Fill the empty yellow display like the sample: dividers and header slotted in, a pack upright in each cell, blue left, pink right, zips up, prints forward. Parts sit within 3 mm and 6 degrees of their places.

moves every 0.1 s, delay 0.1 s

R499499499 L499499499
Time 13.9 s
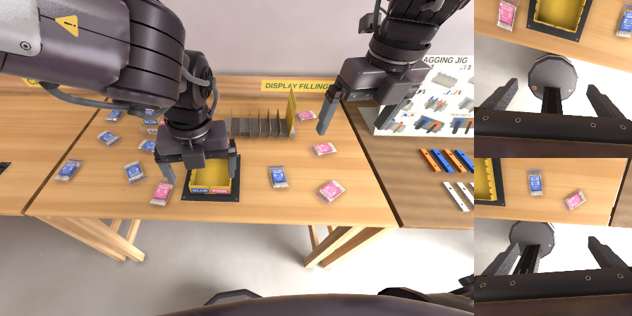C551 R554569323500600500599500513110e598493259 L481589308500600500599500513110e434483253 E493551

R499497499 L499498499
R499493498e499493502 L499493499e501494502
R499487498e499486502 L499487499e501487502
R499481499e499481502 L499481498e501482502
R499476499e498479501 L499477498e500480500
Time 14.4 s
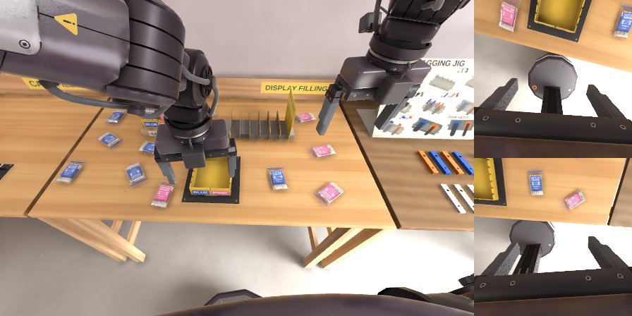C551 R554569323500600500599500513110e598493259 L481589308500600500599500513110e434483252 E493551

R499473498e497477500 L499474499e500479499
R499476498e498478501 L499476499e500480500
R499479499e499480502 L499479498e501480502
R499480499e499480503 L499480499e501480502
R499480499e499479502 L499480499e501480502
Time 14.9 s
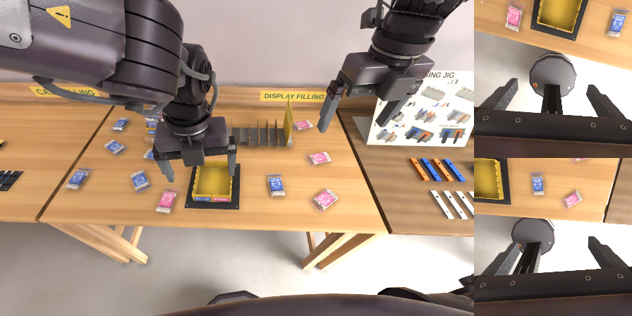C551 R554567323500600500599500513110e597494259 L481588308500600500599500513110e434483252 E493551

R499479498e499479502 L499480499e501480502
R499479498e499479502 L499480498e501480502
R499478498e499479502 L499478498e501480501
R499479499e499479502 L499479498e501480502
R499478499e498479502 L499479499e501480502
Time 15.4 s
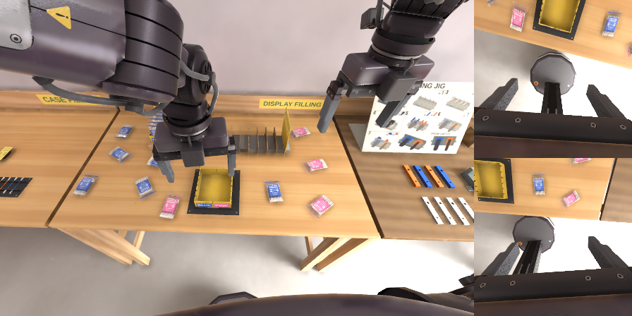C551 R554567323500600500599500513110e597493259 L481588308500600500599500513110e434482252 E493551

R499480498e499480502 L499480499e501481502
R499480498e499480502 L499480499e501481502
R499482499e499480503 L499482498e501481503
R499485499e501482504 L499486498e502482506
R499491498e501489504 L499492499e502489505
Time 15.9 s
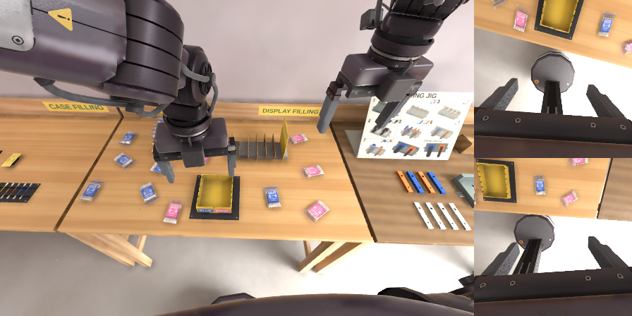C551 R554569323500600500599500513110e598493259 L481589308500600500599500513110e434483253 E493551

hold
hold
hold
L499498498
hold
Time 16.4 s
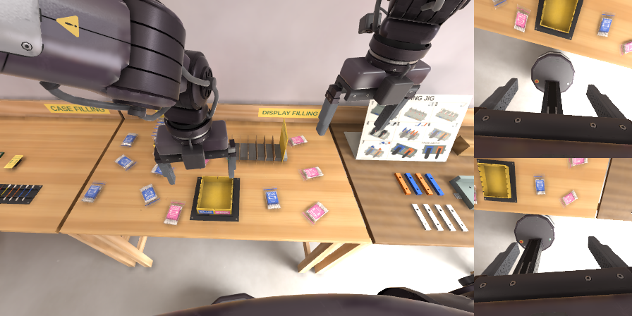C551 R554569323500600500599500513110e598494259 L481589308500600500599500513110e434483253 E493551

B501502500
B506509502
B512519504
B519529507
B524538509
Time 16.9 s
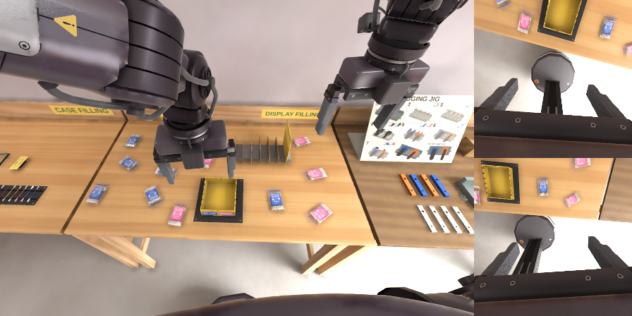C551 R553569323499600500599501513110e597493260 L480589309499600500599501513110e433483253 E493551

B529545511
B531550511
B533553512
B533553512
R502499497 B532551512
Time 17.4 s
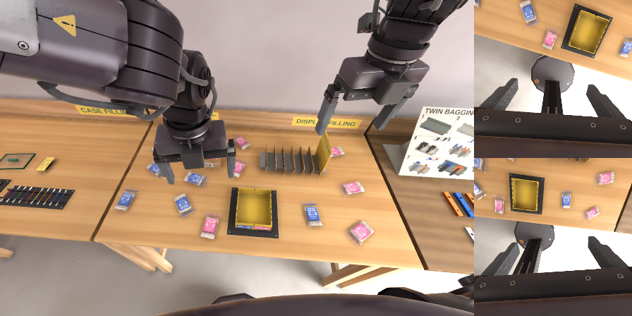C552 R554569322500600500599500513110e601493257 L482589308500600500599500513110e438483251 E493551

B530548511
B527542509
B522535508
B517526506
B511516504
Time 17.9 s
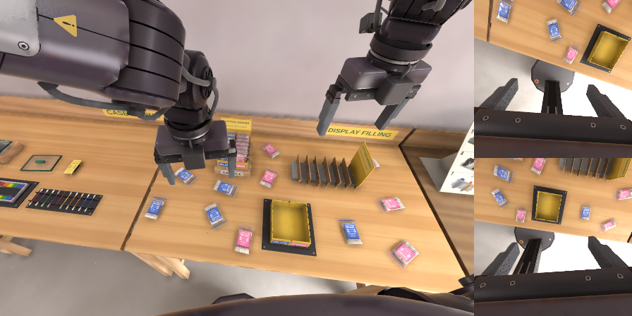C552 R555569322500600500599500513110e600493258 L482589307500600500599500513110e436482251 E493551

B504506502
hold
hold
hold
hold
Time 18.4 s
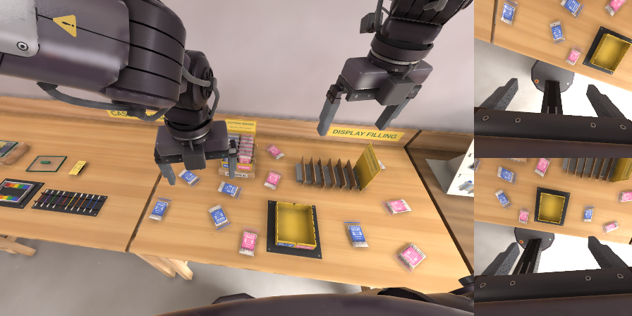C551 R554569323500600500599500513110e597494260 L481589308500600500599500513110e433483253 E493551

hold
hold
hold
hold
hold
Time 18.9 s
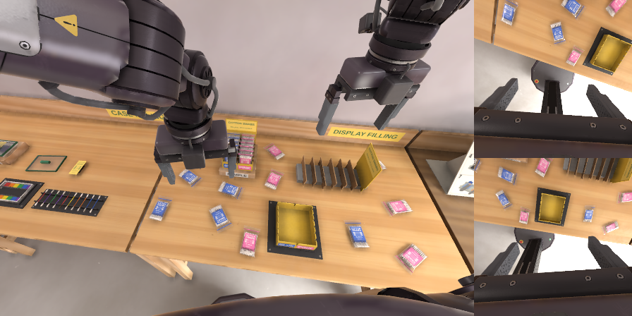C552 R555569323500600500599500513110e598493259 L482589308500600500599500513110e434483252 E493551

E498502
E487516
E469538
E456554
E459551
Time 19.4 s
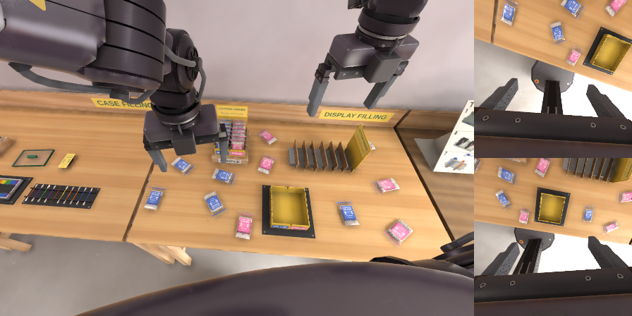C559 R544567330500600500597500523110e594491271 L473587307500600500597500523110e432480247 E487558

hold
hold
hold
hold
hold
hold
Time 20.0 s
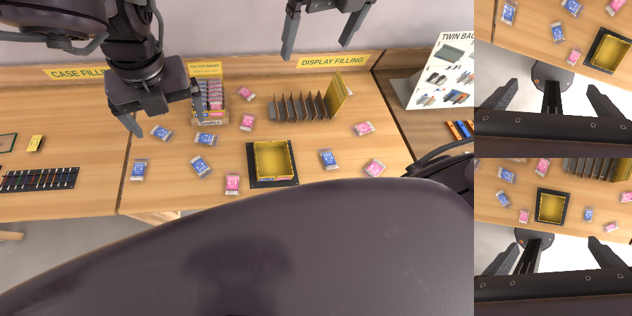C565 R535565335500600500595500532110e590489281 L467585306500600500595500532110e431478243 E482564

hold
R505504509504500504460
R511510520507501508460
R517522529509502510460
R520534535511502512460
R520541537512502513460
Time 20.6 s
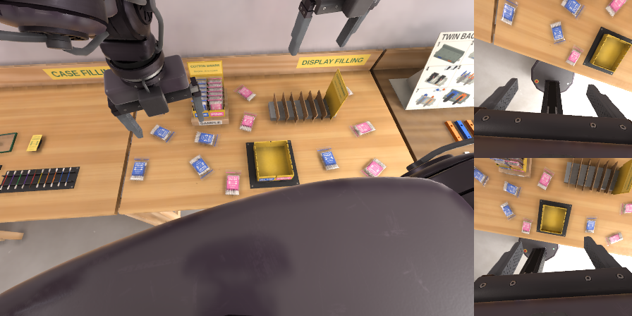C565 R541572346488599511595508531083e604501283 L467585306500600500595500532110e431478243 E482564

R519542536512502513460
R517542534512502513460
R516543532512502513473
R515543530511503512500e521563497
R513544528509503510500e511544498
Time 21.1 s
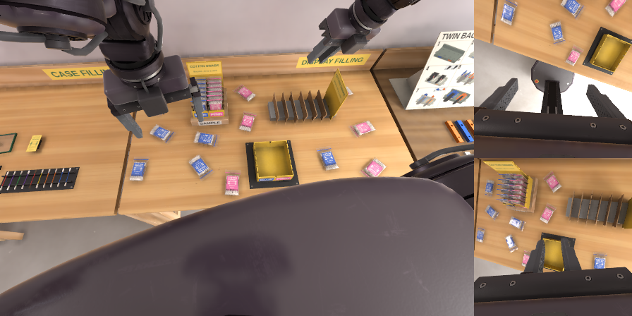C565 R551596365464588531591526531020e620533282 L466585306500600500595500532110e430478243 E482564

R513545527507503508500e505533501
R514547527506504506500
R513547525503504503500
R512548521499504500500
R510551518496505496500
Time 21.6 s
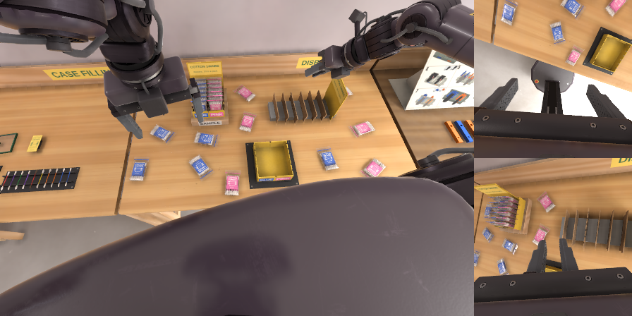C565 R558622381457580541590534528020e618561285 L466585306500600500595500532110e430478243 E482564

R508554516493505491500
R505555514490505487500
R503555511487505484500
R502551508487505483500
R501546505488506483500
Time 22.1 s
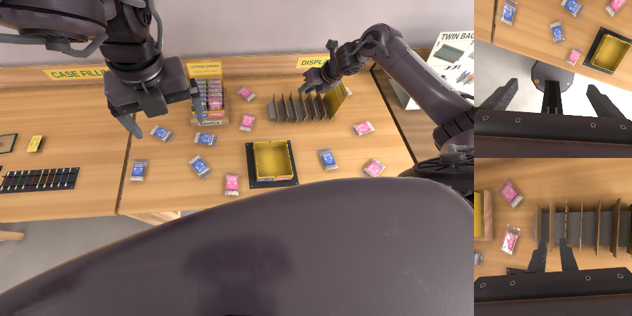C565 R561653389478593528597518515020e599582302 L466585306500600500595500532110e430478243 E482564

R502533502490505486500
R502519500492503489500
R502508498496502493500
R501501498499501497500
hold
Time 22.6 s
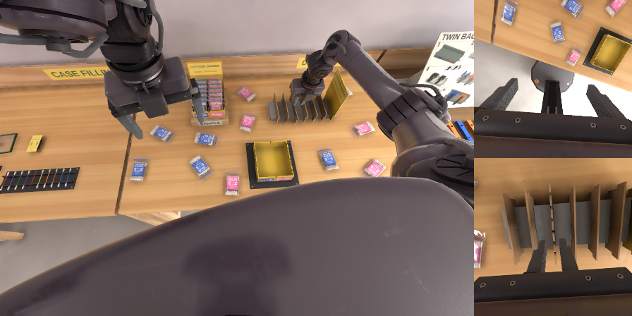C565 R562667391499599515600500507020e587584310 L467585306500600500595500532110e431478242 E482564

hold
hold
hold
R499499498
R498498497
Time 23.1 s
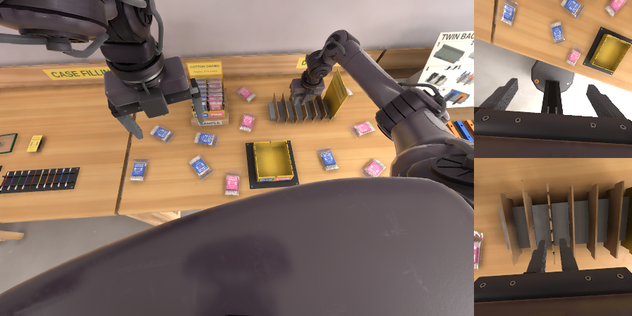C565 R562667391499599515600500507020e586584310 L467585306500600500595500532110e430478243 E482564

hold
hold
hold
R500510500
R499521502
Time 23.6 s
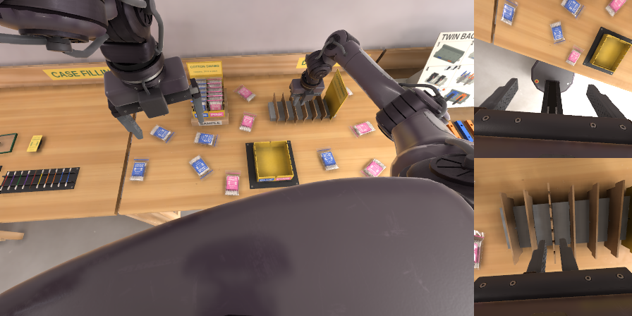C565 R562668391499599515600500507020e586584311 L467585306500600500595500532110e430478243 E482564

R499524501
R499520500
R499514499
R499508499
hold
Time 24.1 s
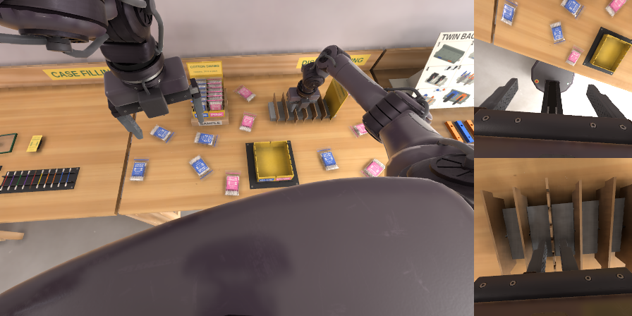C565 R562679392499599515600500507020e581587311 L467585306500600500595500532110e431478243 E482564

R500499498
R500499498500500500480
R500499498
hold
hold
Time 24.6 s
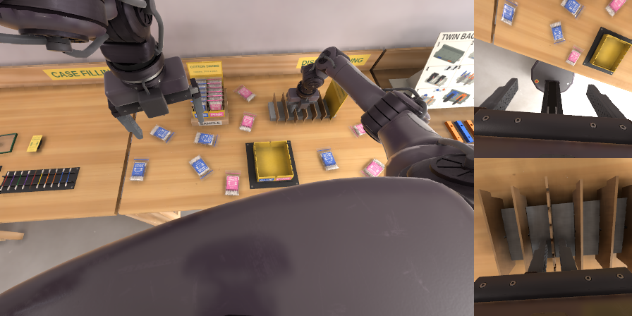C565 R562679392499599515600500507003e580587312 L467585306500600500595500532110e430478243 E482564

hold
hold
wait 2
R500488498
R500477498
R500470498
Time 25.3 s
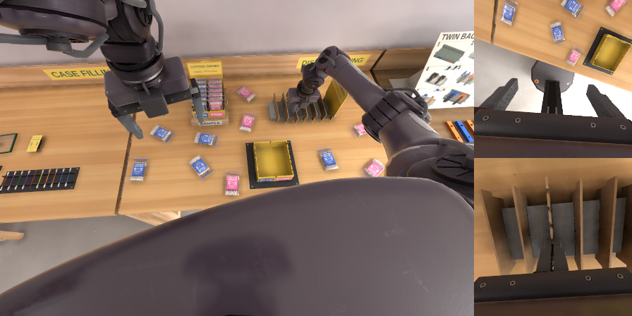C565 R562676392499599515600500507002e583586311 L467585306500600500595500532110e431478243 E482564

R498467496
R491473486500500501500
R483482475500500502500
R477488467500500502500e516503488
R474491462500500503500
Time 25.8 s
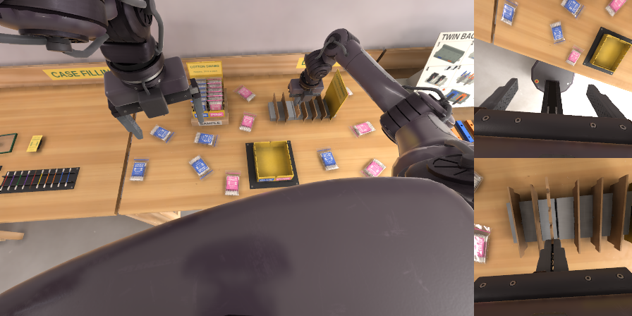C565 R557662384497599516600502507002e592585306 L467585306500600500595500532110e430478242 E482564

R473492458500500503500e517500486
R472493455500500503500e519490489
R472495451499499504500e519488490
R473496449499499504500e515494488
R476498448e511499488
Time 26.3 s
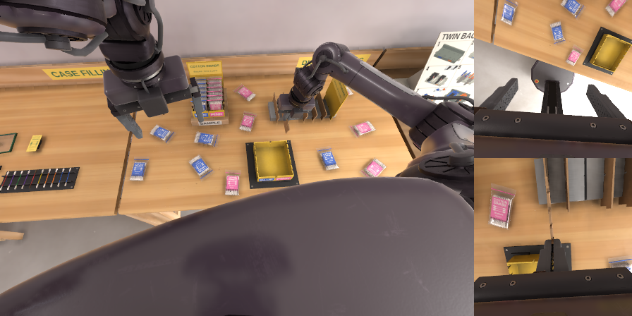C565 R543658360491598516599507508002e603581299 L467585306500600500595500532110e430478243 E482564

R479500447500500500500
R484503445500500497500
R489505447499500495500e500503497
R494508458499500495500e498501502
R498507472500501496500e497502503
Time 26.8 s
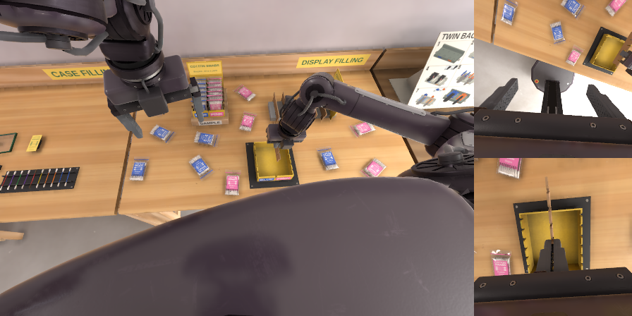C565 R534661331496599515600502508002e605581295 L467585306500600500595500532110e431478243 E482564

R500504485
R499501495500500499500
hold
hold
hold
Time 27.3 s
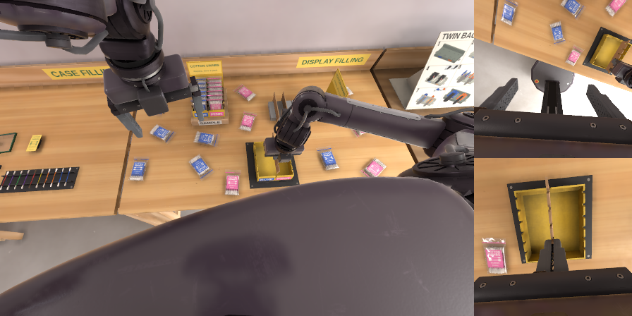C565 R534662327499599515600500507002e604582296 L467585306500600500595500532110e431478243 E482564

hold
R500506500
R500513500
R499515499
R500513499
R500511499
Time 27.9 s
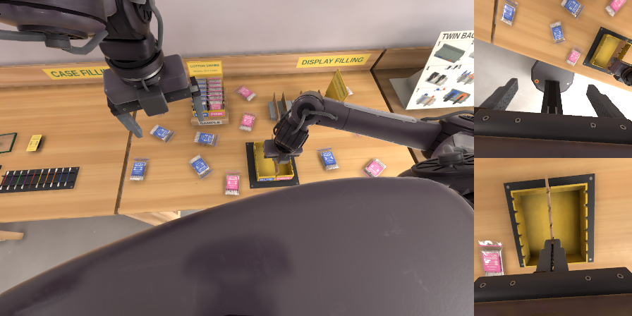C565 R534668327499599515600500507002e604584294 L467585306500600500595500532110e431478243 E482564

R499510499
R499510498
R499510499
R499511499
R500511498
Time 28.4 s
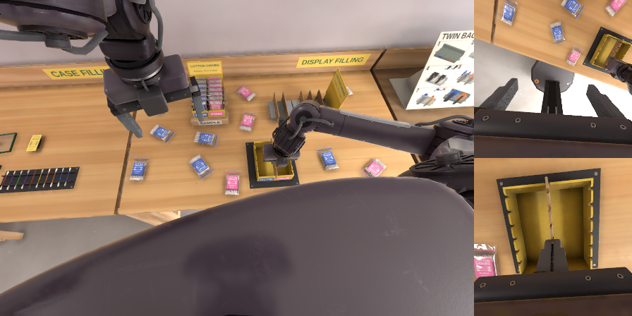C565 R534674327499599515600500507002e603586293 L467585306500600500595500532110e431478243 E482564

R500510499
R499507499
R500504499
hold
hold
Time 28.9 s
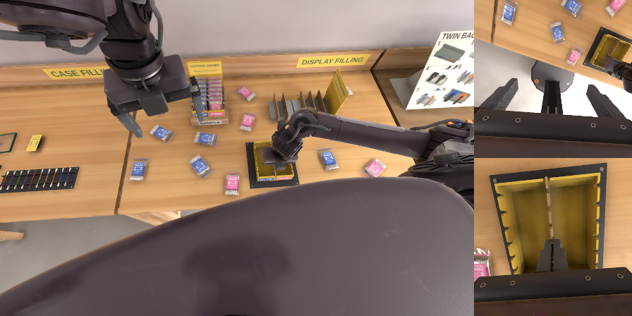C565 R534678327499599515600500507002e603587293 L467585306500600500595500532110e431478243 E482564

R499499499500500500511
hold
R499499499
hold
hold
hold
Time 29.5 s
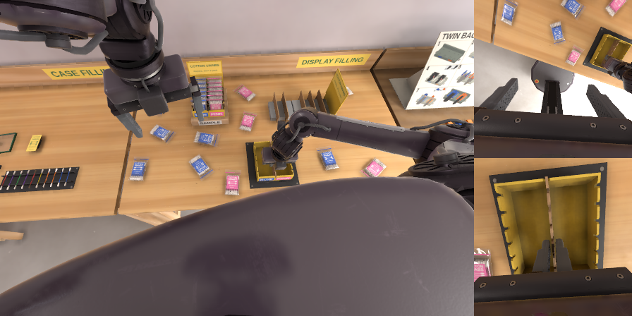C565 R534678327499599515600500507013e603587293 L467585306500600500595500532110e431478243 E482564

hold
hold
R500493499
R500487500
R500481506499499502500
R500478515498499505507
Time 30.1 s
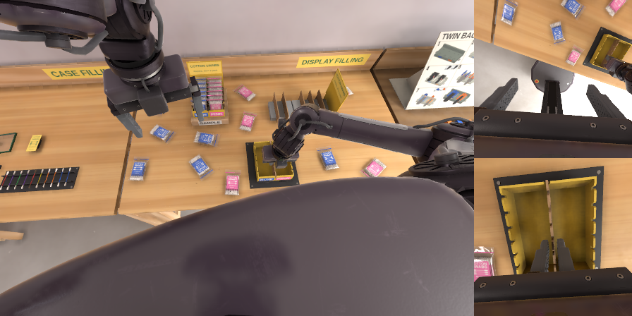C565 R534672329496599514600503508013e604585294 L467585306500600500595500532110e431478243 E482564

R500481533495499511500
R501486549493499515500
R503489557494499515500
R504491558496499511500
R506492558499500504500
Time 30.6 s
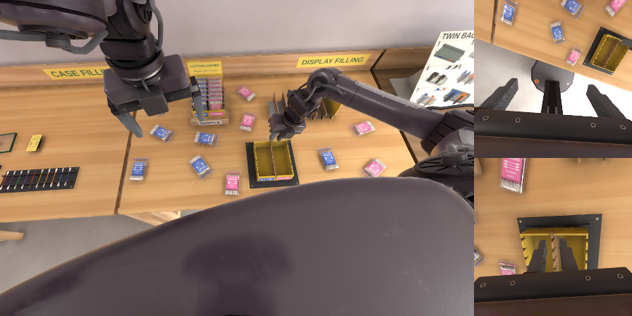C565 R535665358474596504596526508020e601582299 L467585306500600500595500532110e430478243 E482564

R508493558502501496500
R511495559505501488500
R512496557507501483500e458491534
R511497545507501484500
R509499530506501488500
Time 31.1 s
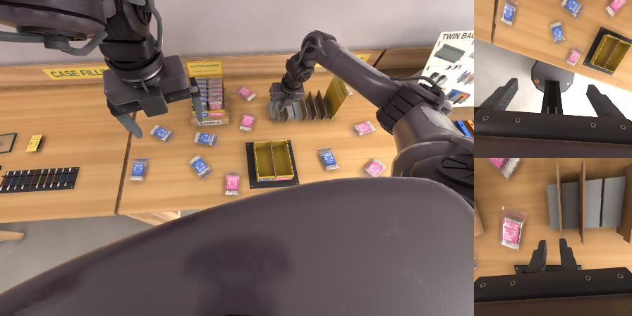C565 R541664387495599513600504508020e583580314 L467585306500600500595500532110e431478242 E482564

R506500514503501493500
hold
R500499498
hold
hold
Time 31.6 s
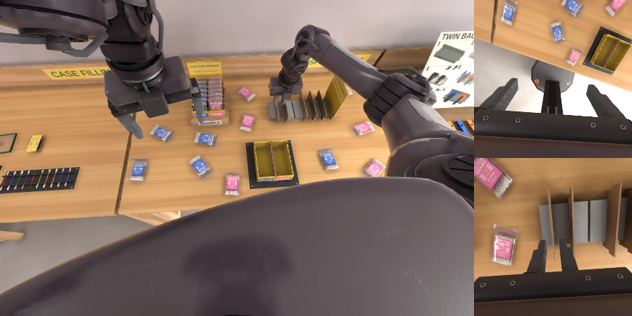C565 R542664390499599514600500507020e579580317 L467585306500600500595500532110e430478243 E482564

hold
R499509499
R499519499501500500500
R499522499
R500520499
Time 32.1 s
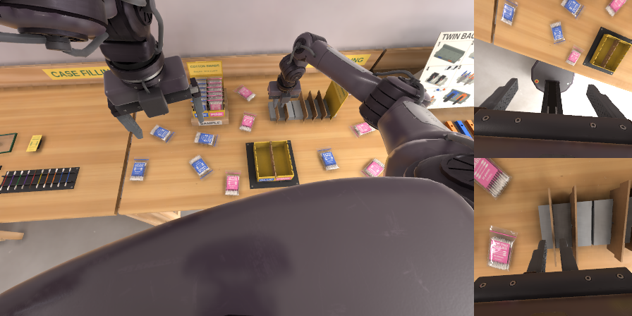C565 R542672390499599515600500507020e577582316 L467585306500600500595500532110e431478242 E482564

R499514499
R500508499
R499503499
hold
R500499498
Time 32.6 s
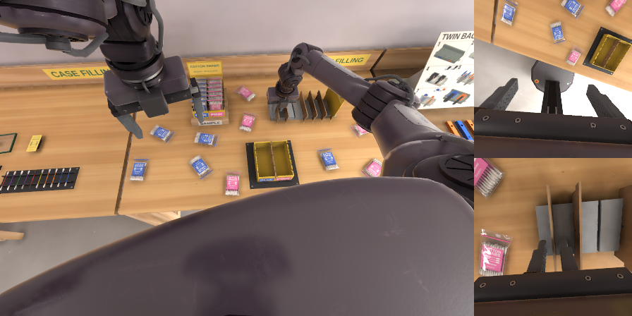C565 R542676390499599515600500507020e575584316 L467585306500600500595500532110e431478242 E482564

R500499498500500500480
hold
hold
hold
hold
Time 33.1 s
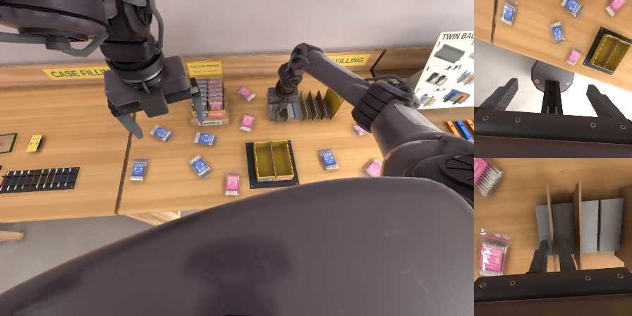C565 R542676390499599515600500507002e575584316 L467585306500600500595500532110e431478242 E482564

hold
hold
hold
R500488498
R500476498
R499467498
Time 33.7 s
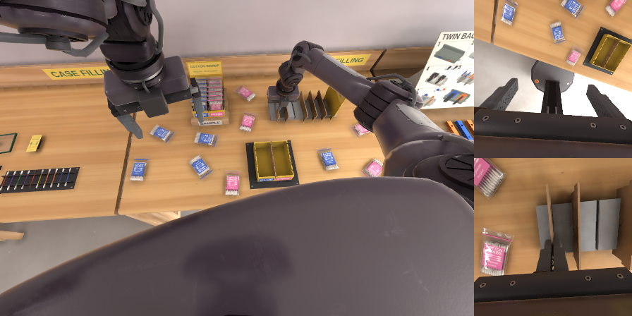C565 R542671390499599515600500507002e577582316 L467585306500600500595500532110e431478242 E482564

R499466495500498500500
R499476484499489504500
R499489470499479508500
R498495460500472509500
R497496453500469508500
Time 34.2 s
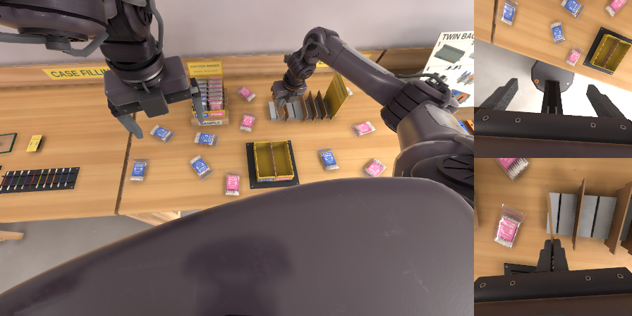C565 R541661376484598512591510540002e592579309 L467585306500600500595500532110e430478242 E482564

R496495450502468506500
R496495449503468504500e530486479
R496495448503468502500
R497495447504468500500
R498495445505468499500
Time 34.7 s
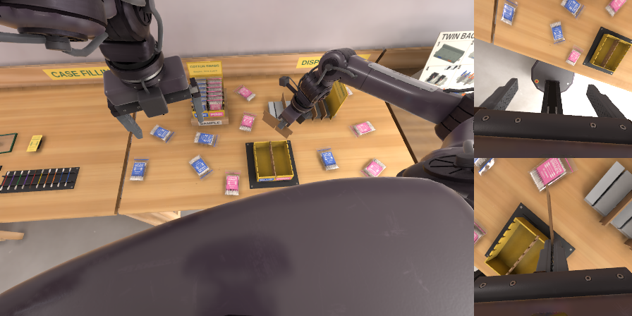C565 R540659351475597505556510583002e608572297 L466585306500600500595500532110e430478243 E482564

R498495444505468499500
R498496442505468499500
R497497443504470498500
R498500456503475498500
R499503471502481499500
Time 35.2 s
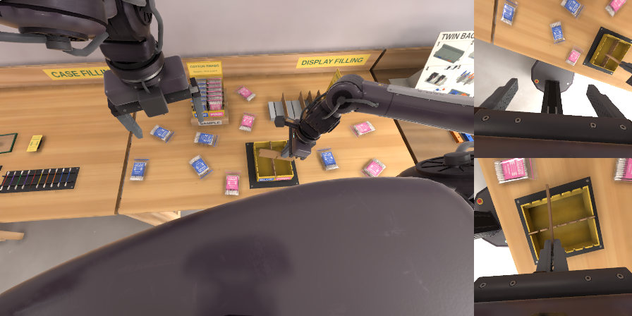C565 R539657323476597500502501600002e616563290 L466585306500600500595500532110e430478243 E482564

R499503486501490500500
hold
hold
hold
R499507499
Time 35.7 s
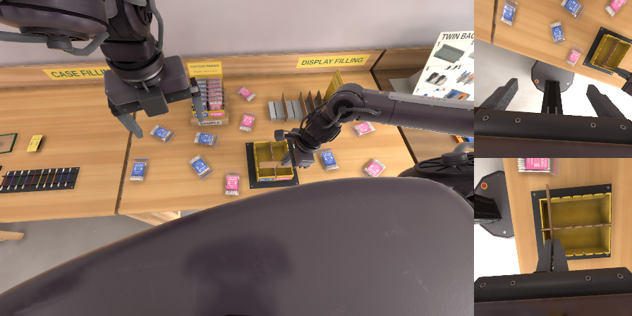C565 R539658319476597498493500600002e617563289 L467585306500600500595500532110e430478243 E482564

R499515499
R500517499
R500516500
R499514500
R500511498
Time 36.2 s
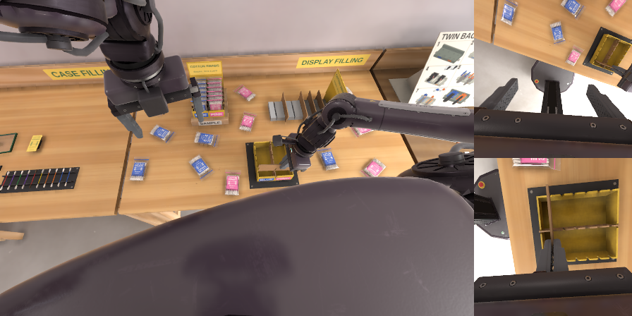C565 R539667320476597498493500600002e615567290 L467585306500600500595500532110e430478243 E482564

R501506498
R502503499
R501502499501500498500
R499501499501500495500
R498501499500500494500
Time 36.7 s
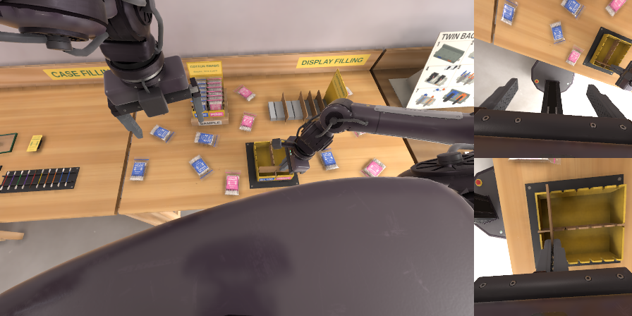C565 R539670319481598499493500600002e614569290 L466585306500600500595500532110e430478243 E482564

R498502499500500495500
R498503499501500497500
R498503499
R499506498
R499509498
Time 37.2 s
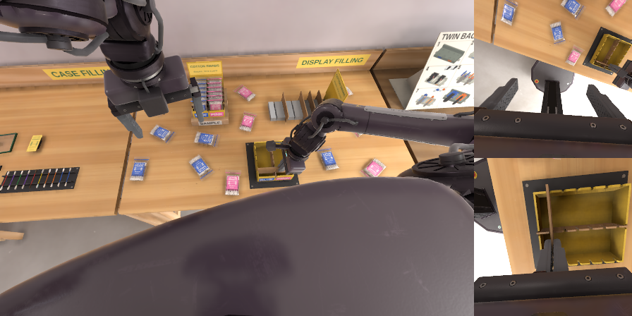C565 R539672319484599499493499600002e612573292 L467585306500600500595500532110e431478243 E482564

R499511499
R499511499
R500507499500500499500
R500502499
hold
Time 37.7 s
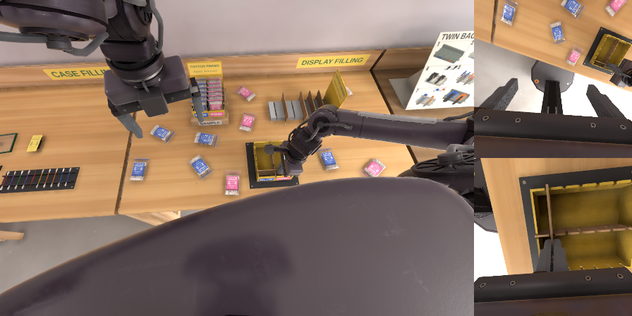C565 R539676319485599499493500600002e611575292 L467585306500600500595500532110e431478243 E482564

hold
R500500499500500500511
hold
hold
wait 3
R499499499
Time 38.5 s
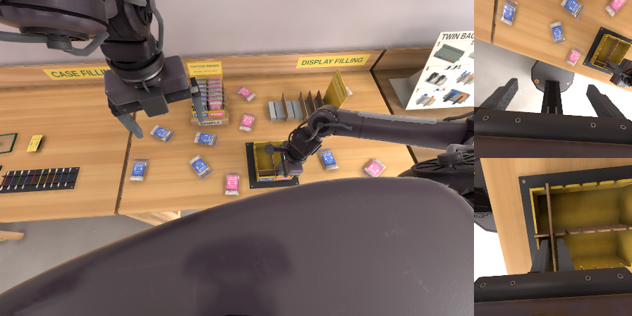C565 R539676319485599499493500600013e611575292 L467585306500600500595500532110e430478243 E482564

hold
hold
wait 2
R499494499
R499488499500501500500
R500482501500503500500
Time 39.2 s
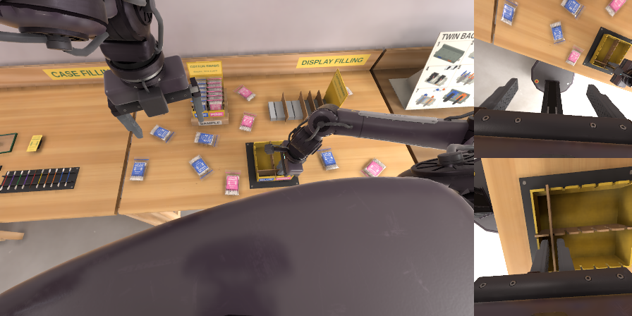C565 R539673319485599499494500600013e611574292 L467585306500600500595500532110e430478243 E482564

R501478506499507501507
R504480524498516502500
R507486543498525502500
R508491552497529502500
R508495553497530503500e489506513
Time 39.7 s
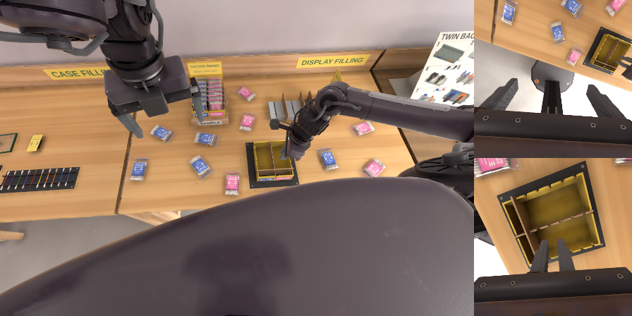C565 R542665339481598502534504594020e610572294 L467585306500600500595500532110e430478243 E482564

R508498550497531502500e487508514
R508499547497531501500e484511515
R508498546497531501500
R508498544498530500500
R508498544499530498500
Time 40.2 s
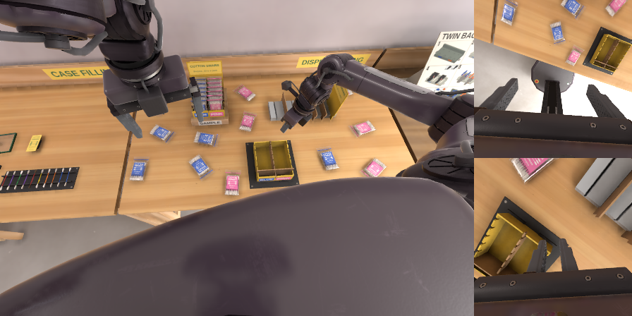C565 R546665366482598508580510559020e602577302 L467585306500600500595500532110e430478243 E482564

R509498544499530497500
R509496546500530495500
R509495544502529494500
R508497533502523494500
R506499522502516495500
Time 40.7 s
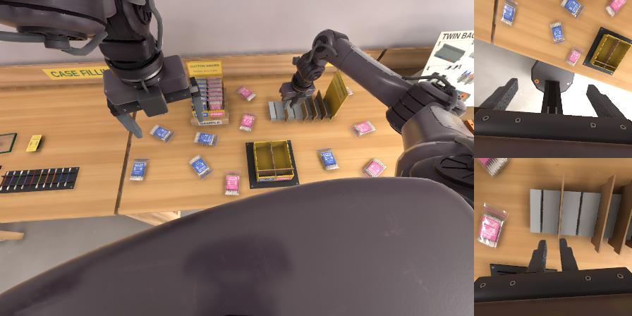C565 R551664387495599513599503514020e587580312 L467585306500600500595500532110e431478242 E482564

R503499511502508497500
R501498502
hold
hold
R499510499
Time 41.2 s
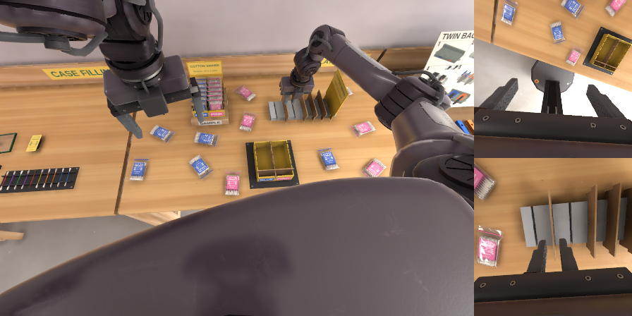C565 R552664390499599515600500507020e584580314 L467585306500600500595500532110e430478242 E482564

R499520499
R499522499
R500519500
R500514499
R500508498
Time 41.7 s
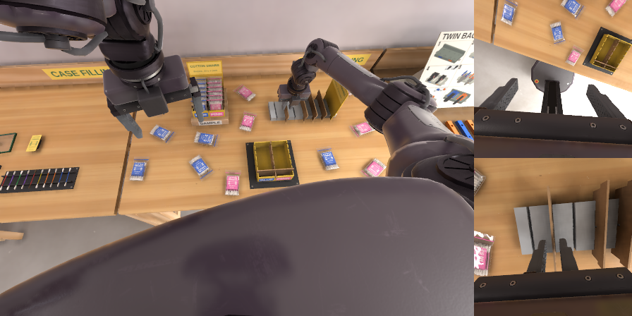C565 R552675391499599515600500508020e580583314 L467585306500600500595500532110e431478242 E482564

R499503498
hold
hold
R499499499500500500480
hold
hold
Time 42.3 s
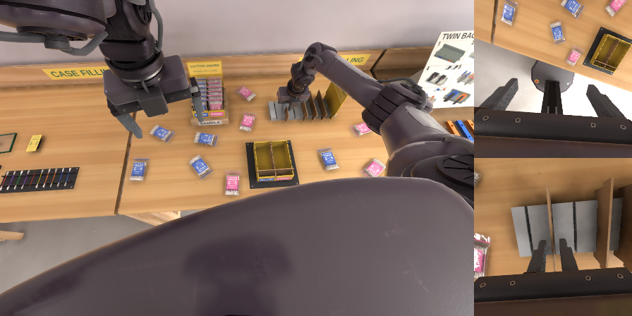C565 R552676391499599515600500507020e580583314 L467585306500600500595500532110e431478242 E482564

R500498498
hold
hold
hold
hold
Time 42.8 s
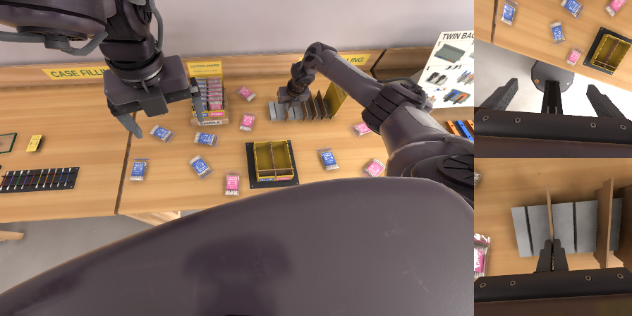C565 R552676391499599515600500508002e580583314 L467585306500600500595500532110e431478242 E482564

R499488498
R499477498
R500468499
R500465496500498500500
R498473485500488504500
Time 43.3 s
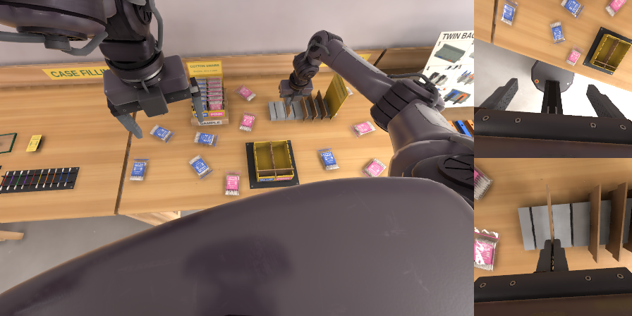C565 R552664390498599515600500509002e585580314 L467585306500600500595500532110e430478242 E482564

R497484473501477509500e532492483
R496492464502471510500e536492477
R494494460503469509500e533491476
R492495457504468507500
R491495456505468504500
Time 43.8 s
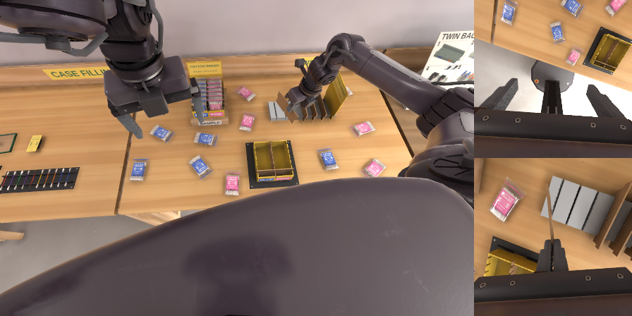C565 R549658369475596512577512563002e603575301 L466585306500600500595500532110e430478243 E482564

R490496454505468502500
R489496452504468500500
R488495448504468498500
R487496445505469497500
R486498443504470496500
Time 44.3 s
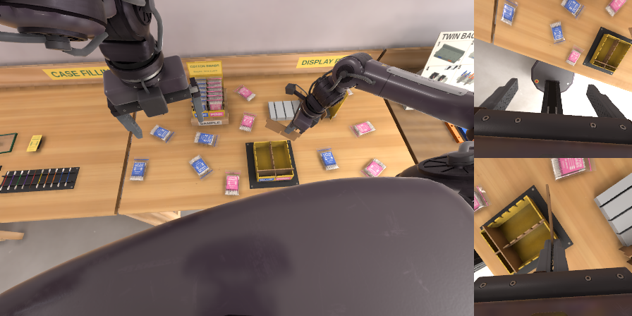C565 R543657341472596504526504596002e614566292 L466585306500600500595500532110e430478243 E482564

R486499444503471496500
R489502456502476497500
R493505471502482497500
R496503486501490498500
hold
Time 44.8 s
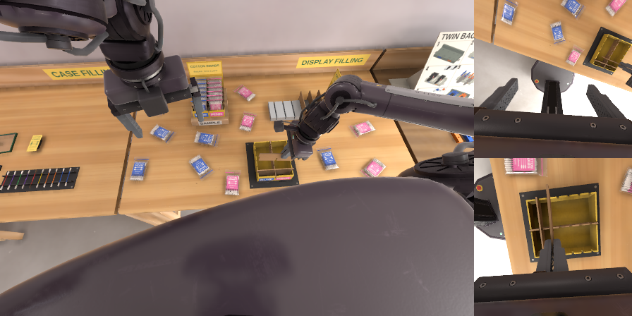C565 R539658325477597499492500600002e615565291 L467585306500600500595500532110e431478243 E482564

hold
hold
R499507499
R499515499500501501500
R499517499
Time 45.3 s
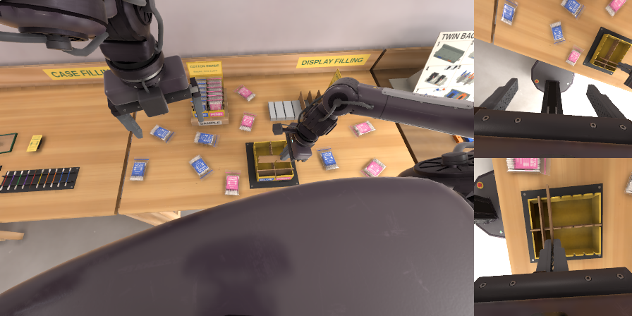C565 R539662325476597498493500600002e615567291 L467585306500600500595500532110e431478243 E482564

R500515499
R500513499
R500512499
R501507499
R502503499
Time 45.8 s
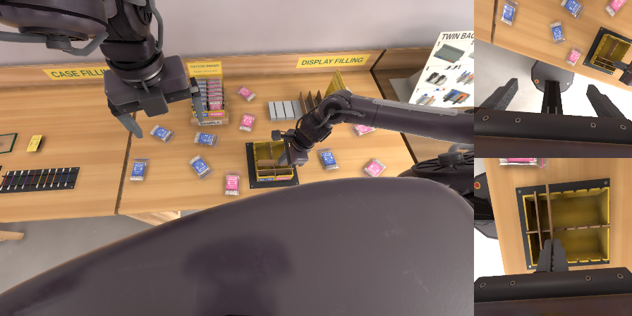C565 R539668325476597498493500600002e613570291 L467585306500600500595500532110e430478243 E482564

R501501499500500498500
R499501499500500495500
R497501499501500494500
R497502499501500494500
R498502499
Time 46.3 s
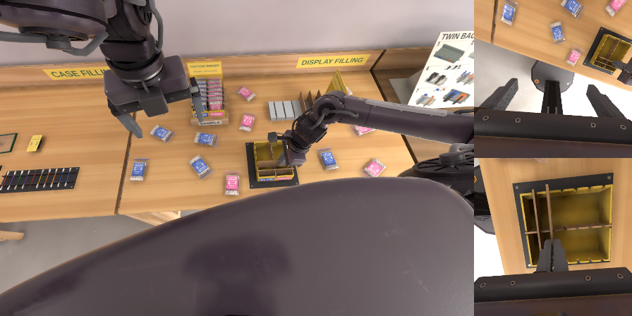C565 R539670325483599499493500600002e611574293 L467585306500600500595500532110e430478243 E482564

R498503499
R499506498
R500510498
R499512499
R499511499
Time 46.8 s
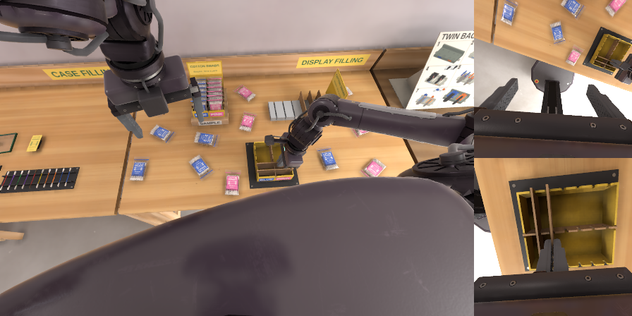C565 R538674325484599499493500600002e609576293 L467585306500600500595500532110e430478243 E482564

R500506499
hold
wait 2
R500501499500500500511
hold
hold
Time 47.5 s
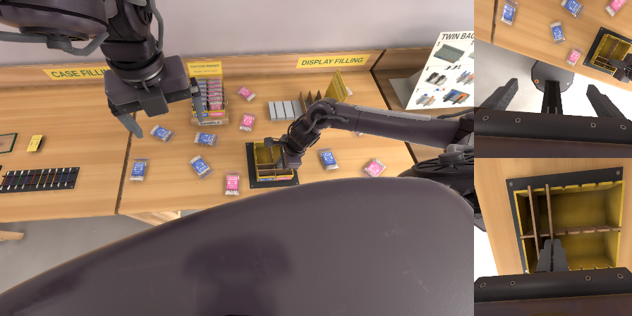C565 R538676325485599499493500600002e609577293 L467585306500600500595500532110e431478243 E482564

hold
hold
hold
hold
hold
R499499498
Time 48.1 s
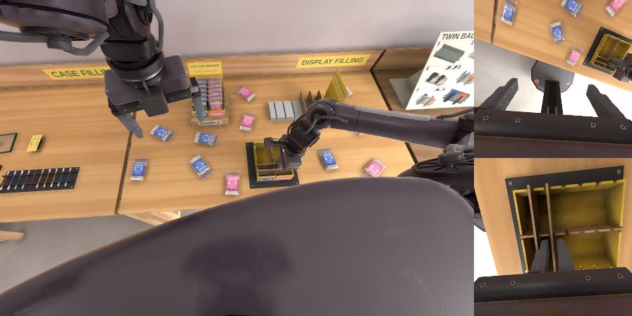C565 R538676325485599499493500600013e609577293 L467585306500600500595500532110e431478243 E482564

hold
hold
hold
hold
R500494499
R500487500
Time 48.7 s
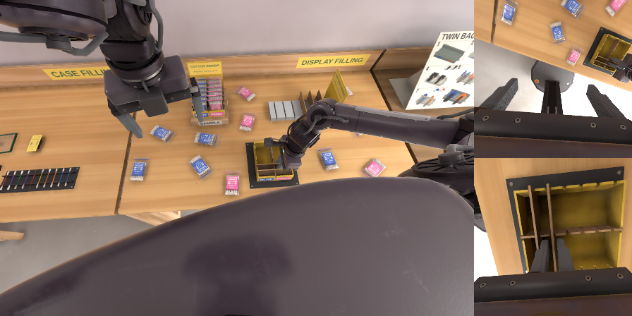C565 R538675325484599499493500600013e609577293 L467585306500600500595500532110e431478243 E482564

R499480502500503501500
R498476506499507502507
R496479524496516504500
R494486543494526506500
R493494550493530506500e484510516
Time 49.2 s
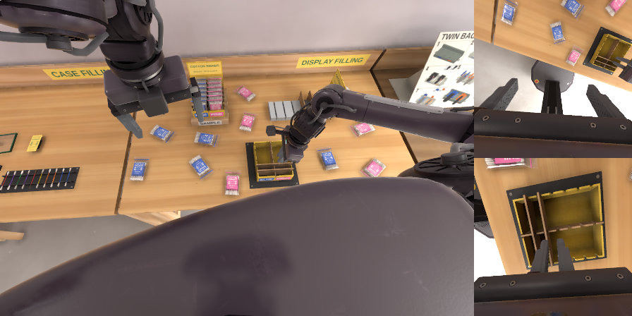C565 R537666333480598499512504599015e609575296 L467585306500600500595500532110e430478244 E482564

R493499550493530505500
R493501549494530502500
R494500549495531500500
R494498549497531497500
R495497550499530494500
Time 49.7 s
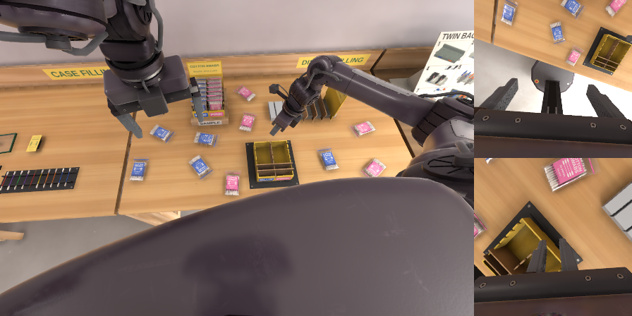C565 R534666361474597501565516574020e595582305 L467585306500600500595500532110e430478242 E482564

R494496552501529491500
R494495551503527490500
R495496540504521491500
R498497526504514493500
R500498512503507495500
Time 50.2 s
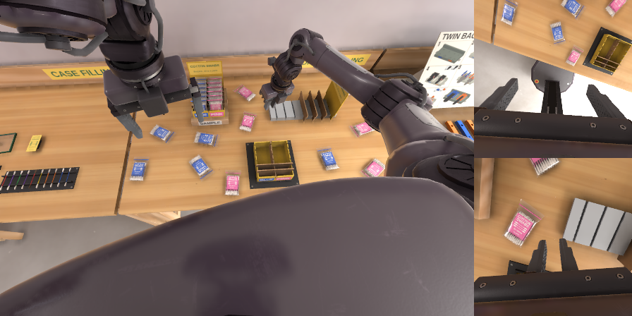C565 R531664387492599512593503536020e576582317 L467585306500600500595500532110e431478242 E482564

hold
hold
hold
hold
hold
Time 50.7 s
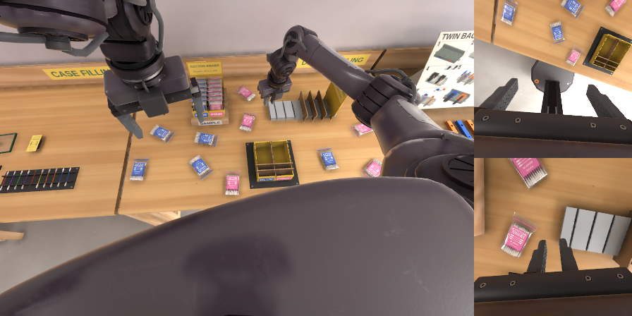C565 R531664389495599514595500532020e574582318 L467585306500600500595500532110e431478242 E482564

B502500496
B508499482
B515498464
B521496450
B524495443
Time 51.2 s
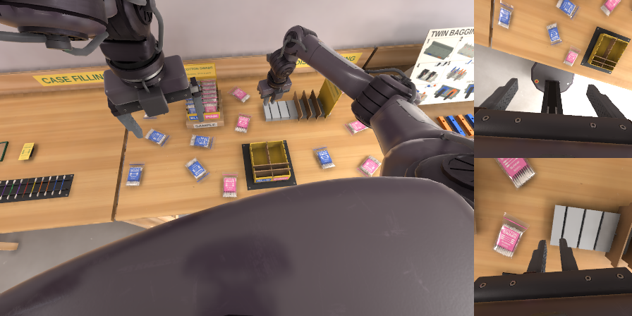C565 R532664390496599515595499532020e576582319 L467585307500600500595500532110e432478247 E482564

B524495443
B520496451
B514498466
B506499484
hold
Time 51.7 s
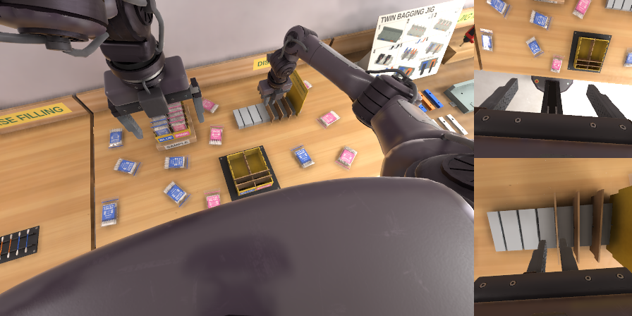C565 R531664388495599514595500532020e574581316 L467585305500600499595501532110e430478240 E482564

hold
hold
hold
hold
hold
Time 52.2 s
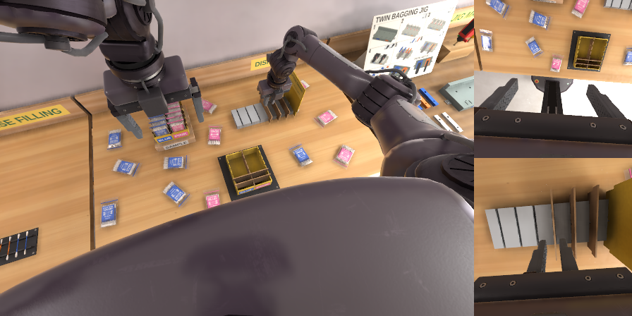C565 R531664389495599514595500532020e574582318 L467585306500600500595500532110e431478243 E482564

hold
hold
hold
R500509498
R501520499
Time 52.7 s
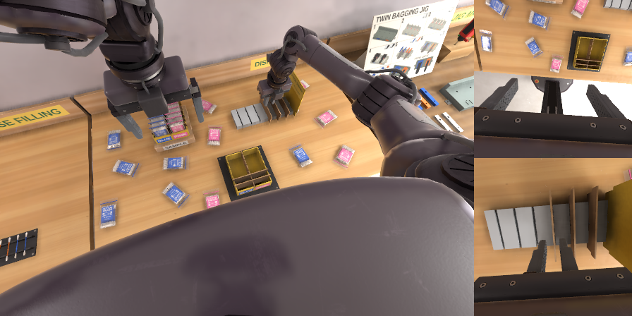C565 R531666389495599514595500532020e574582318 L467585306500600500595500532110e431478243 E482564

R500523498
R499520499
R499514499
R499508498
hold
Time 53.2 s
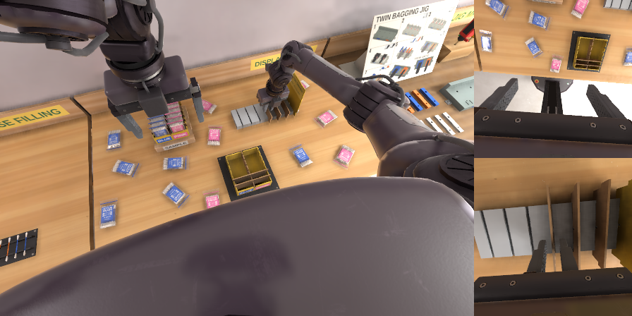C565 R531675389495599514595500532020e570585317 L467585306500600500595500532110e431478242 E482564

hold
R500499499500501500480
hold
hold
R500498498
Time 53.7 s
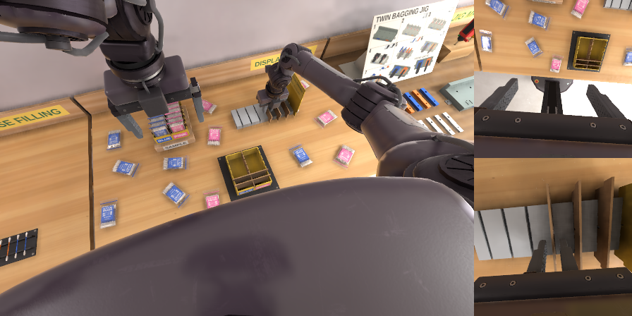C565 R531676389495599514595500532020e570585317 L467585306500600500595500532110e431478242 E482564

hold
hold
hold
hold
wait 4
R500488498
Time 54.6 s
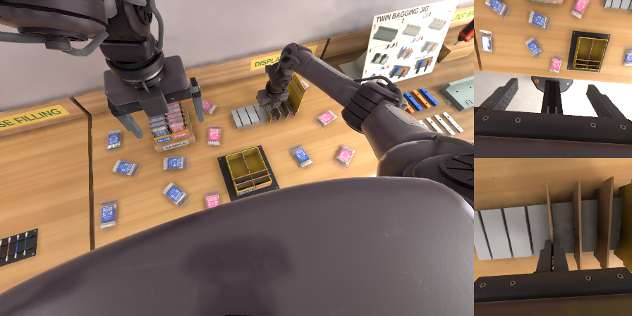C565 R532676389496599514595500531002e570585317 L467585306500600500595500532110e431478242 E482564

R500477498
R500468498
R498465495500498501500
R491472484500487505500
R483483471500476508500
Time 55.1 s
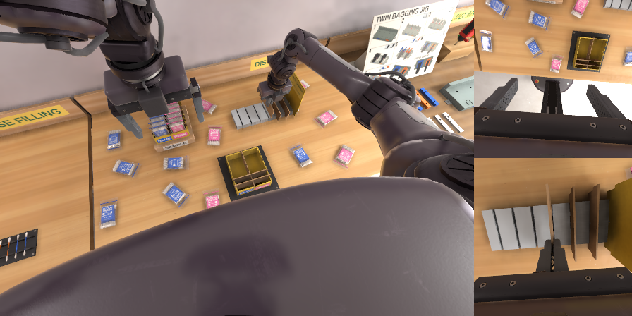C565 R531662388493599515594501535002e578582316 L467585306500600500595500532110e431478242 E482564

R480490461500471509500
R480493457501470509500
R481495456503469508500
R483495455504468507500
R486496453505468504500
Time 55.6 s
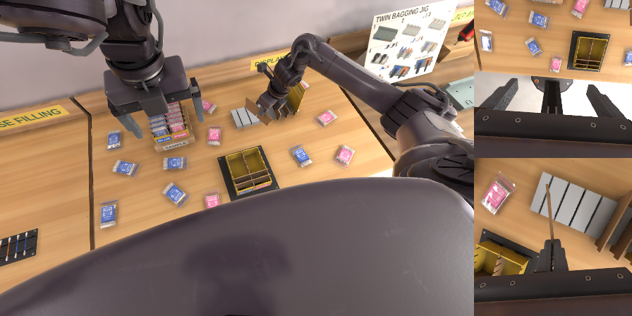C565 R521658366472596507559511580002e592583307 L467585306500600500595500532110e430478243 E482564

R489496452505468501500e516494491
R491497449505468499500e512493494
R492497446505468497500
R494499442504469496500
R496500444503471495500
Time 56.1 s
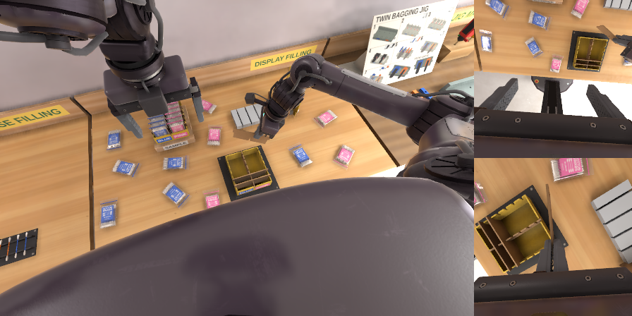C565 R515656335472596497496502600002e599580303 L467585306500600500595500532110e431478243 E482564

R497503454502476496500
R498505469502482497500e497500503
R499503485501490498500
R499500495
hold
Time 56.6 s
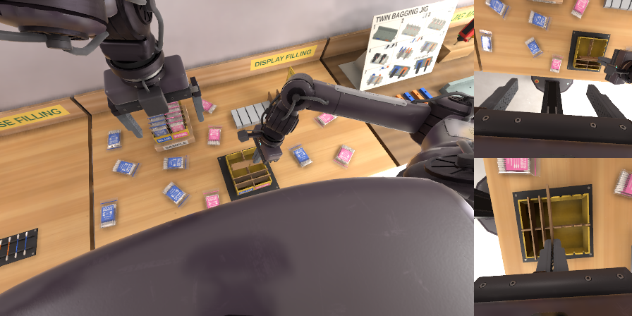C565 R515658321478597493468500595002e599580303 L467585306500600500595500532110e431478243 E482564

hold
R499507500500501501500
R499515500
R499517499
R499515499500501500500
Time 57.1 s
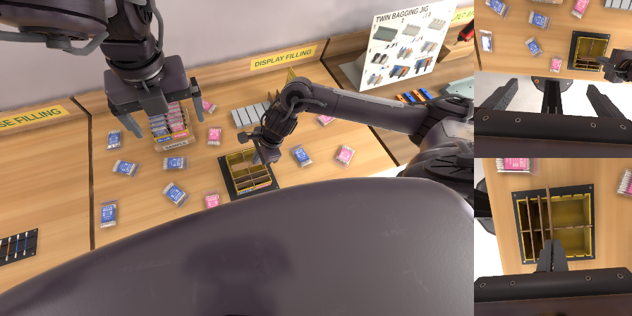C565 R515662321477597492469500595002e599582302 L467585306500600500595500532110e431478243 E482564

R500513499
R500512499
R501507499
R502503499
R501501499501500498500
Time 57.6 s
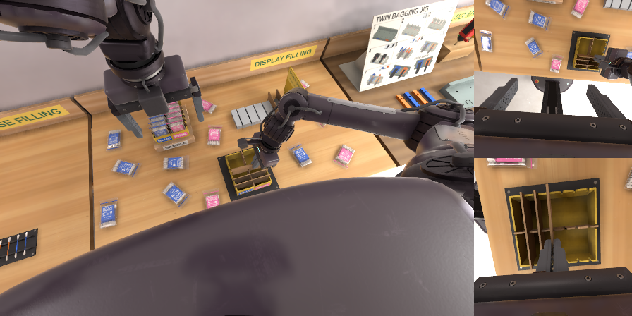C565 R515668321477597493469500595002e598583301 L467585306500600500595500532110e431478243 E482564

R499501499502500495500
R497502499502500494500
R497502499502500495500
R498502498501500497500
R499503498
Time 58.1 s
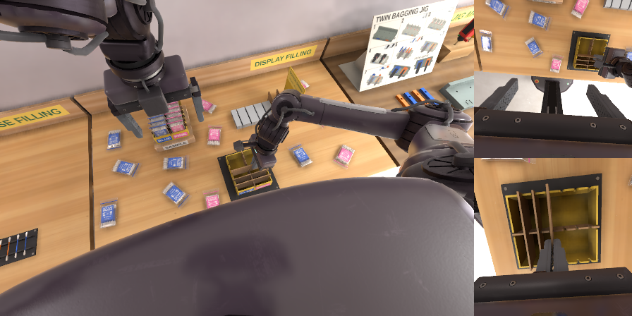C565 R515670321485599495469500595002e594586304 L467585306500600500595500532110e431478243 E482564

R499506498
R499509498
R500512499
R500512499
R500507499
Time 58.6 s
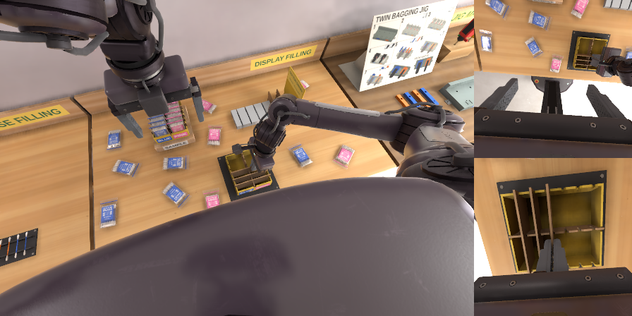C565 R514674321484599495469500595002e593587303 L467585306500600500595500532110e431478243 E482564

hold
hold
hold
R499501499500500501511
hold
hold
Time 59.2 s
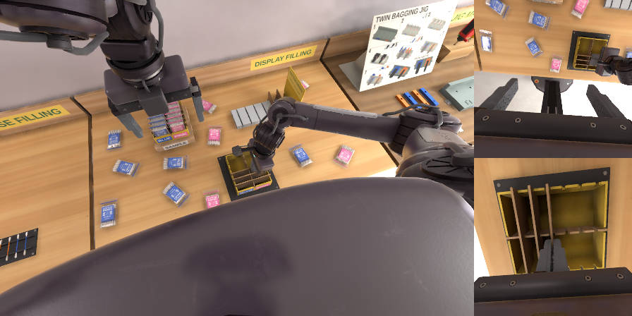C565 R514676321486599495469500595002e593588303 L467585306500600500595500532110e431478243 E482564

hold
hold
hold
hold
hold
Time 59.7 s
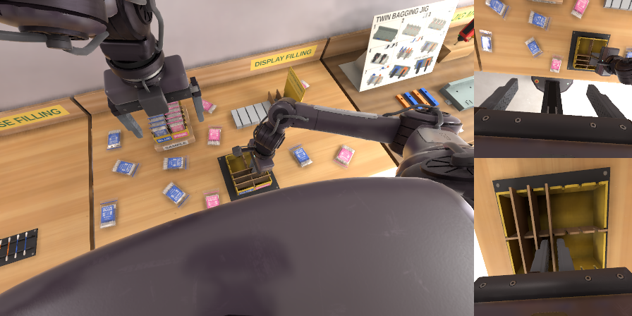C565 R514676321485599495469500595013e593588303 L467585306500600500595500532110e431478243 E482564

hold
hold
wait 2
R499499500
hold
hold
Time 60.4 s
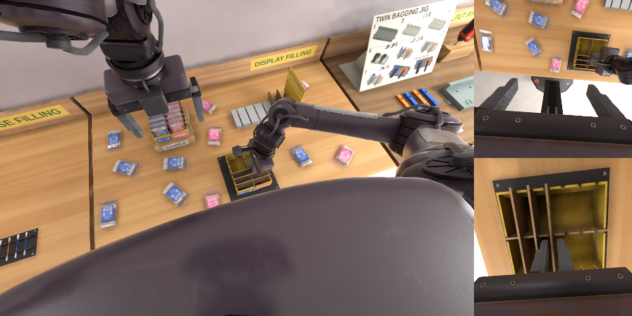C565 R514676321485599495469500595013e593588303 L467585306500600500595500532110e431478243 E482564

hold
R500494499
R500488499
R500483502500503501500
R500481508499508502507
R503483526498517504500
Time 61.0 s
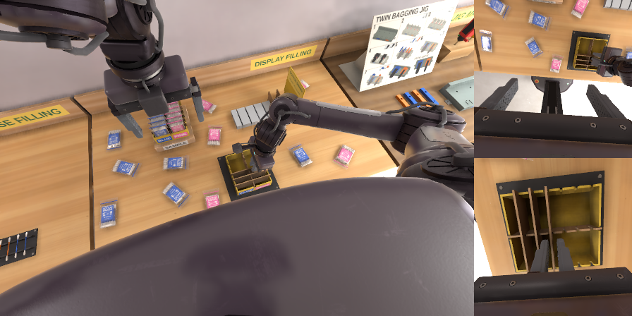C565 R514670323483598496475500597013e595586303 L467585306500600500595500532110e431478243 E482564

R506486544496525507500
R510490552494529508500
R511492550494530507500
R511493548494531504500
R512494546494531502500
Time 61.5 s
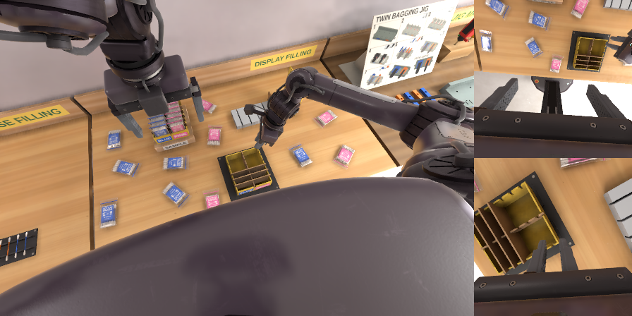C565 R519665347470596498522509597020e595583304 L467585306500600500595500532110e431478243 E482564

R515495544495531500500
R518497543496530497500
R521497544497530494500
R524498544498530492500
R527499545500530490500
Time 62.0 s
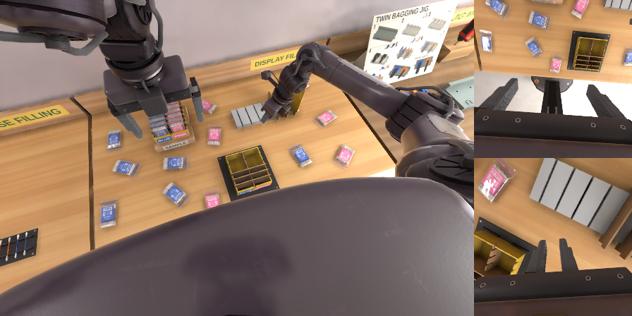C565 R530663375478597507577513563020e587583311 L467585306500600500595500532110e431478243 E482564

R528499544501528489500
R524501533502521491500
R517502522502514494500
R509501510502507497500
hold
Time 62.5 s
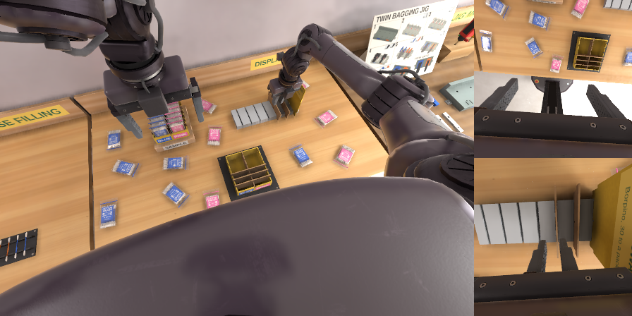C565 R541664392495599514595501532020e578580317 L467585306500600500595500532110e431478242 E482564

hold
hold
R498510499
R498520500
R498522499
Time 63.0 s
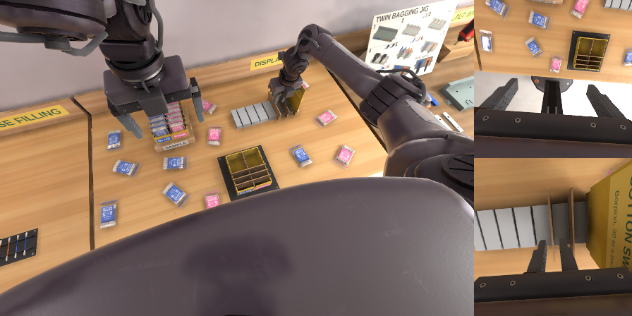C565 R541667392495599514595500532020e576582317 L467585306500600500595500532110e431478242 E482564

R499519499
R499514499
R500508499
hold
hold
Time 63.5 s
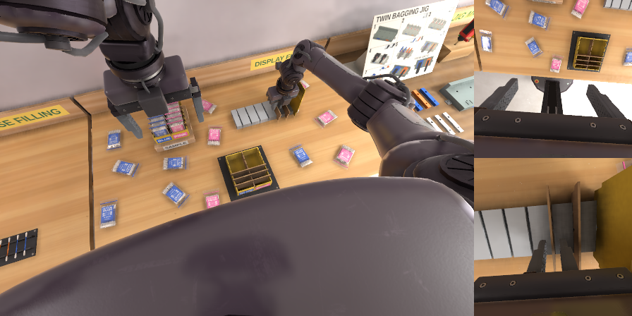C565 R541676392495599514595500532020e573584317 L467585306500600500595500532110e431478242 E482564

R500499498500501500480
hold
hold
hold
hold
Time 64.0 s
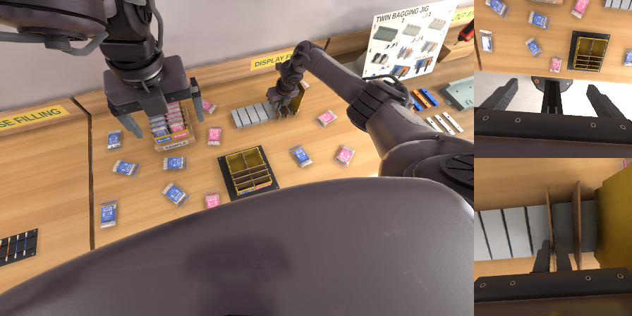C565 R541676392495599514595500531002e572584317 L467585306500600500595500532110e431478242 E482564

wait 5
R500498498
hold
hold
R500488497
R500476497e506491504
R499468498
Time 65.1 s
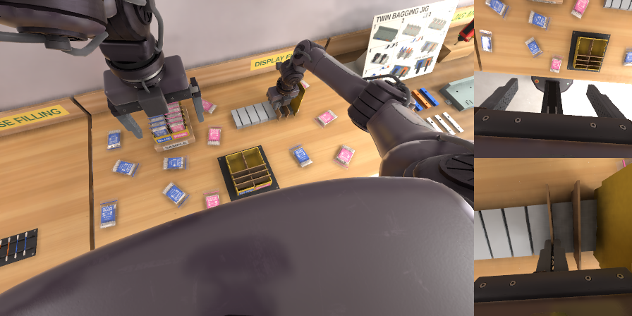C565 R541671392495599514595500531002e575582317 L467585306500600500595500532110e431478242 E482564

R497465496500498500500
R486475486501488501500
R474487475502477503500
R468495465503471504500
R466497460504469504500
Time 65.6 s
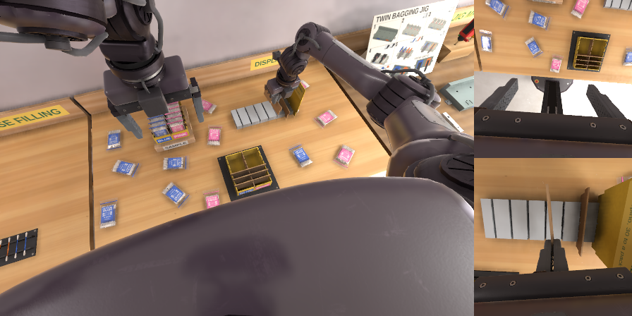C565 R534660385489598515585502553002e584581313 L467585306500600500595500532110e431478242 E482564

R469497458505468503500
R472496457505468503500
R476496457504468502500
R479496454503468500500
R482495451502468499500
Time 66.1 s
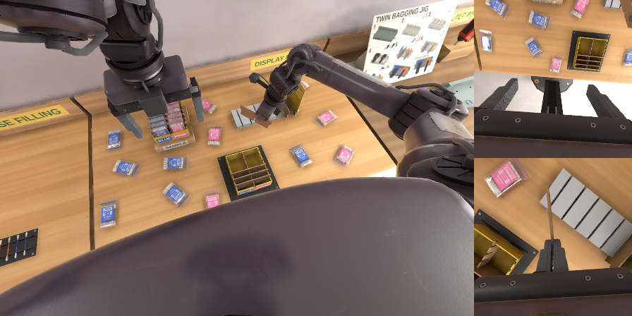C565 R517659359475596511533498594002e593581307 L467585306500600500595500532110e431478243 E482564

R486493448500468498500e506494499
R490493444499469498500
R493494444498471498500
R497500452498475498500
R499504467498482498500
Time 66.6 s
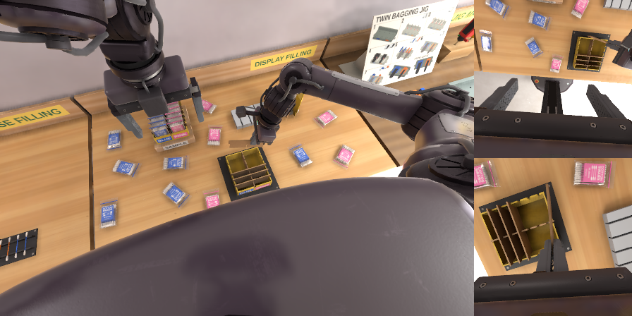C565 R513656333476597497481498598002e596580306 L467585306500600500595500532110e431478243 E482564

R499504483499491499500
hold
hold
R500499499500500500500
R500500499
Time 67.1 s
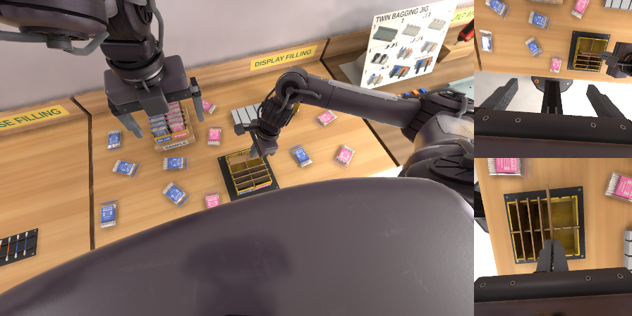C565 R513658326478597493469500595002e596580306 L467585306500600500595500532110e431478243 E482564

R500507498
R500514498499500501500
R500516499
R500515499
R499513499
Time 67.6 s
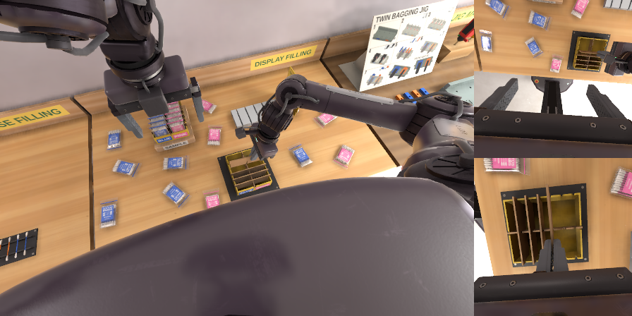C565 R513665326477597492469501595002e596582305 L467585306500600500595500532110e431478243 E482564

R499511499
R501507499
R502503499
R501502499501501497500
R499501499502500495500
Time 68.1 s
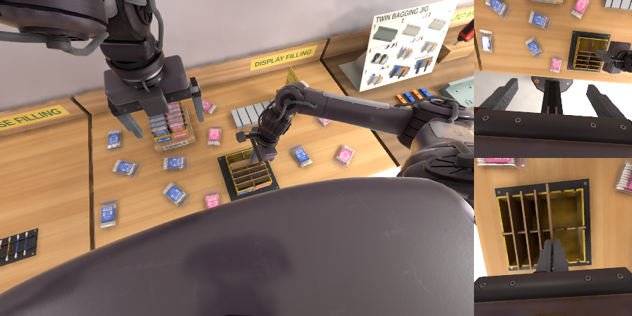C565 R513669327479598493469500595002e595584304 L467585306500600500595500532110e431478243 E482564

R498501499502500495500
R497502498502500495500
R498502498
R498503498
R499506498
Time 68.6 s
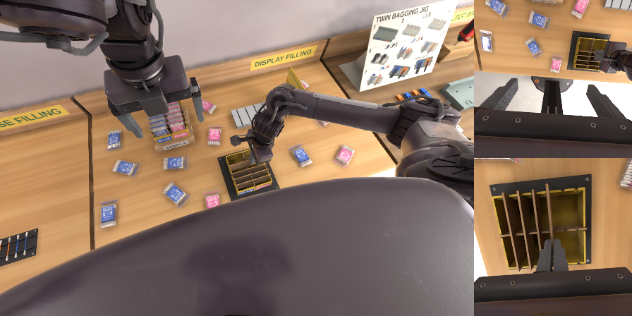C565 R513670326485599495469500595002e591586306 L467585306500600500595500532110e431478243 E482564

R500510498
R500512499
R499511500
R500507499
hold
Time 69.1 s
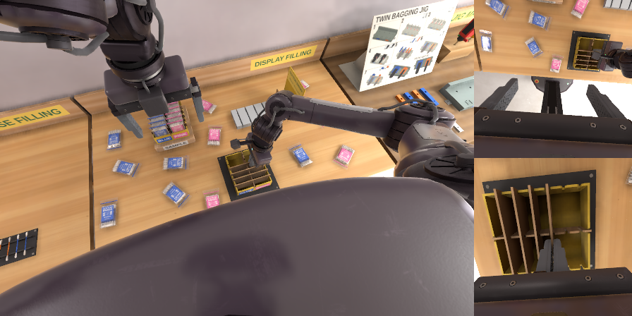C565 R513676326485599495469500595002e590587305 L467585306500600500595500532110e431478243 E482564

R499500498
hold
R499500498500500500511
hold
hold
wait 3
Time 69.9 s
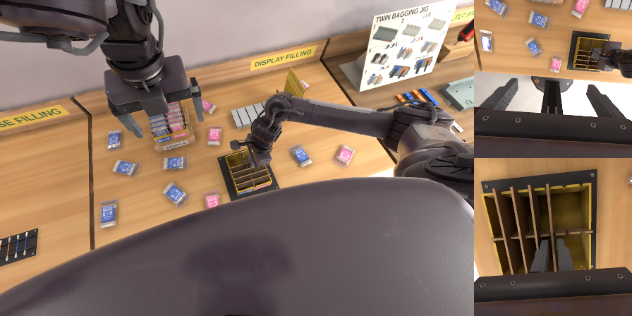C565 R513676326485599495469500595013e590588305 L467585306500600500595500532110e431478243 E482564

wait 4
R499499500
hold
hold
hold
R500494499
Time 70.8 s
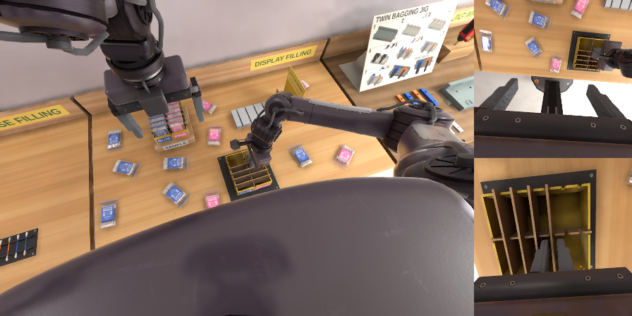C565 R513676326485599495469500595013e590588305 L467585306500600500595500532110e431478243 E482564

R500488499
R502481502501504499500
R507477506503509499507
R520480519507517500500
R532485531509526500500
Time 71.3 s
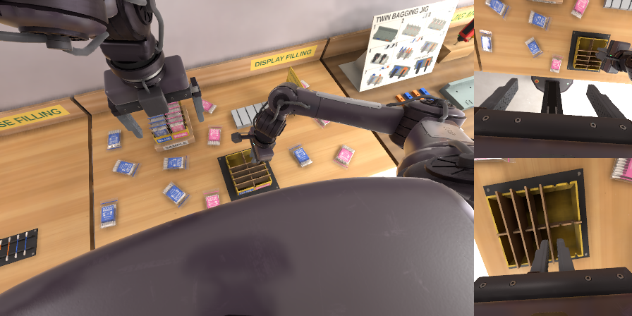C565 R517667331485599503483495598015e596583304 L467585306500600500595500532110e431478243 E482564

R536490537510530502500
R534494537510530504500
R531496537510530506500
R527496536510529508500
R525497537509528510500
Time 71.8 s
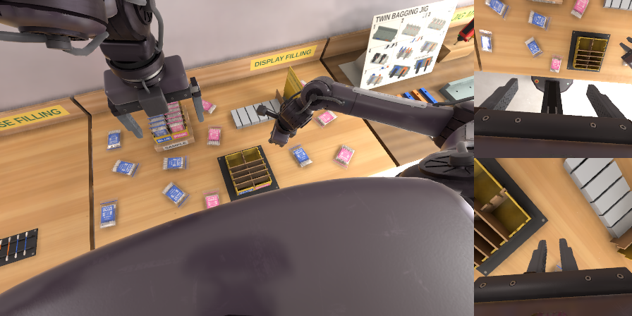C565 R535664352485595529540479589020e608575296 L467585306500600500595500532110e430478243 E482564

R524498538509528512500
R523498539509528514500e508493493
R522498541509527515500e504496496
R522498546508525517500
R520499546507523518500
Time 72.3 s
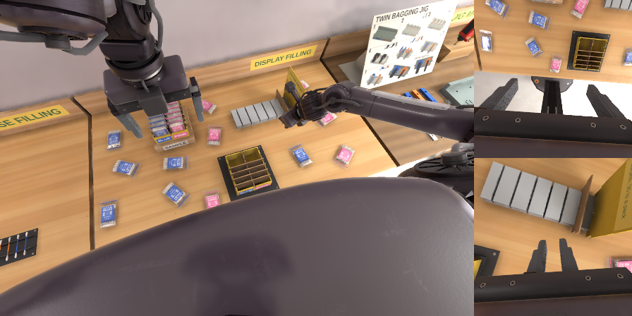C565 R548663376482584552584486552020e611572292 L467585306500600500595500532110e430478243 E482564

R515501537506519516500
R510502525504514512500
R504501511502507507500
hold
R499499498501501500500
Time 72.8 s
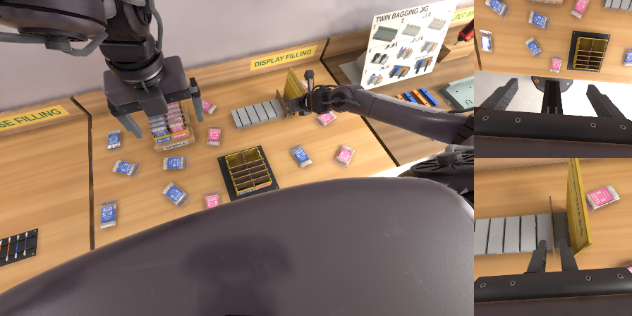C565 R553664388479577561595501532020e610576292 L466585306500600500595500532110e430478243 E482564

hold
hold
R498509499
R498518501500499499500
R498521501
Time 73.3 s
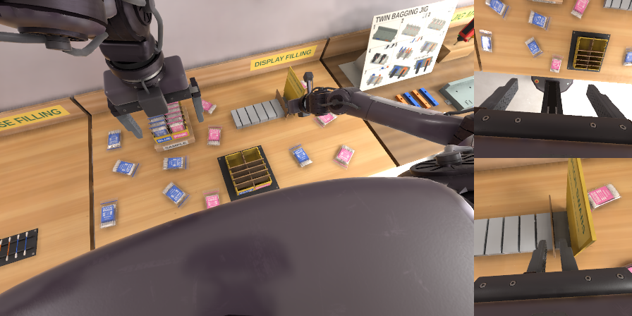C565 R552668389480577561595500532020e608579293 L466585306500600500595500532110e430478243 E482564

R498517502
R498513500
R499508500
R500503499500500500500
hold
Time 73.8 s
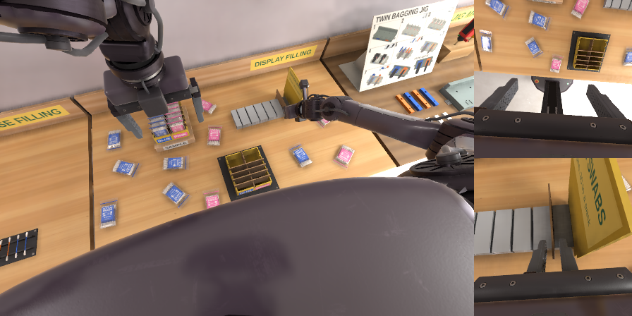C565 R552675390479577561595500532020e605583293 L467585306500600500595500532110e430478243 E482564

hold
R499499499500500500480
hold
hold
hold
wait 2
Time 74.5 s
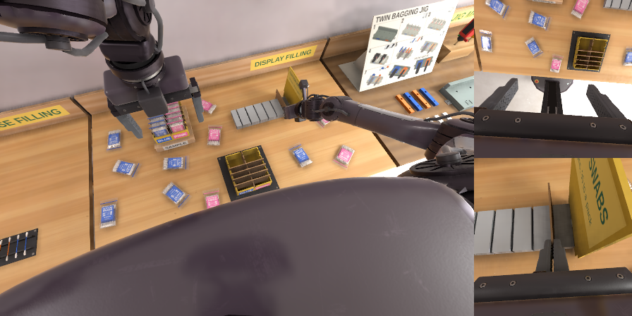C565 R552675390480577561595500532002e605583293 L467585306500600500595500532110e430478243 E482564

hold
hold
R499488499
R498479496500498500500
R490477485498487500500
R480480473496475500500
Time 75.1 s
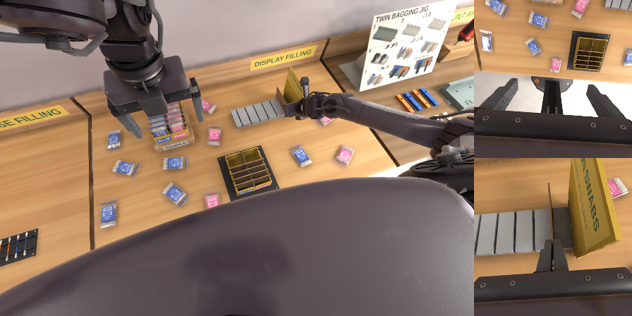C565 R551670388477577560593500536002e608578292 L466585306500600500595500532110e430478243 E482564

R476483466496470501500
R475486462497469502500
R475487462499468502500
R475489463500468503500
R476490463501469504500
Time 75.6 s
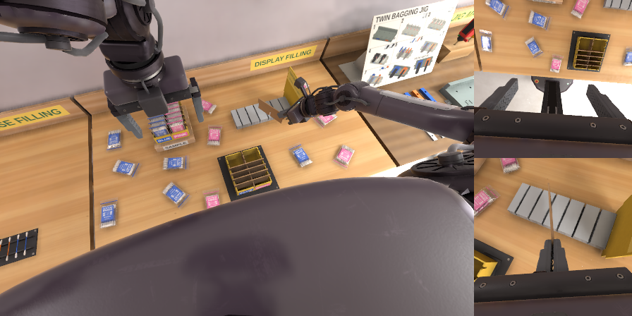C565 R538662370448578534559504581002e613571291 L466585306500600500595500532110e430478243 E482564

R476491462502469504500
R476492461503468503500
R475493460503469503500e494501510
R474495456502469503500
R474496455502470503500
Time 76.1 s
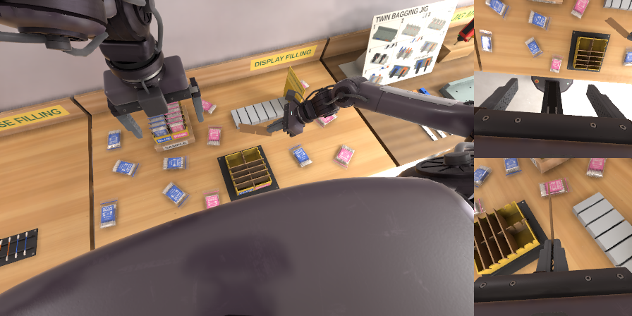C565 R525657348432574501503502600002e611570294 L466585306500600500595500532110e430478243 E482564

R478499462501475503500
R484501473500482503500
R492501485500490501500
R498499495500497500500
hold
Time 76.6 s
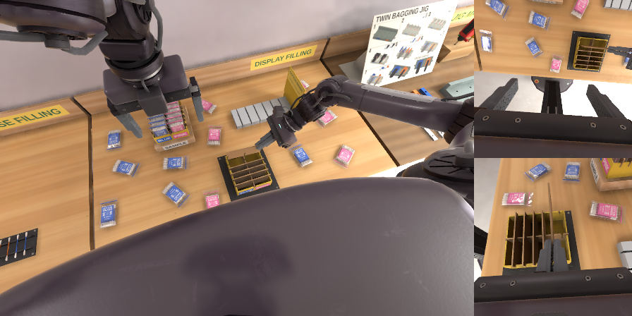C565 R517657334433571478468500595002e608573298 L467585306500600500595500532110e431478243 E482564

R500499499
R499501499
R499508498
R499514498
R499516499
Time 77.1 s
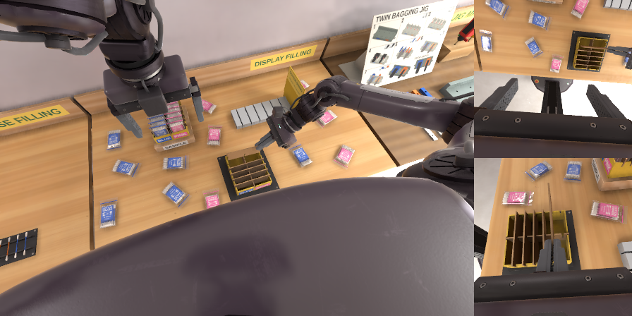C565 R517660334433571478468500595002e606574298 L467585306500600500595500532110e430478243 E482564

R500515499
R500514498
R500511499
R501507499
R501503500500500499500
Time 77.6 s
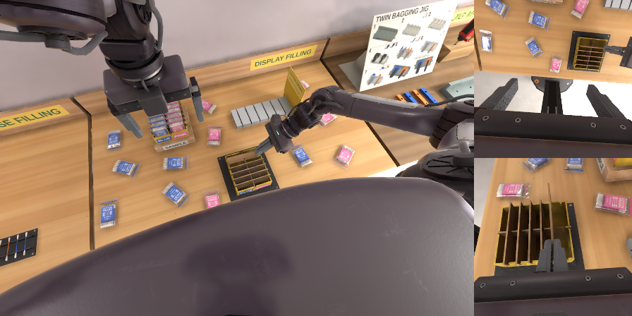C565 R517667334433571478469500595002e604578299 L467585306500600500595500532110e430478243 E482564

R501501499501500497500
R499500499502500495500
R498500498502500495500
R498500498502500495500
R498502498
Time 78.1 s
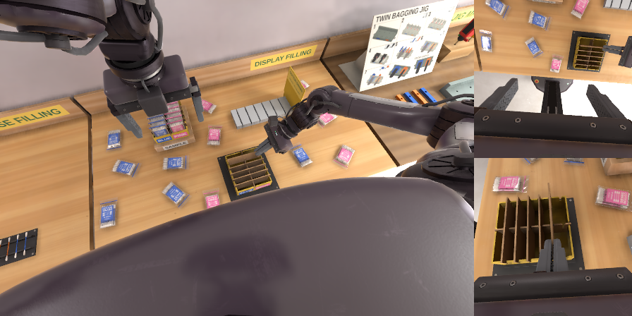C565 R517669334439576480469500595002e604577300 L467585306500600500595500532110e431478243 E482564

R498503498
R499506498
R499510499
R499512499
R499511499
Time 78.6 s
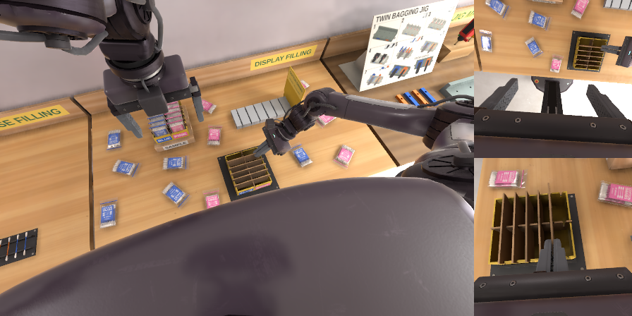C565 R516672333439577480469500595002e602580300 L467585306500600500595500532110e430478243 E482564

R499507498
hold
hold
R500501499500500499500
hold
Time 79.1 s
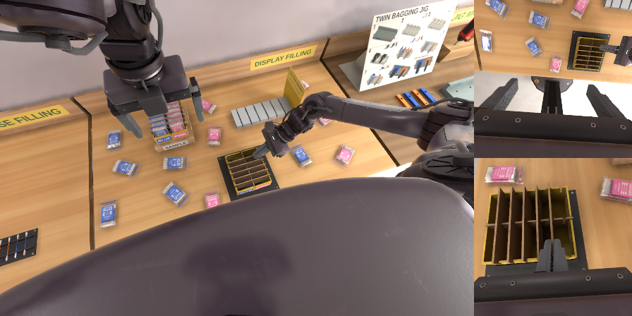C565 R516675334439577480469500595002e601581300 L467585306500600500595500532110e431478243 E482564

R500501499500500499511
hold
hold
hold
hold
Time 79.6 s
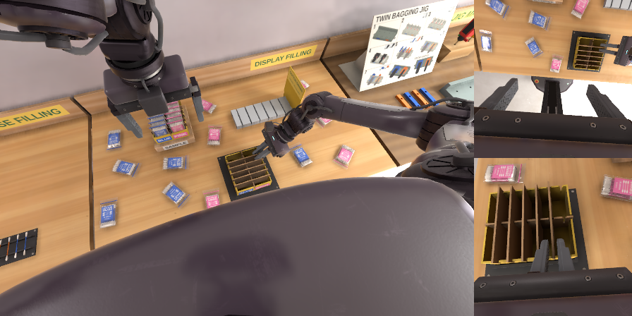C565 R517675334440577480469501595013e601581300 L467585306500600500595500532110e431478243 E482564

R499498498
hold
hold
hold
hold
R499494499
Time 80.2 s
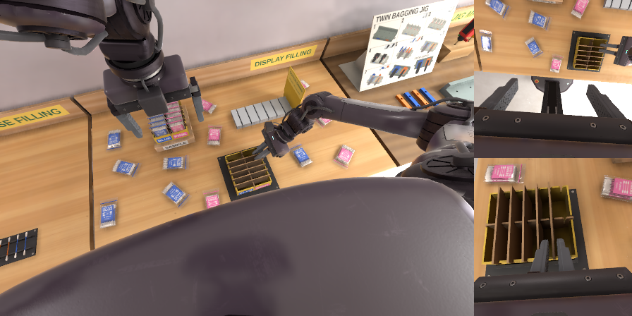C565 R517675333440577480469500595013e601581300 L467585306500600500595500532110e431478243 E482564

R499487500
R500477502498503500500
R502470506495507499517
R507470522489513498500
R511472540483520497500
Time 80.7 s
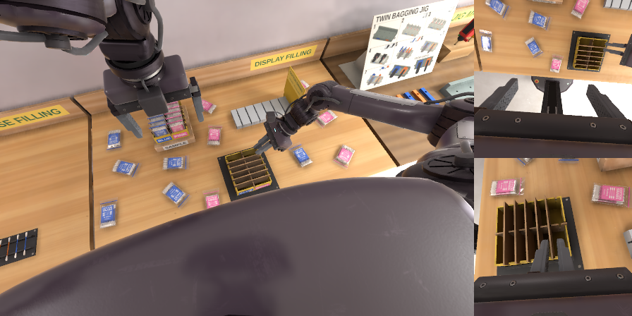C565 R519661341438576480484513598025e604576301 L467585306500600500595500532110e430478243 E482564

R513479549480524495500
R515486549480524494500
R517489547482524493500
R519490545483525490500
R520490542485526487500e472486525
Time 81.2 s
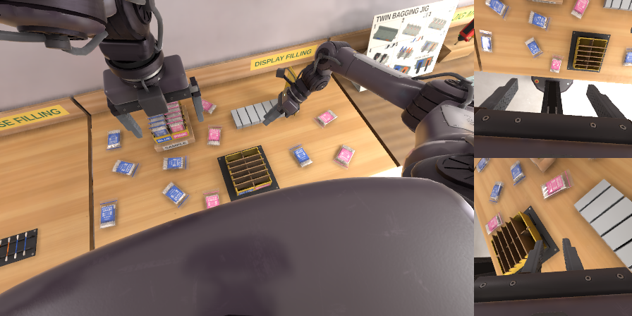C565 R527655365439577481528543586030e591576311 L467585306500600500595500532110e430478242 E482564

R522489540488527485500e477478524
R527488538493526482500e483479518
R529486536496525480500e485482513
R530483531500523479500e492482509
R533480526504521478500e501480505
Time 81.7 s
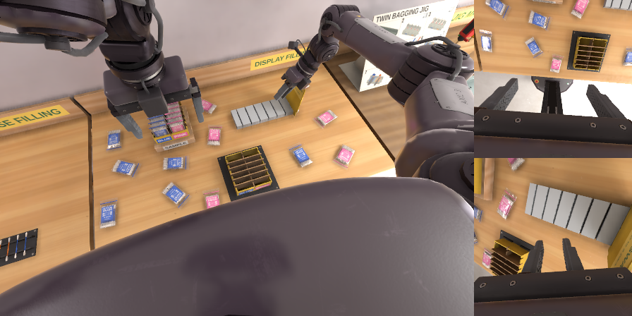C565 R544647388466594498580530551030e584565320 L467585306500600500595500532110e431478242 E482564

R536476520506519479500e507479500
R536473516508516481500e508484499
R531476511507511485500
R522483506505507490500
R512491502503504495500
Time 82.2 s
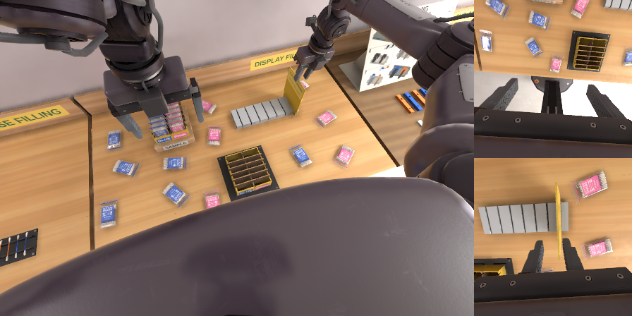C565 R560636396493599513594502533030e590557319 L467585306500600500595500532110e430478243 E482564

R503496500501501498500
hold
hold
hold
hold
R500499497
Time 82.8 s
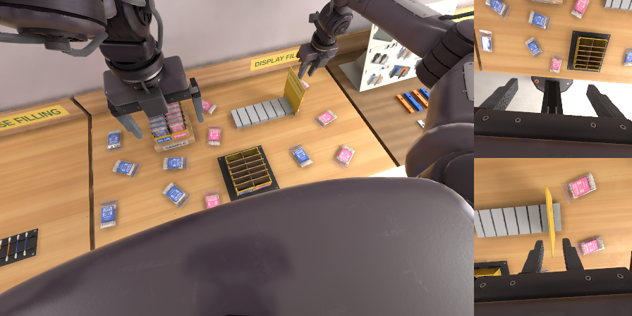C565 R561636396495599514595500532030e590556318 L467585306500600500595500532110e430478242 E482564

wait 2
R499499498
hold
R499499498
R498505498
R497515499
R497522500
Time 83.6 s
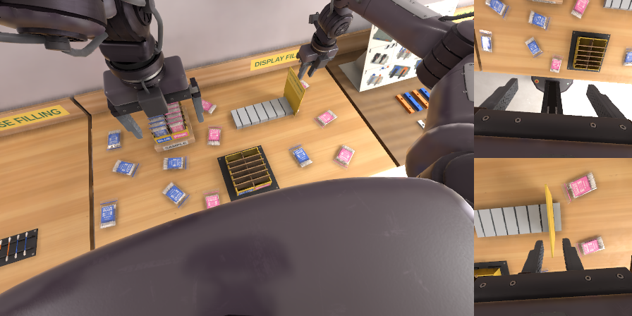C565 R560638396495599514595500532030e589558318 L467585306500600500595500532110e430478242 E482564

R498524500
R499519499
R500512498
R499506498
hold
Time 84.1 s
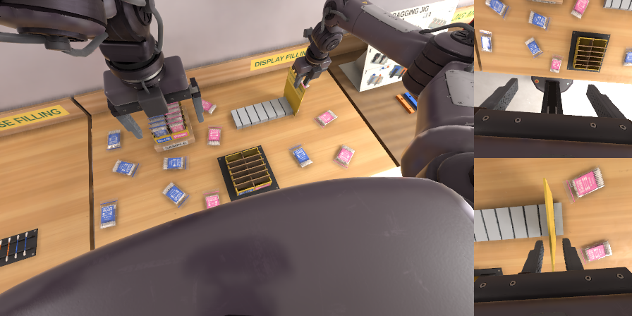C565 R560648397495599514595500532030e587562319 L467585306500600500595500532110e430478242 E482564

hold
R499498498500500500470
hold
hold
hold
hold
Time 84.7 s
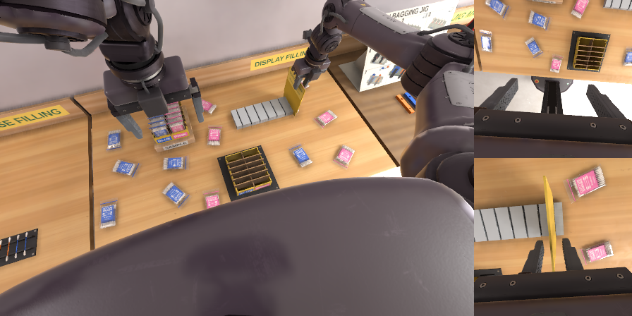C565 R560649396495599514595500532015e587562319 L467585306500600500595500532110e430478242 E482564

hold
hold
R499499498
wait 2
R499488498
R495479496500498501500
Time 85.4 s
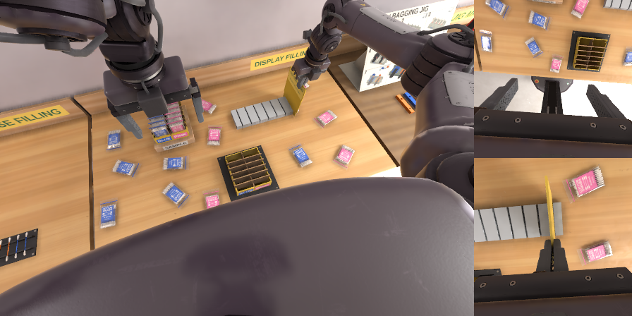C565 R560648396496599514595499532002e588561319 L467585306500600500595500532110e430478242 E482564

R479478487501488506500
R461482476502477511500
R457488469503472511500e516497491
R457491466504470509500
R460493464505469507500
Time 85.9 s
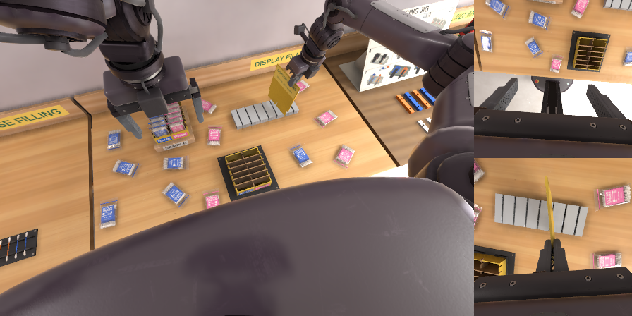C565 R542639385475596513573510567002e597559314 L467585306500600500595500532110e430478243 E482564

R464493462505468504500
R467492460505468502500
R470491457505468499500
R473490454504469497500
R473489452504469496500
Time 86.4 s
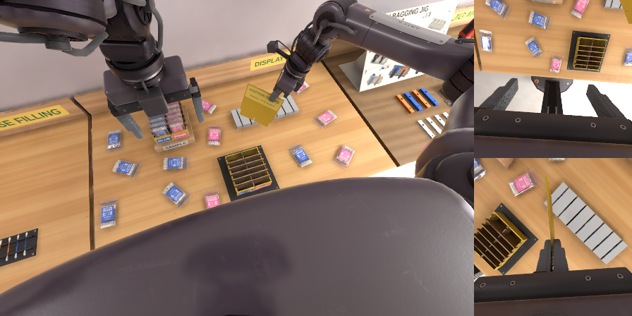C565 R524635362469595504521503598002e600558311 L467585306500600500595500532110e430478243 E482564

R474490449503469495500
R476491449502470495500e488492511
R482493459501476496500e487488512
R489497473500482497500e489488510
R496499486499490498500
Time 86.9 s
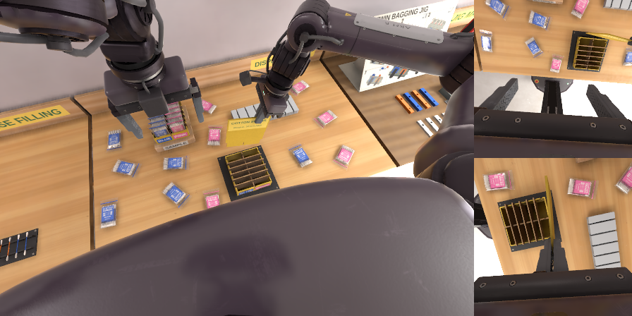C565 R514631340477597494474499597002e596553315 L467585306500600500595500532110e431478243 E482564

hold
R500499499500500500500
hold
hold
hold
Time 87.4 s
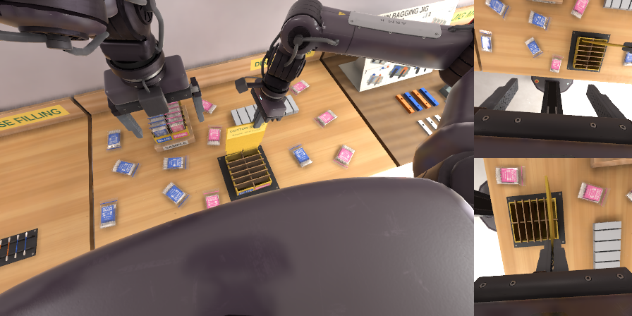C565 R513631338478597492468500595002e595553315 L467585306500600500595500532110e431478243 E482564

hold
R499500499
R499500499
hold
hold
R499507498
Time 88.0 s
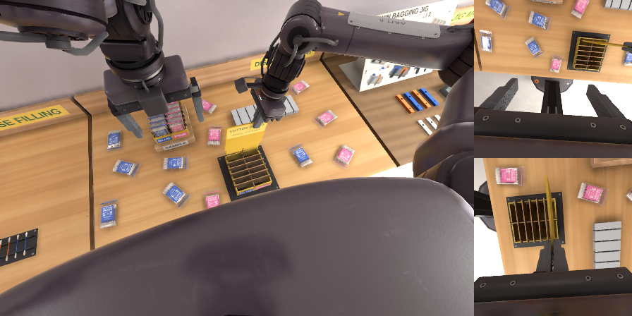C565 R513631338478597492468500595002e595553315 L467585306500600500595500532110e431478243 E482564

R499514498
R499516498
R499515499501500501500
R499514499
R500511499
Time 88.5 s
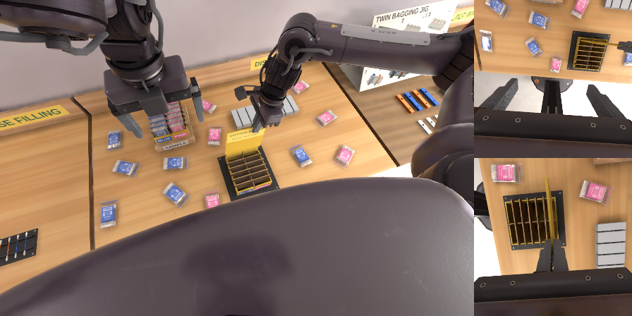C565 R513639338477597493468500595002e595556315 L467585306500600500595500532110e431478243 E482564

R501507498
R501503499
R498501499501500497500
R495500498502500495500
R492500497502500495500
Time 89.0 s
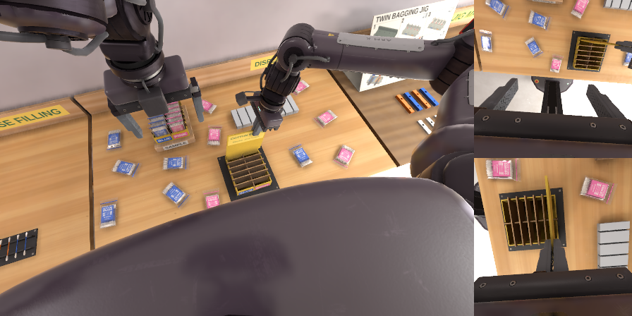C565 R513642338480598494468500595002e592557317 L467585306500600500595500532110e430478243 E482564

R492501496502500495500
R495502497
R498503497500500499500
R499507497
R499510498
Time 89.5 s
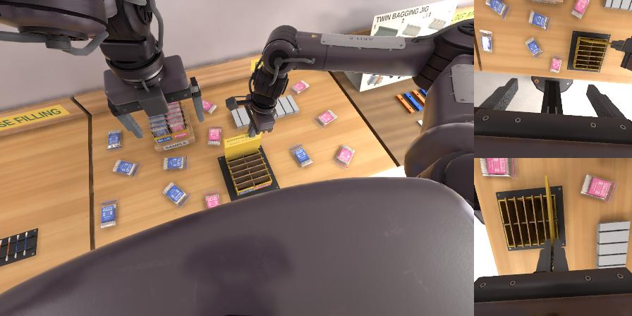C565 R511643337486599496468500595002e589558319 L467585306500600500595500532110e431478243 E482564

R499512499
R499511499
R499507498
hold
hold
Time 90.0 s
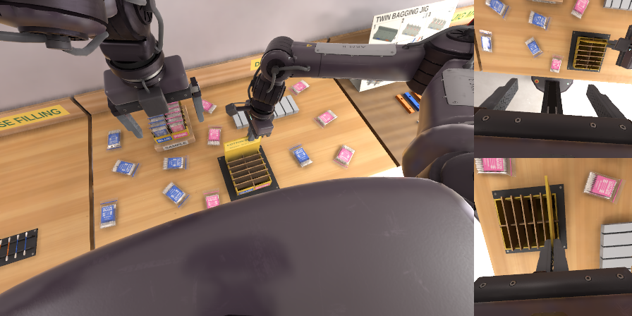C565 R510648338485599496468500595002e588560319 L467585306500600500595500532110e431478243 E482564

R500501499500500500518
hold
hold
hold
hold
R499498498
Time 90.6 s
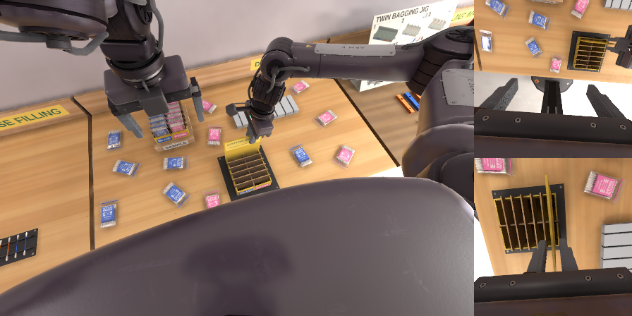C565 R511649337486599495468500595020e588560319 L467585306500600500595500532110e431478243 E482564

hold
hold
hold
hold
R500494499
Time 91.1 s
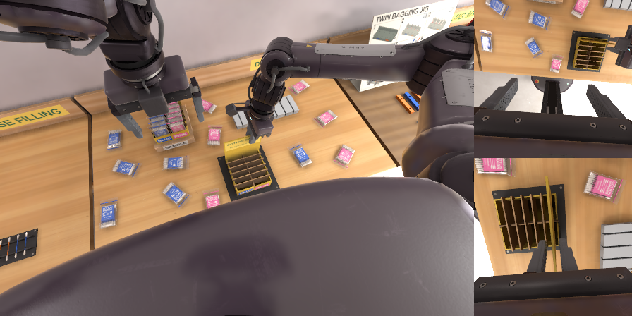C565 R511649337486599495468500595020e588560319 L467585306500600500595500532110e431478243 E482564

R500488499
R500483499
R502483500501500499540
R518496509504498495540
R535510519508496491540e506495497
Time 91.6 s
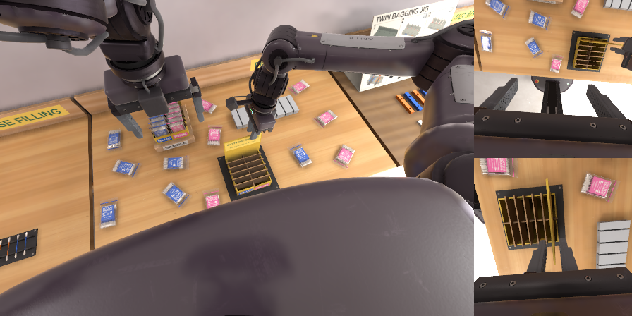C565 R516644341490600500466497594022e590557319 L467585306500600500595500532110e431478243 E482564

R545519524509496489540e509497495
R548522526510496488538e508500495
R549523526511495487500
R549522527512495485500
R548522526512495483500
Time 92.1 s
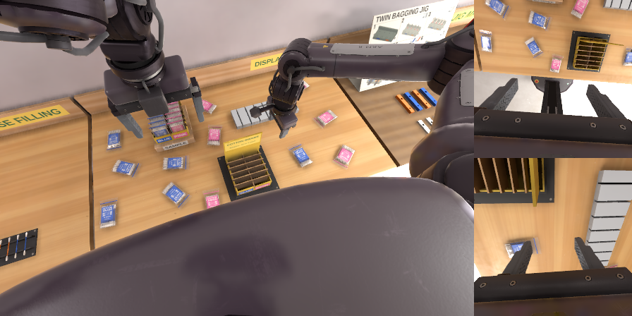C565 R540655355512598517457489590067e594557316 L467585306500600500595500532110e430478243 E482564

R549521526511495482500
R549520527511496481500
R550519526511496479500e489508506
R549517526510496478500e484508509
R549515526509497478500
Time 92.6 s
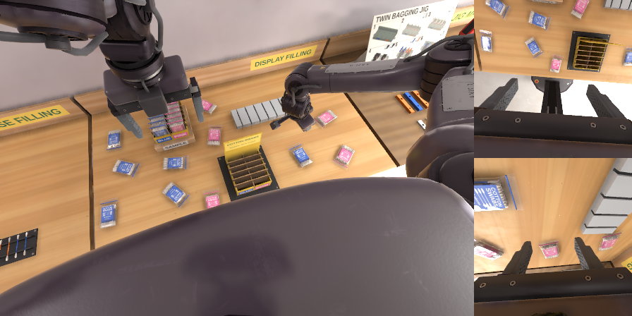C565 R571668372547579539445491583067e590562317 L467585306500600500595500532110e430478243 E482564

R549514525508499478500
R548511524508500479500
R539508520506500484500
R527505513504500490500
R513502506502500495500
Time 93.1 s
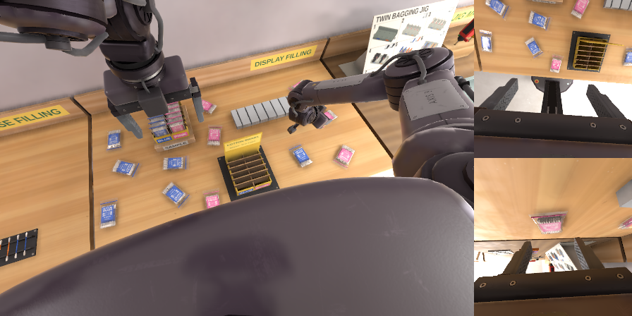C565 R592673382567558546443500582067e581570319 L467585306500600500595500532110e431478242 E482564

R503499501
hold
hold
R500510499
R501520501
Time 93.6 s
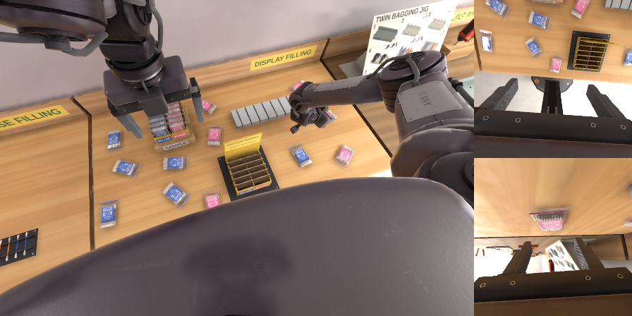C565 R593675383567557546443500582067e580572320 L467585306500600500595500532110e431478243 E482564

R502522501
R503518501
R502512500
R501507500
hold
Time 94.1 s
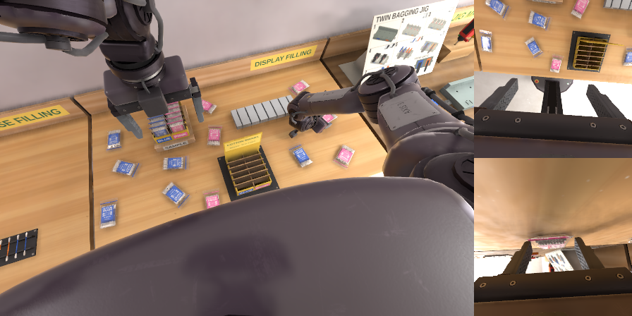C565 R594684384567557546443500582067e575579319 L467585306500600500595500532110e431478243 E482564

hold
R499499499500500500475
hold
hold
hold
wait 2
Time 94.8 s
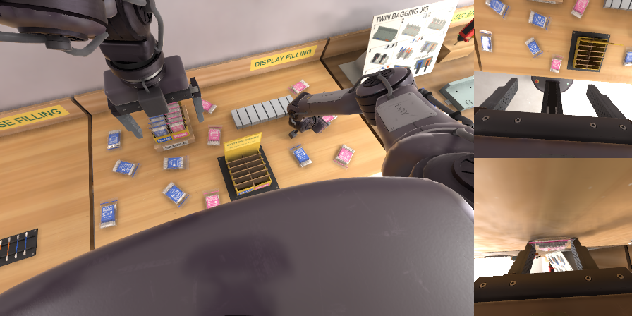C565 R594684384567557546443500582051e574579319 L467585306500600500595500532110e431478243 E482564

hold
hold
hold
R499490498501501502500e503491503
R497481495501502505496
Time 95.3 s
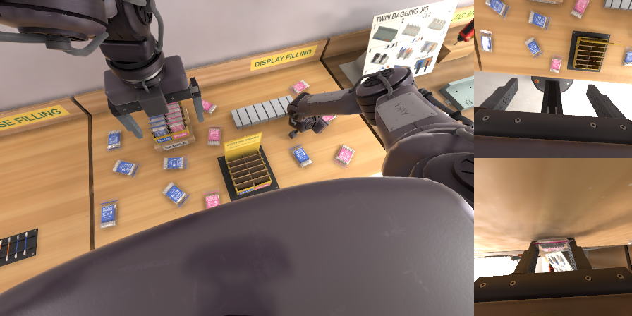C565 R594684384567558546443500582045e575577319 L467585306500600500595500532110e431478243 E482564

R489478487502505512500
R480480478503509518500
R472481471504512523500
R466482466504515525500
R464483466503517526500
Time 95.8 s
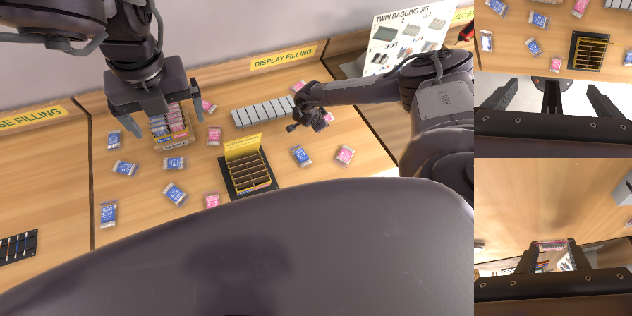C565 R582672372551577540464477590044e593565315 L467585306500600500595500532110e430478243 E482564

R464485468503518526500
R465486469503519525500e520490486
R465486469503520525500
R464486470504521524500
R463486472504522524500
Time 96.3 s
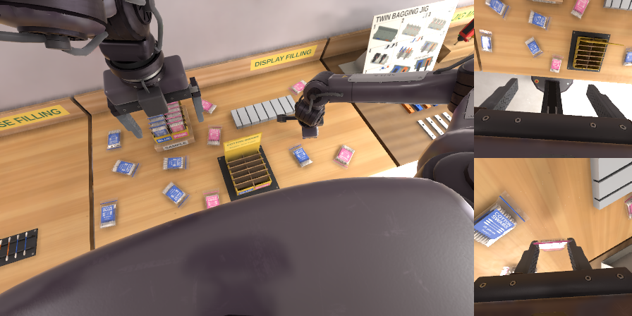C565 R563665355523592532513465593044e605560305 L467585306500600500595500532110e430478243 E482564

R463486473505523523500
R463485474505523521500
R461484475506523521500
R460484476507524521500
R458484477507524520500e499502501
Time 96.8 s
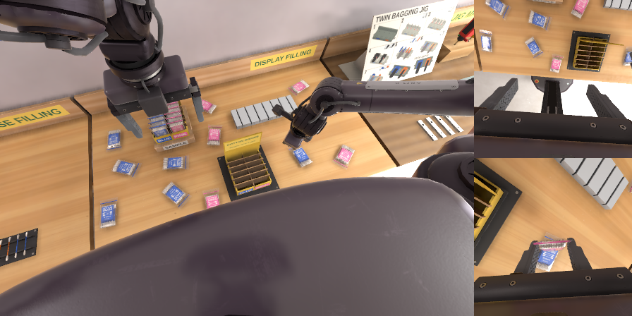C565 R544657343500593537560470574044e610560300 L467585306500600500595500532110e430478243 E482564

R456483478508523520500e494504506
R451483480508523520500
R450486482508522520500
R458495492506517516500
R471503501504510510500
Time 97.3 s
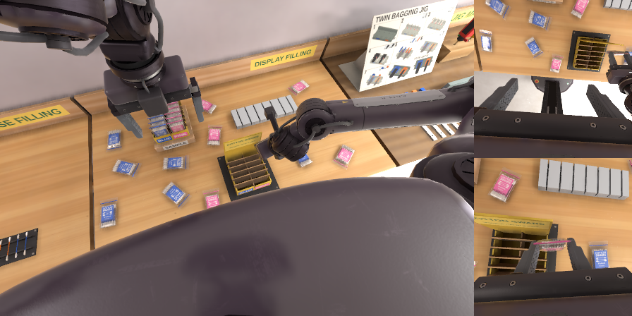C565 R517650333485583553593494536044e603567306 L467585306500600500595500532110e431478243 E482564

R485503503502505505500
hold
hold
hold
hold
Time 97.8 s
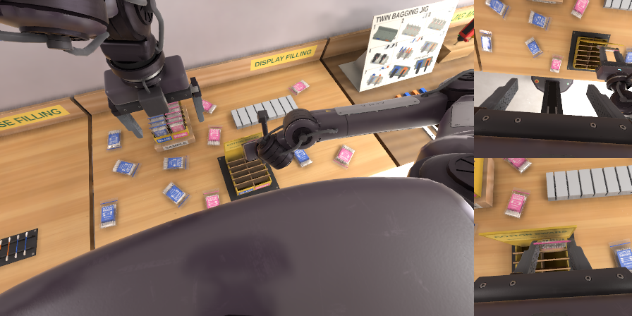C565 R514651334484582555595497531044e601569307 L467585306500600500595500532110e431478243 E482564

R499500499
R499503501
R498508503
R498511503
R499513501
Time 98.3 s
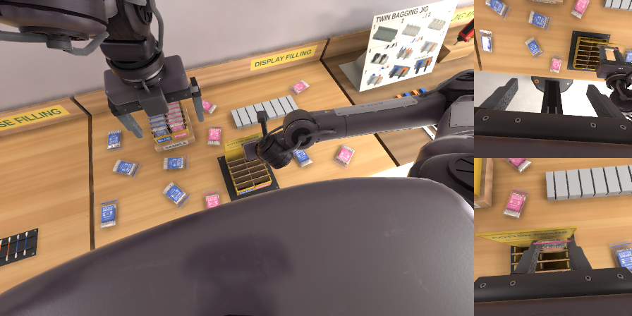C565 R513653335484582555595497531044e600570308 L467585306500600500595500532110e431478243 E482564

R499516499
R499519499501499501500e493501504
R499521499e492502505
R499522499e491505505
R500517498500500500500
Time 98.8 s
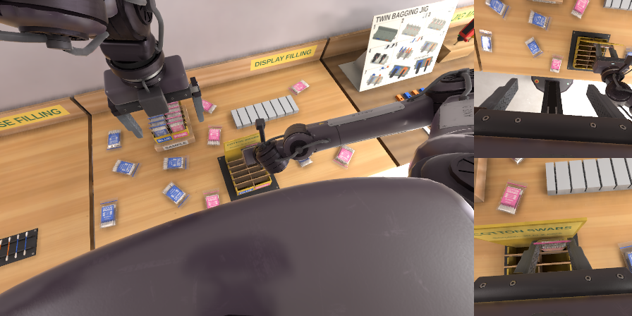C565 R513664335483581556595497532044e597571310 L467585306500600500595500532110e431478243 E482564

R500507498
R500501498
hold
hold
hold
R499501499
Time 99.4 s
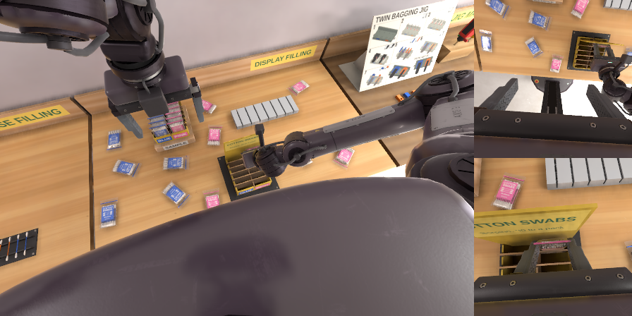C565 R513668335483581556595498532044e596572310 L467585306500600500595500532110e431478243 E482564

R499502499501501500500
R500502498
R500501498500500500510
hold
hold
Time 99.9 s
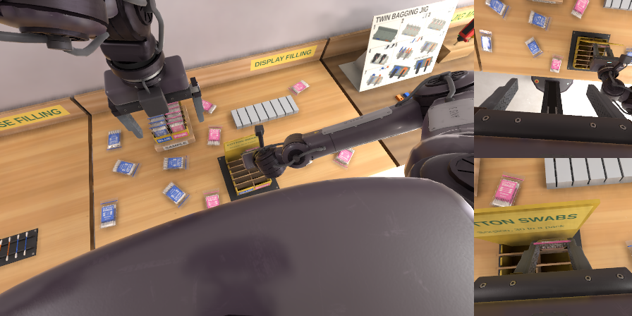C565 R513669335484581556595497531044e596572310 L467585306500600500595500532110e431478243 E482564

hold
hold
hold
hold
R500500495
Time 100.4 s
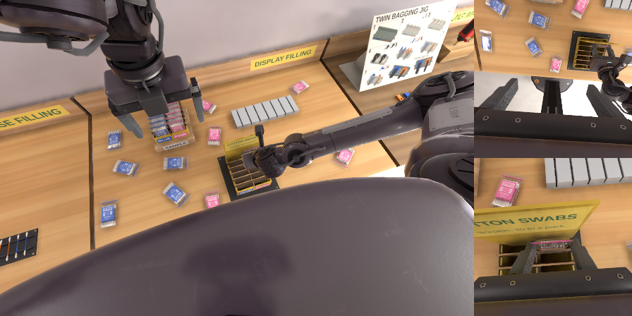C565 R513669335484581556595498531054e596572310 L467585306500600500595500532110e431478243 E482564

R502500492
R503499489
R504499488
R502499491
hold
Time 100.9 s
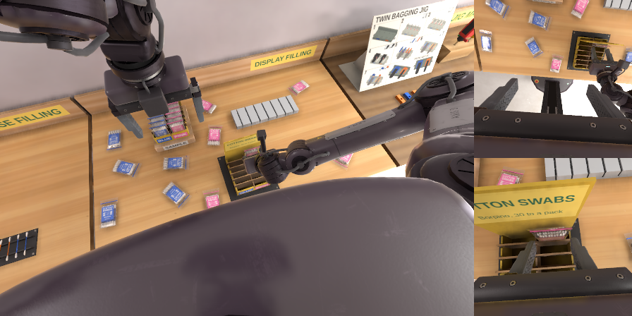C565 R515669330484581556595498531054e597572310 L467585306500600500595500532110e431478243 E482564

hold
hold
hold
R503497492
R508493487
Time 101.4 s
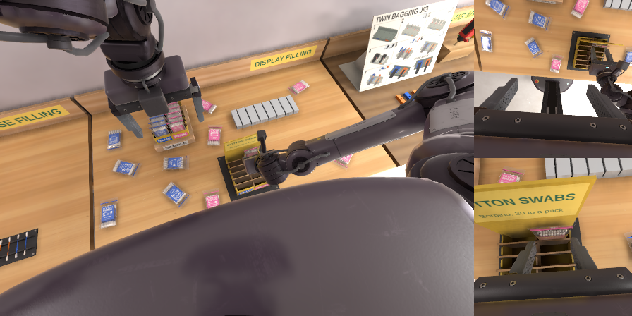C565 R515668329484581556595498531054e597572309 L467585306500600500595500532110e431478243 E482564

R518485492498500503500e521482488
R527478502495500506500e535471475
R534477511493500507500
R538481518493501507500
R542488524494503506500
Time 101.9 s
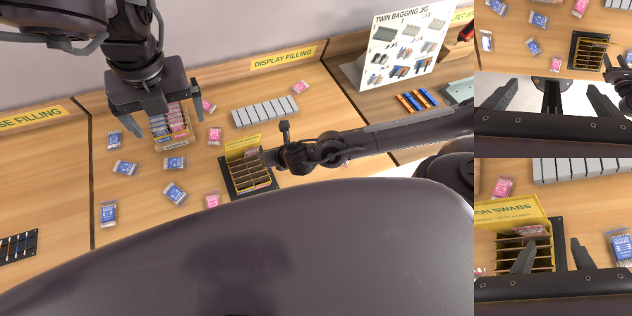C565 R530658333476584548595510531054e614558294 L467585306500600500595500532110e430478243 E482564

R543494530497504503500
R544500534501505500500
R543506533504505498500
R536507528504504498500
R527505520503503498500
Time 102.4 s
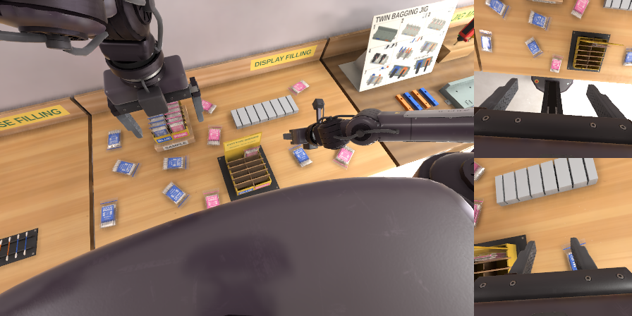C565 R553659350479583551597511523054e620552284 L466585306500600500595500532110e430478243 E482564

R514502510
hold
hold
hold
hold
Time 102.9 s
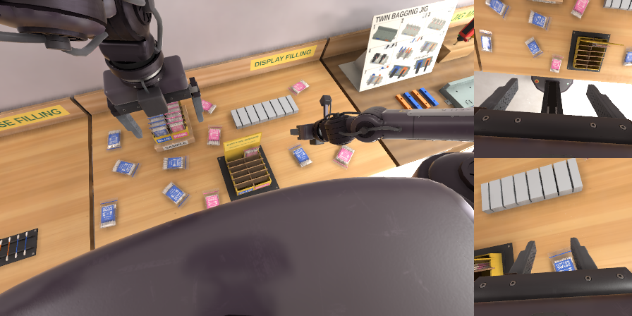C565 R557660353480583553597509522054e620552284 L466585306500600500595500532110e430478243 E482564

L500500500500499500500
L500500503500497499500
L500501507501493498500
L499502511501489496500e490508513
L498503516501485495500e485511518
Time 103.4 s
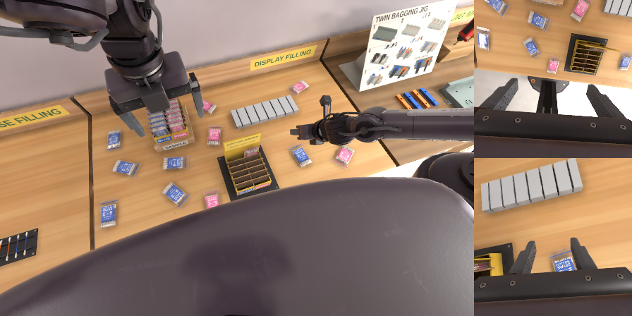C565 R557660353480583553597509522054e620552284 L466585310503600501591497542110e428480246 E482564

L497504520500482495500e484514521
L495506523500478494500e483517523
L492510526499474494500e481521524
L487514527498470494500e479525526
L481518528497467494500e477529526
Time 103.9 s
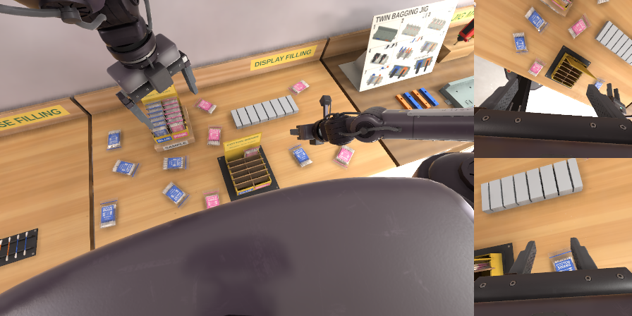C565 R557660353480583553597509522054e620552284 L462592325514599503557490582110e417490258 E482564

L475524527495464494500e477533525
L469531524493462495500e477537524
L463537520492460497500e477541521
L458543513490458498500e477544518
L453549505488456500500e478546515
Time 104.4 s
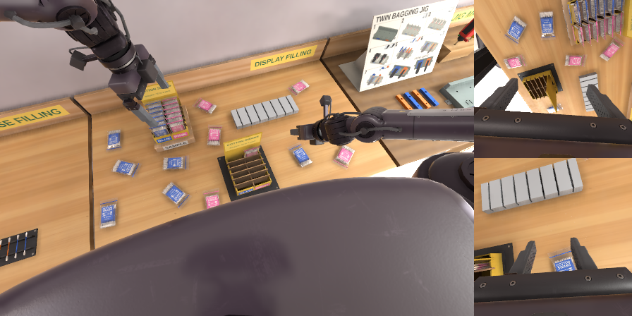C565 R557660353480583552597509522054e620552284 L445609336520598500491502600110e404511269 E482564

L449554496487457502500e480546511
L446558486485458504500e483547508
L446559477484458506500e484547504
L447558468484460507500e487546501
L449555460484463509500e488542497
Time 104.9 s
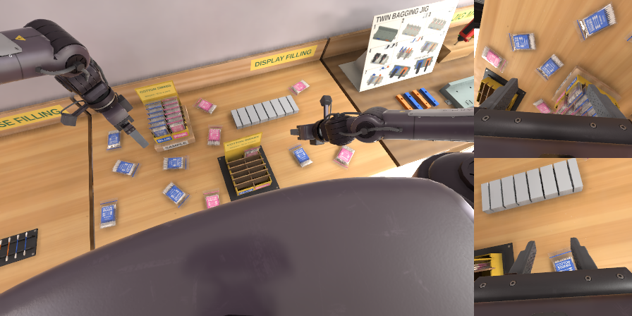C565 R557660353480583552597509522054e621552283 L413644325516597484417522551110e393536271 E482564

L453551453483466510500e490541496
L458545449484469510500e491536494
L462539449485472511500e494531493
L467533451486476511500e497527493
L473526454488480509500e496524493
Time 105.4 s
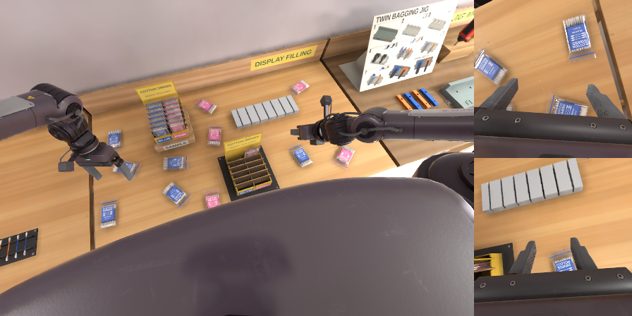C565 R558660353480583553597509522054e621552284 L394666301512593464401512498110e388555267 E482564

L479519460490484508500e497519493
L485514469492489506500e500516496
L490509478494492504500
L495504488497496503500
L498500495
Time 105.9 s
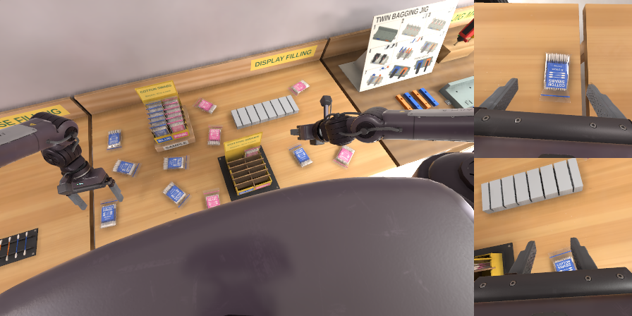C565 R558660353480583553597509522054e621552284 L386673286511588454403500476110e387562263 E482564

hold
L500499499500500500500
hold
L501500499500500500460
L501500499500500500460
L500499499500500500460
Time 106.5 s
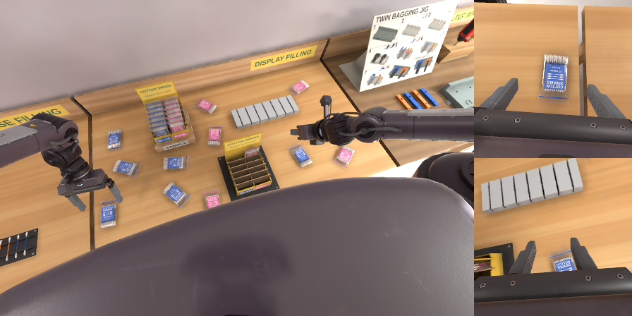C565 R557660353480583553597509522054e621552284 L386673286511588454403500476110e387562263 E482564

hold
L500500499500500500462
hold
hold
L500499498
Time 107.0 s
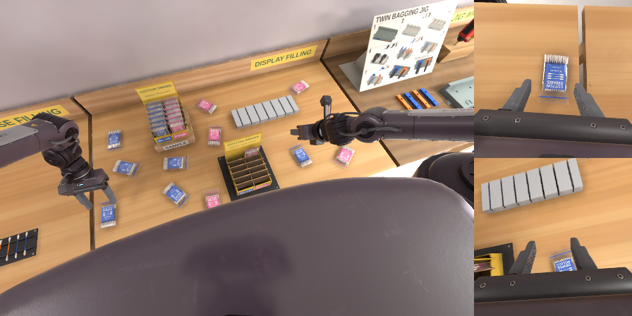C565 R557660353480583553597509522054e621552284 L386673286511588454403500476068e387562264 E482564

L499501498
L498511498
L497521497
L498523496
L500520497501501500500
L500514497
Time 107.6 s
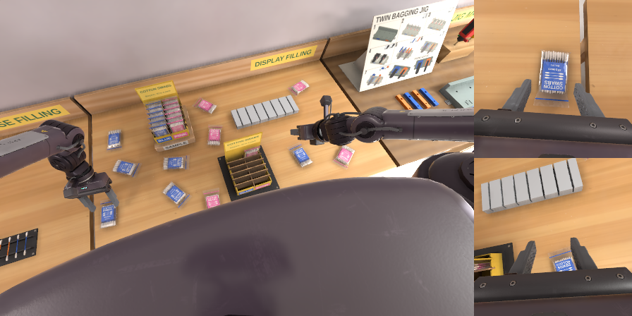C565 R558660353480583553597509522054e621552284 L385682285511588454403500476068e391569265 E482564

L500508497
L500503498
hold
R500499499
L500500499500500500474
hold
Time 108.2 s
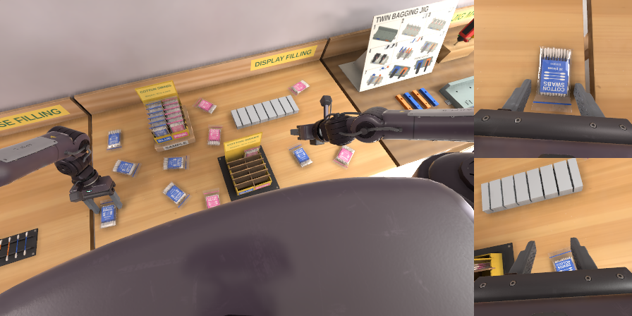C565 R558660353480583553597509522054e621552284 L385685285511588454403500477068e391570266 E482564

hold
hold
hold
hold
hold
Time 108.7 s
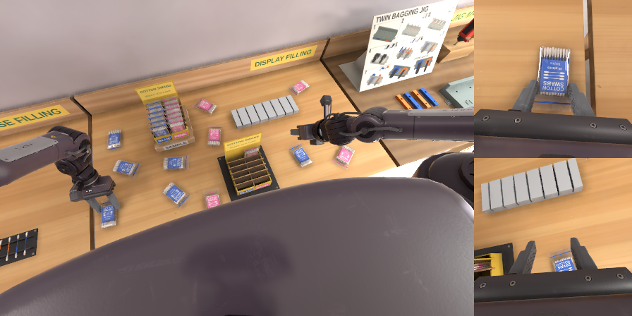C565 R557660353480583553597509522054e621552284 L385685285511588454403500477046e391570266 E482564

hold
hold
hold
L504490499
L509481499501500500500
L519480502505499500500
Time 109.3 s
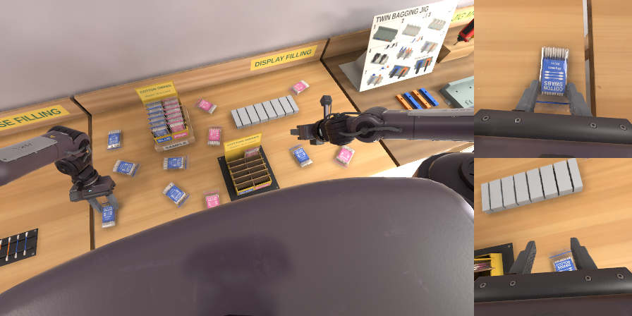C565 R558660353480583553597509522054e621552284 L387681285511589455403500477044e389567264 E482564

L529484505508499499500
L539484508511499499500
L545484510514498499500
L550483512516498498500
L554483514518498498500
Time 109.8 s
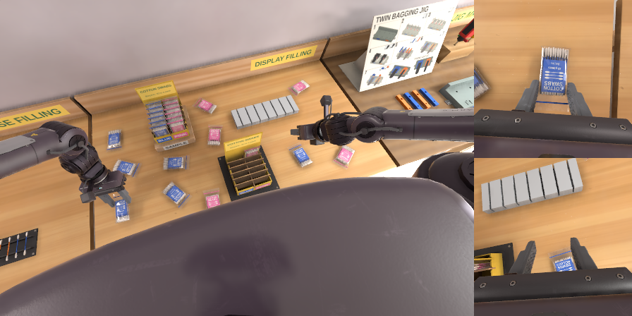C565 R558660353480583553597509522054e621552284 L406673290512596473403506475044e379560252 E482564

L556484515520498498500e492496485
L557484515522498498500e495497490
L555484517523497499500
L554484518523497500500
L552485518523497502500
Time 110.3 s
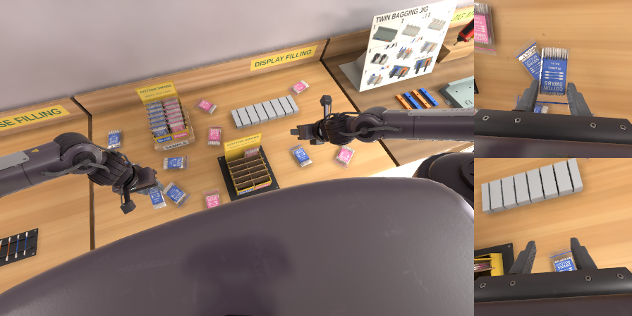C565 R557660353480583553597509522054e621552284 L439664301514597518405518476044e377560248 E482564

L550486518523497503500
L549486519523497504500
L548487520523497506500e528521534
L547487521522496508500e538525540
L547488521521495510500
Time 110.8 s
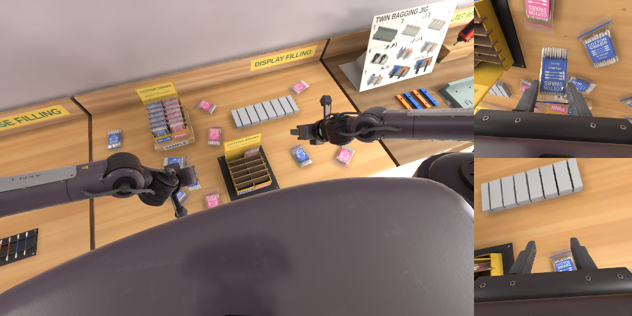C565 R557660353480583553597509522054e621552284 L464657311504584554404519478044e390571264 E482564

L547488522520494511500
L545488523519494512500
L544490523517494513500
L541492523515494513500
L531495519513495511500
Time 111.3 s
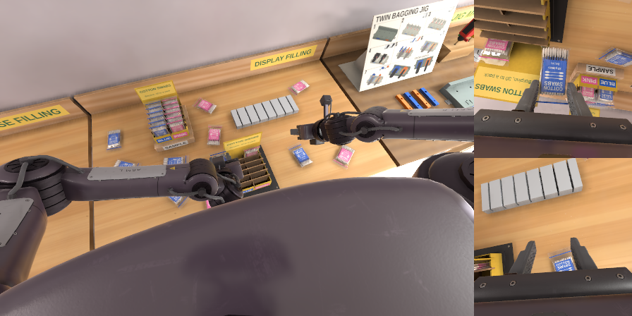C565 R557660353480583553597509522054e620552284 L490651324481559578404506472044e422590277 E482564

L518498514510497508500
L506500508
hold
L498499499501500500500
hold
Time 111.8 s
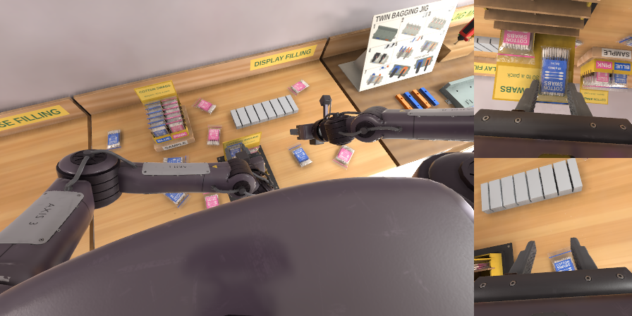C565 R557660353480583553597509522054e620552284 L497651329472547584405500468044e432590280 E482564

hold
hold
hold
hold
L498499498
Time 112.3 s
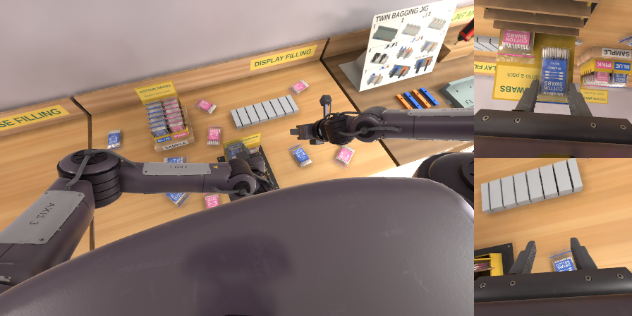C565 R557660353480583553597509522054e620552284 L497651329472547584405500468044e432590280 E482564

hold
hold
hold
L499504501
L498510503
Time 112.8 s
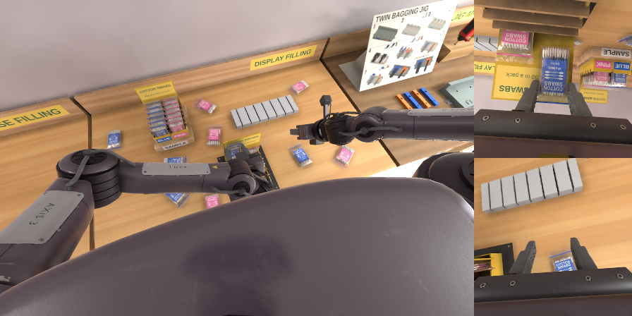C565 R557660353480583553597509522054e620552284 L497652330472547584405500468044e432590280 E482564

L498512503
L499514500
L500518498
L500521498
L501522499
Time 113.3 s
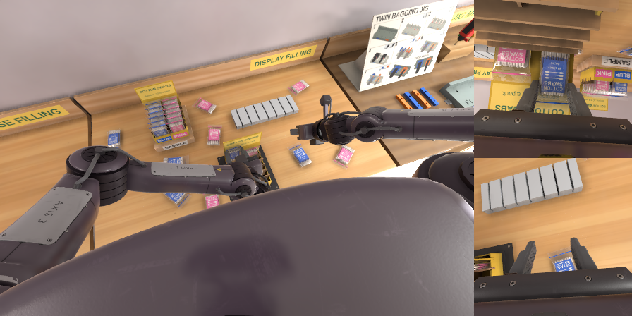C565 R557660353480583553597509522054e620552284 L497662331472547584405500468044e437589281 E482564

L501521499
L500512499
hold
L499499499
hold
L500500499
L500503500499500500500
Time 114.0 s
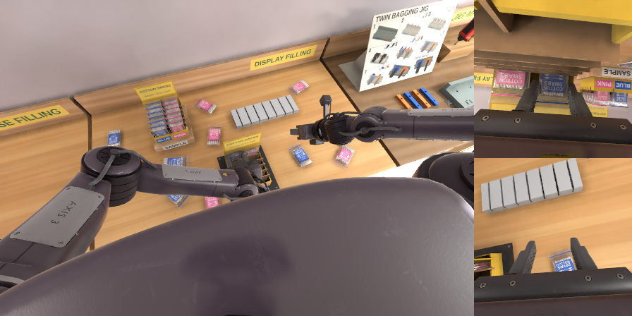C565 R557660353480583553597509522054e620552284 L497667331472547584405500468044e441590281 E482564

L500505501498500500500
L500504500
L500502499500500500510
hold
hold
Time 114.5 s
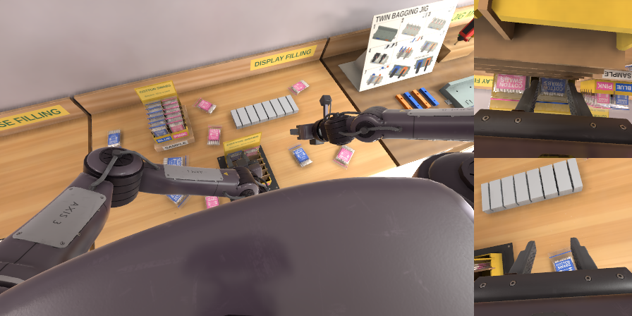C565 R557660353480583553597509522054e620552284 L497668332472548583405500468044e442590281 E482564

hold
L499499498
L500499495
L501499492
L503499489
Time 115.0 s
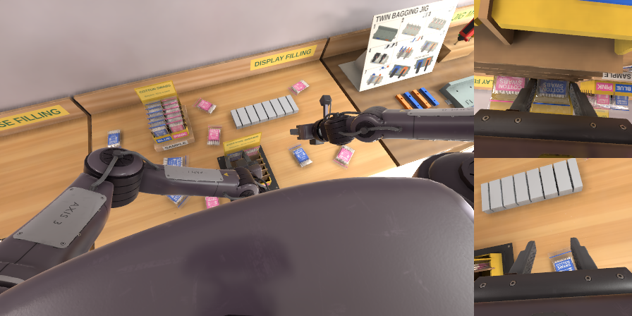C565 R557660353480583553597509522054e620552284 L497669330472548583405500468054e441591280 E482564

L503499488
L502499491
hold
hold
hold
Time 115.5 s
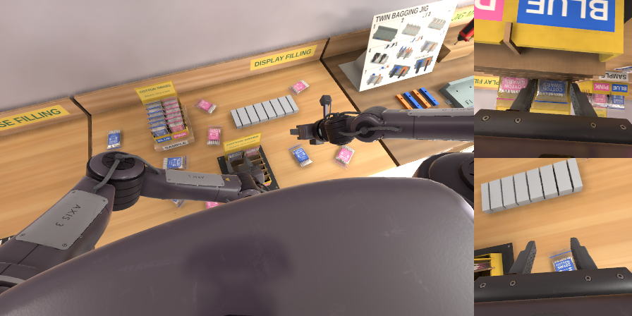C565 R557660353480583553597509522054e620552284 L499669327472548583405500468054e442592279 E482564

L499497491499499500500
L496494482498498500500
L476491477494496501500
L453490478491494502514
L440492483489491501500
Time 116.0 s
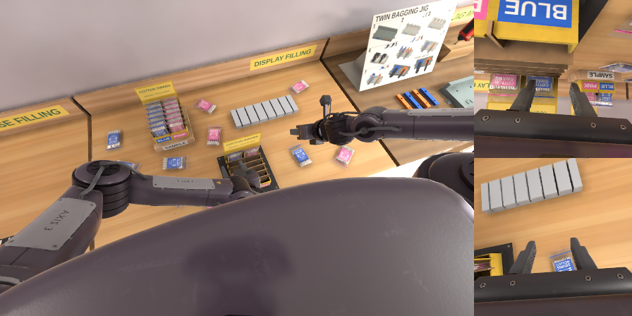C565 R557660353480583553597509522054e620552284 L485665317465557575408494462054e428596274 E482564

L436495488489489501500
L435497492489488501500
L436498495490486500500
L436500497491483498500
L436501499493481498500
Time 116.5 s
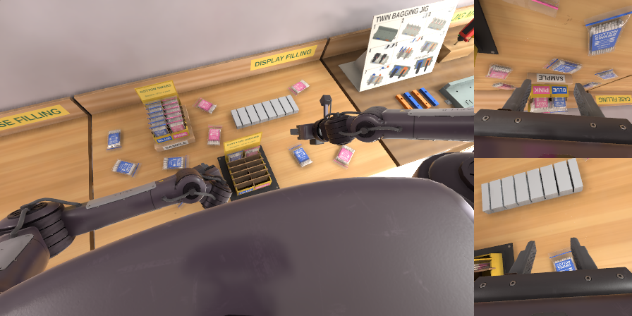C565 R557660353480583553597509522054e620552284 L450664315449570550421486440068e404602252 E482564

L436502501496479497500
L436502504498477496500
L437504507501476496500
L438506509503476496500
L440507512505476496500
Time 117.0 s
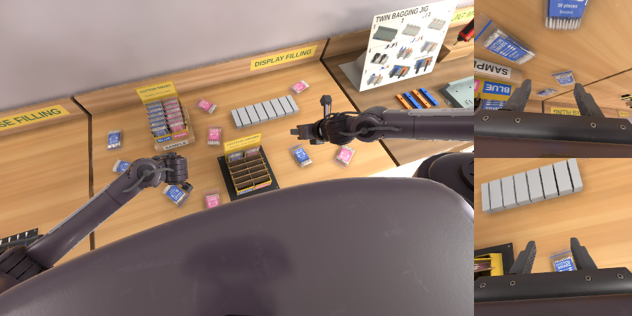C565 R557660353480583553597509522054e621552284 L415667318439575524454491412068e399605236 E482564

L443509512507477497500
L455511510506481498500
L468511508505487499500
L484507504503494500500
L495501501501498500500
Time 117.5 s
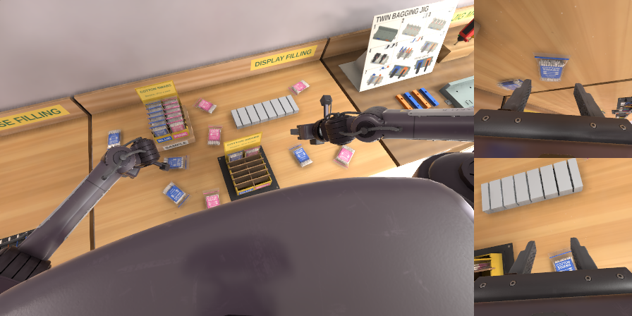C565 R557660353480583553597509522054e621552284 L397673323436575514478499402068e399604237 E482564

hold
hold
hold
hold
L497507501
L494514503501500500500
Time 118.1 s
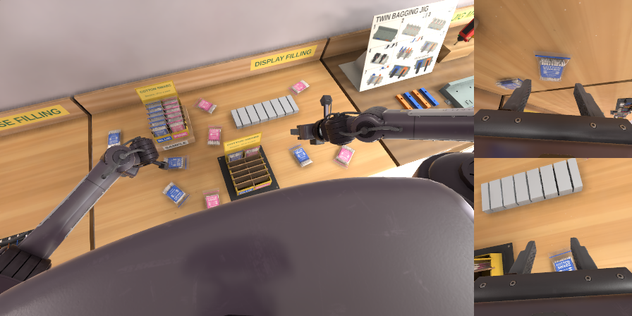C565 R557660353480583553597509522054e621552284 L397673323436575514478499402068e399604238 E482564

L494518503
L495520501
L497519500
L497515499
L498507499
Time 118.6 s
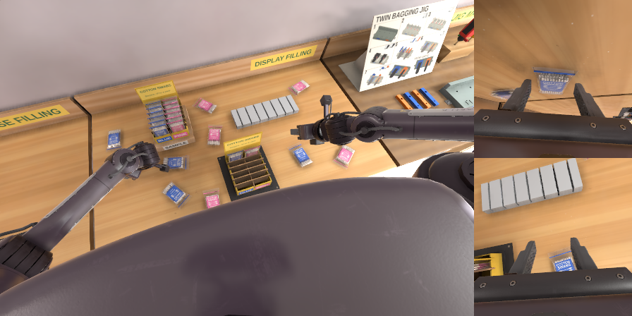C565 R557660353480583553597509522054e621552284 L395683324435575514479500402068e400603242 E482564

hold
L500500499
L500500499500500500473
hold
hold
hold
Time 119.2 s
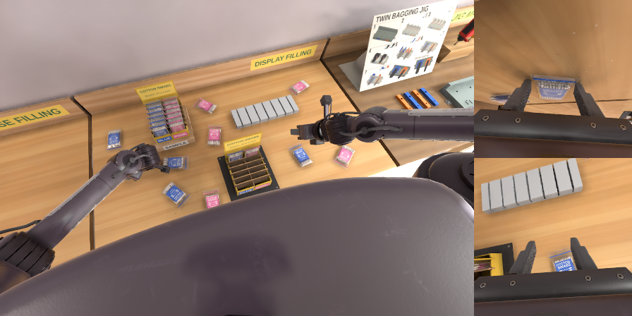C565 R557660353480583553597509522054e621552284 L394684325435575514479500402061e400603243 E482564

hold
hold
hold
hold
hold
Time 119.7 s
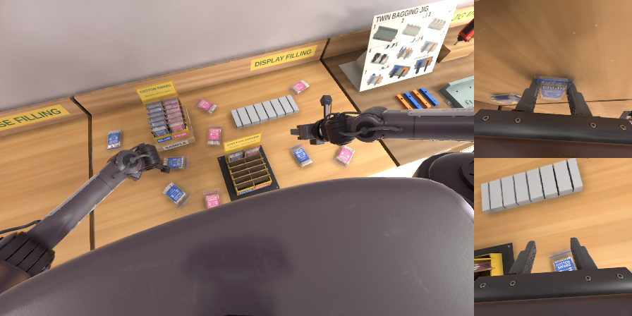C565 R557660353480583553597509522054e621552284 L394684325435575514479500402044e400603243 E482564

L501490498503499498500
L506480498506496496500
L523475496513490491500
L542474493519485487500
L552475492520482485500
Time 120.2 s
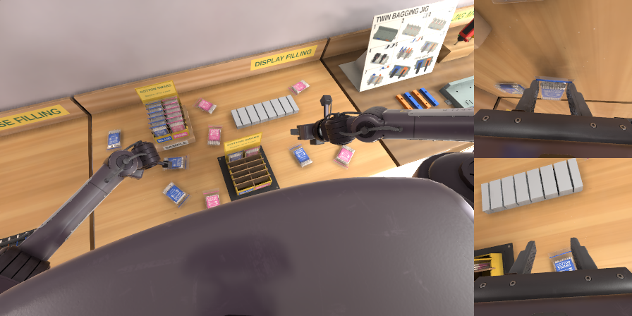C565 R557660353480583553597509522054e621552284 L405675323443580520493520402044e399605234 E482564

L556477492520481484500
L556479493520481483500
L555481493520481482500
L553483493519480481500
L551484494518480481500
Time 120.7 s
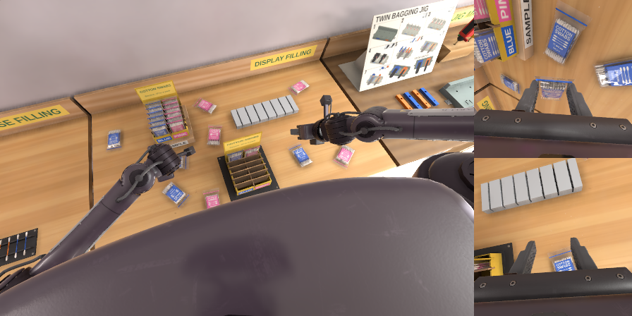C565 R557660353480583553597509522054e620552284 L438662320463586536544550426044e404610228 E482564

L550485495517480481500
L549485496517480480500
L548486496517480479500
L547486497516479480500
L547487498515479480500
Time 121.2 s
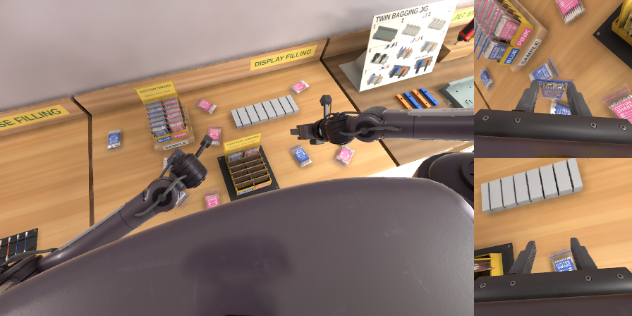C565 R557660353480583553597509522054e620552284 L466654318478583551584543468044e403607237 E482564

L547488499515479480500
L547490500514478481500
L547491501514477482500
L546494504515478484500
L543497507516479486500
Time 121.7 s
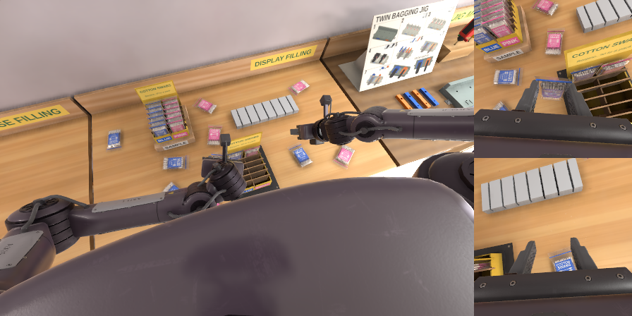C565 R557660353480583553597509522054e620552284 L491650321479572566598514516044e415598265 E482564

L533500508514483488500
L521502507510488492500
L509502503505494496500
L502500500
hold
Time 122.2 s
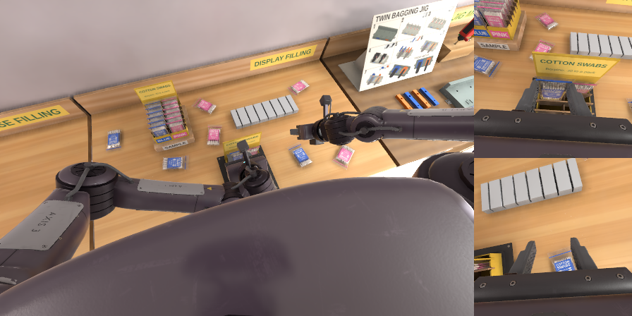C565 R557660353480583553597509522054e620552284 L499651323475566571595501532044e428595275 E482564

hold
L499504502
L499510504
L498513502
L499514500
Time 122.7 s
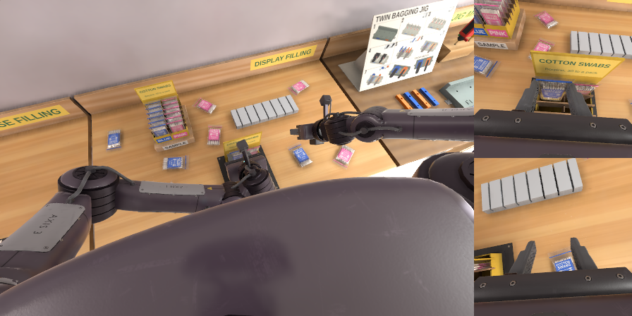C565 R557660353480583553597509522054e620552284 L499655325475566571595501532044e429597273 E482564

L499517498
L500521498
L500522499
L500521498500500499500
L500512498e506508492
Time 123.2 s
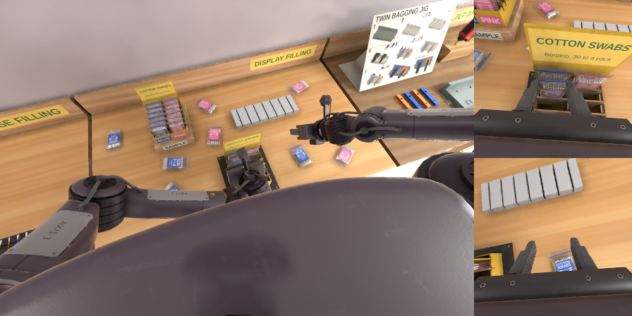C565 R557660353480583553597509522054e620552284 L499666325476566571595501532044e432601270 E482564

hold
hold
L499500499
hold
L499501499
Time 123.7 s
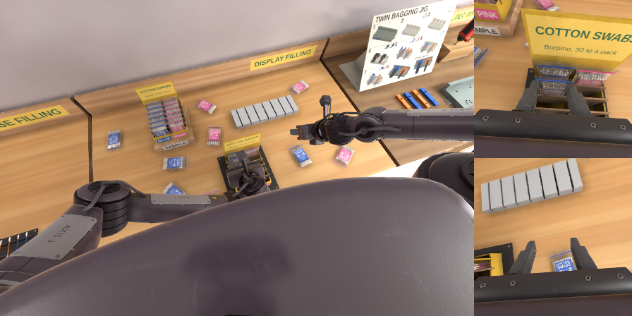C565 R557660353480583553597509522054e620552284 L499668325476566571595501532044e432603269 E482564

L499502499
L499502499
L499501499501500500510
L499500499
hold
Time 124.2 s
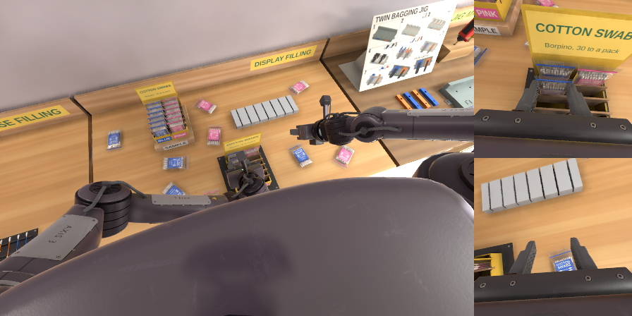C565 R557660353480583553597509522054e620552284 L499669325476566572595500532044e433603269 E482564

hold
hold
hold
hold
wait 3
L500499498
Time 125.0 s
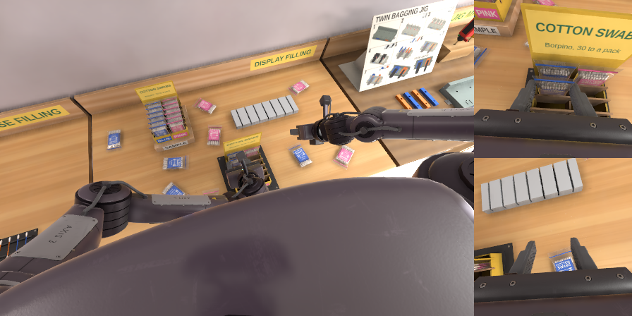C565 R557660353480583553597509522054e620552284 L499669325476566572595500532054e433603268 E482564

L501499495
L502499492
L503499490
L503499488
L501499491
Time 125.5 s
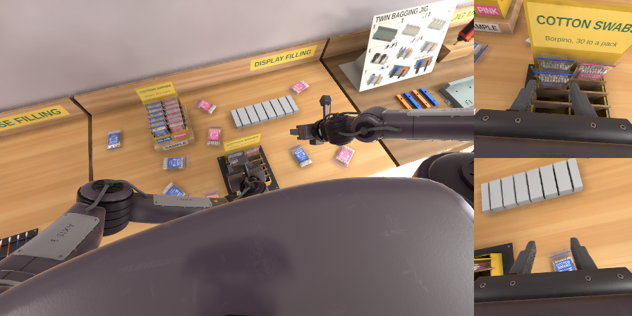C565 R557660353480583553597509522054e620552284 L500669321476566572595500532054e434602270 E482564

hold
hold
hold
R499491499501501500513 L501496490
R499483499 L498492481499499500500
R500481498500500500500 L478487478496498500500
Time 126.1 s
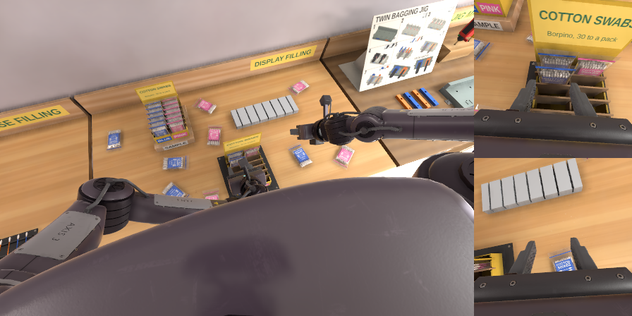C565 R557658353481582553597509521054e621551282 L501668318476566571595500532054e434600271 E482564

R500484498 L456484478492498501500
R498491499 L442486484488496501500
L437490492486494501500
R499499499 L436495498486493503500
L435499502488493506500
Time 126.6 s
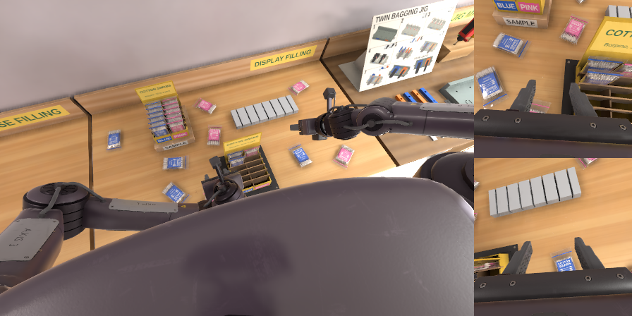C565 R557652353481583553597509521067e622550280 L471661310469579552592510539054e408600258 E482564

L436502507494493509500
L436504511500493511500
L437505514505495511500
L439505513507497510500
L448502508506498507500
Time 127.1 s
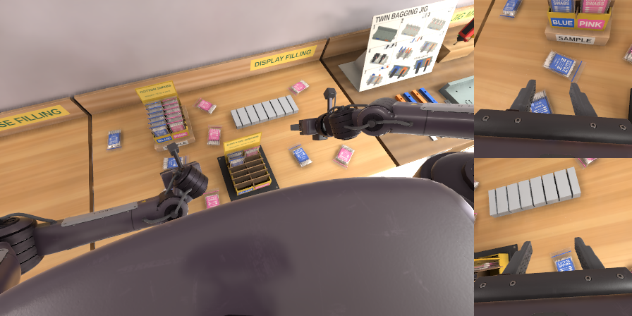C565 R557653353480583553597509521067e622550280 L436663316450572548584527548054e394595248 E482564

L462499503505499504500
L480498500
L494499499501500501500
L500500499
hold
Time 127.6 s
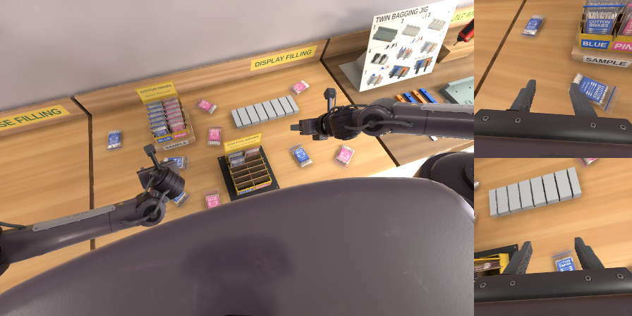C565 R557652353481583553597509521067e622550280 L426663318446568550582528550054e390591246 E482564

hold
hold
hold
R501499499501499499500
R503501499501497497500
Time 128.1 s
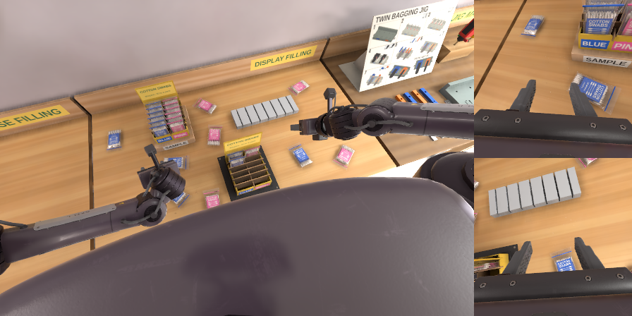C565 R557652353481582553597509522067e622550280 L426663318446568550582528550054e390591246 E482564

R504503498502495494500
R505504498502492492500
R507505497502490490500
R509505497503489489500
R511506496504487487500
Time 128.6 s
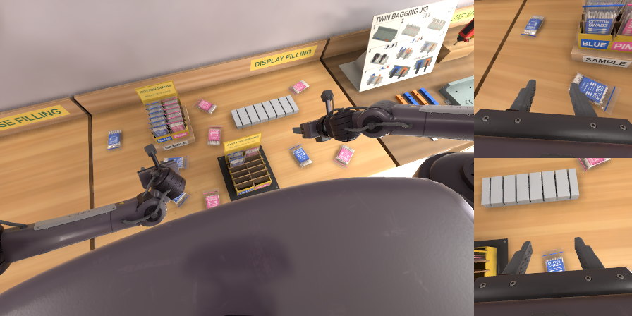C565 R561655352485583554593492537067e622550280 L426663318446568550582528550054e390591246 E482564

R512508496504485484500
R514509495503483482500
R515509495503481481500
R517509494503481479500
R518509494502480478500
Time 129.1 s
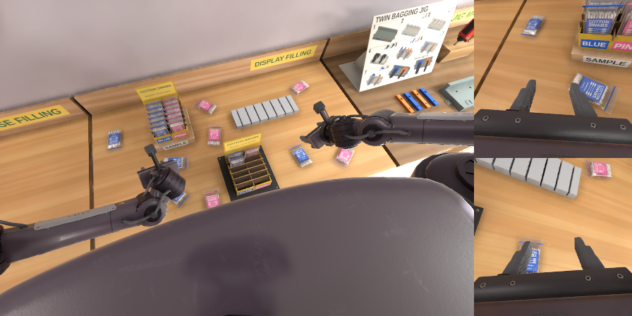C565 R569660351494583556571464560067e622551280 L426663318446568550582528550054e390591246 E482564

R519510493501478477500
R520510492500478476500
R521509491499478476500
R521508490498477475500
R521508490497477475500
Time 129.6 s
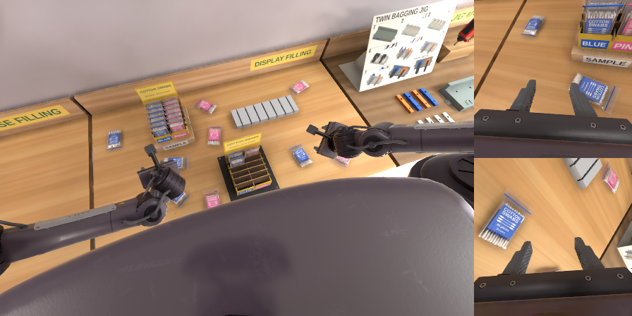C565 R581666347510582556512443581067e622551281 L426663318446568550582528550054e390591246 E482564

R521508490496477475500
R521507489496478475500
R520505489495479477500
R519505489494480478500
R518505489494482479500
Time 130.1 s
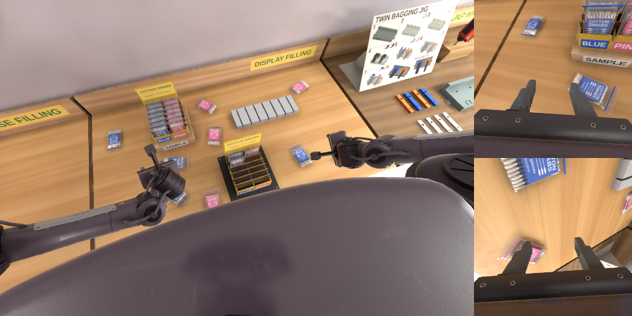C565 R592670342522580556460455580067e622552281 L426663318446568550582528550054e390591246 E482564

R517504489494483480500
R515503490494484482500
R513502491494486484500
R512501492494488486500
R510501493495490488500
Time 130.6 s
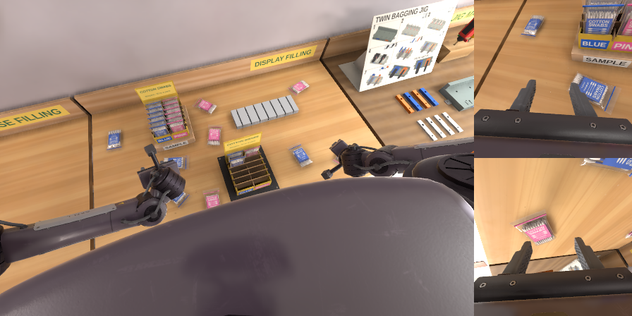C565 R601672337533577555424487564067e622553281 L426663318446568550582528550054e390591246 E482564

R508501493496492490500
R506500494497494493500
R504500496498496495500
hold
hold
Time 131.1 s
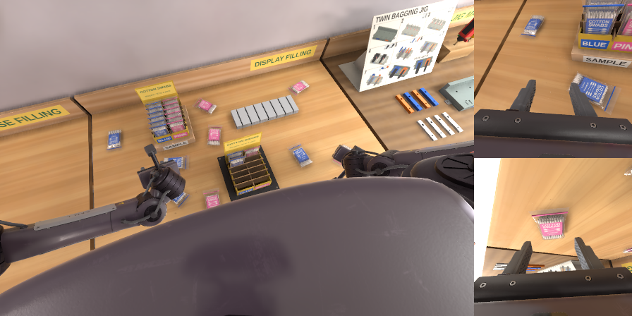C565 R604673335537575554417500556067e621553281 L426663318446568550582528550054e390591246 E482564

R500498499500500500500
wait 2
R499499499
R499500499
R499508500
R500518501
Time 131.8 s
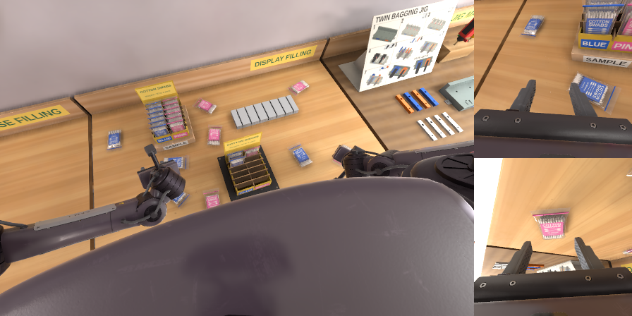C565 R604674335537575554417500556067e621554282 L426663318446568550582528550054e390591246 E482564

R501521502
R501520502
R501515501
R501509500
R500504499
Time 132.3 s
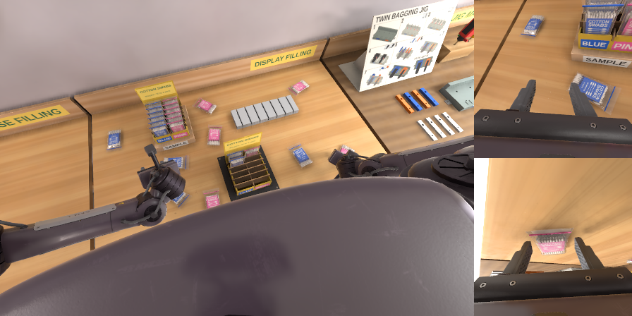C565 R605684336537575554417500556067e618561288 L426663318446568550582528550054e390591246 E482564

hold
hold
R500499499500500500473
hold
hold
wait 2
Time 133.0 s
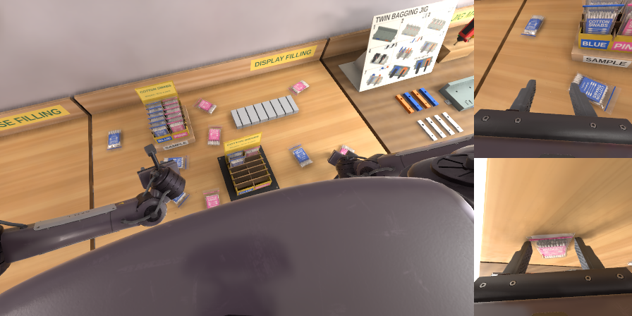C565 R605685337537576554417500556051e617561288 L426663318446568550582528550054e390591246 E482564

R499498499
hold
hold
hold
R497489499501502502500
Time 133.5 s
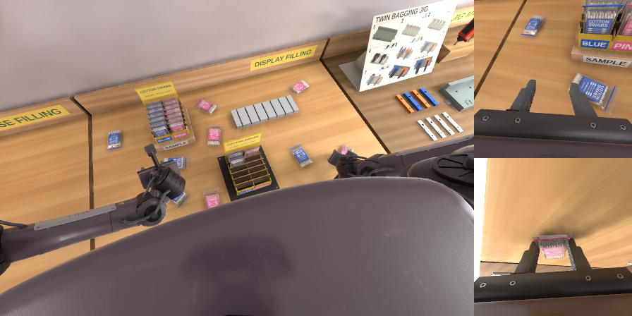C565 R605685337537576554417500556043e617561288 L426663318446568550582528550054e390591246 E482564

R492479499503504506500
R478473499506510514500
R463472499509516521500
R457473499510519525500
R457476499510520526500
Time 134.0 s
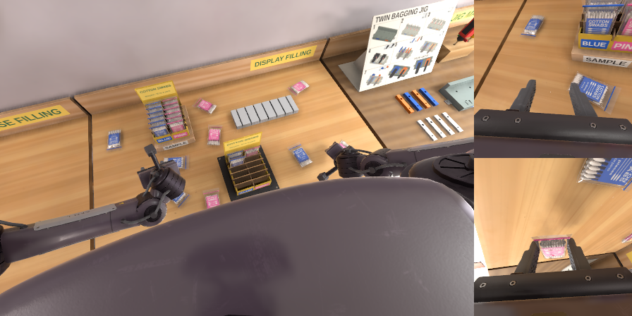C565 R591671337526578556437469571043e621553282 L426663318446568550582528550054e390591246 E482564

R458478499509520526500
R459480499507520526500
R461482498506520527500
R462484497506519527500
R463485496505520526500
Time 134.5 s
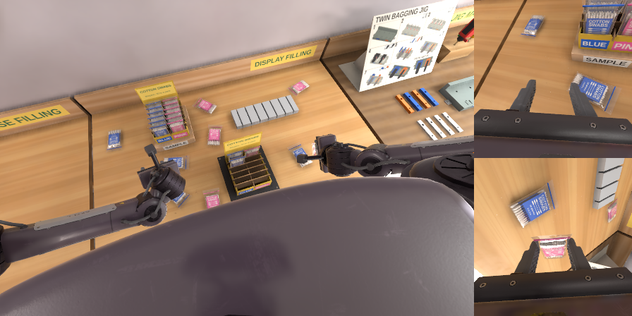C565 R569661336508579561491440580043e622552281 L426663318446568550582528550054e390591246 E482564

R463486496504520526500
R462487496504520527500
R462488495503520527500
R462489494502520527500
R461489494502519527500e491515517
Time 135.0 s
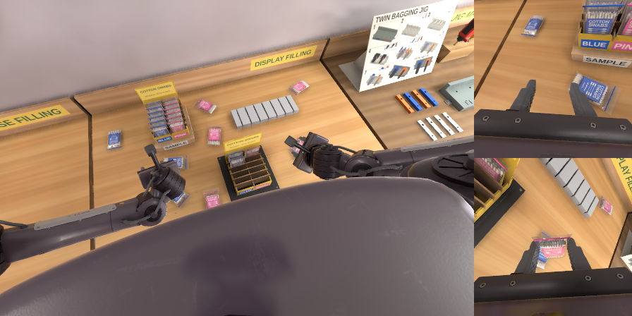C565 R546654334491575565557450565043e620556285 L426663318446568550582528550054e390591246 E482564

R458490493501519527500
R456491493501519527500
R454495490500519527500
R453497489499518526500
R461499493499514521500
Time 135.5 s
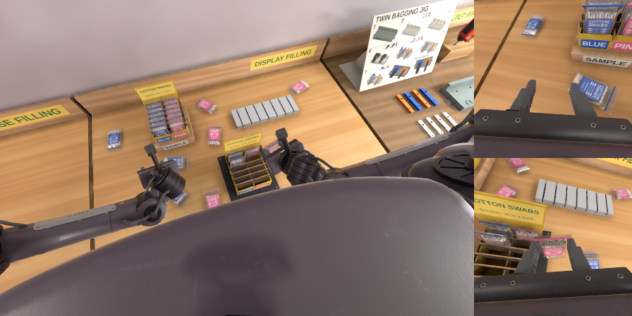C565 R524650330479568570590486540043e608573297 L426663318446568550582528550054e390591246 E482564

R472501497500510515500
R485501498500505508500
hold
hold
hold
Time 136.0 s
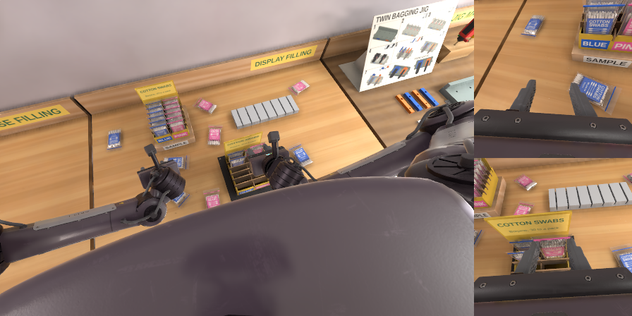C565 R516651329476566571595499532043e603580300 L426663318446568550582528550054e390591246 E482564

hold
hold
R500499499
R501500500
hold
hold
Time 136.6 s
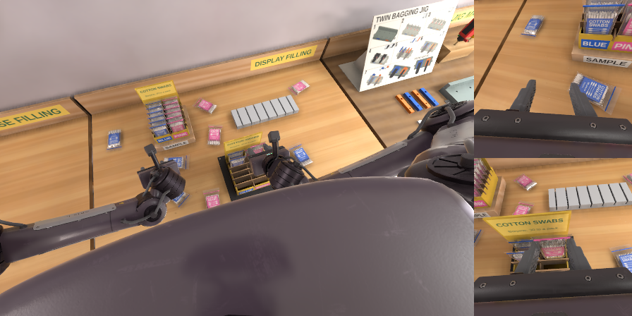C565 R516651330476566571595499532043e603579300 L426663318446568550582528550054e390591246 E482564

hold
R498504500501501500500
R497509502
R498512501
R499514499e494504503
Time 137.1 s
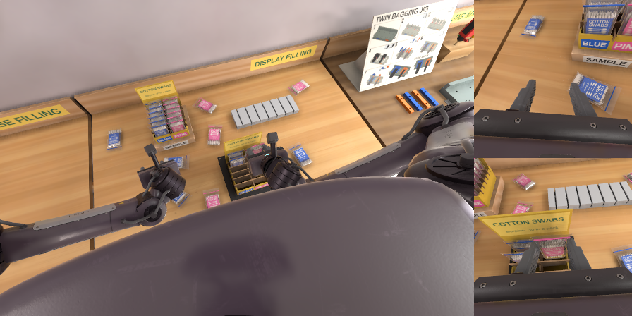C565 R516655331477565572595499531043e601582300 L426663318446568550582528550054e390591246 E482564

R500517498e493505503
R500520498
R499523498
R498521498
R499512499
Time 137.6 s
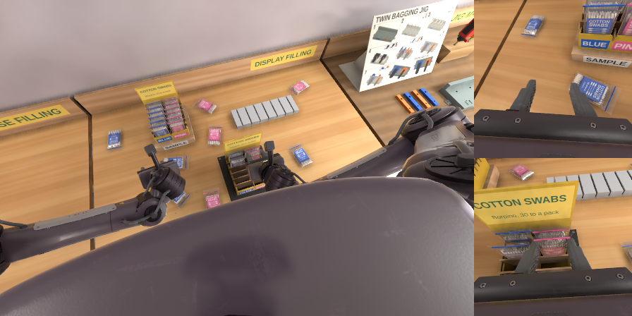C565 R515667330477565572595499531043e597586301 L426663318446568550582528550054e390591246 E482564

hold
hold
R500499498
hold
R499501498501501500500
R499503498
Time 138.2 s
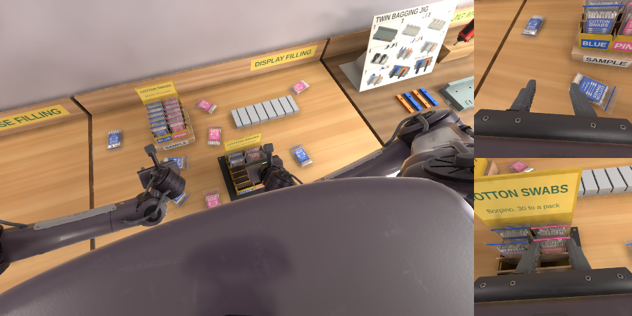C565 R515668330477565573595499531043e596587301 L426663318446568550582528550054e390591246 E482564

R500502498501500500500
R500501499501500500511
hold
hold
hold
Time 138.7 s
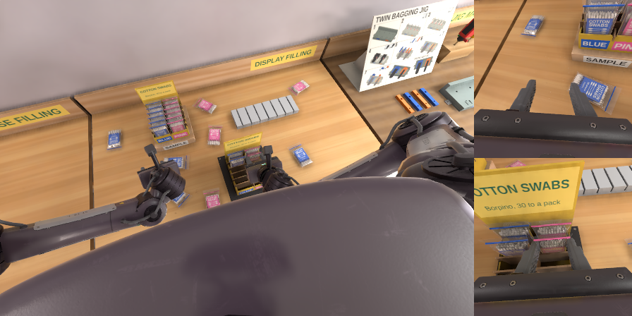C565 R515669330478564573595499530054e595589301 L426663318446568550582528550054e390591246 E482564

hold
hold
R500499498
R501499495
R502499492
R503499489
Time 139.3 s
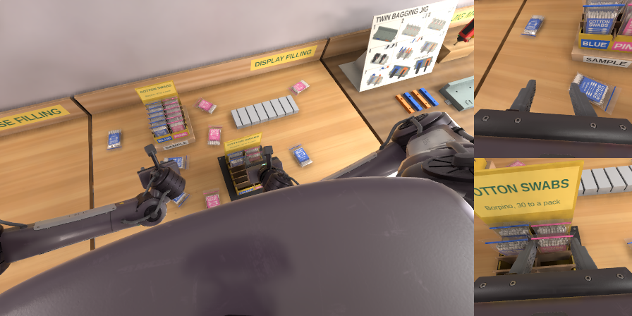C565 R515669329478564573595499530054e595589300 L426663318446568550582528550054e390591246 E482564

R504499488
R503500492
hold
hold
R500499499
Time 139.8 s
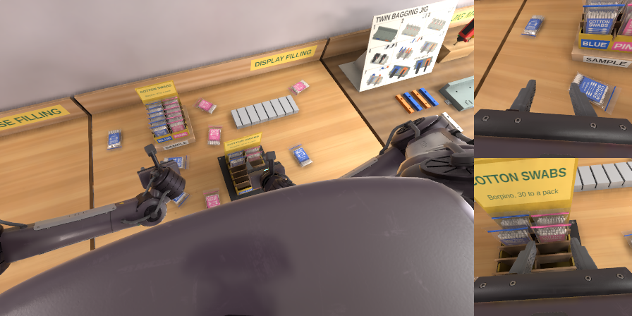C565 R517669326478564573595499530054e595590299 L426663318446568550582528550054e390591246 E482564

R500499498 L500497499500500500514
R503498492 L500485498
R509495487500499499500 L500471498
R527490489500498495500e520487490 L501459499
R544486493499498490500 L501453499
R553487499499497487500 L501458499
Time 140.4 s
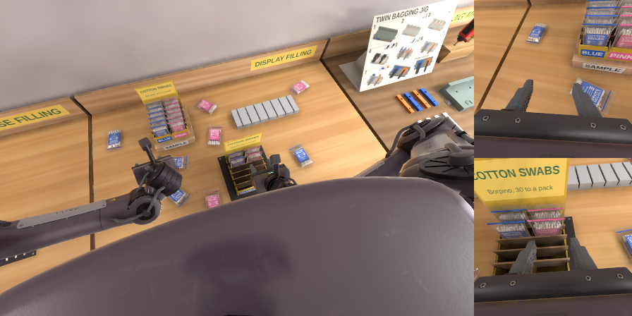C565 R528665322481567572594491533054e604584295 L426647318447568550582527550068e386584247 E482564

R554490504499496485500 L500469498
R554494507498495483500 L500484499
R554497508498494481500 L499495499
R554501509497494480500
R554505509496494480500
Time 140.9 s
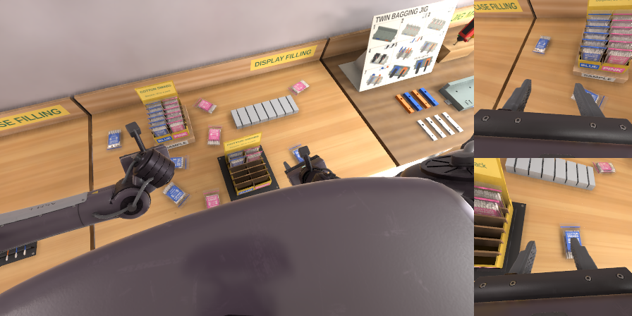C565 R555662325496572569584465542054e619562286 L426638318446568550582528550068e383581246 E482564

R554509509496495481500
R551513508497496484500
R542511507498497488500
R531507505498498493500
R516503501499499497500
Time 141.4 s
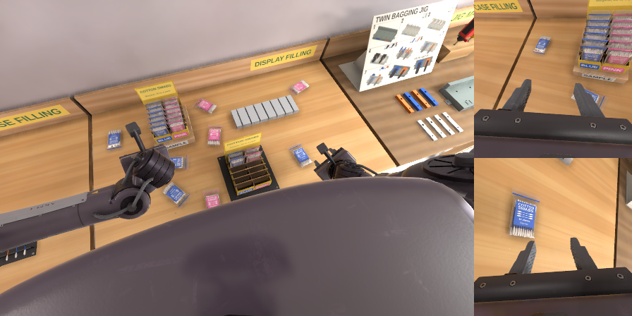C565 R582668331512575565567446550054e622553280 L426638318446568550582528550068e383581246 E482564

R504500499
hold
hold
hold
hold
L500499500
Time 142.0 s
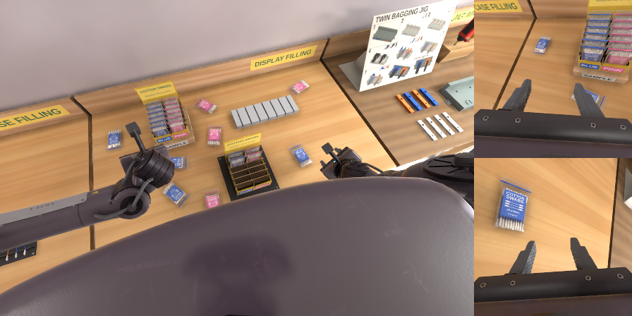C565 R584669331512575565566445551054e622553280 L426638318446568550582528550068e383581246 E482564

L498499505501501501500
L496498514503502502500
L493496525505503502500
L490496535506505503500
L486497541507506504500e503510494
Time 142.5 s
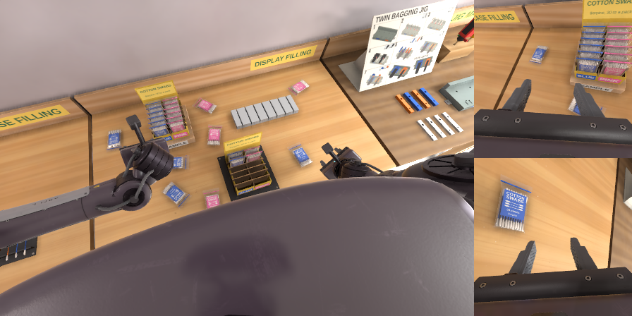C565 R584669331512575565566445551054e622553280 L422637331446561558584528547068e385583247 E482564

L482497545507507505500e504511492
L476500547506508504500e504512492
L470504546504508503500e505513491
L464510541501508502500e505513490
L459518533499508499500
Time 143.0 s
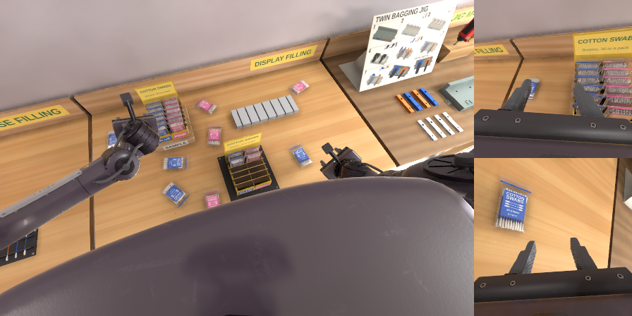C565 R584668331512575565566445551054e622553280 L406640356452554569588531537068e387589243 E482564

L456525523497507496500
L455531513496507494500e506512489
L456536503495506491500e506512489
L460539492494504488500e505511489
L465538485494503487500e505510490
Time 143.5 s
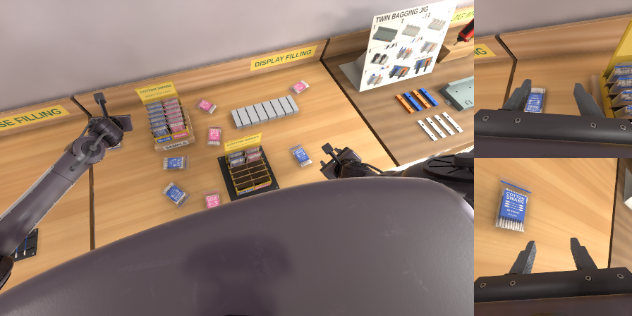C565 R585668331512575565566445551054e622553280 L383659360469566568595519526068e390596237 E482564

L472535481495502487500e505509491
L479530479496501488500e504507493
L485523480497500489500e503505495
L490516485498500492500e503503497
L494509490499500495500e502502500
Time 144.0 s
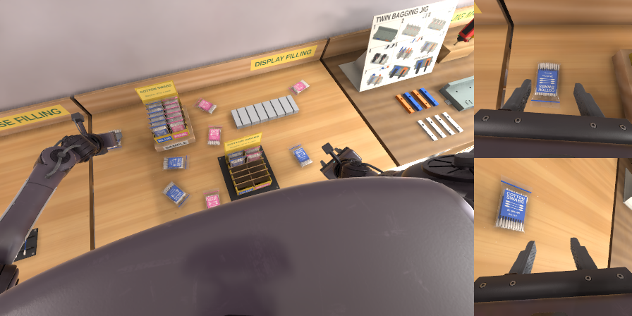C565 R585668331512575565566445551054e622553280 L375672351483575564597502524068e392599232 E482564

L498503496
hold
L500499499
hold
hold
L497504502
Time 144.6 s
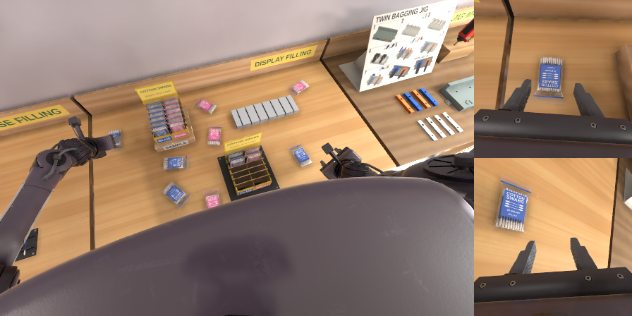C565 R585669331512575565566445551054e622553280 L374673350484575564597500524068e392599232 E482564

L493510506
L495516507
L497520504
L499519502500500500500
L499515501
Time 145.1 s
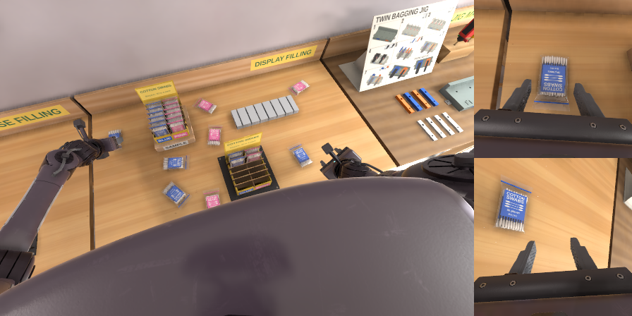C565 R585669331512575565566445551054e622553280 L372682353485576564597500524068e396601239 E482564

L500508500
hold
L500500499
L499500499500500500473
hold
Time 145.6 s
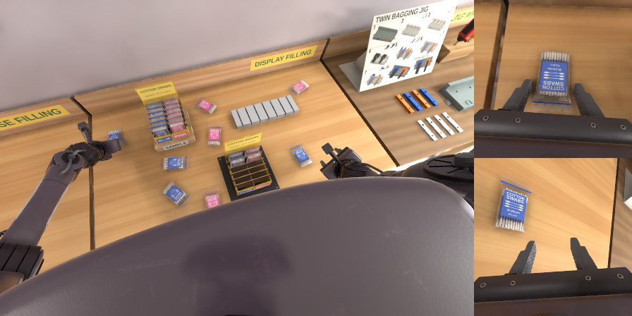C565 R585669331512575565566445551054e622553280 L371685354484576564597500523068e397601241 E482564

L500499499
hold
hold
hold
hold
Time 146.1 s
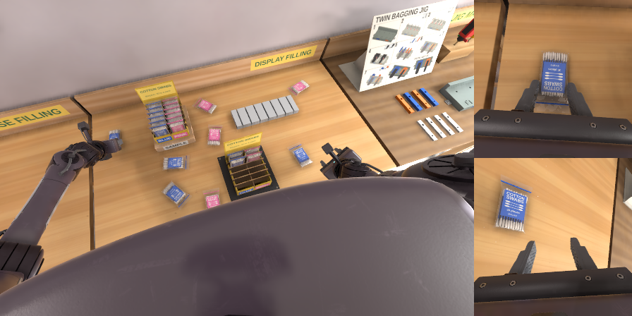C565 R585669331512575565566445551054e622553280 L372685354485576564597500523043e397601241 E482564

hold
L501489498500501501500
L503479496499504502500
L513473489497511507500
L525472480494518511500
L534474473494522513500
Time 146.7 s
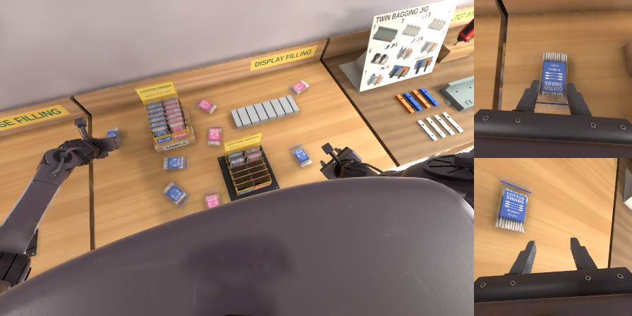C565 R585669331512575565566445551054e622553280 L376676350486577563599508512043e391598232 E482564

L539476470494524514500
L543479468494526514500
L545480468494527515500
L546482469494528515500
L545483471495529515500
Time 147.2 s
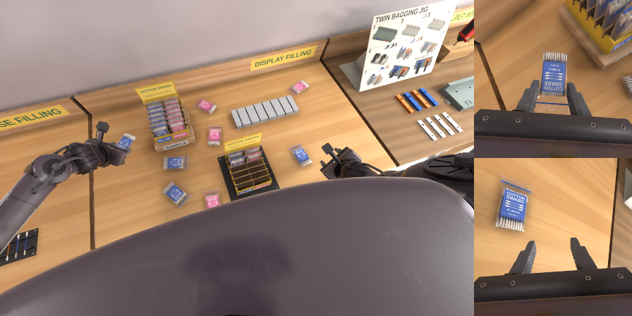C565 R585669331512575565566445551054e622553280 L401662333494582557584535458043e382589220 E482564

L544484473496529515500e491486496
L543486474497529515500
L542487476497529515500
L542488478498529515500
L542489480499528516500
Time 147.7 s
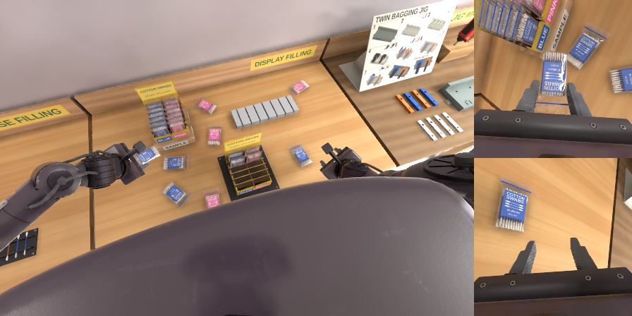C565 R584669331512575565566445551054e622553280 L425655319501584554535550421043e379584219 E482564

L542489481500528516500
L542490483501528517500
L542491485501527518500
L544492487502526519500
L544493490503525519500
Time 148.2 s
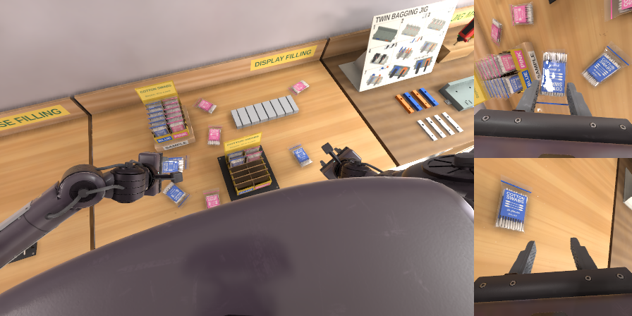C565 R584669331512575565566445551054e622553281 L447650311501584554479553418043e383589227 E482564

L545494492503524520500
L546495494503523522500
L547497498504522523500
L548497502505520523500
L548498505505517523500
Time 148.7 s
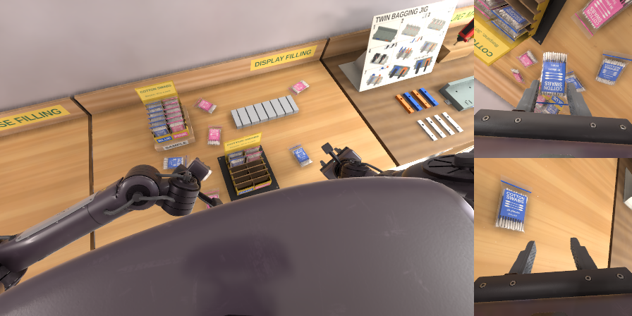C565 R584669331512575565566445551054e622553280 L475647309490578562424534445043e400600248 E482564

L547501508504515522500
L546503512504512520500
L544504515504510518500
L534506515503508515500
L521507513502505511500
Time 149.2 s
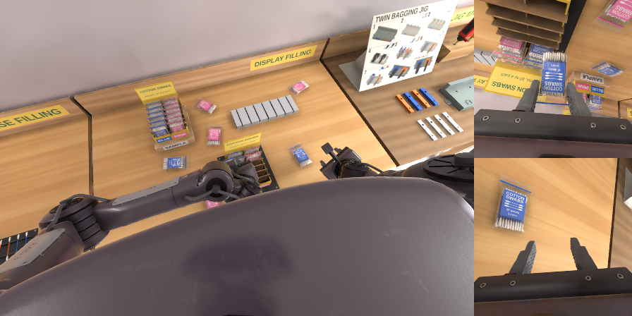C565 R584669331512575565566445551054e621553280 L499650317477567570406504466043e428605265 E482564

L509505506501503505500
hold
hold
L499499499
L500500500
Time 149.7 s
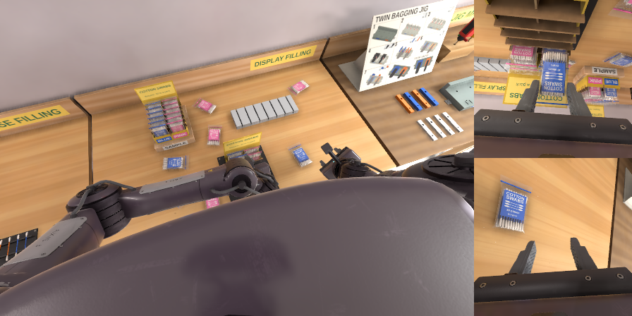C565 R584668331512575565566445551054e622553280 L501651319476566572405500468043e431603268 E482564

L499505502
L497510503
L498513502
L499514500
L500517498
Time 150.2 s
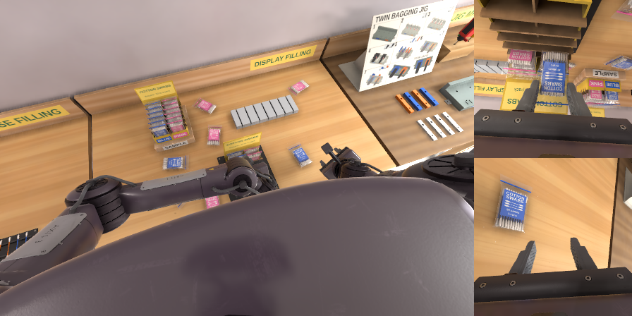C565 R584669331512575565566445551054e622553280 L501657320476566572405500468043e432600271 E482564

L500521498
L500523499
L500521499
L499512499
hold
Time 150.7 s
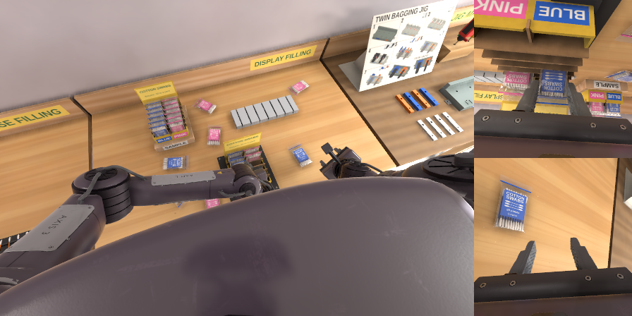C565 R584669331512575565566445551054e621553280 L501668320476566572405500468043e435597275 E482564

hold
hold
hold
L500503499
L500506499499500500500
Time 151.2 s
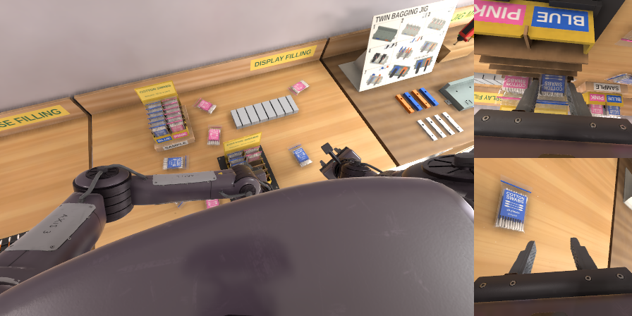C565 R584669331512575565566445551054e622553280 L501668320476566572405500468043e436597275 E482564

L500504499
L499502499500500500511
hold
L499502499
hold
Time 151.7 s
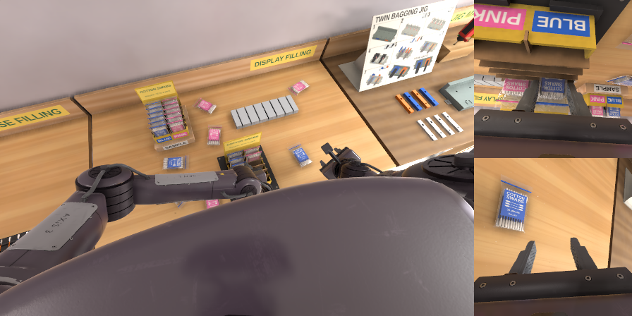C565 R584669331512575565566445551054e621553281 L501670320476566571405500468054e436597275 E482564

hold
hold
hold
L500499495
L502499492
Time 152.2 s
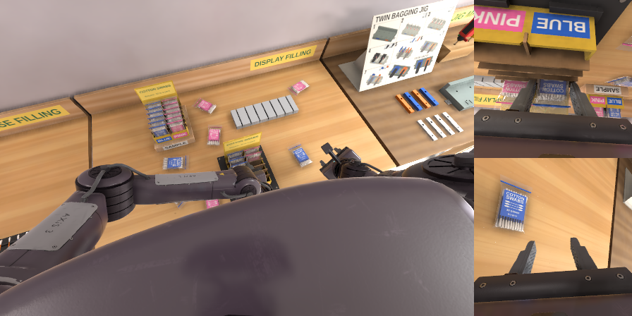C565 R584669331512575565566445551054e622553280 L501670320476566571405500468054e436597275 E482564

L503499489
L503499488
L502499492
L500499497
hold
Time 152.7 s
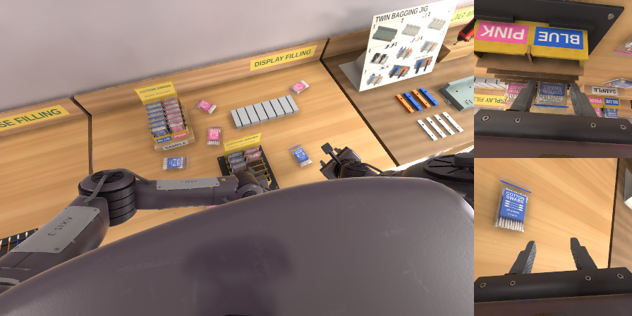C565 R584669331512575565566445551054e621553280 L502670316476566571405500468054e437599273 E482564

hold
R497497510499496493513 L500498492499499499500
R493496523498491486500 L499497483498498497500
R489500537497489482500 L486495473495496492500
R487504546496488480500 L471493467493494488500
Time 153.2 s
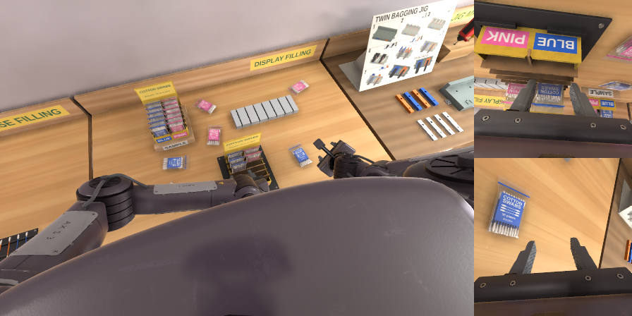C565 R580669344520574564545435561058e619556284 L498668307479572566407506464054e430602269 E482564

R484505550495487479500e482519531 L462494466491493486500
R483506549494486478500 L459496468491492485500
R481505549493484476500 L459497470490491485500
R481506546491484476500 L461498471489491486500
R479504543490483477500 L461499471489490486500
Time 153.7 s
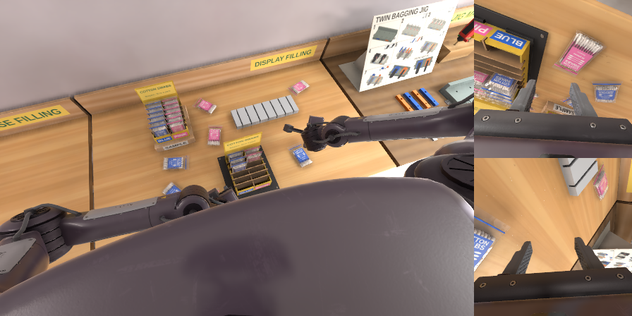C565 R571673371533571563495435576067e607568301 L477666290492587548418522447054e402601250 E482564

R477503539488483477500 L460500472489489486500
R474501537487482478500e457514531 L461501472489488487500e460474465
R472500534487482479500e454510529 L460501472489488487500e463468464
R470498532486481480500 L459501473489488487500
R466497529484480482500 L458502472489487488500
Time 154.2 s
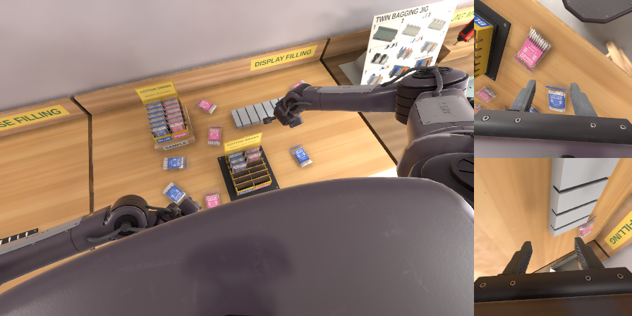C565 R556673392540571558446468577067e584575317 L456666275507595529440527425054e380584228 E482564

R461495527484480484500 L456503470489486488500
R460494523485481485500 L455504470489486488500
R468497517488484488500 L454504469489487490500
R479501510491488493500 L453505469489488491500
R491501504495493497500 L453506470490488492500
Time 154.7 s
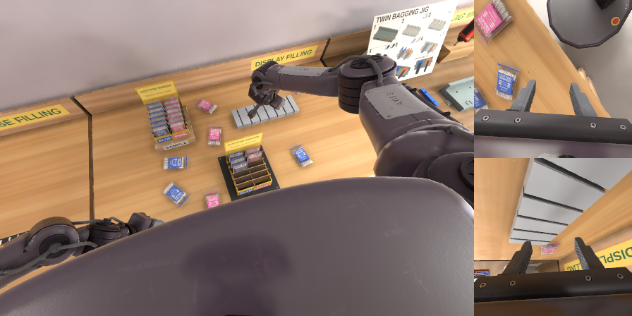C565 R540672402540575553422498562067e561576324 L433668261520597514464520409054e373561205 E482564

L455505471492490493500
R502500499500500500500 L463504475494493495500
L474503482496496498500
L486501491498498499500
L496500497
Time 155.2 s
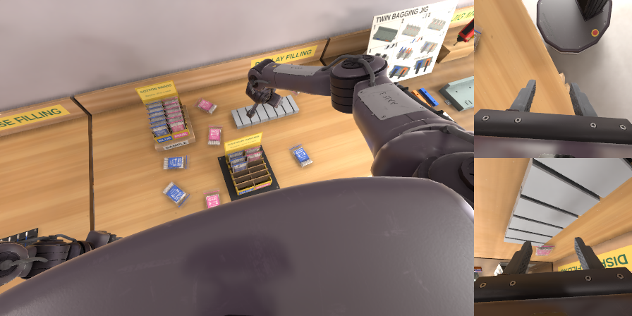C565 R539672402540575552420500560067e560576324 L415671250527596507477513404054e374550197 E482564

hold
hold
hold
hold
R502499499
L503500500
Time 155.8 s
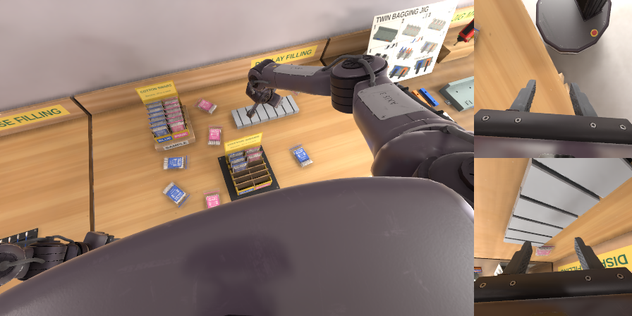C565 R539672402540575552420500561067e560576324 L415671249527596507477513404054e374550196 E482564

R502500499
hold
hold
R501499499
B502500498
B509501492
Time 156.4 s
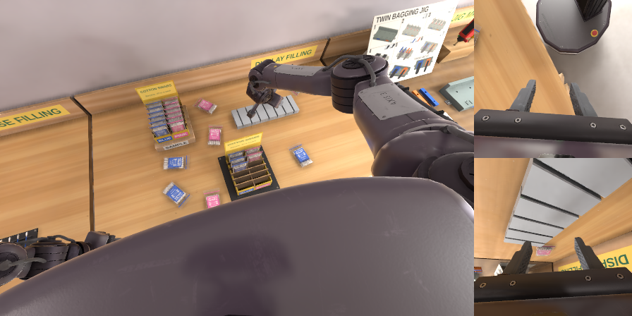C565 R540672402540575552420500561067e560576325 L415671250527596507477513404054e374551197 E482564

B519502483
B529503473
B537503466
B542503461
L501499500 B545503459
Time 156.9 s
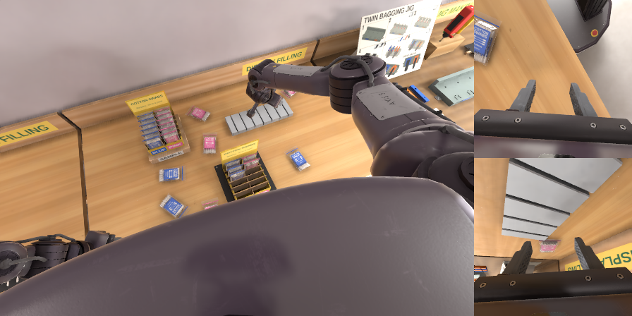C565 R539673403540575552420500561067e560576326 L415671250527596507477513404054e373551202 E482564

B545503458
B542503460
B537503465
B530502472
B522502480
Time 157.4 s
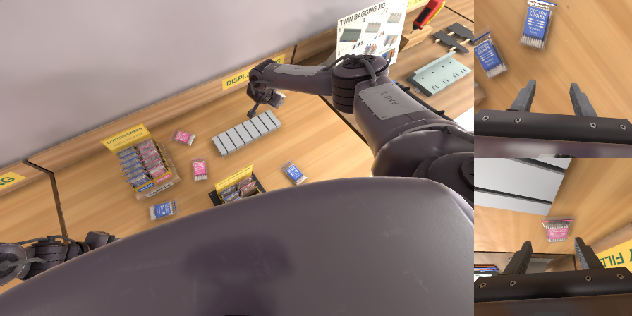C565 R540673402540576552420500561067e561575324 L416671249527596507477513404054e373550198 E482564

B511501489
hold
hold
hold
hold
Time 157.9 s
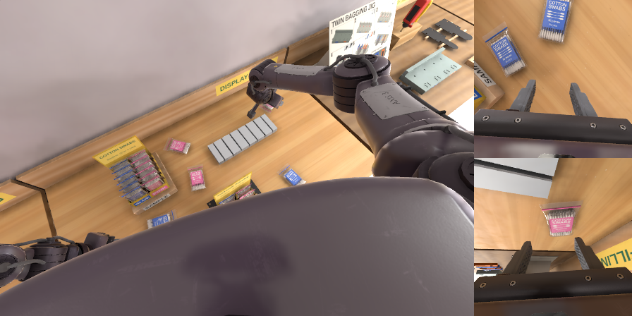C565 R540672402540575552420500561067e560575324 L415670249527596507477513404054e374550197 E482564

hold
hold
hold
hold
hold
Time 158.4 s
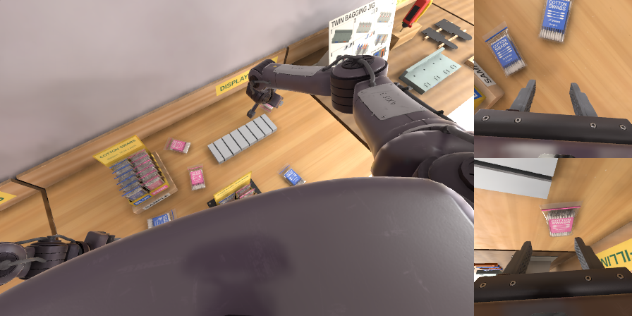C565 R540673402540575552420500561067e560576324 L415671249527596507477513404054e374550196 E482564

hold
R491500501500499500500
R483501503
R487500501500499500500
hold
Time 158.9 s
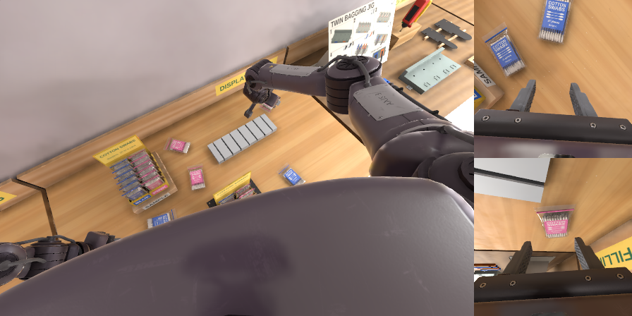C565 R535673403539575553420500560067e555577324 L415671249527596507477513404054e374550196 E482564

hold
hold
R502510500
R502520501500501501500
R502522501
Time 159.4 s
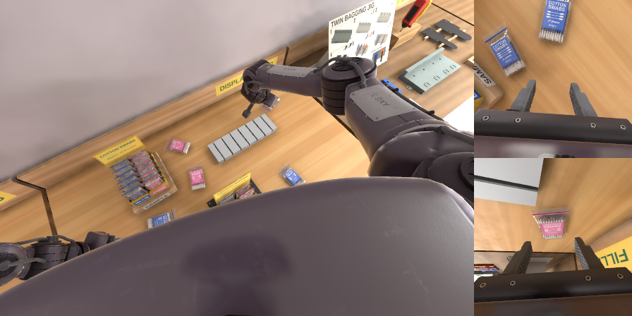C565 R535676403539576553420500560067e553579323 L415671250527596507477513404054e374550197 E482564

R502519502
R503514501
R503508499
R502502499
hold
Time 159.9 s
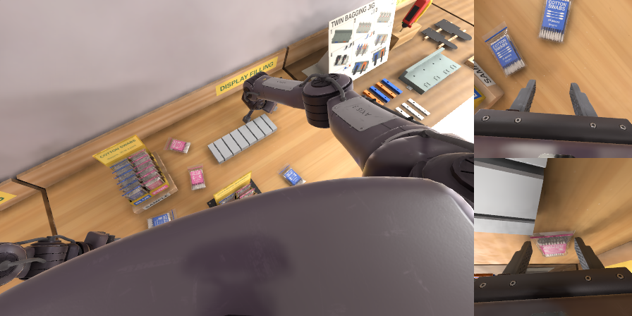C565 R536684404539576552420500560067e548584321 L415671249527596507477513404054e374550197 E482564

hold
R501499499500500500474
hold
hold
hold
hold
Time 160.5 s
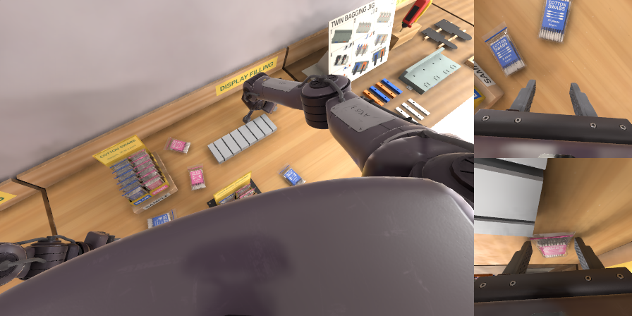C565 R535684404539576552420500560062e547584321 L415671249527596507477513404054e374550197 E482564

hold
hold
hold
hold
hold
R501492498500500501497
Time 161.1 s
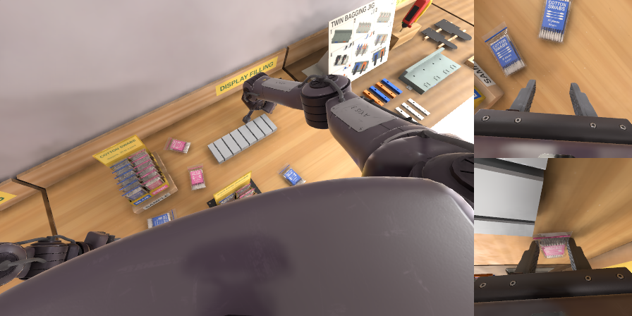C565 R535684404539576552420500560044e547584321 L415671250527596507477513404054e374550197 E482564

R501484497501500503500
R502482493501501508500
R501486487501502512500
R501487481501502513500
R500488475500502513500
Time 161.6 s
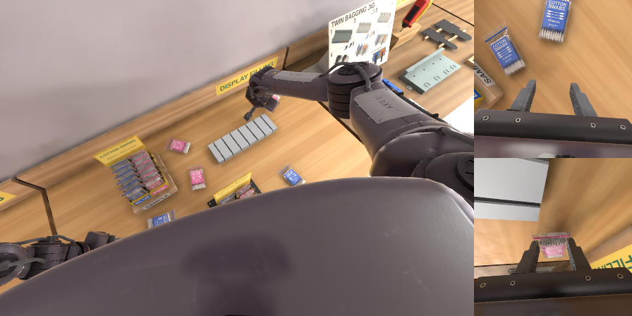C565 R535677400530579553422488561043e566576323 L415671249527596507477513404054e374550196 E482564

R499489469500502514500
R499488464500503516500
R500488458500503517500e544488484
R499488455500503519500
R498488449499504522500
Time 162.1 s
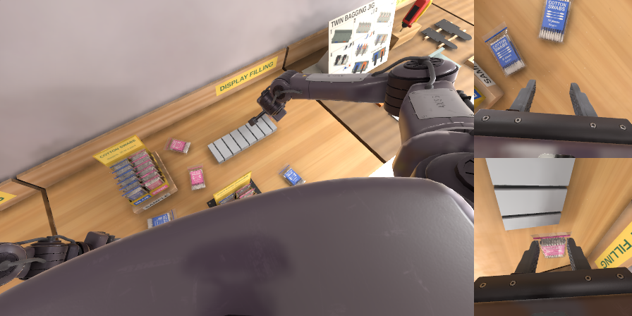C565 R534670378505585552434464565043e592570315 L415671249527596507477513404054e374550197 E482564

R498487443498505525500
R497486440497506527500
R496487440496506529500
R495487439495506530500
R495486439494507530500
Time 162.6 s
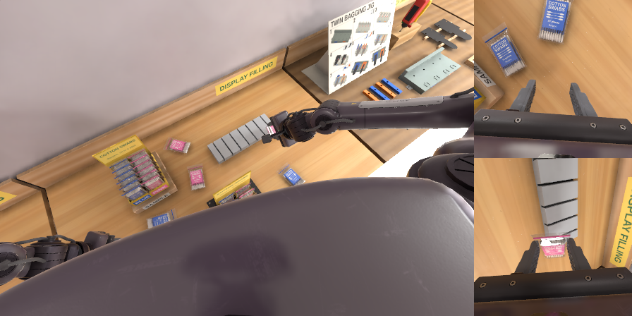C565 R533663350471582549463443574043e615561293 L415671250527596507477513404054e373551197 E482564

R494486440493508531500
R493485440491509531500
R493485440489510530500
R493486442488511529500
R491488442485513527500
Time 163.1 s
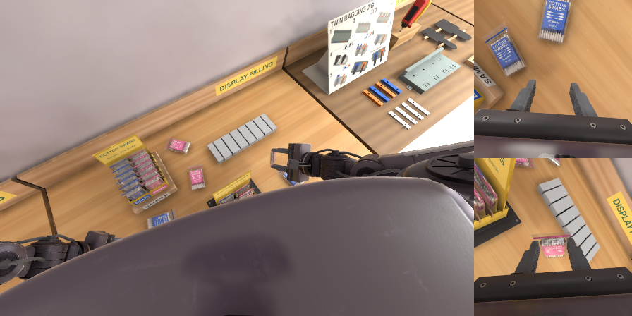C565 R529654314435561545515453587043e622553281 L415671250527596507477513404054e373551197 E482564

R489489444483516524500
R486490449482519519500
R483493457482522513500
R480496471484525507500
R479499483486525503500
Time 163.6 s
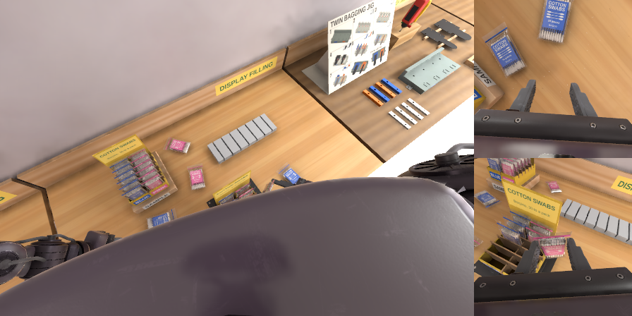C565 R520649290436556553559492580043e618569283 L415671250527596507477513404054e373551198 E482564

R480502493489524500500
R483503501492521498500e473556485
R489504502495515498500e482538481
R496503502497509499500e489521486
R500501501499504499500
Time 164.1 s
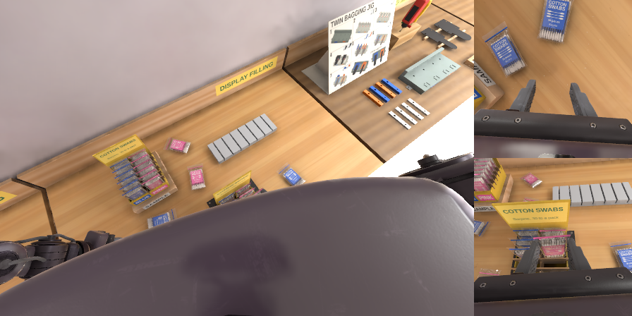C565 R513651289456565562582501557043e608593277 L415671250527596507477513404054e374551198 E482564

hold
hold
hold
hold
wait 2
R501500500
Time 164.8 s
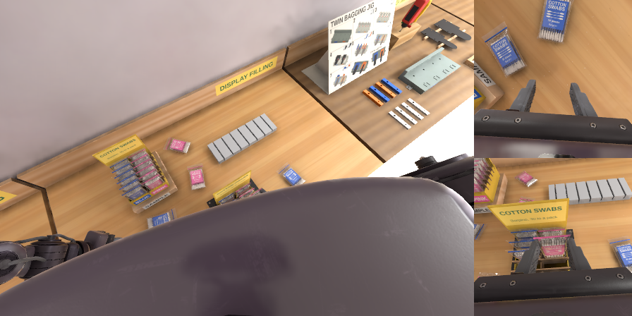C565 R513651289457565562583500556043e607594277 L415671250527596507477513404054e374551198 E482564

hold
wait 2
R498505502501501501500e500502496
R496510504e500503492
R498513502e501502491
R501514500e502501492
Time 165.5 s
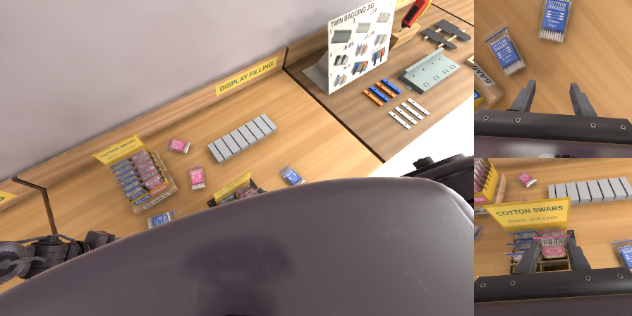C565 R512655291458565563583500555043e607595274 L415671250527596507477513404054e374551198 E482564

R501518499e500502495
R501522499e497504498
R500523499
R499521499
R500513499
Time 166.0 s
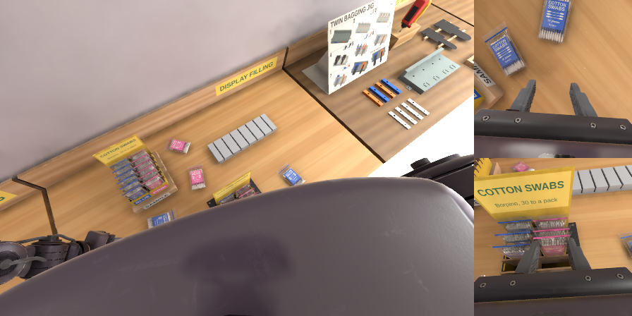C565 R511667291457565563583500556043e605598272 L415671250527596507477513404054e374551198 E482564

hold
hold
hold
R501501499
R501502499
R501502499
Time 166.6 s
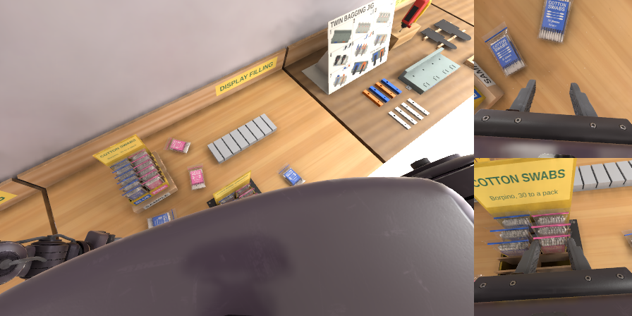C565 R511668290457565563583500556043e605598272 L415671250527596507477513404054e374551198 E482564

R501501499501500500511
hold
R501500499
hold
hold
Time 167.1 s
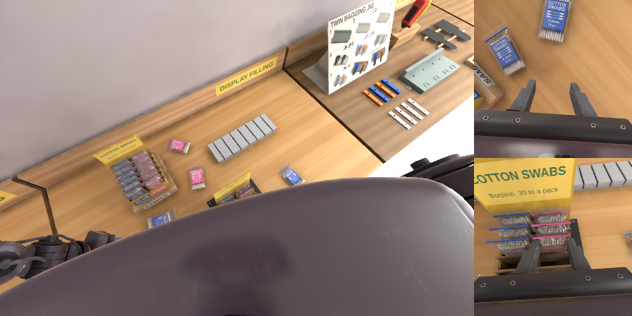C565 R511669290458564564583500556050e605599272 L415671250527596507477513404054e374551198 E482564

hold
R501500499
R503500496
R505499493
R507499491
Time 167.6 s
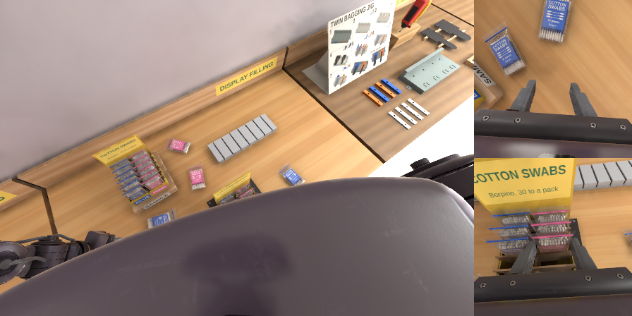C565 R512669289457564564583500556054e605599271 L415671250527596507477513404054e374551198 E482564

R508500490
R505500493
hold
hold
hold
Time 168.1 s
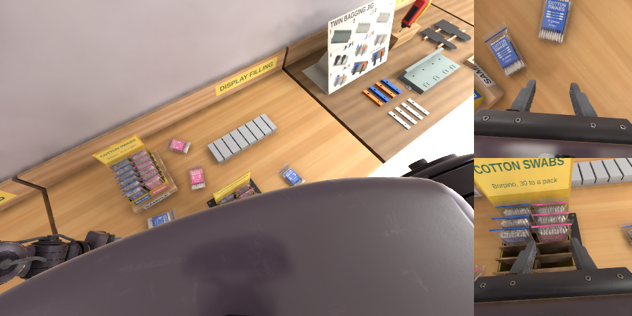C565 R514669286458564564583500556054e606598270 L415671250527596507477513404054e374551198 E482564

R504497492499498500500 L493495492497497498500
R505494482499495498500 L485491484495494496500
R493488470498484494500e509491495 L481493483495494496500
R478483462496473490514 L482499485495496496500
R468483462496468490500 L489501492
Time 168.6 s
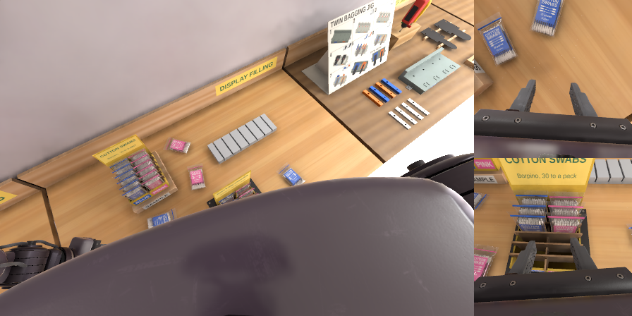C565 R508663273449572546563495578054e609594270 L407669244533594501486506401054e374546195 E482564

R463485467498467493500 L497500498499499499500
R463487471500466495500
R465488475502466497500
R468490479504466500500 L501499499
R469491481505466502500
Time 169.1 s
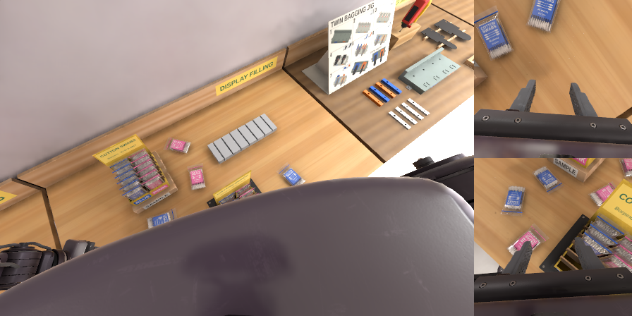C565 R489656258435575511503488599068e606595278 L406669243534594501486506401054e375546195 E482564

R471492484507466503500e485501529
R473493487510467504500e481503529
R475494489512468505500
R475495491513468507500
R477496494514469507500
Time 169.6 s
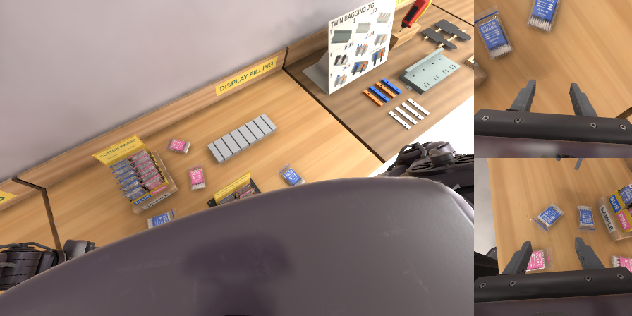C565 R474653252430569484448465578068e596597292 L407669243534594501486506401054e375546194 E482564

R478497496516471508500
R479497498517472508500
R481498499518472508500
R482499501520472508500e469498523
R483500503521473507500e468496523
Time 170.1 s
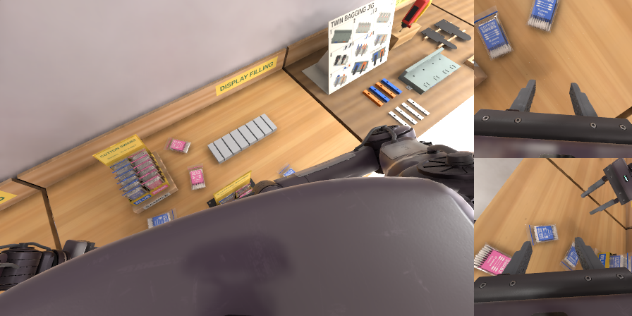C565 R462652251432567470426437524068e581598303 L407669243533594501486506401054e375546194 E482564

R483501505522474507500e468495521
R485502505522475506500
R486503507522475505500
R486503509522475505500
R487504511522474504500
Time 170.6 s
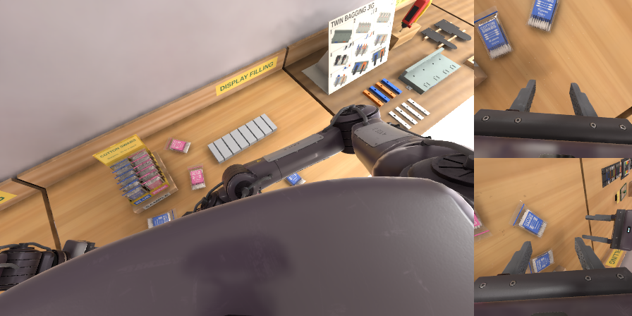C565 R454654255439573468436431466068e563594313 L407669243534594501486506401054e375546194 E482564

R488506512523474503500
R488507513522474502500
R489507514522474501500
R490508516522474500500
R490510518521474499500
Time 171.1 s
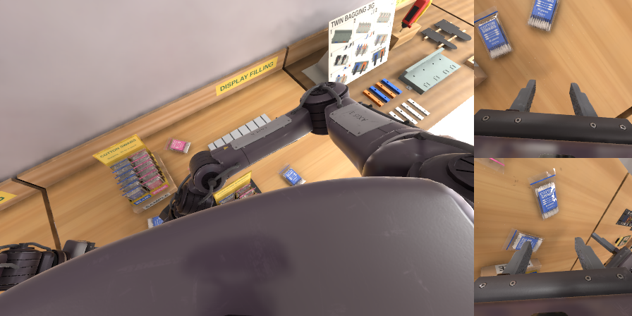C565 R447658263452584474469456416068e544585320 L407669243534594501486506401054e375546194 E482564

R490512520521473498500
R490515521520472497500
R490518521519472496500
R491521519518472496500
R494520514514477497500
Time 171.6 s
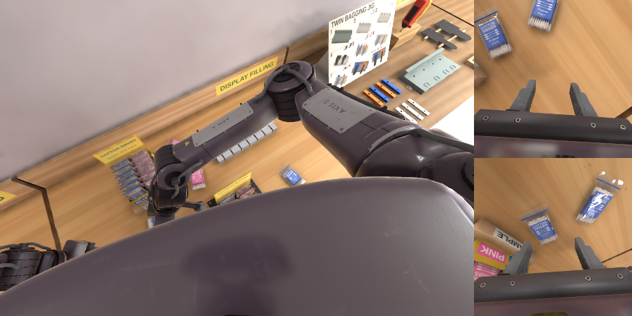C565 R441669275469594487523494403068e524575319 L407669243534594501486506401054e376546194 E482564

R497517508510484497500
R500510503506491498500
hold
hold
hold
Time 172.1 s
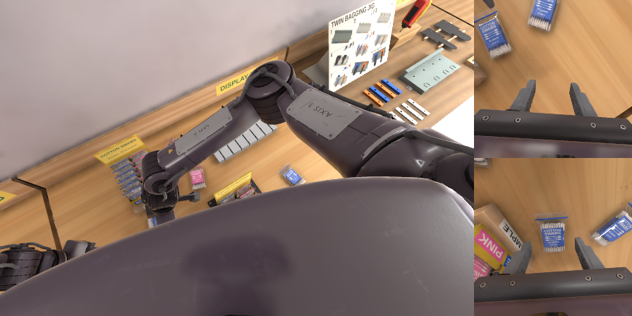C565 R440673277473596490534500406068e518573317 L407669243533594501486506401054e375546194 E482564

hold
R500511499
R499522498499501501500
R499524498
R500521499
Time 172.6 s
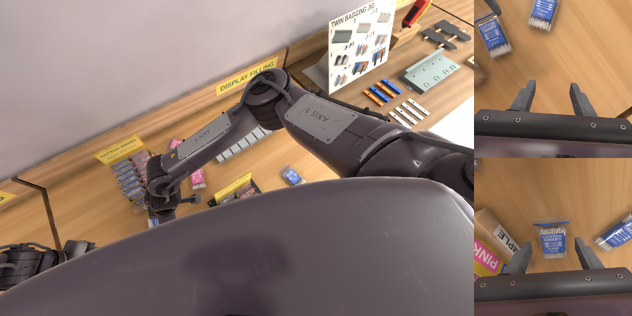C565 R439680276472595490533500406068e517578314 L407669243534594501486506401054e375546194 E482564

R501515499
R500509499
R501504499
hold
hold
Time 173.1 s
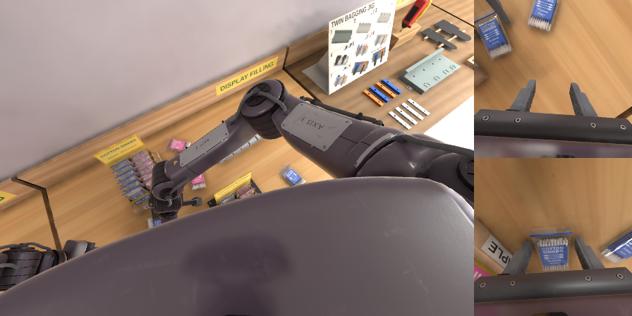C565 R439685276472595490533500406068e516580313 L407669243534594501486506401054e375546194 E482564

R501499500500500500473
hold
hold
hold
R501499499
hold
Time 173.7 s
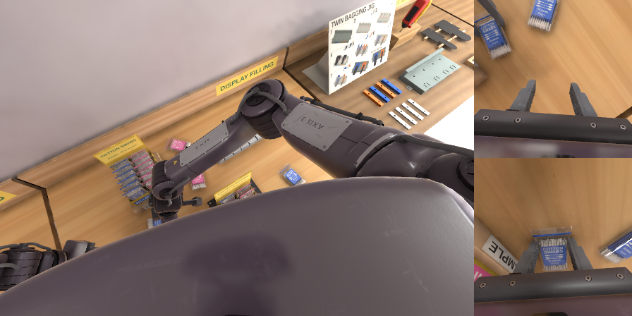C565 R439685276472595490533500406044e516580313 L407669243534594501486506401054e375546194 E482564

hold
hold
R501492499499503501500
R501484497496507503500
R501484491491515506500
R500487483486523508500
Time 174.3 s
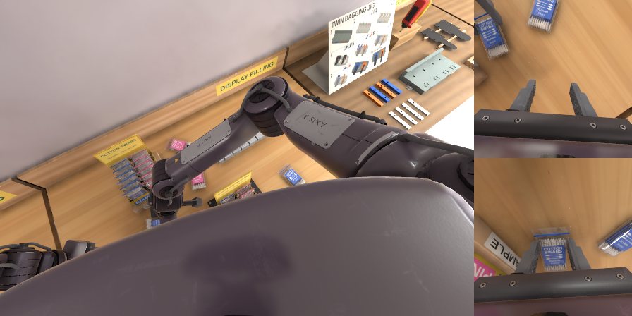C565 R439681275468594488526496403043e522581315 L407669243534594501486506401054e376546194 E482564

R501488478482526509500
R501487477481526509500
R502488477480525508500
R503488478479524507500
R504488480478524506500
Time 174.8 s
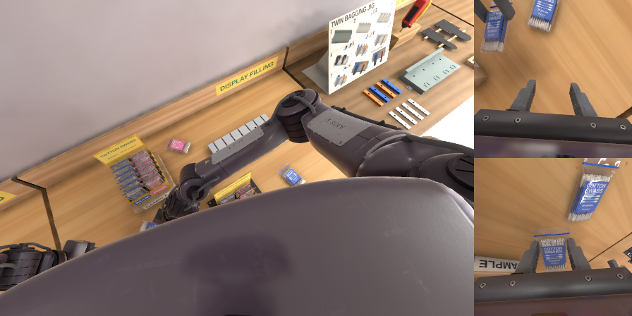C565 R439674263446581477481462409043e541593314 L407669243534594501486506401054e375546194 E482564

R504488482478524505500e530518489
R506490484477523504500
R507490485476523504500
R508489486476522503500
R509489487476522502500
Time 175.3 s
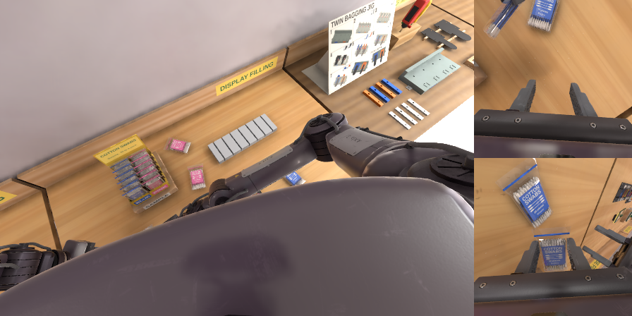C565 R442668254428564473450425456043e558603306 L407669243534594501486506401054e375546194 E482564

R510490490476522501500
R512491491476522500500
R513490492476522500500
R514490494476522500500
R516491495476522499500
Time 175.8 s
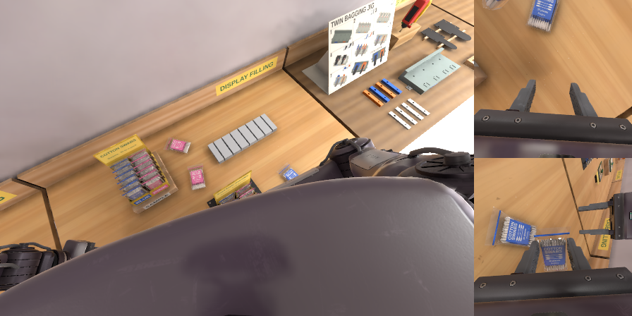C565 R447663250418553479444418512043e574609294 L407669243534594501486506401054e375546194 E482564

R517491497477523498500
R519492499478524497500e523502479
R520492501479525498500e522500478
R522492503480526498500
R524492505481527499500
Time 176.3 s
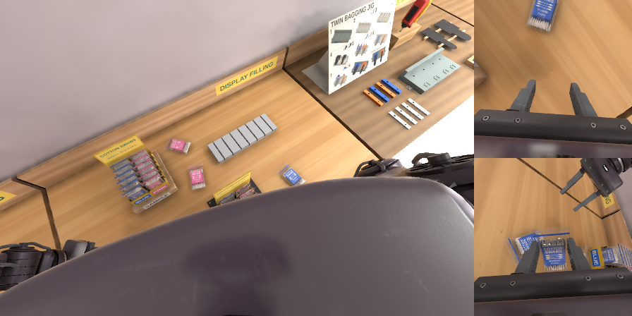C565 R457659250414551495460438567043e587609281 L407669243534594501486506401054e375546194 E482564

R525493506483527500500
R527493508484528501500
R529492511486530502500
R531492514488530504500
R534492516490531506500
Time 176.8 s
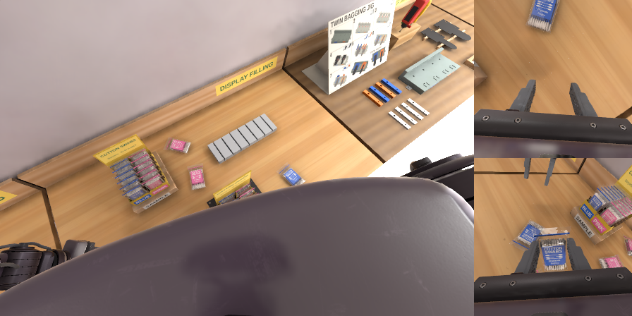C565 R472655255419553525506465593043e598607265 L407669243534594501486506401054e375546195 E482564

R536492518492531508500e509496474
R538492521494530511500e508495479
R539492523496530514500e507494480
R540493526498529517500e507492477
R537495528500527518500e507491471
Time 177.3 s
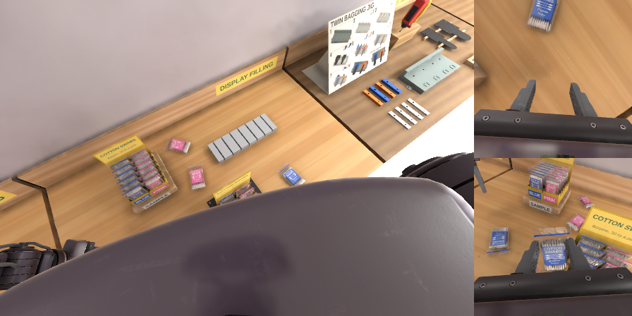C565 R492650267434544561562485577043e603603253 L406669244534594501486506401054e375546195 E482564

R526500523502521516500e501495471
R513503516502514512500e495500476
R505503508501507507500e495502486
R502501503
hold
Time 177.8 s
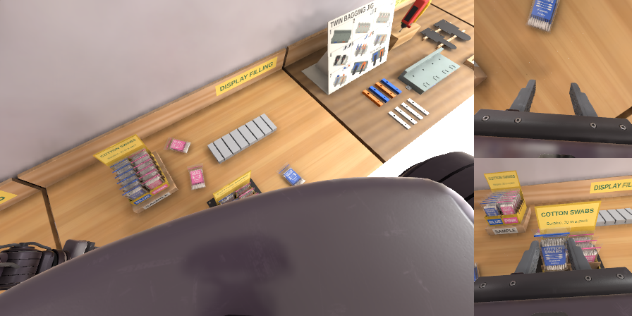C565 R501651276446530579583501556043e603602243 L406669243534594501486506401054e375546195 E482564

hold
hold
hold
R498505502
R497510504500501499500
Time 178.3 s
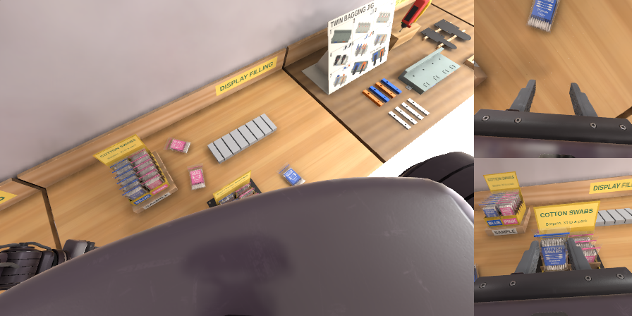C565 R501651276446530579583501556043e602602243 L406669243534594501486506401054e375546195 E482564

R499513503
R501514501
R501518500
R501522499
R501523499
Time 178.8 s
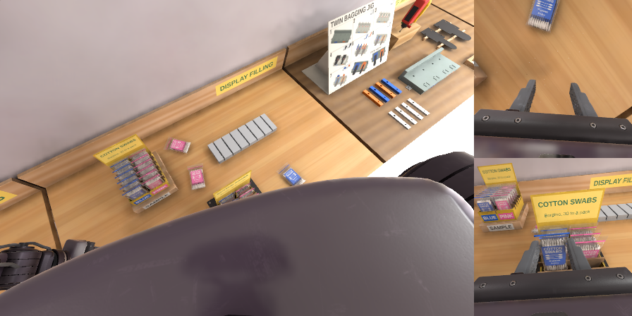C565 R500660278447530579583500555043e599605242 L406669243534594501486506401054e375546195 E482564

R501521500
R502513500
hold
hold
hold
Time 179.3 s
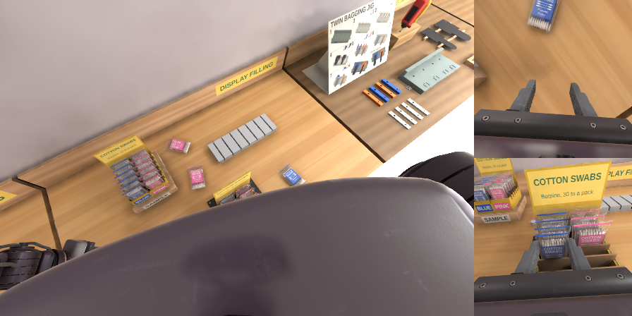C565 R500667278447530579583500556043e597607241 L406669243534594501486506401054e375546195 E482564

R501500499
hold
R501502500501499501500
R501503500
R501502500
R501501500500500500511
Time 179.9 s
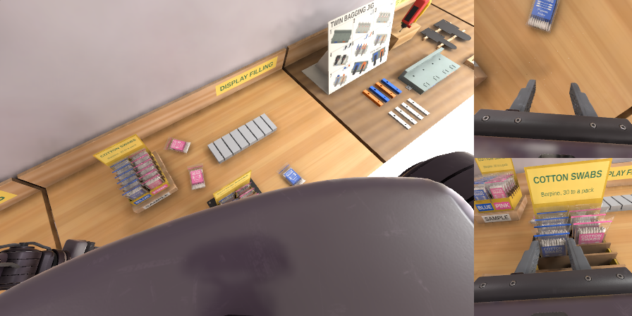C565 R500668278446529579583500556043e596607241 L407669243534594501486506401054e375546195 E482564

hold
hold
hold
R501500499
R503500496
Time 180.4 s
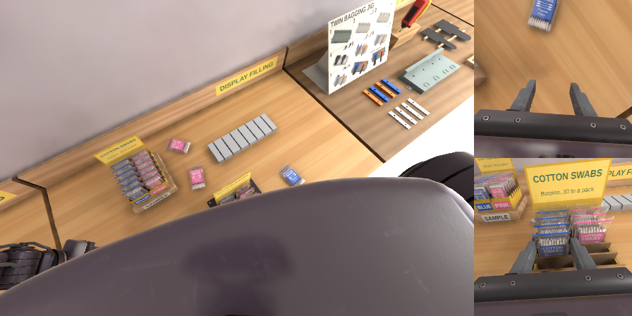C565 R501668277446529579583500556054e596607241 L407669243534594501486506401054e375546195 E482564

R505499493
R507499491
R508500490
hold
R502500498
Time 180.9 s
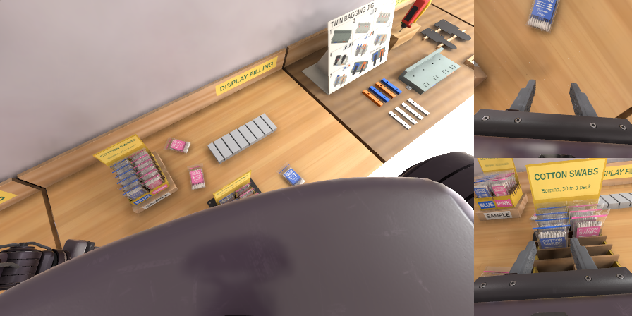C565 R503668274446529579583500556054e597606239 L406669244534594501486506401054e375546195 E482564

hold
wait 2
R506497493
R513493486500501499500e508490488
R528485482498503494500e518478482
R541478485497505490514e526466481
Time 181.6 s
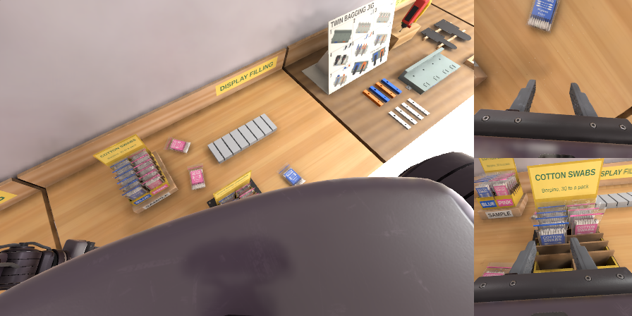C565 R509665269449533580584497555054e602600235 L407669243534594501486506401054e375546195 E482564

R546478505496507486500e527467494
R545483528495508483500e524474507
R540490543494509482500e518479508
R535494550494510482500e511488508
R530497552494509482500
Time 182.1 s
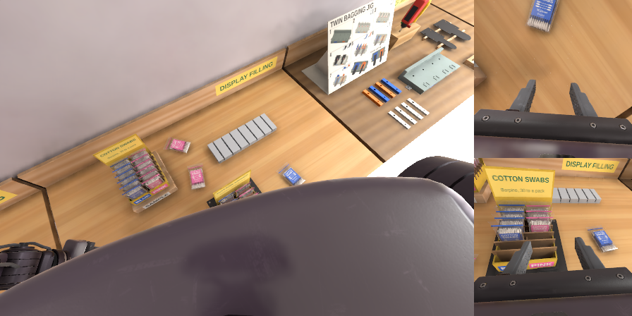C565 R532657284475553581587475543068e613587237 L406669243533594501486506401054e374546195 E482564

R527499552493509482500
R524501551491509482500e492513501
R521503550489508484500e486518498
R518503548487507486500
R515505545486506488500
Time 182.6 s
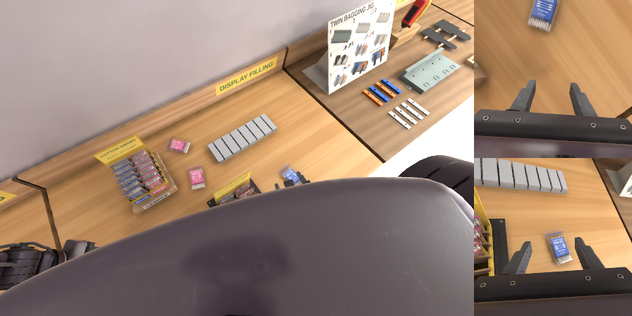C565 R543658310504568573582456537068e609595240 L406669243533594501486506401054e374546195 E482564

R513507543485505490500
R510508542483504492500
R507508539482504494500
R505508535481504496500
R504508532481503498500
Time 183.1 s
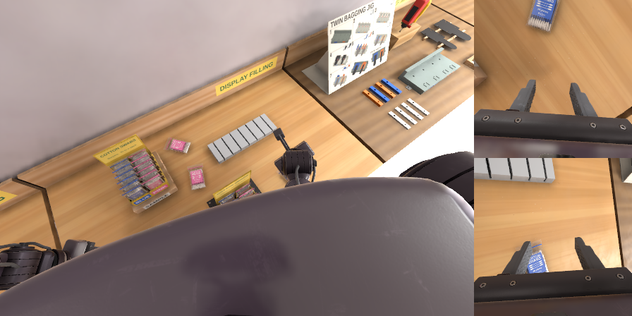C565 R548662334522585548578455544068e595610255 L406669243533594501486506401054e375546194 E482564

R502509531480503500500
R500510531479503502500
R497511531478503503500
R495511529479502503500
R495510527481502503500
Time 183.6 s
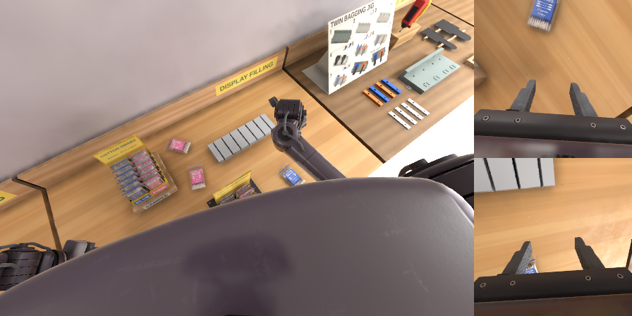C565 R547668352522597509581476554068e571618273 L407669243533594501486506401054e375546194 E482564

R495510523482502503500
R495509518484502504500
R496508511487502503500
R498505506491501502500
R500502502496501501500
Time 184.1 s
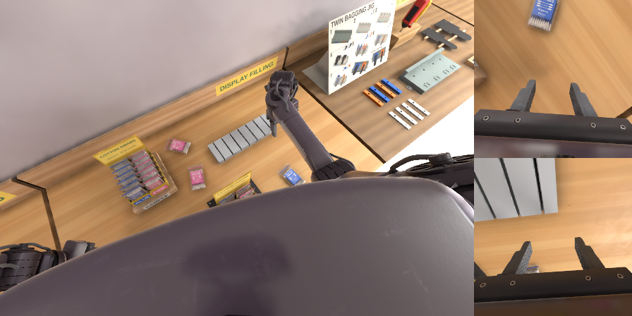C565 R544673362517596478583498555068e556614290 L407669243534594501486506401054e375546194 E482564

R501500499499500501500
R502500499
hold
hold
B500500506
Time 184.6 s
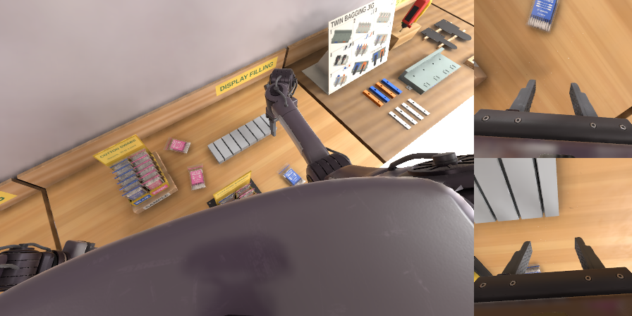C565 R544673362516596476583500555068e556614291 L407669243534594501486506401054e375546194 E482564

B500500516
B500500528
B501500538
B501500548
B500501557
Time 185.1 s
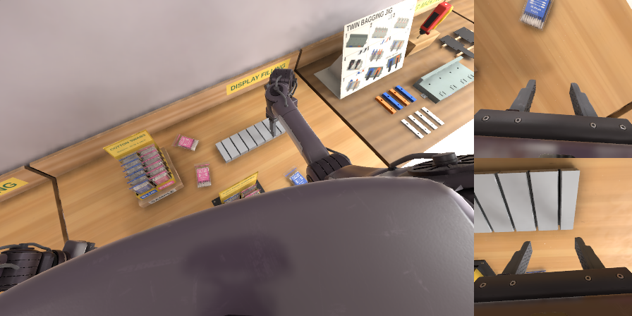C565 R544673362515596476583500555068e556614290 L407669243533594501486506401054e375546194 E482564

B500501564
B501500569
B501500573
B500501576
B500501577
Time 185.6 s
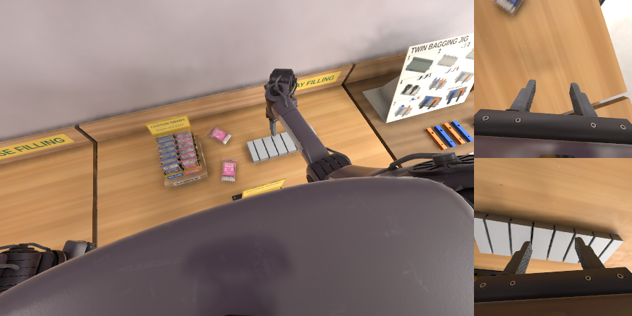C565 R544673362516596476583500555068e554614292 L407669243534594501486506401054e376546190 E482564

B501500576
B501500573
B501500568
B500501562
B500501554
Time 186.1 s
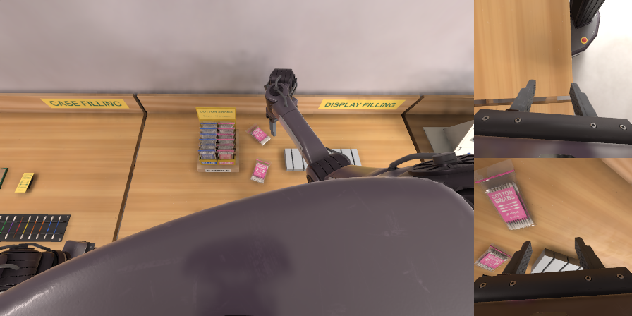C565 R544673362516596476583500555068e554614292 L407669243534594501486506401054e376546191 E482564

B500500545
B501500535
B501500524
B500500513
hold
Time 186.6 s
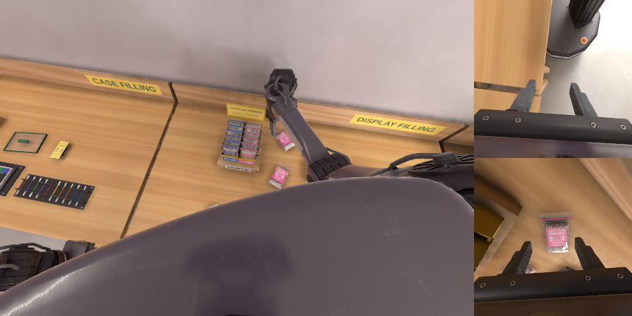C565 R544673362516596476583500555068e556614291 L407669243534594501486506401054e375546194 E482564

hold
hold
hold
hold
E493500
E474500
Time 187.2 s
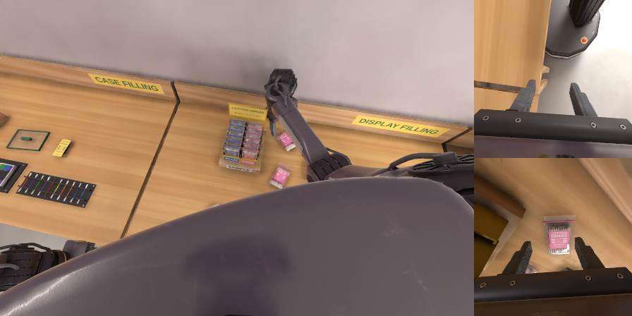C565 R543673363516596476583500556068e556614291 L407669242534594501487506401054e375546193 E481564

E452500
E441500
E450500
hold
hold
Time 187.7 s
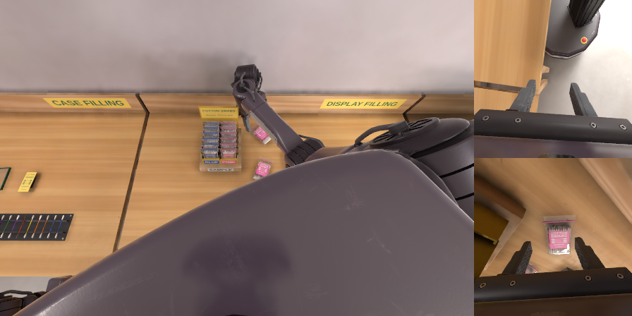C565 R511673369521596481567500574068e540614302 L407669219532594509511506401054e389546164 E467564

hold
hold
hold
hold
R503498499
R509491496500497501500
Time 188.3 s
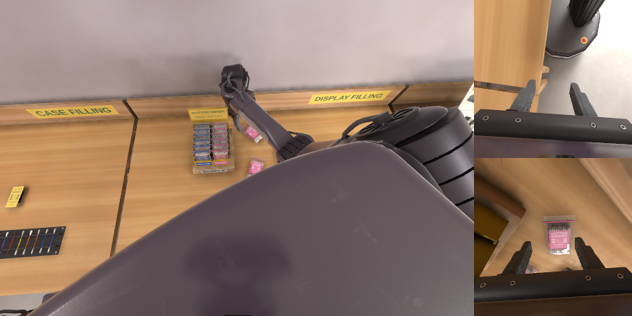C565 R509673369521596481566500575068e539614303 L407669218532594510513506401054e390546162 E466564

R517484492500492502500
R529485486501484503500
R540490480501476504500
R543496477501471504500
R540499478501469503500
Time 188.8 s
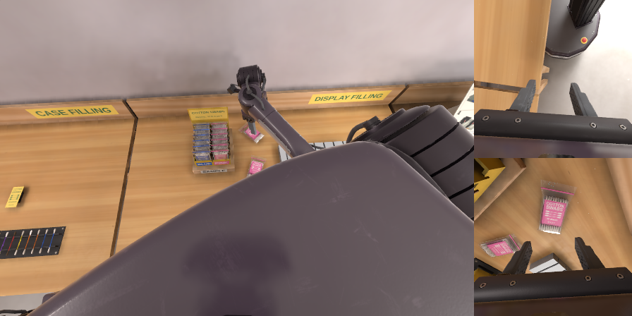C565 R527667360521597492530502595068e556619289 L407669218532594510513506401054e389546163 E466564

R534501480501468503500
R528502481501468502500
R522502482500468501500
R517502482499468501500
R512503482497468502500
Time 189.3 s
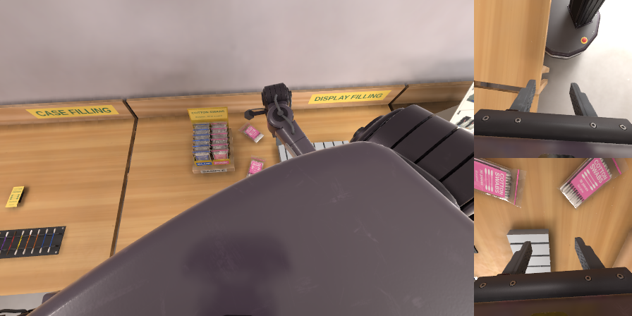C565 R539668351519598503474502597068e565620267 L407669218532594510513506401054e389546163 E466564

R507502483496468503500
R501501483494469504500e489501478
R495502482492469504500e484501483
R487502481490470506500e475503487
R480502480488472509500e468504493
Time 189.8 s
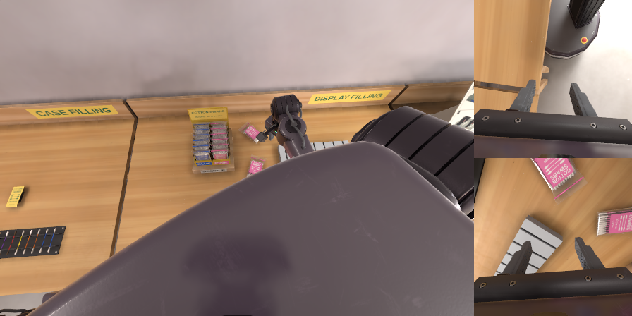C565 R538669341509600499424508564068e556621255 L407669218532594510513506401054e389546163 E466564

R469502480486474512500e463504501
R461504480484477513500e461502506
R465509483486482511500e467501508
R474512488489488509500e478500508
R487508493494494506500e490500506
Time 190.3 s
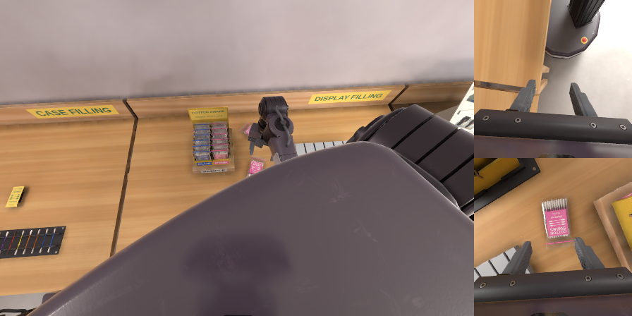C565 R520673331493596474404501529068e539622257 L407669218532594510513506401054e390546163 E466564

Re497500502
hold
hold
R502511499
R502522499
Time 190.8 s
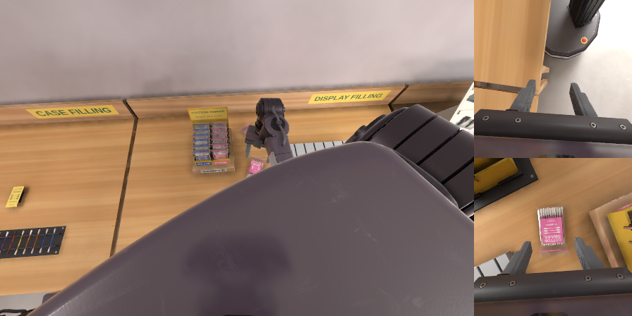C565 R519675331492596472404500527068e538622257 L407669218532594510513506401054e389546163 E466564

R502524499
R501521499
R501516499
R501509499
R501504499500500500500
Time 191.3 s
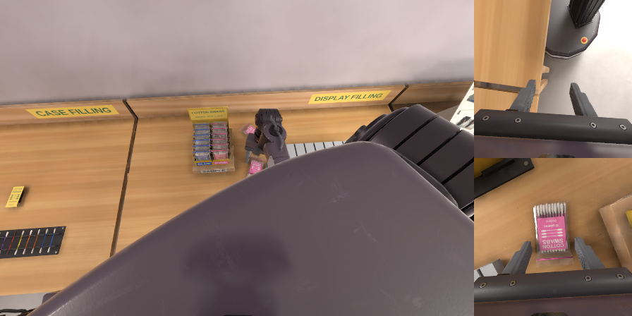C565 R519685330492596472404500527068e537622257 L407669218532594510513506401054e389546163 E466564

hold
hold
R501499500500500500473
hold
R501500500
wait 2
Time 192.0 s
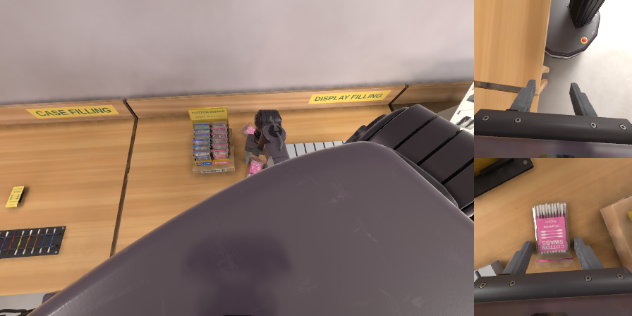C565 R519686330492596472404500527052e538622257 L407669218532594510513506401054e389546163 E466564

hold
hold
hold
hold
R501490500502498500500
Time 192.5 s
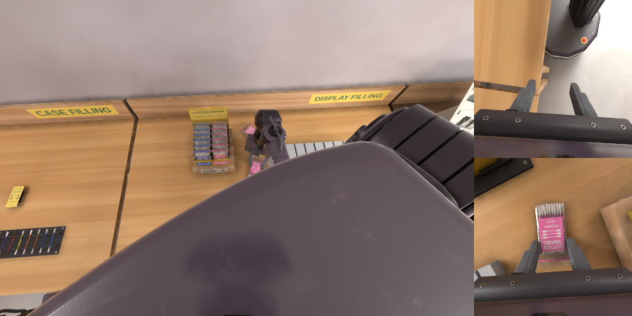C565 R519685330492596472404500527043e538622257 L407669218532594510513506401054e389546163 E466564

R501480501505494500500
R500476504511487500500
R498475506517480500500
R497477507520477498500
R497481507520477497500
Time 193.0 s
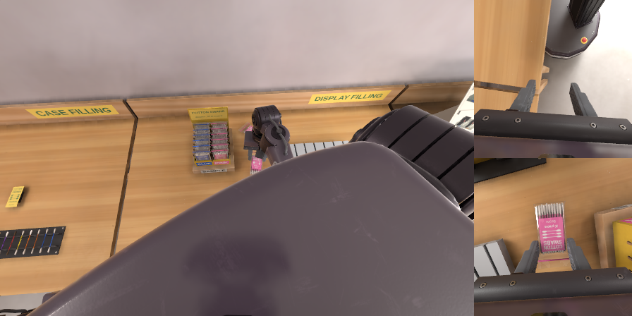C565 R518672333500600499400499494043e547621250 L407669218532594510513506401054e390546163 E466564

R497486505517481498500
R497490503512486499500
R498495501506493500500
R500498500502498500500
hold
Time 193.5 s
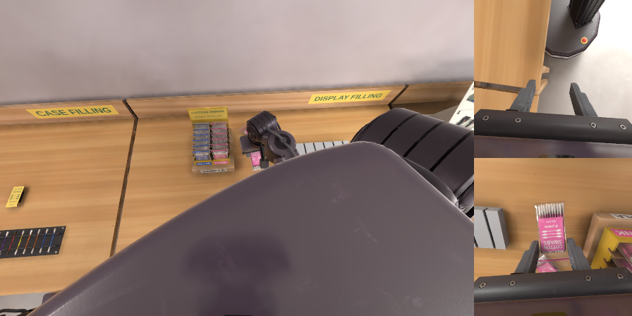C565 R516668334500599514403504477043e560618248 L407669218532594510513506401054e389546163 E466564

R501500500
hold
B500500495
B500500487
B500500477
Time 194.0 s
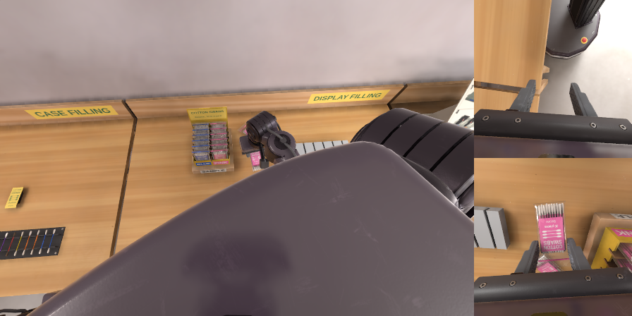C565 R516669334500599514403504477043e561618248 L407669218532594510513506401054e389546163 E466564

B500500467
B500500459
B501500451
B501499444
B500499437
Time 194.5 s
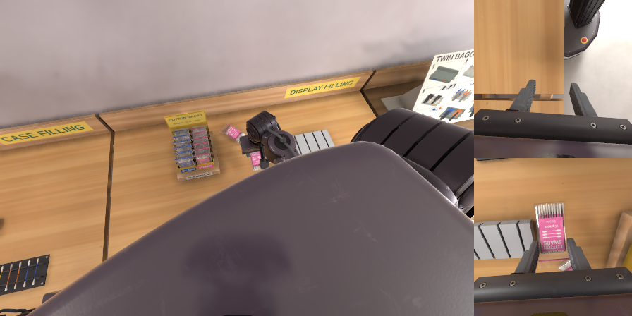C565 R516669334500599514403504477043e561618248 L407669219532594510513506401054e389546163 E466564

B500500432
B500500428
B500500425
B501499422
B501500421
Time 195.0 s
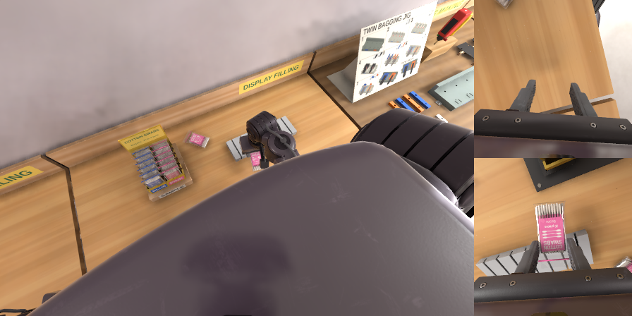C565 R516669334500599514403503477043e560618248 L407669219532594510513506401054e389546163 E466564

B500500421
B500500423
B501499425
B501499429
B500500433
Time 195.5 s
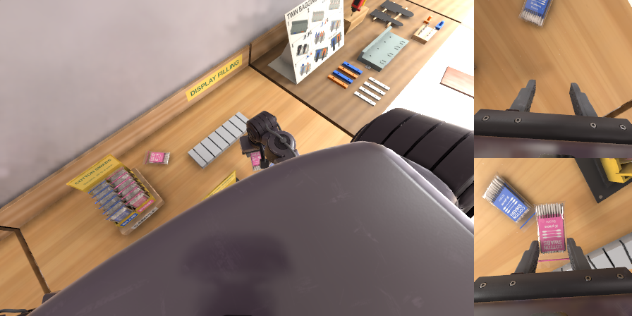C565 R516669334500599514403503477043e560618248 L407669218532594510513506401054e389546163 E466564

B500500439
B500500445
B500500453
B500500460
B501500469
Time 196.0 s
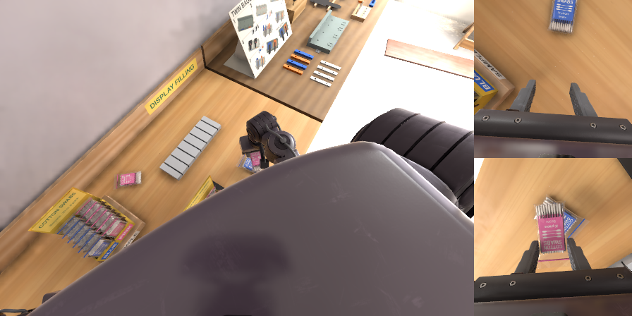C565 R516669334500599514403503477043e560618248 L407669218532594510513506401054e389546163 E466564

B501500479
B500500488
hold
hold
hold
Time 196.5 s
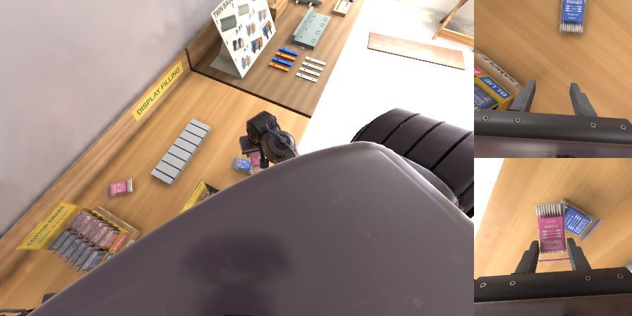C565 R516669334500599514403503477043e560618248 L407669218532594510513506401054e389546163 E466564

hold
hold
E506500
E527500
E558500
E588500
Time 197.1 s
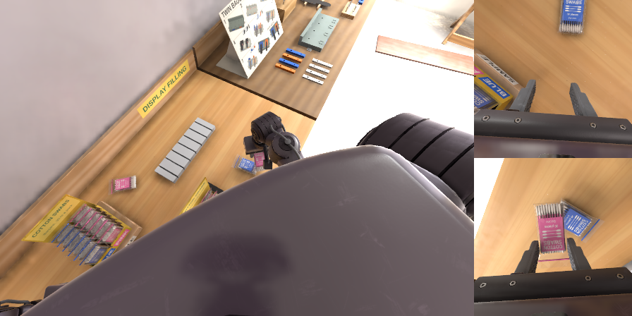C565 R531669331502599514400503492043e562618239 L406669232533594505498506400054e380546180 E475564

E605500
E603500
E581500
E549500
hold
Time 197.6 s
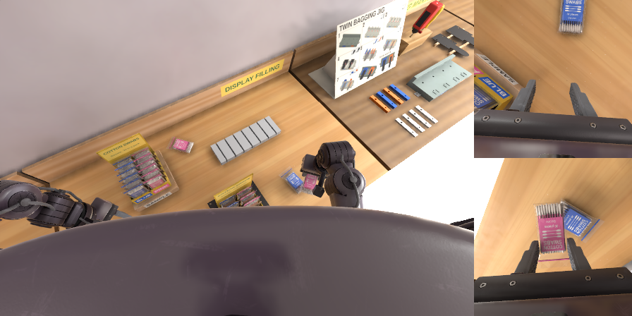C565 R570669308508599511407504536043e558618211 L415669273532594490455506411054e369546237 E500564

hold
hold
hold
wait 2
R501494498506499497500
R500489497512498495500
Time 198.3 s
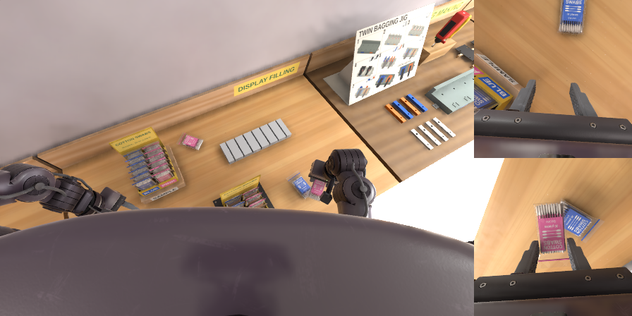C565 R571668307509599512407504537043e561617208 L416669274532594490454506412054e369546239 E501564

R498488495513497495500
R497489495512496495500
R497491496510496495500e565473490
R497493497509497496500e565471501
R496494498508497497500e562470512
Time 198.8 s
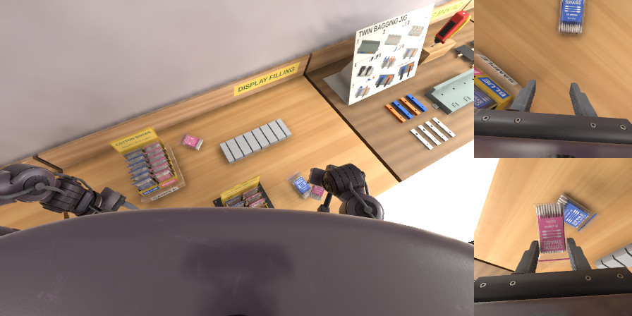C565 R570663305517592535406506533043e590604200 L416669275532594490454506412054e369546240 E501564

R495494496508497497500e560468522
R494494496507497497500e554468532
R495495495507496497500e545471539
R493495496507496498500e533478542
R496495494507496497500e521486540
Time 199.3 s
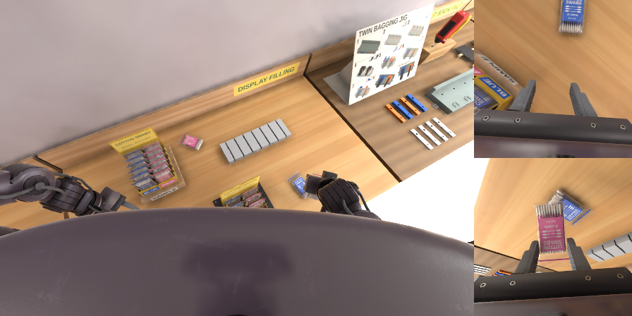C565 R566659303519585549404506527043e617588218 L415669274532594490454506412054e369546239 E501564

R498495493507496496500e508497528
R495495492508495497500e498506512
R490494491510493498500e493509500
R485493489511491498500e493509494
R478491487513487499500
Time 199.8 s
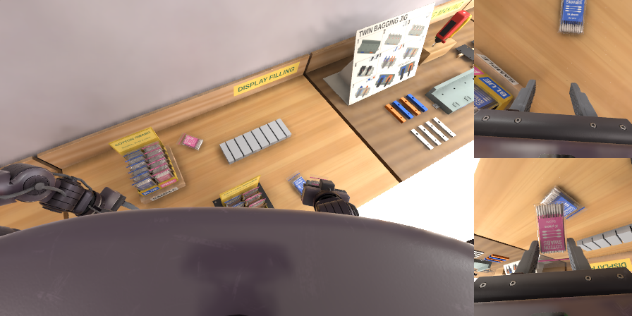C565 R562656300517575564402508518043e618589224 L415669274532594490454506412054e369546239 E501564

R472491485515483501500
R468491484515482503500
R464492484514481505500
R462494483514481506500e503496502
R460495482513481507500
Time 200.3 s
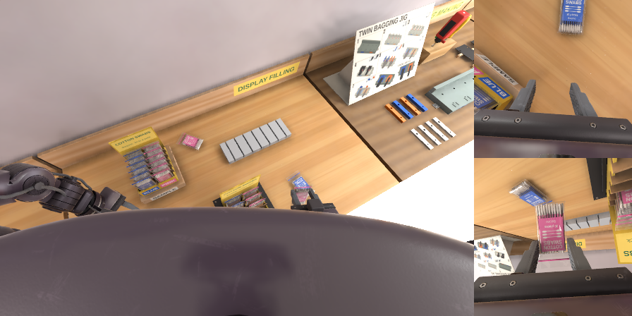C565 R545652292490555583401502486043e619586222 L415669275532594490454506412054e369546240 E501564

R455495481514481507500
R453497480514482506500
R460499485512486504500
R471501492509490503500
R485502496
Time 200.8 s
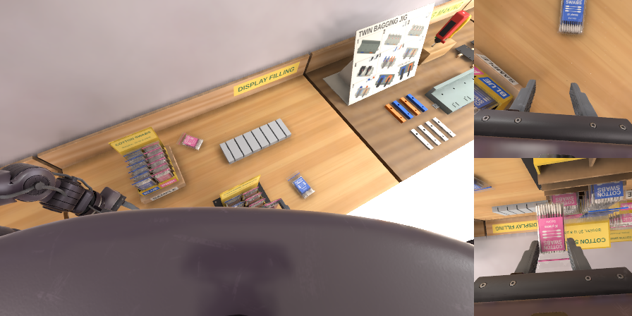C565 R522651283459532585410500457043e614593221 L415669275532594490454506412054e369546240 E501564

R497501498501498501500
hold
hold
hold
hold
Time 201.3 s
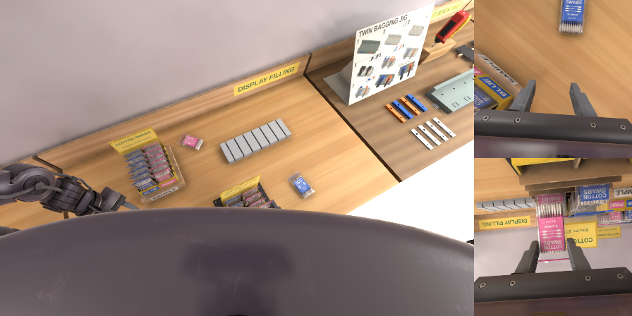C565 R519651282456530585411499454043e614593221 L415669275532594490454506412054e369546240 E501564

R500504502
R499509504501501500500
R499512502
R500514499
R501517499
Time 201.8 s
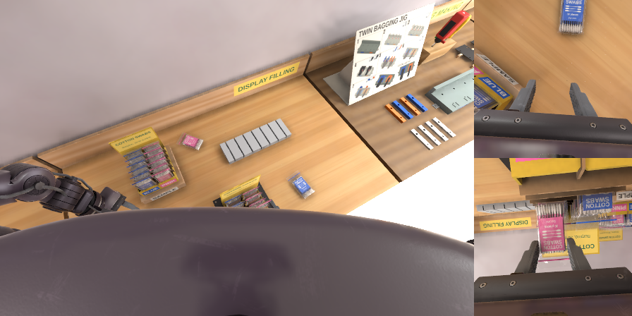C565 R519656283457529585411500455043e612596220 L415669275532594490454506412054e369546239 E501564

R501521499
R500523498
R500522498
R500513499
R500504499
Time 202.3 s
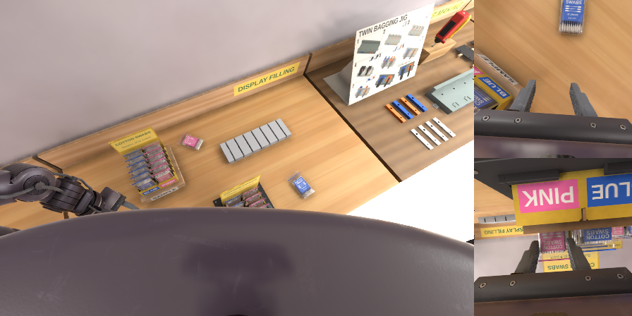C565 R518667283457529585411500455043e607601220 L415669275532594490454506412054e369546240 E501564

hold
hold
R501502498
R501504498500499500500
hold
R501501499500500500511
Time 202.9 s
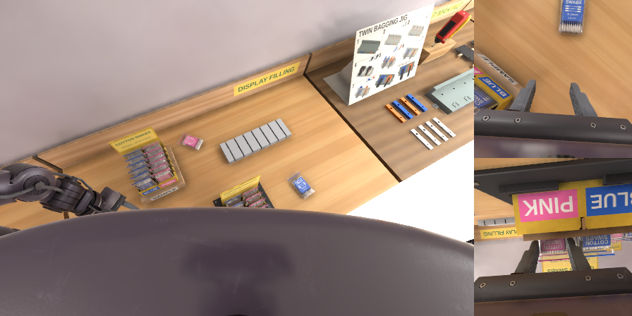C565 R518668283456529585411500454043e607601220 L415669275532594490454506412054e369546240 E501564

hold
hold
hold
hold
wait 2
R502500496
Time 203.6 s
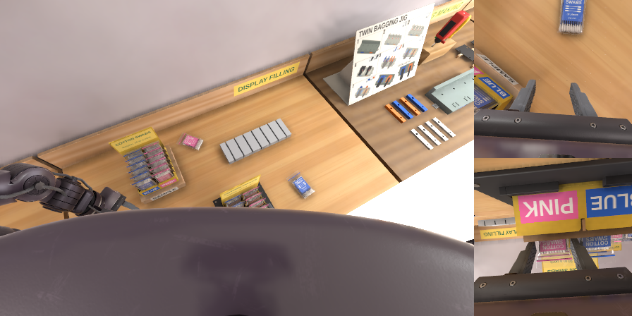C565 R518668283456529585411500454054e607601220 L415669275532594490454506412054e369546240 E501564

R504500493
R506499489
R506499488
R504500493
R502500498
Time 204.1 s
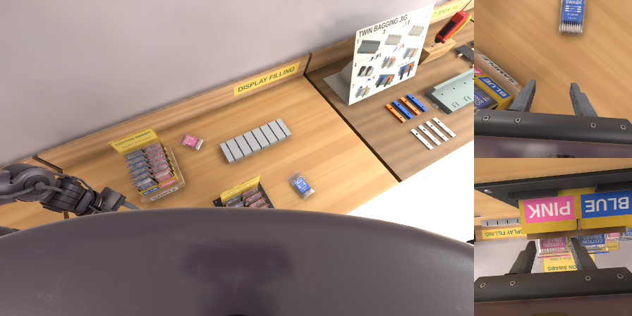C565 R520668279456529585411500454054e608600218 L415669275532594490454506412054e369546240 E501564

hold
hold
R504497493 L515496507500500501514
R511494488 L531493515500500502500
R525485493501498500500 L544493522500499502500
R538477503502496499500 L552495527500499502500
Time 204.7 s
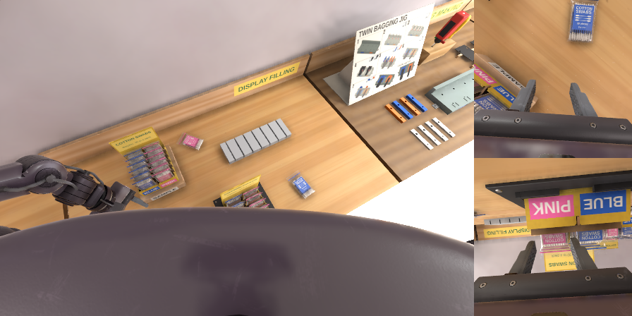C565 R528664277454529584412501452054e612595219 L430667283530595490454505411058e370553245 E501564

R545484514503496497500 L554497532500499503500
R545496522503497494500 L553498533
R538501519502498495500 L551499534499499502500
R529502512501499497500 L549499535499499503500e530535549
R516502505500500498500 L546499538500499503500e535527549
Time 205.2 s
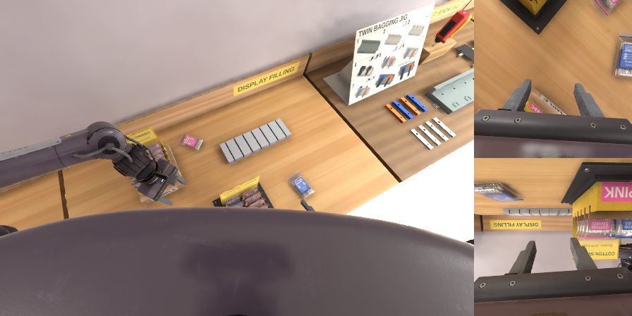C565 R547662284453529583415508448054e623580225 L455666299526596489456502410068e380574268 E501564

R505501501 L542501542500498502500e538521546
L535502548500497501500
L525503553500497501500
L508504556500497500500
L492506556500497500500
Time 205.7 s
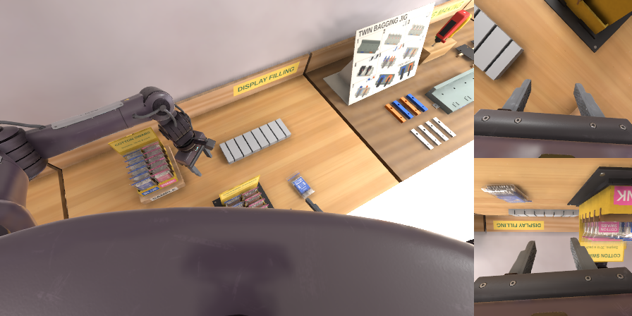C565 R548662285453530583415509449054e623580225 L470668330524596489460500408068e399581289 E501564

R499499498 L476506552500496499500
L464507548500496499500
L457507542500497499500
L457507536500498498500
L465506526501498499500
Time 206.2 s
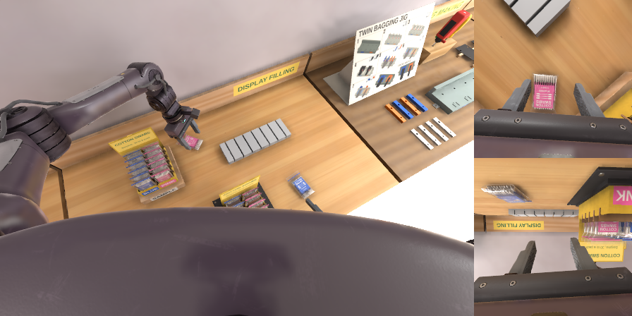C565 R548662284453530583415509449054e623580225 L451672354527596490465500406068e408578297 E501564

L477504516
L489502506500499500500
hold
hold
hold
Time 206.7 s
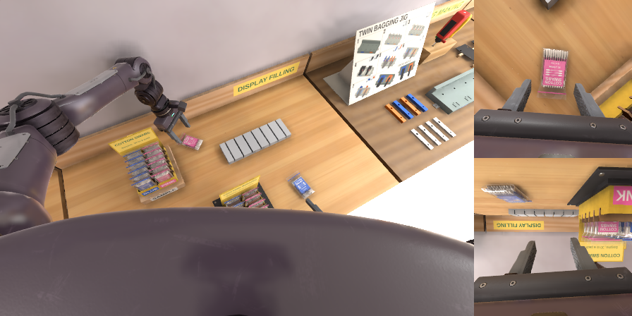C565 R548662284453530583415509449054e623580225 L446673357528596490466500406068e410578299 E501564

hold
hold
R499499500 L499500499
L498500499
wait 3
L501510498501501500500
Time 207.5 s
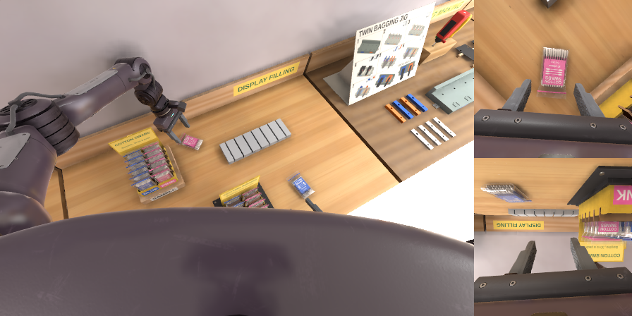C565 R548662285453530583415509449054e623580225 L446673357527596490466500406068e410578298 E501564

L501521498
L502524497500501500500
L501520498
L501514498
L500509499
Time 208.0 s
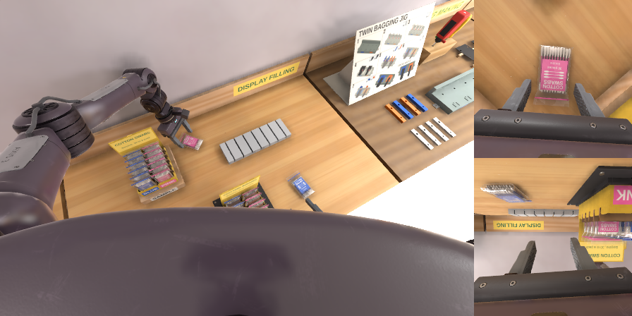C565 R548662285453530583415509449054e623580225 L447684357527596490465500406068e417582300 E501564

hold
R499500499 L500500498
hold
L499499498500500500473
hold
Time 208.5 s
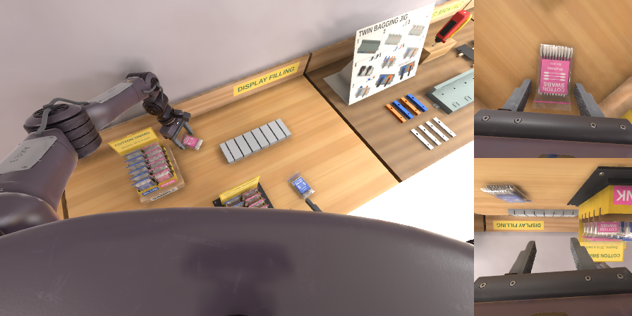C565 R548662285453530583415509449054e623580225 L447686357527596490465500406068e418582300 E501564

hold
hold
hold
hold
hold
hold
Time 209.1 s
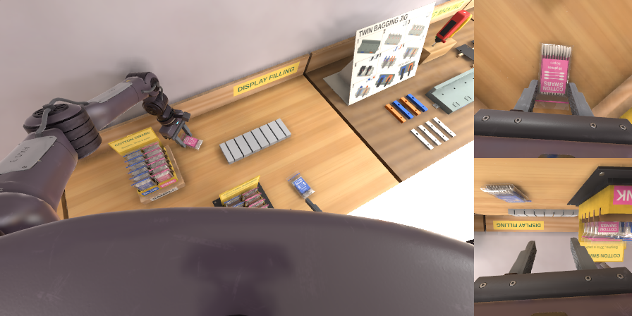C565 R548662285453530583415509449054e623580225 L447685357527596490465500406043e418582300 E501564

hold
hold
L500492499501501500500
L502484498502502499500
L508480496504505496500
L514480493507509494500
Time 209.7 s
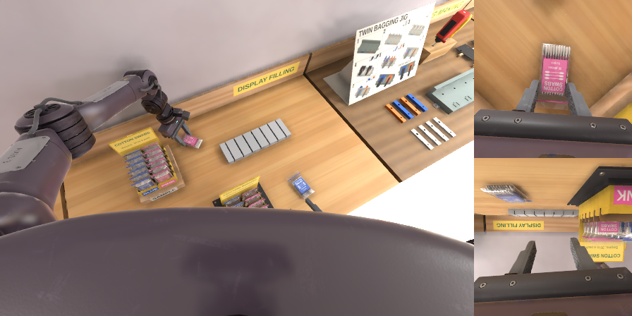C565 R548662285453530583415509449054e623580225 L448680356529595492461504408043e411581297 E501564

L520478490508511493500
L526477489509511493500
L530475488511512493500
L533474486513514492500
L536473484515515492500e481495487
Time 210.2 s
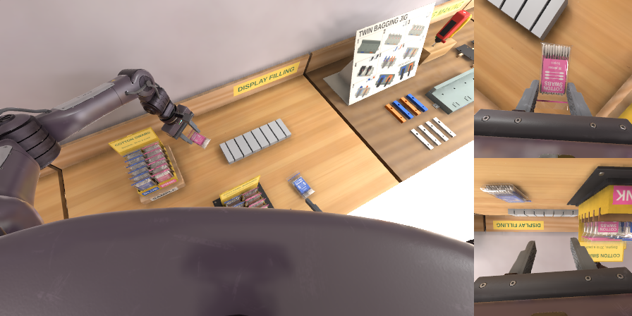C565 R548662285453530583415509449054e623580225 L463667351541591503443527422043e398579289 E501564

L538473484517516492500
L532478486516514493500
L524484488512511495500
L513491493507506497500
L504497498
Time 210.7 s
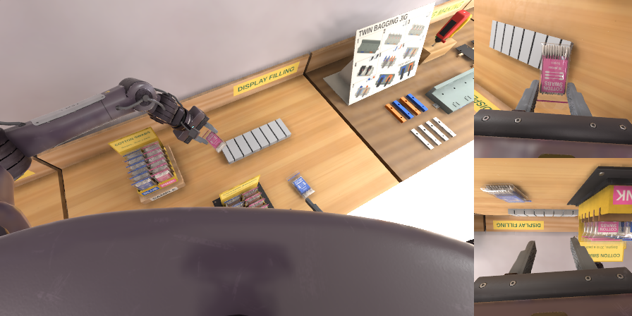C565 R548662285453530583415509449054e623580226 L478657345551585514432550446043e392578284 E501564

hold
hold
hold
B498497505
B494493514
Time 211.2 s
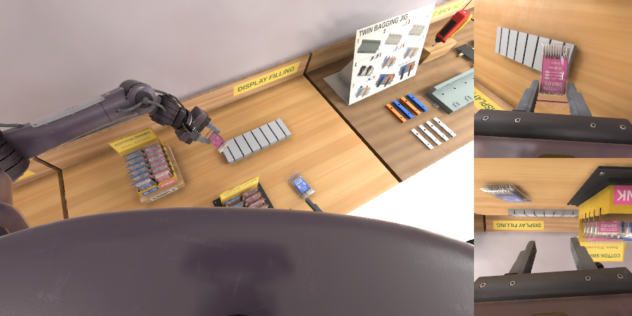C565 R548662285453530583415509449054e624580225 L478657345552584514433551446043e392578283 E501564

B490487524
B486481532
B482476541
B479472549
B477468557
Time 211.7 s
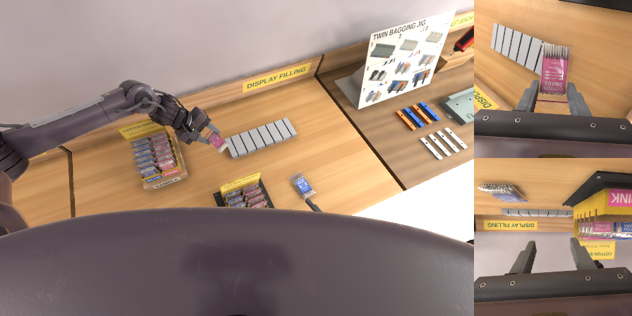C565 R548662284453530583415509449054e625580226 L478657344552584514433551446043e392578279 E501564

B475464563
B473461568
B471458572
B470456576
B469455578
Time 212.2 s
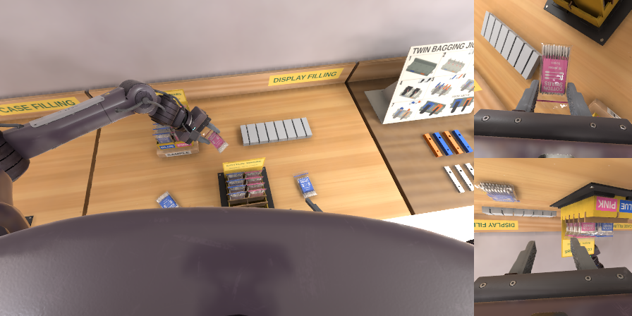C565 R548662285453530583415509449054e626580227 L478657345552584514433551446043e393578278 E501564

B469455579
B469455578
B470455577
B471457574
B472460570
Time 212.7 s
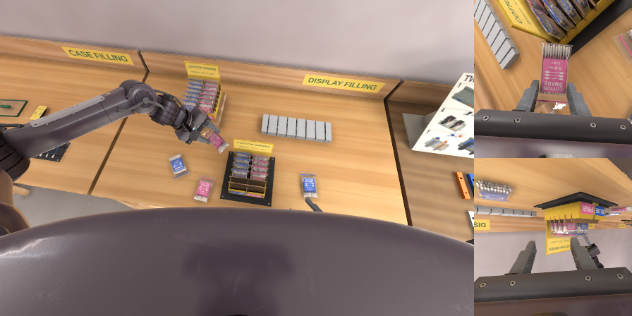C565 R548662285453530583415509449054e625580228 L478657345552584514433551446043e392578279 E501564

B473463566
B476466561
B479470553
B481474545
B484479537
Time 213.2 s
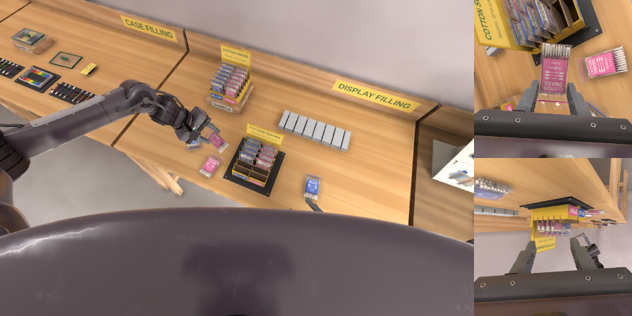C565 R548662285453530583415509449054e624580227 L478657345552584514433551446043e392578282 E501564

B488484528
B492490519
B496495510
hold
hold
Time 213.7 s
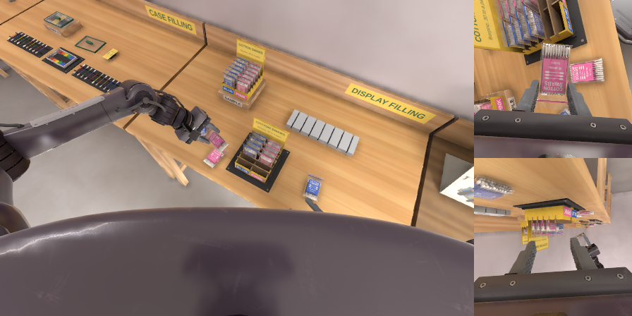C565 R548662285453530583415509449054e623580226 L478657345552584514433551446043e391578284 E501564

hold
hold
hold
hold
hold
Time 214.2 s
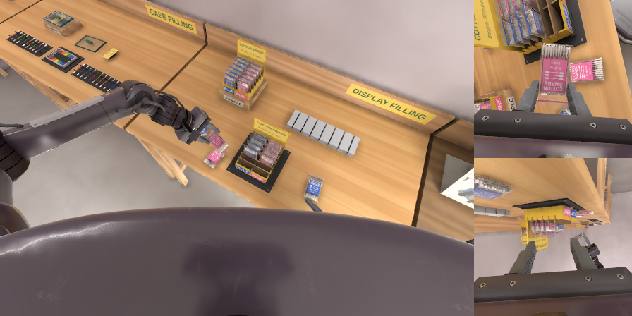C565 R548662285453530583415509449054e623580225 L478657345552584514433550446043e391578284 E501564

hold
L510494493508504499500
L522489486517509497500
L531488479524513497500
L536489476529514498500
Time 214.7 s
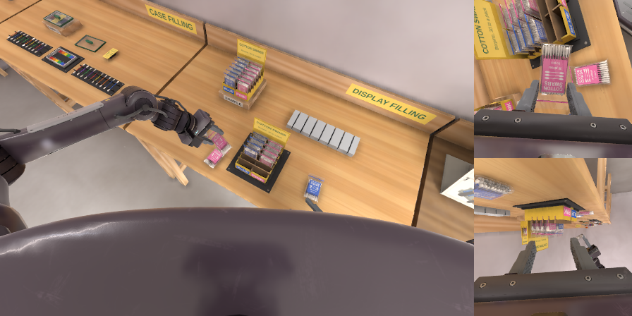C565 R548662285453530583415509449054e623580225 L485654341556580523430560462043e389579279 E501564

L536491477531513500500
L533493481531511502500
L529494484530510504500
L526495485529508506500
L523496487528506508500
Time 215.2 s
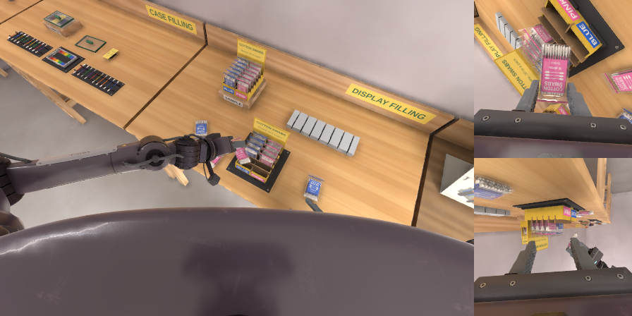C565 R548662285453530583415509449054e623580226 L503650331561561551424563516043e390588273 E501564

L522497488527505509500e520522502
L521498490525504510500
L520499490525503512500
L521500490526501514500
L522500490525500514500
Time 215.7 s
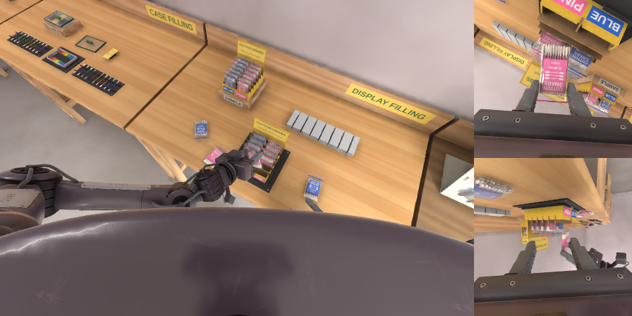C565 R548662285453530583415509449054e623580226 L517650324554541573416525548043e405602275 E501564

L518500492522499513500
L512500496517499510500
L505500498509499505500
L500500499503499502500
hold
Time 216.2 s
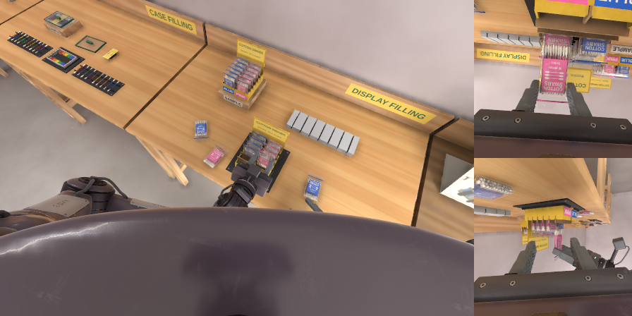C565 R548662285453530583415509449054e623580226 L523651322548530583413500550043e418610273 E501564

hold
hold
hold
L499499500
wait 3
L500503500500501499500
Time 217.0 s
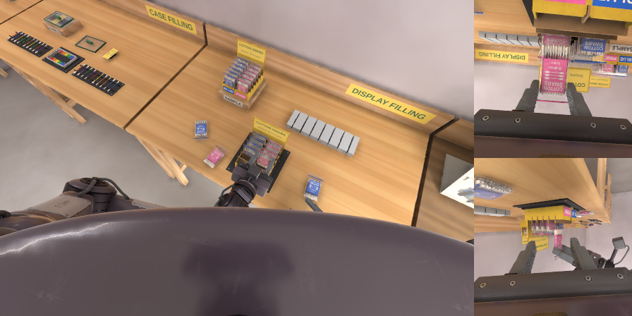C565 R548662285453530583415509449054e623580226 L523650322547530583413500550043e419610274 E501564

L501508501
L500512501
L500514500
L499518499
L499521499
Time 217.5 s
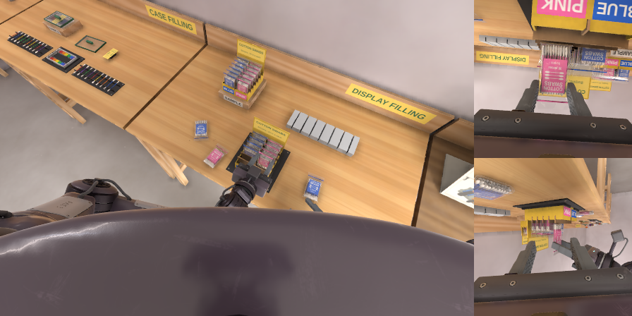C565 R548662285453530583415509449054e623580226 L523658323548529583414500550043e420611272 E501564

L499522498
L499521499
L498513499
hold
hold
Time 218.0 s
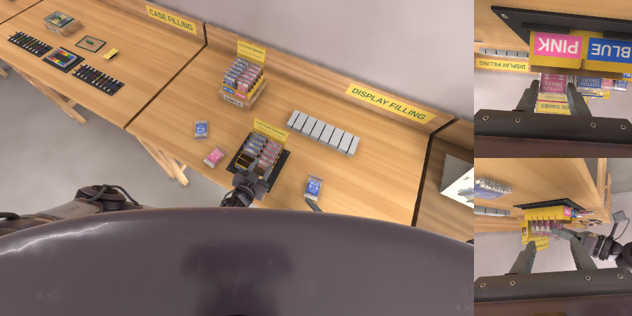C565 R548662285453530583415509449054e623580226 L523666323548529582414500551043e423613270 E501564

L500503500e504500503
L500505501
L500504501
L499502500500499500511
L499500499
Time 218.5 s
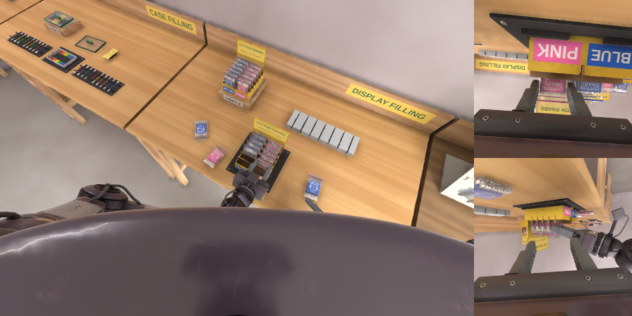C565 R548662285453530583415509449054e623580226 L523668323548529583414500550043e424613271 E501564

hold
hold
hold
hold
L499499499
L497499496
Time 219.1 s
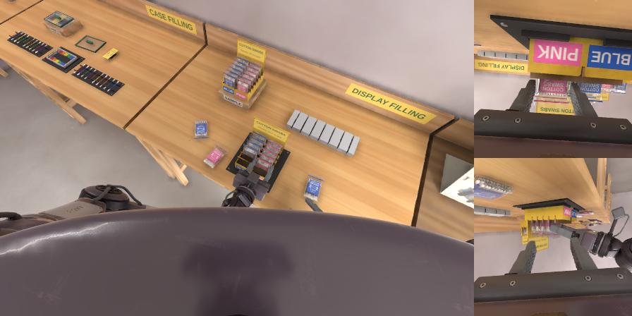C565 R548662285453530583415509449054e623580226 L523668323548529583413500550054e425613270 E501564

L495499493
L494500490
L493499489
L495499493
hold
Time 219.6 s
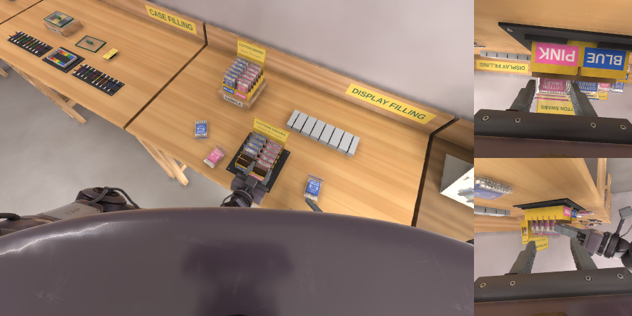C565 R548662285453530583415509449054e623580226 L521668319548529583413500550054e422613269 E501564

L500500499
hold
L498499498
L493497493499500500500
L485494490497500499500
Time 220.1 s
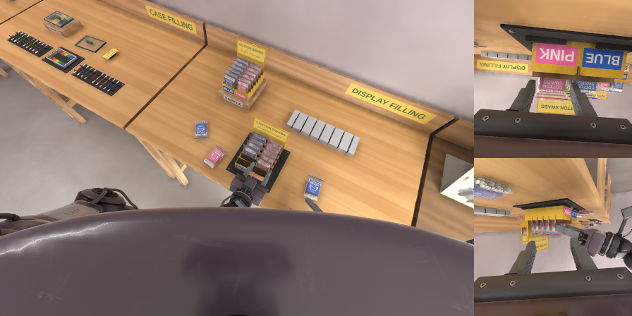C565 R548662285453530583415509449054e623580226 L520668319548530583413500550054e421613269 E501564

L467490501492497498500
L452488517487495497514
L448491530485493497500e453466511
L448495538484490498500
L451499541483488500500
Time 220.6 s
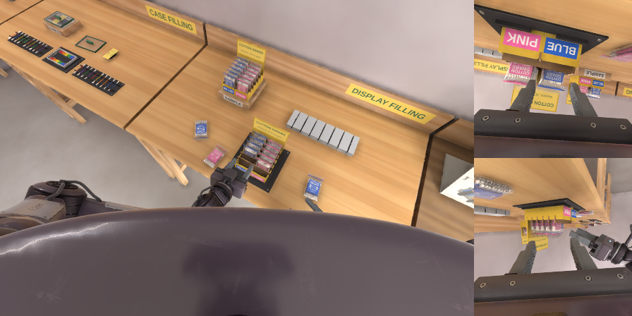C565 R548662285453530583415509449054e623580226 L497664329540547579409515538057e400599272 E501564

L453503541484487503500
L455505541486485506500
L455507542487484508500
L456510543489484509500
L458514542490485510500
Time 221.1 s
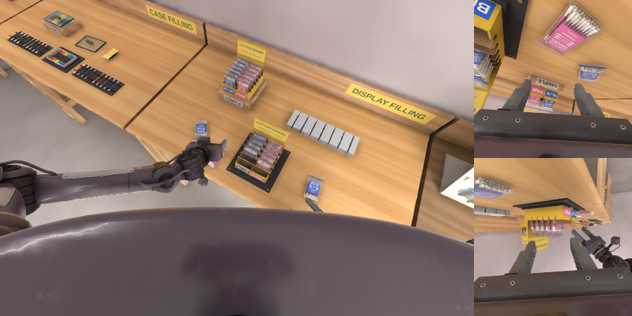C565 R548662285453530583415509449054e623580226 L471667353512569571401510506068e393591274 E501564

L467514534493488508500
L477513523495491506500
L489508510497495504500
L497502502
L500499499
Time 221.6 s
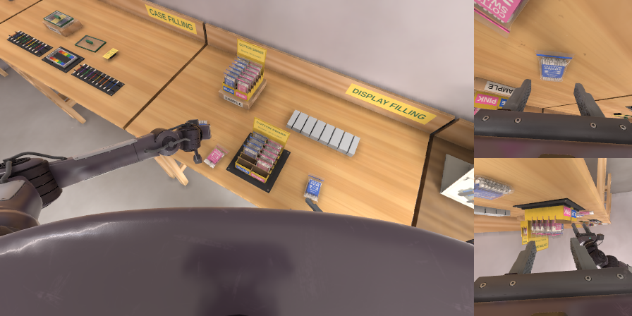C565 R548662285453530583415509449054e623580225 L461673364495576565400501491068e398593277 E501564

hold
hold
hold
L501510502
L501520504501501501500
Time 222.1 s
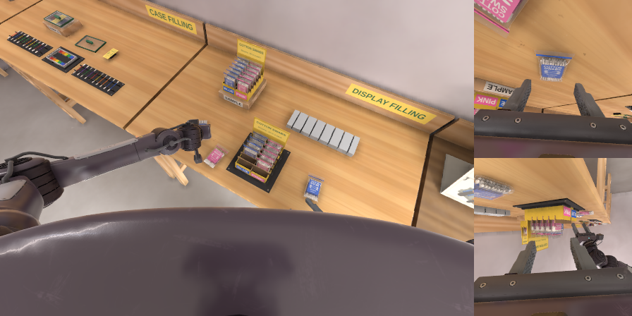C565 R548662285453530583415509449054e623580226 L461676365494575565400500491068e400594278 E501564

L501522504
L500519503
L499515502
L499509500
L500503499
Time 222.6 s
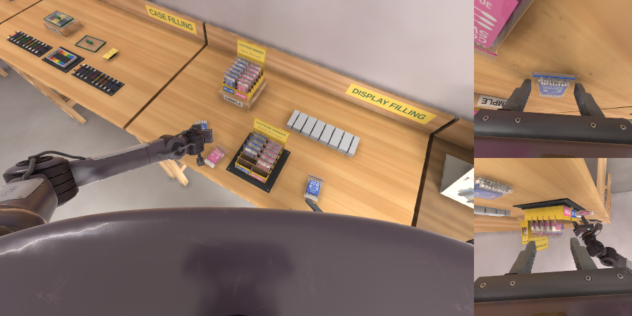C565 R548662285453530583415509449054e623580225 L461684366494575566400500492068e404597280 E501564

hold
hold
L499499499500500499473
hold
L499500499500500500500
hold
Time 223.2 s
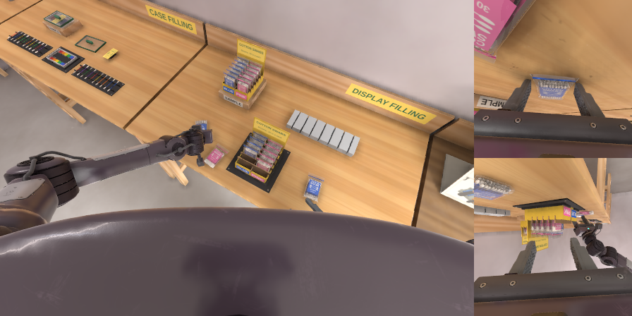C565 R548662285453530583415509449054e623580225 L461684366495575566400500492053e404597280 E501564

hold
hold
hold
hold
L502490498500498498500
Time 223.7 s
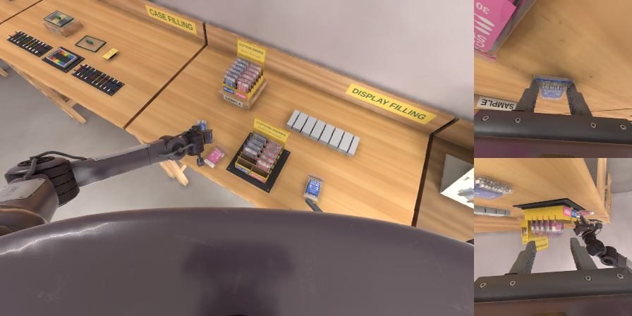C565 R548662285453530583415509449054e623580225 L461684366495575566400500492044e404597280 E501564

L505480495499495494497
L514473487498488485500
L523470478497482478500
L526472476496479476500
L524476478496478476500
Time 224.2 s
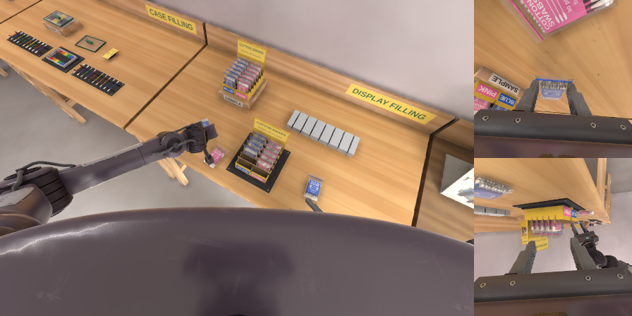C565 R548662285453530583415509449054e623580225 L470671358502578562410528467044e401600272 E501564

L523479480496478476500
L521482481496478476500
L519484482496477477500
L518485483496477477500
L518486484497478476500
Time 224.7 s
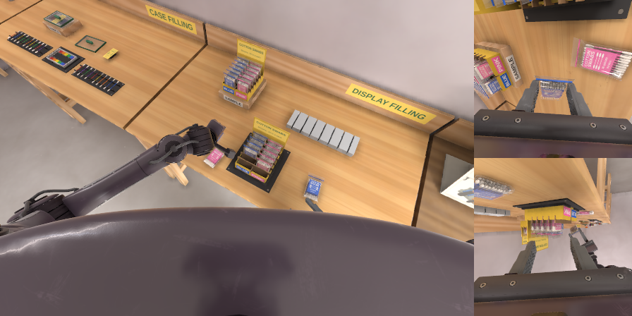C565 R548662285453530583415509449054e623580225 L483660348513580559458558430044e405609260 E501564

L517488484497478476500
L516489485496478477500
L515489485495478477500
L515490485495478476500
L515490485496478476500
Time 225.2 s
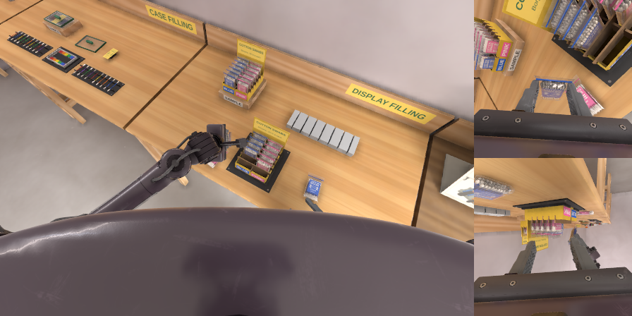C565 R548662285453530583415509449054e623580226 L491655341523577560513558420044e411615247 E501564

L516490485495479476500
L516491485495479476500
L516493485494479476500
L517494485494480476500
L517495486494480476500
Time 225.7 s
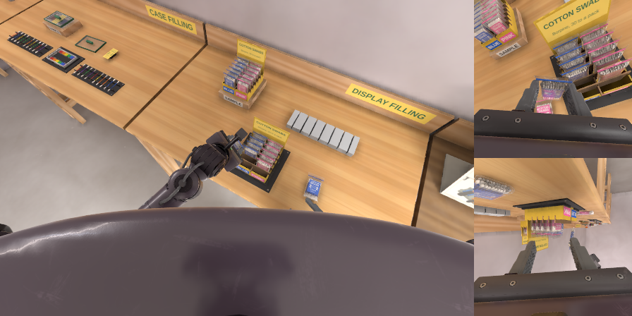C565 R548662285453530583415509449054e623580226 L501651333532571563566531432044e420619234 E501564

L518497487493481476500
L515500492494485480500
L510503497496490486500
L504503500498495493500
hold
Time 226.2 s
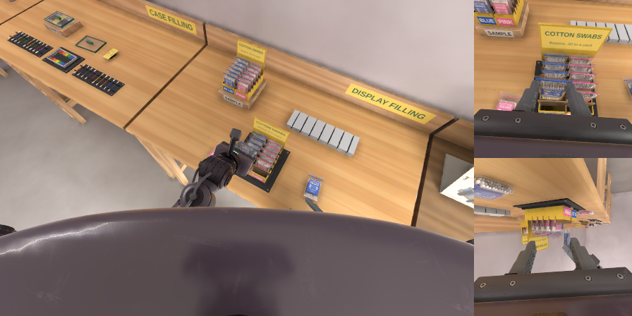C565 R548662285453530583415509449054e623580226 L507651330538565566586501450044e429620225 E501564

L499500499500500500500
hold
hold
L501503500
L502508502
L501512502e506501499
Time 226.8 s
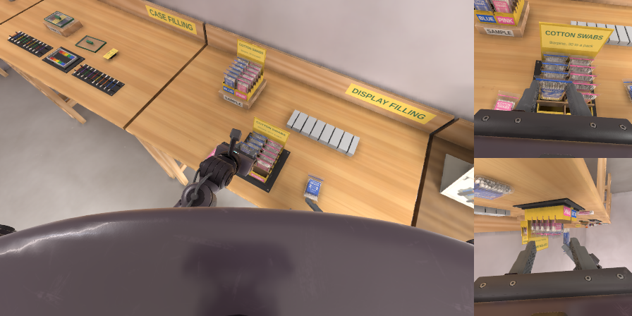C565 R548662285453530583415509449054e623580226 L508652330538566565586501450044e430621226 E501564

L499514500
L499518498
L499521499
L500523499
L500521498
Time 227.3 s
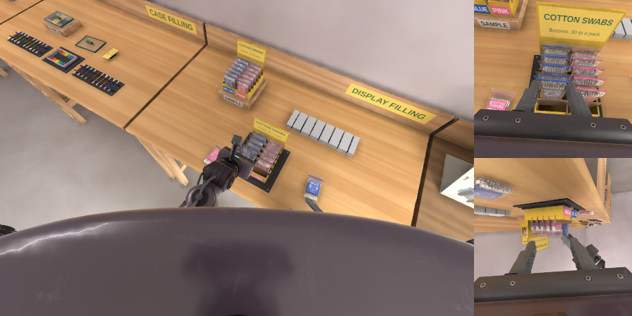C565 R548662285453530583415509449054e623580226 L509664331538566565586501450044e431621225 E501564

L500512498499500499500
hold
L499499499500500500500
hold
hold
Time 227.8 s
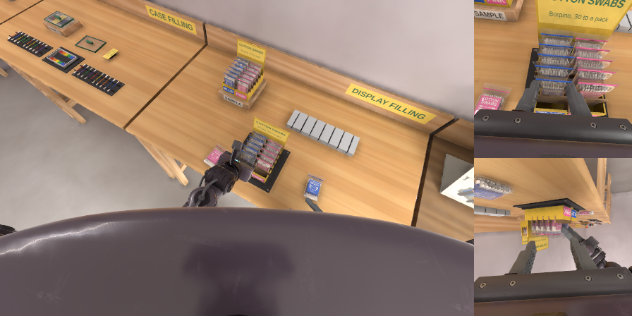C565 R548662285453530583415509449054e623580226 L509667330538566565586500450044e431621225 E501564

L499501500501500499500
L499503500502499499500
L499503499
L499501499501500500510
L499500499
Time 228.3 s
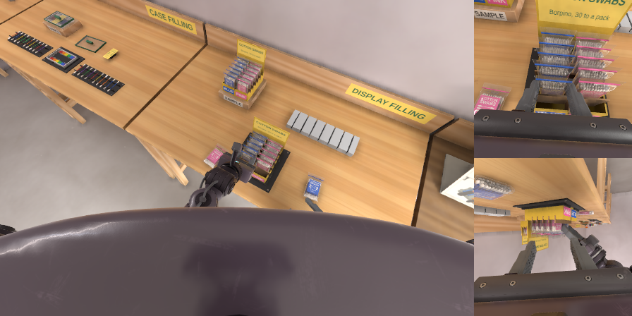C565 R548662285453530583415509449054e623580226 L509668331538564567587500450044e431621225 E501564

hold
hold
hold
hold
hold
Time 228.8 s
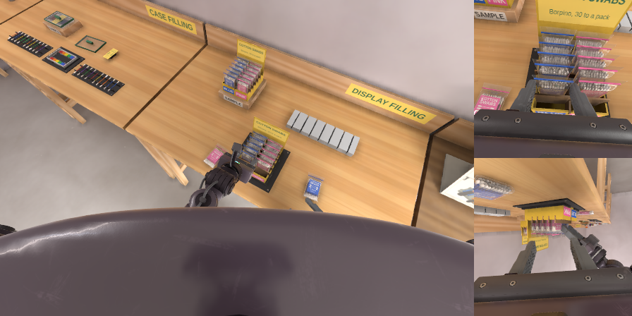C565 R548662285453530583415509449054e623580226 L509668330538564567587500450054e431621225 E501564

L497499496
L495499493
L494500490
L494499489
L496499493
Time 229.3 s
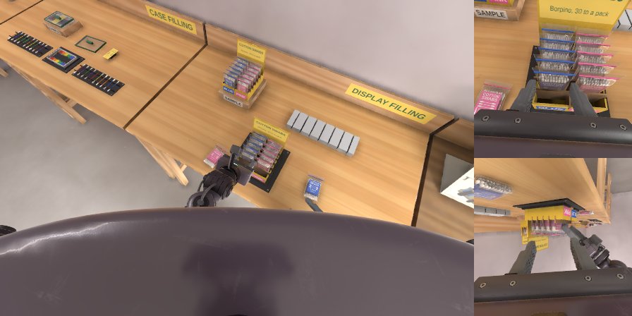C565 R548662285453530583415509449054e623580226 L507669327538564567587500450054e429620221 E501564

hold
L499500499
hold
hold
hold
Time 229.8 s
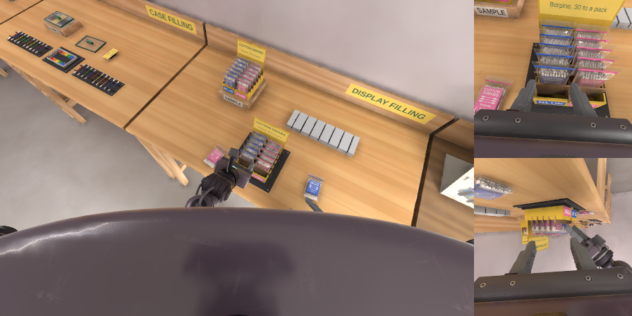C565 R548662285453530583415509449054e623580226 L507668326538564567587500450054e429619221 E501564

L498499499
L498500499
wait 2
L499499499
hold
L496498496500500499500
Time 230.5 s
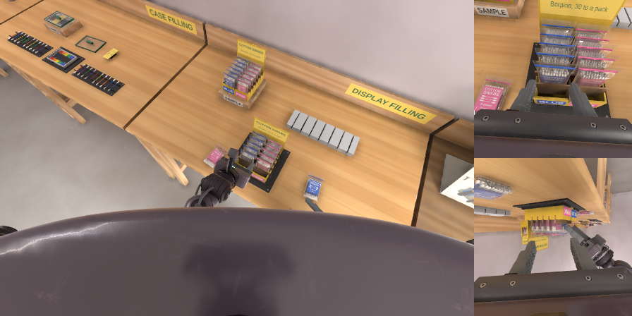C565 R548662285453530583415509449054e623580226 L506668326538564567587500450054e428619221 E501564

L491497490499499498500
L480495491495493494500
L466494500488485488500
L461497510484480484514
L463500517483478482500
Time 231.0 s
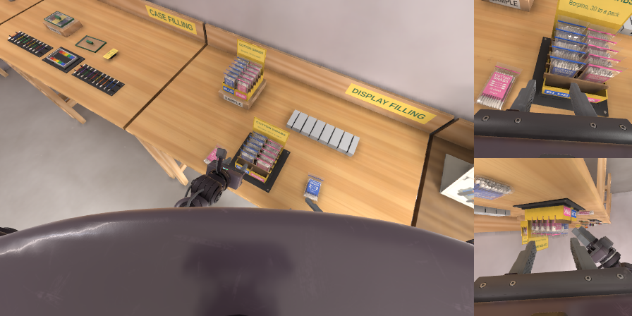C565 R548662285453530583415509449054e623580226 L495667325536567564592483465054e426617215 E501564

L468502519482477483500
L473503518482476484500
L478502516483475485500
L482502514483475486500
L485503512483475487500
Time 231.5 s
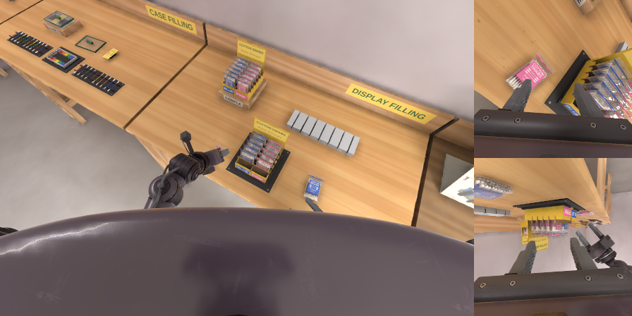C565 R548662285453530583415509449054e623580226 L479668335531578555583450524068e443620218 E501564

L487503511483474488500
L489503510483474490500
L491502509482474492500e514503522
L492502507482473493500e500504524
L494502506483472495500
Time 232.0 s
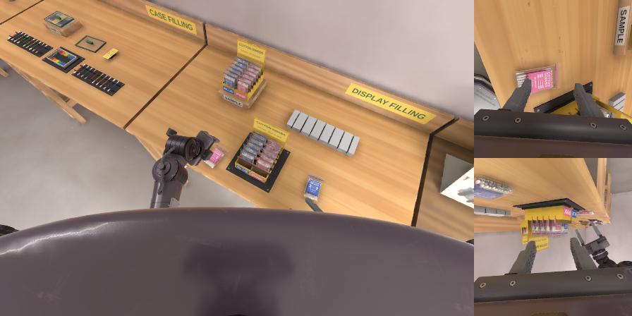C565 R548662285453530583415509449054e623580226 L474670340523588542552453571068e454621229 E501564

L495502505483472497500
L498501504484472498500
L499501503484471500500
L500502502484471501500
L502501501485471503500
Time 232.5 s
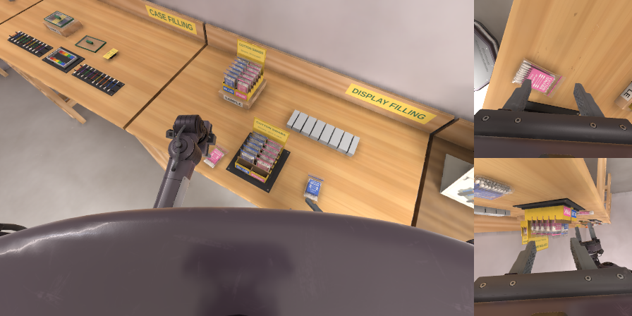C565 R548662285453530583415509449054e623580226 L473671343508598518496482598068e449622245 E501564

L503501500486471505500
L505501499487471506500
L507500499487471508500
L508500499488471510500
L509501498489471511500
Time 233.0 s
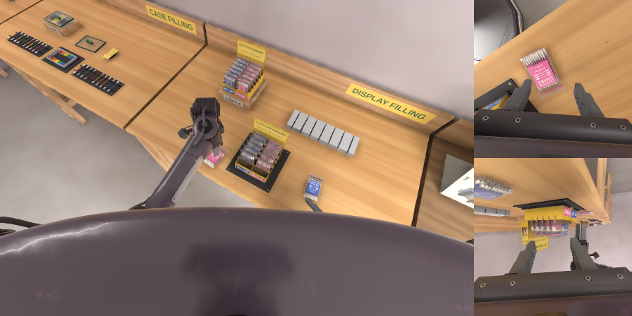C565 R548662285453530583415509449054e623580225 L477672343491599492444501583068e448618266 E501564

L508501497491474510500
L505501497493480509500
L502501497496487506500
L501500498499495503500
hold
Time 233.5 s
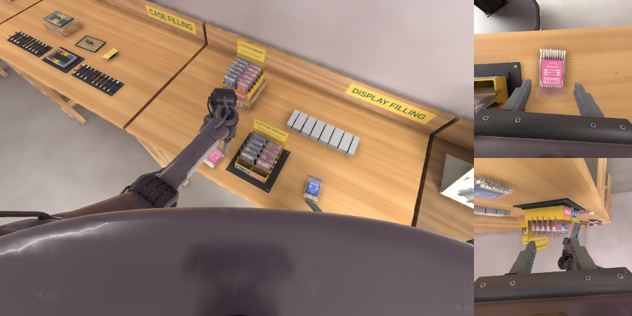C565 R548662285453530583415509449054e623580225 L480673342482596477420499560068e452612276 E501564

hold
L499500499500500499500
hold
hold
hold
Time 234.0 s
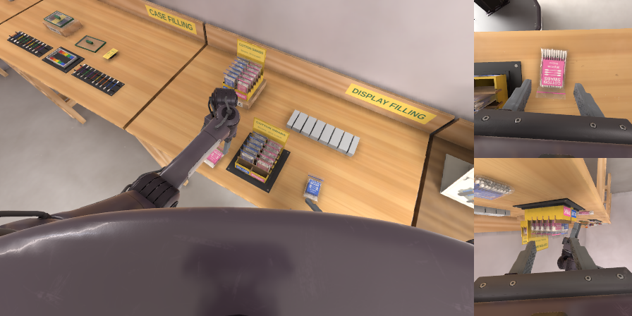C565 R548662285453530583415509449054e623580225 L480673342483596477420500560068e453612276 E501564

L499510499500500500500
L499521498
L500523498
L499520498
L499514498
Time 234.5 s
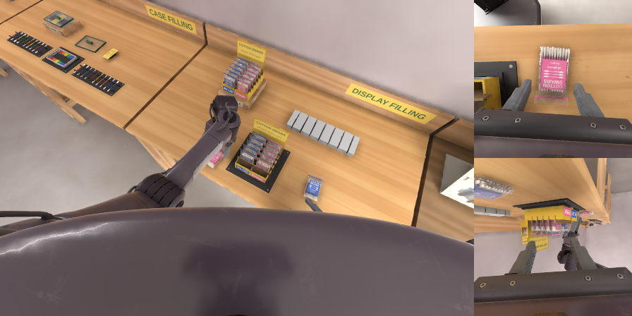C565 R548662285453530583415509449054e623580225 L480684342482596477420500560068e457611276 E501564

L498509498
L499504499
hold
hold
L499499499500500500473
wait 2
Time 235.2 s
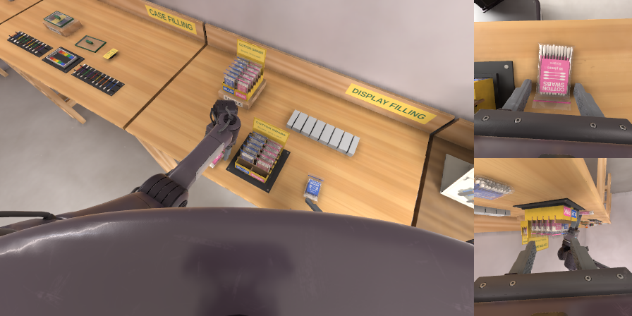C565 R548662285453530583415509449054e623580225 L480685342482596477420500560068e458611276 E501564

hold
hold
hold
hold
hold
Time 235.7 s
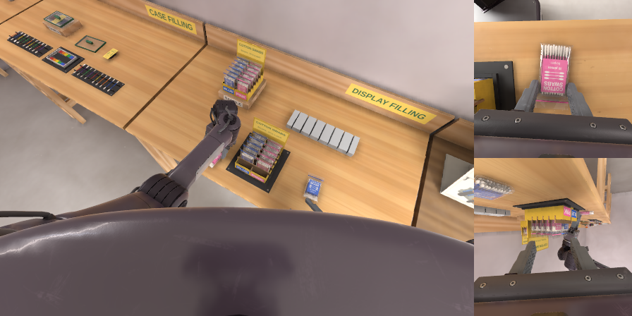C565 R548662285453530583415509449054e623580225 L480685342482596477420500560044e458611276 E501564

hold
hold
L499491499502500500500
L499483500504500499500
L500480499508500497500
L501479496513500496500
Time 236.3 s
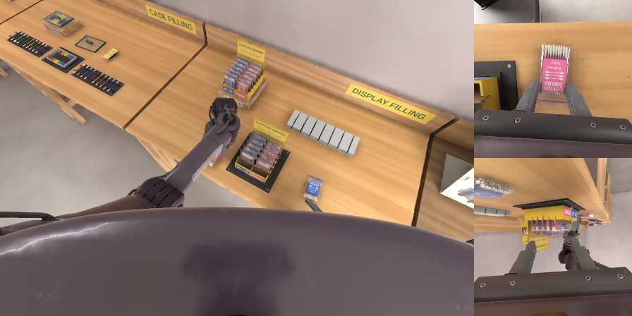C565 R548662285453530583415509449054e623580225 L480678342485598486420496560043e453614272 E501564

L502479493517500495500
L503479491518500494500
L504479491520500493500
L506480491522500492500e483511458
L507481490522500492500e489509453
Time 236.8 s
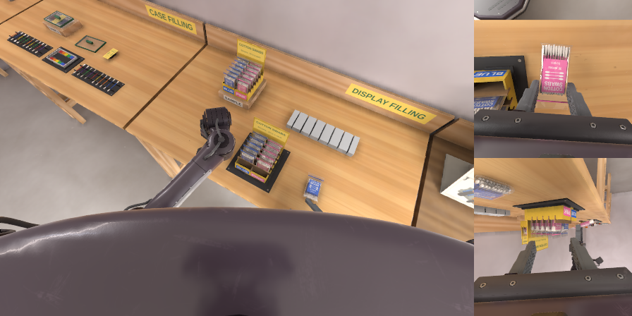C565 R548662285453530583415509449054e623580225 L483668338496598520419486557043e441621253 E501564

L507482490522500491500e497506450
L508483491522500491500
L509483491521500491500
L510483490521500491500e510491441
L511484489521500490500e502487445
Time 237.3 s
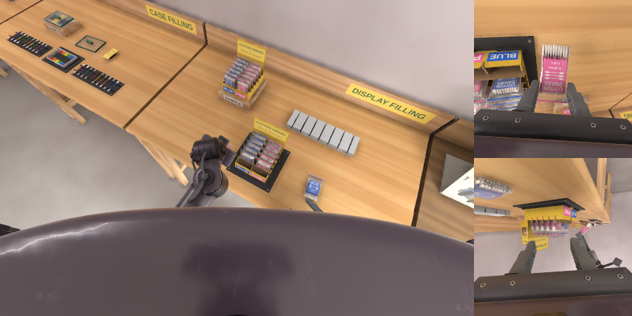C565 R548662285453530583415509449054e623580226 L488658333512581557416478549043e444621223 E501564

L514484488521501488500e495485452
L517484486521501487500e489485460
L523484482519502485500
L531485478517504483500
L541489475515505481500
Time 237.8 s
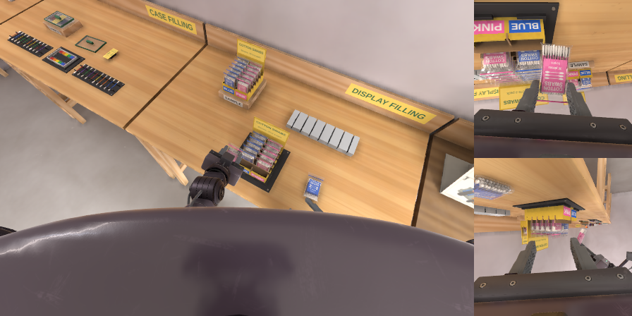C565 R548662286453530583415509449054e623580226 L500650324532550581412484544043e439613202 E501564

L548494475511505481500e498494491
L543501483507505484500e507499499
L531506493504504489500e517501500
L516505498502502494500e514501499
L504501499501501498500e505500500
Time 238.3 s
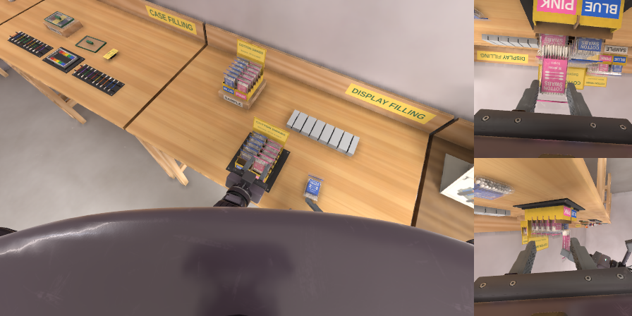C565 R548662285453530583415509449054e622580226 L520650317548529583413500550043e443612199 E501564

hold
hold
L500504503e505501502
L501509505e510502503
L501513503e513500500
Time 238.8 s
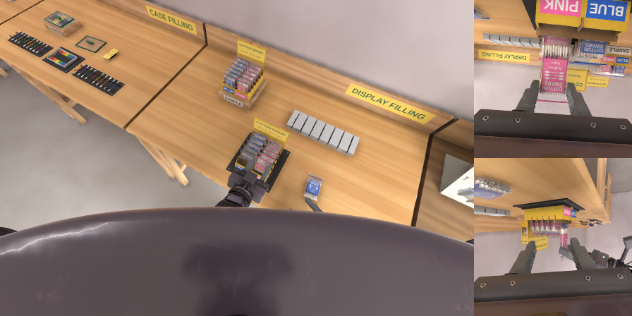C565 R548662286453530583415509449054e623580226 L520652318548529583413500550043e446612200 E501564

L499515501e515498498
L498518499e514498499
L499521499e509501503
L499523499
L498521500
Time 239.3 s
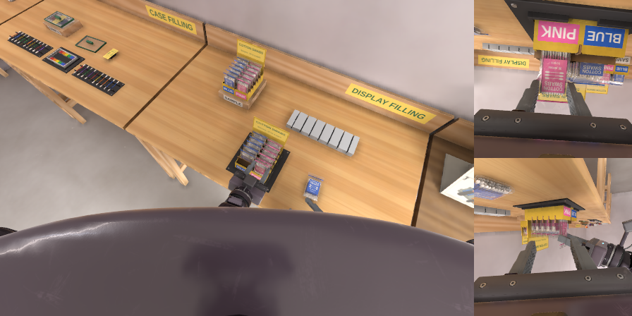C565 R548662286453530583415509449054e623580226 L520665318548529583413500550043e451612201 E501564

L499513500
hold
hold
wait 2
L499502499
L500503499
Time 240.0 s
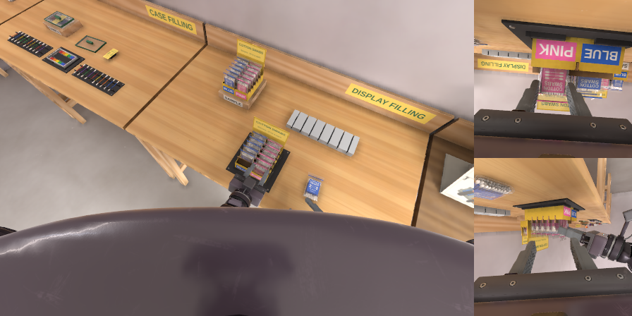C565 R548662285453530583415509449054e623580226 L520667319548529583413500550043e451613203 E501564

L500502499
L499501499500500500511
hold
hold
hold
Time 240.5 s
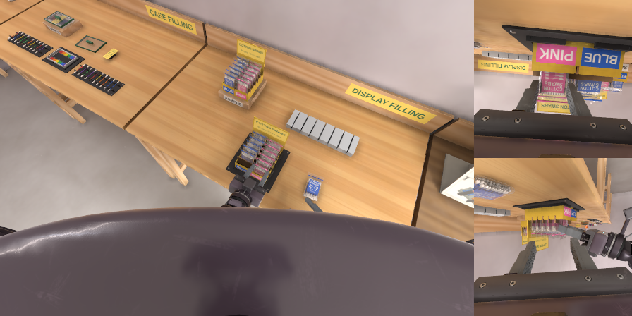C565 R548662285453530583415509449054e623580226 L520668318548529583413500550048e451613203 E501564

hold
hold
hold
L498500496
L496500493
L494499490
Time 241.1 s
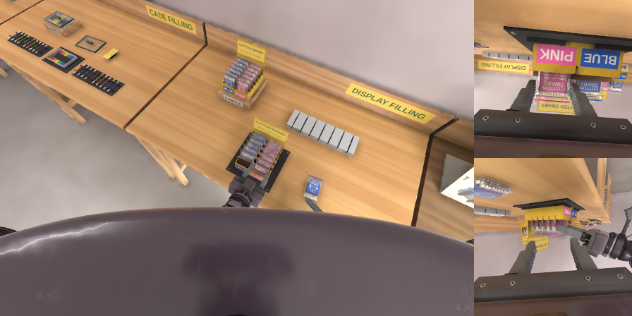C565 R548662285453530583415509449054e623580226 L519668317548529583413500550054e451613202 E501564

L493499490e499494491
L495500493e501496493
Le501499498
hold
hold
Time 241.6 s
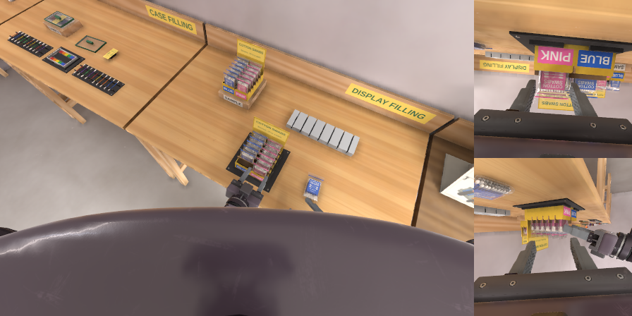C565 R548662286453530583415509449054e623580226 L518668314548529583413500550054e451611199 E501564

L499499499
hold
R501500504498498503514 L496499495
R504501513494495508500 L492498489500501502500
R508503523490491514500 L480501482498502509500
R511507531486487520500 L463506476496505519500
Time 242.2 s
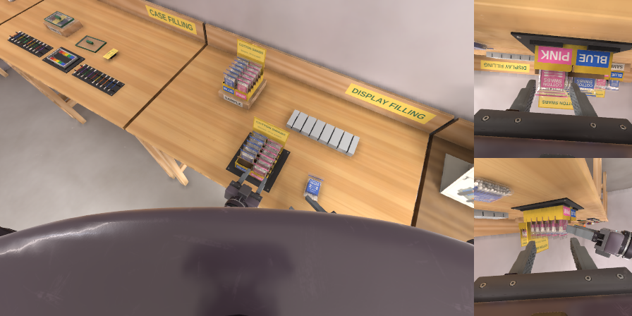C565 R549662290446531579417498444061e625576230 L515668311548531582414498551054e447609195 E501564

R513508533484486523500 L453513476496508526500
R513507531482486523500 L454519481496511529500
R512506527480486522500 L458523485496514529500
R511505524479486520500 L462525488497516528500
R510504522477487518500 L462527490498518526500e466501511
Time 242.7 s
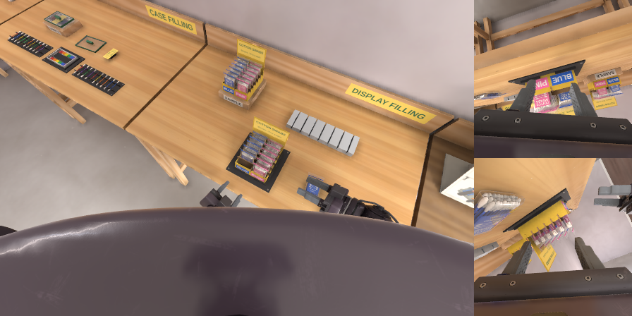C565 R556667306417523551446447435068e624579239 L492677300540560569437463568054e431604191 E501564

R510503519475487516500 L462530490498521524500
R509503516474488511500 L460534490499523523500
R508503513473489506500 L458537491500523521500
R507502509473490501500 L461535491500521517500
R506502507474492496500 L468528492500516511500
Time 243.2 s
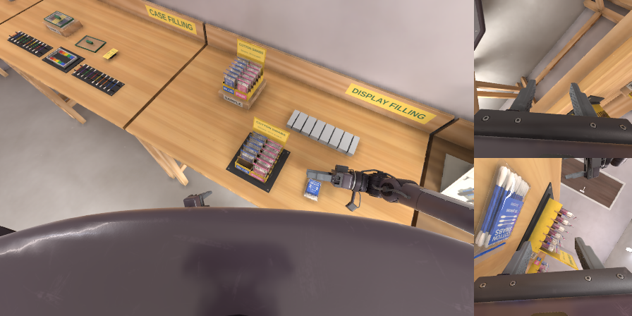C565 R562669316404520520474411463068e619583255 L471696295534578553490447584054e412604200 E501564

R506503504474493491500 L479517494500510506500
R506503502473493487500 L491506497
R507502501474494484500
R507502499476495482500 L501500499500500500500
R506502497477495480500
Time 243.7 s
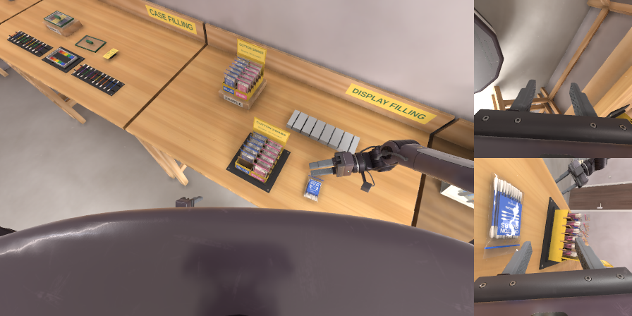C565 R566670318410544493456410505068e616575272 L464702293534580549505447584054e409604203 E501564

R505501496478496479500
R504500496480496478500
R504500494481497477500 L499499499
R504500493481497476500
R504500492482498476500
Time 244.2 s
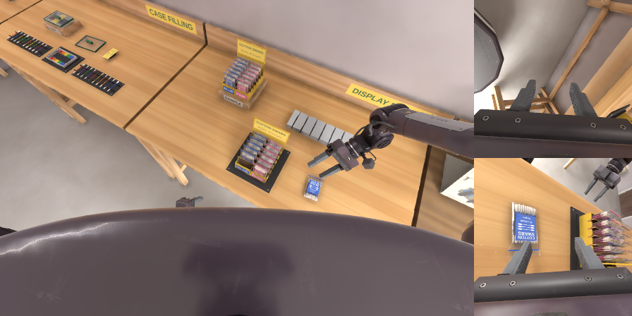C565 R570671316435568466424444532068e609568285 L464702293534580549505447584054e409604203 E501564

R504500492484498476500
R504501491484498476500
R503503492486498478500e466499525
R502504494490499483500e470499521
R501503495494500489500
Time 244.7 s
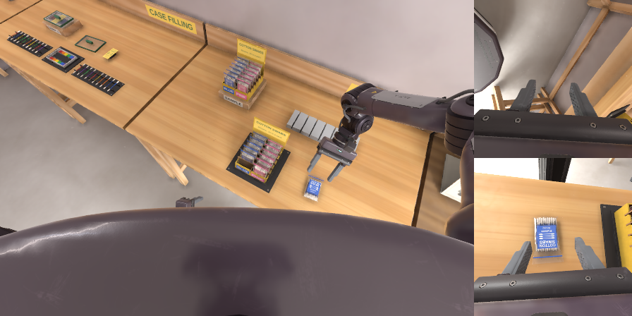C565 R573672312469576443408493540068e594567298 L464702293534580549505447585054e409604202 E501564

hold
hold
hold
hold
hold
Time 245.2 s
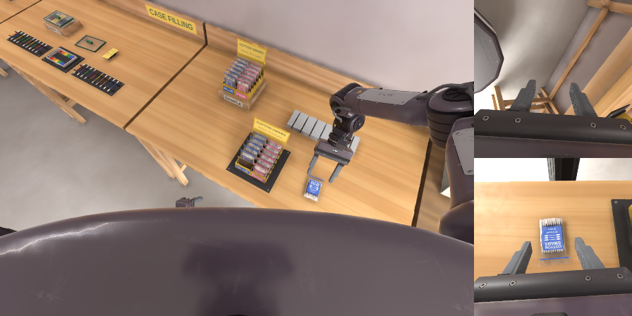C565 R573673312474576440408500540068e593567299 L464702293534580549505447584054e409604203 E501564

hold
L501500500
hold
hold
hold
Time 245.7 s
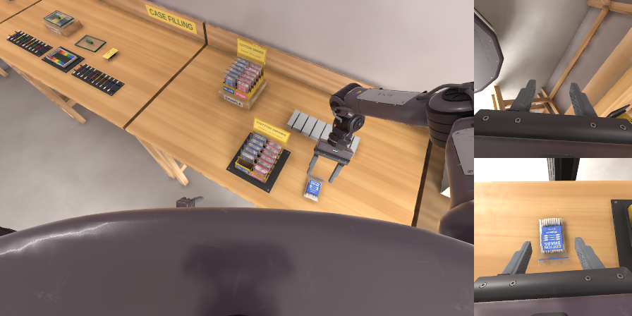C565 R573673312474576440408500540068e593567299 L464702293534580549505447585054e409604203 E501564

R500510497500499500500
R500520495
R499522495
R499519496
R499514496
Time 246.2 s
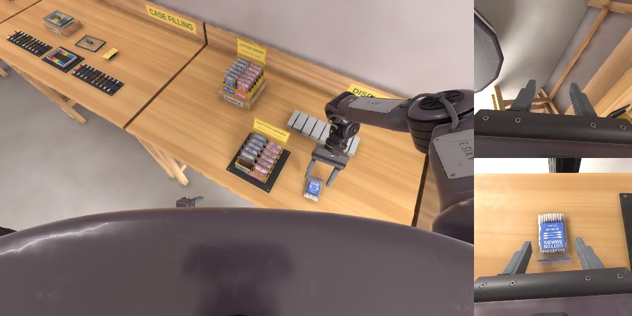C565 R573682310474575440408500539068e587574299 L464702293534580549505447585054e409604203 E501564

R499508497
R499503498
R499501499
hold
R500499499500500500473
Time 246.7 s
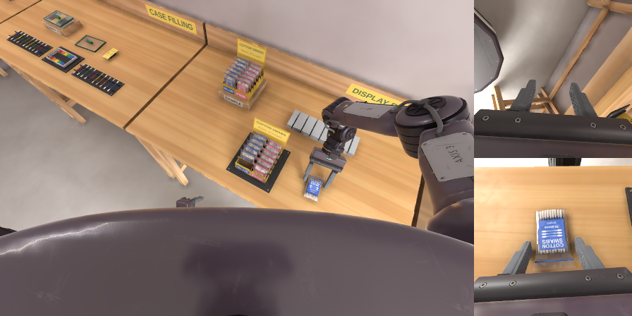C565 R573684310474575440408500539068e586576299 L464702293534580549505447585054e409604203 E501564

hold
hold
hold
hold
hold
hold
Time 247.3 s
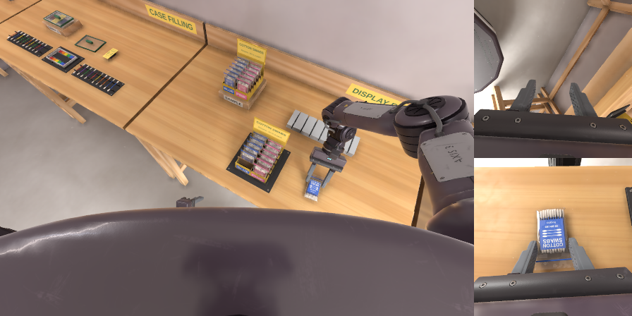C565 R573684310474575440408500539045e586576299 L464702293534580549505447584054e409604203 E501564

hold
hold
R500499498500500500497
hold
R500499498
hold
hold
R499499498
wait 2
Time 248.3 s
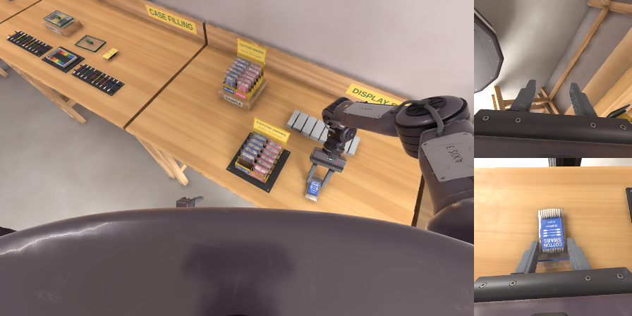C565 R573684309474575440408500539043e586576299 L464702293534580549505447585054e409604203 E501564

hold
R496490499
R490482500501500500500
R477484502505501502500
R464489503508501504500
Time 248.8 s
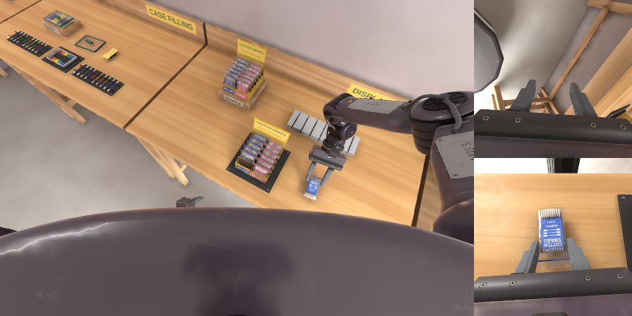C565 R567679310473577442408497539043e593571297 L464702293534580549505447585054e409604202 E501564

R463491504509501504500
R469493504509501503500
R482496502505501502500
R494499500
R499500500500500501500
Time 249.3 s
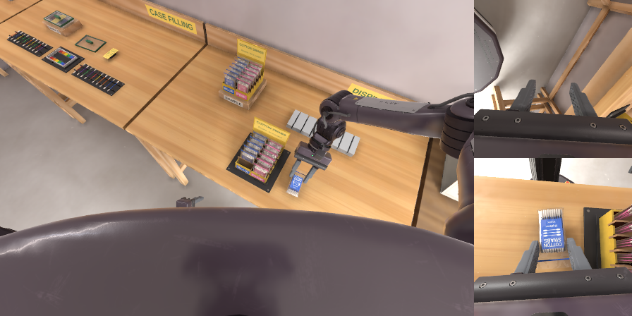C565 R555677312469582452409489540043e599569294 L464702293534580549505447584054e409604203 E501564

hold
B500501499
R500499498 B497504491
B491509475
B485515459
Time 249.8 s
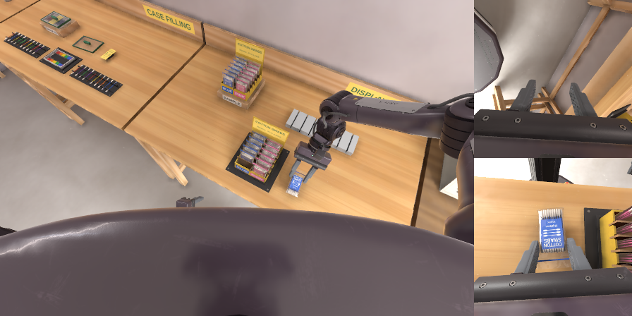C565 R554677311468581451409488540043e598569293 L464702292534581548505447585054e409604201 E501564

B481521446
B478525438
B478525436
B479524439
B482520447
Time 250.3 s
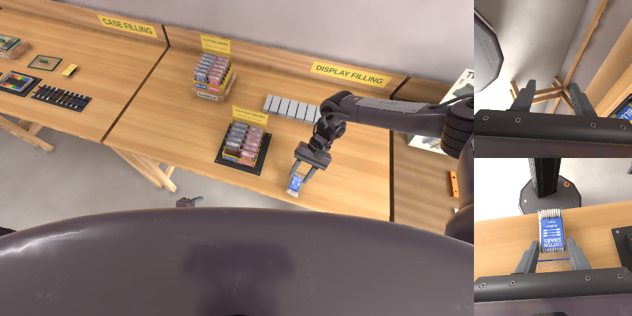C565 R555676312468582452409488540043e599569295 L464702293534580549505447584054e409604204 E501564

B486515459
B492509475
hold
hold
hold
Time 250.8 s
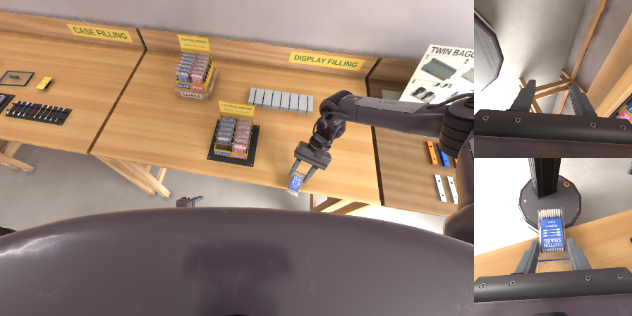C565 R555677312468581452409488540043e599569295 L464702293534580548505447585054e409604203 E501564

hold
hold
hold
hold
hold
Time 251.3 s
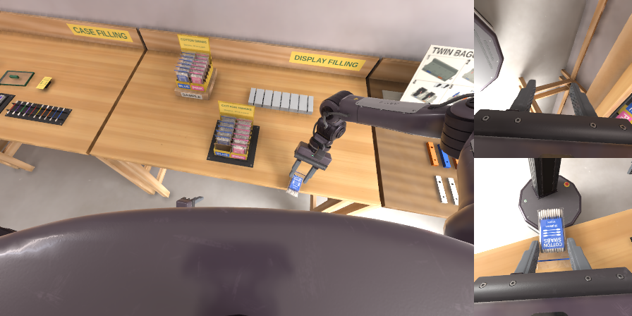C565 R555676312468582452409488540043e599569294 L464702293534580549505447584054e409604203 E501564

hold
hold
R493497500505500502500
R484495502512501503500
R471493503517501504500
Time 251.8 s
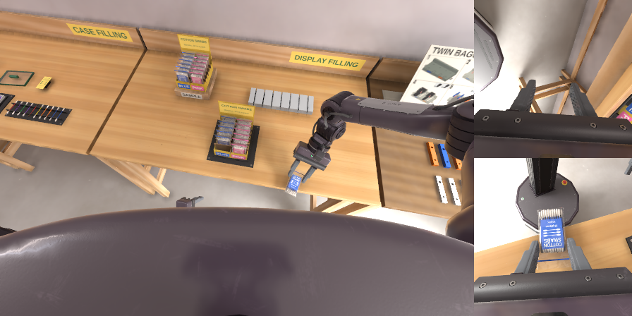C565 R551676312466585459410483539043e603568291 L464702293534580549505447585054e409604202 E501564

R459490506521502506500
R453489508524502506500
R454489509525502504500
R457489510525502503500
R459488510525502502500
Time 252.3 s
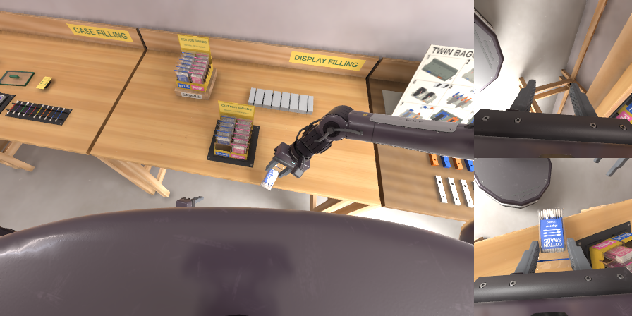C565 R527670317458591499413460528043e611569283 L464702293534580549505447584054e409604203 E501564

R460487510525502500500e496507502
R461486510525503498500e489509508
R461484512525503495500
R462483513523503492500
R464483514521504488500
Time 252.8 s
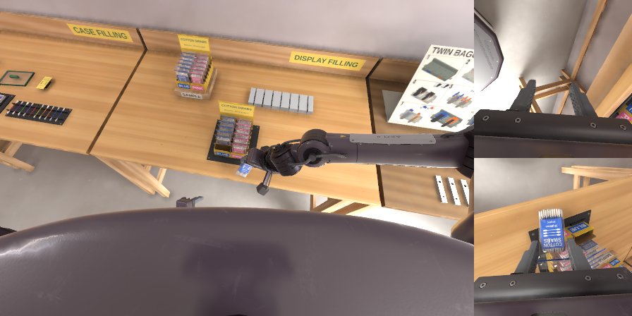C565 R506662324465583542411456512043e603575289 L464702293534580549505447584054e409604203 E501564

R465482515519504485500
R469481516516505483500
R473481517513506482500
R476481519512506482500
R479483521511507481500
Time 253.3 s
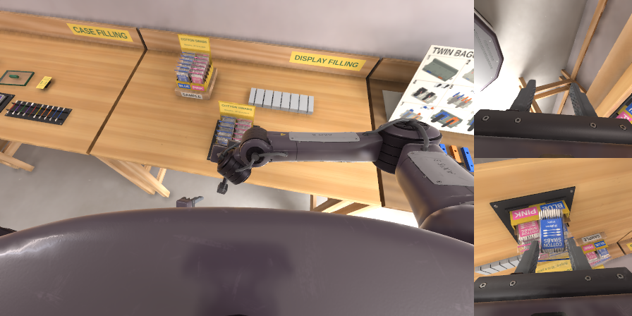C565 R489652333495574567402483511043e574592295 L464702293534580549505447585054e410604203 E501564

R487491520509506483500
R495500516506505487500
R500502510504503493500
hold
hold
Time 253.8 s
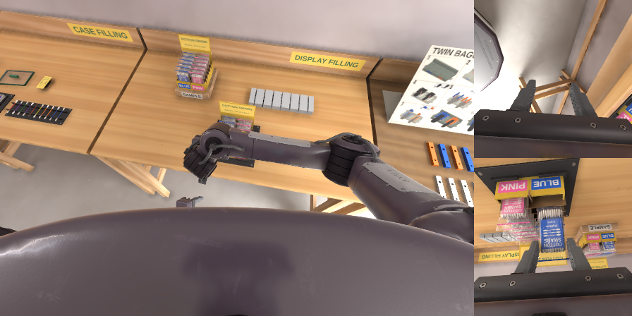C565 R485650341514566574402500518043e559597293 L465702293534580548505447585054e410604203 E501564

hold
hold
hold
R501499500
R502500500
R502500500
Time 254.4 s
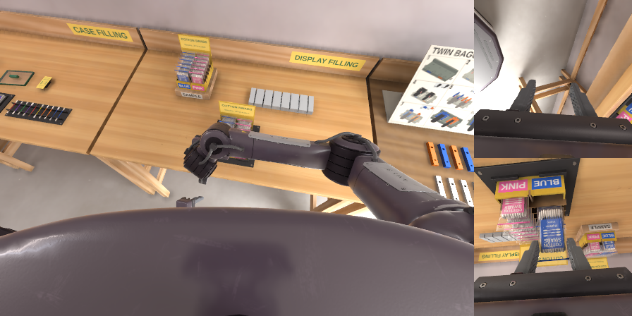C565 R485650341513566574402500518043e559597293 L465702293534580549505447585054e410604203 E501564

hold
hold
R501506502
R502512505499500501500
R502514504
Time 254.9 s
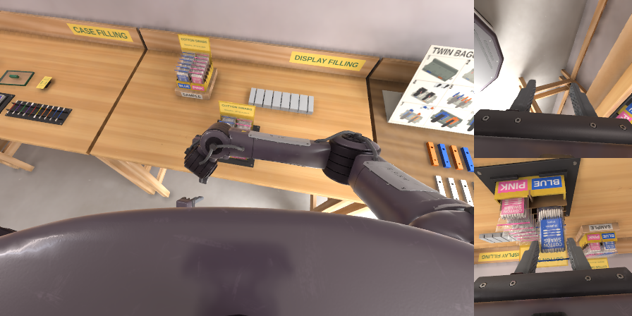C565 R485653342513566574402500518043e558595295 L465702293534580549505447584054e410604203 E501564

R501515500
R500518498
R502525498
R503527499
R505526500
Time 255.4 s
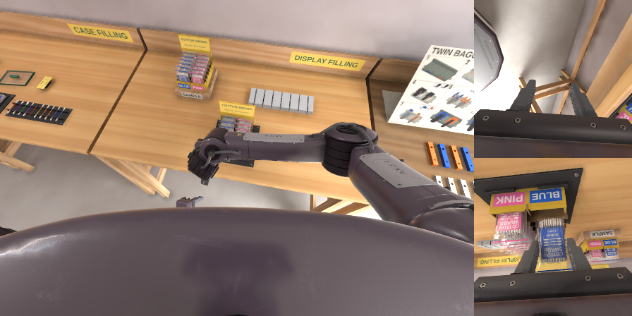C565 R485663343513566574402499518044e555592298 L465702293534580549505447584054e410604204 E501564

R505518501
hold
hold
hold
R503494500
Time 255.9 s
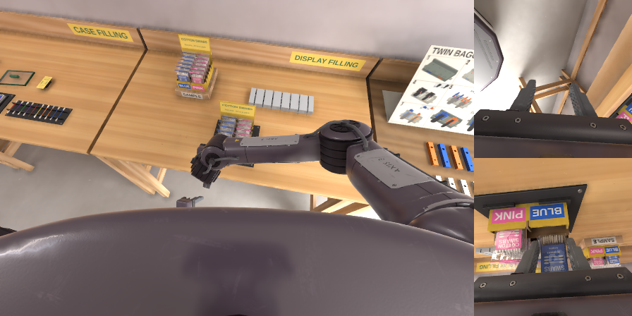C565 R485667343513566574402499518043e554591298 L465702293534580549505447584054e410604203 E501564

R503485500500500500500
R501478499
R499477497
R499478498
R499480498
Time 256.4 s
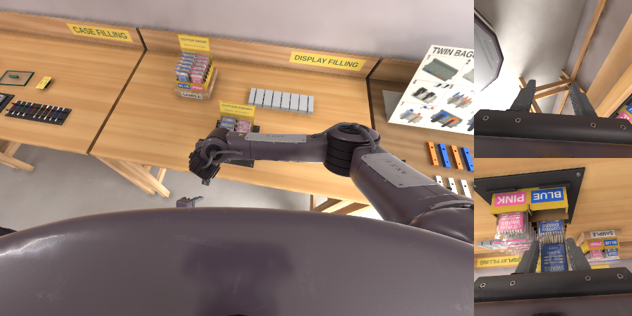C565 R485657342513566574402499517043e558593296 L465702293534580549505447584054e409604203 E501564

R500487499
hold
hold
hold
R501496498507500498500
R501494498512500496500
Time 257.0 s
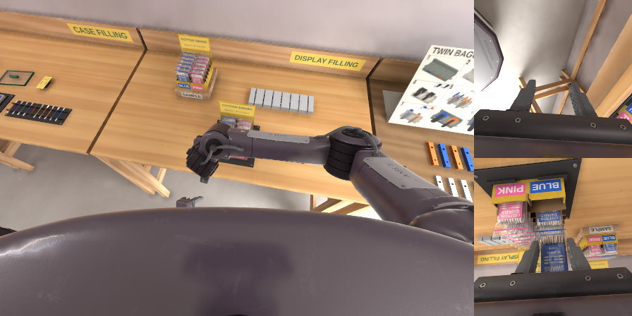C565 R485654343513565575402500518043e558593296 L464702293534580549505447585054e410604203 E501564

R501498500508500497500
R502504502503500499500
R502510501
R501514500
R500518498
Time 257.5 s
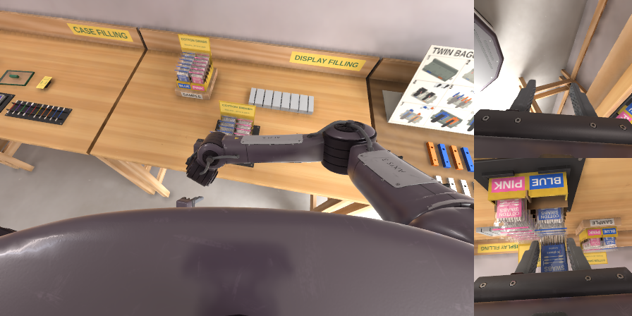C565 R485657343515556581402501518043e554590298 L465702293534580549505447585054e410604203 E501564

R501521498
R502522499
R503522499
R503516500
hold
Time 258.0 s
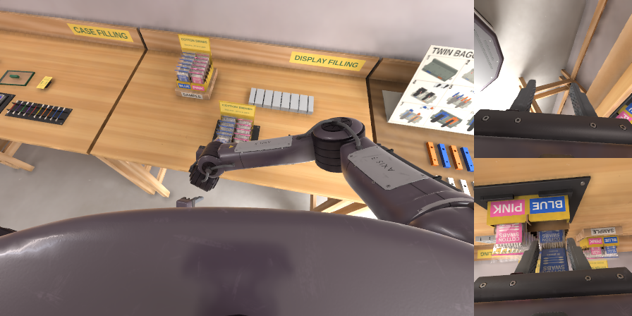C565 R486667343515556581402501517043e550589299 L465702293534580549505447584054e410604203 E501564

hold
hold
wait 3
R502500500
hold
hold
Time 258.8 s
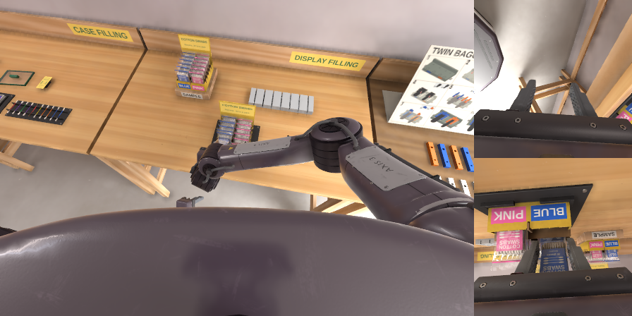C565 R486668343515556581402501517043e550590299 L465702293534580549505447584054e410604203 E501564

hold
hold
hold
hold
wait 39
R501491500
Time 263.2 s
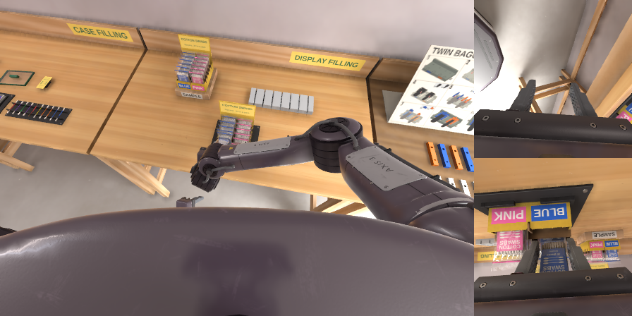C565 R486668343515556581402501517043e550590299 L465702293534580549505447584054e410604203 E501564

R501482500
R501479499
R500480498
R500480498501500500500
R500481499
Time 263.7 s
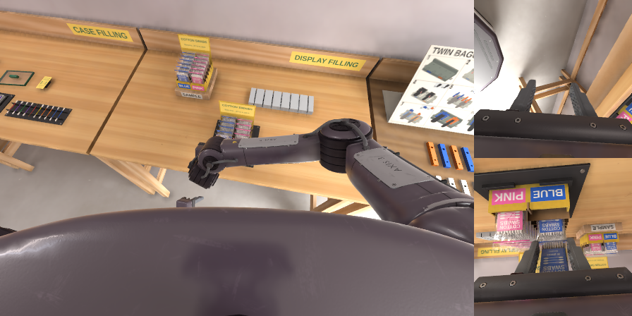C565 R486656343515556581402501517043e555590298 L465702293534580549505447584054e410604203 E501564

R501488499
hold
R501499499
hold
R500498498
R500490494500500501500
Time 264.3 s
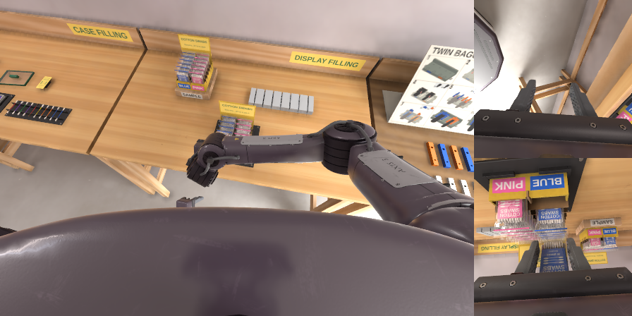C565 R485654342515556581402501517043e556591298 L465702293534580549505447585054e410604203 E501564

R502482490498500503500
R514479491493501510500
R528481494488503517500
R541488498486505520500
R547495501484506522500
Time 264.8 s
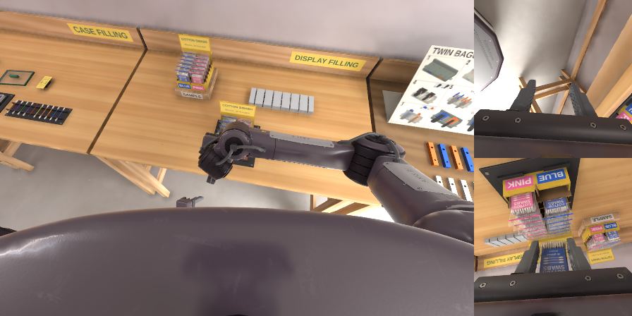C565 R496646339504571571404483523043e576597290 L465702293534580549505447584054e410604203 E501564

R548500502483507523500
R546503502482508523500
R542505501481509523500e542491473
R539507501481511523500
R535509501481512522500
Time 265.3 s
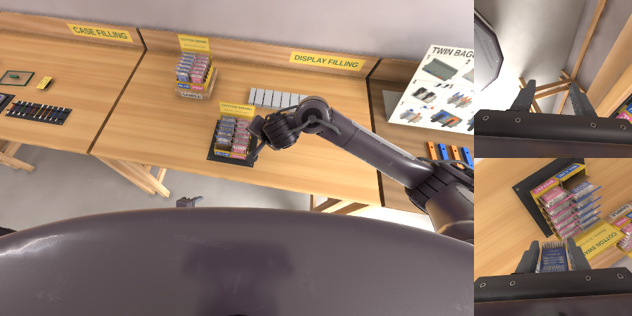C565 R522648341475588541428455553043e602594274 L464702293534580549505447584054e409604203 E501564

R531510500480513521500
R527511500480514520500
R523512500480515520500
R519514500480516519500
R516515499480517518500
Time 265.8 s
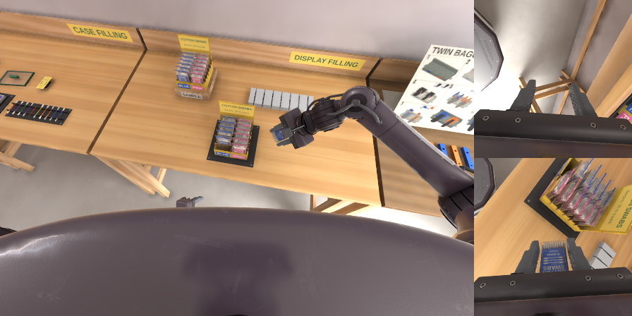C565 R535655342453586520461459583043e609592267 L464702293534580549505447584054e409604203 E501564

R510517499481518518500
R506521498481520517500
R500526498481520515500
R495530497482520514500
R493528498486517511500
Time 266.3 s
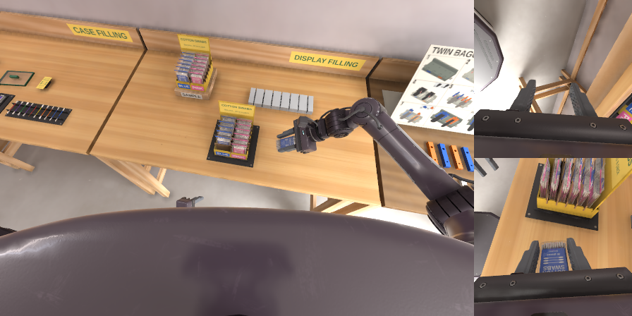C565 R537668341433573512505489599043e604598264 L464702293534580549505447585054e409604203 E501564

R495523498489513508500
R497519498494507504500
R500517499
R502514499
R504511499
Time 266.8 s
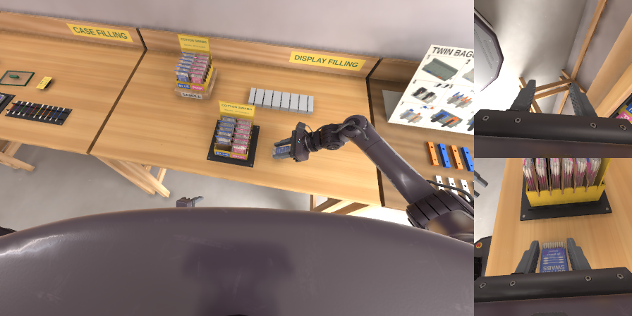C565 R536679341429569513518500598043e599602265 L464702293534580549505447585054e409604203 E501564

R506509499
R506508498
R507510498
R505509498
R503506498
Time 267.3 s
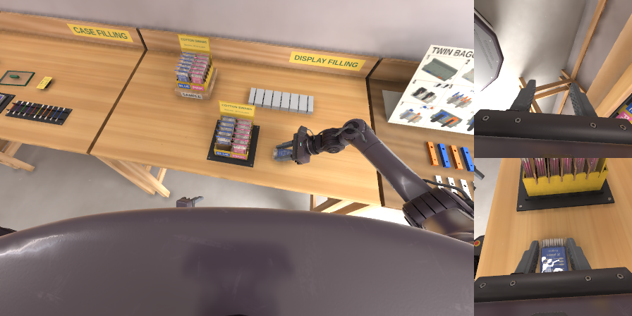C565 R539683341429569513518500598043e598602266 L464702293534580549505447584054e409604203 E501564

R501503498
hold
hold
R500501498500500499525
hold
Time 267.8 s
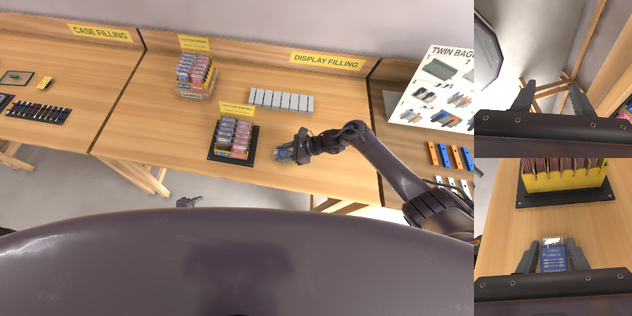C565 R540684341429569513518500598043e598602266 L464702293534580549505447584054e409604203 E501564

hold
hold
R499500499500500500500
R499499499
hold
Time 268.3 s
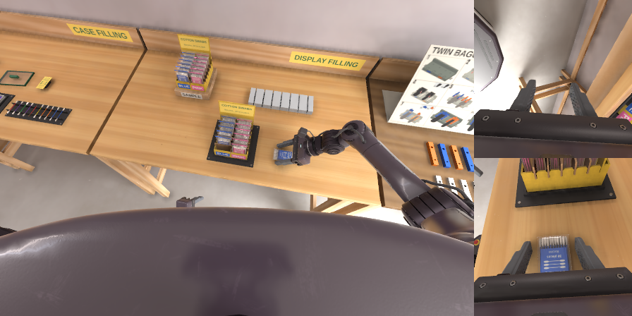C565 R539684340429569513518500598068e598603266 L464702293534580549505447585054e409604203 E501564

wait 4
R499499499
hold
hold
R499494499
R500487499502498500500
R502483501510491500500
R503482503518483499500
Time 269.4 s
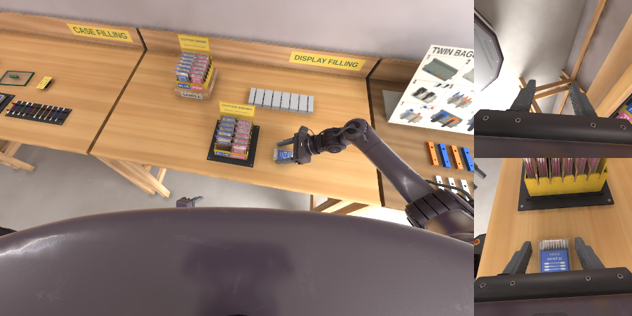C565 R540679341428568513508489599068e601601265 L464702293534580549505447584054e409604203 E501564

R503484505523479499500
R505487506525478500500
R505490505525478500500
R504491505526478499500
R504493504526479499500
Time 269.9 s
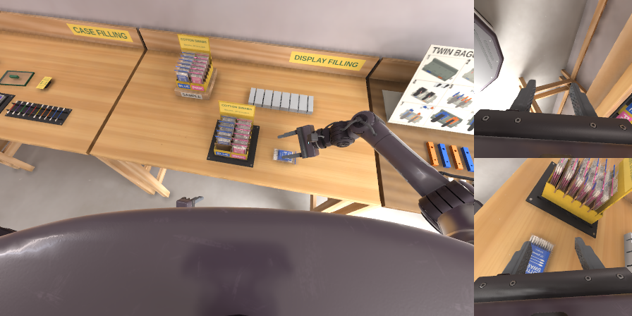C565 R542673344423562513469445578068e604596268 L464702293534580549505447585054e409604203 E501564

R504493503526479500500
R504494503527479500500
R504495503527480499500
R503495502527481499500
R503495501528481499500
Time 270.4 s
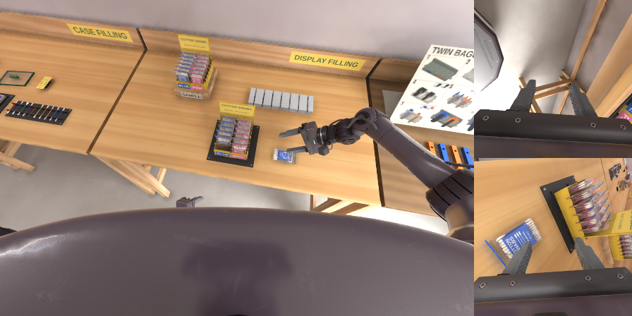C565 R544670346418556513448418525068e606592272 L464702293534580549505447585054e409604203 E501564

R504496501528481499500
R504496501528481499500
R504496500528481498500
R504497499528482498500
R504497499528482498500
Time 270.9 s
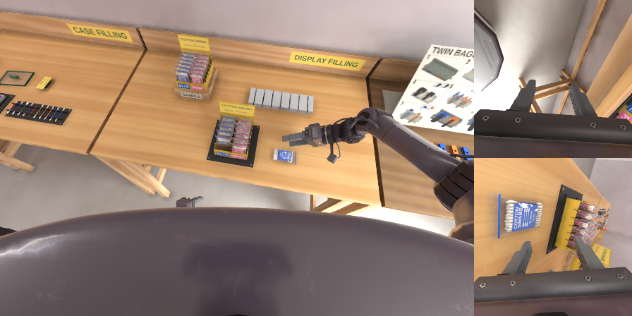C565 R547669347415552512448424461068e607587274 L464702293534580549505447585054e409604203 E501564

R504498498528482497500
R505499497528482497500
R505500496528482496500
R505501495528482495500
R506502493528481495500
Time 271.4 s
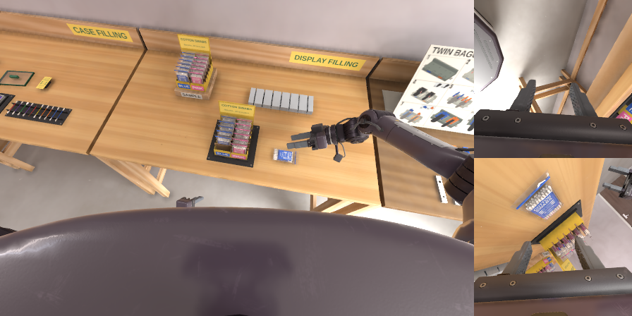C565 R550669345415552510464457417068e609583276 L464702293534580549505447585054e409604203 E501564

R508504490527481494500
R508506487525481494500
R507508486520484495500
R505508487514488495500
R502505492507494497500
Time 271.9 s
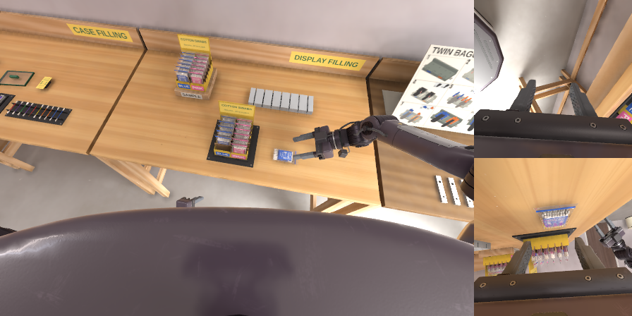C565 R554673339418557506493500400068e612579276 L464702293534580549505447584054e409604203 E501564

hold
hold
hold
R497505497500506500500
R494510495500511500500
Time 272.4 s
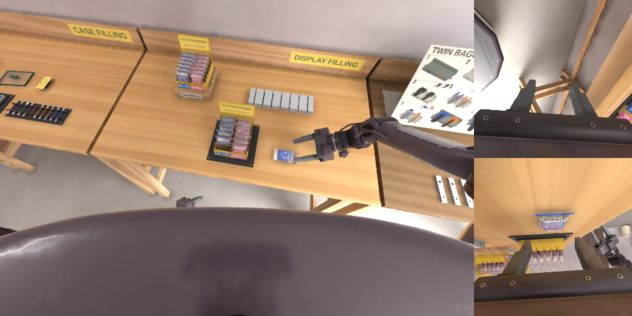C565 R553675338419557510488500401068e613580274 L464702293534580548505447585054e409604202 E501564

R494515496500508500500
R495518499500503500500
R495517501
R496514501
R497508500
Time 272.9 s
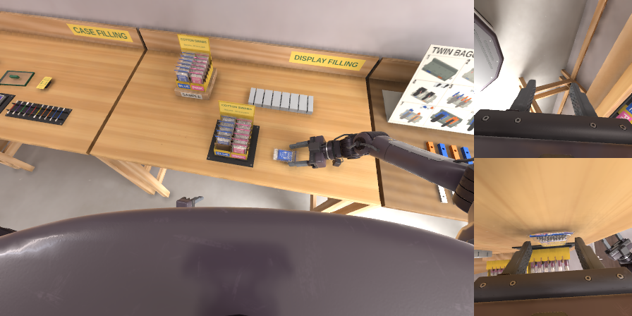C565 R551683338419557514483500402068e610585273 L464702293534580548505447585054e409604203 E501564

R499502498
hold
R500499499500500500473
hold
hold
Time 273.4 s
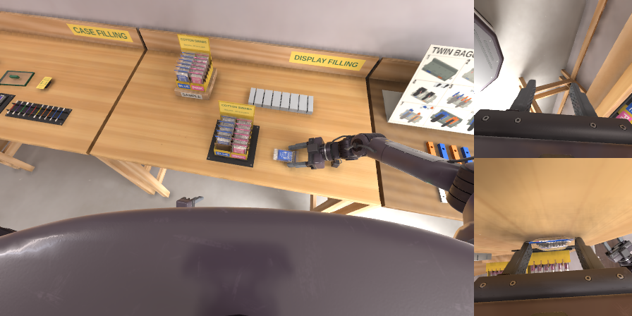C565 R551684338419557514483500402057e609586273 L464702293534580549505447584054e409604203 E501564

hold
hold
hold
hold
hold
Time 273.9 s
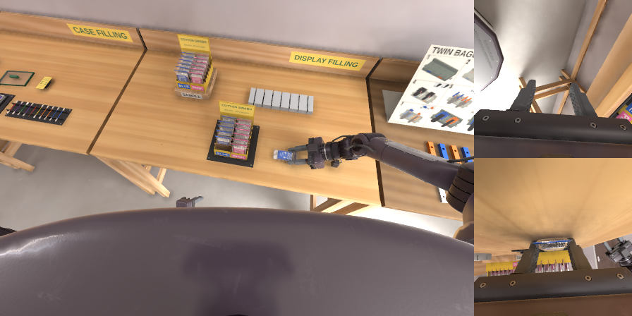C565 R551684338419557514483500402044e609586273 L464702293534580549505447584054e409604203 E501564

R497490497500499498500
R493481494499498495496
R479479486499495491500
R464480477498492489500
R456480473499489487500
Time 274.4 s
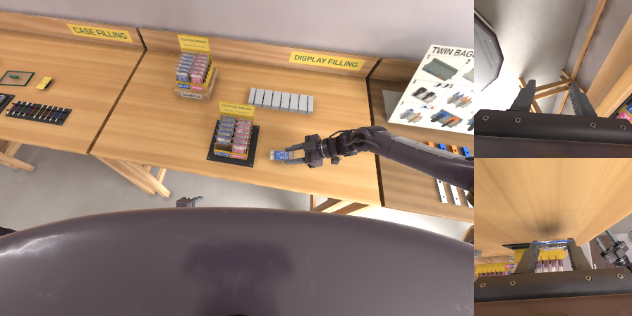C565 R542676333426567507490500401044e614579272 L464702293534580549505447584054e409604203 E501564

R454479473500487485500
R452479475503484483500
R452480478506481482500
R455481484510479482500
R459482489514478482500
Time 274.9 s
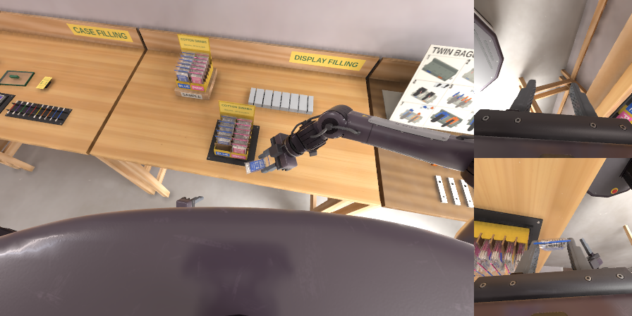C565 R517665320451587495523507403044e607575284 L464702293534580549505447585054e409604203 E501564

R463483495517478483500
R468485500518479483500
R473486505519479484500
R476487508519479484500
R478488511519480483500
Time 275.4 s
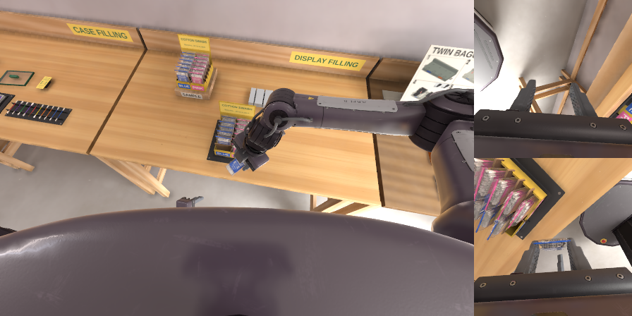C565 R500657321480597513565524427044e585570302 L464702293534580549505447584054e409604203 E501564

R478488513519480483500
R479488516519480482500e441472520
R481488519518480481500e433458516
R482489524517480480500e430457507
R483492526516482480500e437475498
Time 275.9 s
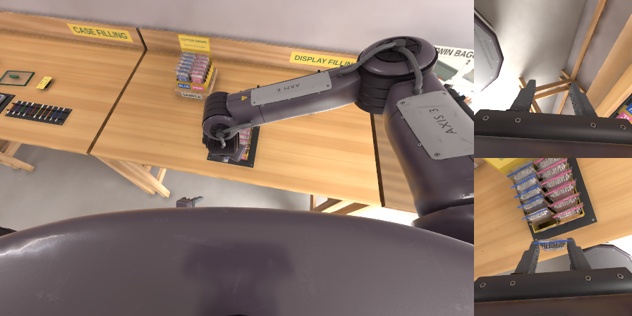C565 R488651332502590543593514466044e551553311 L465702293534580549505447584054e410604203 E501564

R489496524512486483500e456492495
R494500518508491488500
R499501509504495495500
hold
hold
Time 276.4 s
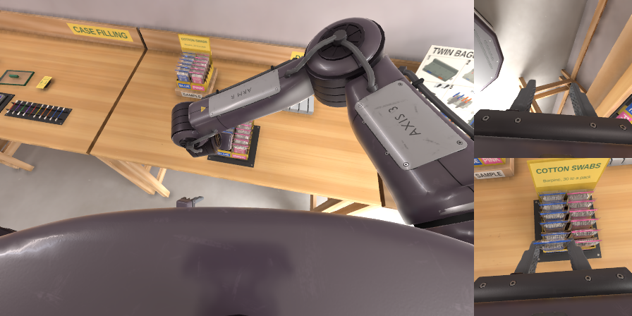C565 R485651340511582556598499483044e538551309 L465702293534580549505447585054e410604203 E501564

hold
hold
R500500499
R501503501
R503508503
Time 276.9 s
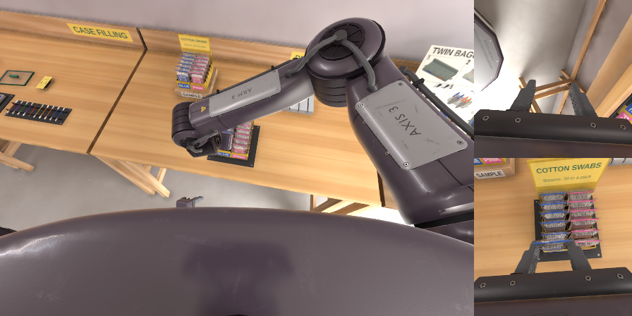C565 R485652341511582556598499482044e538552309 L465702293534580549505447584054e410604203 E501564

R503512503
R502513501
R501515499500500500500
R500519499
R501523498
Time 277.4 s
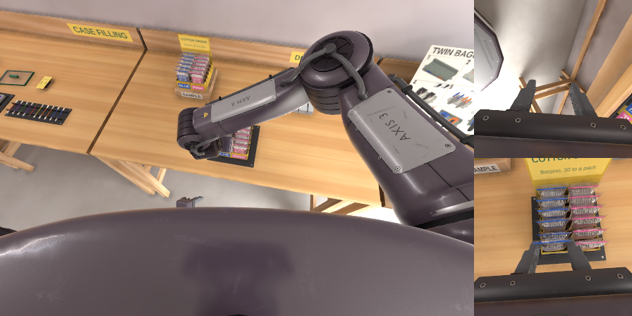C565 R485660342511582556598499482044e536557308 L465702293534580549505447584054e410604203 E501564

R503523499500500500500
R503517499
R502507499
hold
hold
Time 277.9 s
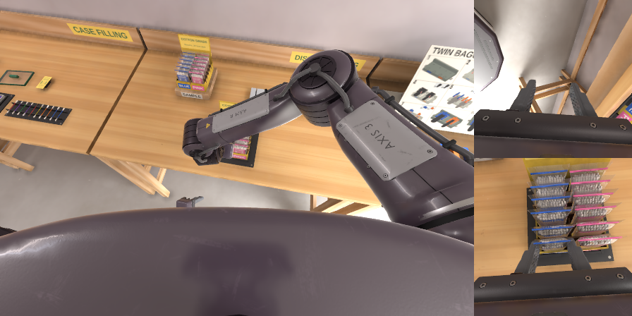C565 R486667342511582556598499482044e535561307 L465702293534580549505447585054e410604203 E501564

hold
hold
R502499499
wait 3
R501501499499500500500
R502503500
R502503500
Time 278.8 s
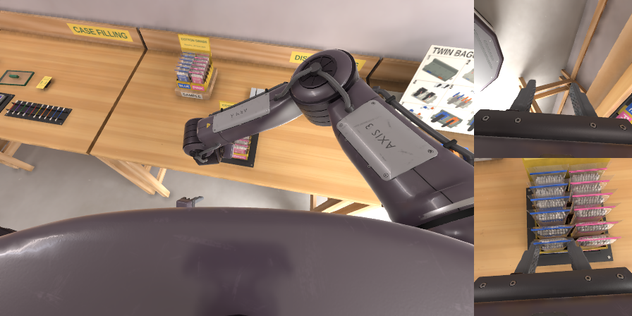C565 R486668342511583555598499482044e535561307 L465702293534580549505447584054e410604203 E501564

R501502499500500500510
hold
hold
hold
R501499498
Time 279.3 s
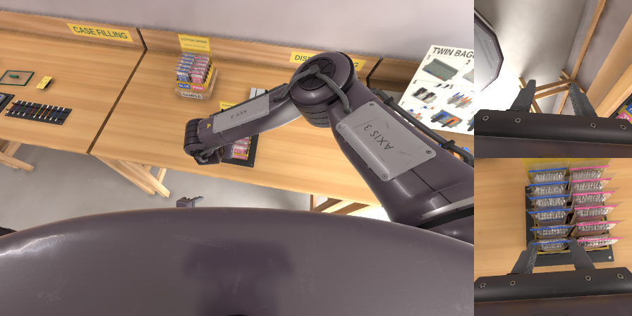C565 R486669342511583555598499482054e535562307 L465702293534580549505447584054e410604203 E501564

R501499496
R500499493
R499499489
R499499487
R499499491
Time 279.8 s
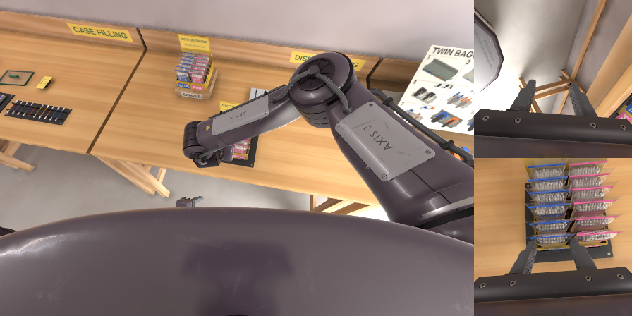C565 R486669338511583555598499482054e534562306 L465702293534580549505447584054e410604203 E501564

hold
hold
hold
R502497492500501501500 L501485499500500500460
R505494483500504503500 L501469499500500500460
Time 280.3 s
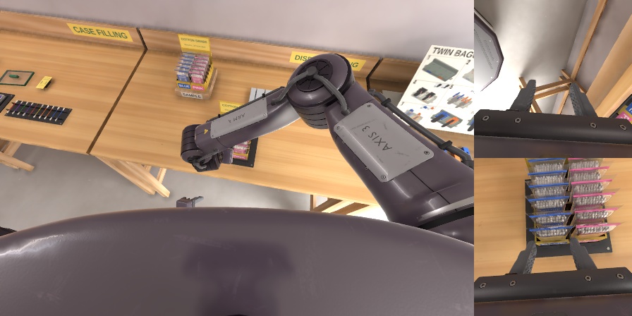C565 R486668335511583555598500481054e534562306 L465697293534580548505447585054e409603202 E501564

R519488478498510508500 L500459498500500500460
R535483477497517513500 L500454499500500500461
R546483480496522516500 L502459500e486484495
R549486485496524517500 L503469500e489488498
R548490488495525517500 L501483499e494494499
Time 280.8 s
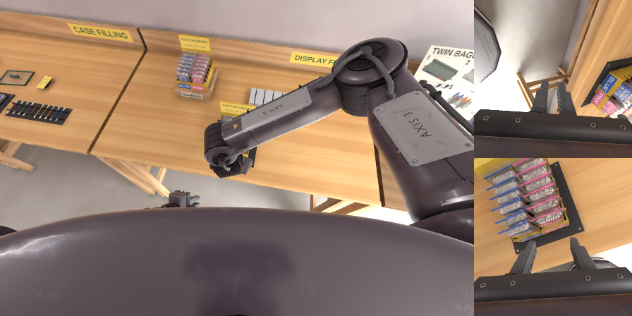C565 R504661326507588547585520451054e558558311 L465678293535580548505447585014e402595198 E501564

R545493489495526517500 L500495499
R544495489494526516500
R544497490493527515500
R545499491493527514500
R546500491493527513500
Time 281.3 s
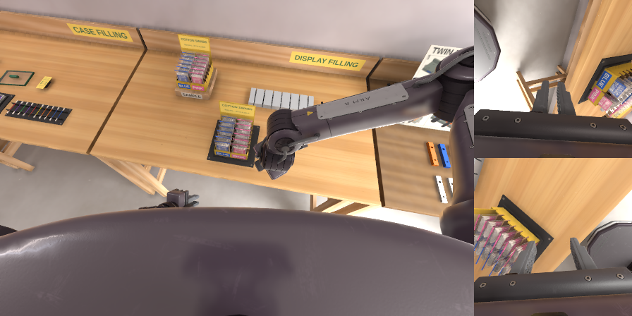C565 R531659320500595533535531412054e594555301 L464677293535580548505447585013e401594197 E501564

R548502491493527512500
R549504491493526512500
R552505491493525511500
R554506491493524509500
R546505492494519507500
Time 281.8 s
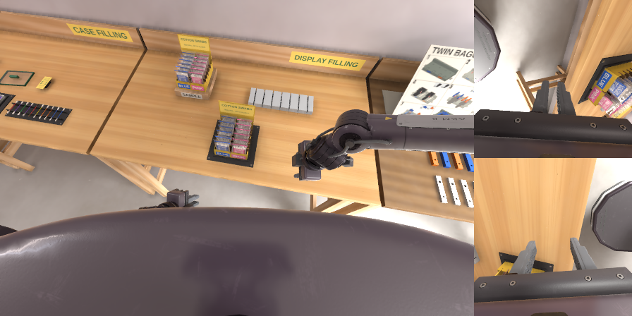C565 R559661316493597521484520403054e620554276 L464677293535580548505447585013e401594198 E501564

R534503494495513504500
R518501497
R505500499500502500500
hold
hold
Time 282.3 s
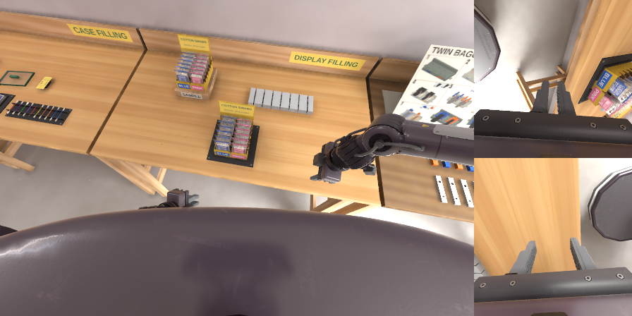C565 R566662315492598519475517405054e624553267 L464677293534580548505447585013e401594198 E501564

hold
hold
R499500499
R498500499
hold
hold
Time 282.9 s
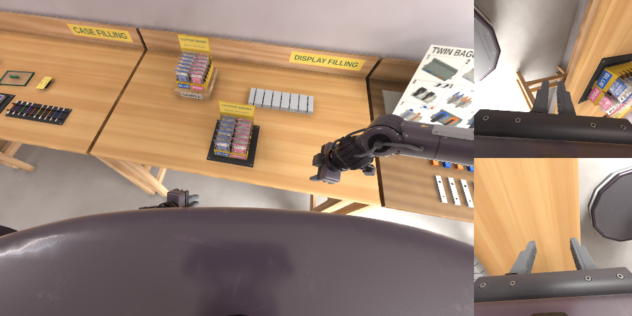C565 R565662315492598519475517405054e624553267 L464677293534580548505447585013e401594198 E501564

hold
L500499499
L502498500501501500500
L506497502502502499500
L510496505502503499500
L514494507503504498500
L519491509504506497500
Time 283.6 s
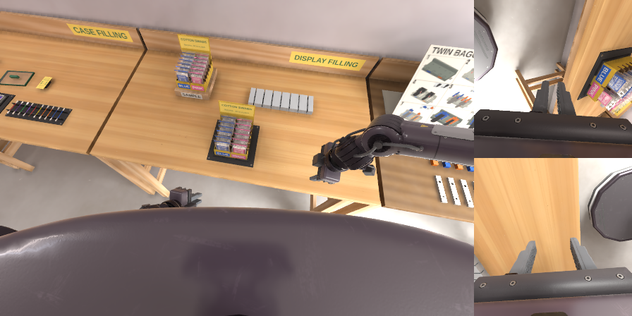C565 R565662315492598519475517405054e624553268 L469675295538578550508444582013e402596199 E501564

L522490510505508497500e499510514
L526487512506509497500e499511517
L529485513506510497500e502512518
L533482513507512496500e503513520
L535480513509513496500e502514522
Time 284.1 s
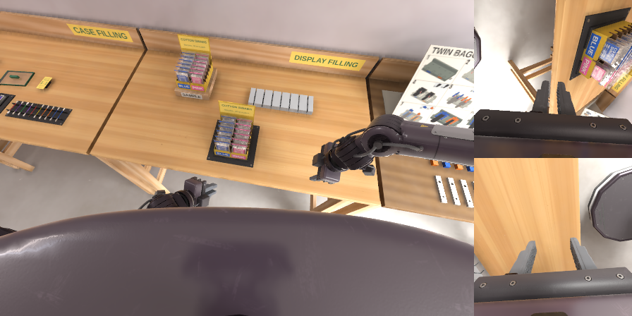C565 R565662315492598519475517405054e624554268 L484668302552570549519434573013e402603208 E501564

L537478513510514496500e503515524
L539475511511516496500e503514527
L541473509512517497500e503513531
L541472507512518497500e503512533
L540470504513519497500e504510535
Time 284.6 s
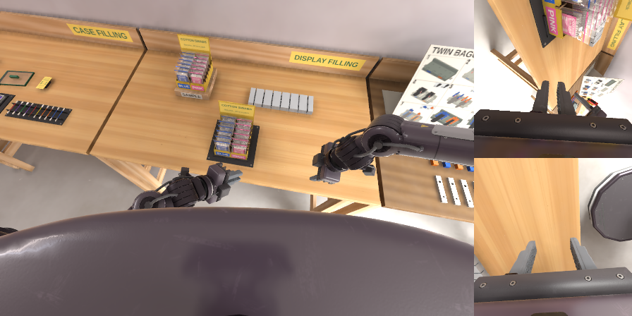C565 R565662315492598519475517405054e624553267 L506654309570556544533420549013e404610223 E501564

L539470500514520498500e504508537
L538471497515521499500e504506540
L536472494515521500500e504504542
L533474491516522501500e504501543
L529476488517523501500e504498544
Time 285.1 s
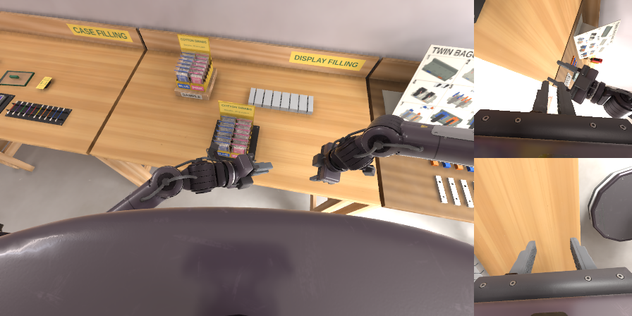C565 R565662314492598519475517405054e624553267 L527639307585545527545411508013e406613245 E501564

L525479486516523502500e504494544
L520483484516523504500e505491544
L515488483517523505500e505488543
L510492484517523506500e504484543
L505496485517522507500e504480542
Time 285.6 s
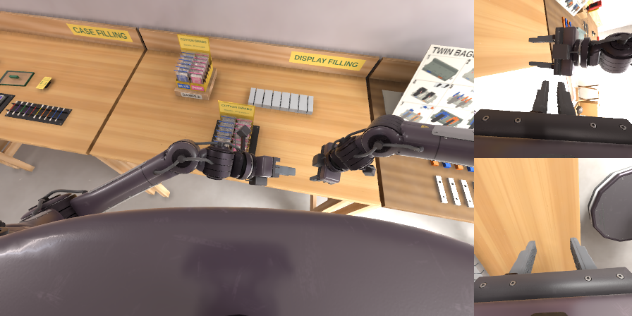C565 R565662314492598519475517405054e624553267 L538631299588548503545420459013e408607268 E501564

L500500487516522508500e504478540
L494503489516521509500e505476538
L490505493516520510500e504473536
L485507496515520511500e505470533
L481509500514519512500e505469530
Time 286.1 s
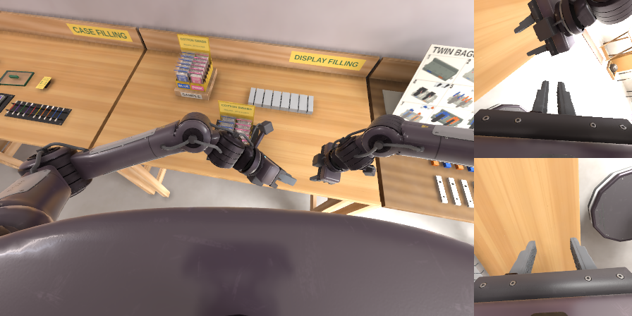C565 R565662314492598519475517405054e624553267 L534634295573567486531449420013e410593288 E501564

L478509504513517512500e504468527
L475509508512515512500e504467524
L473508511512514512500e504467521
L471507513511513513500e504468519
L470505514510512513500e504468516
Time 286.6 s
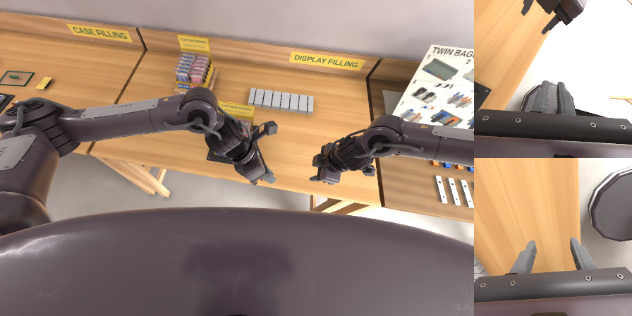C565 R565662314492598519475517405054e624553267 L521638300553584485517473405013e411575300 E501564

L470503516510511512500e504469513
L471501517509509512500e502472510
L471500517507507511500e503473508
L472498517506506511500e503474507
L474497516506505510500e502478505
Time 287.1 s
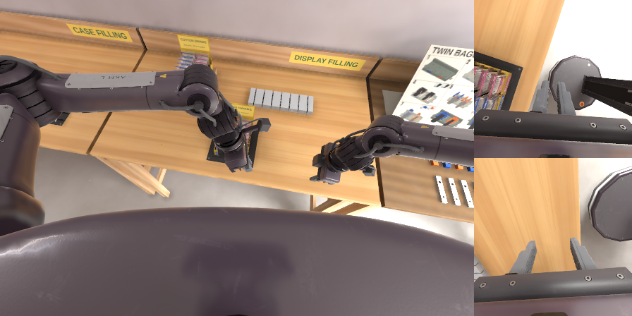C565 R565662314492598519475517405054e624553267 L504639310529595493504491400013e412559305 E501564

L477496514506505509500e502479504
L479496512505504507500e503481503
L482496510503503506500e502485502
L485496509503502505500e503488502
L489496506502502504500
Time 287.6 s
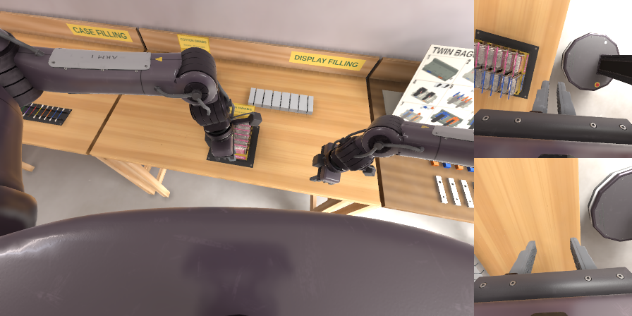C565 R565662314492598519475517405054e624553266 L495637317518598498499499400013e412550306 E501564

L492497503501501503500
L495499501
L498499500501500500500
hold
hold
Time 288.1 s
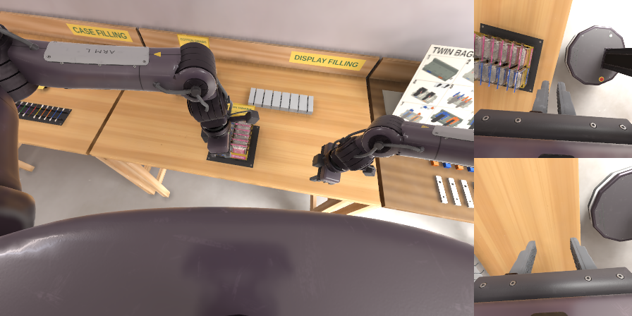C565 R565662314492598519475517405054e624553266 L493636318515599500498500400013e412549306 E501564

hold
B504504497
B513512490
B524523480
B534531473
B539536470
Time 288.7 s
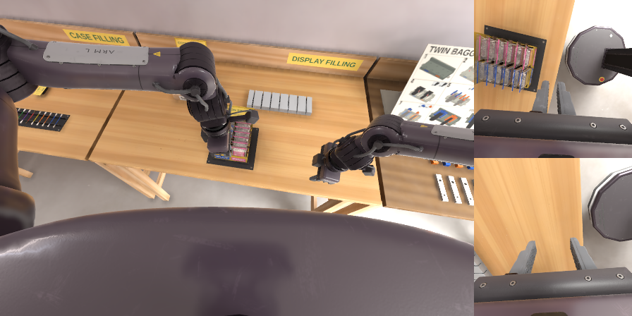C565 R564662316492598520475517405054e622554269 L492636319515599500498500400013e410549308 E501564

B540536470
B535533472
B528526478
B517516486
hold
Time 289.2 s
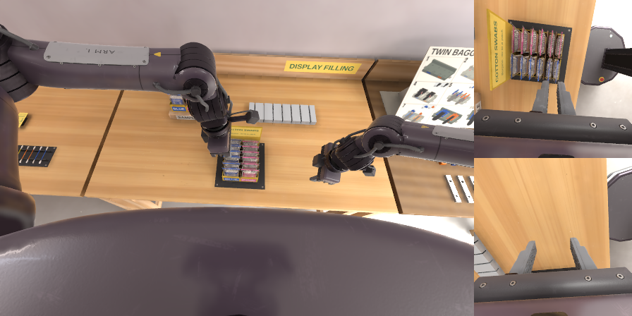C565 R566662313492598519475517405054e625553264 L493636317515599499498500400013e413548305 E501564

hold
hold
hold
hold
hold
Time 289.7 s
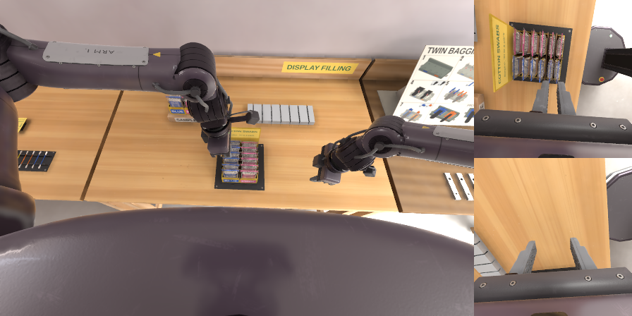C565 R565662315492598520475517405054e623553268 L493636318515599500498500400013e412549307 E501564

hold
hold
R501499497500500500500
hold
L499502499
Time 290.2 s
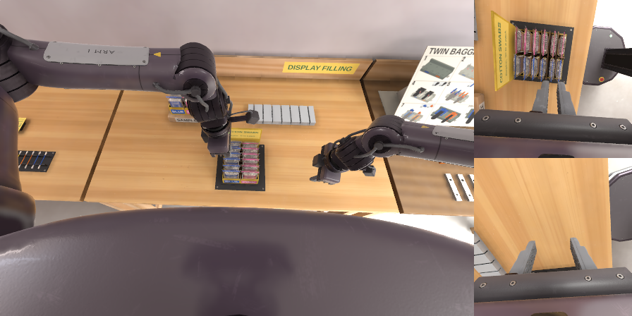C565 R565662314492598519475517404054e624553266 L493636318515599500498500400013e412549306 E501564

L500511500499500498500
R498499500 L501520500498500497500
L501528500
L502532500500501499500
L502528499501501501500
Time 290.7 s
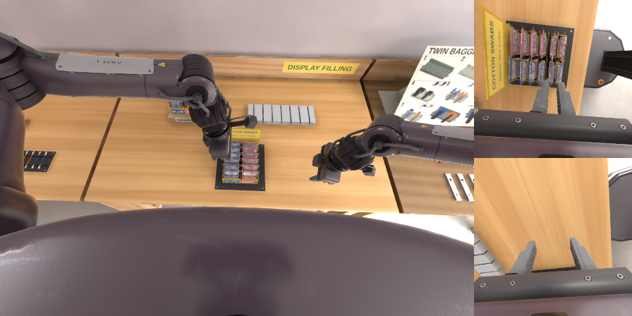C565 R565662314492598519476517404054e624553267 L494646318518598498498498400013e413556306 E501564

L500519499502500503500
L500509500502500502500
L499502499
hold
hold
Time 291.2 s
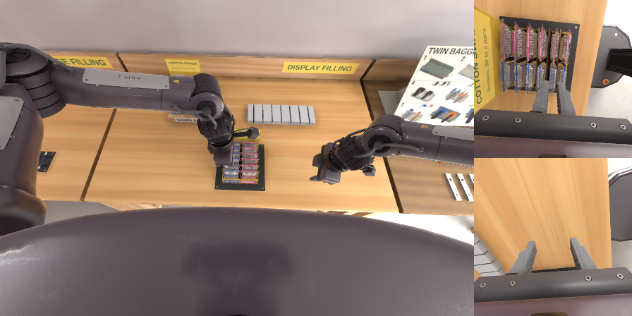C565 R565662314492598519475517404054e624553267 L494654318515599499497500400013e416558307 E501564

hold
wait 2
L499499500
hold
hold
L498501499
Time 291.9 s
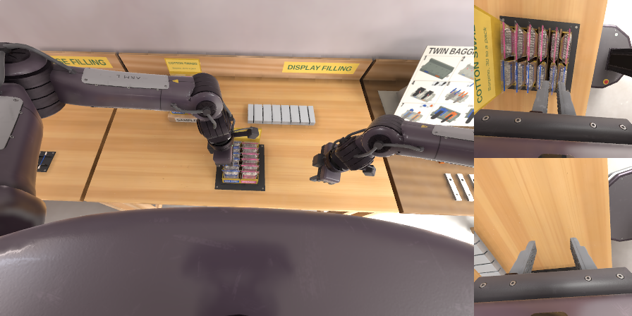C565 R565662314492598519475517404054e624553267 L494654318515599500497500400013e416558307 E501564

L499507498
L499513498
L499515499e506506501
L499515499
L500511499
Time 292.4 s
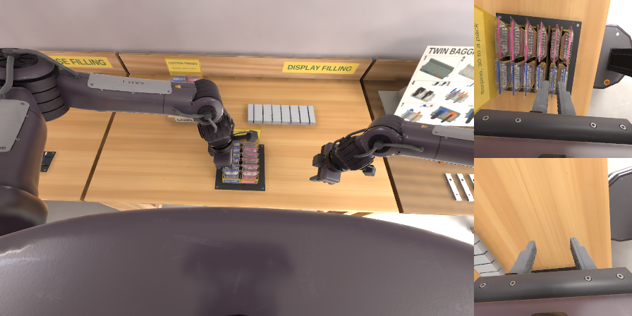C565 R565662314492598519475517404054e624553267 L494659318515599499497500400013e417561307 E501564

L499507499
L499503498
hold
hold
L499499499500500500488
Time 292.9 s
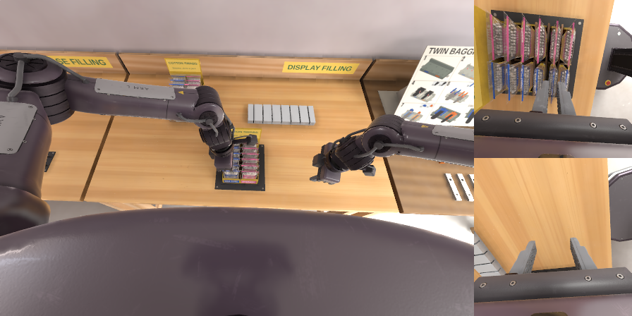C565 R565662314492598519475517404054e624553267 L494662318515599499497500400013e417562307 E501564

hold
hold
hold
L499500499
hold
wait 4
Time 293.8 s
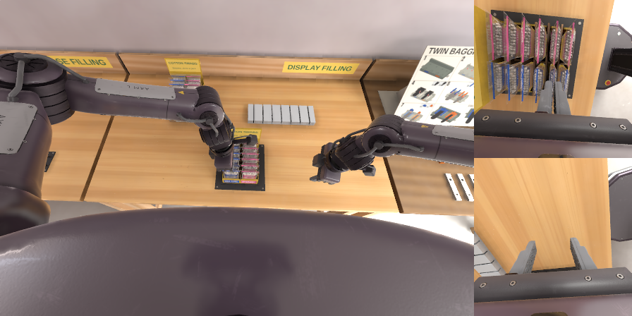C565 R565662314492598519475517404054e624553267 L494662318515599499497500400003e417562307 E501564

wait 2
L499498499
L499496500
L499497501
L499499501
L500500500
L500501500
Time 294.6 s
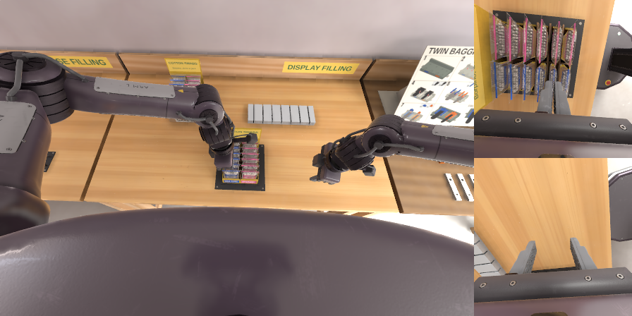C565 R565662314492598519475517404054e624553267 L495662319515599499497500400003e418562307 E501564

L499501499
L499501499500500500510
hold
hold
hold
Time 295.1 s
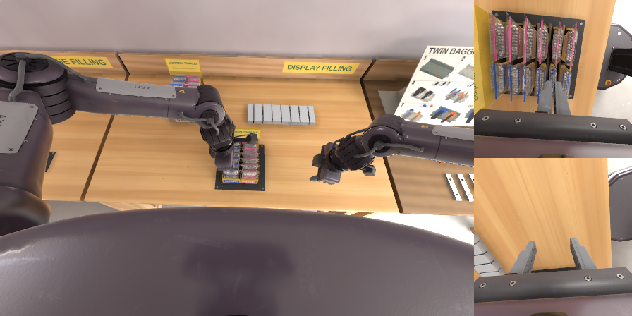C565 R565662314492598519475517404054e624553267 L494662319515599499497500400005e418562307 E501564

hold
hold
hold
hold
hold
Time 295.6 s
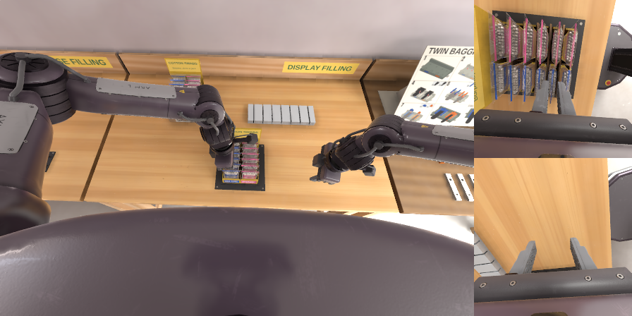C565 R565662314492598519475517404054e624553267 L495662319515599499497500400013e418562307 E501564

hold
L499494499
L499488499
L499484499
L495482500500500500540
L479482510500497502540
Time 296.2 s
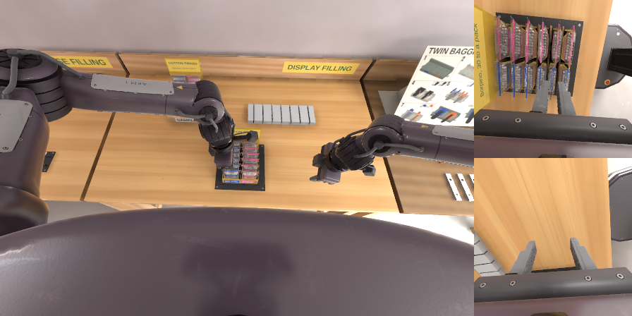C565 R565662314492598519475517404054e624553267 L494657319515599499497500400013e416559307 E501564

L461486520500495503540e477486492
L450497522502494502540e470488487
L447509519504493501540
L448519514506493500533
L452523511507494499500
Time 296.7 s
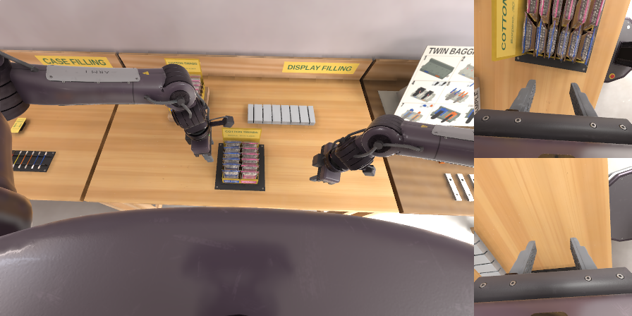C565 R565662314492598519475517404054e624553266 L472656329512599505507504400069e399556298 E501564

L460519508506496499500
L470513505
L484507503
L495502501501500500500
hold
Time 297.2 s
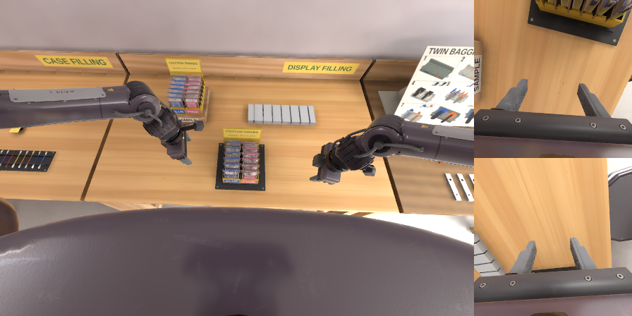C565 R565662314492598519475517404054e625553267 L456664333512599512512510401080e391558291 E501564

hold
hold
hold
L500499499
hold
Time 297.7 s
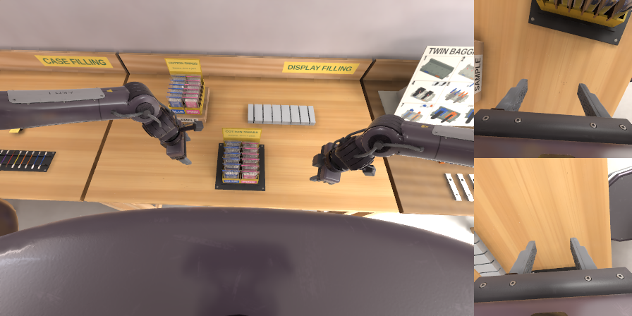C565 R565662314492598519475517404054e624553267 L455664333512598512512511401080e391558291 E501564

hold
hold
hold
hold
hold
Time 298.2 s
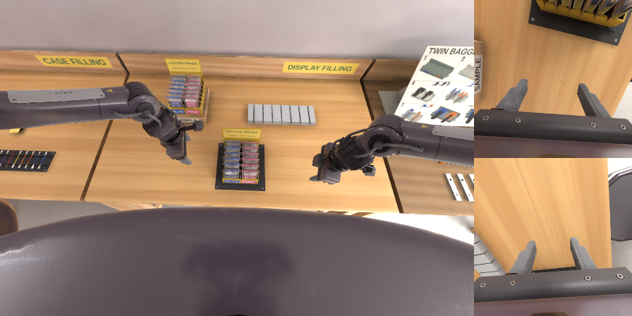C565 R565662314492598519475517404054e624553267 L456664333512598512512511401080e391558291 E501564

done
